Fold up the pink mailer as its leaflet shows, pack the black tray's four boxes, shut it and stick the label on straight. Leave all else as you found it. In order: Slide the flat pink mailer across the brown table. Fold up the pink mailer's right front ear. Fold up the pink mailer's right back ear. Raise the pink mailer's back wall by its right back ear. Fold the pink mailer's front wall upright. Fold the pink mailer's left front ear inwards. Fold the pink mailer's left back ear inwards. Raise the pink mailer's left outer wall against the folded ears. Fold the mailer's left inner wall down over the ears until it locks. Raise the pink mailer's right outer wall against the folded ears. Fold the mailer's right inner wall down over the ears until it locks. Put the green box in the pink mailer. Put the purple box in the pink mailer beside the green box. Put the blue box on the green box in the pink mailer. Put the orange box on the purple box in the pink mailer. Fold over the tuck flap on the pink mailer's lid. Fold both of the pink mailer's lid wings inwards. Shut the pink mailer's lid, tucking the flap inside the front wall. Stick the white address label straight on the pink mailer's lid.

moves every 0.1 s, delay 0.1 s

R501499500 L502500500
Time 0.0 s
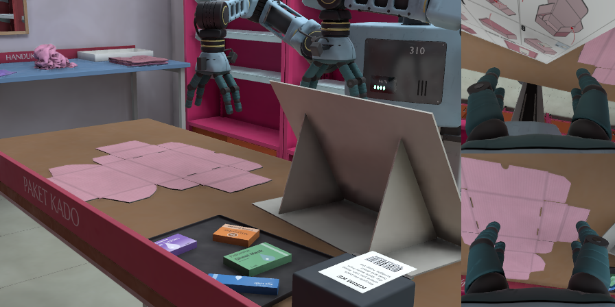C515 R489570623500600500579500439112t519434631i519566631m481566631r481434631e520509693 L554557565500600500420500561112t519566631i519434631m481434631r481566631e617513523

R502497500 L501498500
R502492500e499494500 L501493500e499493500
R502485500e500486500 L501485500e499486500
R501477501e499478500 L502477501e500478500
R501470501e500473500 L502470501e500472501
R501465500e500471500 L502465500e500469502
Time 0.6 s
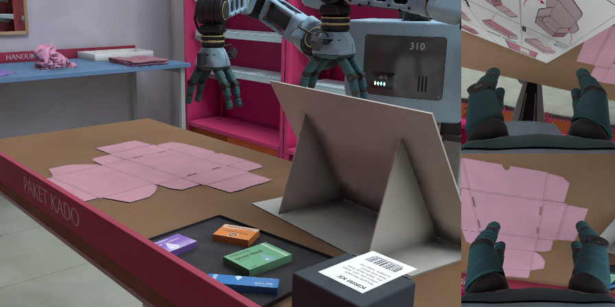C515 R489566623500600500579500439112t519434631i519566631m481566631r481434631e520505693 L554553565500600500420500561112t519566631i519434631m481434631r481566631e617509523

R502467500e500472499 L502467500e500470501
R502470500e499473500 L502470500e499472501
R501471500e499473500 L501472500e499473500
R501471500e499472500 L501472500e499473500
R501471500e499472500 L501472500e499472500
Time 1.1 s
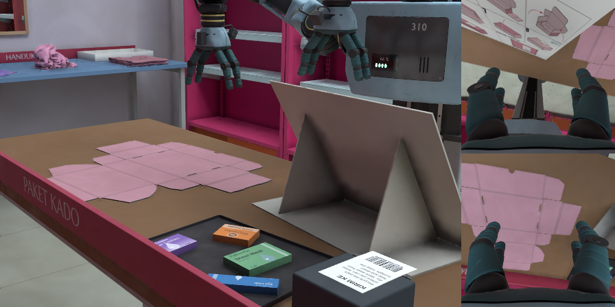C515 R489554623500600500579500439112t519434631i519566631m481566631r481434631e520494693 L554541565500600500420500561112t519566631i519434631m481434631r481566631e617498523

R502470500e499471500 L502471500e499471500
R502470500e499471500 L502470500e500470500
R502470501e500471500 L502469500e500470500
R501471501e500471500 L502471500e499471500
R501472501e499471500 L502472501e499472500
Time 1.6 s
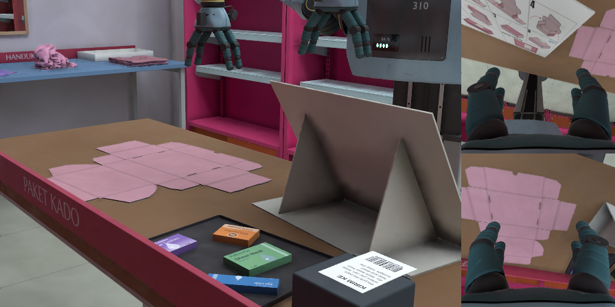C515 R489541623500600500579500439112t519434631i519566631m481566631r481434631e520480693 L554528565500600500420500561112t519566631i519434631m481434631r481566631e617484523

R501475500e499471499 L502476501e499473499
R502482500e499477499 L502482500e499479499
hold
R502495500 L501495500
hold
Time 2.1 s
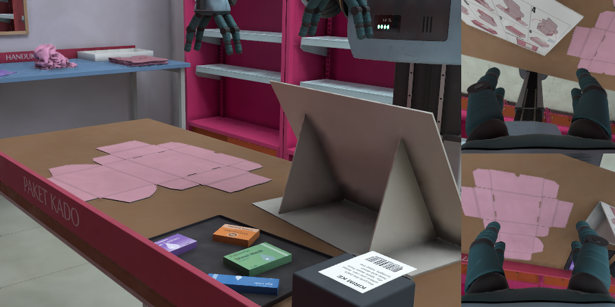C515 R489534623500600500579500439112t519434631i519566631m481566631r481434631e520473693 L554521565500600500420500561112t519566631i519434631m481434631r481566631e617477523

hold
hold
hold
hold
B499496499
B498489498
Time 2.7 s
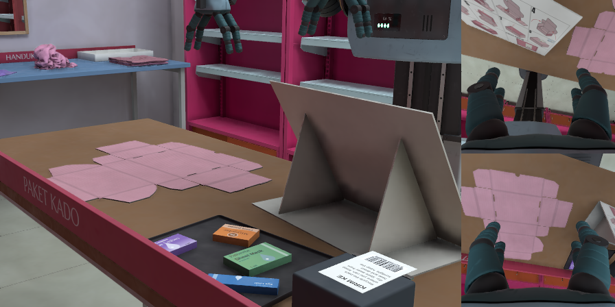C515 R489534623500600500579500439112t519434631i519566631m481566631r481434631e520472693 L554521565500600500420500561112t519566631i519434631m481434631r481566631e617476523

B497482497
B497475496
B495469494
B494463493
B493458492
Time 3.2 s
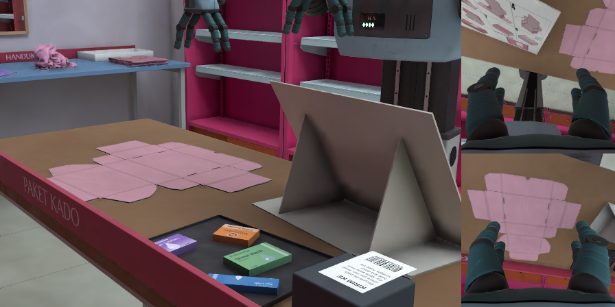C515 R479534636500600500578500438112t519434631i519566631m481566631r481434631e511472705 L543521577500600500422500562112t519566631i519434631m481434631r481566631e605476534

B493453491
B492449490
B491446490
B491443490
B491440489
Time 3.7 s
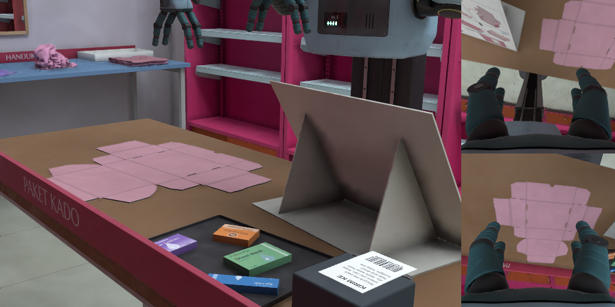C515 R460534661500600500576500435112t519434631i519566631m481566631r481434631e495472730 L522521601500600500424500565112t519566631i519434631m481434631r481566631e582476555

B490439489
B490438489
B490439488
B490440488
B490441489
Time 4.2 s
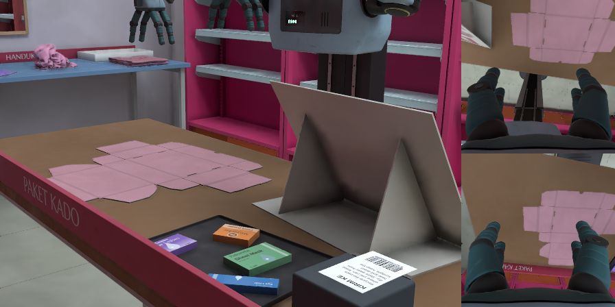C515 R439534693500600500573500432112t519434631i519566631m481566631r481434631e477472759 L498521629500600500427500568112t519566631i519434631m481434631r481566631e557476581

B491443490
B492447490
B492451491
B493456492
B494461493
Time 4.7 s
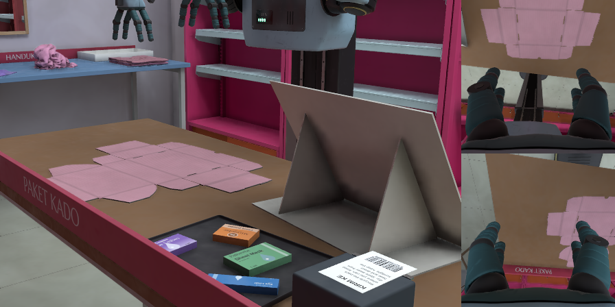C515 R424534718500600500571500429112t519434631i519566631m481566631r481434631e465472780 L480521652500600500429500570112t519566631i519434631m481434631r481566631e540476600

B495466494
B495472495
B496479496
B498486497
B499492498
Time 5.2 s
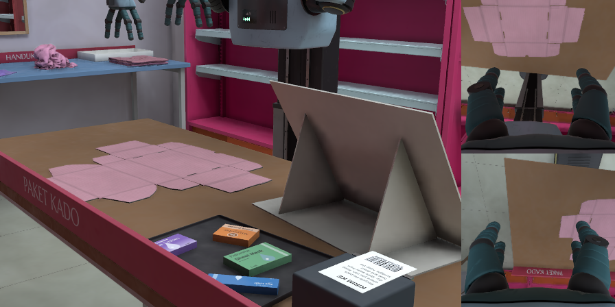C515 R415534733500600500569500428112t519434631i519566631m481566631r481434631e456472796 L470521667500600500430500572112t519566631i519434631m481434631r481566631e528476614

hold
hold
hold
hold
hold
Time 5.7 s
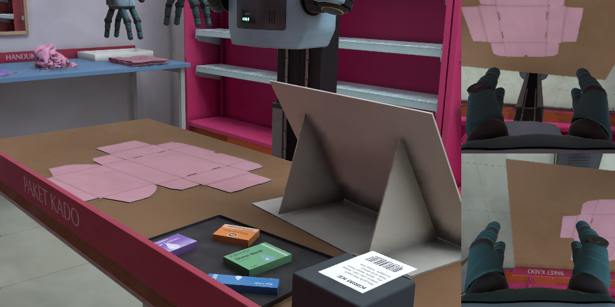C515 R415533733500600500569500428112t519434631i519566631m481566631r481434631e455472798 L470521667500600500431500572112t519566631i519434631m481434631r481566631e526476616

hold
Re494514504
Re490527507
Re487536508
Re486539506
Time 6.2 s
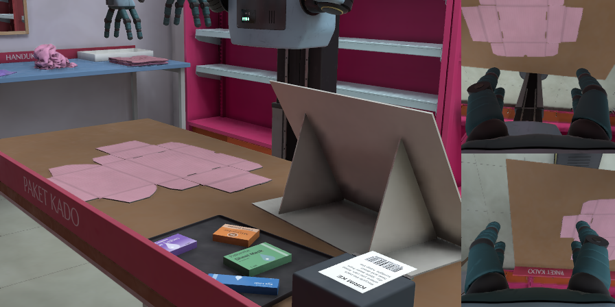C515 R415534734500600500569500428112t519434631i519566631m481566631r481434631e454475799 L470521667500600500431500572112t519566631i519434631m481434631r481566631e526476616

Re486537503
Re487533501
R504506492e485529497 L502508495500495500500
R510518476 L503526485500485500500
R515531461 L504543476500475500500
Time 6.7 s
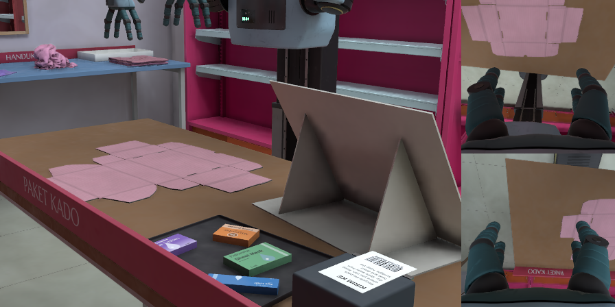C515 R415535733500600500569500428112t519434631i519566631m481566631r481434631e450489801 L470522667500600500429500570112t519566631i519434631m481434631r481566631e526476616

R518539451 L504554469500468500500
R519543447 L504559467500465500500
R520544447 L504560467500465500500
R520544448 L505560468500465500500
R521544448 L505560468499465501500
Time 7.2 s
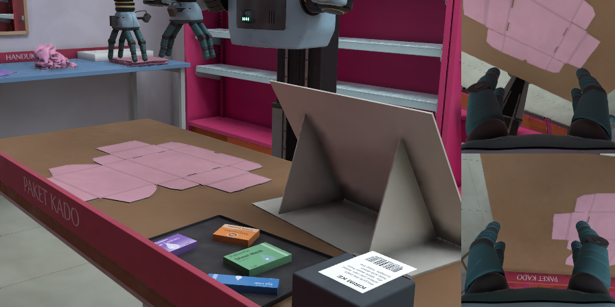C515 R422552712500600501569500428112t519434631i519566631m481566631r481434631e434504787 L471546654500600500404500529112t519566631i519434631m481434631r481566631e531486607

R521544447 L505560468499464501500
R521544447 L505561468500464500500
R520544447 L504561467500464500500
R520545447 L504560467500465500500
R520545447e495533448 L504560467499465501500
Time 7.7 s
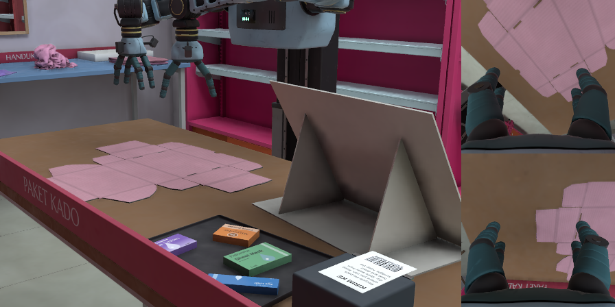C515 R428568693501600501569500428112t519434631i519566631m481566631r481434631e427518771 L472567642500600501401501485112t519566631i519434631m481434631r481566631e535494603

R520545447e499531448 L505560468499465501500
R519544447 L505560468499464501500
R519544447 L504560467500465500500e504527499
R519544447 L504552472500470500500
R519545448 L503534481499480501500
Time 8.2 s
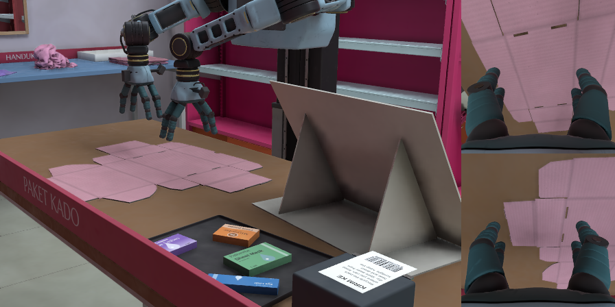C515 R437588670501600501569500428112t519434631i519566631m481566631r481434631e428533746 L473594628501600501422501438112t519566631i519434631m481434631r481566631e537507601

R517538455 L502517491499490501500
R511525471
hold
L501499501
hold
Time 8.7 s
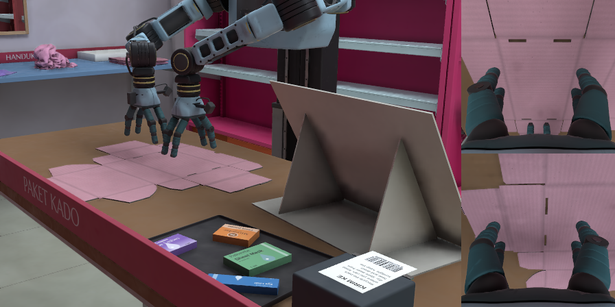C515 R441598658500600501569500428112t519434631i519566631m481566631r481434631e432538734 L473598626500600500428500431112t519566631i519434631m481434631r481566631e538509601

hold
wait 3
R502499501 L501498501
hold
hold
hold
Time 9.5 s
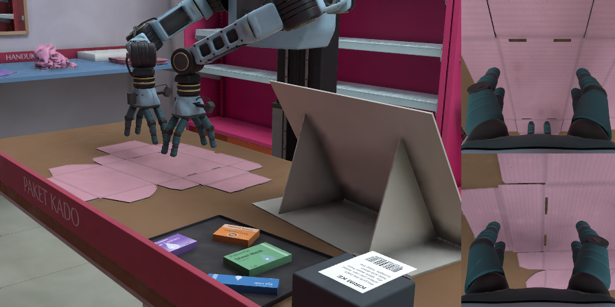C515 R441598658500600500569500428112t519434631i519566631m481566631r481434631e432538734 L473598626500600500428500431112t519566631i519434631m481434631r481566631e538509601

hold
R501507500 L502507500
R501514500 L502514500
R501520500 L502521500
R501522500 L501522500500499500500
R500520500 L501520500
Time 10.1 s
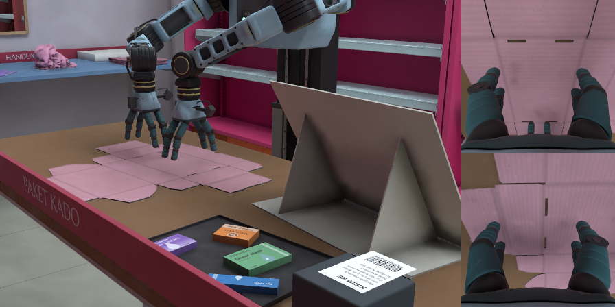C515 R441601658500600500569500428112t519434631i519566631m481566631r481434631e433540734 L474601626500600500428500431112t519566631i519434631m481434631r481566631e537511602

R500516501 L501516500
R501513501 L501513501
R501511501 L501511501
L501508501
R501504500
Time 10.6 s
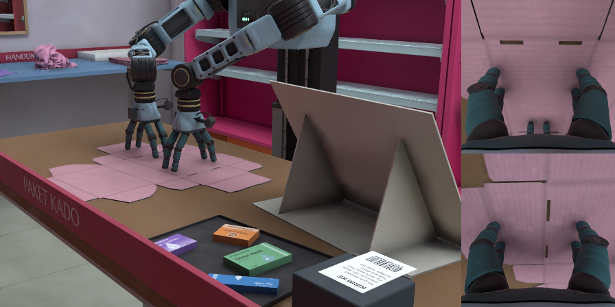C515 R441608658500600500569500428112t519434631i519566631m481566631r481434631e434542734 L473608625500600500428500430112t519566631i519434631m481434631r481566631e536515603

hold
hold
B499500500
B493500498
B481498495
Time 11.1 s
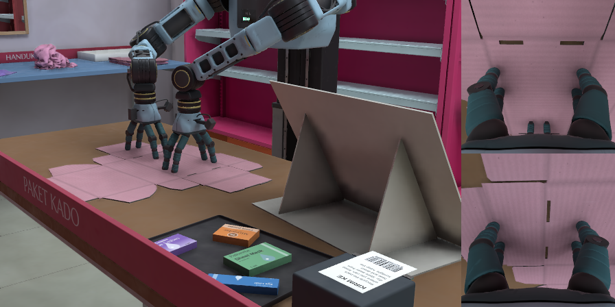C515 R441608658500600500569500428112t519434631i519566631m481566631r481434631e435542734 L474608626500600500428500430112t519567631i519434631m481434631r481567631e536515603

Lr500498501 B467497491
Lt500497501 B454496487
B445496485
Lr500496501 B440496484
Lt500497501r500496501 B438496483
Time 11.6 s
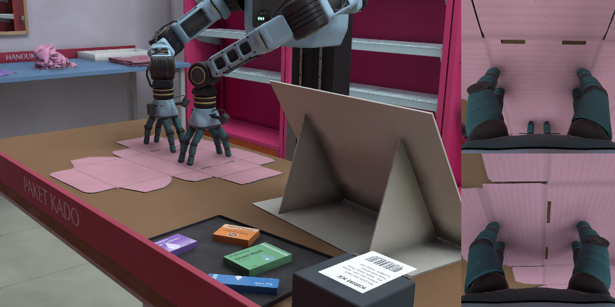C515 R456608682500600500566500425112t518434631i519567631m481567631r481433631e453542758 L487608648500600500425500434112t519566631i519434631m481434631r481567631e548515622

Rr500501501 Lr500496501 B440495483
Rt501501501 Lt500498501 B444496485
Ri500499501m500499501 B452496487
Lr500498501 B463497490
Rt500501500i500498501 B476498493
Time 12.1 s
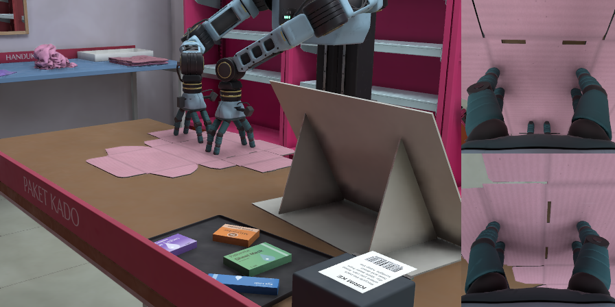C515 R472608706500600500562500421112t519434632i519567631m481567631r481434631e471542779 L501608671500600500422500438112t519566631i519434631m481434631r481565631e560515640

Rr500501500 B489499497
Rm500498500
Lr500499501
R499503500500500500500r500502500 Li500502501m500501501
Lt499500500m500502501
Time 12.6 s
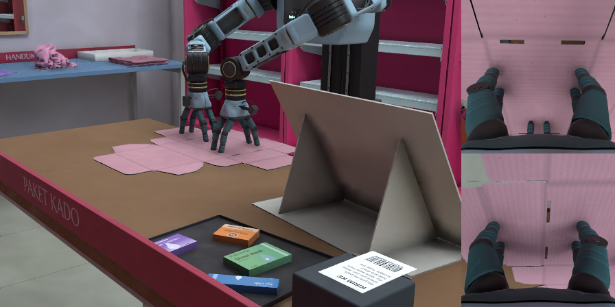C515 R475608710500600500561500421112t519434631i519566631m481566631r481433631e476542785 L503608674500600500421500438112t519564632i519433631m481433631r481564632e563515645

Ri500498500 Lt500501500
Lr500501500
Lt500501500i500503501m500502501
Rm500498501
Lm500502501
Rr500503501
Ri500498501 Lt500501499m500503500r500501499
Rt500502500
Rr500503501
R501500500r500502502 L501500500r500501499
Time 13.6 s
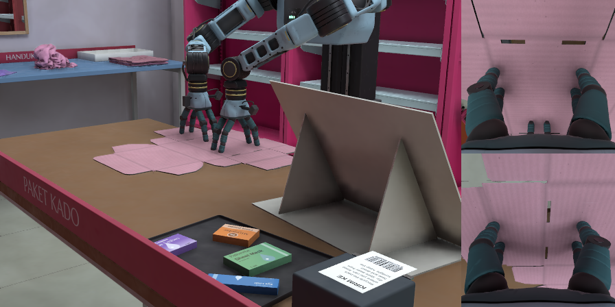C515 R475608710500600500561500421112t519434631i519566631m481567631r481434630e476542785 L504608674500600500421500438112t519566631i519434631m481434631r481565631e563515645

R502500501 L502500502i500503501m500502501
R503501502500499500500t499501501i500497502 L504501503500499500500
R504501503m500497501r500503501 L505501504r500501500
R505502504r500503501 L506502504m500501501
Rt500501501m500498501 Li500501501
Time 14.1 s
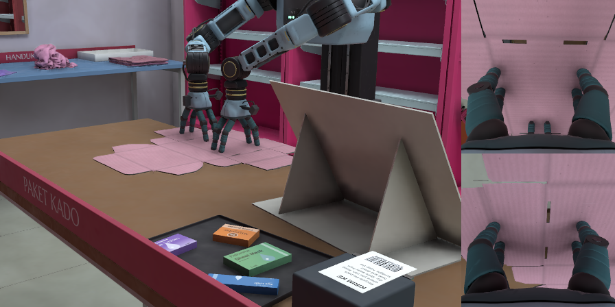C515 R475608710500600500562500421112t518434631i519566631m481566631r481434631e476542786 L504608675500600500422500438112t519567630i519435631m481436631r481567630e564515644

hold
Lt500499501r500499501
L502502501i500499500m500499500
Ri500498500 Lm500498500r500498501
Rt501501500
R502494504498500498500t501511500i500489500m500489500r500512500 L501502500i500498499m500498499
R501479509492500493500t501512500i500488500 L498504497m500497499r500498501
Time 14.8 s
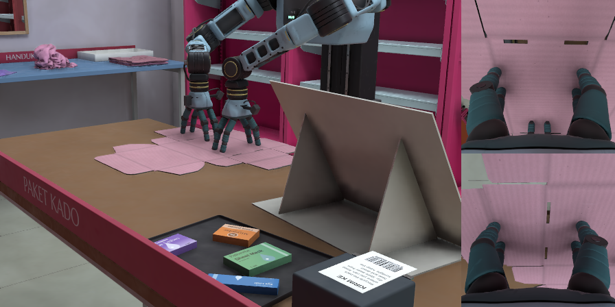C515 R475608710500600500562500421112t518434631i519566631m481565631r481434631e476542786 L505608675500600500422500438112t519567631i519436632m481436632r481567631e564515644

R504469519486500489500t500511500i500489500m500489500 L497504496i500498499
R513470534482500486500t500510499i500490499m500490499r500509499 Lt500499500m500498499r500498500
R522478547480500485500t500510499i500490499m500490499r500510499 L499504497
R529486554480500484500t500511500i500489500m500490500r500511500
R531491555480500483500t500512500i500488500m500489500r500511500 Lm500501500
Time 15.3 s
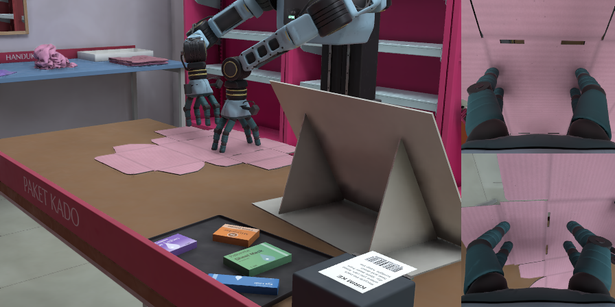C515 R480599721515597480560475424079t519453631i519548631m481548631r481451631e476537811 L504608674500600500422500438112t519564632i519432630m481432630r481564632e564515645

R529498551480500483500t500512500i500488500m500488500r500512500 Lt500502500i500502501m500502501r500501500
R522509542480500484500t500505500i500489500m500489500r500511500 Li500503501r500502500
R510525530481500485500t500505500i500495500m500496500r500505500 Lt500502499m500503501
R502533515482500486500i500496500m500495500r500505500 Lt500502499i500504501m500503501r500503499
R501531501483501487500t500510499i500487498m500487498r500513498 Lm500503501
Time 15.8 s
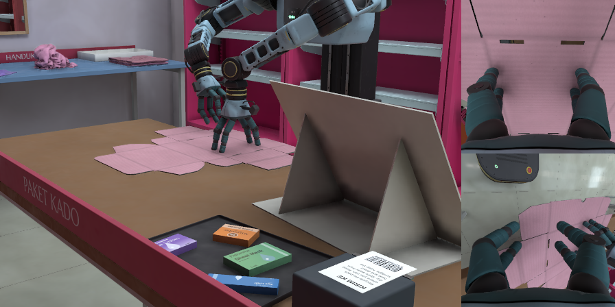C515 R489602738535583456551444435054t519465631i519535631m481536631r481464631e482528832 L504608674500600500422499438112t519565632i519432630m481432630r481565632e563515645

R506521488486501490500t500501500i500498500m500497500r500503500 Lt500502499m500503501
R514509478 Li500504501m500504501r500502499
R517497475496500497500
R514484480 Li500504502
R509473487r500499500 Lm500504502
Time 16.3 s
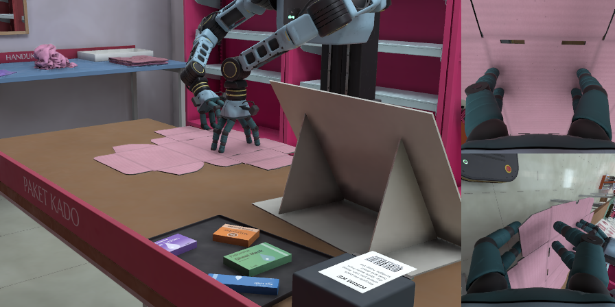C515 R492608733543571445544430444048t519467631i519532631m481532631r481468631e484534830 L504608674500600500422500438112t519567631i519433630m481433630r481566631e563515645

R505465494
R505462493 Lt500499500i500504502
R509464488
R514470482t500501500e493496494 Lr500501500
R519478475 Lt500499501
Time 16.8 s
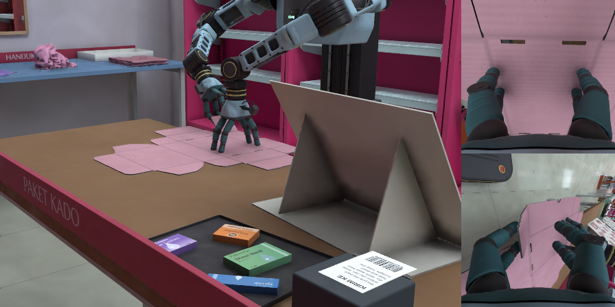C515 R495596729544571444544429444050t519466631i519533631m481532631r481466631e482531830 L504608674500600500422500438112t519567630i519433631m481433631r481566631e563515645

R523487471
R525496468 Lm500504502
R526504468 Li500504502
R524512470
R521518475
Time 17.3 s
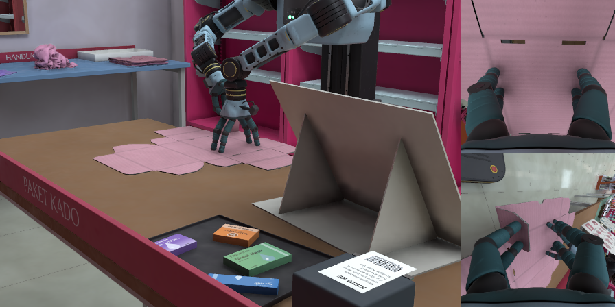C515 R503591718544571445544429444050t519467631i519533631m481532631r481466631e481535823 L504608674500600500422500438112t519567631i519434631m481433631r481566631e563515645

R516520480
R512518486 Lt500498500i500505501m500505501r500501500
R507512492 Lt500498501r500501500
R496502497 Lr500500501
R479487500 Lt500498501r500499500
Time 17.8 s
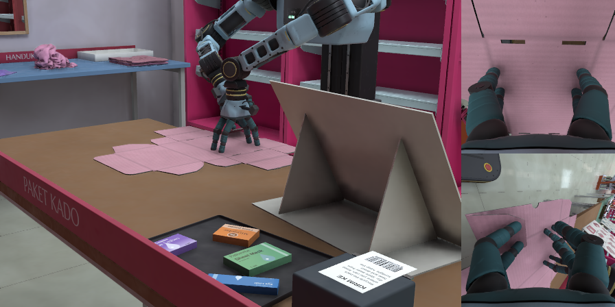C515 R509597711544571444544429444049t519467631i519533631m481532631r481467631e482543816 L504608674500600500422500438112t519567631i519434631m481434631r481567631e563515645

R462477500 L501503499499500501500r500499500
R451473498 L501501499497500504500
R446475495 L502499500495500506500
R443481491 L502498500493500508500
R442488488 L503498500493500509500
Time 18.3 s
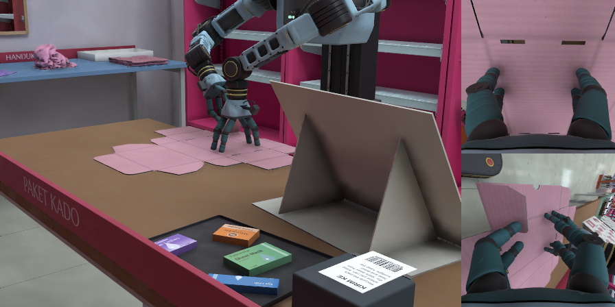C515 R495590710544571445544429444049t519467631i519533631m481532631r481467631e479539816 L504608674497600498422497438112t519566631i519433631m481434631r481566631e564515644

R440493488 L503498500492500510500i500505502m500505502
R439495490 L503498500492500510500
R439497494 L503498501492500510500
R439499496 L502499501493500509500t500501500
R438500498
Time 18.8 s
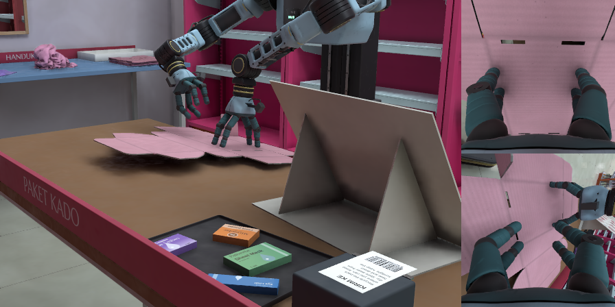C515 R471587706544570445544429445049t519467631i519533631m481532631r481467631e476539807 L504607675486598488423482439112t519565632i519434631m481434631r481566631e565513643

R438501499 Lm500504502
R438501499 Lt500500499
R446509500 Li500504502
R463523501
R482536501
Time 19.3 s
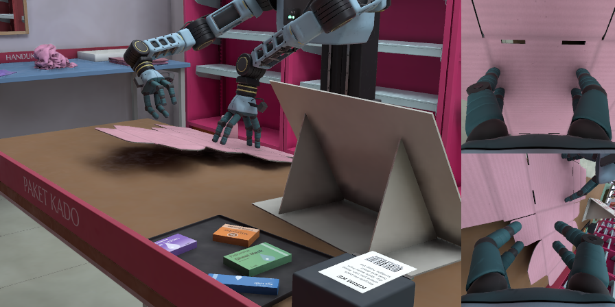C515 R447588705545570444543429445049t519467631i519533631m481532631r481467631e472537793 L505606675482597485424476440112t519566631i519434631m481434631r481566631e566512642

R496540498 Lm500505502
R508534490
R518521479e506505484
R523506473
R522490475
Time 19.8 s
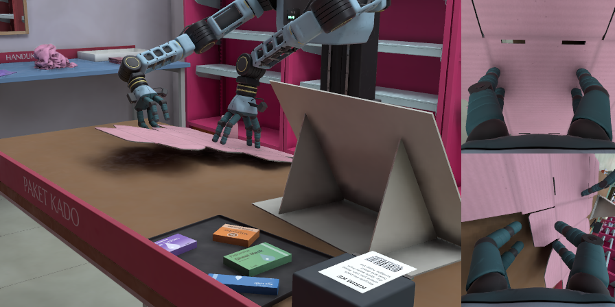C515 R444600703544570444543429445049t519467631i519533631m481532631r481467631e475539782 L505606675482597485424476440112t519566631i519434631m481434631r481566631e566512642

R519480480 L500502498500500500500
R516475483 L499503498502500498500
R516475481 L499504497504500495500t500500501m500504502
R519477476 L498504497506500493500
R523483471 L498505497506500492500
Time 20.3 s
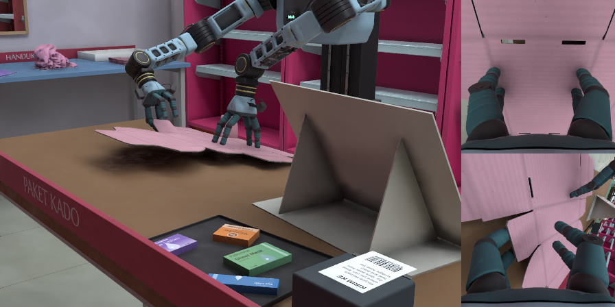C515 R452593694544571445544429444051t519466631i519533631m481532631r481467631e474538783 L504607675485598488423481439112t519566631i519434631m481434632r481566631e565513643

R526490467 L498507497507500492500e494503505
R528499467 L499508498507500492500m500504501
R526508469 L499509498507501492500
R523516472 L499509498505501493500
R519521477 L500508499503500496500i500504501
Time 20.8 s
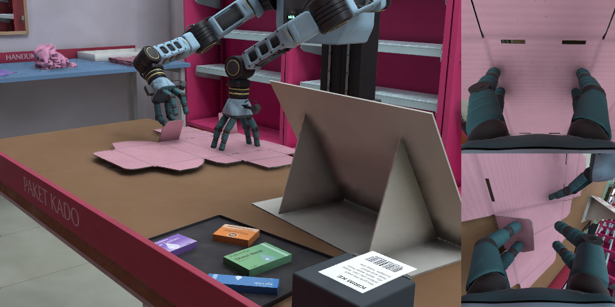C515 R460591683544571445544429444050t519467631i519533631m481532631r481466631e476539778 L504608674496600497422495438112t519566631i519434631m481434631r481566631e564514644

R513520483
R508513491 L501506500500500500500r500499500
R503504497502500502500 Lt500499500
R498495503508500506500e492490502 L501506499
R495488507513500511500e487483503 Lr500498501
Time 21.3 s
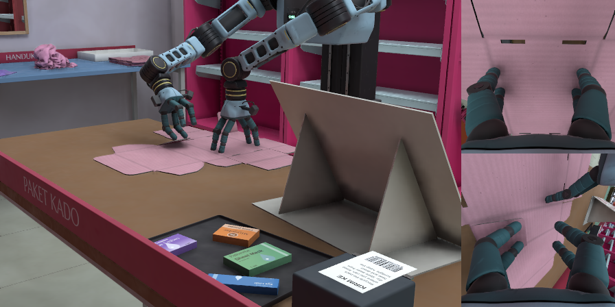C515 R466597677544571445544430444049t519467631i519533631m481532631r481467631e479541771 L504608674500600500422500438112t519567631i519434631m481434631r481567631e563515645

R493486511517500513500
R493487514518500514500
R494492517519500515500t500499500
R495496519519500515500
R496500521520500515500 Li500504502r500498501
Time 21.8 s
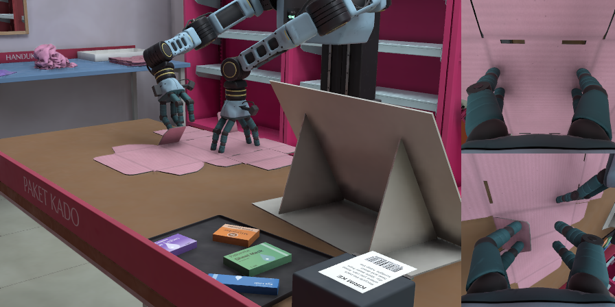C515 R463593682529589463555453431049t519467631i519533631m481532631r481467631e473533773 L504608674500600500422500438112t519566631i519434631m481434631r481567631e563515645

R496503522519500514500
R496505523519500514500 Lt500499501
R496505524519500514500
R496505524519500515500
R497504520517500513500 Lt500498500m500503501r500497501
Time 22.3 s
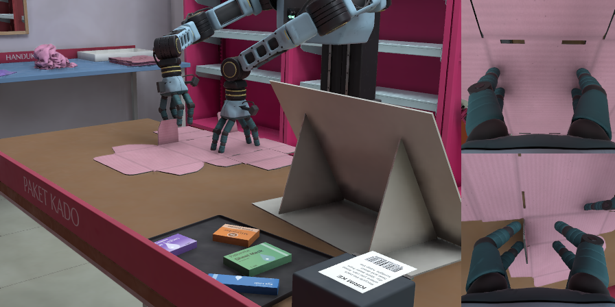C515 R461595691512598485561481423050t519467631i519533631m481532631r481467631e472530772 L504608674500600500422500438112t519566631i519434631m481434631r481566631e563515645

R498503513
hold
Lm500504501
R501500501501500501500
hold
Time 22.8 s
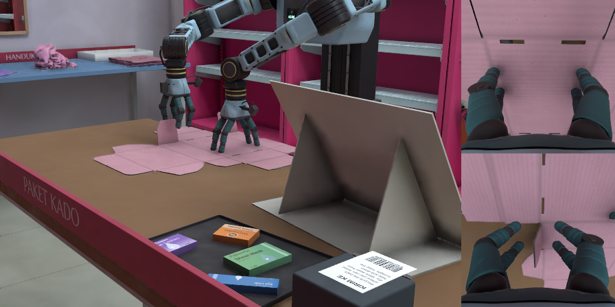C515 R459596696500600499562499421050t519467631i519533631m481532631r481467631e472528771 L504608674500600500422500438112t519566631i519433631m481434631r481566631e563515645

Lm500504502
hold
R500500500t500485500i500496500m500490500r500510500 Lt499499501
Rt500484502m500487499r500513499 Li500505501
Rt500486501m500486497r500514497
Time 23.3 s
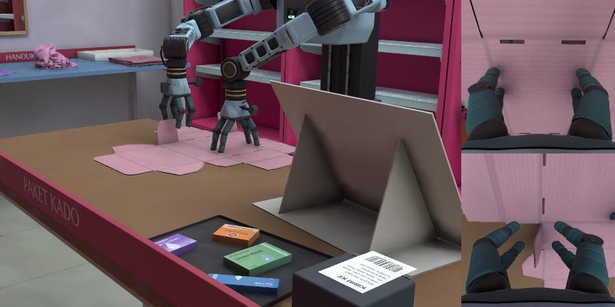C515 R459596696500600500562500421058t519456632i519531631m481527631r481473631e472528771 L504608674500600500422500438112t518566631i519434631m481434631r481566631e563515645

Rt500489501m500486497r500514497 Lt500499501
Rt500489500m500486496r500514496 Li500505502
Rt500489500m500487496r500513496
Rt500489499m500488496r500512496 Lm500505502
Rt500492498m500489496r500511496
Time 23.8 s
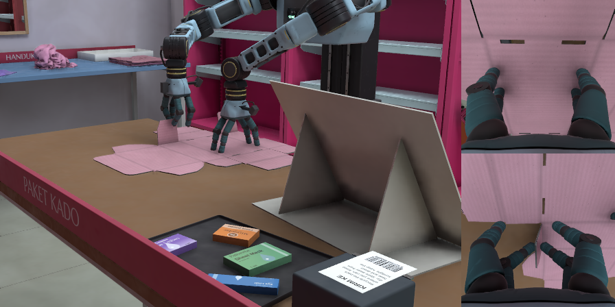C515 R459596696500600500562500421074t519439633i519529631m481508627r481491627e472528771 L504608674500600500422500438112t518566631i519434631m481434631r481566631e563514645

Rm500489496r500511496 Lr500498502
Rm500488494r500512495
Rr500511494
Li500505502
Rr500511494
Lr500497500
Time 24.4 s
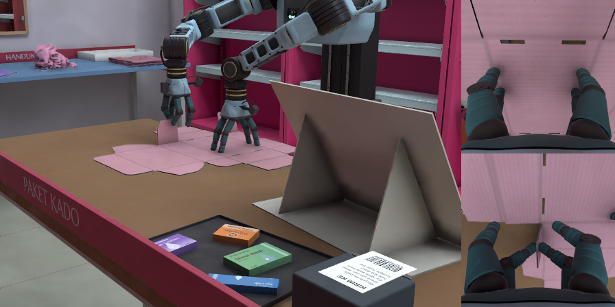C515 R459596696500600500562500421079t519434631i519529631m481507627r481493627e472528771 L504608674500600500422500438112t518566631i519434631m481434631r481566632e563514645

hold
hold
Lt500498500
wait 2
R506498502501500501500
R513497504501500502500
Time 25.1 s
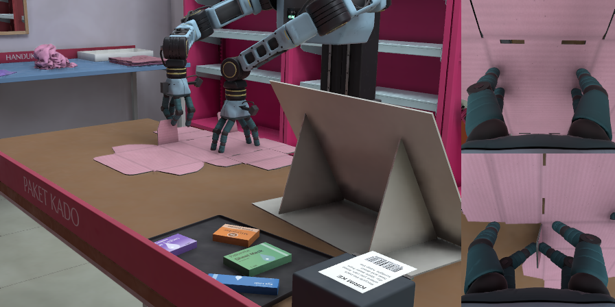C515 R459596696500600500562500421079t519434631i519529631m481507627r481493627e472528771 L504608674500600500422500438112t518566631i519434631m481434631r481566631e563515645

R518497507501500503500
R521498509501500503500
R521500510501500503500e497499509
R520503512501500503500 Lt501499501i500506503
R520505512501500503500
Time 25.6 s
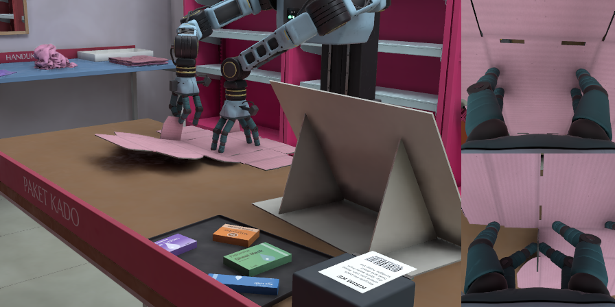C515 R466595699496600501562503421079t519434631i519529631m481507627r481493627e471529774 L504608674500600500421500439112t518565631i519433631m481433631r481565631e563514645

R519508513501500503500 Li500507503m500506502r500499501
R518512513502500503500
R517515512502499503500 Lr500500501
R515518511 Lt502500500i500507502m500506502
R513520509502500501500
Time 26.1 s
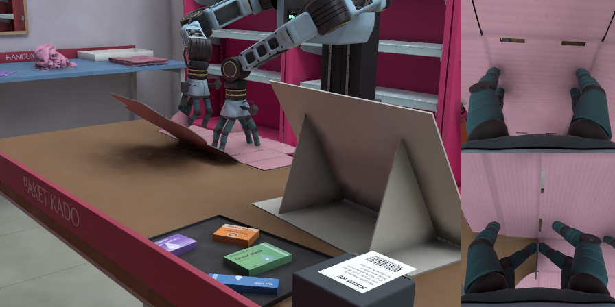C515 R472598704490600501561507421079t519434631i519529631m481506626r481492626e471530777 L504608674500600500421500439112t518566631i519434631m481434631r481565632e563514645

R509523507502500499500
R506524505503500498500 Lr500500499
R504526504503500497500
R503525503503500497500 L500505498t500499500
R502520502 L499496497
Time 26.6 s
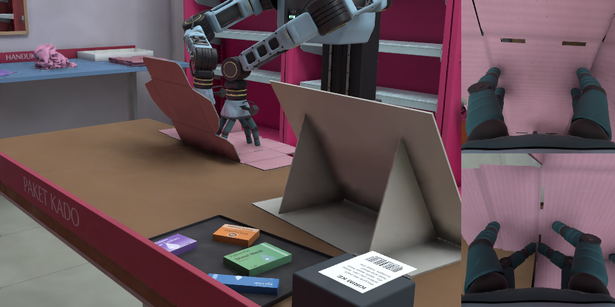C515 R476606707491600504562509422079t519434631i519529631m481505625r481492627e472533778 L504608674500600500421500439112t519566631i519435631m481434631r481566631e563515645

L498488496
R500510501 L498487496i500505501
L498489499t499500500i500499499m500499499
R499509502501500500500i500502502 Li500496498m500496498
Li500495498
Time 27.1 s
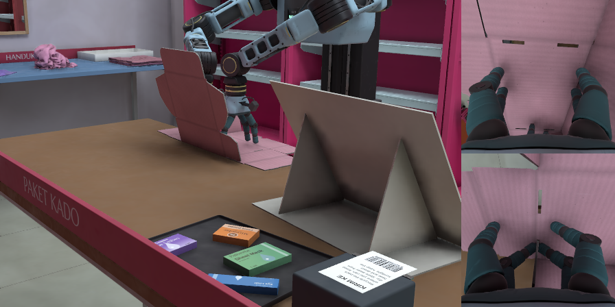C515 R476607706493600504561508421076t519434631i519526630m481505625r481492627e473534777 L503605673500600500422500438111t519565631i519439632m481438632r481566631e563513644

Ri500501502 Li500496499
Lm500498500
hold
hold
L499501500
L498501500
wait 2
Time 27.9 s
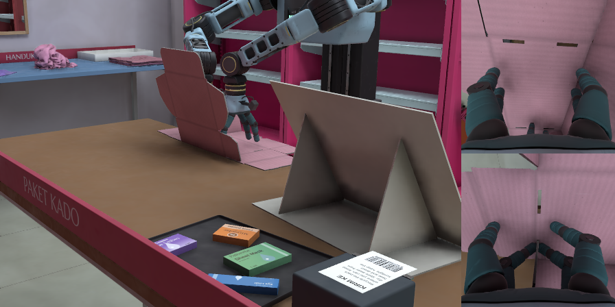C515 R476607706494600504561507421075t519434631i519526630m481505625r481492627e473534777 L503605673500600500422500438112t518566631i519434631m481434631r481566631e563513644

hold
L500505501500502500500
L501510501500503500500
L501514502500504500500
R499509503502499500500 L501515502500504500500
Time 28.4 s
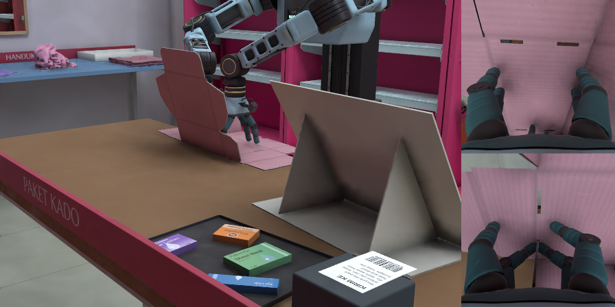C515 R476607706494600504561507421075t519434631i519526630m481505625r481492627e473534777 L503607673500600500420500439112t518566631i519434631m481434631r481566631e563513645

R498509502505499496500
R498510502508499492500
R497511501510500489500
R497511501511500488500 L500505501m500501500r500500501
R498511501508500491500 L500497501
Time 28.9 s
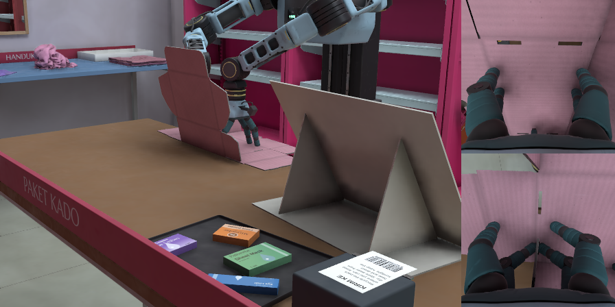C515 R476608706503599511562507422075t519434631i519525630m481505625r481492627e474534775 L503608674500600500419500441112t519566631i519433631m481433631r481566630e563515645

L500488501
R499509503503499498500 L500487501
R499509503i500505501
Ri500507502
Ri500509502
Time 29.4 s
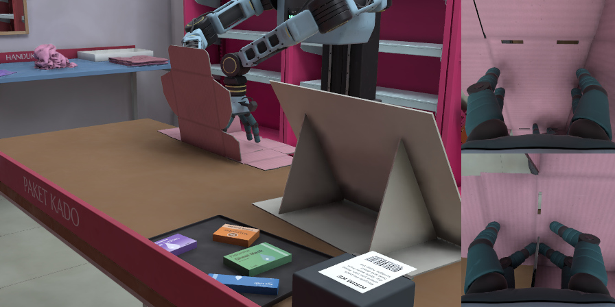C515 R476608706509598516563507422075t519434631i519525630m481505625r481492626e475534771 L504605674500600500419500442112t518566631i519434631m481434631r481566631e563513644

hold
Ri500510502
L500501500
L499505500
R499508503501500501500 L499511500
R499503502500502503500 L499515500
R498497501497504506500 L499516500
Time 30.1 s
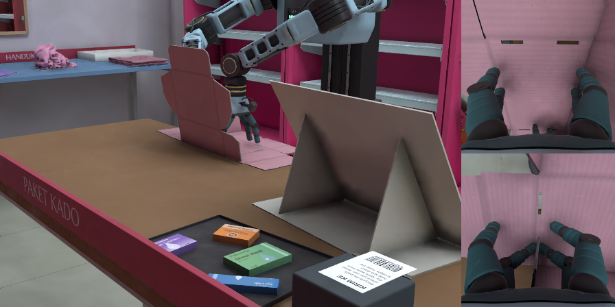C515 R476608706509598516563507422075t519434631i519526630m481506625r481492626e475534771 L503606674500600500419500442112t518566631i519434631m481434631r481566631e563514645

R497492500494505509500 L500512501
R495488498491504511500i500502501
R493486496491502510500i500497500
R492486495492501508500i500495499 Lr500499500
R494490496494500505500
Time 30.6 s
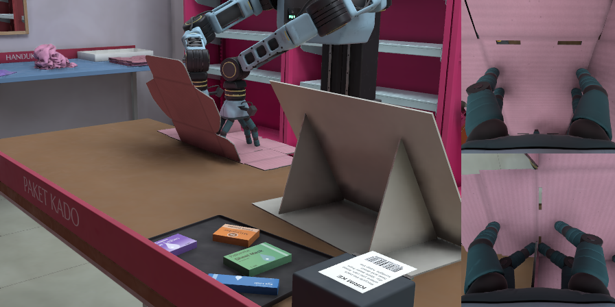C515 R474604705497600506558507419081t519434631i519531632m481506625r481492627e472533777 L503608674500600500419500442112t518566631i519433631m481433631r481567631e563515645

Li500502501m500501501
Lr500499500
Lt500501500
hold
Li500503501m500502501
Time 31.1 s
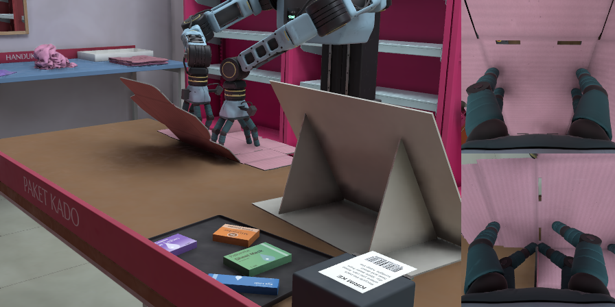C515 R473602704494600502558505419078t519434631i519529631m481506626r481492627e472532778 L503609674500600500419500442112t518566631i519433631m481433631r481566631e563515645

Rt500506500i500495500m500510505r500491504
R500500500t500513500
Li500503502
Rt500512500i500495500 Lm500502501
Rt500512500r500498501
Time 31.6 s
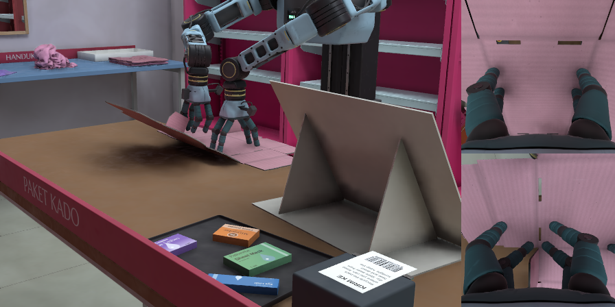C515 R473602704494600502558505419062t519446631i519524631m481514630r481484630e472532778 L503608674500600500419500442112t519566631i519433631m481433631r481567631e563515645

Rt500512500
Rt500512500 Li500504501
Rt500512500 Lt500500501r500498501
Rt500512500
Rt500512500 L501508500
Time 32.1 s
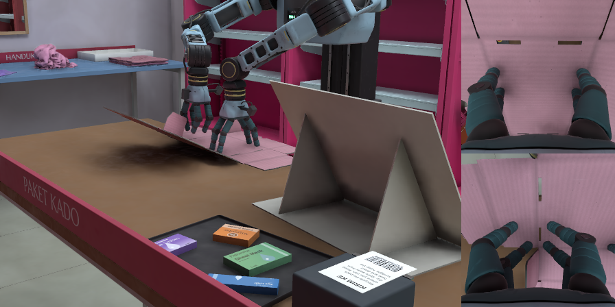C515 R473602704494600502558505419039t519466631i519521631m481516631r481483631e472532778 L503608674500600500419500442112t519567632i519434631m481434631r481567631e563515645

Rt500512500 Lt500499500
Rt500502499i500496499m500501499r500501499
Rt500508497i500485495m500490495r500512495 Lr500498501
Rt500502500i500498500m500502500r500499500
R499499500t500509498i500491497m500494497r500507497 Lm500503501
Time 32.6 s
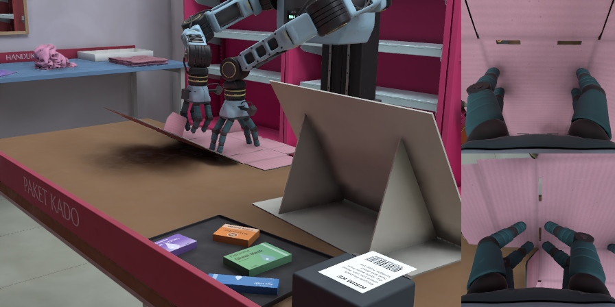C515 R473602704494600502558505419022t519476630i519514629m481512629r481487629e472532778 L503608674500600500419500442112t519566631i519433631m481433631r481566631e563515645

R497494499t500501502i500508503m500510503r500491503
R494488498i500507502m500508502r500492502e496491498 Li500505502r500498501
R492483498 Lt500499499
R492482498
R494486498
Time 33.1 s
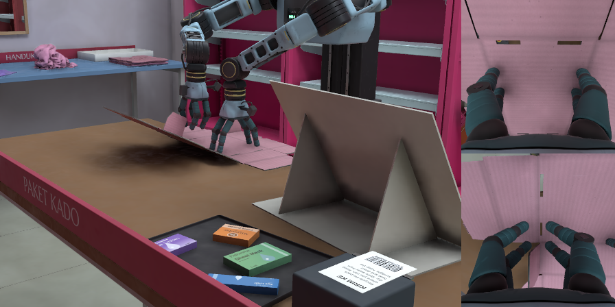C515 R471598704494600502558505419025t519479631i519520631m481520631r481480631e470530778 L503609674500600500419500442112t519566630i519433631m481433631r481566631e563515645

hold
Lt500500501m500504501
hold
Li500506502
hold
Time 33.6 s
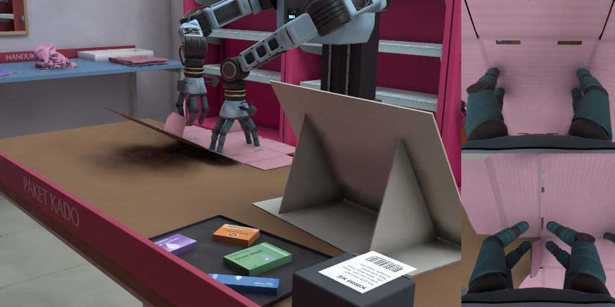C515 R470596704494600502558505419026t519478631i519521631m481521631r481479631e470529778 L503609674500600500419500442112t519566631i519433631m481434631r481567631e563515645

Lr500497502
R496499499500500499500 Lt500499501
R492498498499500499500 Li500506503
R488497497498500498500
R487497497498500498500 Lr500496501
Lm500503502
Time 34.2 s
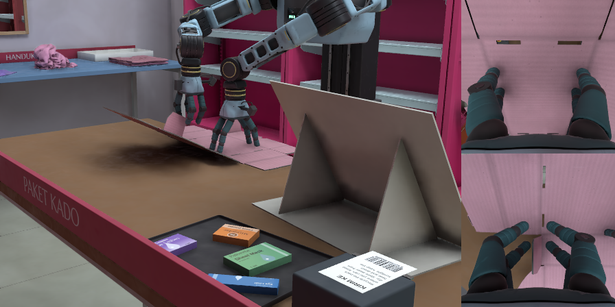C515 R468595703496600501558503419026t519478631i519521631m481521631r481479631e470528778 L503608674500600500419500442112t519566631i519433631m481434631r481567632e563515645

hold
R498500499 Lt500499500
hold
Li500507502
Lm500504502
Rt500490500i500508500m500492500r500508500
Rt500478501m500486496r500514496
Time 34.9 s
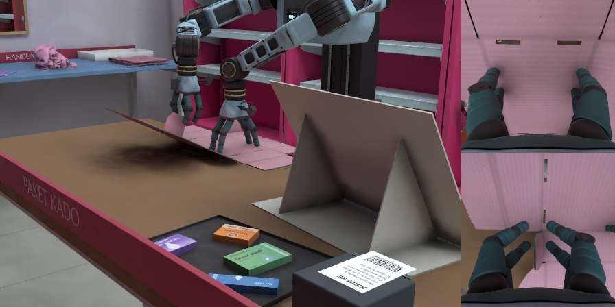C515 R466595703497600500558502419026t519478631i519521631m481521631r481479631e470528778 L503608674500600500419500442112t519566631i519433631m481433631r481566631e563515645

Rt500473501m500486495r500514495 Lm500505501
Rm500486495r500514495
Rt500485500m500487494r500513494
Rt500488500m500487493r500513493 Lr500496501
Rt500489499
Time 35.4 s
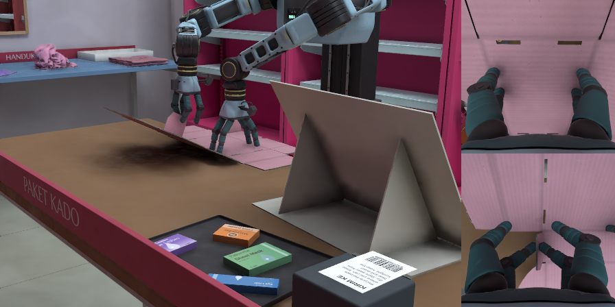C515 R466595703497600500558502419062t519450633i519528631m481507628r481492628e470528778 L503608674500600500419500442112t519566631i519434631m481434631r481566631e563515645

Rt500490499 Lt500498501i500507503
Rt500491499m500488494
Rt500494499
hold
Li500508502
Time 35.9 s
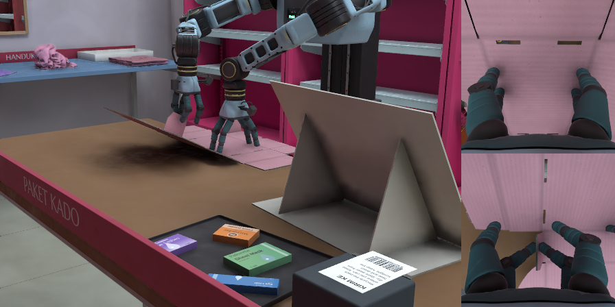C515 R466595703497600500558502419078t519434631i519528631m481507627r481493628e470528778 L503608674500600500419500442112t519566631i519433631m481434631r481566631e563515645

Lm500505502
hold
Lr500496502
R501500500 Li500508503
R506501501501500501500
R512502502502500502500 Lm500505503
R517503503502500503500
R518505505502500503500
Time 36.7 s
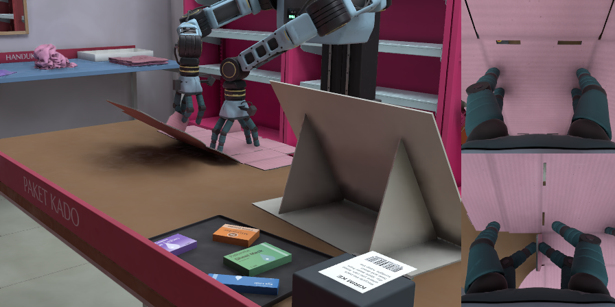C515 R468595703495600501558503419078t519434631i519528631m481507627r481493627e470528778 L503608674500600500419500442112t519566631i519434631m481434631r481566631e563515645

R518508507501500503500
R516510508501500503500
R515512509 Li500508503
R513513508501500502500
R511515507
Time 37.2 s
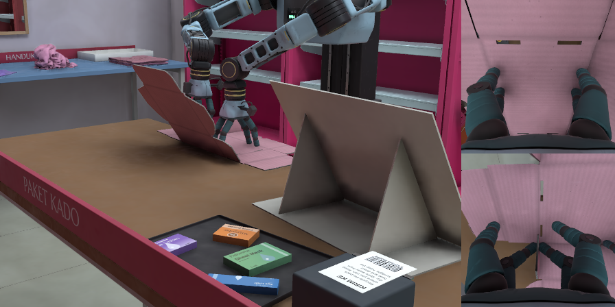C515 R474598706491600502558507419078t519434631i519528631m481507627r481493627e470530779 L503608674500600500419500442112t519566631i519434631m481434632r481566631e563515645

R508517506502500500500 Lm500506501
R507519505502500499500 Li500508503
R505521504503500498500
R503522502 Lr500495502
R502521501502500497500
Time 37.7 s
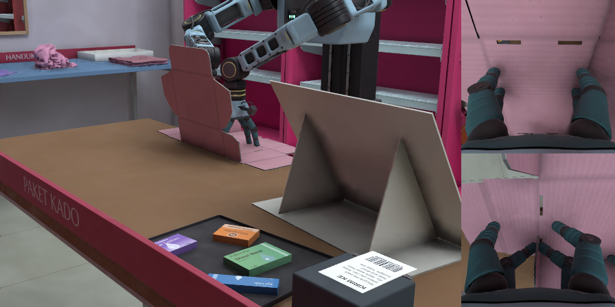C515 R478604708491599504558509419078t519434631i519528631m481506627r481493627e472533779 L503608674500600500419500442112t519567631i519434631m481434631r481567631e563515645

R500516500 Li500507503
R499511500 L501506500
L501498500t500497501m500504502
Ri500502502 L501489501
L500487500r500494502
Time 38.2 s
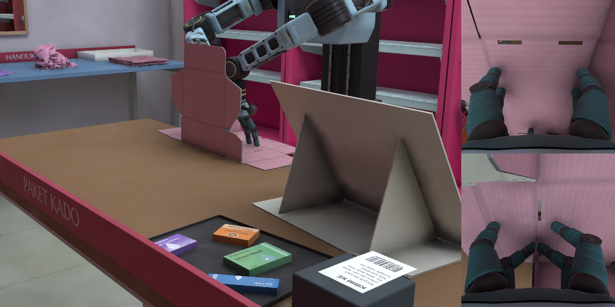C515 R478607708494600505558507419077t519434631i519527630m481505626r481491627e473534779 L503608674500600500419500442112t519566631i519436632m481436632r481566631e563515645

Ri500501502 Lt500499500i500503501m500499500r500498501
Lt500501499i500496498m500497499r500502499
Ri500501502 Lt500502499i500494497r500504498
Lm500497499
L500500500
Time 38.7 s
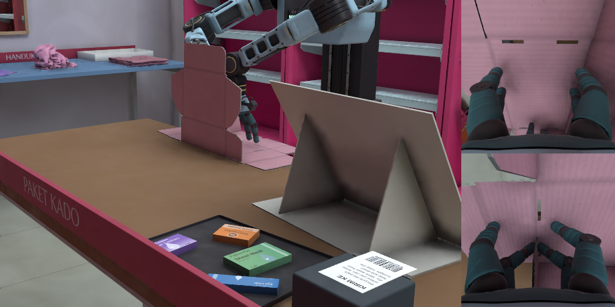C515 R478607708494600504558507419076t519434631i519527630m481505626r481491627e473534779 L503605674500600500419500442112t519565631i519437632m481436632r481564632e563513644

hold
R499508502500500503500 Li500499500
R499508502498500505500
R499507502497500507500
R499507502497500508500
R498507502498500507500
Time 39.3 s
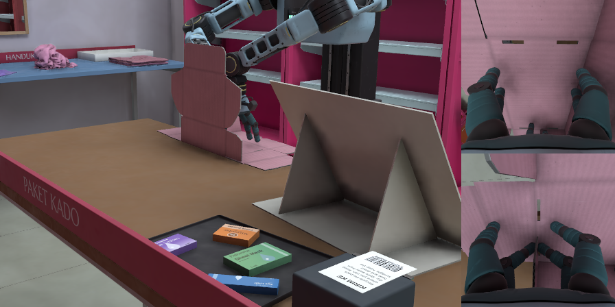C515 R479607708491600501558506419076t519434631i519526630m481505626r481491627e472534781 L504605674500600500419500442112t519566631i519434631m481434631r481566631e563513644

hold
Ri500506502
Ri500507502
hold
Ri500507502
Ri500506502
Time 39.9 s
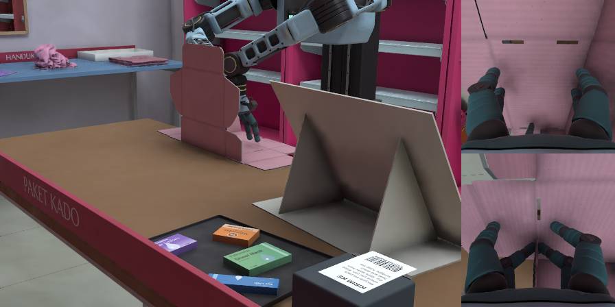C515 R478607708488599499558507419076t519434631i519526630m481505626r481491627e472534781 L503605674500600500419500442112t519566631i519434631m481434631r481566631e563513644

Ri500505502 L500499501499500501500t500494500i500506500m500506500r500493500
L502492507496500505500t500488500i500512500m500512500r500487500
L505484514493500509500t500488500
L511482524492500511500t500488500i500511499m500510499r500488500
L516485531492500511500t500490500i500511499m500510499r500490500e500486498
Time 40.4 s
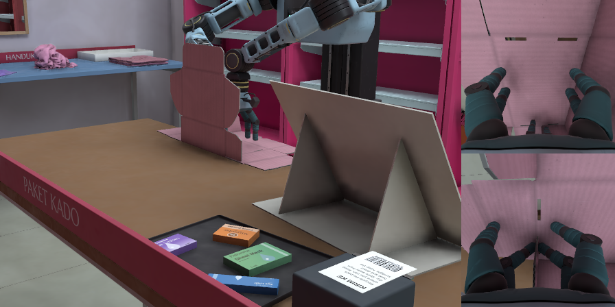C515 R478607708488599499558507419076t519434631i519526629m481505626r481491627e472534781 L504602676494600495419493442094t519554631i519444631m481445632r481554631e564511643

L520490536493500511500t500495500i500504500m500509500r500495500e496491502
L521493538493500511500t500496500i500505500m500504500r500495500e492493505
L522495538493500510500t500498500i500505500m500503500r500496500
L521496538493500510500t500491500i500515500m500512500r500486500
L521497538493500510500t500497500i500505500m500505500r500495500
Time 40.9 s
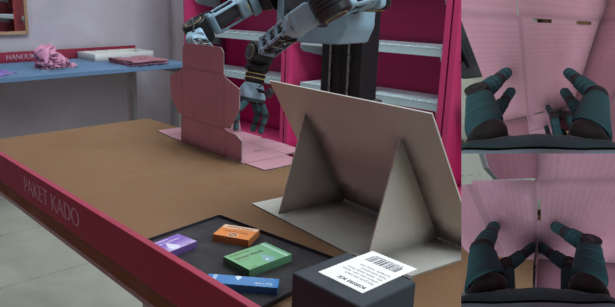C515 R478607708488599499558507419076t519434631i519526629m481505626r481491627e472534781 L512598690479597485421474444076t519546631i519454631m481453631r481546631e562507644

L521499539493500511500t500501500i500499500m500499500r500502500
L524504543491500513500m500495500r500506500
L527511545489500516500
L524524537487500519500e472538545
L517534525487500521500
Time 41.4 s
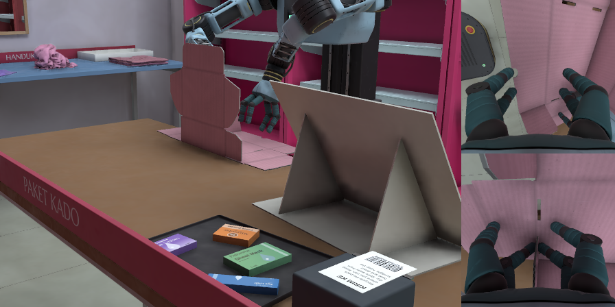C515 R478607708488599499558507419076t519434631i519526629m481505626r481491627e472534781 L521601707461587471429452449074t519545631i519455631m481455631r481545631e552517656

L505532509487500521500
L493522498488500519500
L482509489491500514500
L476498483494500508500
L477486483499500501500
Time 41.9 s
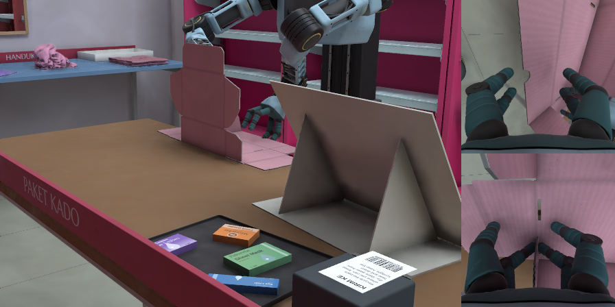C515 R478607708488599499558507419077t519434631i519527629m481505626r481491627e472534781 L518608706443571459443430458074t519545631i519455631m481455631r481545631e548526666

L482476487503500495500e501471481
L487471490507500490500e504467477
L489470492509500487500e507464474
L485470490510500486500m500506500
L481470487511500486500m500508500
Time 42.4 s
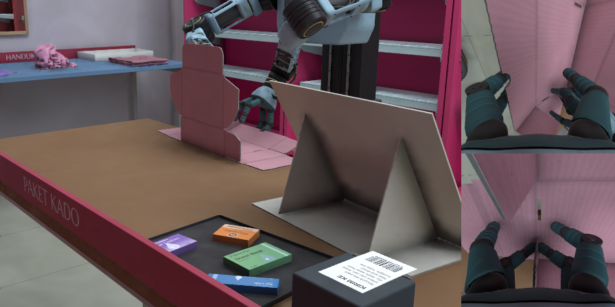C515 R478607708487599499558507419077t519434631i519527629m481505626r481491627e472534781 L513600702450579463436438454075t519545631i519454631m481449631r481545631e549517660

L477473485510500486500m500509500
L475477484510500487500
L476483484509500489500i500502500m500508501
L478488485508500491500
L481492487506500494500i500504500m500508501
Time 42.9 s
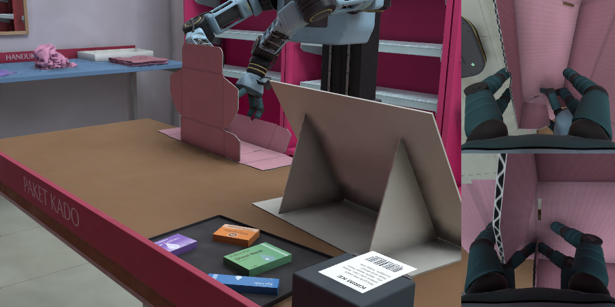C515 R478607708487599499558507419077t519434631i519527629m481505626r481491627e472534781 L505592697465590474427457448077t519545631i519452631m481452631r481545631e554507651

L483495489504500496500
Li500504501m500509501
L493498496i500504501
Li500504501
Li500504500m500509500
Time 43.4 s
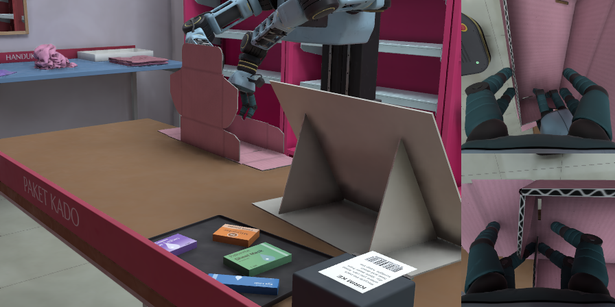C515 R478607708487599499558507419077t519434631i519527629m481505626r481491627e472534781 L501590693469593478425462446076t519545631i519454631m481454631r481545631e556505650

Li500504500
hold
hold
Rt500504500i500494502
Rt500509501
Rt500525505
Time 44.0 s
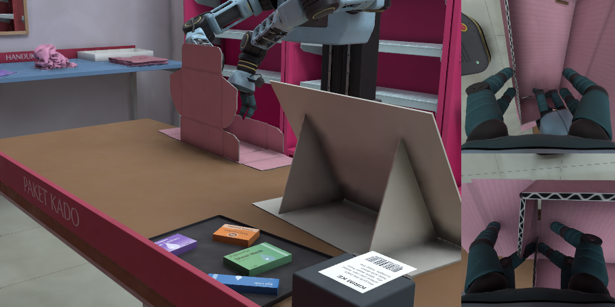C515 R478607708487599499558507419074t519436631i519526629m481505626r481491627e472534781 L501590693469593478425462446075t519545631i519454631m481454631r481545631e556505649

Rt500527504
Rt500527502
Rt500527498
Rt500527496
Rt500526494i500496501 L499500500
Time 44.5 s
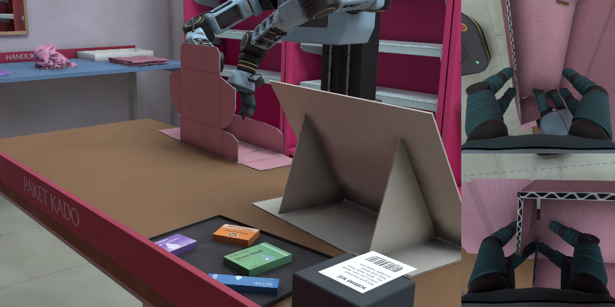C515 R478607708487599499558507418033t519476634i519525630m481505626r481491627e472534781 L501590693469593478425462446074t519545631i519455631m481455631r481545631e556505649

Rt500525491
Rt500523489
Rt500522487 Li500502499m500508499
Rt499520485
hold
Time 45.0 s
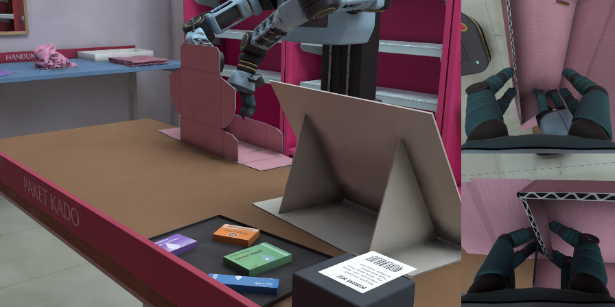C515 R478607708488599499558506418002t519507622i519525630m481505626r481491627e472534781 L501590693469593478425462446074t519545631i519455631m481455631r481545631e556505649

Rt500517484 Li500502500m500507500
Rt501516482
hold
Rt501514483
Li500502501
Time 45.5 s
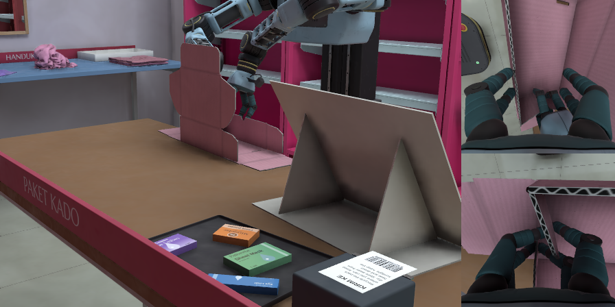C515 R478607708488599499558506419000t519513616i519528630m481505626r481491627e472534782 L501590693470593478425462446075t519545631i519455630m481454631r481545631e556505649

L501498501t500498500i500505501m500507501r500497500e498496502
L505495504500502500500t500492500i500513500m500514500r500489500
L513489501502500498500t500486499i500523498m500524498r500478498
L525480491506494494500t500484499i500527497m500528497r500475497
R501508500 L535477479509484492500t500504500i500495500m500496500r500506500
L541483468511473492500i500484501m500488501
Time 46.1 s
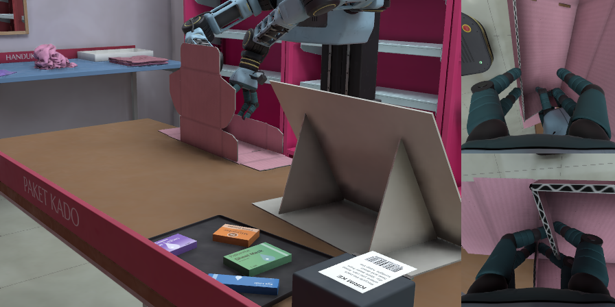C515 R478607708488599498558506419000t519514615i519529630m481505626r481491627e472534782 L504588694471594479424465445046t519533631i519471630m481467631r481529630e558502648

L544492462511464492500i500481501m500482501
Re503504495 L544498459511458492500t500505500i500491500m500491500e545499473
Re501500494 L544501459511456492500
L544502460511456494500
L544503461511455496500
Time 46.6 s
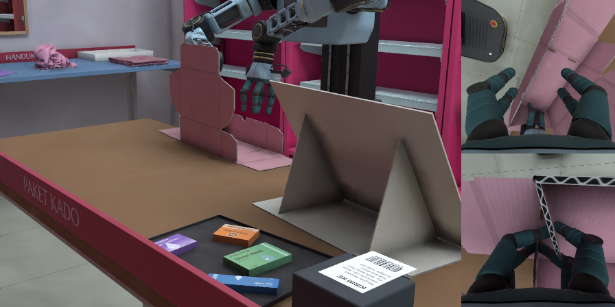C515 R478607708488599498558506419000t519514614i519530630m481505626r481491627e472534782 L522584679491599486459483410069t519543631i519457631m481457631r481542631e579500635

L544504465511455500500
L543505467511456502500
L543506470510456505500
L542506471510456506500
L542507472510456506500
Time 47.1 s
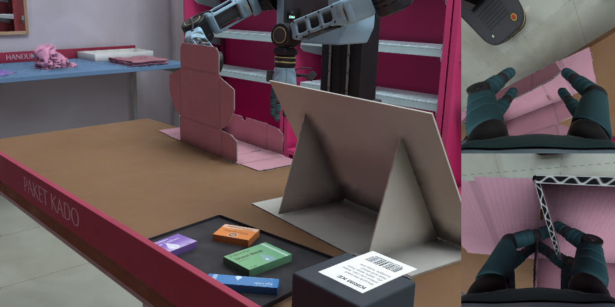C515 R478607708488599498558506419000t519514614i519530630m481505626r481491627e471534782 L539585665494600497518498402070t519543631i519457631m481457631r481542631e607504630

L537515476507462506500
L525530484501475506500
L512543491496487505500
L501546494494495504500
L492540492494498503500
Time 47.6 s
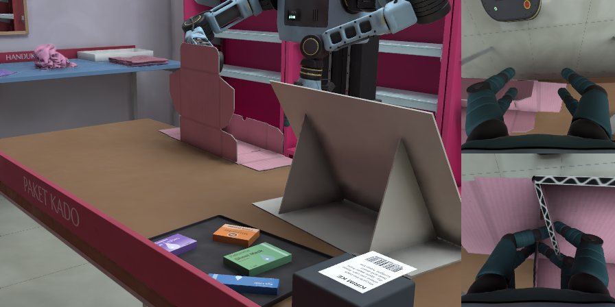C515 R478607708487599499558506419000t519514614i519529630m481505626r481491627e471534782 L550593658486599499554506416070t519543631i519457631m481457631r481542631e621507632

L483528487
L473516482499500500500
L463507480502500496500
L453502483505500493500
L443500491506500490500
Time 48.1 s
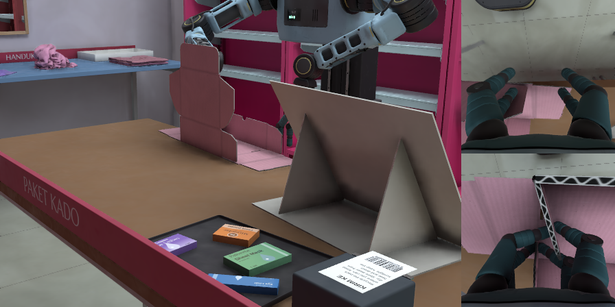C515 R478607708488599499558506419000t519514614i519530630m481505626r481491627e471534782 L541605652487599495556503417070t519543631i519457631m481457631r481542631e608512631

L437499502508500489500
L437499514508500489500e426507513
L445498526508500489500
L458498535507500490500
L476499540506500491500
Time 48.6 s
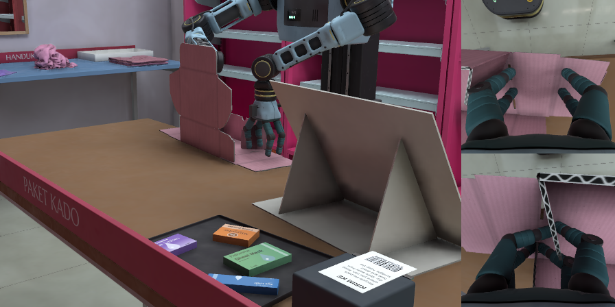C515 R478607708488599499558506419000t519515614i519530630m481505626r481491627e471534782 L521605653500600505556504417069t519543631i519458631m481457631r481542631e586514633

L495500540i500498500
L508500533
L510500521
L502499504500500501500
L489497485500500505500
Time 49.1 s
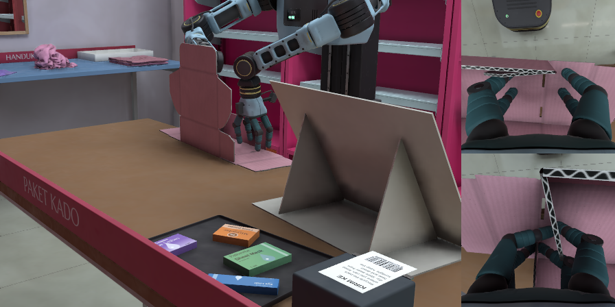C515 R478607708488599498558506419000t519515613i519531631m481505626r481491627e471534782 L517604667508599510557503418069t519543631i519458631m481457631r481542631e576516637

L479494468500500509500i500497500
L474492453501500512500
L482491443501500515500i500498499
L497493436502500518500i500500499
L514496434502500518500i500501500
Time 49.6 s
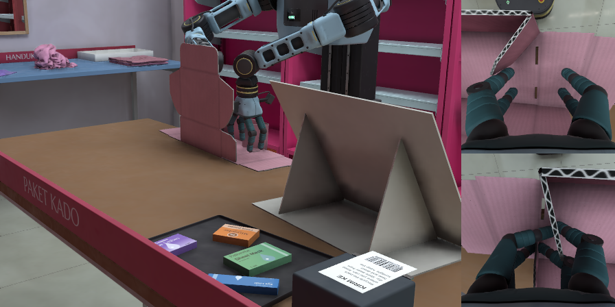C515 R478607708488599498558506419000t519515613i519531631m481505626r481491627e471534782 L510602656497599511556510418071t519543631i519456631m481457631r481542631e580515636

L525498434
L527499438
L521500444e521497497
L507500450e501499500
L487500456
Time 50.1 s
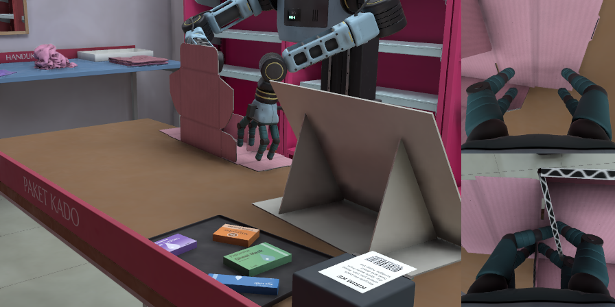C515 R478607708488599498558506419000t519515613i519531631m481505626r481491627e471534782 L517601631481597513553521418070t519543631i519457631m481457631r481542631e596515632

L468500464
L456500473
L453500488
L459500506
L473500520
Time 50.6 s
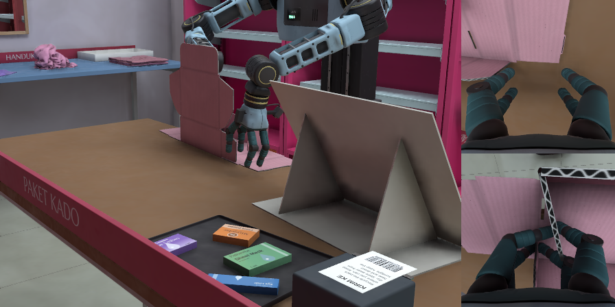C515 R478607708488599498558506419000t519515613i519531631m481505626r481491627e471533782 L507601617482597513553521418070t519543631i519457631m481457631r481542631e583518635

L494500526
L514500530
L529500534
L534500542
L531500552
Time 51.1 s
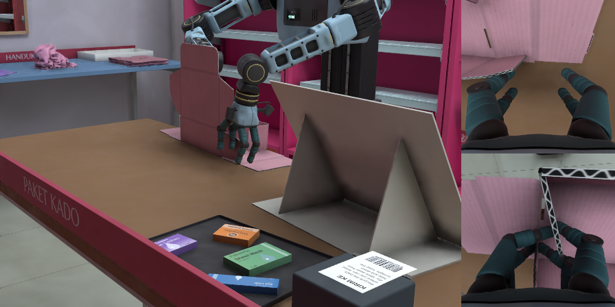C515 R478607708488599498558506419000t519515613i519531631m481505626r481491627e471533782 L504601626481598511554520418070t519543631i519457631m481457631r481542631e583517635

L522500559
L511500563
L498500559e492497501
L486500551e479500505
L475500537e471501508
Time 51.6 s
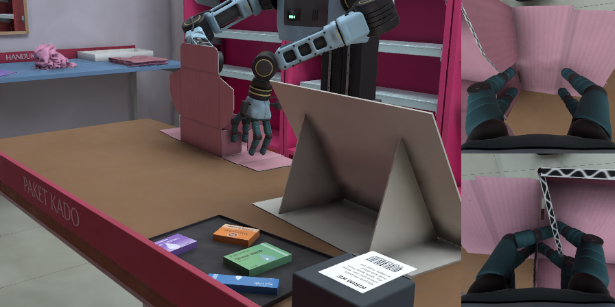C515 R478607708488599498558506419000t519515613i519531631m481505626r481491627e471533782 L512601648481598511554520418070t519543631i519457631m481457631r481542631e590514632

L468500521
L469500508501500500500
L478500501
hold
Lm500498500
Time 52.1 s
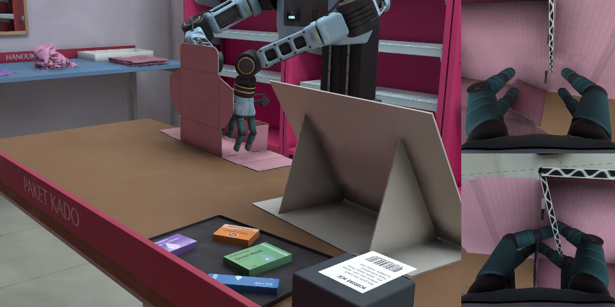C515 R478607708488599498558506419000t519516613i519531631m481505626r481491627e471534782 L501601657482598513554521418070t519543631i519457631m481458631r481542631e579515636

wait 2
Lm500498500
hold
Lm500498499
L501500498
hold
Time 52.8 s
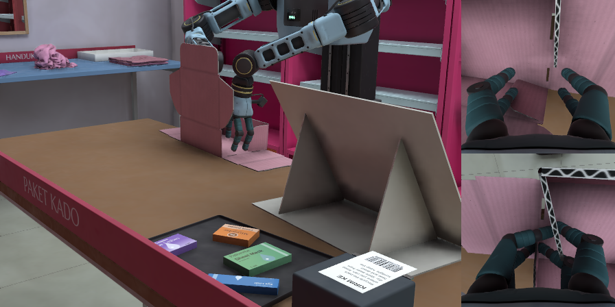C515 R478607708488599498558506419000t519515613i519531631m481505626r481491627e471534782 L500601657481597513554521418070t519543631i519457631m481457631r481542631e579515636

hold
hold
hold
L515488497501501497500t500511500i500489500m500488500r500511500
L530475492501501495500t500522500i500477500m500473499r500523500
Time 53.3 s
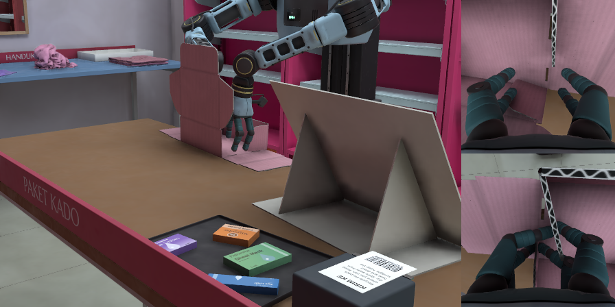C515 R478607708488599498558506419000t519516613i519531631m481505626r481491627e471534782 L501601656482597513553521418070t519543631i519457631m481455630r481543631e579515636

L542467486502501493500i500479500m500472498r500521500
L546466479502501493500t500514499i500485499m500476495r500515499
L545473469503501495500m500492498
L541480459m500503501
L539489451503501499500m500508503
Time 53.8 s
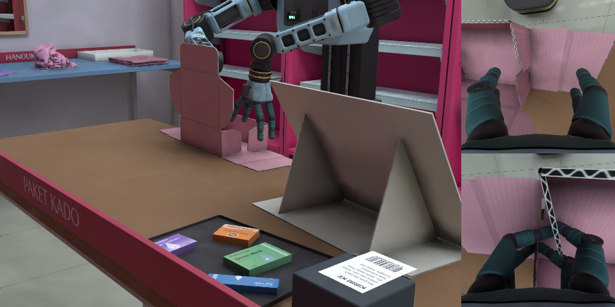C515 R478607708488599498558506419000t519516613i519531631m481505626r481491627e471534782 L516589649488598515554519418112t519566631i519435631m481426628r481565631e592509631

L536496447r500501500
L533506446502500500500
L529517447e517501500
L525528450e508506501
L521538456
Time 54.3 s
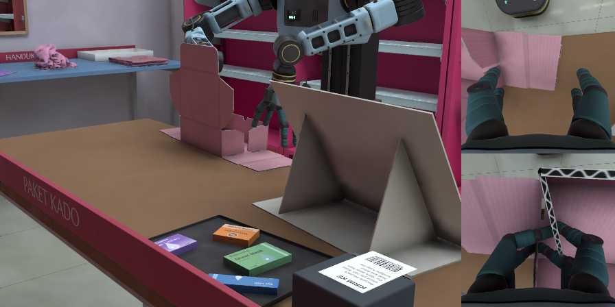C515 R478607708488599498558506419000t519515613i519531631m481505626r481491627e471534782 L530590629488598518553521418112t519567631i519434631m481433631r481566631e606508630

L515548469
L509554482
L505546492
L502533497
L502526499
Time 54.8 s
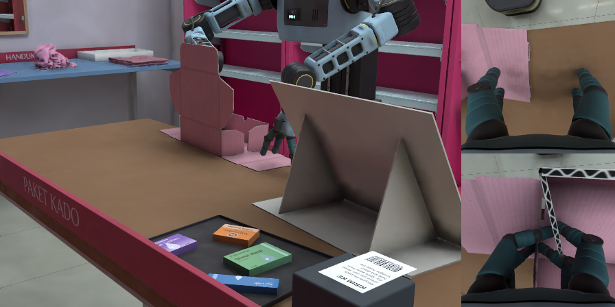C515 R478607708488599498558506419000t519516613i519531631m481505626r481491627e471533782 L534606619489598517554520418112t519567631i519434631m481433631r481567631e603514631

L503528499t500499501
L503527498r500498501
L504525497r500497501
R500502494501500500500 L500504494502500500500t499496502m500501500
Lr500496502
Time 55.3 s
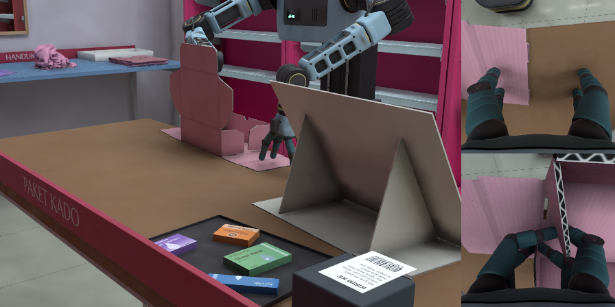C515 R478607709488599497558505418000t519519610i519534631m481505626r481491627e472533781 L534607619493599509556511418112t519567630i519434631m481433631r481567630e600515631

Lt499497501
hold
Rt500506493 L500503501504501504500
Ri500487500 Lt499500500
R499502500t500504495i500488500 Lt499500500r500500499
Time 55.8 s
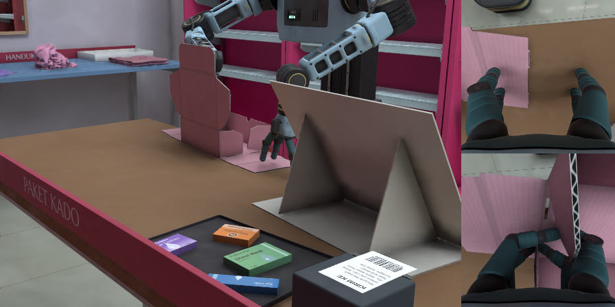C515 R478606708489599497558504419000t519521607i519536632m481505626r481491627e471533782 L534607617493599509556511418112t519564632i519434631m481435631r481565632e601514631

Rt500504496i500488501 Lr500500499
L500503501t499500500
R499503500 L500497501
L499488502t499500500r500500501
L495472511500502501500
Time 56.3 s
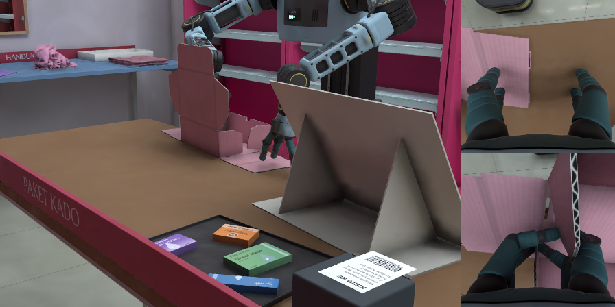C515 R478606708489599497558504419000t519521608i519535634m481505626r481491627e471533782 L534607617493599511556513418112t518565631i519434631m481435631r481565631e601514631

L491456522497503499500t500501500
L487446531495504498500r500501500
L485443536494504497500
L480449542495504497500t501500500
L476459549496503497500e479484500
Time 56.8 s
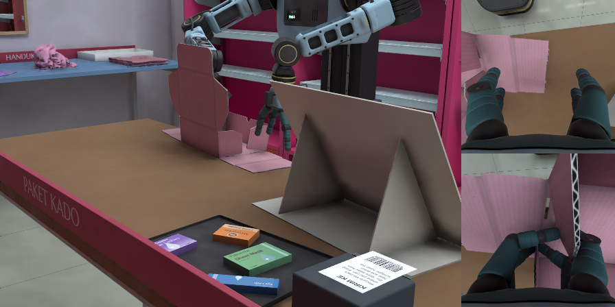C515 R478606707489599497558504419000t519521608i519535634m481505626r481491627e471533782 L529587628495600506552507415112t518566631i519434631m481435631r481566631e604506630

L471473555e468490502
L468486559e461495504
L466498560e458499506
L467508558
L475527545
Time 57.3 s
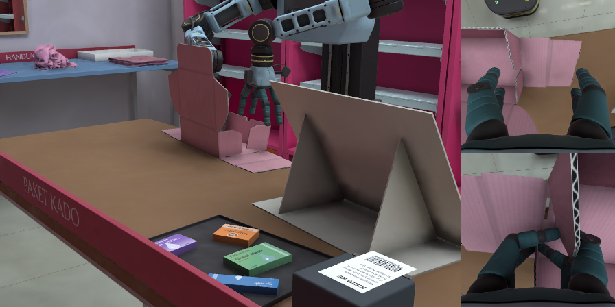C515 R478606707489599497558504419000t519521608i519535634m481505626r481491627e471533782 L518581647497600503551504414112t519566631i519434631m481435631r481566631e593504631

L483542530
L492545516
L497538507
L500523503
L500512501
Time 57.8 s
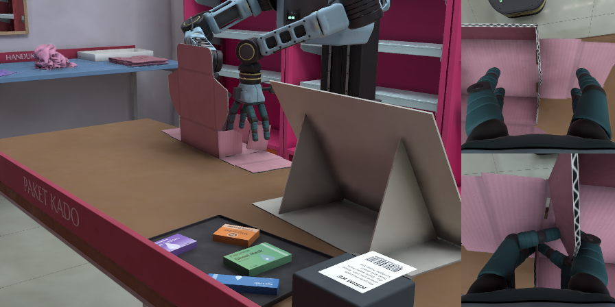C515 R478606707489599497558504419000t519521608i519536634m481505626r481491627e471534782 L512595657498600504551504414112t519566631i519434631m481435631r481566631e581510634

hold
hold
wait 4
L501500501
L501499502
hold
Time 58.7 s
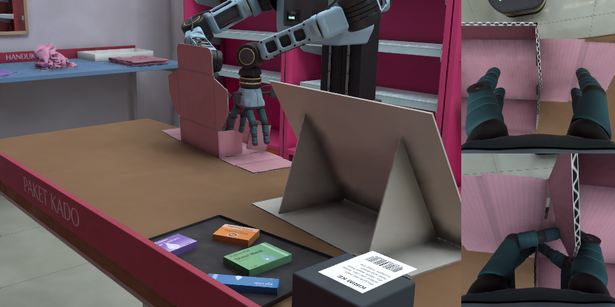C515 R478606707489599497558504419000t519521608i519536634m481505626r481491627e471534782 L512597657497600504551505414112t519566631i519434631m481435631r481566631e581512634

hold
hold
Lt500496500i500501499
Lt500491501i500506501
Lt500475505i500515504
Lt500473504i500515504
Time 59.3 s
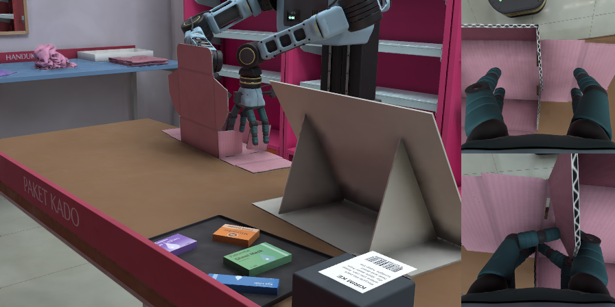C515 R478606707489599497558504419000t519521608i519536634m481505626r481491627e471534782 L512597657497600504551505414107t519560632i519437631m481435631r481566631e581512634

Lt500473502i500515503
Lt500473498i500515502
Lt500473495i500516501
Lt500474493i500515501
Lt500477492i500515500
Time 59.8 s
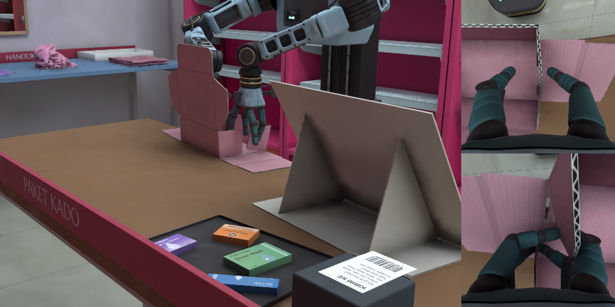C515 R478606707489599497558504419000t519521608i519536634m481505626r481491627e471534782 L512597657497600504551505414041t519517633i519459635m481435631r481566631e581512634

Li500515499
Lt500491496i500515498
Li500515497
Li500515497
Lt500499500i500514496
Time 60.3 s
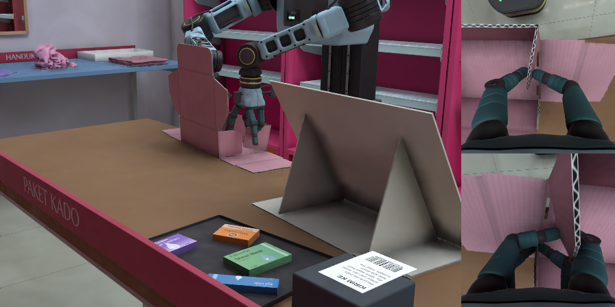C515 R478606707489599497558504419000t519521608i519536634m481505626r481491627e471534782 L512597657497600504551505414002t519498626i519480634m481435631r481566631e581512634

Li500514495
Lt500498500i500514495
Lt500496499i500514495
Lt500494497i500514495
Lt500493495
Lt500485488
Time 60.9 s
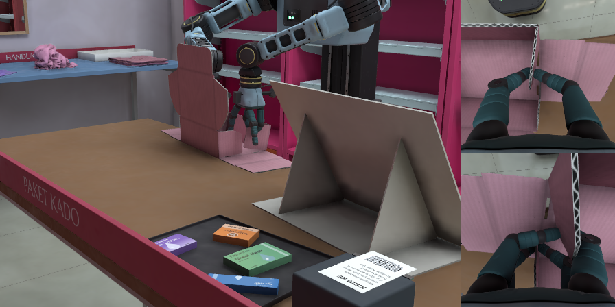C515 R478606707489599497558504419000t519521608i519536634m481505626r481491627e471534782 L512597657497600504551505414000t519499627i519485633m481435631r481566631e581512634

hold
Li500515494
Lt500488492i500517494
hold
Lt500489492
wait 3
R499503501501500502500 L503499502500498500500
R499503501502499502500 L506499504500496500500
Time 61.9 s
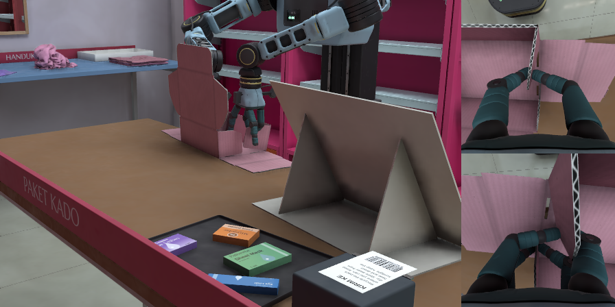C515 R478606707489599497558504419000t519521608i519536634m481505626r481491627e471534782 L512597657497600504551505414000t518497625i519483633m481435631r481566631e581512634

R500503501502498502500 L510500506500494500500
R500503501503498503500 L513500507499493500500
R500503501503497503500 L514500508499492500500
R500503501503497503500 L514501508500492500500
R500503501502498503500 L512502507500493499500
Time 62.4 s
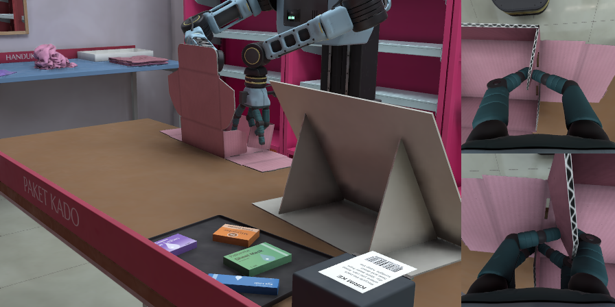C515 R478606707487599498562507422000t519521608i519536634m481506627r481492627e471533781 L516597660496600503558505419000t518496624i519483633m481435631r481566631e584511633

R499503501502498503500 L510503505500494499500
R499503501 L506504503500496499500
R499503501502500503500 L501506500
L499507499
L497508498
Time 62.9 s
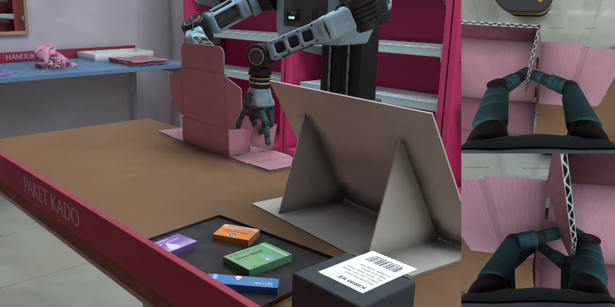C515 R478606707486599499564508423000t519521608i519536634m481506627r481492627e471533781 L518598661496600504563505422000t518495623i519483633m481435631r481566631e586512633

L497508497
L496508497
hold
hold
hold
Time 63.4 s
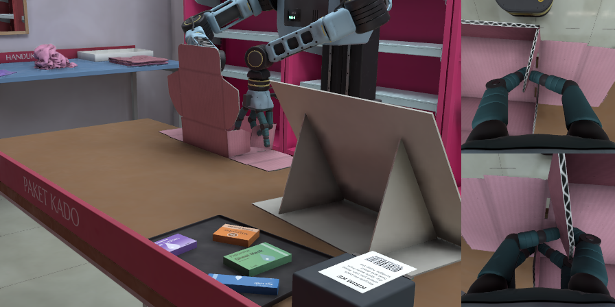C515 R479606707486599499564508423000t519521608i519536634m481506627r481492628e471533780 L518599660497600504563506422000t518493621i519481634m481435631r481566631e585513633

hold
Rt500487513i500495499
Rt500481516
Rt500480516
R498503502t501478513i500497499
Rt500480508
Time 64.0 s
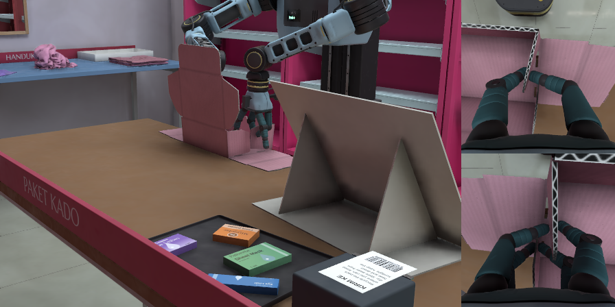C515 R479606707486599500563509423016t519503624i519535633m481506626r481492627e471533780 L517600660496600504563506422000t518493621i519480634m481435631r481566631e584513633

Rt500482505
Rt500485502i500496499 L501503501
hold
hold
hold
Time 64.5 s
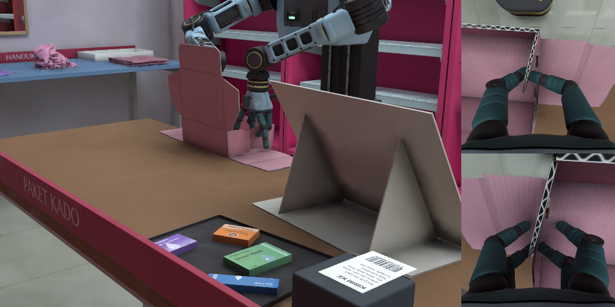C515 R478606707485599500563509423039t520480631i519535632m481506626r481492627e471533780 L517600660496600504563505423000t518493621i519480634m481435631r481566631e584513633

hold
R500501500 L502504502
R500499499 L503504503
R501499499 L505505504
R502499498 L505506504
R502500498 L504507503
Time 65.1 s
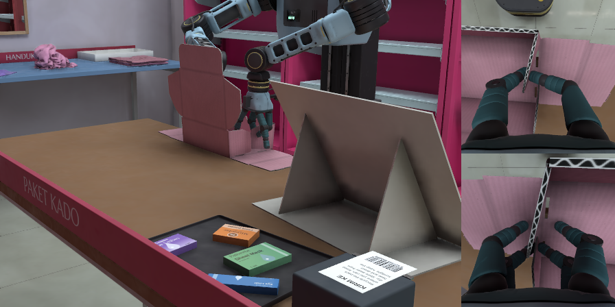C515 R478606707485599500563510423038t520478631i519532632m481506626r481492628e472533779 L518600661497600504563505423000t518493621i519480634m481435631r481566631e585513633

R502501498 L503508502
R501502499 L501507501
R501503500 L500507500
R501505500 L499506499
R500506501 L499506499
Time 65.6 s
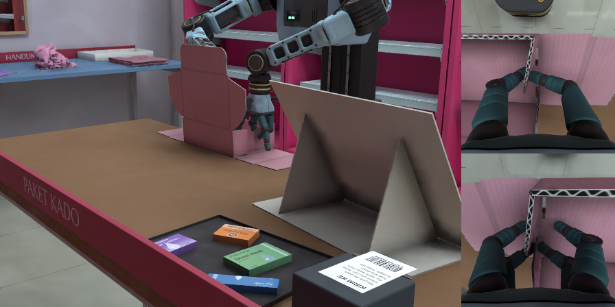C515 R479606706484599500563510423037t520478631i519532631m481506626r481492627e472534779 L518602661497600504563506423000t518493621i519480634m481435631r481566631e585514634

R500508501i500499500
R500509501i500499500
R499509501i500499500
Ri500500499
Ri500498499
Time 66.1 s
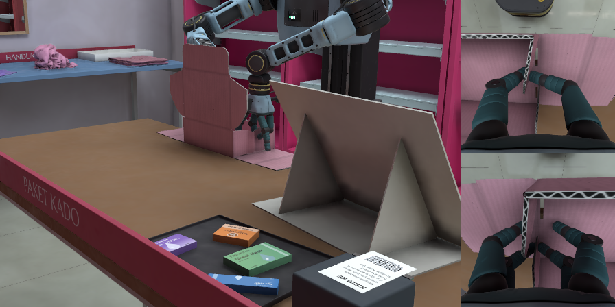C515 R479607706485599499563509422035t520478631i519529630m481505626r481492627e472534779 L518602661496600505563506423000t518492621i519480634m481435631r481566631e585514634

Ri500497499
hold
hold
hold
Rt499515499i500495502
Rt499520493
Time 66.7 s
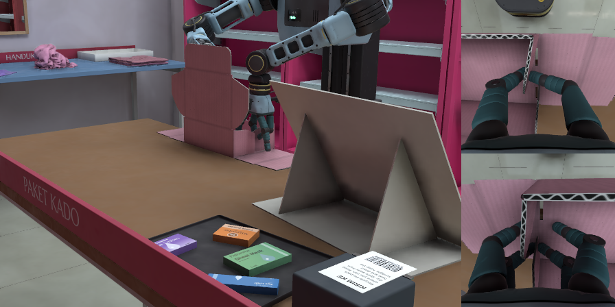C515 R480607706485599499563509422034t520478631i519529628m481505626r481492627e472534779 L518602661496600505563506423000t518492621i519480634m481435631r481566631e584514634

Rt499523489
R498507502t499523488
Rt499521486
Rt499519484
Rt500518483
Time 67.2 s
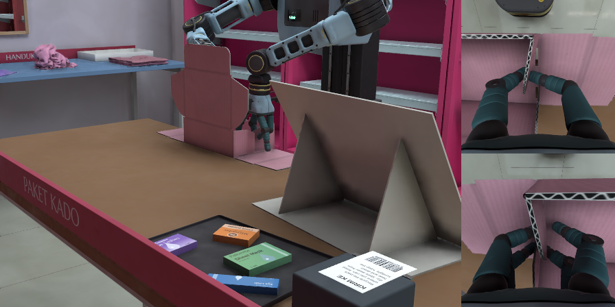C515 R480607706486599499563508423008t518505621i519529629m481505626r481492627e472534779 L518602661496600505563506423000t518492621i519480634m481435631r481566631e584514634

Rt501515481i500495501
Rt501514481
Rt501510493
Rt501512492
Rt501511494
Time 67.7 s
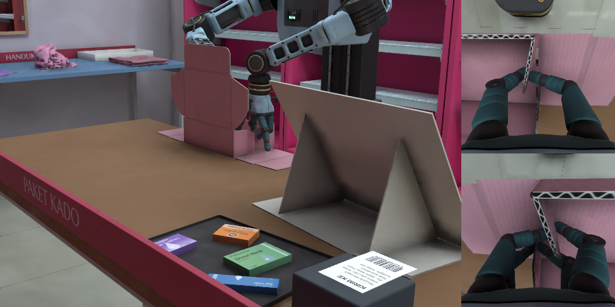C515 R479607706486599499563508423000t518515612i519531629m481505626r481492627e472534779 L518602661496600505563506422000t518492621i519480634m481435631r481566631e584514634

Rt501512491
Rt500513487
Rt500513485 L500503499t500495497i500516495
L500492499t500498499i500505499
L500477499t500501500i500499500m500499500e504486497
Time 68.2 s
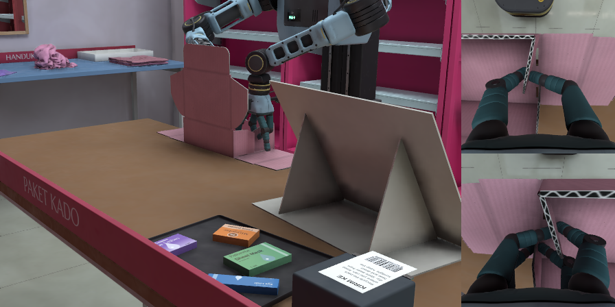C515 R479607707486599499564508423000t519518614i519533630m481505626r481492627e472534779 L518602661497600504563506422000t518492621i519480634m481435631r481566631e584514634

L500458499t500503500i500497499e507476495
L503445498500500501500t500504500i500495499
L520455490504500503500t500532507i500475496
L539473479508499506500t500553511i500462496
L554491469510499507500t500557510i500462497
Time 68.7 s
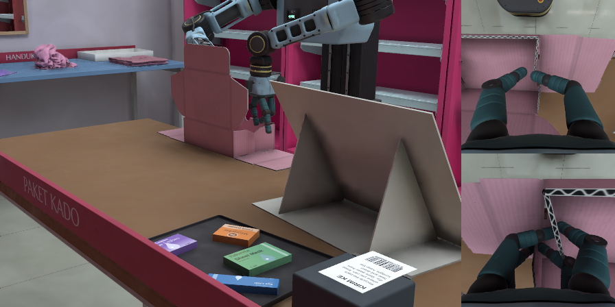C515 R479607706487599499564508423000t519519612i519535630m481505626r481492627e472533779 L520588660495600504563506422013t518501623i519472633m481433631r481566631e589507632

L562503465510499507500t501544502i500473498
L564510464510499507500t501524498
L563514464509499507500t501512498i500495500
L560518463508496507500t500505499
L558522462507493507500
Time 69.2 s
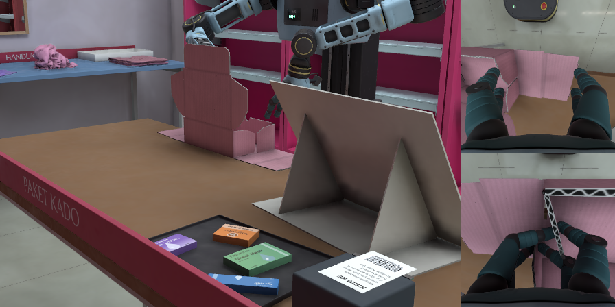C515 R479607706486599499564508423000t519519612i519535630m481505626r481492627e472533779 L544588646484597518562524426112t519565631i519433631m481433631r481566631e627506634

L557526461507491507500
L556528461507490507500
L556529461507489507500
L553530462507489507500
L540533472506490506500
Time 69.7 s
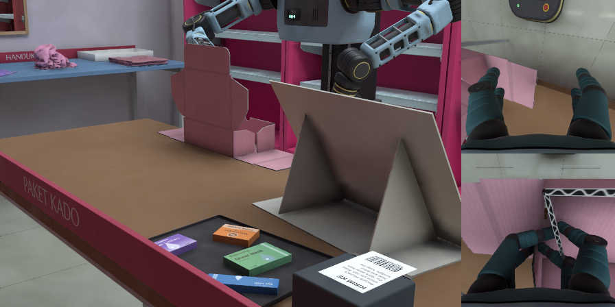C515 R479607706486599499564508423000t519519612i519535630m481505626r481492628e472533779 L566598632471592526568539437112t519566631i519434631m481433631r481566631e642505641

L524537483505491506500
L512539493504493506500
L506541498504493505500
L503547501503495504500
L498550504501497502500e467521486
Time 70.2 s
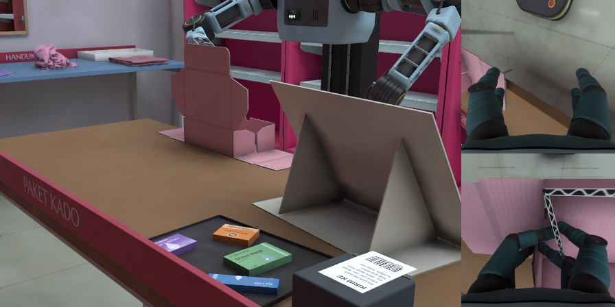C515 R479607706486599499564508423000t519519612i519535630m481505626r481492627e472533779 L575613626461587529570549448112t519566631i519434631m481433631r481566631e637509639

L492540511
L485524517
L482507522
L481494524
L483479521
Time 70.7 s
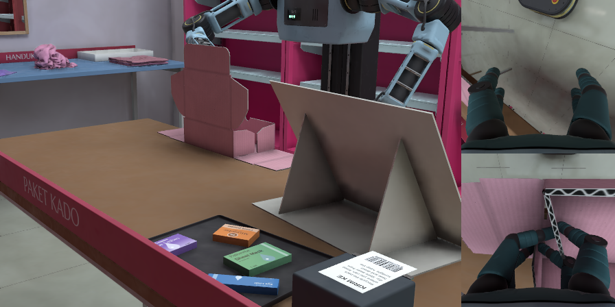C515 R479607706486599499564508423000t519519612i519535630m481505626r481492627e472533779 L570625632459587529570550450112t519566631i519434631m481433631r481566631e630513636

L485469519
L483468520
L480474525
L476483530e502498501
L472489533500501500500e494504498
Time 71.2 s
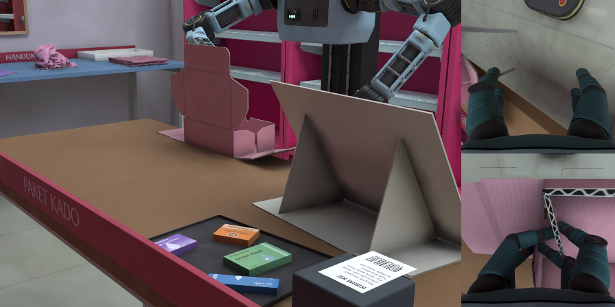C515 R479607706486599499563508423000t519519612i519535630m481505626r481492628e472533779 L564615639459587528571550450112t519566631i519434631m481434631r481566631e634509637

L471489532500504499500
L471485528499508499500
L475481518497514497500
L480478509495519495500
L482478502493522494500
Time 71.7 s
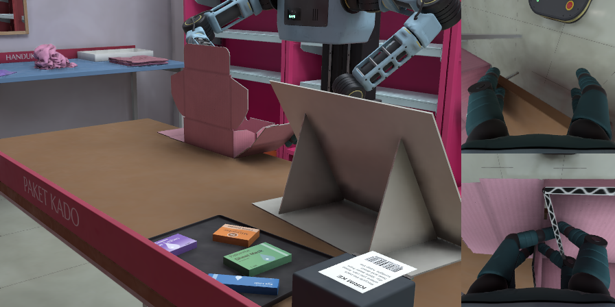C515 R479607706486599499564508423000t519519612i519535630m481505626r481492627e472533779 L553609651464588531566547442112t519566631i519434631m481435631r481566631e629510635

L483479499492523493500
L483481498492524493500m500498499
L481483497492523494500
L474486492493519495500m500495498
L468490486495513497500
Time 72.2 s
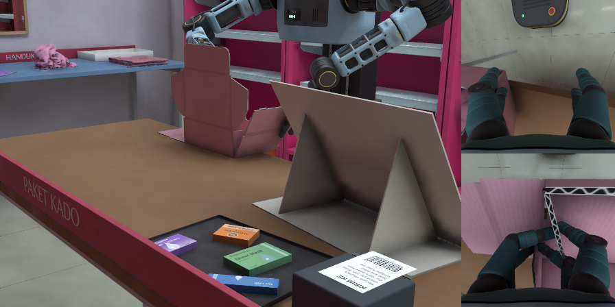C515 R479607706486599499564508423000t519519612i519535630m481505626r481492627e472533779 L547602650481594530549535420112t519566631i519434631m481438632r481566631e619508632

L464493482498503499500m500493497
L465497482501492501500
L470500486504484503500m500493497
L477501491505480503500
L486501495504484503500
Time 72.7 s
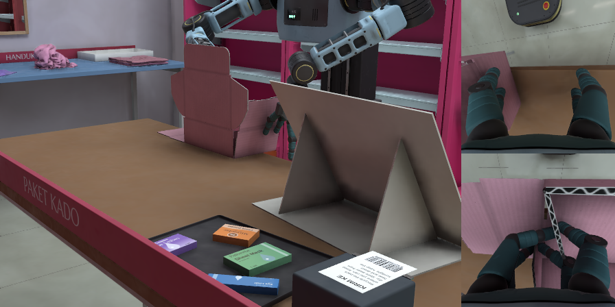C515 R479607706487599499564508423000t519519612i519535630m481505626r481492627e472533779 L535600645483594528549533419112t519566631i519434631m481435631r481566631e611509631

L493501498502490502500m500495498
hold
hold
hold
hold
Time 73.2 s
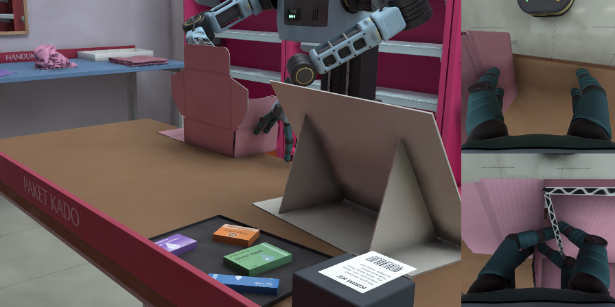C515 R479607706486599499564508423000t519519612i519535630m481505626r481492627e472533779 L531600643476593529559537428112t519566631i519434631m481433630r481566631e610510631

L497496500502500502500t500488500i500512500m500512501r500488500
L495492501504500503500m500513501
L495490502505501504500t500489499i500511499m500512500
L496490503506501505500t500490499i500510499m500510499r500491499
L497491504506500505500t500489499i500510499m500510499r500490499
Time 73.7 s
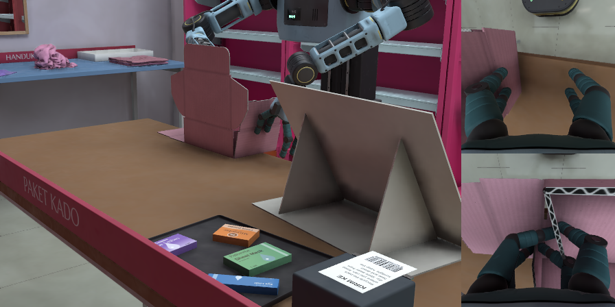C515 R479607706487599499564508423000t519519612i519535630m481505626r481492627e472533779 L530598644473591532557542429091t519553631i519446631m481446632r481554632e611510631

L497491504507500505500t500487500i500511500m500511500r500489500
L497491504507500505500t500487500i500512500m500511500r500489500
L497492503507500505500t500487500i500512500m500512500r500488500
L497491503507500505500t500495500i500512500m500511500r500489500
L497491504506500506500t500495500i500505500m500505500r500489500
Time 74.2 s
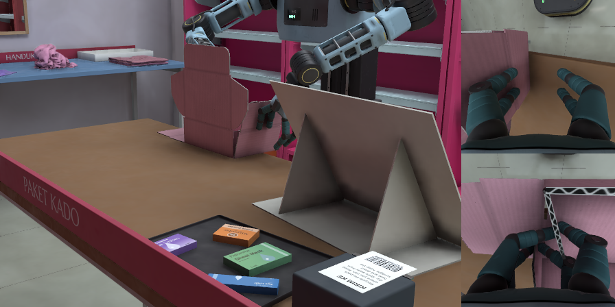C515 R479607706486599499564508423000t519519612i519535630m481505626r481492627e472533779 L528594646467585541554553434053t519534631i519465631m481464631r481538631e614511631

L497491504506500505500t500497500i500505500m500505500r500495500
L497491504506500505500t500499501i500501500m500501500r500499500
L497491503507500505500t500493499i500511498m500511498r500491498
L497491504506500505500t500487497i500521495m500520495r500480495
L494491507505500504500t500484496i500523494m500523494r500476494
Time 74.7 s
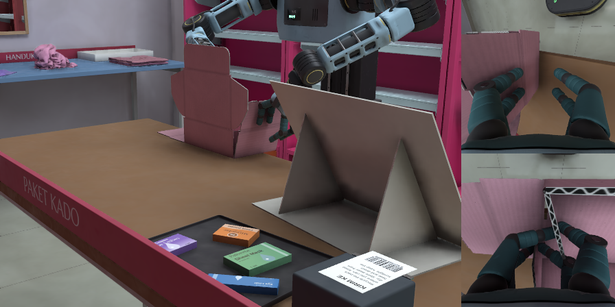C515 R479607706486599499564508423000t519519612i519535630m481505626r481492627e472533779 L527590647461579547550561438041t519529631i519472631m481472631r481530631e615511631

L492492510t500504501i500493501m500494501r500504501
L490493513m500485503
L489494514i500482504m500482504
L488496515i500487502
L488497515i500491501
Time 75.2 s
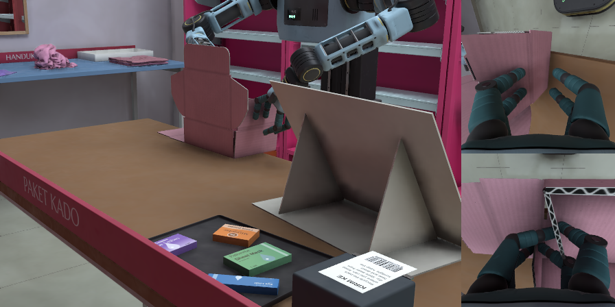C515 R479607706486599499564508423000t519519612i519535630m481505626r481492627e472533779 L524587651459577550548564440042t519530631i519472631m481472631r481528631e615511631

L489499514499500499500m500497500e488497498
L490499513m500499500
L490500512498500498500
L491501512497500498500
L490502512493500495500
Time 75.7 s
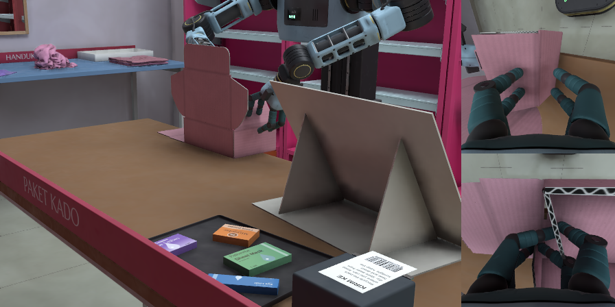C515 R479607706486599499564508423000t519519612i519535630m481505626r481492627e472533779 L520587656460578549549563440045t519530631i519470631m481470631r481530631e611511631

L490503513490500492500
L490505513488500490500
L491507511487500490500
L492507508487500490500
L494507506487500490500i500503500
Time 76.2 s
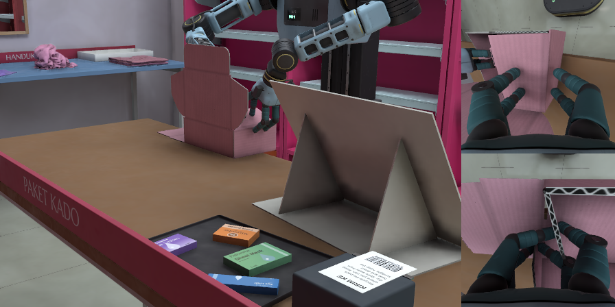C515 R479607706486599499564508423000t519519612i519535630m481505626r481492627e472533779 L517588660469587538555549432050t519531631i519465631m481470631r481530631e603508630

L495506505488500490500i500504500
L496506505488500490500m500498501
L496506505488500491500i500503500
L496506504487500491500
L497506504487500490500m500498500
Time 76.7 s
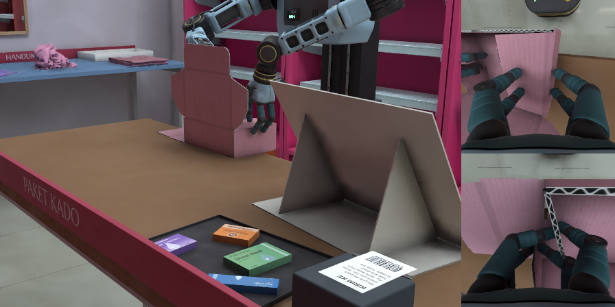C515 R479607706486599499564508423000t519519612i519535630m481505626r481492627e472533779 L515591662482596521560528425046t519531631i519469631m481469632r481530631e590504631

L497507504487499490500m500499500
L498510503488500490500m500501500e467493510
L499512501488500491500e469496511
L500515500491500493500
L500517500
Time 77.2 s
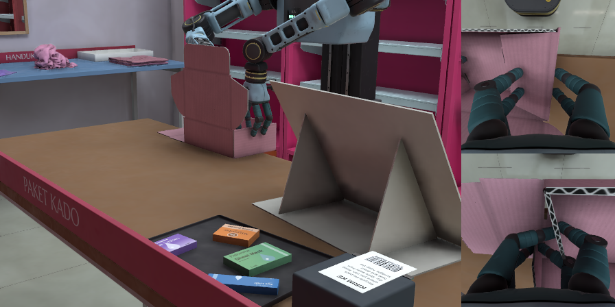C515 R479607706486599499564508423000t519519612i519535630m481505626r481492627e472533779 L514594663494600507563509423045t519531631i519470631m481469632r481531631e581502634

L500518499t500499500
L500519499i500500499m500501499
L501518499
L501517499
L501513499
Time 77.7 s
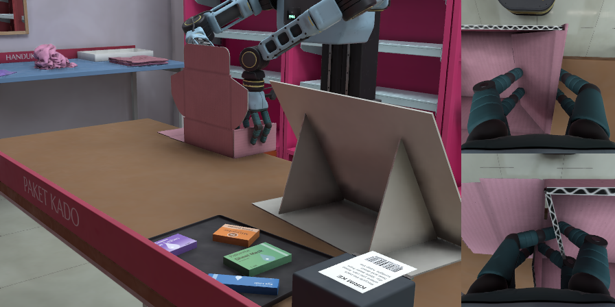C515 R479607706487599499564507423000t519519612i519535630m481505626r481492627e472533779 L514600663496600504563505423045t519531631i519469631m481470631r481531631e576505636

hold
Li500500501
hold
Lm500500501
hold
Lt500495500r500495500
L501501499
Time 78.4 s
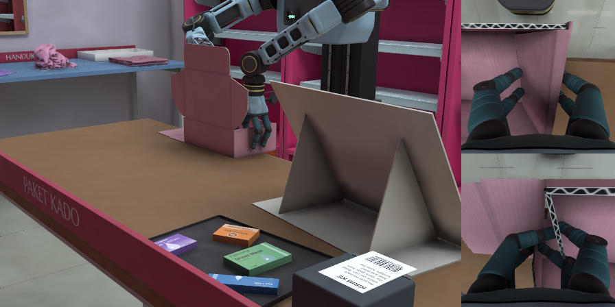C515 R479607706487599499564507423000t519519612i519535630m481505626r481492627e472533779 L514603663496600504563505423046t519531631i519469631m481469631r481531631e576506636

L502502498499500499500t500500499r500499500
L502502497t500491498i500516497m500516497r500487497
L503502497499500499500t500482494i500531489m500531489r500473490
L503501496499500499500t500475491i500539483m500539483r500463483
L503500497499500499500i500528487m500529487
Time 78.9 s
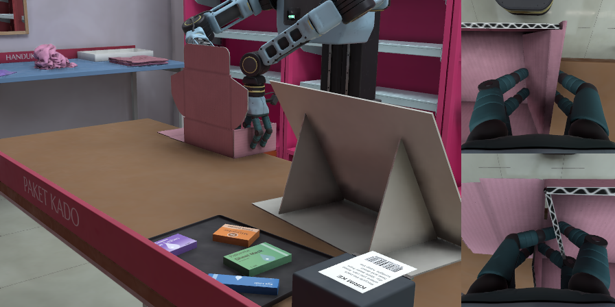C515 R479607706487599499564508423000t519519612i519535630m481505626r481492627e472533779 L516604661497600503563504423019t519521629i519486627m481486627r481520629e576507636

L501499498499500499500t500477491i500522490m500523489r500466483
L501498499499500499500t500480492m500519491
L500498500t500485494i500512495m500513494r500474486
L500499500499500499500
L501499499r500475486
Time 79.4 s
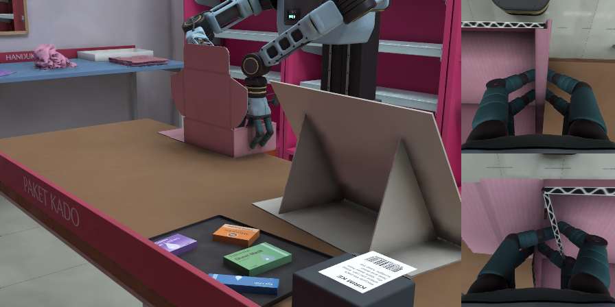C515 R479607706487599499564508423000t519519612i519535630m481505626r481492627e472533780 L517604660499600501563502423004t519513627i519493625m481493626r481512627e576506636

L501499498499500499500t500486493i500514493
hold
L501498499499500500500
hold
L501499499
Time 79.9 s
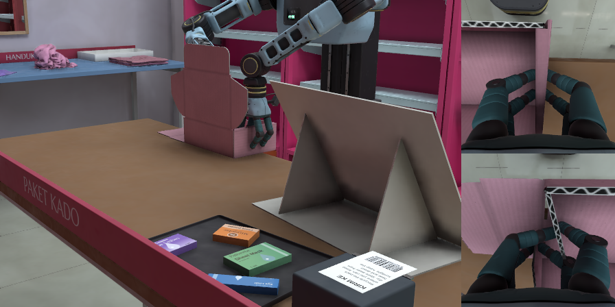C515 R479607706487599499564507423000t519519612i519535630m481505626r481492627e472533780 L517604660500600500563500423004t519512627i519492626m481492626r481512628e576506636

L500502499498500499500
L500504500496500497500
L500505500492500494500i500514493r500475485
L500506501489501491500
L500507501486500488500e472509517
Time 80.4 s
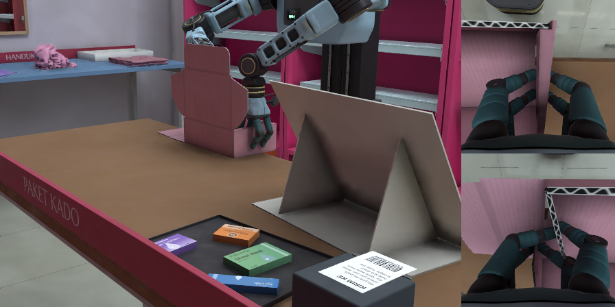C515 R479607706486599499563508423000t519520612i519536630m481505626r481492628e472533779 L517605660503600495563494423004t519512627i519492626m481492626r481511628e574506637

L500508501485500487500e472513519
L500507501489500490500
Lt500486493i500512495m500514494r500475484
hold
L501506499499500499500
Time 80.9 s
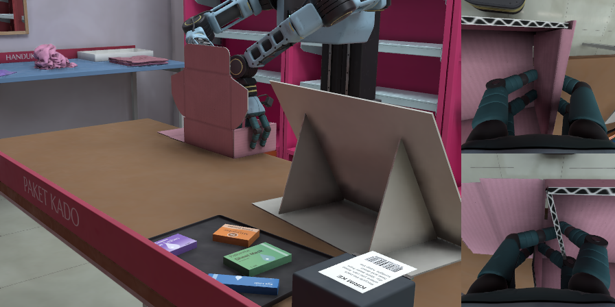C515 R479607706487599498563507423000t519520612i519536630m481505626r481492628e472533779 L517605660516597480561475425003t519513627i519493625m481493625r481512628e565509643

hold
Li500511496m500512495r500474483
R501507500t500508490i500491500m500492496r500510495 Lt500489494i500508497m500509496r500479488
R501501500t500503497i500497500m500497499r500503499 L502503499503500502500t500496498i500503499m500503499r500493497
R501493500t500499500i500501500m500501500r500499500 L502500498507501505500t500501500i500499500m500499500r500501500
R502477500t500497501i500503500m500503500r500497500 L502496497510501507500t500503500i500497500m500497500r500503500
R502459499t500495501i500504500m500505500r500495500 L502491497511501509500t500503500i500496501m500496501r500503500
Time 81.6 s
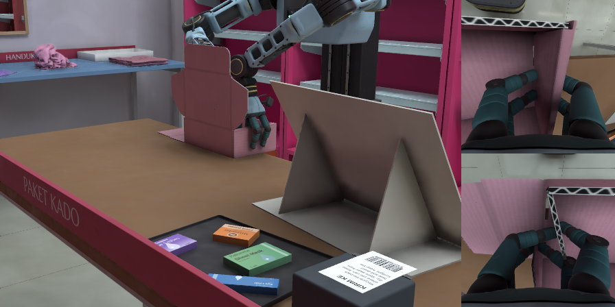C515 R479607706486599499563508423002t518519612i519537630m481506627r481490628e472533779 L517605660514597482562477425005t519514627i519493625m481492625r481514628e566509642

R502443500t500463514i500517501m500522503r500480502 L503475498512500510500
R501438503500500500500t500449517i500527501m500534504r500468503 L503459500513500510500
R499452512497500493500t500443516i500521502m500542504r500459503 L502447501510500508500t500501501i500495502m500495502r500503501
R497471522494500486500t500447507i500516500m500540503r500459502 L500445503t500504503i500492504m500492504r500505502
R493489534491500481500m500527501r500471500e494491554 L491454513505500504500t500505503i500490504m500490504r500506502e508480497
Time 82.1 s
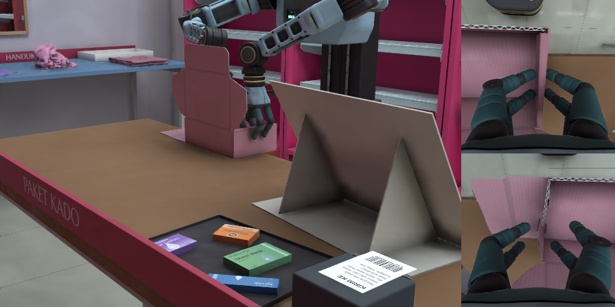C515 R479588707486599499563508423071t518472630i519559632m481535631r481463631e469527781 L517595659501600498563497422012t519517628i519489626m481488626r481517628e579504635

R490498544490500480500m500519498 L482467525507500505500t500505503i500491504m500491504r500505502
R486503554490500483500t500491498m500509498 L474485534508500506500t500503501r500504501
R483507561490500487500t500495499 L471498538508500506500i500496502
R481510564491501491500 L471508539508500506500t500501500i500497501m500498501
R480513565492502493500 L472514538508500506500t500501500
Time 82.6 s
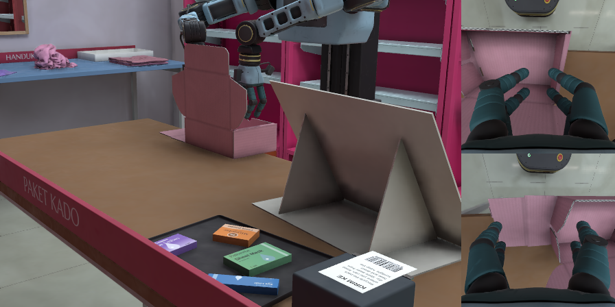C515 R474586726511598485562481424112t518435631i519566631m481565631r481435632e469522813 L509583669494600507563510423029t519523631i519478631m481478631r481523631e576501636

R479518564492505494500 L480529527
R477522563492507494500 L489545516m500499500
R476525561492509494500 L496555506
R475526560492510495500 L500556502e488527511
R475527560492511495500 L502549499
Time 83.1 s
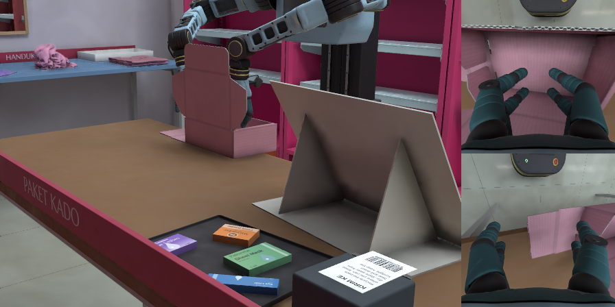C515 R465594750518594473554467422112t518434631i519567631m481566631r481434632e479513834 L502597678490599513562517423031t519524631i519476631m481476631r481524631e569510640

R477528558492511496500 L502539499
R483531544493510496500 L502525499
R491535527493509497500
R496539513493507497500 L502510500
R499542505494506497500 Lt500502501r500502501
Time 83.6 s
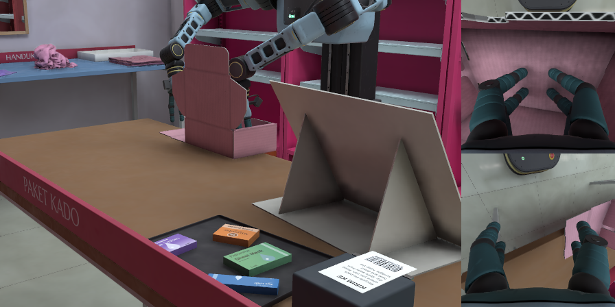C515 R458606768520589460541455420112t518434631i519566631m481566631r481434632e482512839 L502607678490599512562516423030t519522630i519476631m481476631r481522630e567514642

R500546501496505498500 Lt500503502r500503502
R504549496 Lt500504502r500504502
R510539489
R516524481 Lt500505503r500505503
R519507477500500501500e496505493 Lr500505503
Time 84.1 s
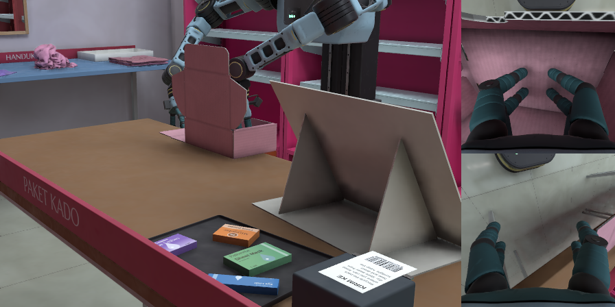C515 R459622767520587454535450421112t518434631i519566631m481566631r481434632e481520834 L502607678490599512562515423030t519522630i519476631m481476631r481522630e567514642

R520494475 Lt500505503r500506503
R517479478 Lr500506502
R515468481 Lt500506502
R516467479 Lr500507502
R520474474m500501500
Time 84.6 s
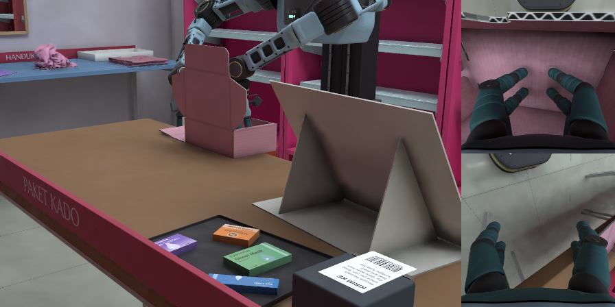C515 R466620759519587454536450421112t518434631i519566631m481565631r481434632e480520833 L502607678490599512562515423030t519523631i519476631m481476631r481522631e566514642

R524483468 Lt500506502
R527489464m500502500 Lr500507502
R526489464501496500500
R522485466502492501500 Lt500506502
R513480472504486502500
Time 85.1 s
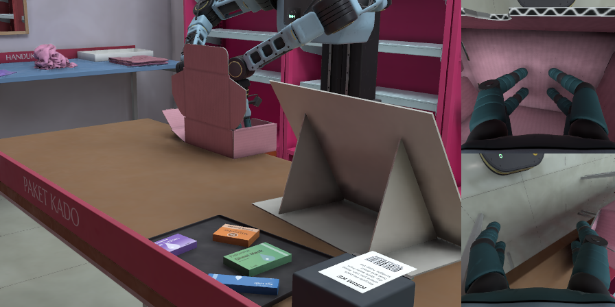C515 R476612747520587455537451421112t518434631i519566631m481566631r481434632e478520831 L502607678490599512562515423031t519523631i519476631m481476631r481523631e566514642

R504478477506481504500 Lr500508502
R499478481508478505500m500501499 Lt500507502
R496479483508476506500
R495481482508476507500e485501473 Lr500508501
R493483481508477507500m500503498
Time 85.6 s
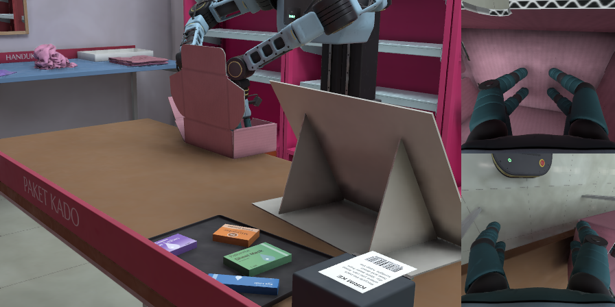C515 R478605739525591467556459429112t518434631i519566631m481564632r481434632e475522825 L502607678490599512562515423031t519524631i519476631m481476631r481523631e566514642

R486486476507481506500m500504498
R479489471505487504500m500505498
R475493468502497501500m500506498
R476497468499508499500 Lr500508502
R481500473497516497500m500506498
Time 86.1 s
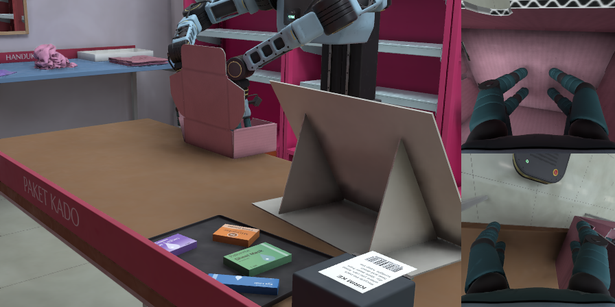C515 R472600730525595480574468441112t518434631i519566631m481564632r481434632e470523812 L501607678490599512562515423032t519524631i519476631m481476631r481524631e566514642

R486501479496520497500m500505498
R492501486496516497500
Lt500507502
hold
R500500498500502500500
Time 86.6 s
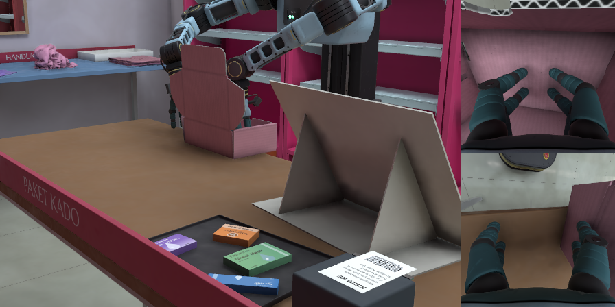C515 R466600723524593472560463429112t518434631i519566631m481566631r481434632e469525809 L501607678490599512562515423032t519524631i519476631m481476631r481524631e566514642

hold
hold
hold
R506495497498503499500t500506500i500494500m500496500r500505500
R511491496496506497500t500512500i500488500m500488500r500511500
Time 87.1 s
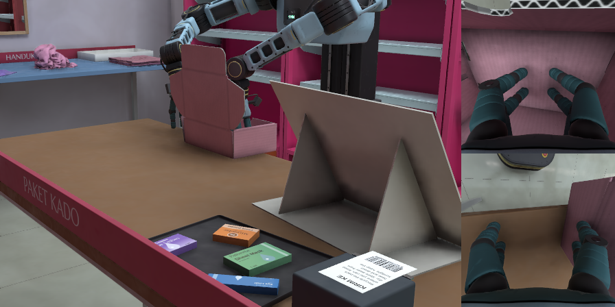C515 R466600722523593471558463428112t518434631i519566631m481566631r481434632e469525809 L501607678490599512562515423032t519524631i519476631m481476631r481524631e566514642

R512489496494506496500m500488500
R509490496494504495500t500510499i500490499m500490499r500510499
R506491495494501495500t500510499i500491499m500490499r500510499
R504492495494500495500t500511499i500490499m500489499r500510499
R504492495493500495500t500512500i500489500m500488500r500511500
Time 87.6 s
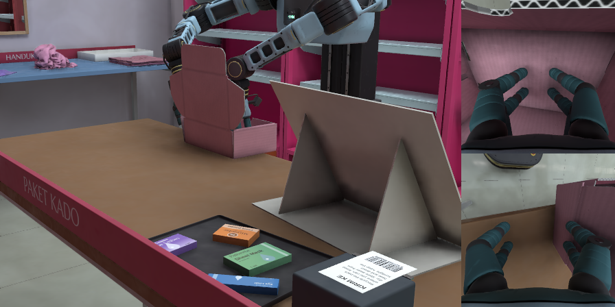C515 R469596721526589463552455428081t518451631i519548631m481550631r481449631e470525812 L501607678490599512562515423032t519524631i519476631m481476631r481524631e566514642

R503492495493500495500t500513500i500489500m500488500r500512500 Lr500509502
R503491495493500495500t500513500i500488500m500487500r500512500
R503491495493500495500t500505500i500495500m500489500r500512500
R503491495493500496500t500505500i500495500m500495500r500505500
R503491495494500496500i500497500m500496500r500505500
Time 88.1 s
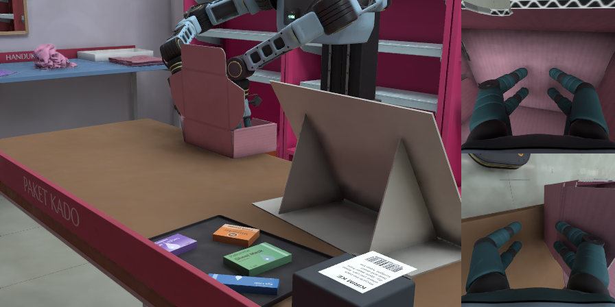C515 R471592719532583455549444433051t518467631i519534631m481533631r481465631e471525814 L501607678490599512562516423032t519524631i519476631m481476631r481524631e566514642

R503490495494500495500t500504499i500495499m500496499r500504499
R504490494494500495500t500509498i500486497m500486497r500514497
R506491492t500500501i500501500m500499500r500502500
R508492489497500498500t500498501m500502501
R510493486i500508501
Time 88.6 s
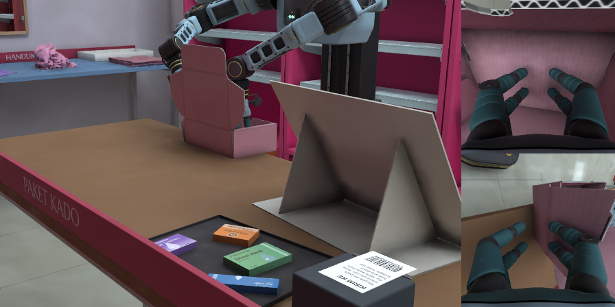C515 R472589717537578449545437437036t518473631i519525630m481525630r481473630e472525816 L501607678490599512562515423032t519524631i519476631m481476631r481524631e566514642

R511494484i500507501
R512496483i500506501
R512497483i500506501
R511499485501500501500e496500488
R510499486502500501500
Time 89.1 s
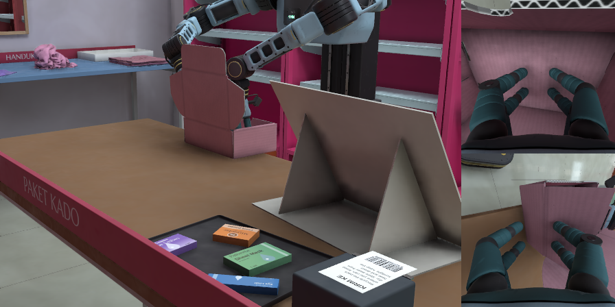C515 R476587712537577448545436438045t518470631i519530631m481530631r481470631e471526813 L501607678490599512562515423032t519524631i519476631m481476631r481524631e566514642

R509500487502500502500
R509501486503500502500
R510502486507500505500i500507501
R510503485511500507500i500508501
R510505486513501509500
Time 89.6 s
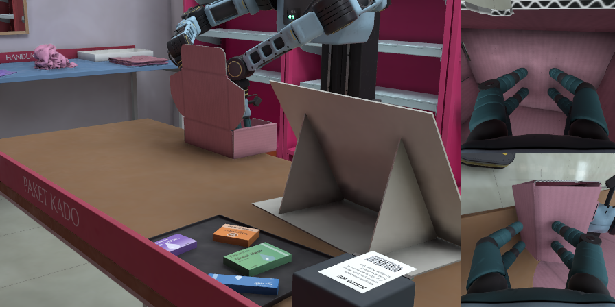C515 R480587707534582453548442434043t518470631i519529631m481530631r481470631e469526806 L501607678490599512562515423032t519524631i519476631m481476631r481524631e566514642

R508507486513501510500
R507507489513501510500i500506501 Lt500506502
R505507491513500510500
R504506493513500509500i500501500
R504506494513500509500i500496499
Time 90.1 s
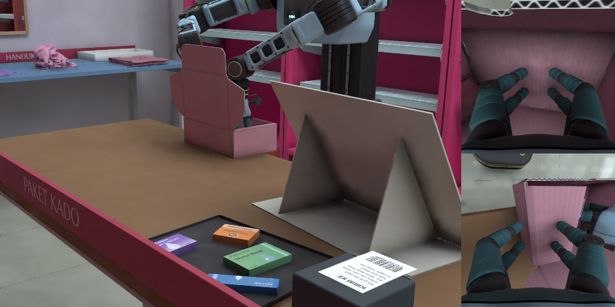C515 R482589703524591466553459426050t518470631i519536632m481529631r481470631e467526798 L501607678490599512562515423032t519524631i519476631m481476631r481524631e566514642

R504506494513500509500i500495499m500502500
R504507494513500509500
R503507494513500510500i500497500
R503508495513500510500
R502510496513501510500m500502501
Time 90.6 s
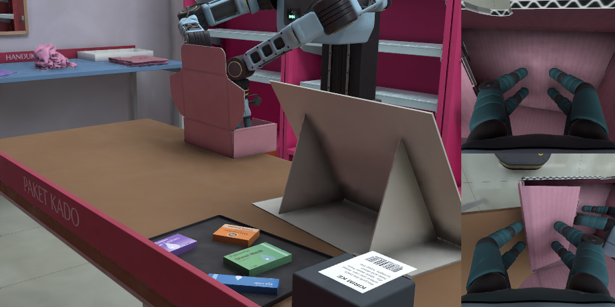C515 R483592702512598482557478421046t518470631i519531631m481530631r481470631e467525787 L501607678490599512562516423032t519524631i519476631m481476631r481524631e566514642

R502512498513501509500
R501515499510500507500
R500516499 Lr500509501
R500518500 Lt500506501
R500518500m500499500
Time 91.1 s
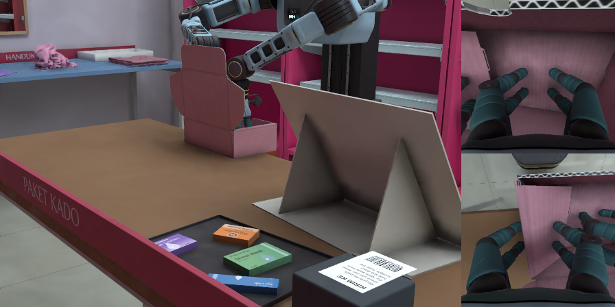C515 R483597702503600495558495419045t518470631i519530631m481532631r481470631e469526778 L502607678490599512562516423031t519524631i519476631m481476631r481524631e566514642

R500518500e503504497
R500518500 Lt500507502r500509502
hold
R500508500m500498499
hold
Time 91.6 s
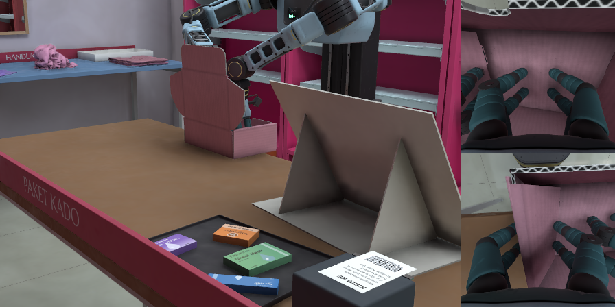C515 R483603702502600496559495419045t518470631i519531631m481532631r481470631e470528776 L502607678490599512562516423031t519524630i519476631m481476631r481524630e566514642

Rm500498499
Rm500498500 Lt500507503
Lr500510503
Rt500505500m500500501r500505500
R499501501
R498501502501500500500t500505500r500505500
R497501502t500501500r500505500
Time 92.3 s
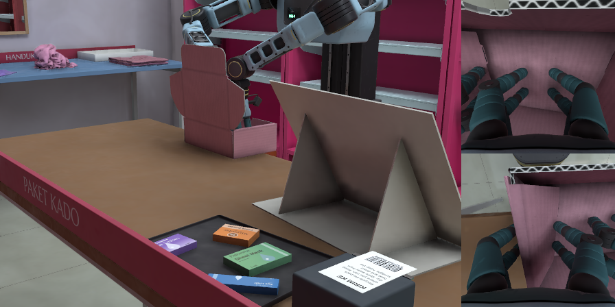C515 R483603702502600496559495419042t518473631i519531631m481532631r481473631e470528776 L502607678490599512562516423031t519524631i519476631m481476631r481524631e566514642

R497502503502500501500t500499500r500505500
R497501503r500505500 Lt500508502
R497501503i500499500r500505500
R497501503502500501500r500505500
R497501503i500499500m500499499r500505500
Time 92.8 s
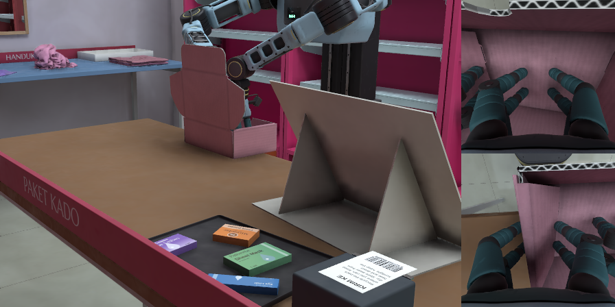C515 R482603703501600497559497419043t518473631i519532631m481533632r481480631e470527777 L502607678490599512562516423031t519524631i519476631m481476631r481524631e566514642

R497501504502500501500r500505500
R497501504m500499499r500505500
R497501504501501501500i500499500m500499500r500505500
R498501503501501501500m500499500r500505500
R499501502501500501500i500499499m500499500r500505500
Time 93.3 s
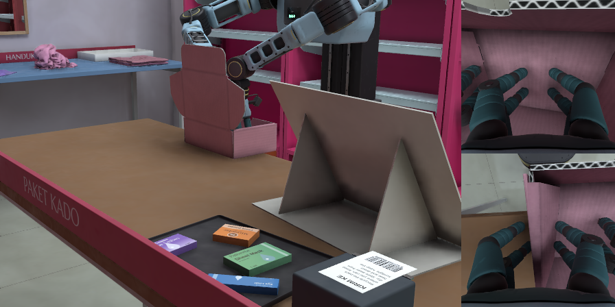C515 R481604705500600499558499419045t518473631i519533632m481535631r481487631e470527777 L502607678490599512562516423031t519524631i519476631m481476631r481524631e566514642

Rm500499500r500505500
Rm500499500r500505500
Ri500499500m500499500r500505500 L502511499
R500503500502500501500t500506499i500491499m500491499r500508497 L501509497501503501500
R498506498504500503500t500516495i500476494m500475494r500521488 L498508494501506501500t500508501
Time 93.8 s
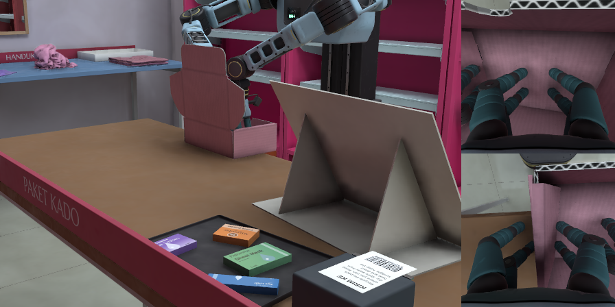C515 R481604705499600500558500419046t518473631i519534631m481536631r481491632e470527777 L502607678490599512562516423032t519524631i519476631m481476631r481524631e566514642

R492506492506500504500t500524491i500462487m500462487r500531478 L491508488
R484505486507500505500t500521491i500463485m500462485r500532476 L483508482
R476506480509499506500t500511495m500466486 L477508478r500508501
R473505477509499506500i500477489m500475489 L474508476t499506501
R473504476509498506500t500504499i500485494m500482493r500527480 L473508476t499503501i500502500m500502500r500502501
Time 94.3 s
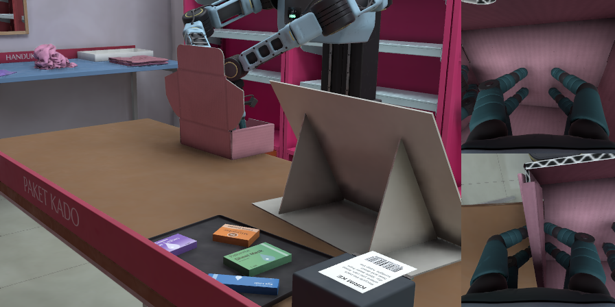C515 R476605701494599508558510419004t518493624i519514627m481517627r481497628e472527770 L497607674491599512559515420035t519527631i519476631m481476631r481527631e565515644

R473504476509498506500i500486494 L473508476502500502500t499495499i500508498m500508498r500491498
R472505476509499506500 L472508477t500489497i500516495m500516495r500482495
R473506477508499506500t500506497 L472508478501499502500t500485496i500519493m500520493r500477493
R480506483t500507496i500488495 L479506485t500491498i500510496m500510496r500487496
Rr500526481 Lt500507503i500487503m500487503r500511503
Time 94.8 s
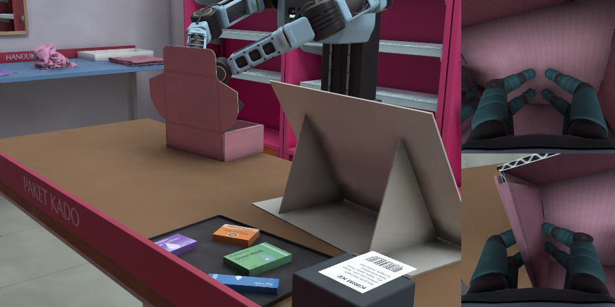C515 R466605693486597519558524422005t518490626i519511626m481517627r481497628e480527755 L487608665490599514559517421008t519515628i519491627m481491627r481510627e560519649

Rt500507496i500485492m500479491r500527480 L495502497500500501500t500513505i500483505m500483505r500516505
Lt500515505
Lt499515504r500510503
Lt499515503r500509502
R498505500t500506498i500489495m500484494r500521486 Lt499515503r500509502
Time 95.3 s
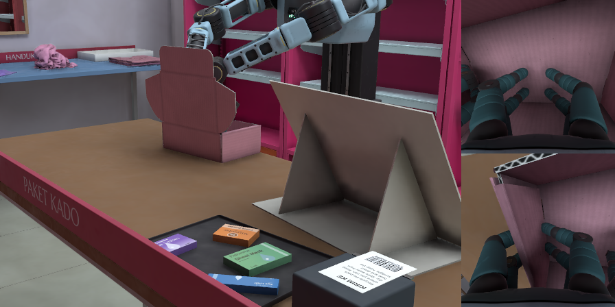C515 R464605691484597520558525423005t518490625i519511626m481517627r481497628e483527751 L484607664490599514559517421026t519519630i519477631m481477631r481519630e558520651

R498503501500501499500t500502499i500496498m500495498r500508496 Lt500515503r500509502
R498500501498501497500t500499500i500501500m500501500r500499500 Lt500515503r500509502
R498498501496501496500t500499500i500501500m500501500r500499500 Lt500515503r500509502
R498493501494500495500
R499481501491500493500
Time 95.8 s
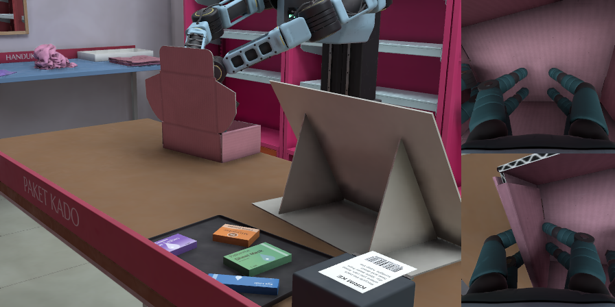C515 R464605691487598517559522422009t518488626i519513627m481520627r481496629e481526753 L484607664490599513559517421032t519524631i519476631m481476631r481524631e558519651

R499467502489500492500e475485528
R499451501494500496500t500501500
R500443500500500500500
R501454500i500498499m500497499 Lr500504501
R501472500503501502500i500497499m500496499 Lt500510501r500503501
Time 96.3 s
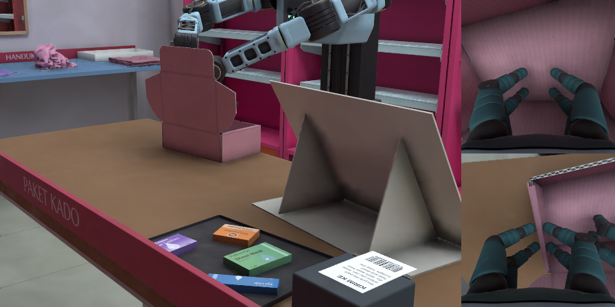C515 R463590691492599509560512421009t518489626i519514627m481520628r481496628e473521761 L484606663490599513559516421034t519526632i519476631m481476631r481527631e558519650

Rt500497502i500500501m500499501r500491501 Lt500509501
Rt500494504i500504503m500500503r500486502 Lr500502500
Rt500492504i500507504m500502503r500485502 Lt500508501
Rt500493503m500502503 Lr500501500
R500500499500499500500t501501502i500500503m500499502r500502501 Lt500507502r500500501
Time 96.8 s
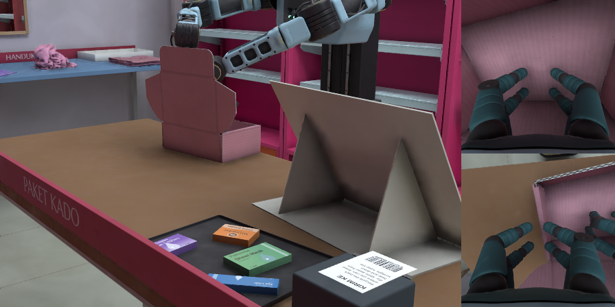C515 R464585691491599511559514420017t518483630i519517629m481519629r481483630e473518760 L484607663490599513559516421034t519526631i519476631m481476631r481526631e558519650

R500501499501497500500t501502501m500498501r500503500
R501502499501494500500t500503501i500497501m500496501r500504501 Lr500500501
R501502499502491501500t500504500i500495500m500496500r500504500 Lt500507502r500500501
R501503499502490501500t500505500i500494500m500495500r500504500 Lr500500501
R501503499502490501500t500505500m500495500r500505500 Lr500500501
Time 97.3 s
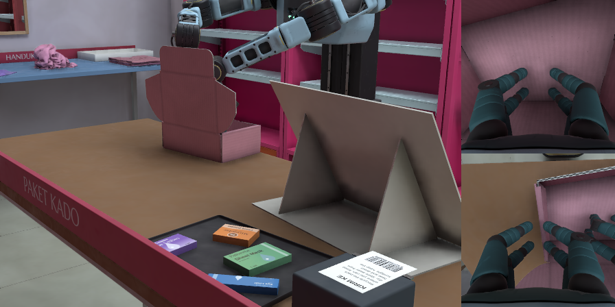C515 R464586691490599512564516425013t519486631i519514631m481516631r481486631e473518760 L484607663490599513559516421033t519525631i519476631m481476631r481525631e558519650

R501503500501490501500t500505500i500495500m500495500r500505500 Lt500507502r500500501
R501505500501493501500t500505500i500495500m500495500r500504500
R501507500t500505500i500495500m500495500r500505500 Lr500499500
R500510500t500505500i500495500m500495500r500505500
R500510500m500495500
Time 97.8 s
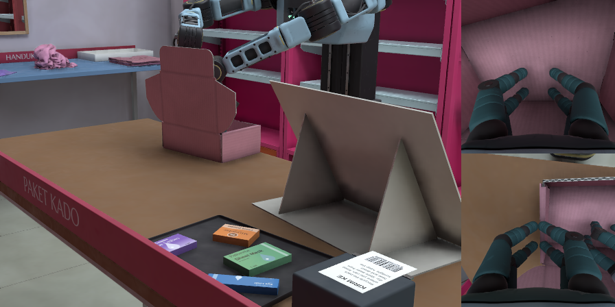C515 R464587691487598512571518432000t519493631i519507631m481509631r481493631e473518759 L484607663490599513559516421032t519525631i519476631m481476631r481525631e558519650

R500512500t500502499i500497499m500497499r500502499 Lt500507501
R499514501t500505498i500495498m500495498r500505498
R498514502
Rt500505498i500498500r500505498 Lt500507502
R497512503i500499500
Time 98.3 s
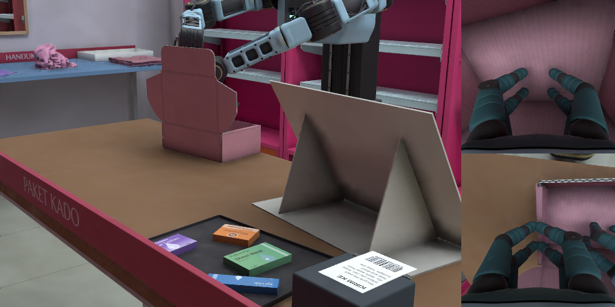C515 R465589690487598512571517432000t519492632i519503629m481505630r481493631e474519758 L484607663490599513559517421031t518524631i519476631m481476631r481524631e558519651

R497512503m500498499
hold
Rt500504498i500500501m500499500
Ri500501501r500504498 L500507500t501514501i500494500m500494500r500507500
R495509502500503501500t500494500i500510503m500508502r500495500 L496507498501503500500t501529499i500482500m500482500r500521500
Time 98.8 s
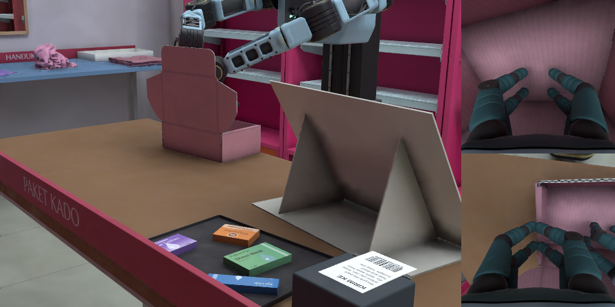C515 R465589690487598512571517432000t519491632i519502628m481505629r481493631e474519758 L484607663490599513559517421031t518523631i519476631m481476631r481524631e558520651

R494507501500506501500t500478501i500528504m500525503r500478501 L492507495501505500500t501540497i500476500m500476500r500533499
R492506500500508500500t500471500i500537503m500535502r500467500 L489508490500508500500t501542495r500535498
R492506498500509500500t500472499i500541503m500536502r500470499 L488509488500508501500t500536494i500488500r500531496
Ri500542502m500530500 L492510489501507501500t500523494r500524496
R498504495i500542502m500512499 L496507492t499495502r500520496
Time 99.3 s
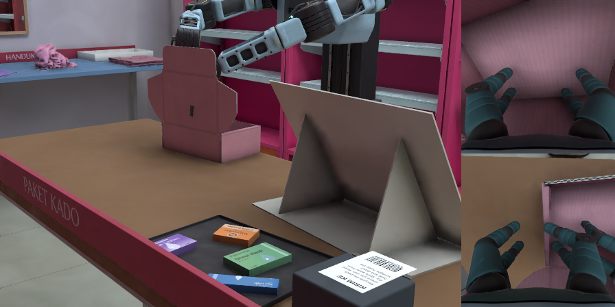C515 R462589691489599513565517426054t519460632i519530630m481540631r481462632e475520758 L480606662491599512552515416101t519570626i519452631m481453631r481553629e554521655

R498487496t500498500i500521501m500502500 L500498495t499482505r500514498
R500464498i500500501r500499500e493481503 L503487498502500501500t500480505r500508499
R502446503499500499500i500491501e488473511 L507477501501496500500t500483505i500513500m500513500r500481504
R505435507497498498500t500501500 L511471503498491499500t500479503i500530498m500530498r500457502
R508429511496497496500i500494500m500499500 L516469504496488497500t500473499i500541492m500541492r500444495
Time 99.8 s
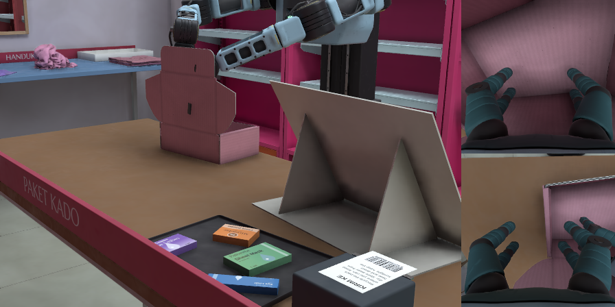C515 R462577690489599512565516425071t519458631i519544631m481542631r481458631e472513760 L480602660492599512554515417070t519548632i519461632m481462631r481549631e556517651

R509427512496496496500 L518468504494487496500t500501499i500490500m500490500r500499500
R508427512496496495500 L517458502493490494500i500477501
R507427511496497495500 L515446499491494492500r500527502
R507427511496497495500 L516438495
R508427511496496495500e497468509 L518436492
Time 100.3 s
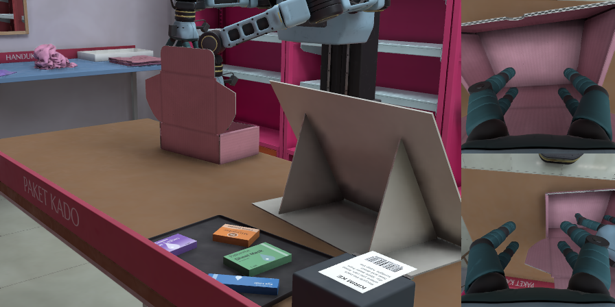C515 R465548694494600505569508428067t519458631i519542631m481542631r481458631e467503768 L487584660498600502565503424078t519548631i519454632m481454632r481546631e560504646

R508427512496496496500e499461510 L520436489498501498500e519464485
R509430511496496496500e501458509 L521437488e522465486
R507448508e502467506 L521437487
L521437487500501499500
L521437487
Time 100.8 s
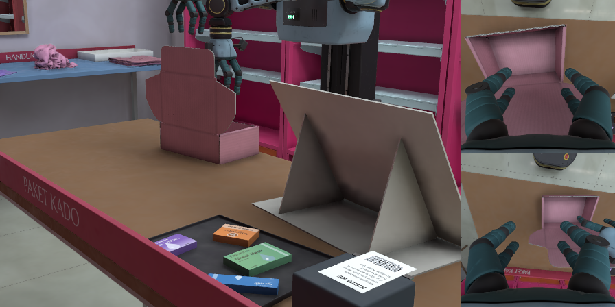C515 R467526697498600500572501431067t519458631i519542631m481542631r481458631e467491771 L494562656499600500564501423080t519548631i519452631m481452631r481548631e567493641

R501496501 L520437488500501499500
L520438488500501499500
R501499501 L521437488500502499500
L521437488
L520440489
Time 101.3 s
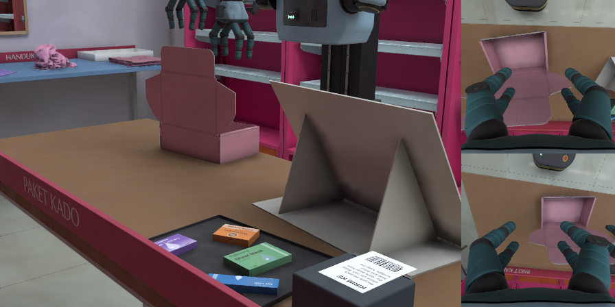C515 R467524697499600500572501431067t519458631i519542631m481542631r481458631e467489772 L501538651499600500563500422080t519548631i519452631m481452631r481548631e577483638

L515456492
hold
hold
hold
hold
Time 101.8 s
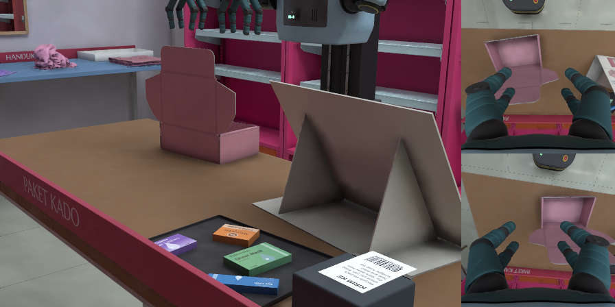C515 R467524697499600500572501431067t519458631i519542631m481542631r481458631e467489771 L506524648500600500562500422080t519548631i519452631m481452631r481548631e581478638

hold
L501499501
hold
R501499502 L501499501
hold
R502499502
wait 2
L501499501
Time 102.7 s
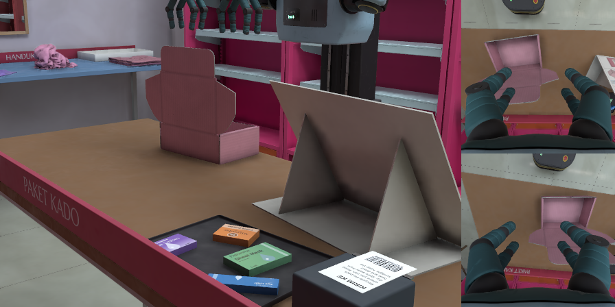C515 R468524698499600500572501431067t519458631i519542631m481542631r481458631e467489772 L506524648500600500562500422080t519548631i519452631m481452631r481548631e581478638

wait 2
B501501500
B503504500
B506510500
B510515500
B514520501
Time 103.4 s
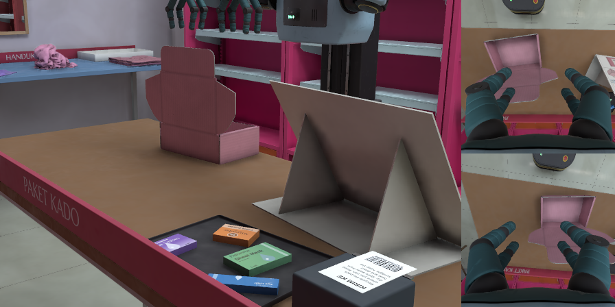C515 R468524696499600500572501431067t519458631i519542631m481542631r481458631e467489769 L505524647500600499562500422080t519548631i519452631m481452631r481548631e581478636

B517525501
R501500499 B520531501
B523535501
B525539502
B528542502
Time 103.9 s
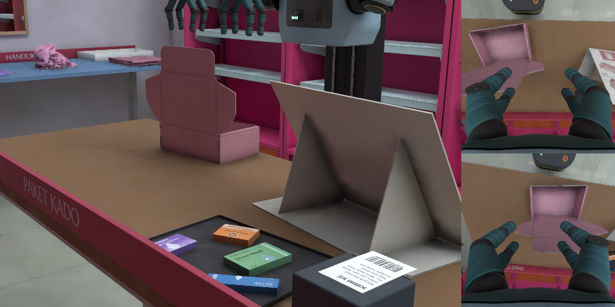C515 R469524678499600500572501431067t519458631i519542631m481542631r481458631e468489752 L507524629500600500563500422080t519548631i519452631m481452631r481548631e583478619

B531546501
B533550501
B535553502
B536555502
B538558502
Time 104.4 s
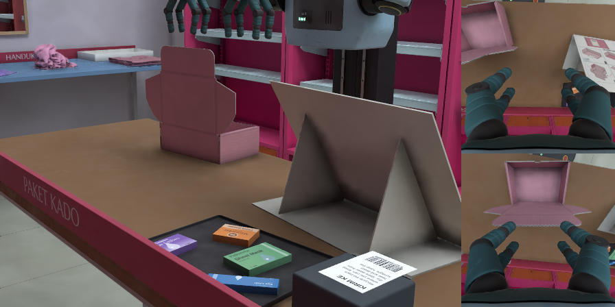C515 R472524647499600500573501431067t519458631i519542631m481542631r481458631e471489721 L510524598500600500563500422080t519548631i519452631m481452631r481548631e586478589

B539560502
B540561502
B541561502
B541562502
B541563503
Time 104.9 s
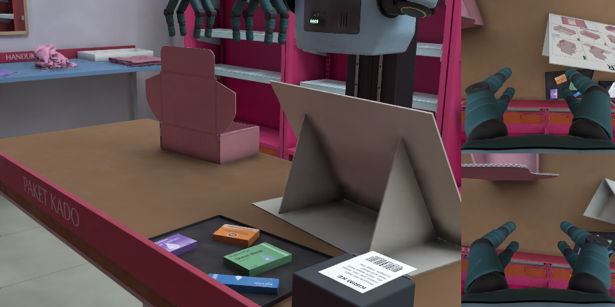C515 R476524604499600500573501432067t519458631i519542631m481542631r481458631e475489674 L515524555500600500564500423080t519548631i519452631m481452631r481548631e591478542

B541562503
B540561502
B539560502
B538558502
B537556502
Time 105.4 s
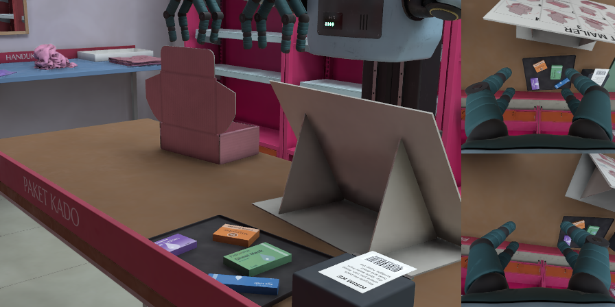C515 R480524567499600500574501433067t519458631i519542631m481542631r481458631e478489642 L519524519500600500564500423080t519548631i519452631m481452631r481548631e596478511

B536553502
B534551501
B531547501
B528544501
B526540502
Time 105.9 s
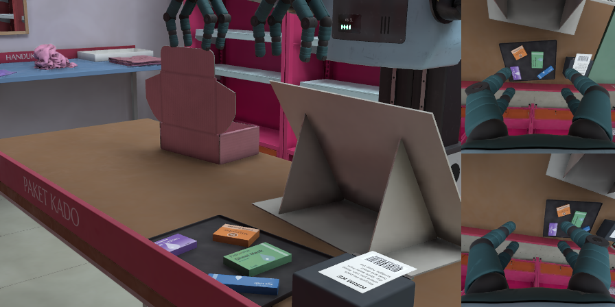C515 R484524533499600500574501433067t519458631i519542631m481542631r481458631e481489607 L523524485500600500565500424080t519548631i519452631m481452631r481548631e600478477

B524535502
B521530501
B517526501
B514522501
B511517501
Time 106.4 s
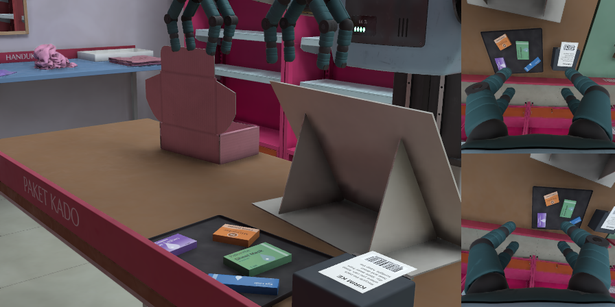C515 R487524511499600500575501433067t519458631i519542631m481542631r481458631e483489585 L526524463500600500565500424080t519548631i519452631m481452631r481548631e603478456

B507511500
B504506500
hold
hold
hold
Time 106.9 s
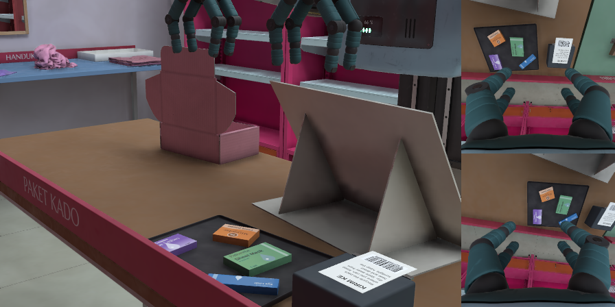C515 R488524504499600500575501434067t519458631i519542631m481542631r481458631e484489579 L527524456500600500565500424080t519548631i519452631m481452631r481548631e603478449

hold
hold
R496524495 L496521507
R490549491500501500500 L491542515
R485570487 L487560522500501500500
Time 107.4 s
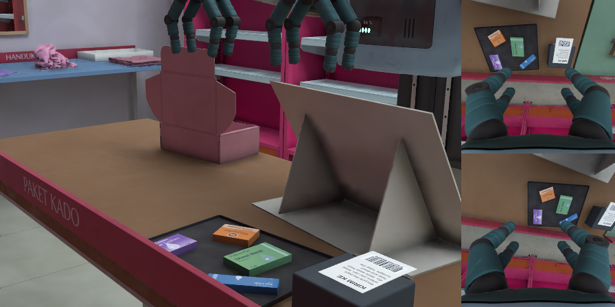C515 R487525504499600500575501434067t519458631i519542631m481542631r481458631e484489578 L527525457500600500565500424080t519548631i519452631m481452631r481548631e603478449

R482578485 L485566524
R483581485499501500500e503534488 L484568524
R484582485499502500500e505532486 L486568524
R484581485 L486569525500501501500e474527507
R483581485 L486569525
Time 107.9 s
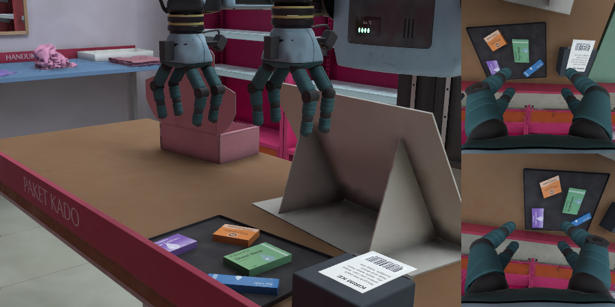C515 R481555498500600501574500432067t519458631i519542631m481542631r481458631e484502574 L521550465500600500565499424080t519548631i519452631m481452631r481548631e596487449

R483581485499501501500 L485568525
R484583486499501501500 L485569524
R487583489499502501500 L485569524501501501500
R491579493 L486569523
R496558497 L490571518
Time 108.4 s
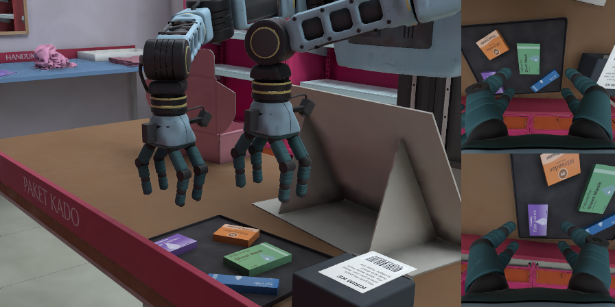C515 R474590491501600500572500431067t519458631i519542631m481542631r481458631e493519563 L514580475500600500564500423080t519548631i519452631m481452631r481548631e583502455

R499533500 L494568513500501501500
L498550508
L499528504
R501500501500500500500
hold
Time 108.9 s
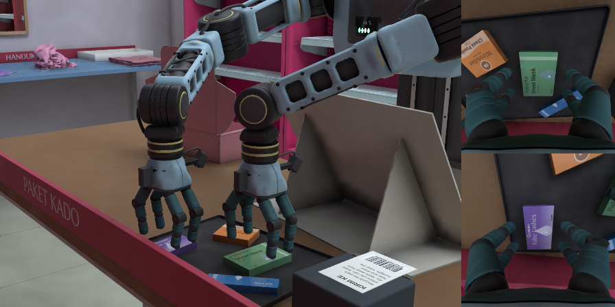C515 R473602491500600500572500430067t519458631i519542631m481542631r481458631e497523560 L511601479500600501563500423080t519548631i519452631m481452631r481548631e578513460

hold
R502499501
hold
hold
R502504501 L501504500
R502509500 L501509499
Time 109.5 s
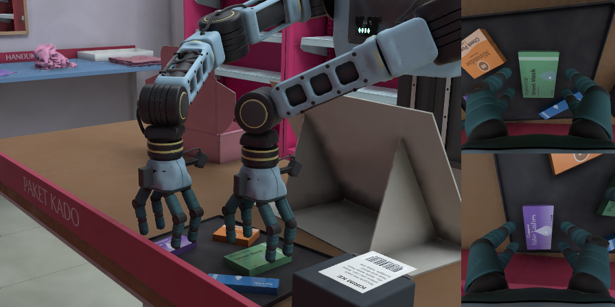C515 R473602491500600500572500430067t519458631i519542631m481542631r481458631e497523560 L511602479500600500563501422080t519548631i519452631m481452631r481548631e578513460

R502514500500499500500 L501514499
R501515500 L501516499
R501511501 L501512500
R501506502
hold
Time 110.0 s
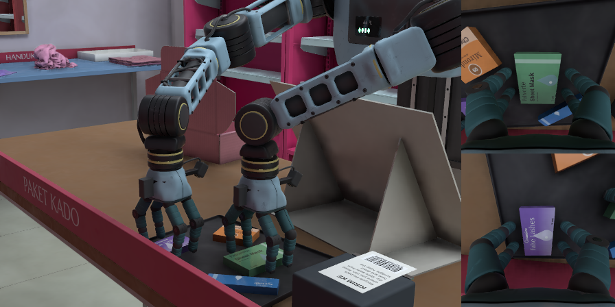C515 R473606490500600500572500431067t519458631i519542631m481542631r481458631e500526557 L511607479500600501563500422080t519548631i519452631m481452631r481548631e577516462

hold
hold
Rt500504500i500495500m500495500r500505500 Lt500495500i500504500m500504500r500495500
hold
Rt500504500i500495500m500495500r500505500 Lt500495500r500495500
Rt500505500i500495500m500495500r500505500 Lt500495500i500504500m500504500r500495500
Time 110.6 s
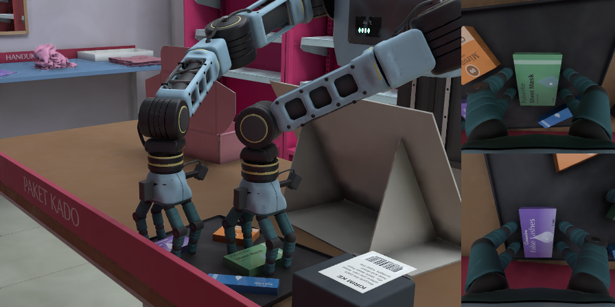C515 R473607490500600500572500431059t519462631i519538631m481538631r481462631e501526557 L511607479500600500563501422073t519544631i519455631m481455631r481544631e577516462

Rt500505500i500495500m500495500r500505500 Lt500495500i500504500m500504500r500495500
Rt500505500i500495500m500495500r500505500 Lt500495500i500504500m500504500r500495500
Rt500505500i500495500m500495500r500505500 Lt500495500i500504500m500504500r500495500
Rt500505500i500495500m500495500r500505500 Lt500495500i500504500m500504500r500495500
Rt500505500i500495500m500495500r500505500 Lt500499500i500504500m500505500r500495500
Rt500503499i500496499m500496499r500504499 Lt500499500i500502500m500502500r500498500
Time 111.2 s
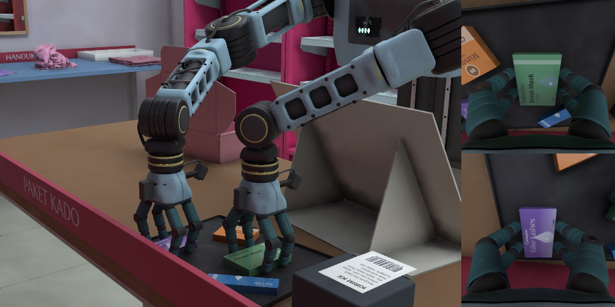C515 R473607490500600500572500431047t519469632i519532631m481532631r481469631e501526557 L511607479500600500563501422062t519537631i519459631m481459631r481538631e577516462

Rt500505498i500491498m500491498r500508498 Lt500495499i500508499m500507499r500493499
Rt500509498i500486497m500486497r500513497 Lt500491499i500513499m500512499r500488499
Ri500486497m500486497r500513497 Lt500490499i500515499m500514499r500486499
Li500514499m500514499r500486498
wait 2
Lt500492499
hold
R502495501 L501495501
R502488501 L501488501
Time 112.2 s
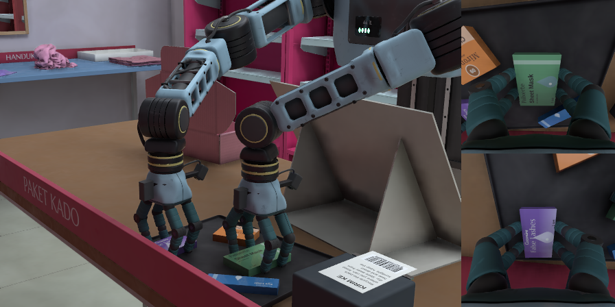C515 R473607490500600500572500431045t519470631i519531631m481531631r481470631e501526557 L511607479500600500563501422059t519536631i519460631m481461631r481536631e577516462

R501472501 L501478500
R501450502 L501467500
R501431502e476467516 L502454502
R501420502e478462515 L505441504
R502416502e483460511 L508431506
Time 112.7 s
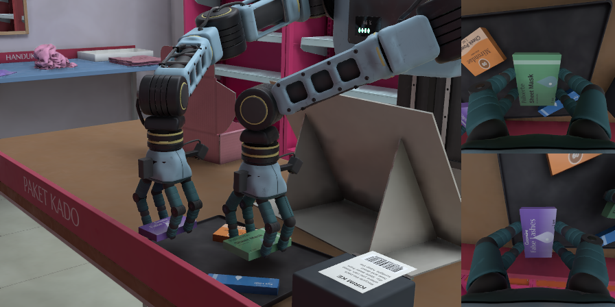C515 R473592490500600500572500431045t519470631i519531631m481531631r481470631e493517563 L511596479499600500563501423059t519536631i519460631m481461631r481536631e580508458

R502415502 L510426507500499499500
R508418508500501500500 L511424508
R518424518500502500500 L511424508
R528430529501504500500 L510424508e511463497
R534434536501504499500e484472534 L510424509e511464499
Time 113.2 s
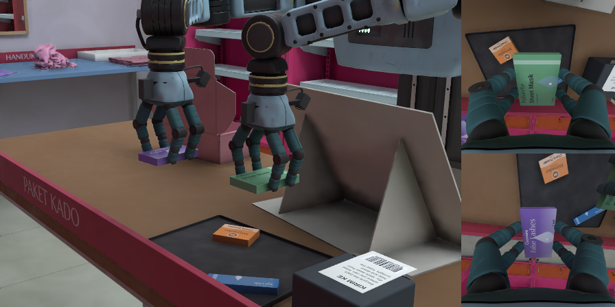C515 R475563492500600499572500430044t519470631i519531631m481531631r481470631e488506568 L514570481499600500564501423059t519536631i519460631m481461631r481536631e584496454

R537436539501505499500 L511423509e511464501
R537437540501505499500 L511423509
R538437539501505499500 L511423508500499500500
R538437539501505499500 L511423508
R532447533e499474519 L509436507
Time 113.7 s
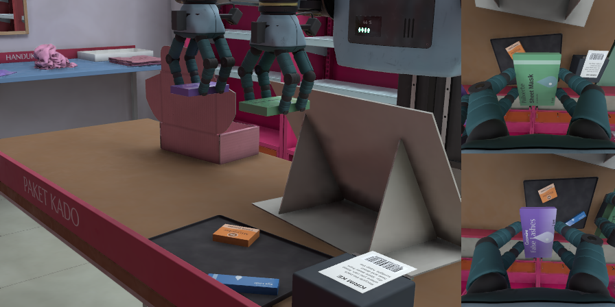C515 R489535507499600499567500425044t519470631i519531631m481530631r481470631e482494584 L518538484499600500564501423059t519536631i519460631m481461631r481536631e590479455

R521466522 L507458505500500499500
hold
R504494504
hold
hold
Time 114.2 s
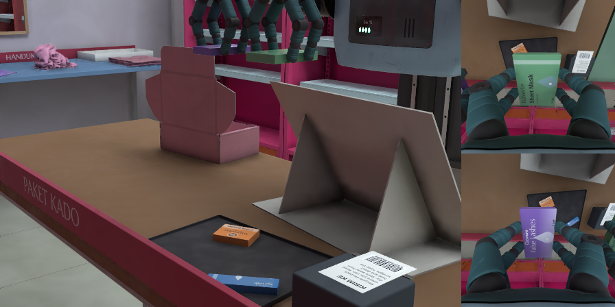C515 R496524514500600500565500424044t519470631i519531631m481530631r481470631e482489587 L520524486500600500564500423059t519536631i519460631m481461631r481536631e591475456

hold
hold
hold
R502499500
L502500500
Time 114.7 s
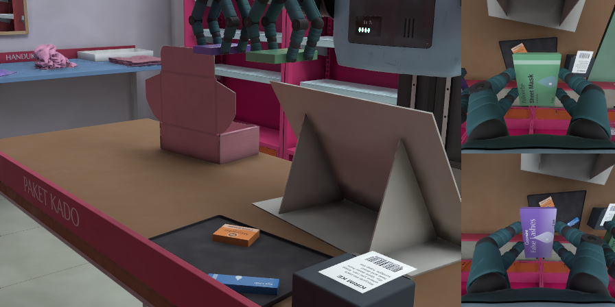C515 R496524514500600500565500424044t519470631i519531631m481530631r481470631e482489587 L520524486500600500564500423059t519536631i519460631m481461631r481536631e591475456

hold
hold
hold
hold
B499499500
B497495500
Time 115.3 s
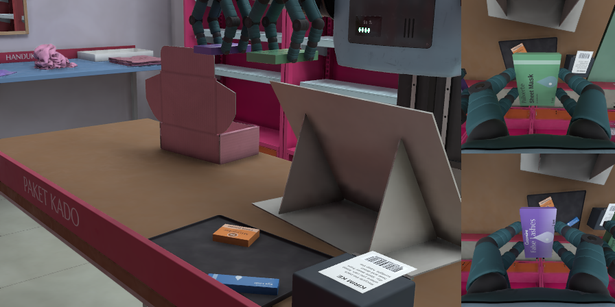C515 R496524514500600500565500424044t519470631i519531631m481530631r481470631e482489587 L520524486500600500564500423059t519536631i519460631m481461631r481536631e591475456

L501499501 B494490501
B490484502
B487478502
B483473502
B480468503
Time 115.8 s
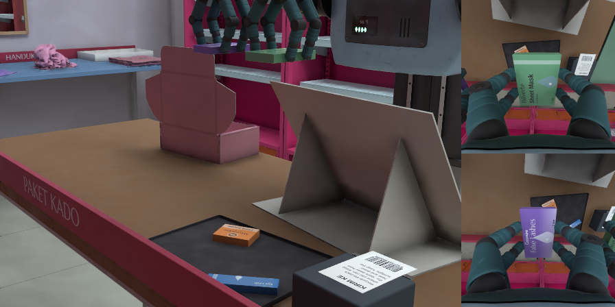C515 R495524520500600500565500424044t519470631i519531631m481530631r481470631e481488594 L520524492500600500565500424059t519536631i519460631m481461631r481536631e590475463

B478463504
B476459504
B473455504
B470451504
B468448505
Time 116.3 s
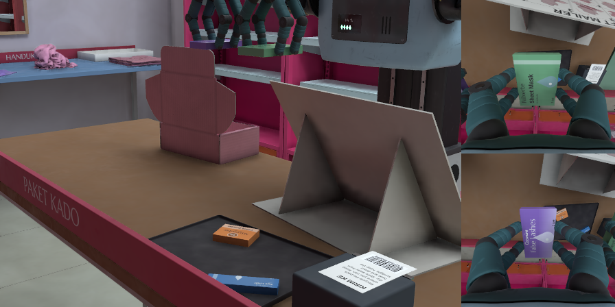C515 R492524546500600500566500425044t519470631i519531631m481530631r481470631e475488621 L517524517500600500566500425059t519536631i519460631m481461631r481536631e587475493

B466445505
B465442506
B463440506
B462438506
B462437506
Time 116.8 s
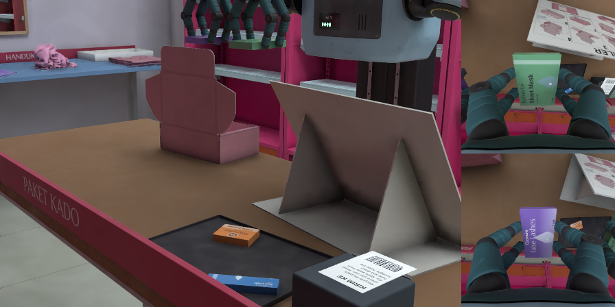C515 R487524576500600500568500426044t519470631i519531631m481530631r481470631e470488648 L513524548500600500567500426059t519536631i519460631m481461631r481536631e584475521

B462437506
B462437506
B462437506
B462438506
B463439505
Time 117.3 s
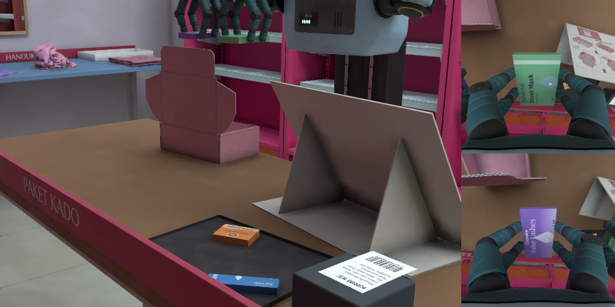C515 R481524612500600500569500428044t519470631i519531631m481530631r481470631e462489684 L507524585500600500569500428059t519536631i519460631m481461631r481536631e579475560

B464441505
B465443505
B467446505
B469449505
B471453505
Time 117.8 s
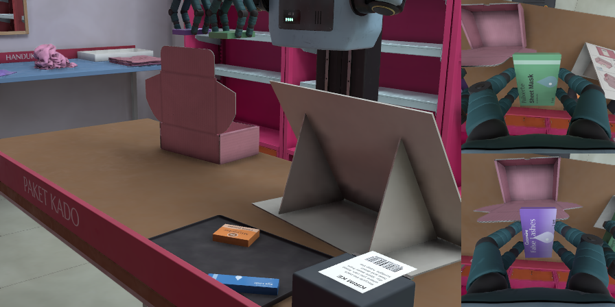C515 R474524647500600500571500429044t519470631i519531631m481530631r481470631e454489718 L500524620500600500570500429059t519536631i519460631m481461631r481536631e573475596

B474457504
B477461504
B479466503
B482471503
B485476502
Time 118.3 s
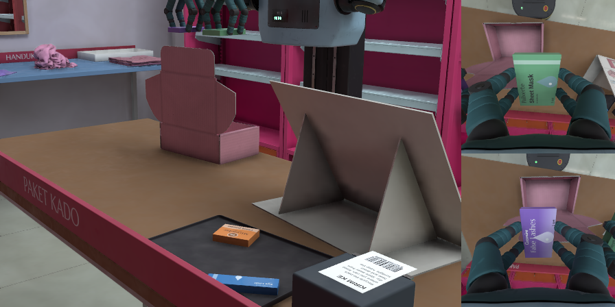C515 R469524671500600500572500430044t519470631i519531631m481530631r481470631e448489741 L496524645500600500571500430059t519536631i519460631m481461631r481536631e569475621

B488481502
B492486501
B496492501
hold
hold
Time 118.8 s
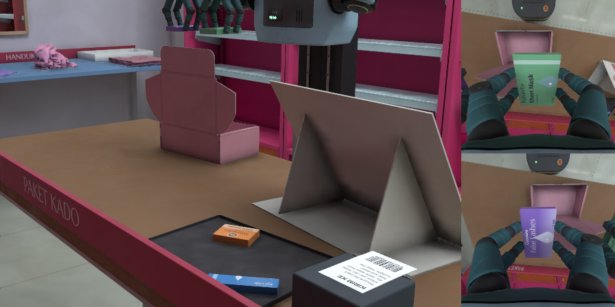C515 R466524681500600500572500431044t519470631i519531631m481530631r481470631e445489751 L494524655500600500572500430059t519536631i519460631m481461631r481536631e567475632

hold
hold
hold
hold
hold
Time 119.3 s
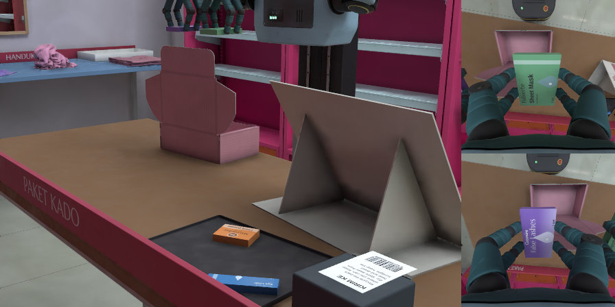C515 R467524680500600500572500431044t519470631i519531631m481530631r481470631e445489751 L494524654500600500572500430059t519536631i519460631m481461631r481536631e567475632

hold
hold
hold
hold
R501518503 L501518502
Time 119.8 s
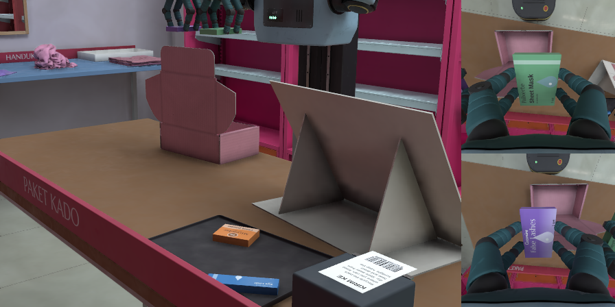C515 R467524680500600500572500431044t519470631i519531631m481530631r481470631e445489751 L494524654500600500572500430059t519536631i519460631m481461631r481536631e567475632

R500537504 L500537504
R499553505 L499553505
R499559504 L499559505
R499561505 L499561505
R500561506e496524508 L500561505
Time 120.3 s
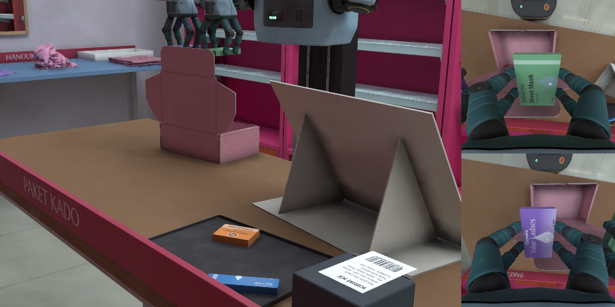C515 R466540681500600500572500431044t519470631i519531631m481530631r481470631e444495753 L493540655500600500572500431059t519536631i519460631m481461631r481536631e566481630

R500561506e498523507 L500560506e495517498
R500561506e499523506 L500560506e491526499
R500561506e500524504 L500561505e488529501
R499561505 L499561505
R499561505 L500561505
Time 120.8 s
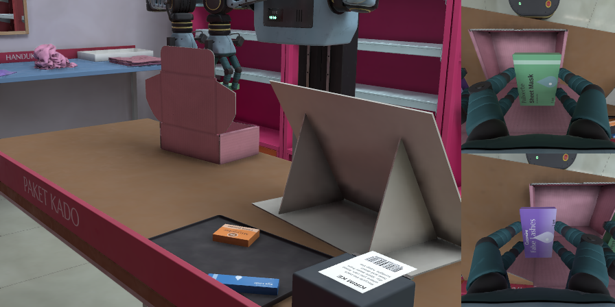C515 R465564683500600500572500431044t519470631i519531631m481530631r481470631e443505756 L492565657501600500572500430059t519536631i519460631m481461631r481536631e562490630

R499558505 L500557505
R500542504 L501541504
R501524503 L501523502
hold
hold
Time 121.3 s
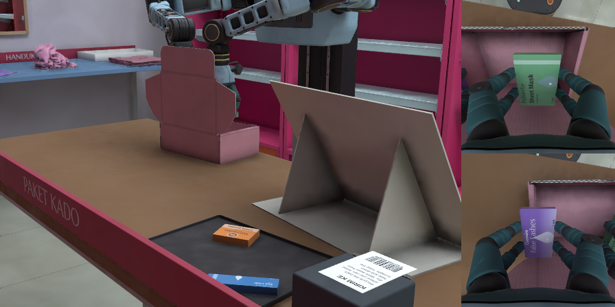C515 R465583684500600500572500431044t519470631i519531631m481530631r481470631e443513756 L492582658500600500572500430059t519536631i519460631m481461631r481536631e558500631

hold
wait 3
R500499500
L501499500
hold
R501499500
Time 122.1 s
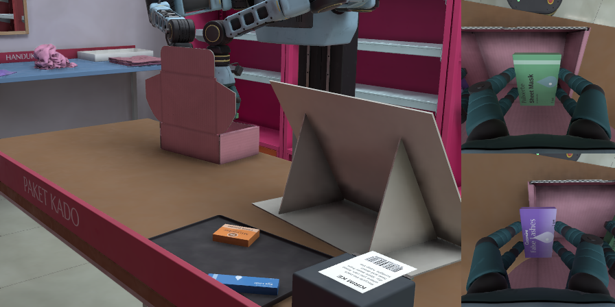C515 R465583684500600500572500431044t519470631i519531631m481530631r481470631e443513757 L492583658500600500572500430059t519536631i519460631m481461631r481536631e558500631

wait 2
R501499500
R502499499 L502502500500499500500
L502513500
L502527500
L501537500
L501542500
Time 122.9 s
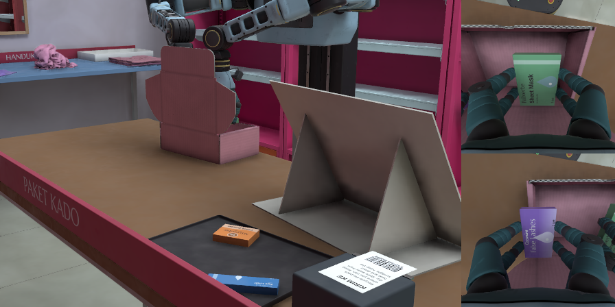C515 R465583684500600500572500431044t519470631i519531631m481530631r481470631e444513756 L492588658500600500572500431059t519536631i519460631m481461631r481536631e558502631

L501543500
L501542501
L501533501
L502523500
L502515500
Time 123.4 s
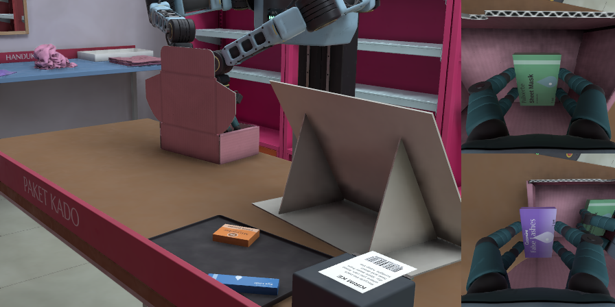C515 R465583684500600500572500431044t519470631i519531631m481530631r481470631e444513756 L492604658501600500572500431059t519536631i519460631m481461631r481536631e555511634

L501511501
L501507501
hold
hold
hold
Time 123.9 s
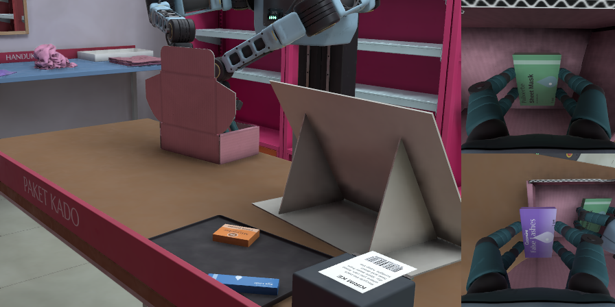C515 R465583684500600500572500431044t519470631i519531631m481530631r481470631e444513756 L492607658500600500572500431059t519536631i519460631m481461631r481536631e554514635

hold
Lt500496500i500507500m500507500r500494500
Lt500501500i500501500m500501500r500501500
Lt500502500i500498500m500498500r500502500
Lt500504500i500496500m500496500r500504500
Lt500507500i500494500m500494500r500506500
Lt500507500i500494500m500494500r500506500
Lt500504500i500499500m500498500r500504500
Lm500501500
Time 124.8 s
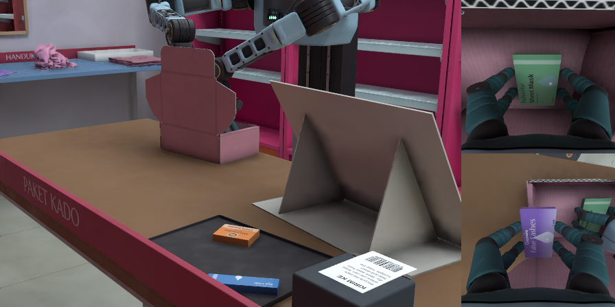C515 R465583684500600500572500431044t519470631i519531631m481530631r481470631e444513756 L492607658500600500572500431074t519544631i519454631m481455631r481543631e554514635

L501496500
L501489500
L501475500
L501458500
L501445501
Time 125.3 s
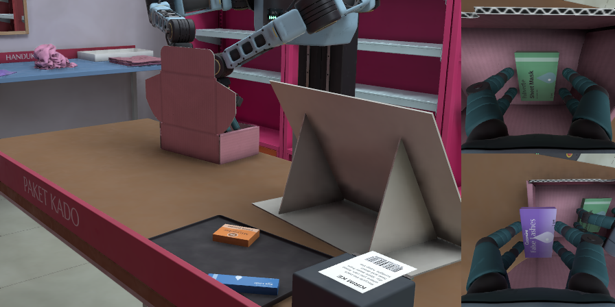C515 R465583684500600500572500431044t519470631i519531631m481530631r481470631e444513756 L492603658500600500573500431073t519544631i519455631m481456631r481544631e555513634

L501438500e509465491
R507499495 L508445494
R519500483 L520461483
R531500472 L531476472
R538499464e516504457 L538486465
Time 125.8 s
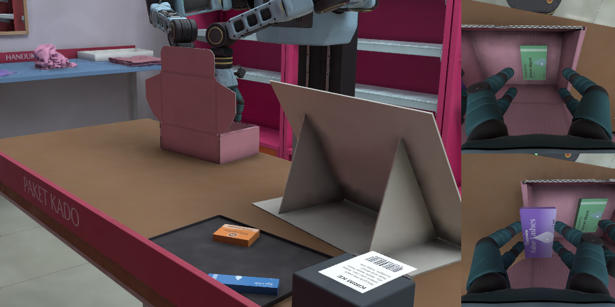C515 R468583681500600500572500431044t519470631i519531631m481530631r481470631e444514754 L495583656500600500572500431073t519544631i519455631m481456631r481544631e560501630

R535506468e516504462 L534491468
R523519479 L523495480
R511532491
R503540499
R500544501499500500500
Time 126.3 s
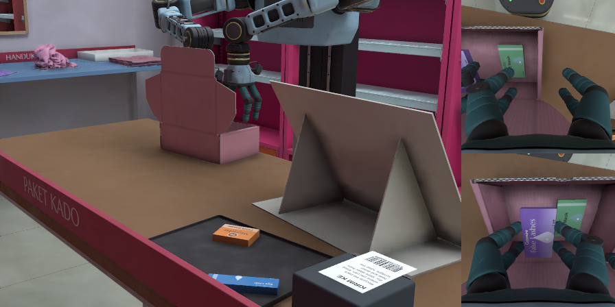C515 R478589671500600501572500431044t519470631i519531631m481530631r481470631e450517741 L505580646500600500572501431073t519544631i519456631m481456631r481544631e573498624

R500544501
R501539501
R501528501
R501519502
R501512502
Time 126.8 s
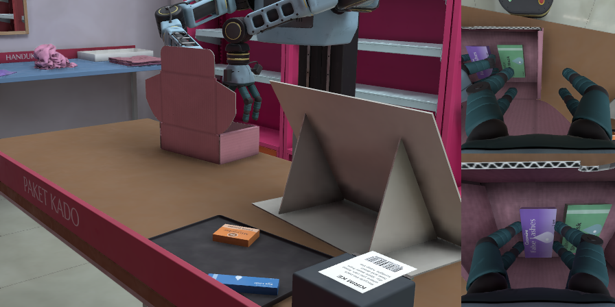C515 R478604671500600500572500431044t519470631i519531631m481530631r481470631e453524740 L505580646500600500572500431073t519544631i519456631m481456631r481544631e573498624

R501509501
hold
L501499500
R500500501
hold
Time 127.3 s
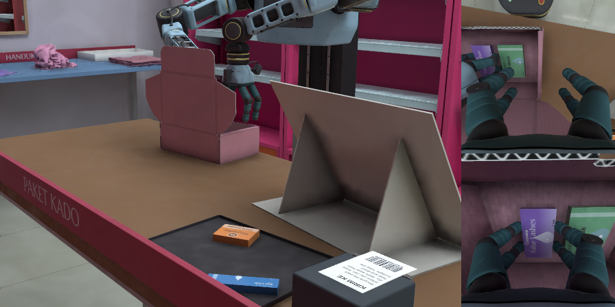C515 R478607672500600500572500431044t519470631i519531631m481530631r481470631e454526740 L505580646500600500572500431073t519544631i519456631m481456631r481544631e573498624

hold
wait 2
Rt500505499i500489498m500489498r500509499 Lt500494500i500505500m500505500r500494500
Rt500502500i500496500m500496500r500503500 L501500501t500488500i500511500m500511500r500488500
Rt500499500i500501500m500501500r500499500 Lt500488500i500511500m500511500
Rt500497500i500503500m500503500r500497500 Lt500499500i500502500m500502500r500498500
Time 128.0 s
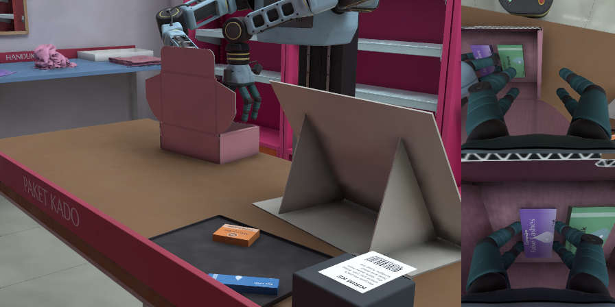C515 R478607672500600500572500431046t519469631i519531631m481531631r481469631e454526740 L505580646500600500572500431060t519537631i519461631m481462631r481538631e573498624

Rt500495500i500505500m500505500r500495500 Lt500495500i500508499m500508499r500492499
Lt500499500i500502500m500502500r500498500
Lt500494499i500508499m500508499r500492499
Lt500499500i500501500m500501500r500499500
R501498501 Lt500496499i500506499m500506499r500494499
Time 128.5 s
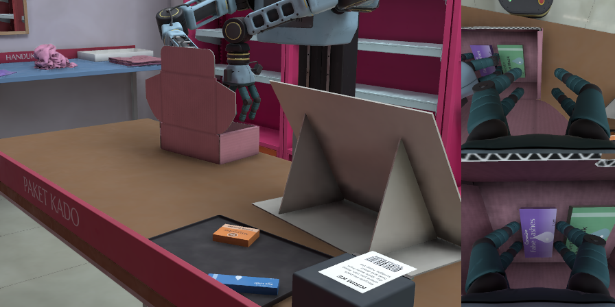C515 R478607672500600500572500431055t519464631i519536631m481536631r481464631e454526740 L505580646500600500572500431046t519531631i519469631m481469631r481530631e573498624

R501492501 Lt500500501i500499500m500499500r500502500
R501483501 Li500499500
R500465501e492482501
R501449501t500499500 Lt500501500
R501438501
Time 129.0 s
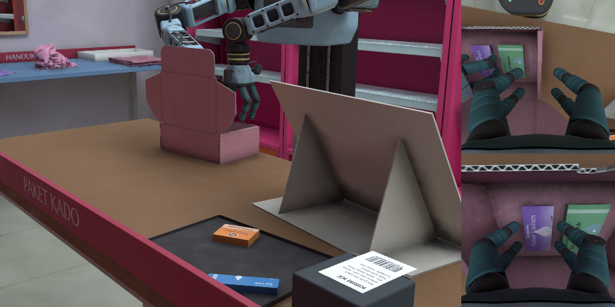C515 R478601672500600500572500431056t519464631i519536631m481536631r481464631e453524740 L505580646500600500572500431046t519531631i519469631m481469631r481531631e573498624

R501433501 L501496500500502500500
R499433503 L505477496500510500500
R497435505 L510456492500519500500
R497437507e492472508 L514439489499526500500
R497438508e494470505 L516432488500529500500
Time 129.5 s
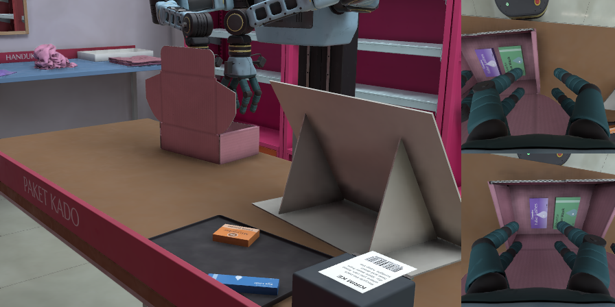C515 R477573672500600499572500431057t519463631i519536631m481536631r481464631e448511743 L507570644500600500561500421046t519531631i519469631m481469631r481531631e578493623

R497438508 L517429487500531500500
R496439508501502500500 L517429486500531500500e526474501
R495443507501515500500 L517428486500531500500
R496448507500530500500 L517428486500531499500
R496452506500542500500 L517428487500532499500
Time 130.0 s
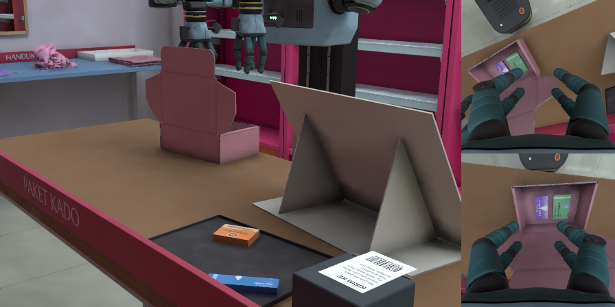C515 R475552675500600500567500426057t519463631i519536631m481536631r481464631e446502745 L513545639499600500528500404046t519531631i519469631m481469631r481531631e587485623

R497454507500547500500 L517431488500530499500
R497454506500549500500 L513449492500522499500
R497454506500549500500 L508470495500513499500
R497454506500550500500e503476501
R497457506500547499500 L501496500
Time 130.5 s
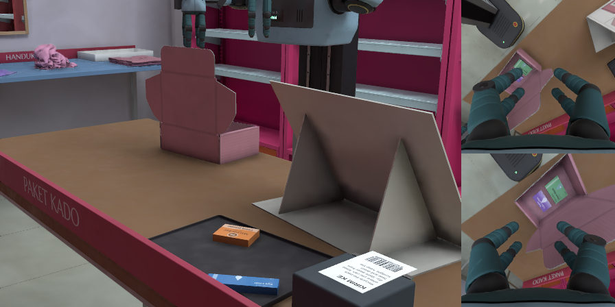C515 R474532677500600499502499400057t519463631i519536631m481536631r481464631e446492747 L518524634500600500496500400046t519531631i519469631m481469631r481531631e593479624

R498468505500535500500
hold
R500492502
hold
hold
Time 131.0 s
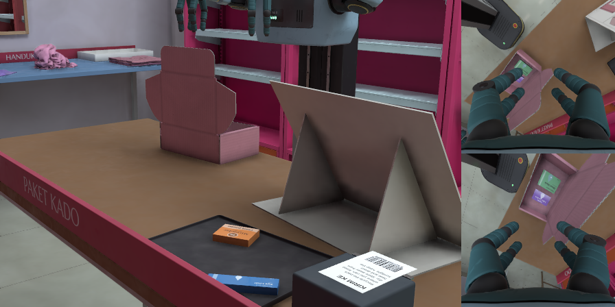C515 R473524678499600500472499404057t519463631i519536631m481536631r481464631e447488748 L518524634500600500495500400046t519531631i519469631m481469631r481531631e593479624

hold
hold
hold
R501500502
L500499502
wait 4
B501501500
B503505499
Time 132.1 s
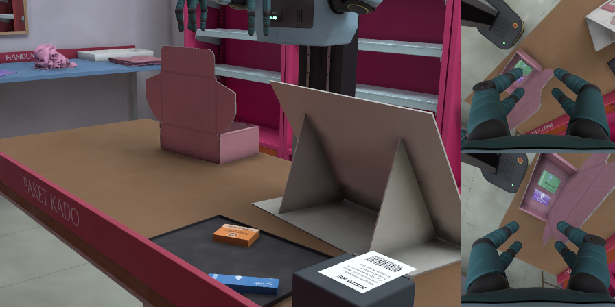C515 R473524678499600500472500404057t519463631i519536631m481536631r481464631e447488748 L518524635500600500495500400046t519531631i519469631m481469631r481531631e593479624

B506511498
B510517497
R502500498 B513523496
B516528495
B519533495
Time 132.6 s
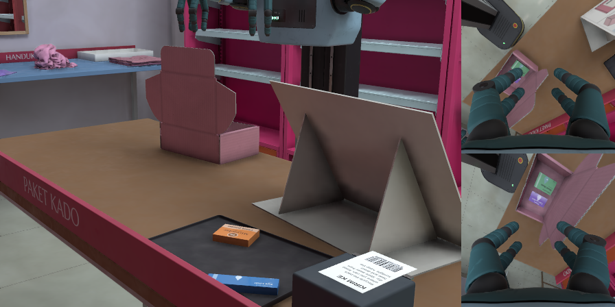C515 R474524672500600499471499404057t519463631i519536631m481536631r481464631e449488741 L518524628500600500494500400046t519531631i519469631m481469631r481531631e594479617

B522538494
B525543493
B527547492
B529551491
B532554490
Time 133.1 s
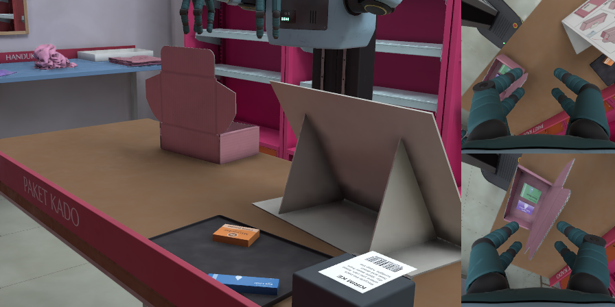C515 R479524651500600500469499405057t519463631i519536631m481536631r481464631e455488720 L522524606500600500492500400046t519531631i519469631m481469631r481531631e597479593

B534557490
B535559490
B535561490
B536562490
B537563489
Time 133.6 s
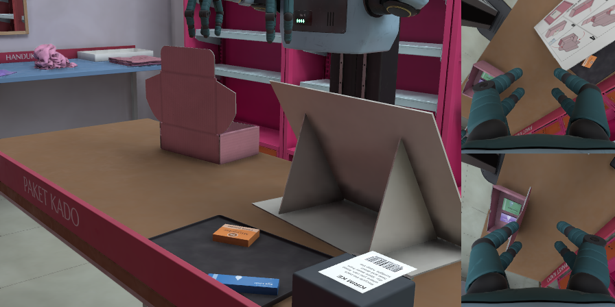C515 R485524619499600500465500406057t519463631i519536631m481536631r481464631e464488690 L526524572500600500488500401046t519531631i519469631m481469631r481531631e601479557

B538564489
B538564489
B537563489
B536562489
B535560490
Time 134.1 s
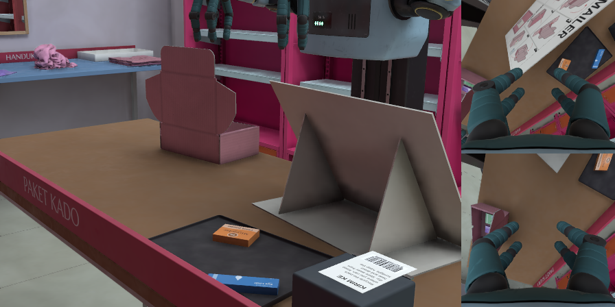C515 R490524584499600500462500408057t519463631i519536631m481536631r481464631e471488656 L530524535500600500484500401046t519531631i519469631m481469631r481531631e603479517

B533558491
B532555491
B530552491
B528548491
B525544492
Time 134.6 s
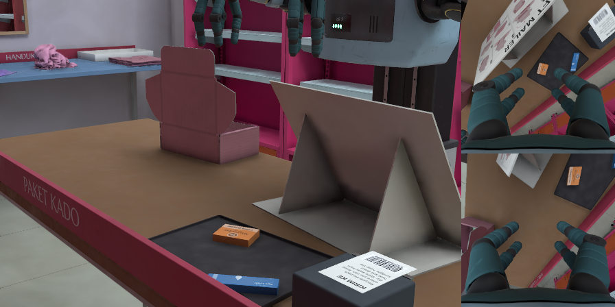C515 R494524550499600500458500409057t519463631i519536631m481536631r481464631e479488620 L532524500500600500480500402046t519531631i519469631m481469631r481531631e604479476

B523539493
B520534495
B517530495
B514525496
B511519497
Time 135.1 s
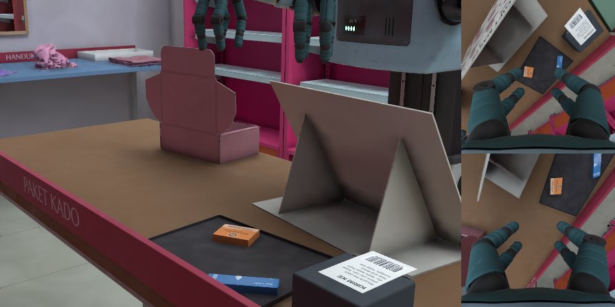C515 R495524530499600500456500410057t519463631i519536631m481536631r481464631e481488602 L532524479500600500478500402046t519531631i519469631m481469631r481531631e604479455

B508513498
B504507498
hold
hold
hold
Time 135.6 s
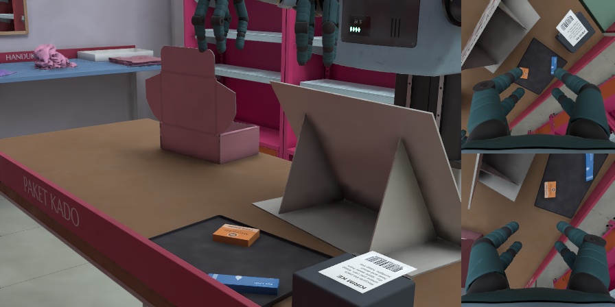C515 R495524525499600500455500410057t519463631i519536631m481536631r481464631e482488599 L532524475500600500478500403046t519531631i519469631m481469631r481531631e604479451

hold
hold
hold
hold
hold
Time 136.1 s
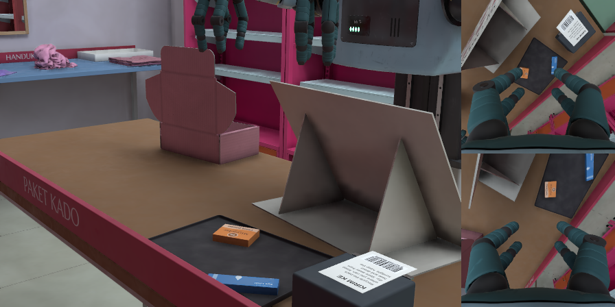C515 R495524525499600500455500410057t519463631i519536631m481536631r481464631e482488599 L532524474500600500478500403046t519531631i519469631m481469631r481531631e604479451

R503524494t500496500i500505500m500505500r500495500 L493520496
R506549485500499500500t500493500i500508500m500508500r500492500 L484542490
R508570478i500507500m500507500r500493500 L477560485
R508578475500498500500 L474567483
R509580475e503533479 L473568483
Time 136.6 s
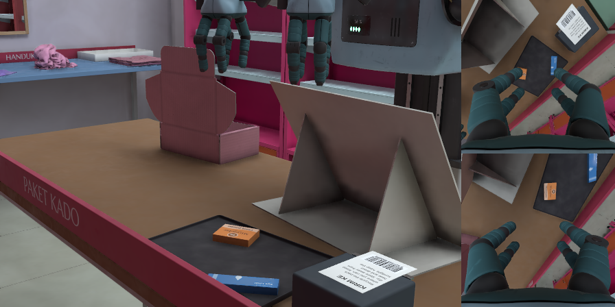C515 R497539521500600500456500410069t519457631i519542631m481542631r481458631e482496594 L527536471501600501478501403046t519531631i519469631m481469631r481531631e599485451

R510580476499498500500e506533477 L474569484e484518502
R510580477499498500500e509534476 L475568484e473528505
R510581477e512536474 L474569484e473531507
R509581476499498500500e515537473 L473569483499499501500e470535509
R508582477 L473570483e468535512
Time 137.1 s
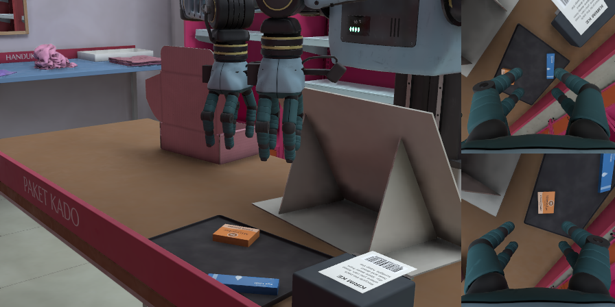C515 R500571511500600501458501409071t519457631i519543631m481543631r481457631e486509584 L516563464501600501478501403046t519531631i519469631m481469631r481531631e589496452

R507582482499498500500 L474570484
R506579488 L476570485
R504558494 L481571489
R502533498 L487569493
L493551497
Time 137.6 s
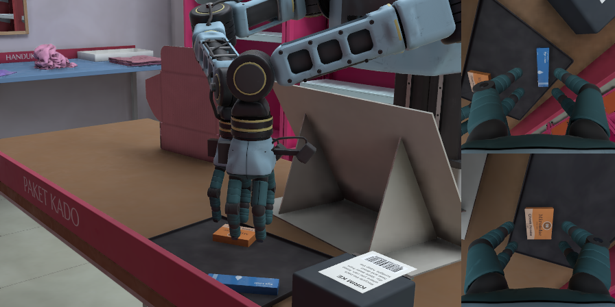C515 R503598505501600501460501408071t519457631i519543631m481543631r481457631e492521577 L507588458501600501478501402046t519531631i519469631m481469631r481531631e579507458

L498530499
hold
hold
hold
hold
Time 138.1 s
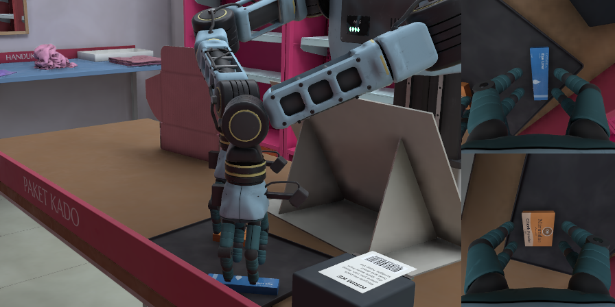C515 R503602504500600500460500408071t519457631i519543631m481543631r481457631e493523577 L505601457500600500478500402046t519531631i519469631m481469631r481531631e575515462

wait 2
L499499500500498500500
R500501502500501500500 L498500499500496500500
R500505502 L498504499500495500500
R500509502 L499509500
R501510501 L500513500
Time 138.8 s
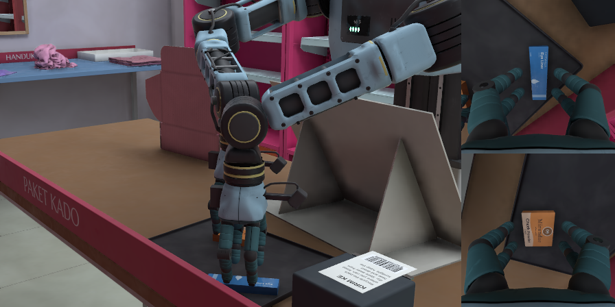C515 R502602504500600500459500409071t519457631i519543631m481543631r481457631e493523577 L504602457500600500481500402046t519531631i519469631m481469631r481531631e575516463

R501510501 L501515501
R500506498 L501511501
R498504495
R498503495
R499505498
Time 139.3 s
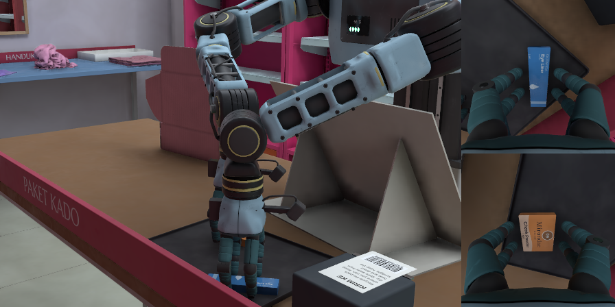C515 R502605504500600500459501409071t519457631i519543631m481543631r481457631e494525576 L504607457500600500483500401046t519531631i519469631m481469631r481531631e573519464

R500504500
hold
R501501501
hold
hold
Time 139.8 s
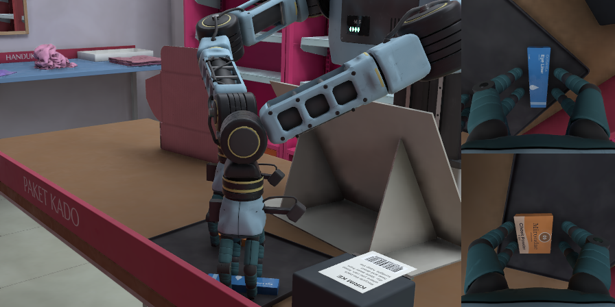C515 R502607503500600500459500409071t519457631i519543631m481543631r481457631e495526575 L504607457500600500483500401046t519531631i519469631m481469631r481531631e573519465

hold
Rt500505500i500495500m500495500r500505500 Lt500495500i500505500m500505500r500496500
hold
Rt500505500i500495500r500505500 Lt500495500r500496500
Rt500505500i500495500m500495500r500505500 Lt500495500i500505500m500505500r500496500
Rt500505500i500495500m500495500r500505500 Lt500495500i500505500m500505500r500496500
Rt500505500i500495500m500495500r500505500 Lt500495500r500496500
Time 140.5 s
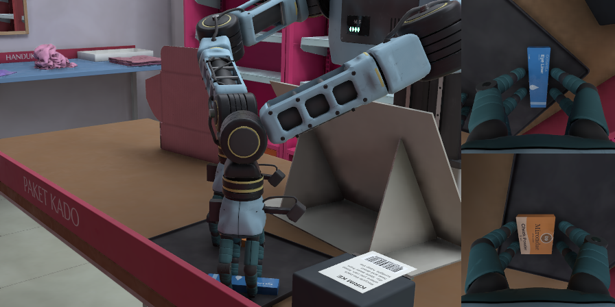C515 R502607503500600500459500409060t519462631i519538631m481539631r481462631e495526575 L504607457500600500483500401036t519526631i519474631m481474631r481527631e573519465

Rt500505500i500495500m500495500r500505500 Lt500495500i500504500m500505500r500496500
Rt500505500i500495500m500495500r500505500 Lt500495500i500504500m500504500r500496500
Rt500501500i500499500m500499500r500501500 Lt500499500i500499500m500505500r500496500
Rt500503499i500493499m500494499r500506499 Li500499500m500499500r500496500
Rt500507499i500488498m500488498r500511498 Lt500496499i500505499m500504499r500496499
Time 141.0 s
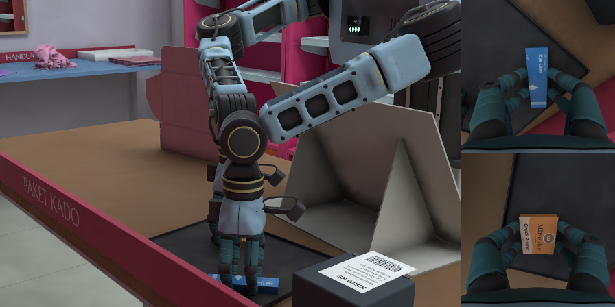C515 R502607503500600500459500409052t519467631i519535631m481534631r481466631e495526575 L504607457500600500483500401028t519521632i519477631m481479631r481522631e573519464

Rt500509498i500485497m500485497r500514497 Lt500492497i500511497m500510497r500492497
Lt500490497i500515496m500515495r500488496
Rm500487498r500513498
hold
hold
hold
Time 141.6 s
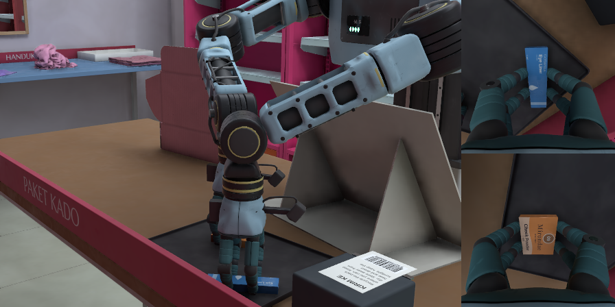C515 R502607503500600500459500409049t519468630i519533631m481533631r481467631e495526575 L504607457500600500483500401025t519519631i519478631m481480631r481521630e573519464

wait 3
R500495501 L501495501
R500488501 L501488501
R500478501 L501478501
R501467501e491481504 L502467501
R497454505500495501500 L501454507500496500500
R490441511500486501500 L500441518500489500500
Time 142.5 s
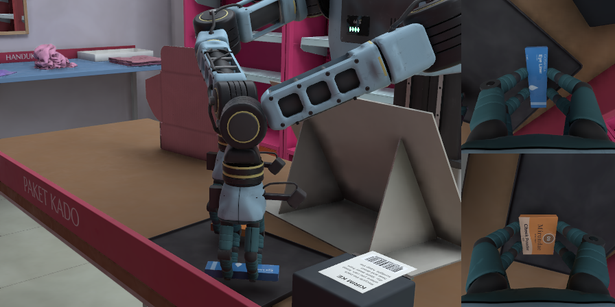C515 R501598503500600500460500408049t519468630i519533631m481533631r481467631e492521576 L504598457500600500484500401025t519519631i519478631m481480631r481521630e575513461

R484432516500477500500 L499431528500483500500
R479426520500471500500 L498426535500479500500
R477424521500469500500 L498424537500477499500e501461499
R477423521500468500500 L498423539500476499500e498461503
R477423521501468500500 L498423538500475499500e495461507
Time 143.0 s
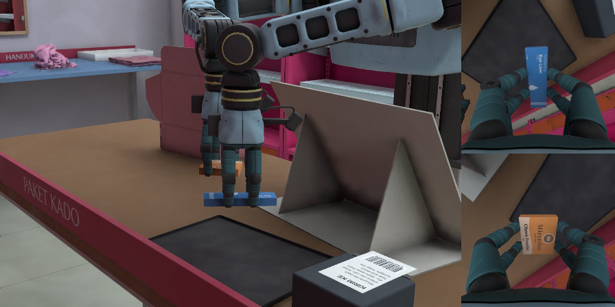C515 R494570509499600499494499400049t519468630i519533631m481533631r481467631e485507586 L503570469499600500511500401025t519519631i519478631m481480631r481521630e578498458

R477423521501468500500 L499424538500475499500
R477423521501468500500e495466518 L499424538501476500500
R477423521501468500500e497467517 L499423539501476500500
R477423522501468500500e499468515 L498423538501476500500
R478423522501468500500e501469511 L498423539500476499500
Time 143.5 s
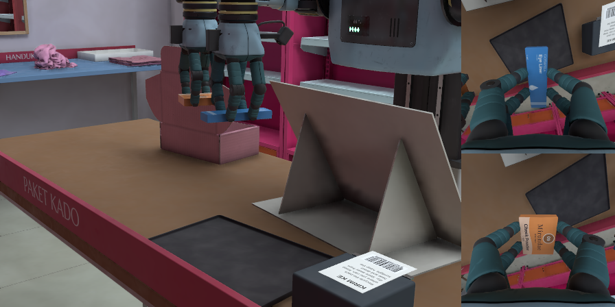C515 R485543516500600499533499405049t519468630i519533631m481533631r481467631e482497593 L502543482499600500539500408025t519519631i519478631m481480631r481521630e577487461

R482436518501473500500e502476507 L499436532500480499500
R488458512501482500500e503482503 L500459522500487499500
R495479506e502492500 L501480511
L501493503501497500500
hold
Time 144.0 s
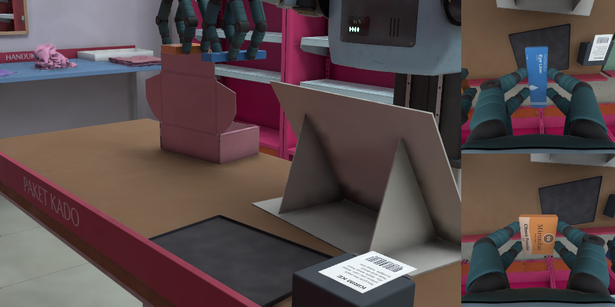C515 R479524522500600500558500418049t519468630i519533631m481533631r481467631e483488596 L501524492500600499558499418025t519519631i519478631m481480631r481521630e574476468

hold
hold
hold
hold
B498497500
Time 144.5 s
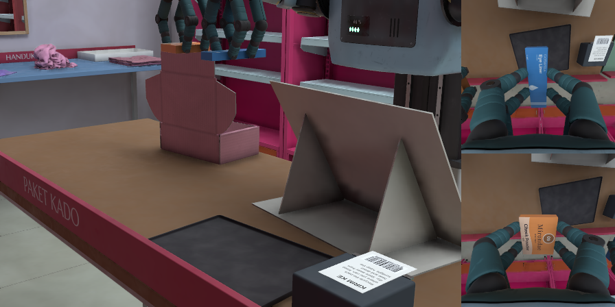C515 R479524522500600500558500419049t519468630i519533631m481533631r481467631e483488596 L501524491500600500559500419025t519519631i519478631m481480631r481521630e574476468

B495493501
B492487502
B489482503
B485477504
B481472505
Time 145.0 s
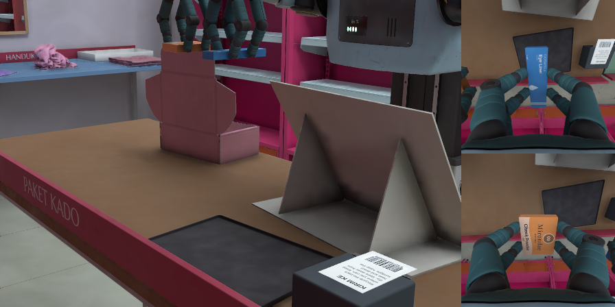C515 R479524529500600500559500419049t519468630i519533631m481533631r481467631e482488604 L502524499500600500559500419025t519519631i519478631m481480631r481521630e575476476

B478467506
B476463506
B474459506
B471455507
B469451508
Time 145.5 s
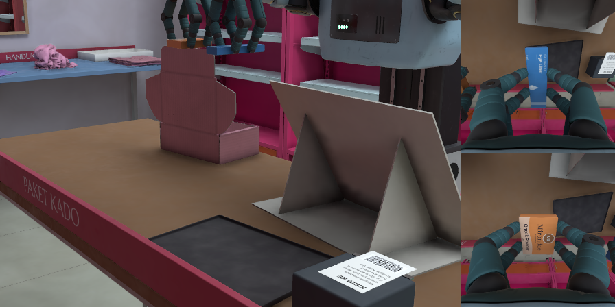C515 R479524548500600500560500420049t519468630i519533631m481533631r481467631e481488621 L502524519500600500561500421025t519519631i519478631m481480631r481521630e575476494

L501499503 B466448509
B465445509
B463443509
B462441510
B461439510
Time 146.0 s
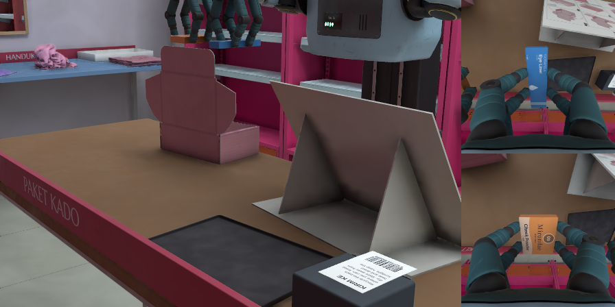C515 R478524579500600500563500422049t519468630i519533631m481533631r481467631e477488650 L502524550500600500563500423025t519519631i519478631m481480631r481521630e576476527

B460438510
B460437510
B460437510
B460438510
B460439510
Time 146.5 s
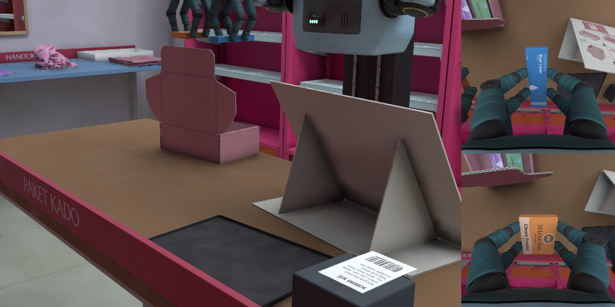C515 R476524615500600500566500425049t519468630i519533631m481533631r481467631e472488685 L500524587500600500566500425025t519519631i519478631m481480631r481521630e575476566

B461439510
B462441510
B464443510
B465446509
B467449508
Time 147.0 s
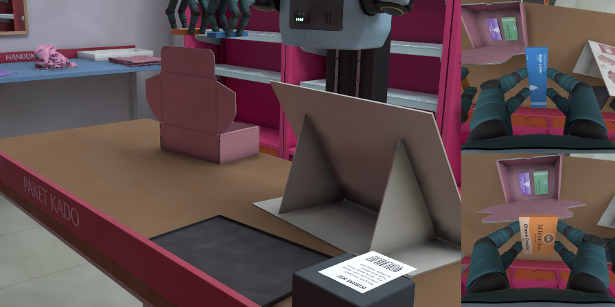C515 R472524648500600500569500427049t519468630i519533631m481533631r481467631e466488719 L498524621500600500569500428025t519519631i519478631m481480631r481521630e573476604

B469452508
B471455507
B474459507
B477464506
B479468505
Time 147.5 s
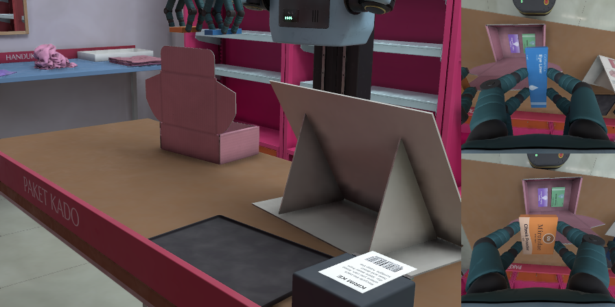C515 R468524674500600500571500429049t519468630i519533631m481533631r481467631e460488745 L495524647500600500571500430025t519519631i519478631m481480631r481521630e571476633

B482473504
B486478504
B489483503
B492488502
B496494501
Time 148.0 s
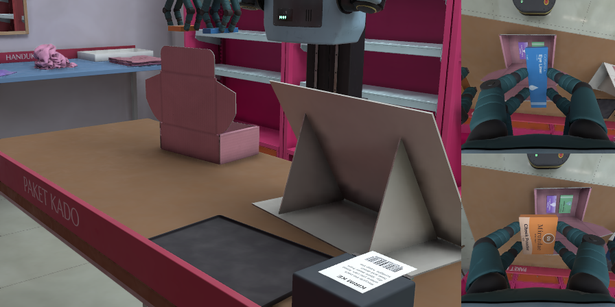C515 R466524686500600500572500430049t519468630i519533631m481533631r481467631e457488759 L493524660500600500572500431025t519519631i519478631m481480631r481521630e569476649

hold
hold
R502518498 L502519498
R501537499 L501537499
R500553500 L500553499
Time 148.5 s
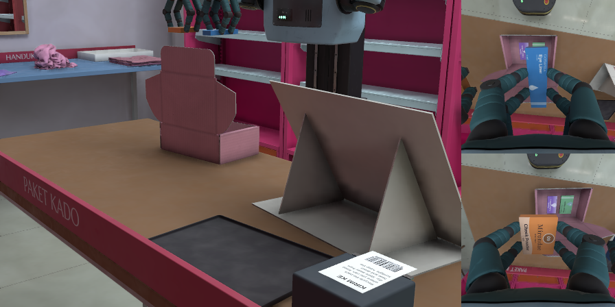C515 R466528686500600500572500430049t519468630i519533631m481533631r481467631e456490761 L493528660500600500572500431025t519519631i519478631m481480631r481521630e569478650

R499559499 L499559498
R499561497e497526501 L499561498
R500561497e499523498 L500562497
R500561497 L501561497
R500561498 L501561497
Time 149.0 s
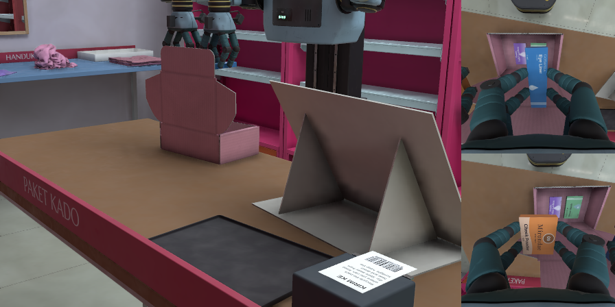C515 R466550685500600501572500430049t519468630i519533631m481533631r481467631e455498761 L492550659500600500572500431025t519519631i519478631m481480631r481521630e568486647

R500560498 L500560498
R500561498 L500561498
R500561498 L500562498e490529503
R500558498 L500558497e490526504
R500542498 L501542498
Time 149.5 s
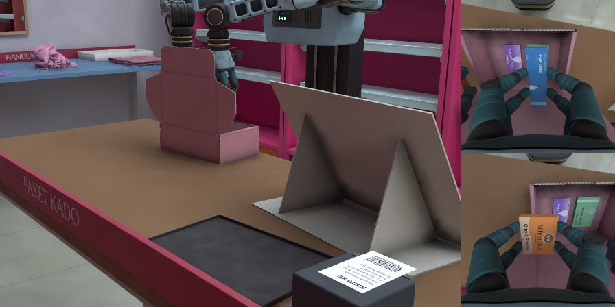C515 R465577684500600501572500430049t519468630i519533631m481533631r481467631e456510759 L492577658501600500572500431025t519519631i519478631m481480631r481521630e565500648

L501524499
R501508500
L502502501
hold
hold
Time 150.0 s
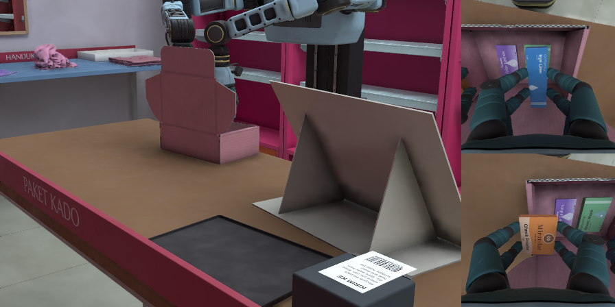C515 R465583684500600500572500430049t519468630i519533631m481533631r481467631e456513758 L492583658500600500572500431025t519519631i519478631m481480631r481521630e564502648

L502499500
R502500500500499500500 L502502501
L503516501
R502499501 L502533501
L502547501
R501499501 L501551501t500493498i500514495m500514495
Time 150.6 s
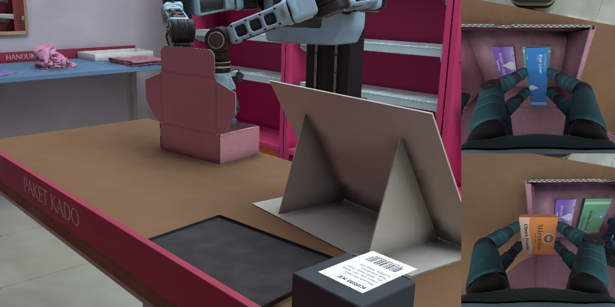C515 R465583684500600500572500431049t519468630i519533631m481533631r481467631e457513758 L492589658500600500572500431025t519519631i519478631m481480631r481521630e564504648

L501541501
L501527501
L502516501
L501511501
hold
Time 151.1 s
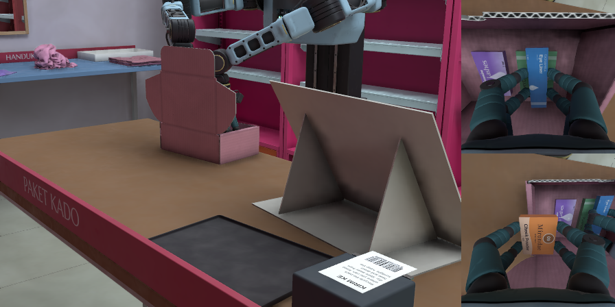C515 R465583684500600500572500431049t519468630i519533631m481533631r481467631e456513758 L492602658500600500572500431025t519520631i519479631m481480631r481521630e561513651

hold
L501501500
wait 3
Lt500494499i500510497m500510497r500491498
Lt500498499i500503499m500503499r500497499
Lt500501500i500499500m500499500r500501500
Lt500503500i500497500m500497500r500503500
Lt500505500i500495500m500495500r500505500
Li500496500m500496500
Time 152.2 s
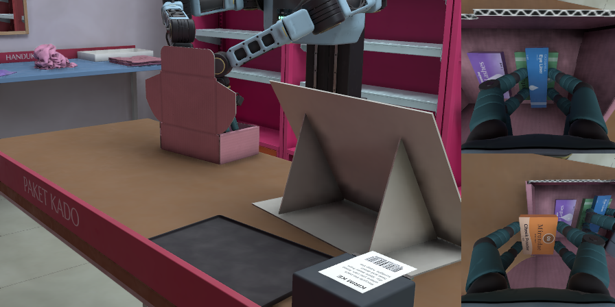C515 R465583684500600500572500431049t519468630i519533631m481533631r481467631e457513758 L492604658500600500572500431028t519521631i519477631m481478631r481523631e561514652

Lt500504500i500498500r500502500
hold
L501498501i500501500r500499500
L501492501
L501483500i500500501r500500501
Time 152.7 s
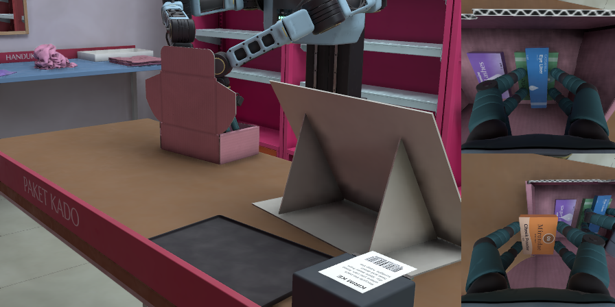C515 R465583684500600500572500431049t519468630i519533631m481533631r481467631e457513758 L492604658500600500572500431036t519526631i519474631m481474631r481526631e561514652

L501469500i500499500m500499500r500501500
L502458501
L501450501
R503499499 L504449499
R513499489 L514460489
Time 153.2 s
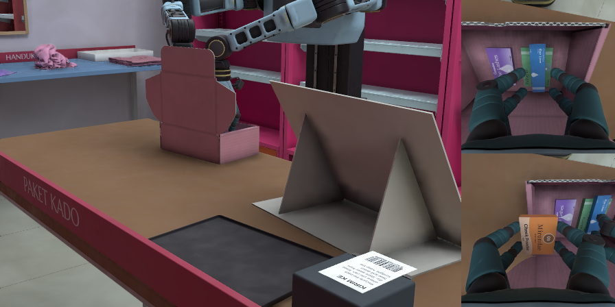C515 R465583684500600500572500431049t519468630i519533631m481533631r481467631e456513758 L492590658500600500572500431037t519526631i519473631m481474631r481527631e563508649

R525499477 L525473477
R535499467 L535485467
R538502465 L538490465
R530516474 L530494474
R517533486e518515482 L517496486
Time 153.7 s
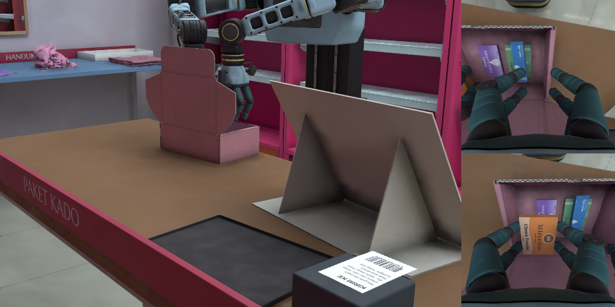C515 R477584673500600501572501431049t519468630i519533631m481533631r481467631e464515747 L504581647499600500572501431037t519526631i519473631m481474631r481527631e576500641

R507547496e516520487
R501550500
R500541502
R500528502
R501517501
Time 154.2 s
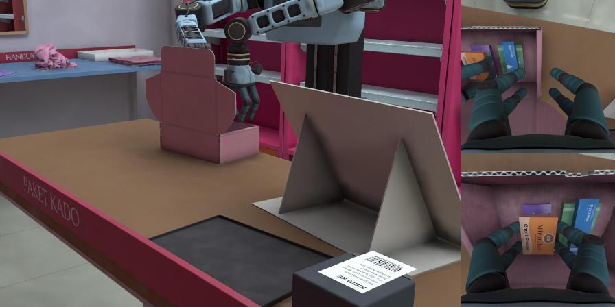C515 R478601671500600501572500431049t519468630i519533631m481533631r481467631e469522744 L505580646500600500572500431037t519526631i519473631m481474631r481527631e578500641

R501511501
R500507501
hold
hold
hold
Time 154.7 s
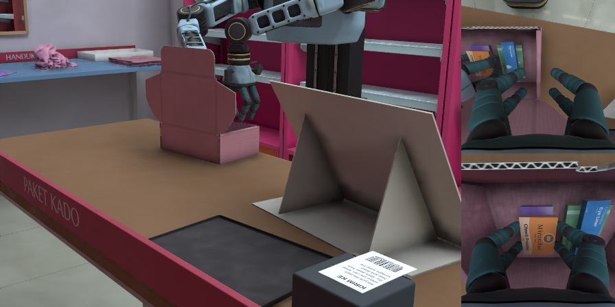C515 R478604671500600500572500431049t519468630i519533631m481533631r481467631e470524743 L505580645500600500572500431037t519526631i519473631m481474631r481527631e578500641

hold
Rt500506500i500490499m500490499r500510499 L511488493500513500500t500495500i500504500m500504500r500496500
R501498502t500502500i500497500m500497500r500503500 L521477485500527500500
R501492501t500499500i500501500m500501500r500499500 L529468478500538501500t500495500i500504500m500504500r500496500
R501483501t500497500i500503500m500503500r500497500 L532465475500542502500t500499500i500501500m500501500r500499500
R501468501t500495500i500505500m500505500r500495500 L530466473501543504500t500496499i500506499m500506499r500494499
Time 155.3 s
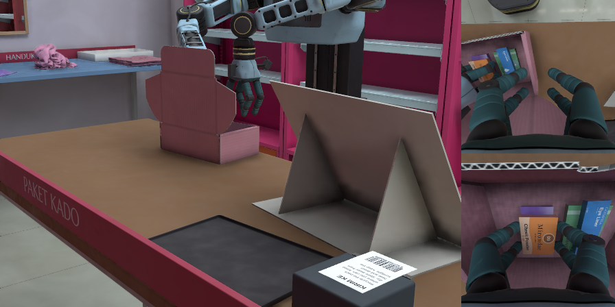C515 R478603671500600500572500431052t519466631i519535631m481534631r481466631e469523744 L511574641499600500551500414029t519522631i519477631m481477631r481523631e587497638

R500455501t500494500i500505500m500505500r500495500 L527468470502543506500t500499500i500503500m500502500r500498500
R500446501t500496500i500503500 L524471468504543508500t500497499i500504499m500504499r500496499
R501443501500498500500m500502500r500498500e490473502 L520473466505543510500t500501501i500500501m500500501r500500501
R506444498500487500500e494472499 L512479467507542512500
R512445494500474500500 L502484468508541514500m500499501
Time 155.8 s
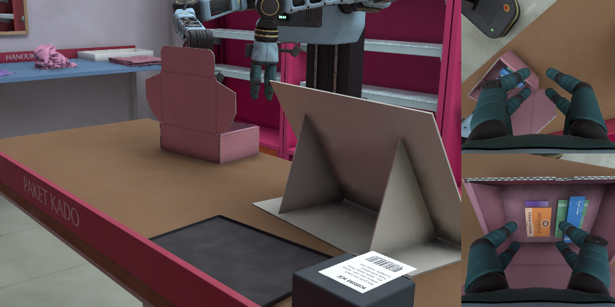C515 R478587671500600500573500431062t519461631i519539631m481539631r481461631e465516745 L520563630492599506500506400023t519519631i519480630m481480630r481520630e600495636

R516447492501464500500 L489492472510540516500
R519448490501458500500 L479497474511539517500
R520447490500457501500 L471502476512539517500
R520445488499457504500 L468504479512536517500
R520443487497459508500 L475504487509527513500
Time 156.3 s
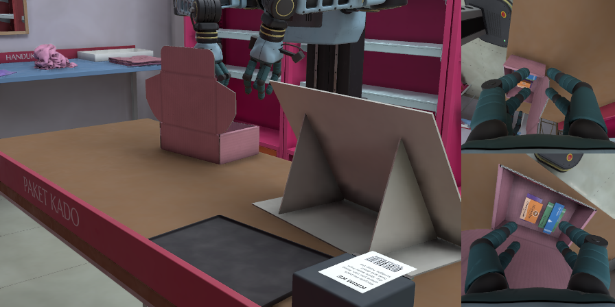C515 R484566668499600500595501469062t519461631i519539631m481539631r481461631e466506742 L516559618481594528446514417025t519521632i519479631m481480631r481521631e596500636

R520442485494460513500e513467486 L485503496
R520441483492462517500e513464490
R520442482490464519500e513464492 L499499503500502502500
R517449481490465521500
R513460479490466523500
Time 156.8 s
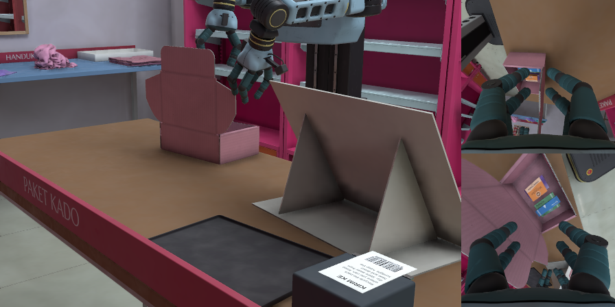C515 R491543661485598488596517522062t519461631i519539631m481539631r481461631e470493738 L510561615478589540427513433025t519521632i519479631m481480631r481521631e583504639

R507476476490467525500
R500491473490469527500
R488503468490475525500
R479509465491481522500
R480509472493489515500
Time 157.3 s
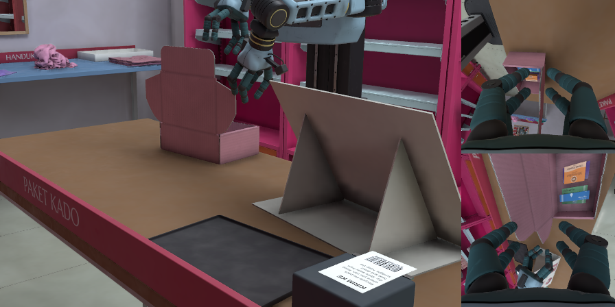C515 R493534650464586465567550555062t519461631i519539631m481539631r481461631e475487736 L510561615478589540427512433025t519521632i519479631m481480631r481521631e583504639

R486506484
hold
L501499502
hold
hold
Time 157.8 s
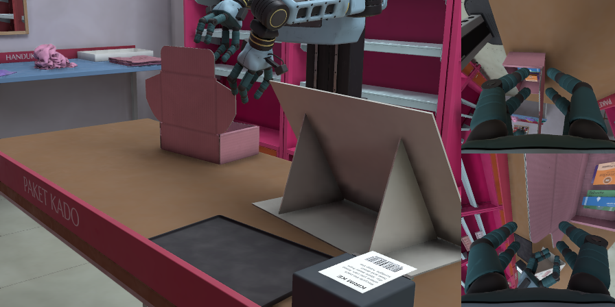C515 R488536642457579456554562557062t519461631i519539631m481539631r481461631e476488734 L510561615478589540427512433025t519521632i519479631m481480631r481521631e583504639

hold
hold
L500499503
hold
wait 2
R498504501t500506500i500494500m500494500r500506500 L494506508t500498500i500501500m500501500r500499500
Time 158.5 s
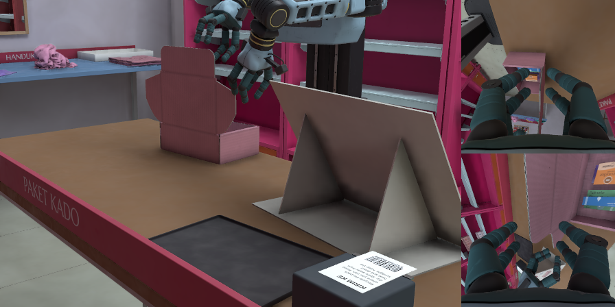C515 R488536642457579456554562557062t519461631i519539631m481539631r481461631e476488734 L510561615478589540427512433025t519521632i519479631m481480631r481521631e583504639

R497508499t500512500i500488500m500488500r500512500 L487513514t500495498i500506498m500506498r500493498
R496511498500501500500t500512500i500488500m500488500r500512500 L481519519500501500500t500497500i500503500m500503500r500497500
R497513499t500502500i500497500m500497500r500503500 L479521521t500496499i500506499m500505499r500495499
R498514500t500505499i500492498m500492498r500508498 L479522522t500501500i500499500m500499500r500501500
R499513501t500501500i500498500m500497500r500502500 L480520521500500500500t499500500i500500501m500500501r500501500
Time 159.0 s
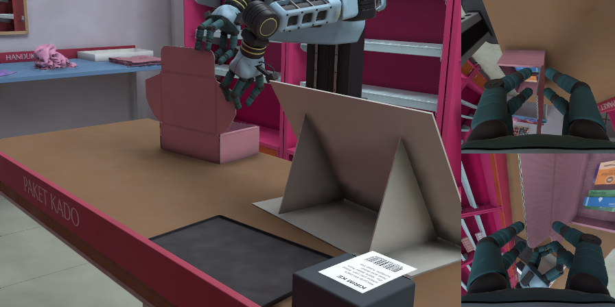C515 R486540641457579456555561557043t519471631i519529631m481529631r481471631e476491734 L503567620479589540426513433016t519516631i519484631m481484630r481516631e579508641

R500509501t500506500i500492499m500492499r500507499 L486515516t500501500i500499500
Rt500502501i500499501m500499501r500501501
Rt500503500i500496500m500496500r500504500
Rt500499500i500501500m500502500r500499500 L500500503
Ri500501500r500499500
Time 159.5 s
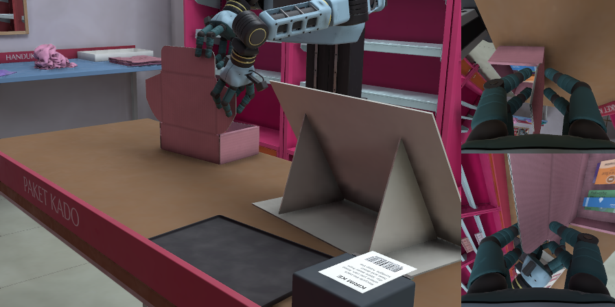C515 R486543641457579456555562557033t519475631i519524631m481524631r481476631e476492733 L499571624479589541427513433018t519517631i519483631m481483632r481517631e576510642

Rt500499500m500502500
Lt500496500i500504500m500506499r500496500
hold
Lt500496500
Lt500496500i500504500m500505500r500496500
Lt500496500i500504500m500504500r500496500
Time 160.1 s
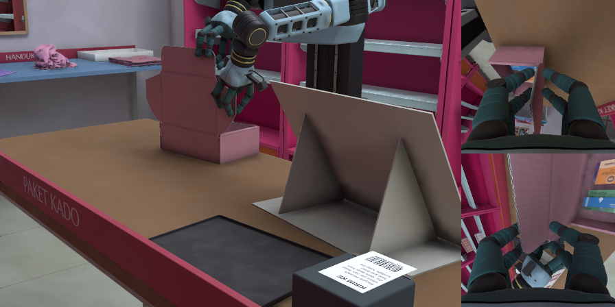C515 R486543641457579456555562557035t519474631i519525631m481525631r481475631e476492733 L499571624478589541427513433010t519513631i519487631m481488631r481514631e576510642

Lt500496500m500504500r500496500
Lt500496500i500504500m500499500r500496500
Lt500496500i500504500m500499500r500496500
Lt500496500i500504500r500496500
Lt500501500i500499500r500496500
Lt500496499i500506498m500506498r500495498
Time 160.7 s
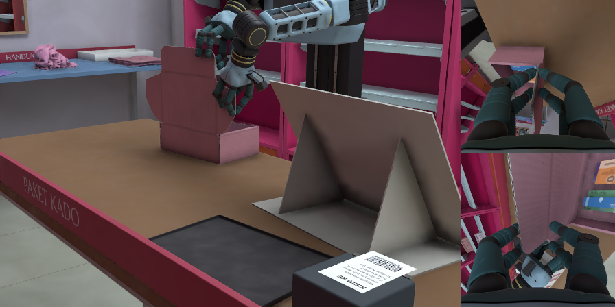C515 R486543641457579456555562557035t519474631i519525631m481525631r481475631e476492733 L499571624478589541427513433002t519508631i519490631m481489631r481507631e576509642

Lt500487493i500520489m500520490r500482490
Lt500479488i500532480m500531480r500471480
Lt500477485i500534475m500533476r500468476
Lt500478486
Lt500479487m500532477
R501499503500500499500 Lr500469478
R506497508503500497500
R512496514506500493500e500494501
R518497519510500490500e500496501
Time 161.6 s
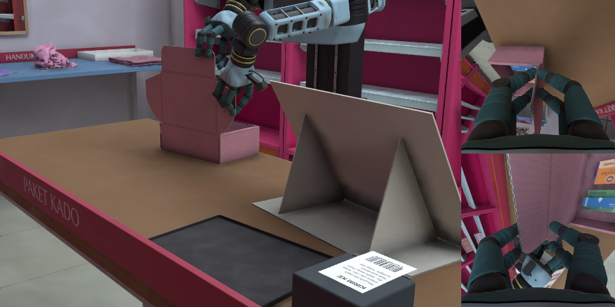C515 R487543641457579457555561557035t519474631i519525631m481525631r481475631e476492734 L499571624478589541427513433000t519505630i519493630m481492630r481505630e576510642

R520499522512500488500
R520504522513500487500t500501500
R519509521514500486500r500502500 Lr500471479
R517515519514500486500i500499500m500499500r500502500
R515520517513500487500t500505499i500494499m500494499r500508499 Lm500535475r500473480
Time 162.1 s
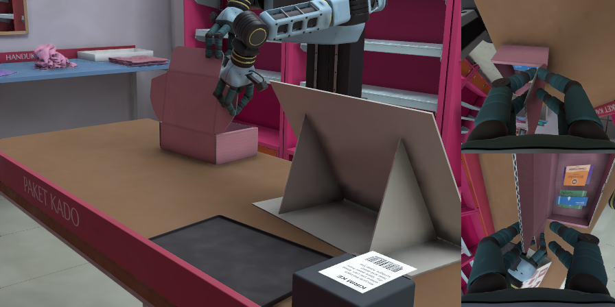C515 R494543649470591470563542565036t519473631i519525631m481525631r481472631e476491734 L499572624478589540426512434000t518505630i519493630m481490631r481503629e576510642

R512525514510500490500t500508498i500489497m500488497r500514497 Lr500475481
R509529511t500510497i500487496m500486496r500518495
R506532507t500507499i500492498m500492498r500513497 Li500534475m500538473r500479484
R502534504t500501500i500500501m500501500r500505499
R498534500t500497501i500504501m500505501r500501500 Lr500479486
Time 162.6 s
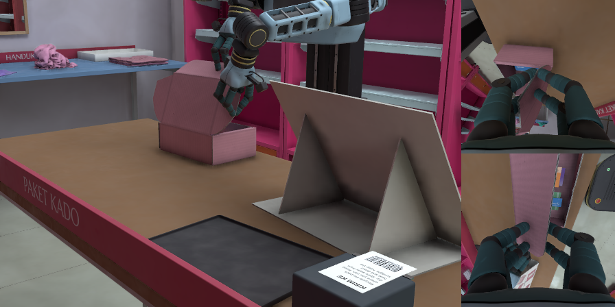C515 R499552653481596480567527569020t519481629i519516629m481514628r481479629e476497733 L500572624478589540426512434000t518506630i519493631m481488632r481500627e576510642

R493537498t500496502i500503500m500505501r500499501
R492533497t500496502m500501500r500498501 Li500533476m500537475r500475481
R495518499t500499501i500499499r500499501
R503493510t500496502i500504501m500504501r500497502e495494505 Li500534475r500473479
R508474524501500499500t500495502i500504501m500504501e487483512
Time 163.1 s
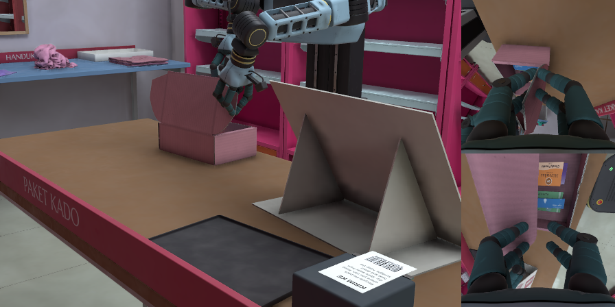C515 R498562652481596482567526569027t519478629i519522630m481521630r481477630e476502732 L499572624478589540426512433000t518505629i519493631m481490631r481502628e576510642

R501468539502500498500t500495502r500497501
R489473549503500497500t500496501
R478480555504500496500
R470486557504500495500
R464490556503500494500t500501500
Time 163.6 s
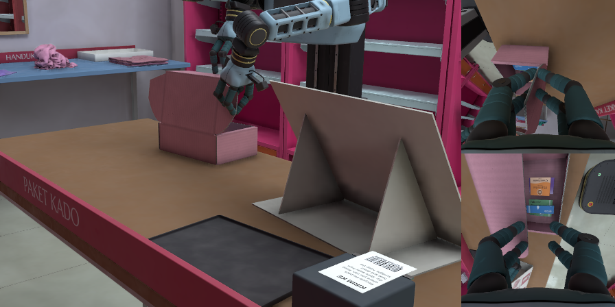C515 R497553666484597484568523570037t519472632i519525631m481525631r481474631e467496741 L499571624478589541427513433000t518505629i519493631m481490631r481502628e576510642

R460493553501499494500t500502499
R455496550499499494500r500501500e470503562
R452498548498499494500e474504567
R450499547497499493500e480506567
R449499546496499493500e486508566 L501499502
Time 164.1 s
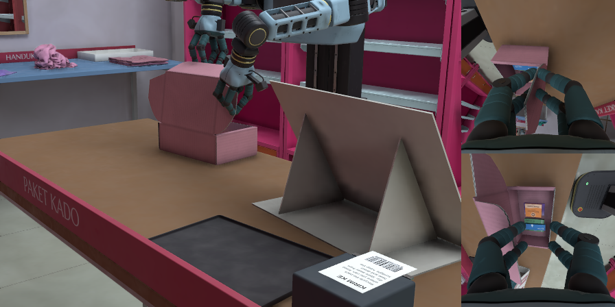C515 R481550686492598484569517571035t519474631i519525631m481525631r481474631e453497764 L499571624478589541427513433000t518505629i519493631m481490631r481502628e576510642

R448501543496499492500e492508562
R446503536497499491500 Le495498501
R445508519498498487500
R443512501498497483500
R443517485499497480500
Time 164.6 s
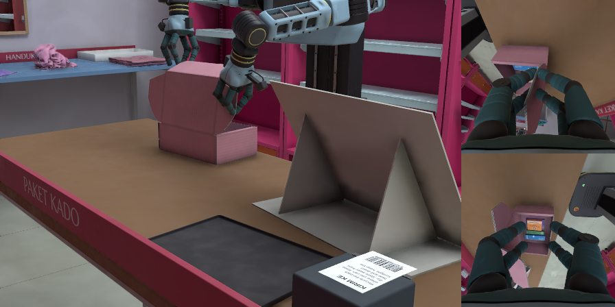C515 R458552700507598479569510572035t519474631i519525631m481525631r481474631e449500788 L499571624479589541427513433000t518505629i519493631m481490631r481502628e576509642

R443519475499497479500
R448518471500497480500
R452518472499497481500
R464514478499498485500
R480509487
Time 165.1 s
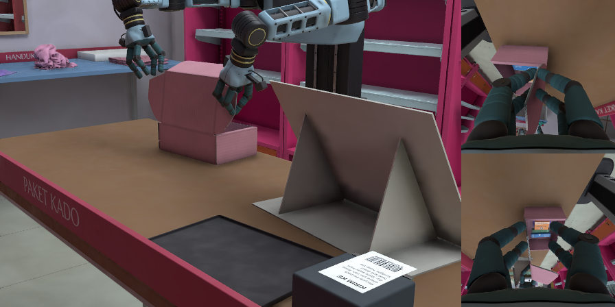C515 R436559691536591480566490575035t519474631i519525631m481525631r481474631e452507769 L499571624478589541427513433000t518505629i519493631m481490631r481502628e576509642

hold
hold
R502499500500500500500 Lm500535476r500472478
hold
hold
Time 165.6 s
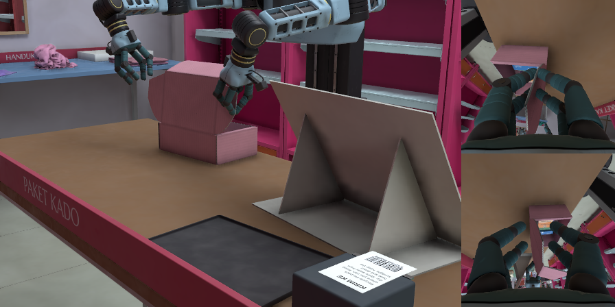C515 R433560688541589480565487575035t519474631i519525631m481525631r481474631e454508764 L499571624478589541427513433000t518505629i519493631m481490631r481502628e576509642

hold
hold
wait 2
R503499501 L502499501
hold
hold
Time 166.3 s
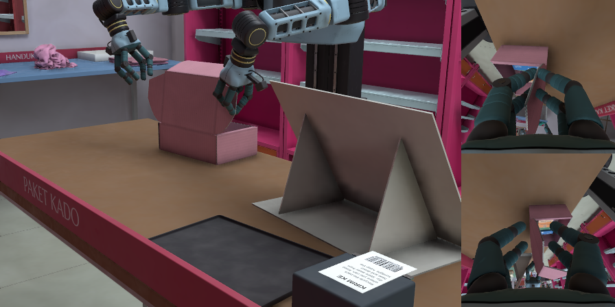C515 R433560688541589480565487575035t519474631i519525631m481525631r481474631e454508763 L499571624479589541427513433000t518505629i519493631m481490631r481502628e576509642

R502499502 L502498501
hold
hold
hold
R508504499496500504500t500505500i500495500m500495500r500505500
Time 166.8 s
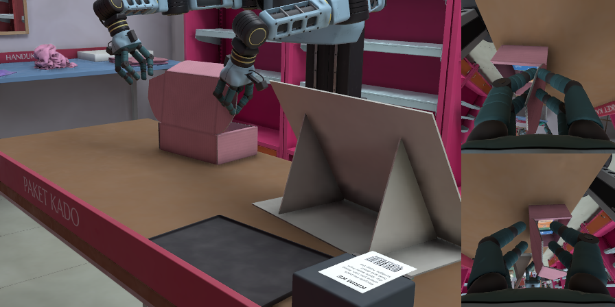C515 R433560688541589480565487575035t519474631i519525631m481525631r481474631e454508764 L499571624479589541427513433000t518505629i519493631m481490631r481502628e576509642

R516510497493501507500t500510500
R523516493490501509500t500507500m500495500r500505500
R527520489490501509500t500504500i500495500m500495500r500505500
R528522483492500507500t500502500i500496500m500495500r500505500
R526523479t500500501i500498500m500498500r500502500
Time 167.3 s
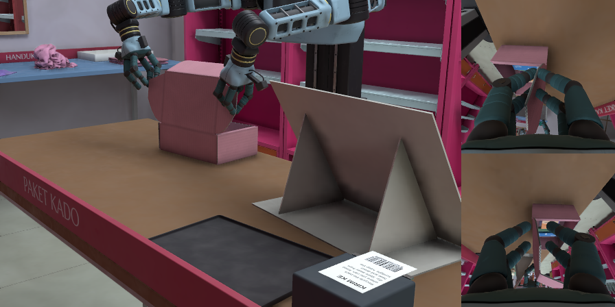C515 R440566685532590471566500575022t519482631i519520631m481519631r481480631e452510772 L499571624479589541427513433000t518505629i519493631m481490631r481502628e576509642

R518517483t500506498i500491497m500491497r500509497e504507489
R511511490t500501500i500498500m500499500r500502500e503502491
R505504497t500506498i500491497m500490497r500510497
Rt500498501i500503501m500502501r500498501
Ri500502501 Lt500480488r500471477
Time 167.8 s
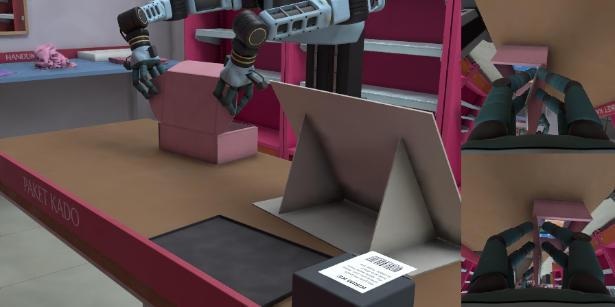C515 R445571680530590469566504575010t519487630i519512629m481511629r481488629e452512770 L499571624479589541427513433000t518505629i519493631m481490631r481502628e576509642

Rt500497501
hold
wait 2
R500499500
hold
hold
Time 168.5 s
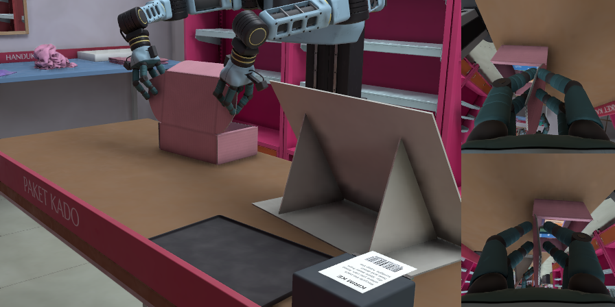C515 R445571680530590469566504575016t519484631i519516631m481515631r481484631e452512770 L499571624479589541427513433000t518505629i519493631m481490631r481502628e576509642

hold
hold
Rt500505500i500496500m500496500r500504500 Lt500483491i500530480m500531481r500475482
Lt500485492i500527483m500528484r500478484
Rr500504500 Lt500486493i500525485m500525486r500480486
Rt500505500i500496500m500496500r500504500 Lt500487494i500523486m500523487r500481487
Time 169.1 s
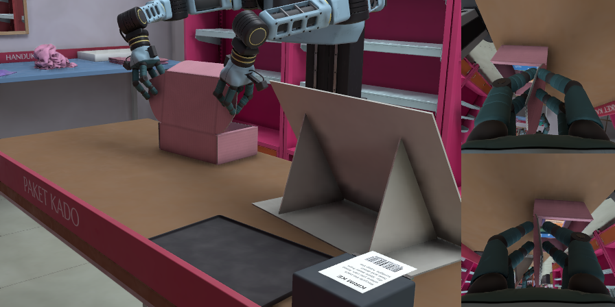C515 R445571680530590469566504575010t519487631i519514631m481513631r481486631e452512770 L499571624479589541427513433000t518505629i519493631m481490631r481502628e576509642

Rt500505500i500496500m500496500r500504500 Lt500488494i500522487m500522488r500482488
Ri500496500m500496500r500504500 Lt500489495i500521488m500521489r500483489
Rt500505500i500496500m500496500r500504500 Li500520489m500520490r500484490
Rt500499500i500501500m500496500r500504500
Rt500501500i500499500m500500501r500501500 Lt500489495i500519489
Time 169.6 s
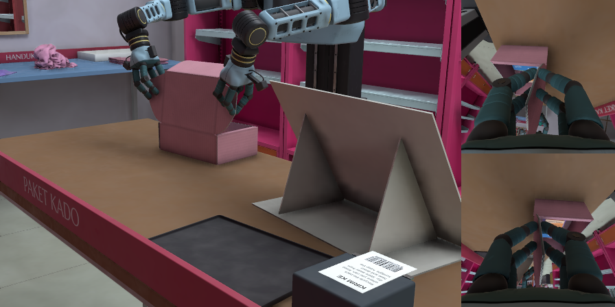C515 R445571680530590469566504575002t519492631i519510631m481508631r481491631e452512770 L499571624479589540427513433000t518506630i519493631m481489631r481503628e576509642

Rt500505498i500492497m500493497r500507497 Lm500519490r500484490
Rt500510495i500485493m500486493r500514493 Lm500519491
Rt500513493i500480490m500481489r500519489 Lr500485491
Rm500482490 Lt500490496
hold
Rt500511495r500517491 Lr500484490
hold
Le497506502
Le498514503
Le497520504
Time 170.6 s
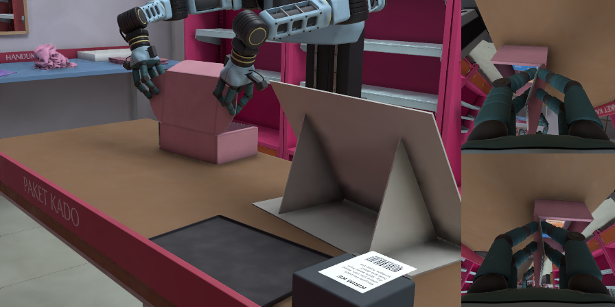C515 R445571680530590469566504575000t519494630i519508631m481507630r481493630e452512770 L499571624479589540427513433000t518506630i519492631m481489632r481503628e576509642

Le496523505
Le495524507
Le494525509
Le492524510
Le490523511
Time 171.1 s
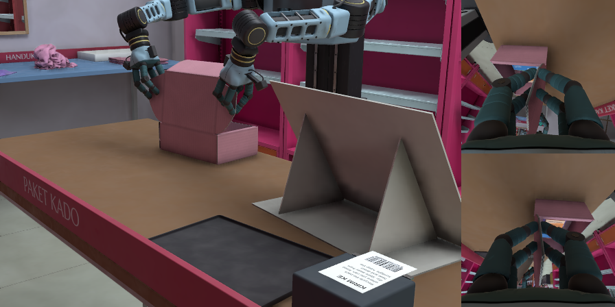C515 R445571680530590469566504575000t519494630i519508631m481507630r481493630e452512770 L499571624479589540426513433000t518506630i519492631m481489632r481503628e576517643

Le488522513
Le487520514
Le486519516
R504500503500507498500 L505501505498493503500
R507501506501516495500 L510502510496485506500
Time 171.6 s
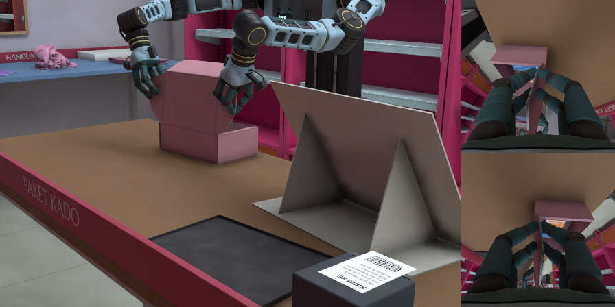C515 R445571680530590469566504575000t519494630i519508631m481507630r481493630e452512770 L499571624478589540427513433000t518506630i519492631m481489632r481503628e573529649

R511501508501525492500 L513502514496476508500t500489495i500519490m500518492
R514502509500529490500 L514501517499472508500
R514502508499531489500 L512502517504470506500
R514502507499531488500 L509502517508469504500
R515502505498531488500e498500523 L505502517511469503500
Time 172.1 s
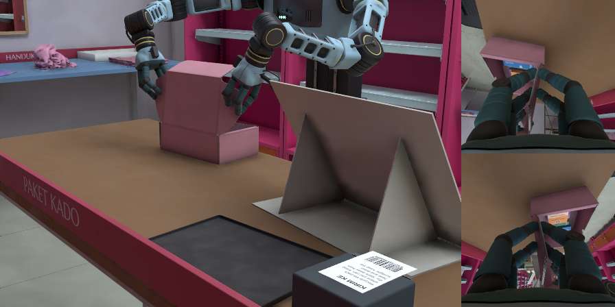C515 R448572682528588461585497552000t519494630i519508631m481507631r481493630e451513778 L503572628461588529448505415000t518506630i519492631m481489632r481503628e588542651

R516502504498531487500 L503502517512469502500
R516502503496531487500 L502502518513469503500e518522518
R516502501495531487500 L500502518513469504500e517522520
R517502499494530487500 L498501518513469506500e516522522
R517502498494530488500 L497501518512469507500e515522523
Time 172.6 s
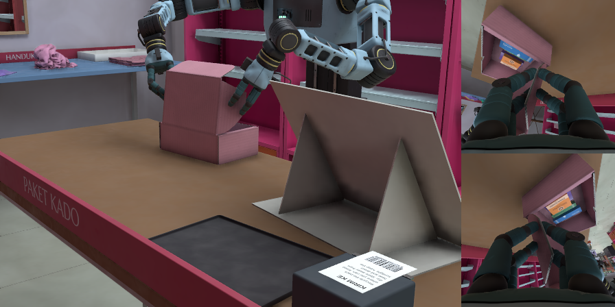C515 R453572684521582447598483513000t519494630i519508631m481507631r481493630e450513788 L505573633448582521488517402000t518506630i519492631m481490632r481503628e598551657

R517502496493530488500 L496501517512470507500e513521525
R516501495492530488500i500480489r500516492 L495501517512470508500
R516501494492530488500 L493500517512470509500
R516501493491529489500 L492500517511470510500
R516504496487525494500 L495503517506475513500
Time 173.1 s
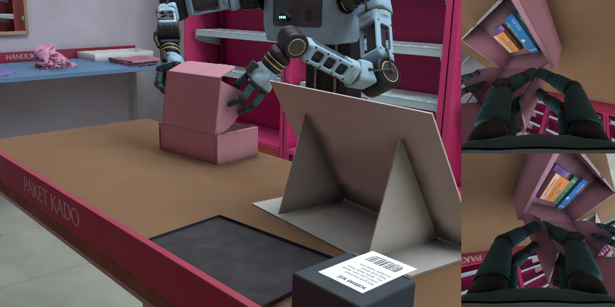C515 R458573682508575434591467474000t519495630i519509631m481508631r481493630e451514793 L503573639434575508526533409000t518506630i519492631m481489632r481503628e603559667

R516508500483517502500 L499507517499482517500
R517514506479510510500 L505513517491490520500
R516518509477504517500t500510495i500479488r500514493 L509516517484496523500e540513549
R514520511478498521500 L511519515478502522500e542506543
R511522512481493524500 L512520512475506519500e542498528
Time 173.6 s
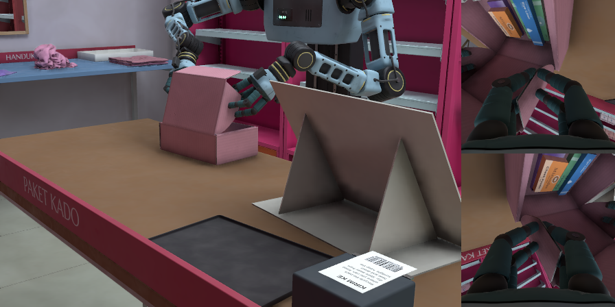C515 R463577683487556418585464462000t519494630i519509631m481509631r481494630e456527801 L503577644418556487539536415000t518505630i519491632m481489632r481503628e616567686

R508518510487492521500 L510517509479507514500e533494512
R506512507492494514500
R504506503m500480489r500514494 Li500520489m500518491r500485491
hold
hold
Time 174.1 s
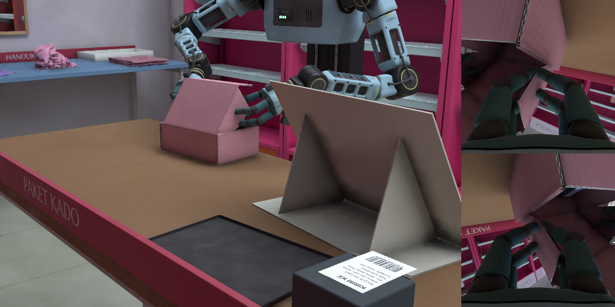C515 R466582686482541410593478472000t519494630i519509631m481508631r481494630e460534806 L507582645411541481530522407000t518505630i519491632m481489632r481503628e624565690

hold
Rt500509496i500481489m500482490r500513494 Lt500491496m500517492r500486492
Rt500504498i500491496m500492496r500506498 Lt500494497i500516492m500513494r500489495
Rt500499500i500501500m500501500r500499500 Lt500496498i500513493m500510495r500492496
Rt500498500i500503500m500503500r500497500 Lt500497499i500511495m500508497r500494498
Rt500496500i500504500m500504500r500496500 Lt500497499i500510495m500506497r500495498
Rt500486500i500512499m500513499r500486500 Lt500498500i500509496r500496499
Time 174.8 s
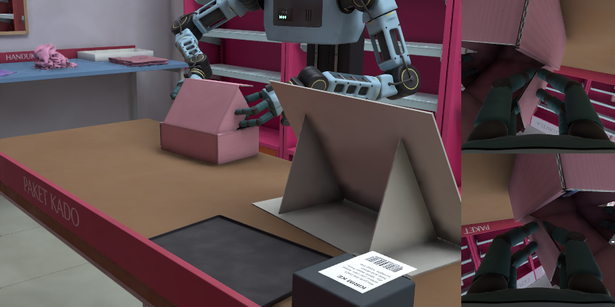C515 R466582686483540410594478472003t519492630i519512632m481511632r481491630e461534806 L507582646411540481530522407000t518506630i519491632m481489632r481504628e625565690

Rt500473500i500524499m500524499r500471500 Li500508496m500505498r500496499
Rt500461500i500532500m500532500r500456498 Lr500497499
Rt500471500i500525500r500472500 Lt500498500i500508496
Rt500486500r500486500
Rt500498500r500499500 Lt500499500i500507497m500505498
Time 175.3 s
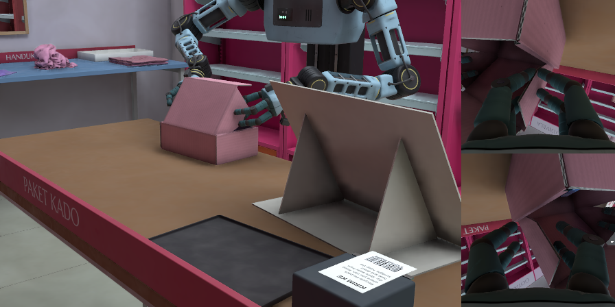C515 R466582686483540410594479473071t519454630i519541632m481541632r481454630e461535806 L506582646410540482529522407000t518506630i519490632m481489632r481504629e624565689

Rt500502501r500502501
hold
Lr500498500
hold
R509499507500501500500
R521499516 Lr500498499
R531499524499502499500
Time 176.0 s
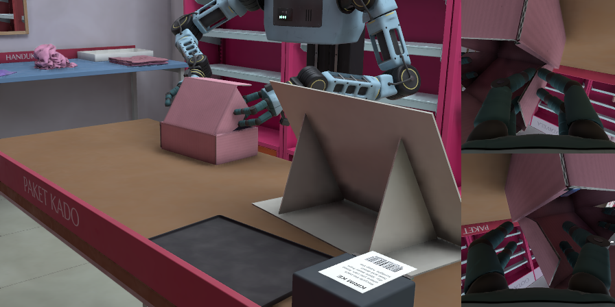C515 R466582686483540410594479473074t519455631i519545631m481545631r481455631e461535806 L506582646410540482529522407000t518506631i519490632m481489632r481505629e624565689

R534499529
R533498529499503497500
R529497527500503495500
R516496530503503492500
R498494535507502490500
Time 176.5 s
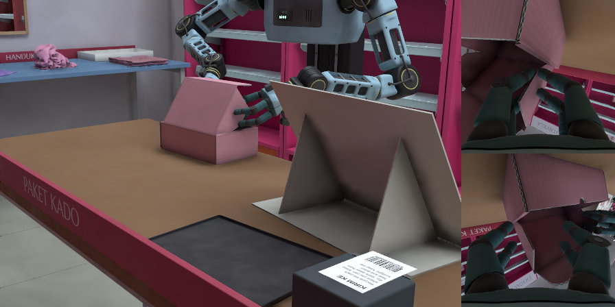C515 R478582696481540410592476470074t519455631i519545631m481545631r481455631e464535814 L506582646410540482529522407000t518506631i519490632m481489632r481505629e624565689

R477491541512500487500
R460487543515500485500
R460480532517496490500
R471471516518490497500
R485464500520483504500
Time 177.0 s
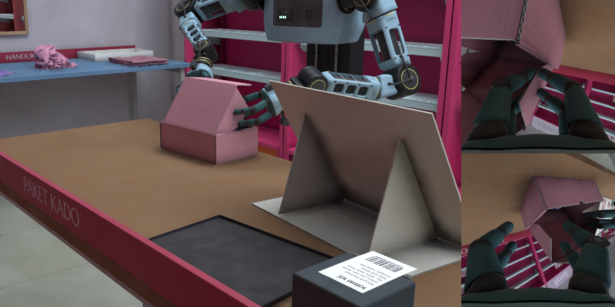C515 R469578712489558420588468464074t519455631i519545631m481545631r481455631e462514825 L506582646410540482529522407000t518506631i519490632m481489632r481505629e624565689

R496460492522476508500
R501457488525472511500
R504456487526469511500
R504455486527469512500
R506457484526468512500
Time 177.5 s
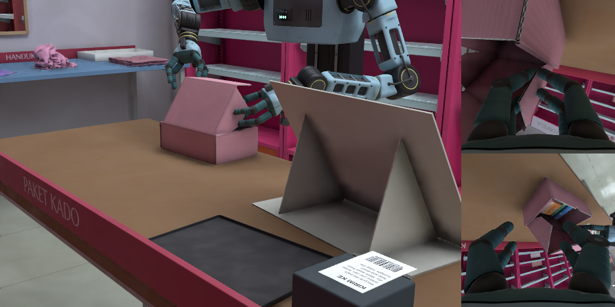C515 R466565710501578438598486483074t519455631i519545631m481545631r481455631e458511819 L506582646410540482529522407000t518506631i519490632m481489632r481505629e624565689

R509461478526469512500e477495428
R517470467524469512500
R524480455521469511500
R531489447518470510500
R534496442516472509500
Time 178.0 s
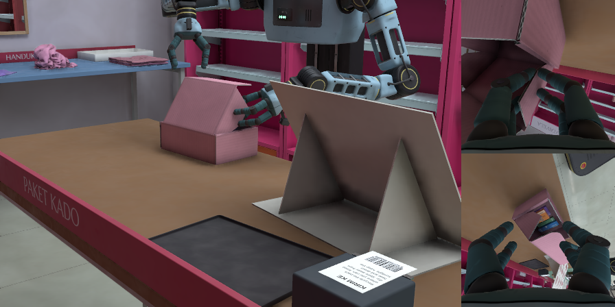C515 R470552700507595469597500524074t519455631i519545631m481545631r481455631e450510791 L506582646410540482529522407000t518506631i519490632m481489632r481505629e624565689

R537499441515473508500
R538501440514473508500 Lr500497499
R538502440513473508500
R535504446512475507500
R524509462508483505500e536491448
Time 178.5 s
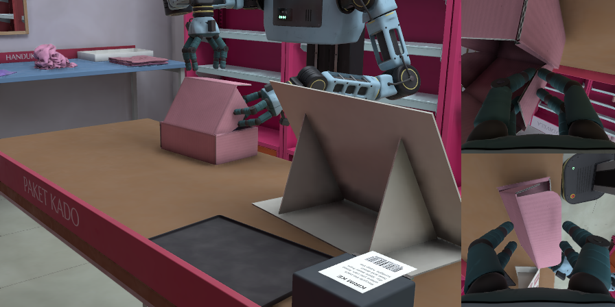C515 R483552678504600493581501559074t519455631i519545631m481545631r481455631e458507754 L506582646410540482529522407000t518506631i519490632m481488632r481505629e624565689

R514516480e521500474
R504520493e508504491
R500520499e502508499 L500499501499500500500
R499514501
hold
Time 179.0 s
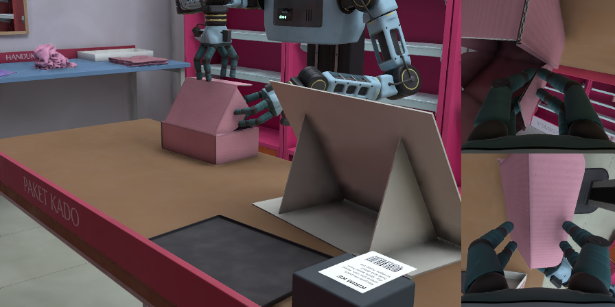C515 R490557668500600501571499570074t519455631i519545631m481545631r481455631e467506741 L506582646410540482529522407000t518506631i519490632m481488632r481504629e625565689

L500500501
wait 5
R499500501
hold
hold
R500500502
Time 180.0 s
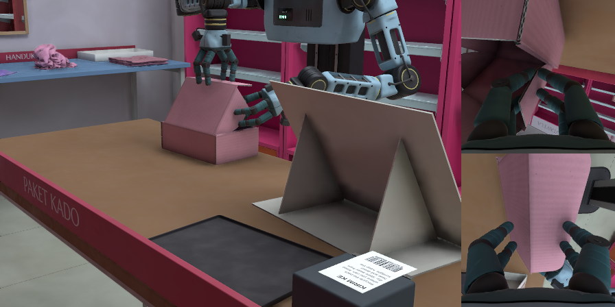C515 R489559668500600500571500570074t519455631i519545631m481545631r481455631e467507741 L506582646410540482529521407000t518506631i519490632m481488632r481504629e625565689

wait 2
R501501502 Li500506497m500505498
R501501503500502500500 Lt500499500i500503499m500502499r500499500
R502502504 Lt500501500i500499500m500499500r500501500
R502502504500503500500 L502499503t500503500i500497500m500497500r500503500
L511499510500503501500t500505500i500496500m500496500r500505500
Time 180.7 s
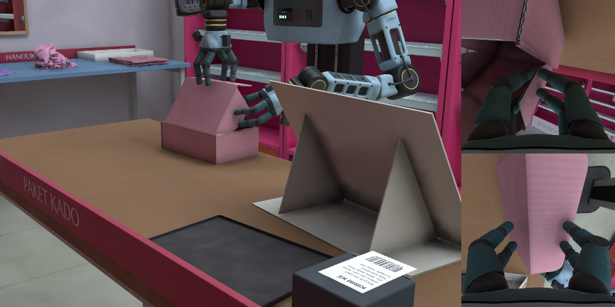C515 R490560669500600501572500569074t519455631i519545631m481545631r481455631e467508742 L506582646410540482529522407003t518507631i519488632m481487632r481505629e625565690

L521499518501504501500t500512500i500490499m500491499r500513501
L529499526i500493499m500494499
L532498530501502501500r500509501
L530498530503499501500m500500499r500505501e532488521
L529497524505498499500e528488519
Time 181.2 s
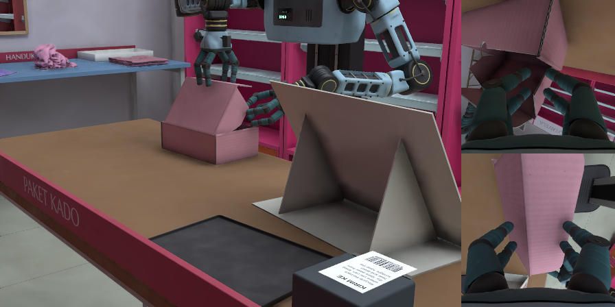C515 R490560669500600501573499568074t519455631i519545631m481545631r481455631e467508742 L516582655409539485526523406022t518519631i519481631m481480631r481518630e636561694

R500502502 L532495508508498495500
R500504502 L536493490511499491500
R501506502 L539490469513500487500
R502508502 L538487457513500484500e517473454
R503511504 L529487460501503482500
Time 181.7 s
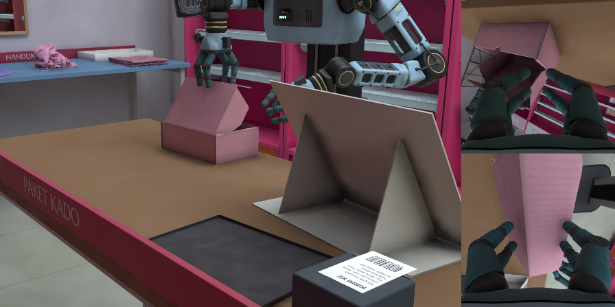C515 R490561669500600500573500568074t519455631i519545631m481545631r481455631e467509742 L529580653414550489530532410023t518519631i519481631m481481631r481519631e644555694

R505514506 L517489470487506481500
R507516508501500499500 L508492479475509480500
R507517509 L504494485469510480500
R508518509501500498500 L502495487467511480500
R507518508r500501500 L502495487466511480500
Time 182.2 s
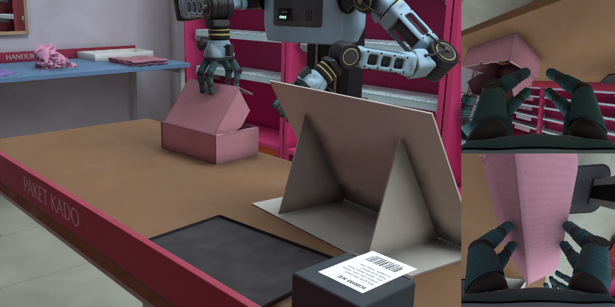C515 R492567671501600501573499568075t519455631i519545631m481545631r481454631e466511743 L535577642428568483527504404023t518519631i519481631m481481631r481519631e646548679

R506514507t500502500i500496500m500496500r500504500 L502496487466511480500
R503508504501500499500t500503500i500494500m500495500r500506500 L502496487466511480500e490493478
R502504503m500495500 L502496488467511480500
Rt500503500m500496500 L502496489469511481500e490492480
Rt500502500i500499500m500499500r500503500 L502497492477508487500e493494486
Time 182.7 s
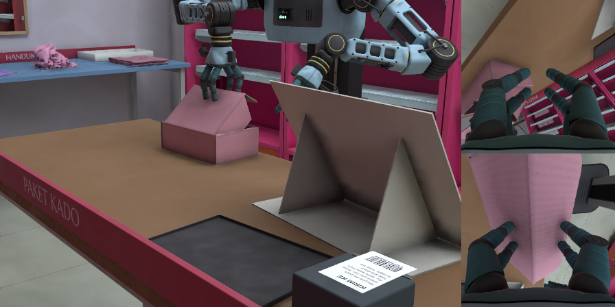C515 R494571672502600502573497568069t519456631i519541631m481542631r481457631e466514743 L536576636444573460506456410023t518519631i519481631m481481631r481519631e643545670

Rt500501500r500501500 Le496496491
Ri500501500m500501500 L501499499494502497500
Rm500502500
R500500502t500499500i500502500
Rr500500501
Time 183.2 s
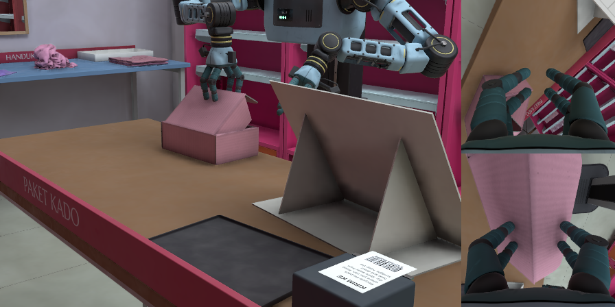C515 R494571673502600502573497568068t519457631i519541631m481542631r481457631e466514743 L537576633448571452497442419023t518519631i519481631m481481631r481519631e641544666

hold
Rm500501500
Le498498498
Ri500501500 L499500501e498495494
Rr500501500 Le498495494
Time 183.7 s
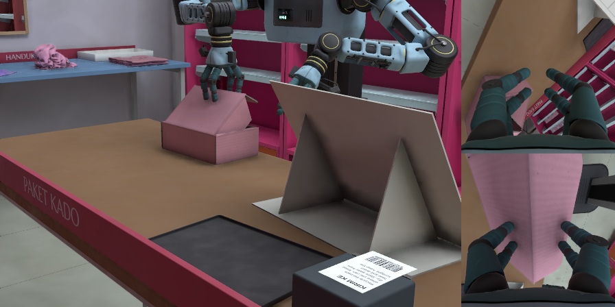C515 R494571673502600502573497568070t519456631i519542631m481543631r481456632e466514743 L537576633448571452496442419023t518519631i519481631m481481631r481519631e641543666

hold
Rm500501500
L500499502
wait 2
R501504502496501505500t500506500i500492500m500491500r500509500 L500485487497505498500
R502508503491502510500 L500471472493510497500
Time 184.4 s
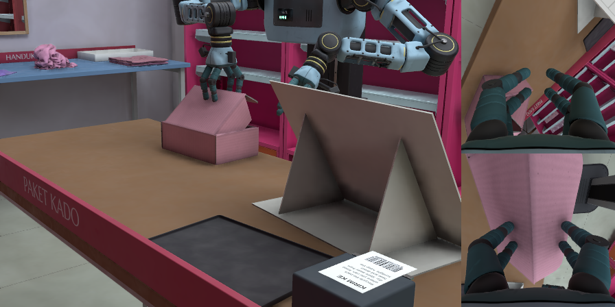C515 R494571673502600502573497568071t519456631i519543631m481543631r481456632e466514743 L536576633448571452496442419023t518519631i519481631m481481631r481519631e641542665

R502510503487502514500t500506500i500491500r500510500 L500460460491514496500
R502510503485501516500t500507499i500492499m500492499r500510499 L501455455489516495500
R502509503485500517500t500507500i500492499m500493499r500510499 L501453453489517495500
R501509502485500517500m500493499r500509499 L501452453489517495500
R500508502485500516500t500504500 L501451453489517496500
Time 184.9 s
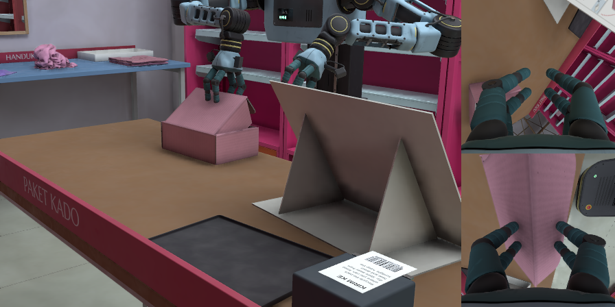C515 R494575673480596483572526564053t519464631i519533631m481534631r481464631e464514746 L537559615443568455475433430023t518519631i519481631m481481631r481519631e643526655

R500507501485500516500e499498501 L501451453489516496500
R500507501486499516500 L502451453488516496500
R499507501486500516500 L502452453488516495500
R500508502487500514500 L501453453488517495500
R501508502489500512500t500507499i500493499m500492499r500509499 L500455456489516496500
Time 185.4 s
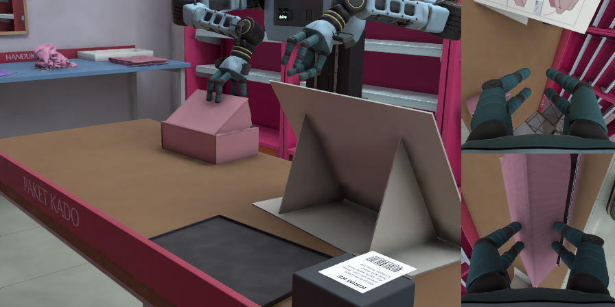C515 R494577672462586467564551558047t519467631i519531630m481531630r481468631e464514746 L537542598438566458458426447023t518519631i519481631m481481631r481519631e642518651

R501506502492499508500 L499467469492512497500
Ri500493500
L500492495
Rt500503500
hold
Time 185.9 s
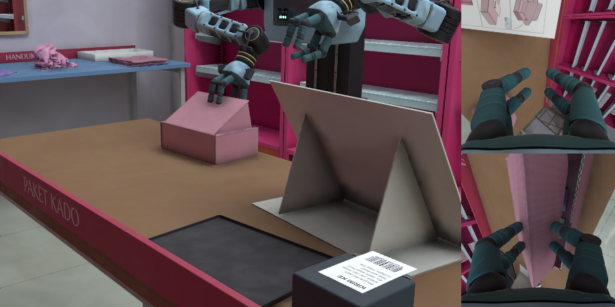C515 R494579672455579459559561553041t519470630i519527631m481527630r481470631e465515746 L537532588435565461449424459023t518519631i519481631m481481631r481519631e636520647

Ri500496499m500497500
hold
R500499502 L500499502
hold
R500499503 L500498503
L499498503
R499500504i500498500m500498500r500505499
R499500503t500502500i500499500m500499500r500504499
Rt500501500r500503500
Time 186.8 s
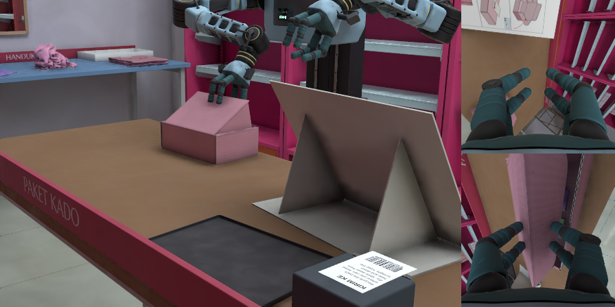C515 R494579673455579459559561553040t519471631i519527631m481527631r481471631e464515746 L537532588435565461450424459023t518519631i519481631m481481631r481519631e636520647

Ri500500499m500500499r500502500 L500499502
Rt500501500m500501500
hold
Rt500502500i500497500m500497500r500505499
Rt500503500i500495500m500495500r500506499
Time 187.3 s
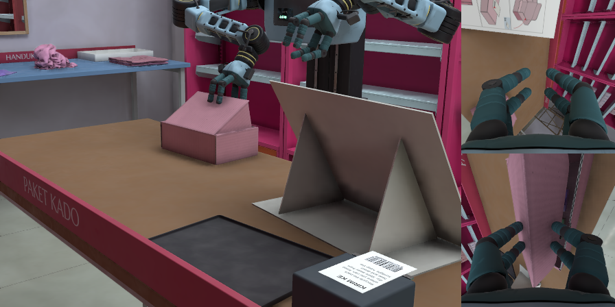C515 R494579673455579459559561553042t519470631i519528630m481528630r481470631e464515746 L537532588435565461450424459023t518519631i519481631m481481631r481519631e636520647

R501503502498501502500t500501500i500498500m500498500r500503500 L500489491497504499500
R502507504495501505500t500499500i500501500m500501500r500499500 L500476477494509497500
R504511505493500508500t500498500i500502500m500502500r500498500 L500473474493510497500
R504514505492500509500i500502500m500502500 L500480482
R504512505497500504500
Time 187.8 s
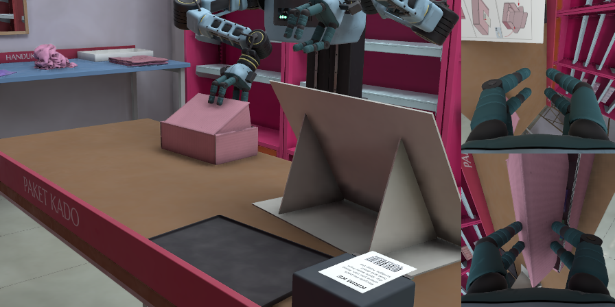C515 R494581674450574455555567549044t519468631i519529630m481529630r481468631e466517745 L537526581433564463444424467023t518519631i519481631m481481631r481519631e630520644

R504509505504500496500
R503506505510500488500
R503505505514500483500 L500499502
R504505505516500481500t500502500r500502500
R504506504517500481500r500503500
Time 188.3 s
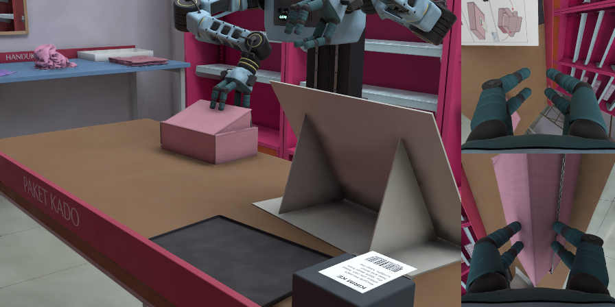C515 R496585676460584464563554557046t519467631i519530630m481530631r481467631e465518747 L537525581433564463444423469023t518519631i519481631m481481631r481519631e630520644

R504508504516500481500
R503509503515500482500t500503500
R502509503513500484500t500503499r500503500
R502509502510500487500r500503500
R501509502508500490500r500503500
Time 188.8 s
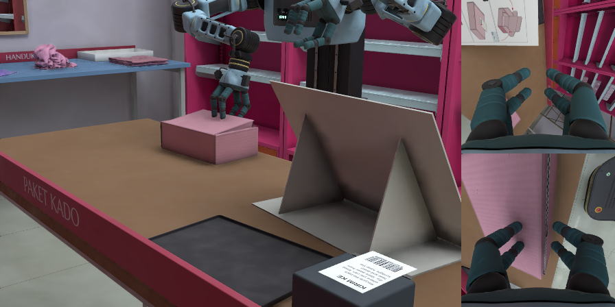C515 R498588677481597483572526565044t519469631i519530630m481530631r481468631e465520747 L537525581433564463444423469023t518519631i519481631m481481631r481519631e630520644

R501508502506500493500
Rr500504500
Rt500499501
R500502502
hold
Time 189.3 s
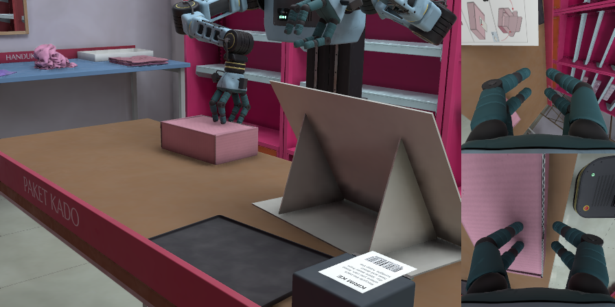C515 R498590677487598488573518566044t519470631i519530630m481530631r481468631e465521747 L537525581433564463444423469023t518519631i519481631m481481631r481519631e630520644

Rt500499500r500504499
Rr500504499
R500500501t500497500i500501500m500501500r500502499
R497486503t500497500i500502500m500502500
R493466506t500497500r500499500
R480457514t500499500i500502500m500502500r500498500
R466461524500500499500i500502500m500502500r500497500
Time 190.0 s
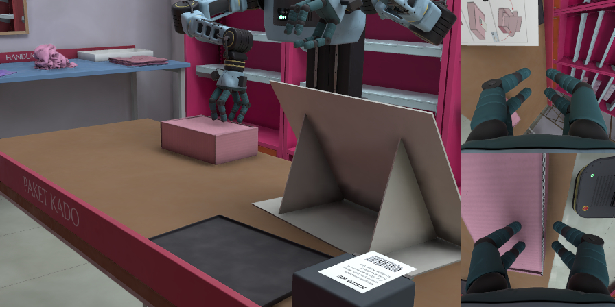C515 R497587677487598488573518566048t519467631i519531630m481531630r481470630e464519748 L537525581433564463444423469023t518519631i519481631m481481631r481519631e630520644

R453471532501500499500r500497500e473480541
R445479537i500502501
R442482539
R441484540m500501501
R442484540501500500500
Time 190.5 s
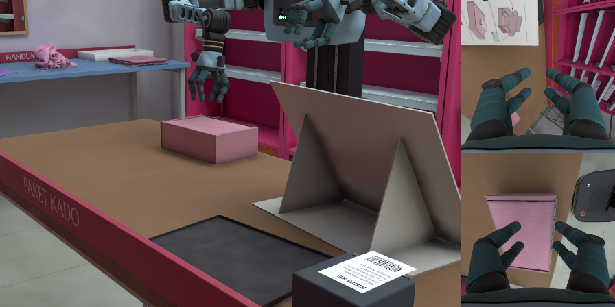C515 R478574690488599488573517566051t519466631i519533631m481533630r481467631e453511768 L537525581433564463444423469023t518519631i519481631m481481631r481519631e630520644

R443485540
R455489532
R472493521
hold
hold
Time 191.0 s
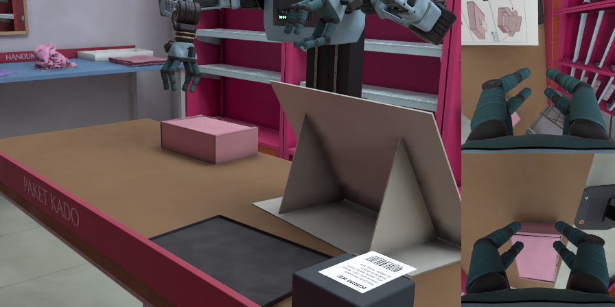C515 R460570702488599489573516566051t519466631i519534631m481534631r481467631e450509783 L537525581433564463444423469023t518519631i519481631m481481631r481519631e630520644

hold
hold
hold
B501502500
B503507499
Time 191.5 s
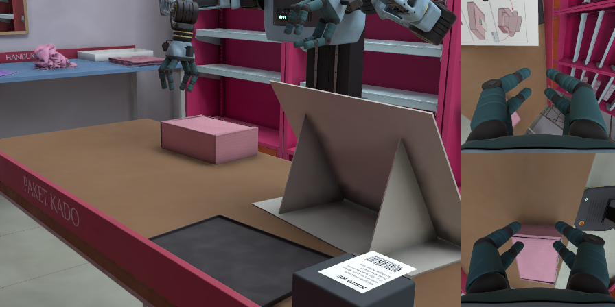C515 R459570702488599489573516566051t519466631i519534631m481534631r481467631e450508783 L537525581433564463444423469023t518519631i519481631m481481631r481519631e630520644

B506514498
B509522497
B511529496
B514535495
R502499499 B516540494
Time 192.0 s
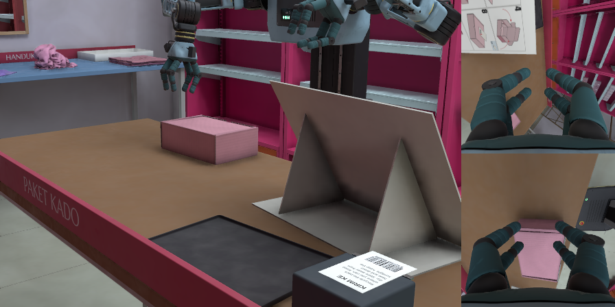C515 R462570695488599489574516565051t519466631i519534631m481534631r481467631e454509775 L539525573433564463444423469023t518519631i519481631m481481631r481519631e632520635

B518545494
B520550493
B523554493
B524558492
B525562491
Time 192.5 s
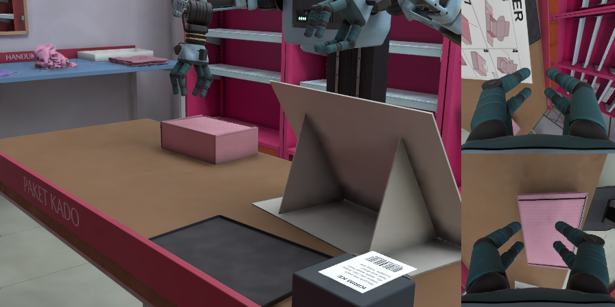C515 R472570673488599489575516564051t519466631i519534631m481534631r481467631e465509753 L545524549432564465443423471023t518519631i519481631m481481631r481519631e640520609

B526564491
B527566491
B528567491
B528567490
B527566491
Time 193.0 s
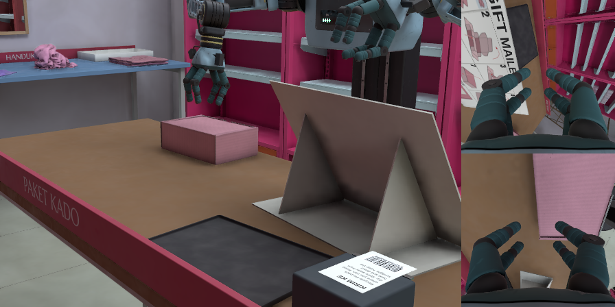C515 R484570641487599490578516561051t519466631i519534631m481534631r481467631e479509722 L553525515431564467442423473023t518519631i519481631m481481631r481519631e650520572

B527565491
B526564491
B525561491
B523558492
B522554493
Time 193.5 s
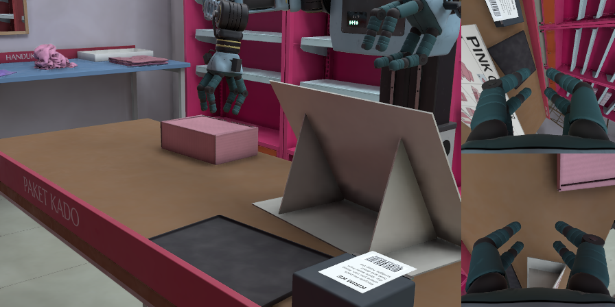C515 R494570610487599491580516558051t519466631i519534631m481534631r481467631e493508691 L559525481430564470441423474023t518519631i519481631m481481631r481519631e658520535

B520549493
B518544494
B516539495
B514533495
B511527496
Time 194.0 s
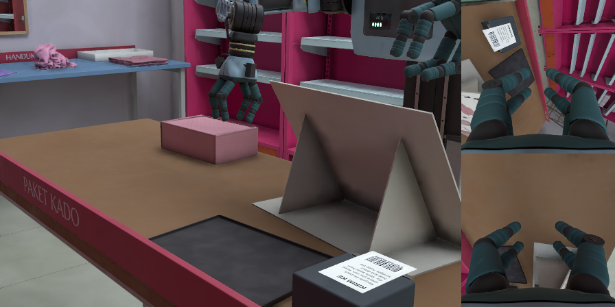C515 R502570586487599491581516556051t519466631i519534631m481534631r481467631e502508668 L564525456429564471441423476023t518519631i519481631m481481631r481519631e663520508

B508520497
B505513498
B503506499
hold
hold
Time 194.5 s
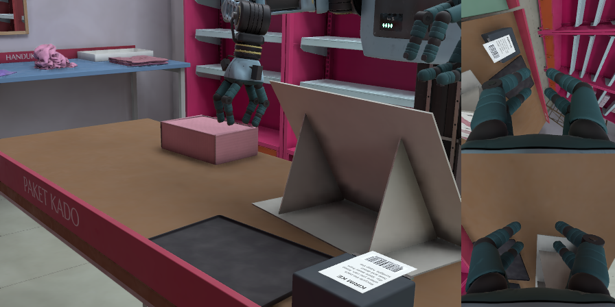C515 R504570578487599491582516556051t519466631i519534631m481534631r481467631e505508659 L565525447429564472440423476023t518519631i519481631m481481631r481519631e665520498

hold
hold
L504519497500498500500
L507538494500496500500
L509554493500495500500
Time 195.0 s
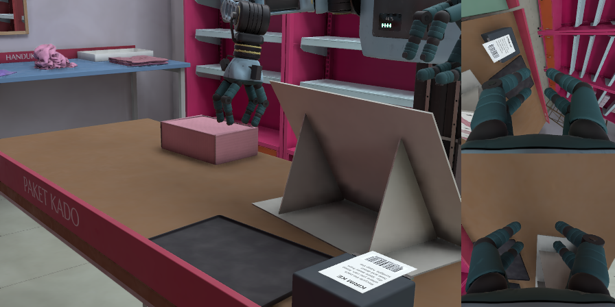C515 R504570578487599491582516556051t519466631i519534631m481534631r481467631e505508659 L565526447429564472440423476023t518519631i519481631m481481631r481519631e665520498

L510560492500494500500
L509563494
L507564495500496500500
L504565498
L503565500
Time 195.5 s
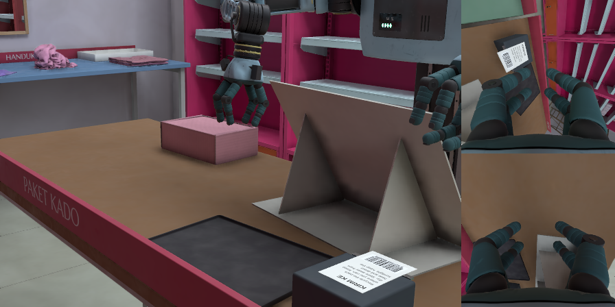C515 R504570578487599491582516556051t519466631i519534631m481534631r481467631e505508659 L568549444431564467442423472023t518519631i519481631m481481631r481519631e671524501

L501565502
L500564504
L497564507
L496561508
L496544508
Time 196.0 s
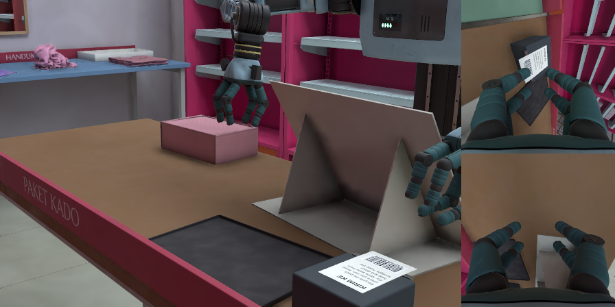C515 R504570578487599491582516556051t519466631i519534631m481534631r481467631e505508659 L568575444431564467443423471023t518519631i519481631m481481631r481519631e670533504

hold
hold
L501502502
hold
hold
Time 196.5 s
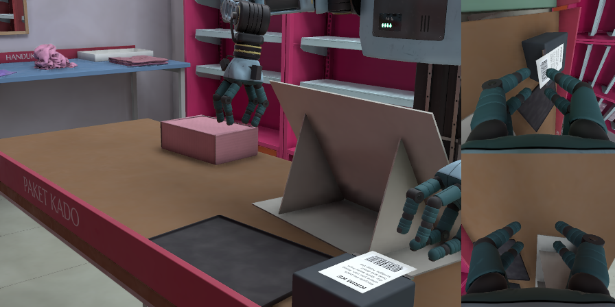C515 R504570578487599491582516556051t519466631i519534631m481534631r481467631e505508659 L567586445431564467442423472023t518519631i519481631m481481631r481519631e667538507

L500499501
hold
L500498501
L500498500
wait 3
L498507501
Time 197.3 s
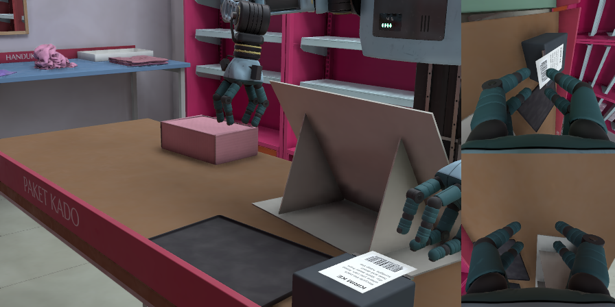C515 R504570578487599491582516556051t519466631i519534631m481534631r481467631e505509659 L567586445431564467442423471023t518519631i519481631m481481631r481519631e667538506

L495515500
L490518497
L484516493
L477510490
L474504489
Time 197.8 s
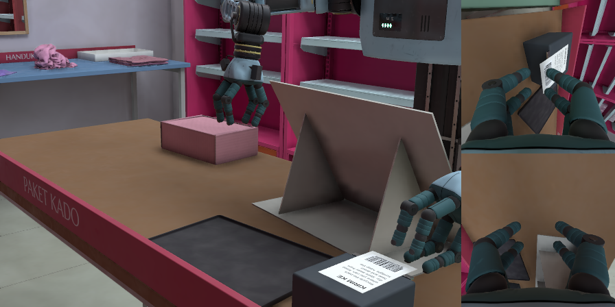C515 R504570578487599491582516556051t519466631i519534631m481534631r481467631e505508659 L564591444431564467443423471023t518519631i519481631m481481631r481519631e663541507

L479501492
hold
hold
hold
hold
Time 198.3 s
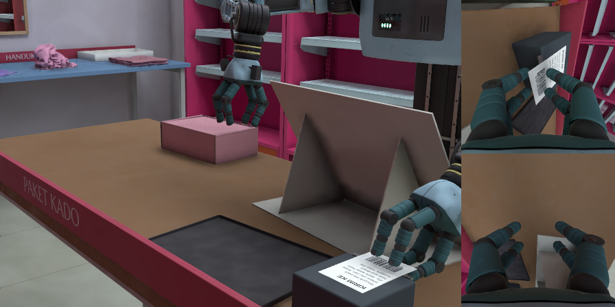C515 R504570578487599491582516556051t519466631i519534631m481534631r481467631e505508659 L557592440431564467442423471023t518519631i519481631m481481631r481519631e654543506

L500499501
Rt500506500i500494500m500494500r500505501 Lt500496500i500505500m500504500r500496500
Rt500512500i500488500m500488500r500512501
Rt500512500i500488500m500488499 Lt500496500m500504500r500496500
Rt500512500i500488500m500487500r500512500 Lt500496500i500505500m500504500r500496500
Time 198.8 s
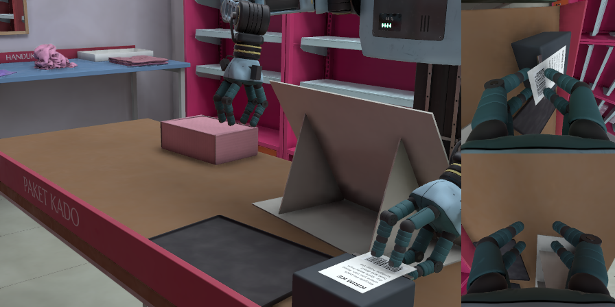C515 R504570578487599491582516556033t519476631i519525631m481525631r481475631e505508659 L556592440431564467442423471015t518516631i519485631m481484631r481515631e653543506

Rt500512500i500488500m500487500r500513500 Lt500496500i500505500m500504500r500496500
Rt500511500i500488500m500488500r500512500 Lt500496500m500504500r500496500
Rt500503499i500494498m500495498r500507498 Lt500496500i500505500m500504500r500496500
Rt500503500i500496500m500495500r500504500 Lt500496500i500505500m500504500r500496500
Rt500503499i500496498m500496498r500504498 Lt500496500i500505500m500504500r500496500
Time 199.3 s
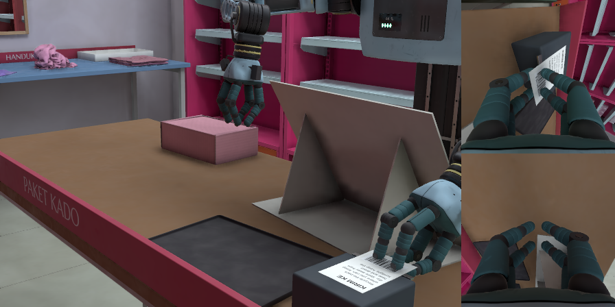C515 R504570578487599491582516556009t519487631i519513631m481513631r481488631e505508659 L557592440431564467442423471005t518511631i519490631m481489631r481511631e653543506

Rt500507498i500492497m500491497r500509497 Lt500501500i500501500m500504500r500498500
Rt500501500i500499500m500499500r500502500 Lm500505500r500501500
Rt500502499i500496498m500495498r500505498 Lt500499499i500502499m500501499r500498499
Rt500498501i500502501m500501501r500499501 Lt500494498i500507497m500506497r500492497
Rt500503499i500496499m500496498r500504498 Lt500491497i500512495m500510495r500487495
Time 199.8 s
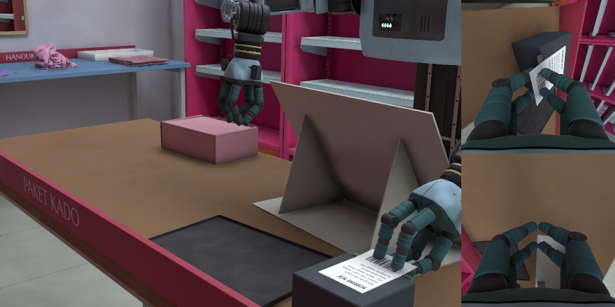C515 R504570578487599491582516556000t519491630i519508629m481508629r481493629e505509659 L557592440431564466443423471002t518510631i519492631m481492631r481510631e653543506

Rt500499501i500502502m500501501r500499501 Lt500491497i500514494m500512494r500486494
Rt500498501i500502502m500503501r500497501 Lr500486494
Ri500503502m500503502 Lm500510495
Ri500502501r500497501 Li500511495
Lr500487494
hold
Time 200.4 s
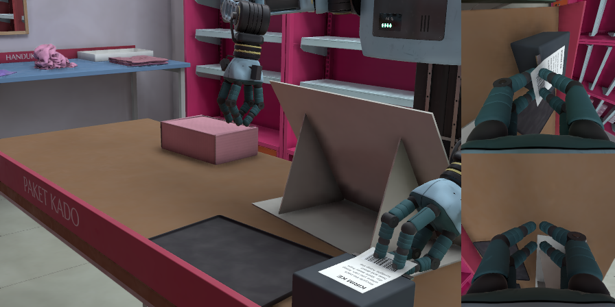C515 R504570578487599491582516556004t519489631i519510631m481510631r481490631e505509659 L556592440431564466443423472000t518508630i519494631m481494630r481509631e653543506

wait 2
L501500501
L501494501
L501485501
L502473502
L504461503m500508496r500487494
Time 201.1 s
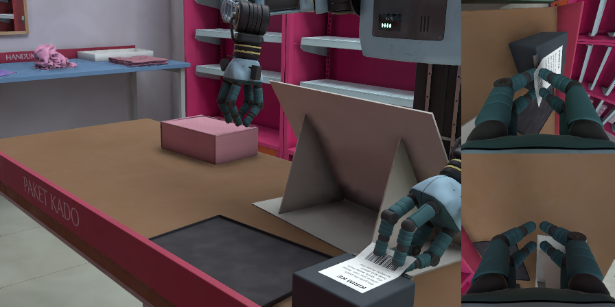C515 R504570578487599491582516556005t519489631i519510631m481511631r481490631e505509659 L556590440431564466443423471000t518507630i519495630m481495630r481508631e654542506

L505452502
L505446499
L504442496
L503437494500501499500
L502433495501501498500
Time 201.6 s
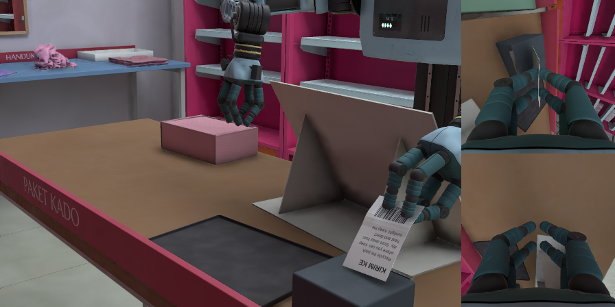C515 R504570578487599491582516556005t519489631i519510631m481511631r481490631e505508659 L558571440431564466442423472000t518507630i519495630m481495630r481507630e658536503

L502431497501500497500
L501431500502500495500
L501431502503500494500
L504431505503500494500
L507432508503500494500
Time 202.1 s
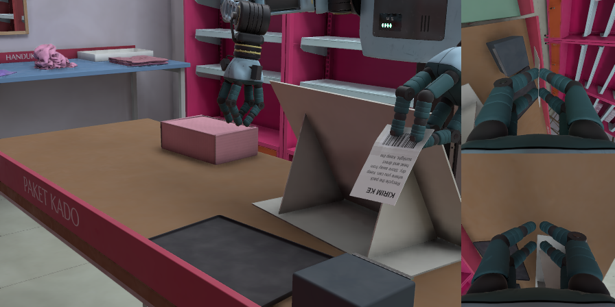C515 R504570578487599491582516556005t519489631i519510631m481511631r481490631e505508659 L558544438435569468438427470000t518507630i519495630m481495630r481507630e656527498

L512433511503500494500
L515434513503500495500
L517434515502500495500
L516438515502500495500
L512454512t500493497i500510495m500507497
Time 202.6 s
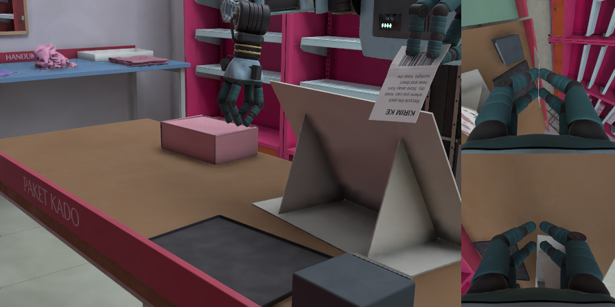C515 R504570578487599491582516556005t519489631i519510631m481511631r481490631e505508659 L563518443440575471433433467000t518507630i519495630m481495630r481507630e652517495

hold
hold
hold
hold
hold
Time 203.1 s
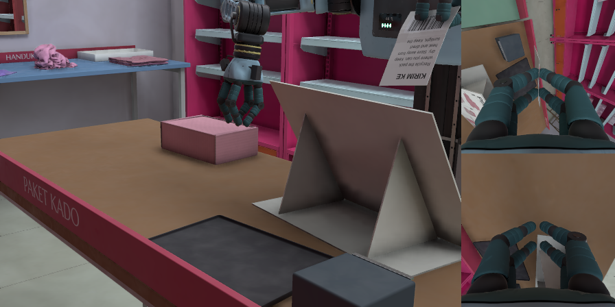C515 R504570578487599491582516556005t519489631i519510631m481511631r481490631e505508659 L565509445442576472431436466000t518507630i519495630m481495630r481507630e650512493

hold
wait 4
B499498500
L501499502 B496492500
L501499503 B492484500
B487475500
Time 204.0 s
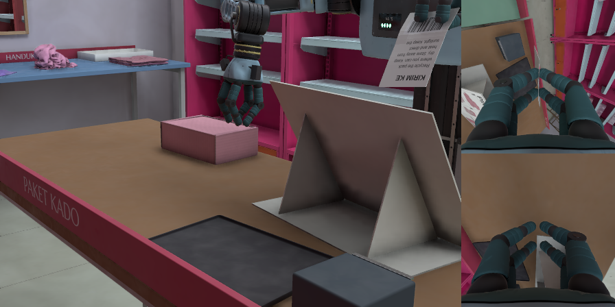C515 R503570580487599491582516556005t519489631i519510631m481511631r481490631e505508663 L565510447442576472431436466000t518507630i519495630m481495630r481507630e649512497

B483467500
B479459501
B476453501
B474447501
B472443500
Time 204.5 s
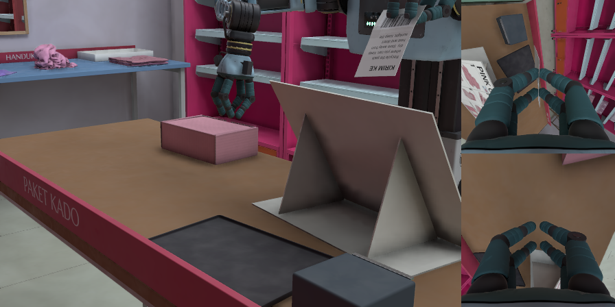C515 R499570603487599491581516556005t519489631i519510631m481511631r481490631e501508681 L561510470442576471431435466000t518507630i519495630m481495630r481507630e646512515

Lt500492496m500506498 B470440501
B469439501
B468438501
B468438500
B469440500
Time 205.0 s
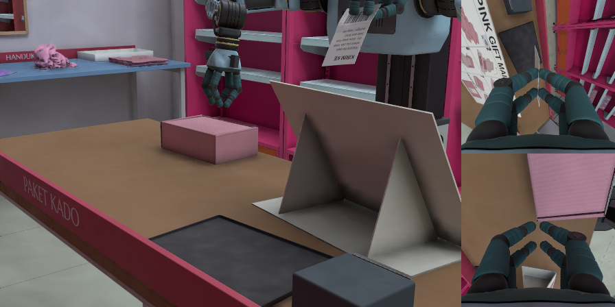C515 R492570638487599491581516556005t519489631i519510631m481511631r481490631e494508716 L554509505442576471432435466000t518507630i519495630m481494630r481506630e639512551

B472443501
B474447501
B476453501
B479459500
B483466500
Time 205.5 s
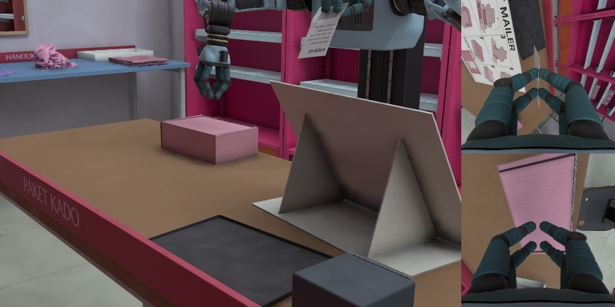C515 R485570669487599491581516556005t519489631i519510631m481511631r481490631e487509748 L548509537442576471432436466000t518507630i519495630m481494630r481506630e633512583

B487474500
B491482501
B495491500
hold
hold
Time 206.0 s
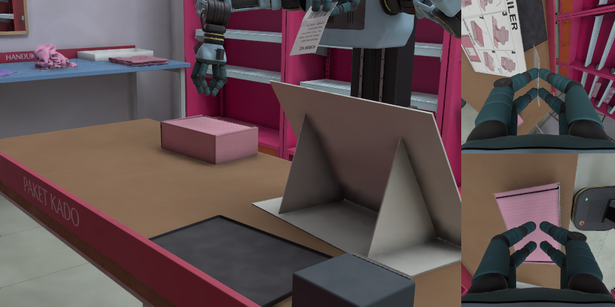C515 R483570681487599491581516556005t519489631i519510631m481511631r481490631e484509762 L545509548442576471432435466000t518507630i519495630m481494630r481506630e630512597

hold
Lm500508496r500490495
hold
hold
hold
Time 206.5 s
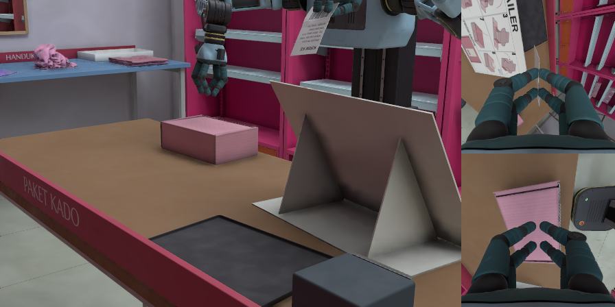C515 R483570680487599491581516556005t519489631i519510631m481511631r481490631e484508761 L546509548442576471432435466000t518507630i519495630m481494630r481506630e630512597

hold
R499500501 L499500504
R493499502499499501500 L492501521501498499500
R486499502499497502500 L483503541501496498500
R480499503498496502500 L476505556502495497500
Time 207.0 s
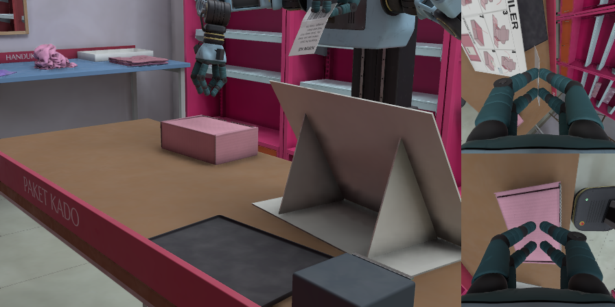C515 R482570680486599491581517557005t519489631i519510631m481511631r481490631e484508762 L545510550443577471432436465000t518507630i519495630m481494630r481506630e630513597

R477499503498495502500 L473506563502495497500
R476499503498495502500 L472506566502495497500
R476499502498495503500 L472506566502494497500
R476499502498496503500 L472509566503494497500
R476499502498496503500 L473512565503494497500
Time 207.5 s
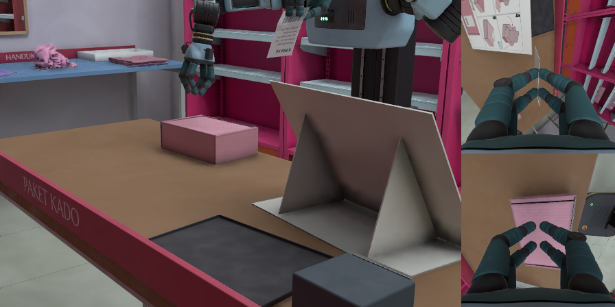C515 R473570681484598487576520561005t519489631i519510631m481511631r481490631e484508764 L534513574449580468432440458000t518507630i519495630m481494630r481506630e624515597

R476499503498495503500 L475518564503495497500
R478499502497495503500 L477525562502496497500
R484499502 L480531560502496498500
L482536558502497498500e477510508
L484539556502497498500e478511509
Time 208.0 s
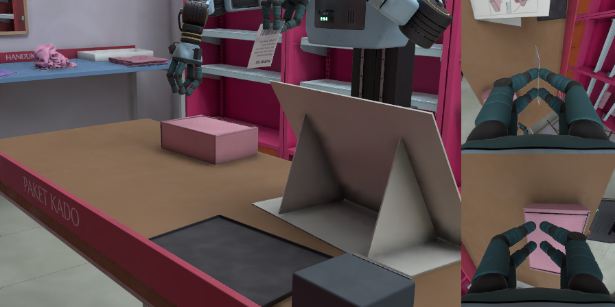C515 R464569681482597483572524565005t519489631i519510631m481511631r481490631e485508766 L523523601454583467433444451000t518507630i519495630m481494630r481506630e610519600

L484541555502497498500e477507509
L484541555502497498500e475506510
L484541556502497498500e473503511
L484541555502497498500e471502513
L484541555502497498500e469500515
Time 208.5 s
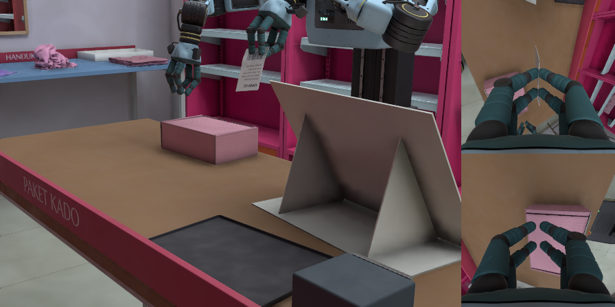C515 R464569681482597483572525565005t519489631i519510631m481511631r481490631e485508766 L516540623458585467434447447000t518507630i519495630m481494630r481506630e600521604

L484541555502497499500e467501518
L484541555501497499500e465504522
L480538554501498502500e465501523
L475535553500499505500e465503527
L468530552499501510500
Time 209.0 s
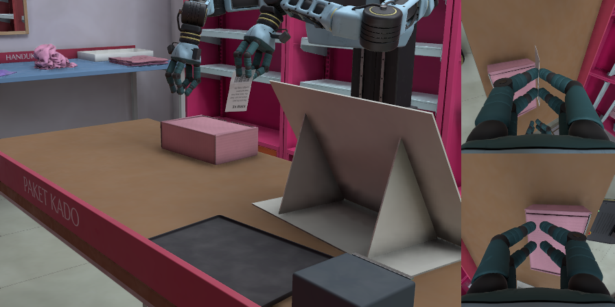C515 R464569681482597483572525565005t519489631i519510631m481511631r481490631e485508766 L509554642460585466436448444000t518507630i519495630m481494630r481506630e589522610

L462524550497503514500
L456519548496505518500e471505532
L454516547495507521500e470493531
L459518547495507522500e470483530
L467519544496507520500e472480530
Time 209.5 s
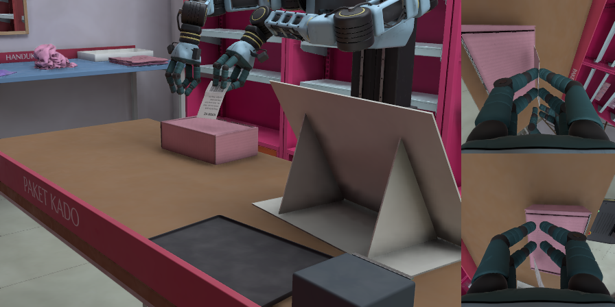C515 R464569681482597483572525565005t519489631i519510631m481511631r481490631e485508766 L492563661443574464446433450000t518507630i519495630m481494630r481506630e576523623

L480515532497505514500e480485523
hold
hold
L500500501
hold
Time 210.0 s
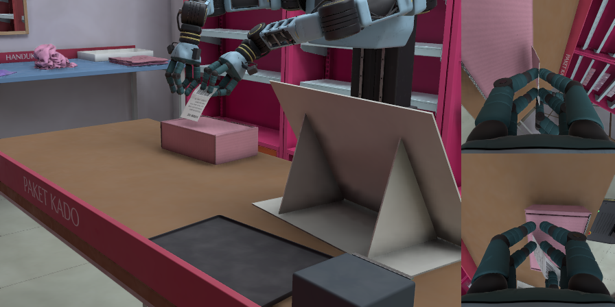C515 R464569681482597483572525565005t519489631i519510631m481511631r481490631e485508766 L485568671431563464454424455000t518507630i519495630m481494630r481506630e568518631

hold
hold
hold
R502499499 L502499499i500511494m500507497r500491496
R503499498 L503499498
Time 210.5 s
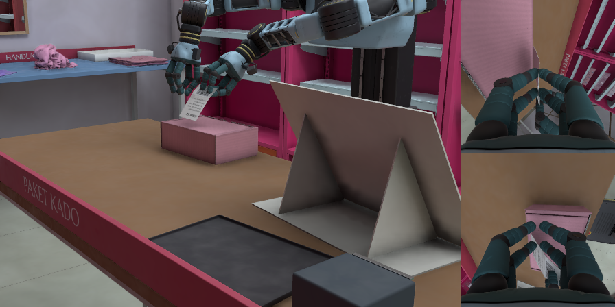C515 R464569681482597483572525565005t519489631i519510631m481511631r481490631e485508766 L484568671431563465454424455000t518507630i519495630m481494630r481506630e568518631

hold
hold
R502499500
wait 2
R491508484497500504500 L502507500e498497502
R482515469494500508500 L503513501500501500500e496494504
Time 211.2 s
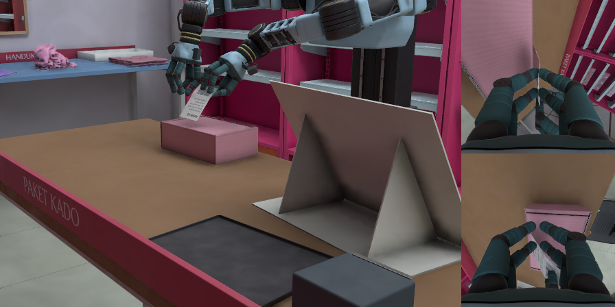C515 R464569681482597483572525565005t519489631i519510631m481511631r481490631e485508766 L485568671431563465454424455000t518507630i519495630m481494630r481507630e568518630

R482515469494500508500 L504519501499501500500e495490505
R490511478 L505520502499502499500e493490508
R504510482 L507519504498502499500e495494507
R517512479 L509518507497502498500
R525516474 L510518508497503498500
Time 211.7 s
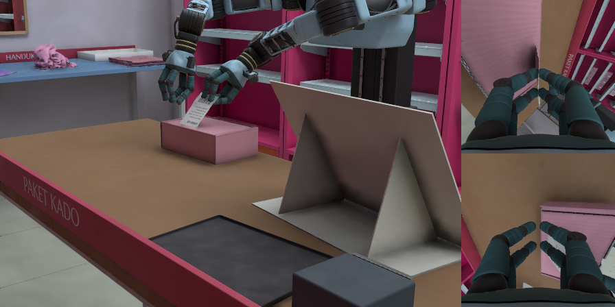C515 R460575671475594478570533563005t519489631i519510631m481510631r481490631e484511757 L486575672430563465453423457000t518507630i519495630m481494630r481507630e566515633

R528519471 L510519507496503497500
R527523473 L510519506496503497500
R525526478500500499500 L509518506496502497500
R518524487 L507513505
R511518494
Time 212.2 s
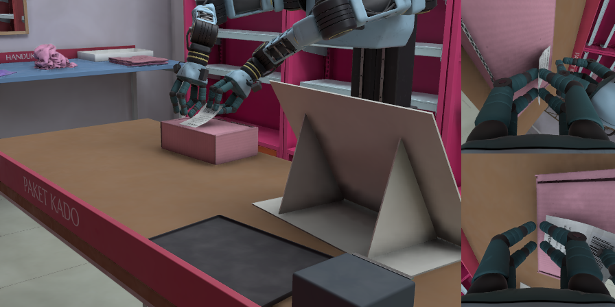C515 R469583661475594478570533563005t519489631i519510631m481510631r481490631e486516748 L489583674432563464448423463000t518507630i519495630m481494630r481507630e566518636

R506513498
R503510499
R502507499
hold
Ri500502501m500503501
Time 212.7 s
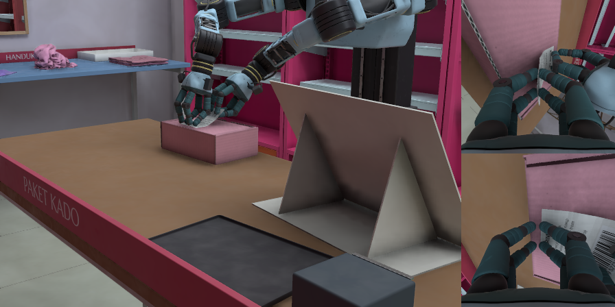C515 R471588660476594478570533563003t519489631i519509630m481508630r481490631e487518747 L490584675432563464448423463000t518507630i519495630m481494630r481507630e566518636

hold
Ri500504502m500505502
hold
Ri500506503m500506503 Lt500494497i500509496m500505498r500492497
Ri500507503m500507503 L501498500t500498499i500503499m500502499r500497499
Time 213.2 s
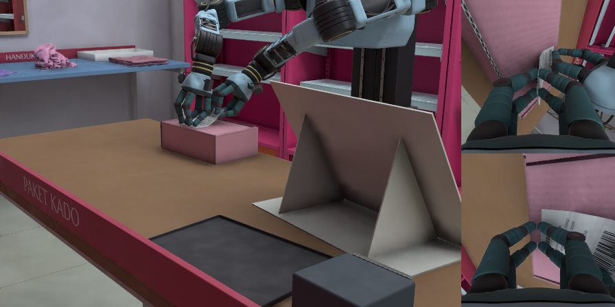C515 R471588660476594478570533563002t519489631i519507629m481507630r481490631e487518746 L490584675432563464448423463000t518507630i519495630m481494630r481507630e566518636

L500497499t500501500i500499500m500499500r500501500
Ri500508503m500508503 L500496499t500503500i500497500m500497500r500503500
L501497500t500505500i500495500m500495500r500505500
Ri500509503m500509503 L504498502t500513501i500485500m500486500r500514500
Ri500510504m500509504 L510499507t500511501i500483500r500512500
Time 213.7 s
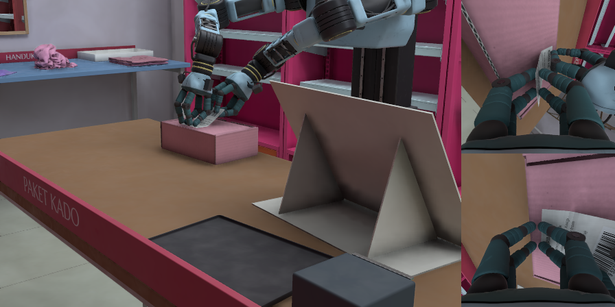C515 R471588660476594477570533563002t519489631i519508630m481508630r481490631e487518746 L490583675432563464448423463004t518510630i519491631m481491630r481510631e566518636

Rm500510504 L523499519i500484499m500490501
Ri500509504 L536501530500499499500t500503500i500489498
L537505533499495498500i500496499
Ri500509503m500509503 L530511530499489496500i500503500
L524515526498485495500i500506501
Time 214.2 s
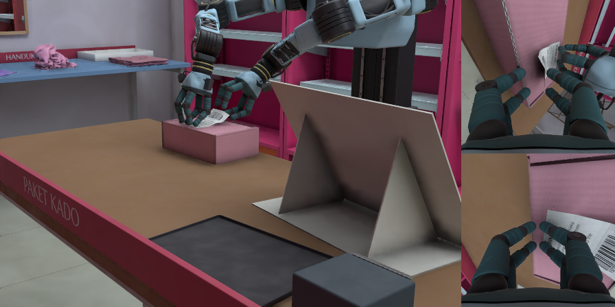C515 R471587660475594477570533563004t519489631i519510631m481509631r481490631e487518746 L498584682432564463448423463031t518520631i519473630m481479631r481521631e565520639

Rm500510503 L520519522498483494500e495519539
L516532512e499520531
L509544501499493497500
L501542490
R502505501 L493532484
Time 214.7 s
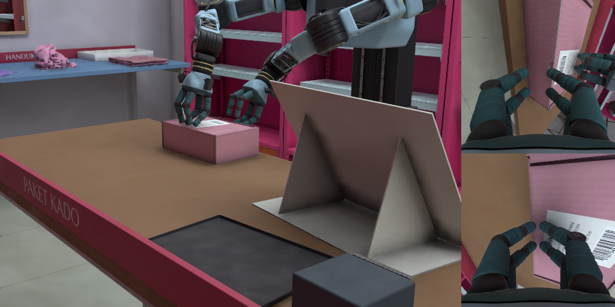C515 R471587660475594477570533563005t519489631i519510631m481510631r481490631e487518746 L505596689444567450451425455026t518521631i519479631m481479631r481521631e564529652

R507505506502499499500 L491517484
R512505511503499497500i500510503m500511504e499499505 L492508488
R518505516504500495500e498497507 L495502493
R520504518505500495500 Lr500501501
R520505518506500494500m500512504 Lt500502501r500502501
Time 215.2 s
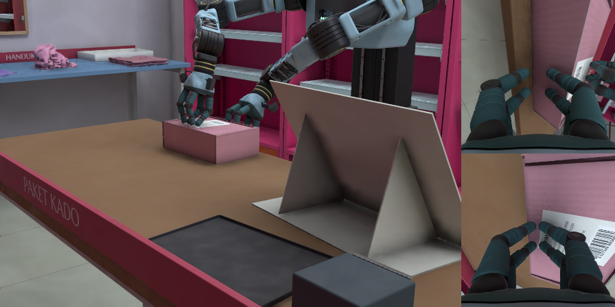C515 R474588663478595479571530564004t519489631i519509631m481509631r481490631e486517748 L503602685445567450450426455024t518519630i519479631m481479631r481519630e565531652

R520505518506500494500i500511503 Lr500503502
R520505518506500494500m500512503 Lt501503501r500504502
R521505518506500494500
R521505518505500494500i500510503 Lt501504501r500505502
R520505518505500494500 Lr500506502
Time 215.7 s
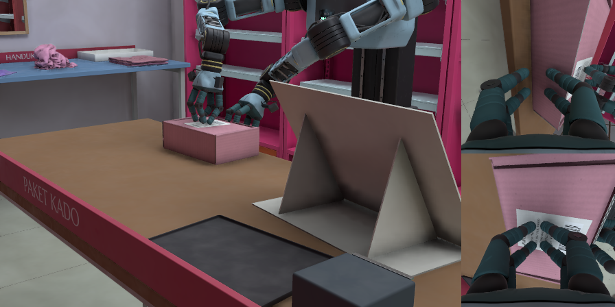C515 R482588669485598486572521566006t519489631i519512631m481511631r481490631e486517751 L503602685445567450450426455024t519519630i519479631m481479631r481518631e565531652

R521505518505500494500 Lt500505502
R520505517506500495500i500508503 L500500497r500507502
R515505513505500496500 L502500499t500505502
Rm500508502 L503500501t500505501r500508501
Ri500507502 L503500501t500505501
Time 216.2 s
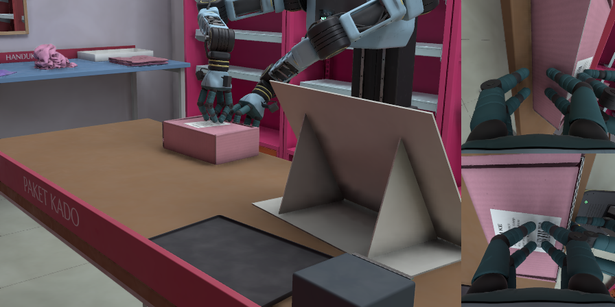C515 R488588675491599491574513567007t519489631i519512632m481513632r481490631e485517754 L503602685445567450450426455025t519520631i519479631m481479631r481519631e565531651

Ri500507502m500507502
hold
Ri500506502m500506502
hold
Rm500505502 Lt500501500r500503501
Ri500505502 Lr500502501
Rm500504502 Lt500500499
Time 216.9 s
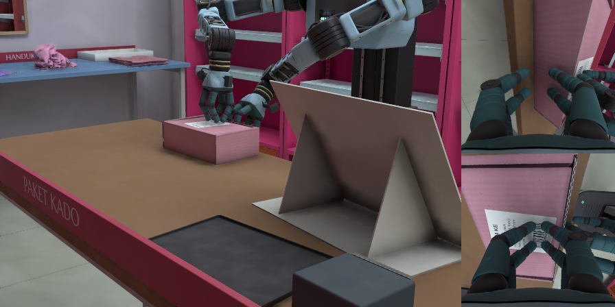C515 R489588676492599493574511567006t519489631i519512632m481513631r481490631e485517754 L504602685445567450450426455028t519523632i519479631m481479631r481523632e565531652

R501502501t500494500i500512501m500511501r500493500 L502498501t500506499i500494500m500494500r500508500
R501491501t500482500i500526500m500526500r500481500 L509492507502500497500t500517499i500483500m500483500r500521499
R500479503t500474500i500540497m500539498r500473500 L517484512505499494500t500515500r500524499
R495467512i500536496m500535497 L521473506509499490500t500513500r500522498
R490459523i500511499m500511499 L521465495512500486500t500503500r500510499
R485457532t500495500i500496500m500496500 L519460484514500484500r500498500
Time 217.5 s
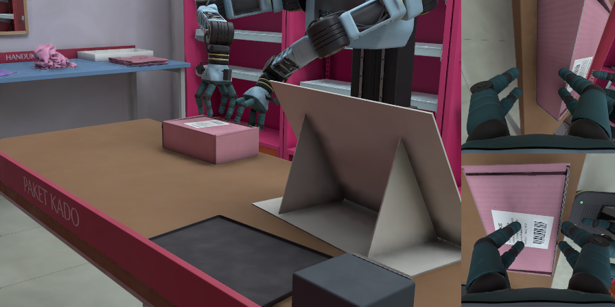C515 R488582678492599493574511567066t519465631i519547630m481546631r481466631e485515756 L508597688450574454446432451060t519540631i519464631m481464631r481545631e565529649

R482457537i500490501m500492501 L517457478515500483500t500498500r500494501
R480457537m500494500 L516456477516500483500r500493501
R481459536m500497500 L516456476516500483500r500495500
R487469527 L516456476516500483500
L516458477515500484500
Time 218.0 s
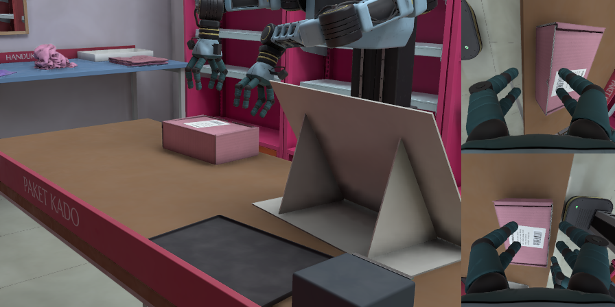C515 R480566692492599492574511567061t519462631i519539631m481538631r481462631e485508771 L515581680469591472433458439060t519538631i519462631m481462631r481539631e569522631

R498492506 L512469483511500488500
hold
hold
hold
hold
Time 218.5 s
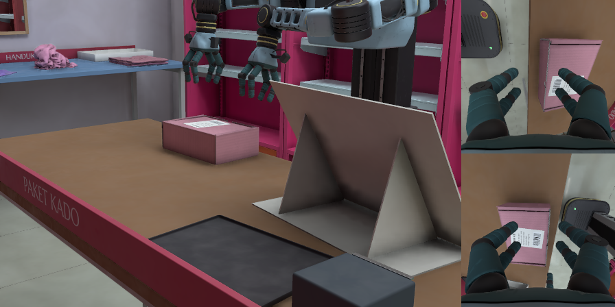C515 R479563694492599493574511567061t519462631i519539631m481538631r481462631e486506774 L518572675480597483429474435060t519538631i519462631m481462631r481538631e574518623

hold
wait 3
L502500499
hold
R502499499
hold
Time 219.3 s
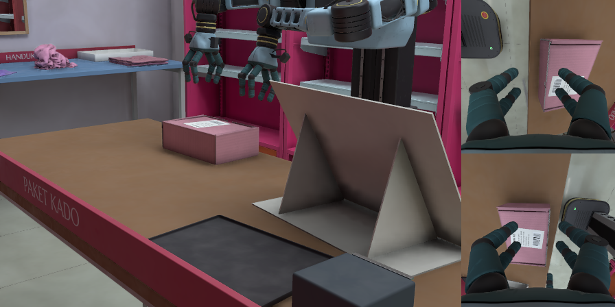C515 R479563694492599493574511567061t519462631i519539631m481538631r481462631e486506774 L519572675481597483429474435060t519538631i519462631m481462631r481538631e574518623

hold
hold
hold
hold
hold
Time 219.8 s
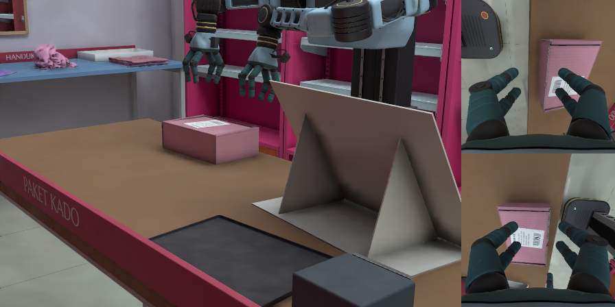C515 R479563694492599493574511567061t519462631i519539631m481538631r481462631e486506774 L519572675481597483429474435060t519538631i519462631m481462631r481538631e574518622

hold
hold
hold
hold
hold
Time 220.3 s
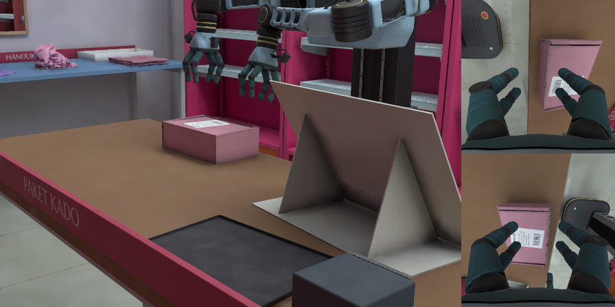C515 R479563694492599493574511567061t519462631i519539631m481538631r481462631e486506774 L519572675481597483429474435060t519538631i519462631m481462631r481538631e574518622

done
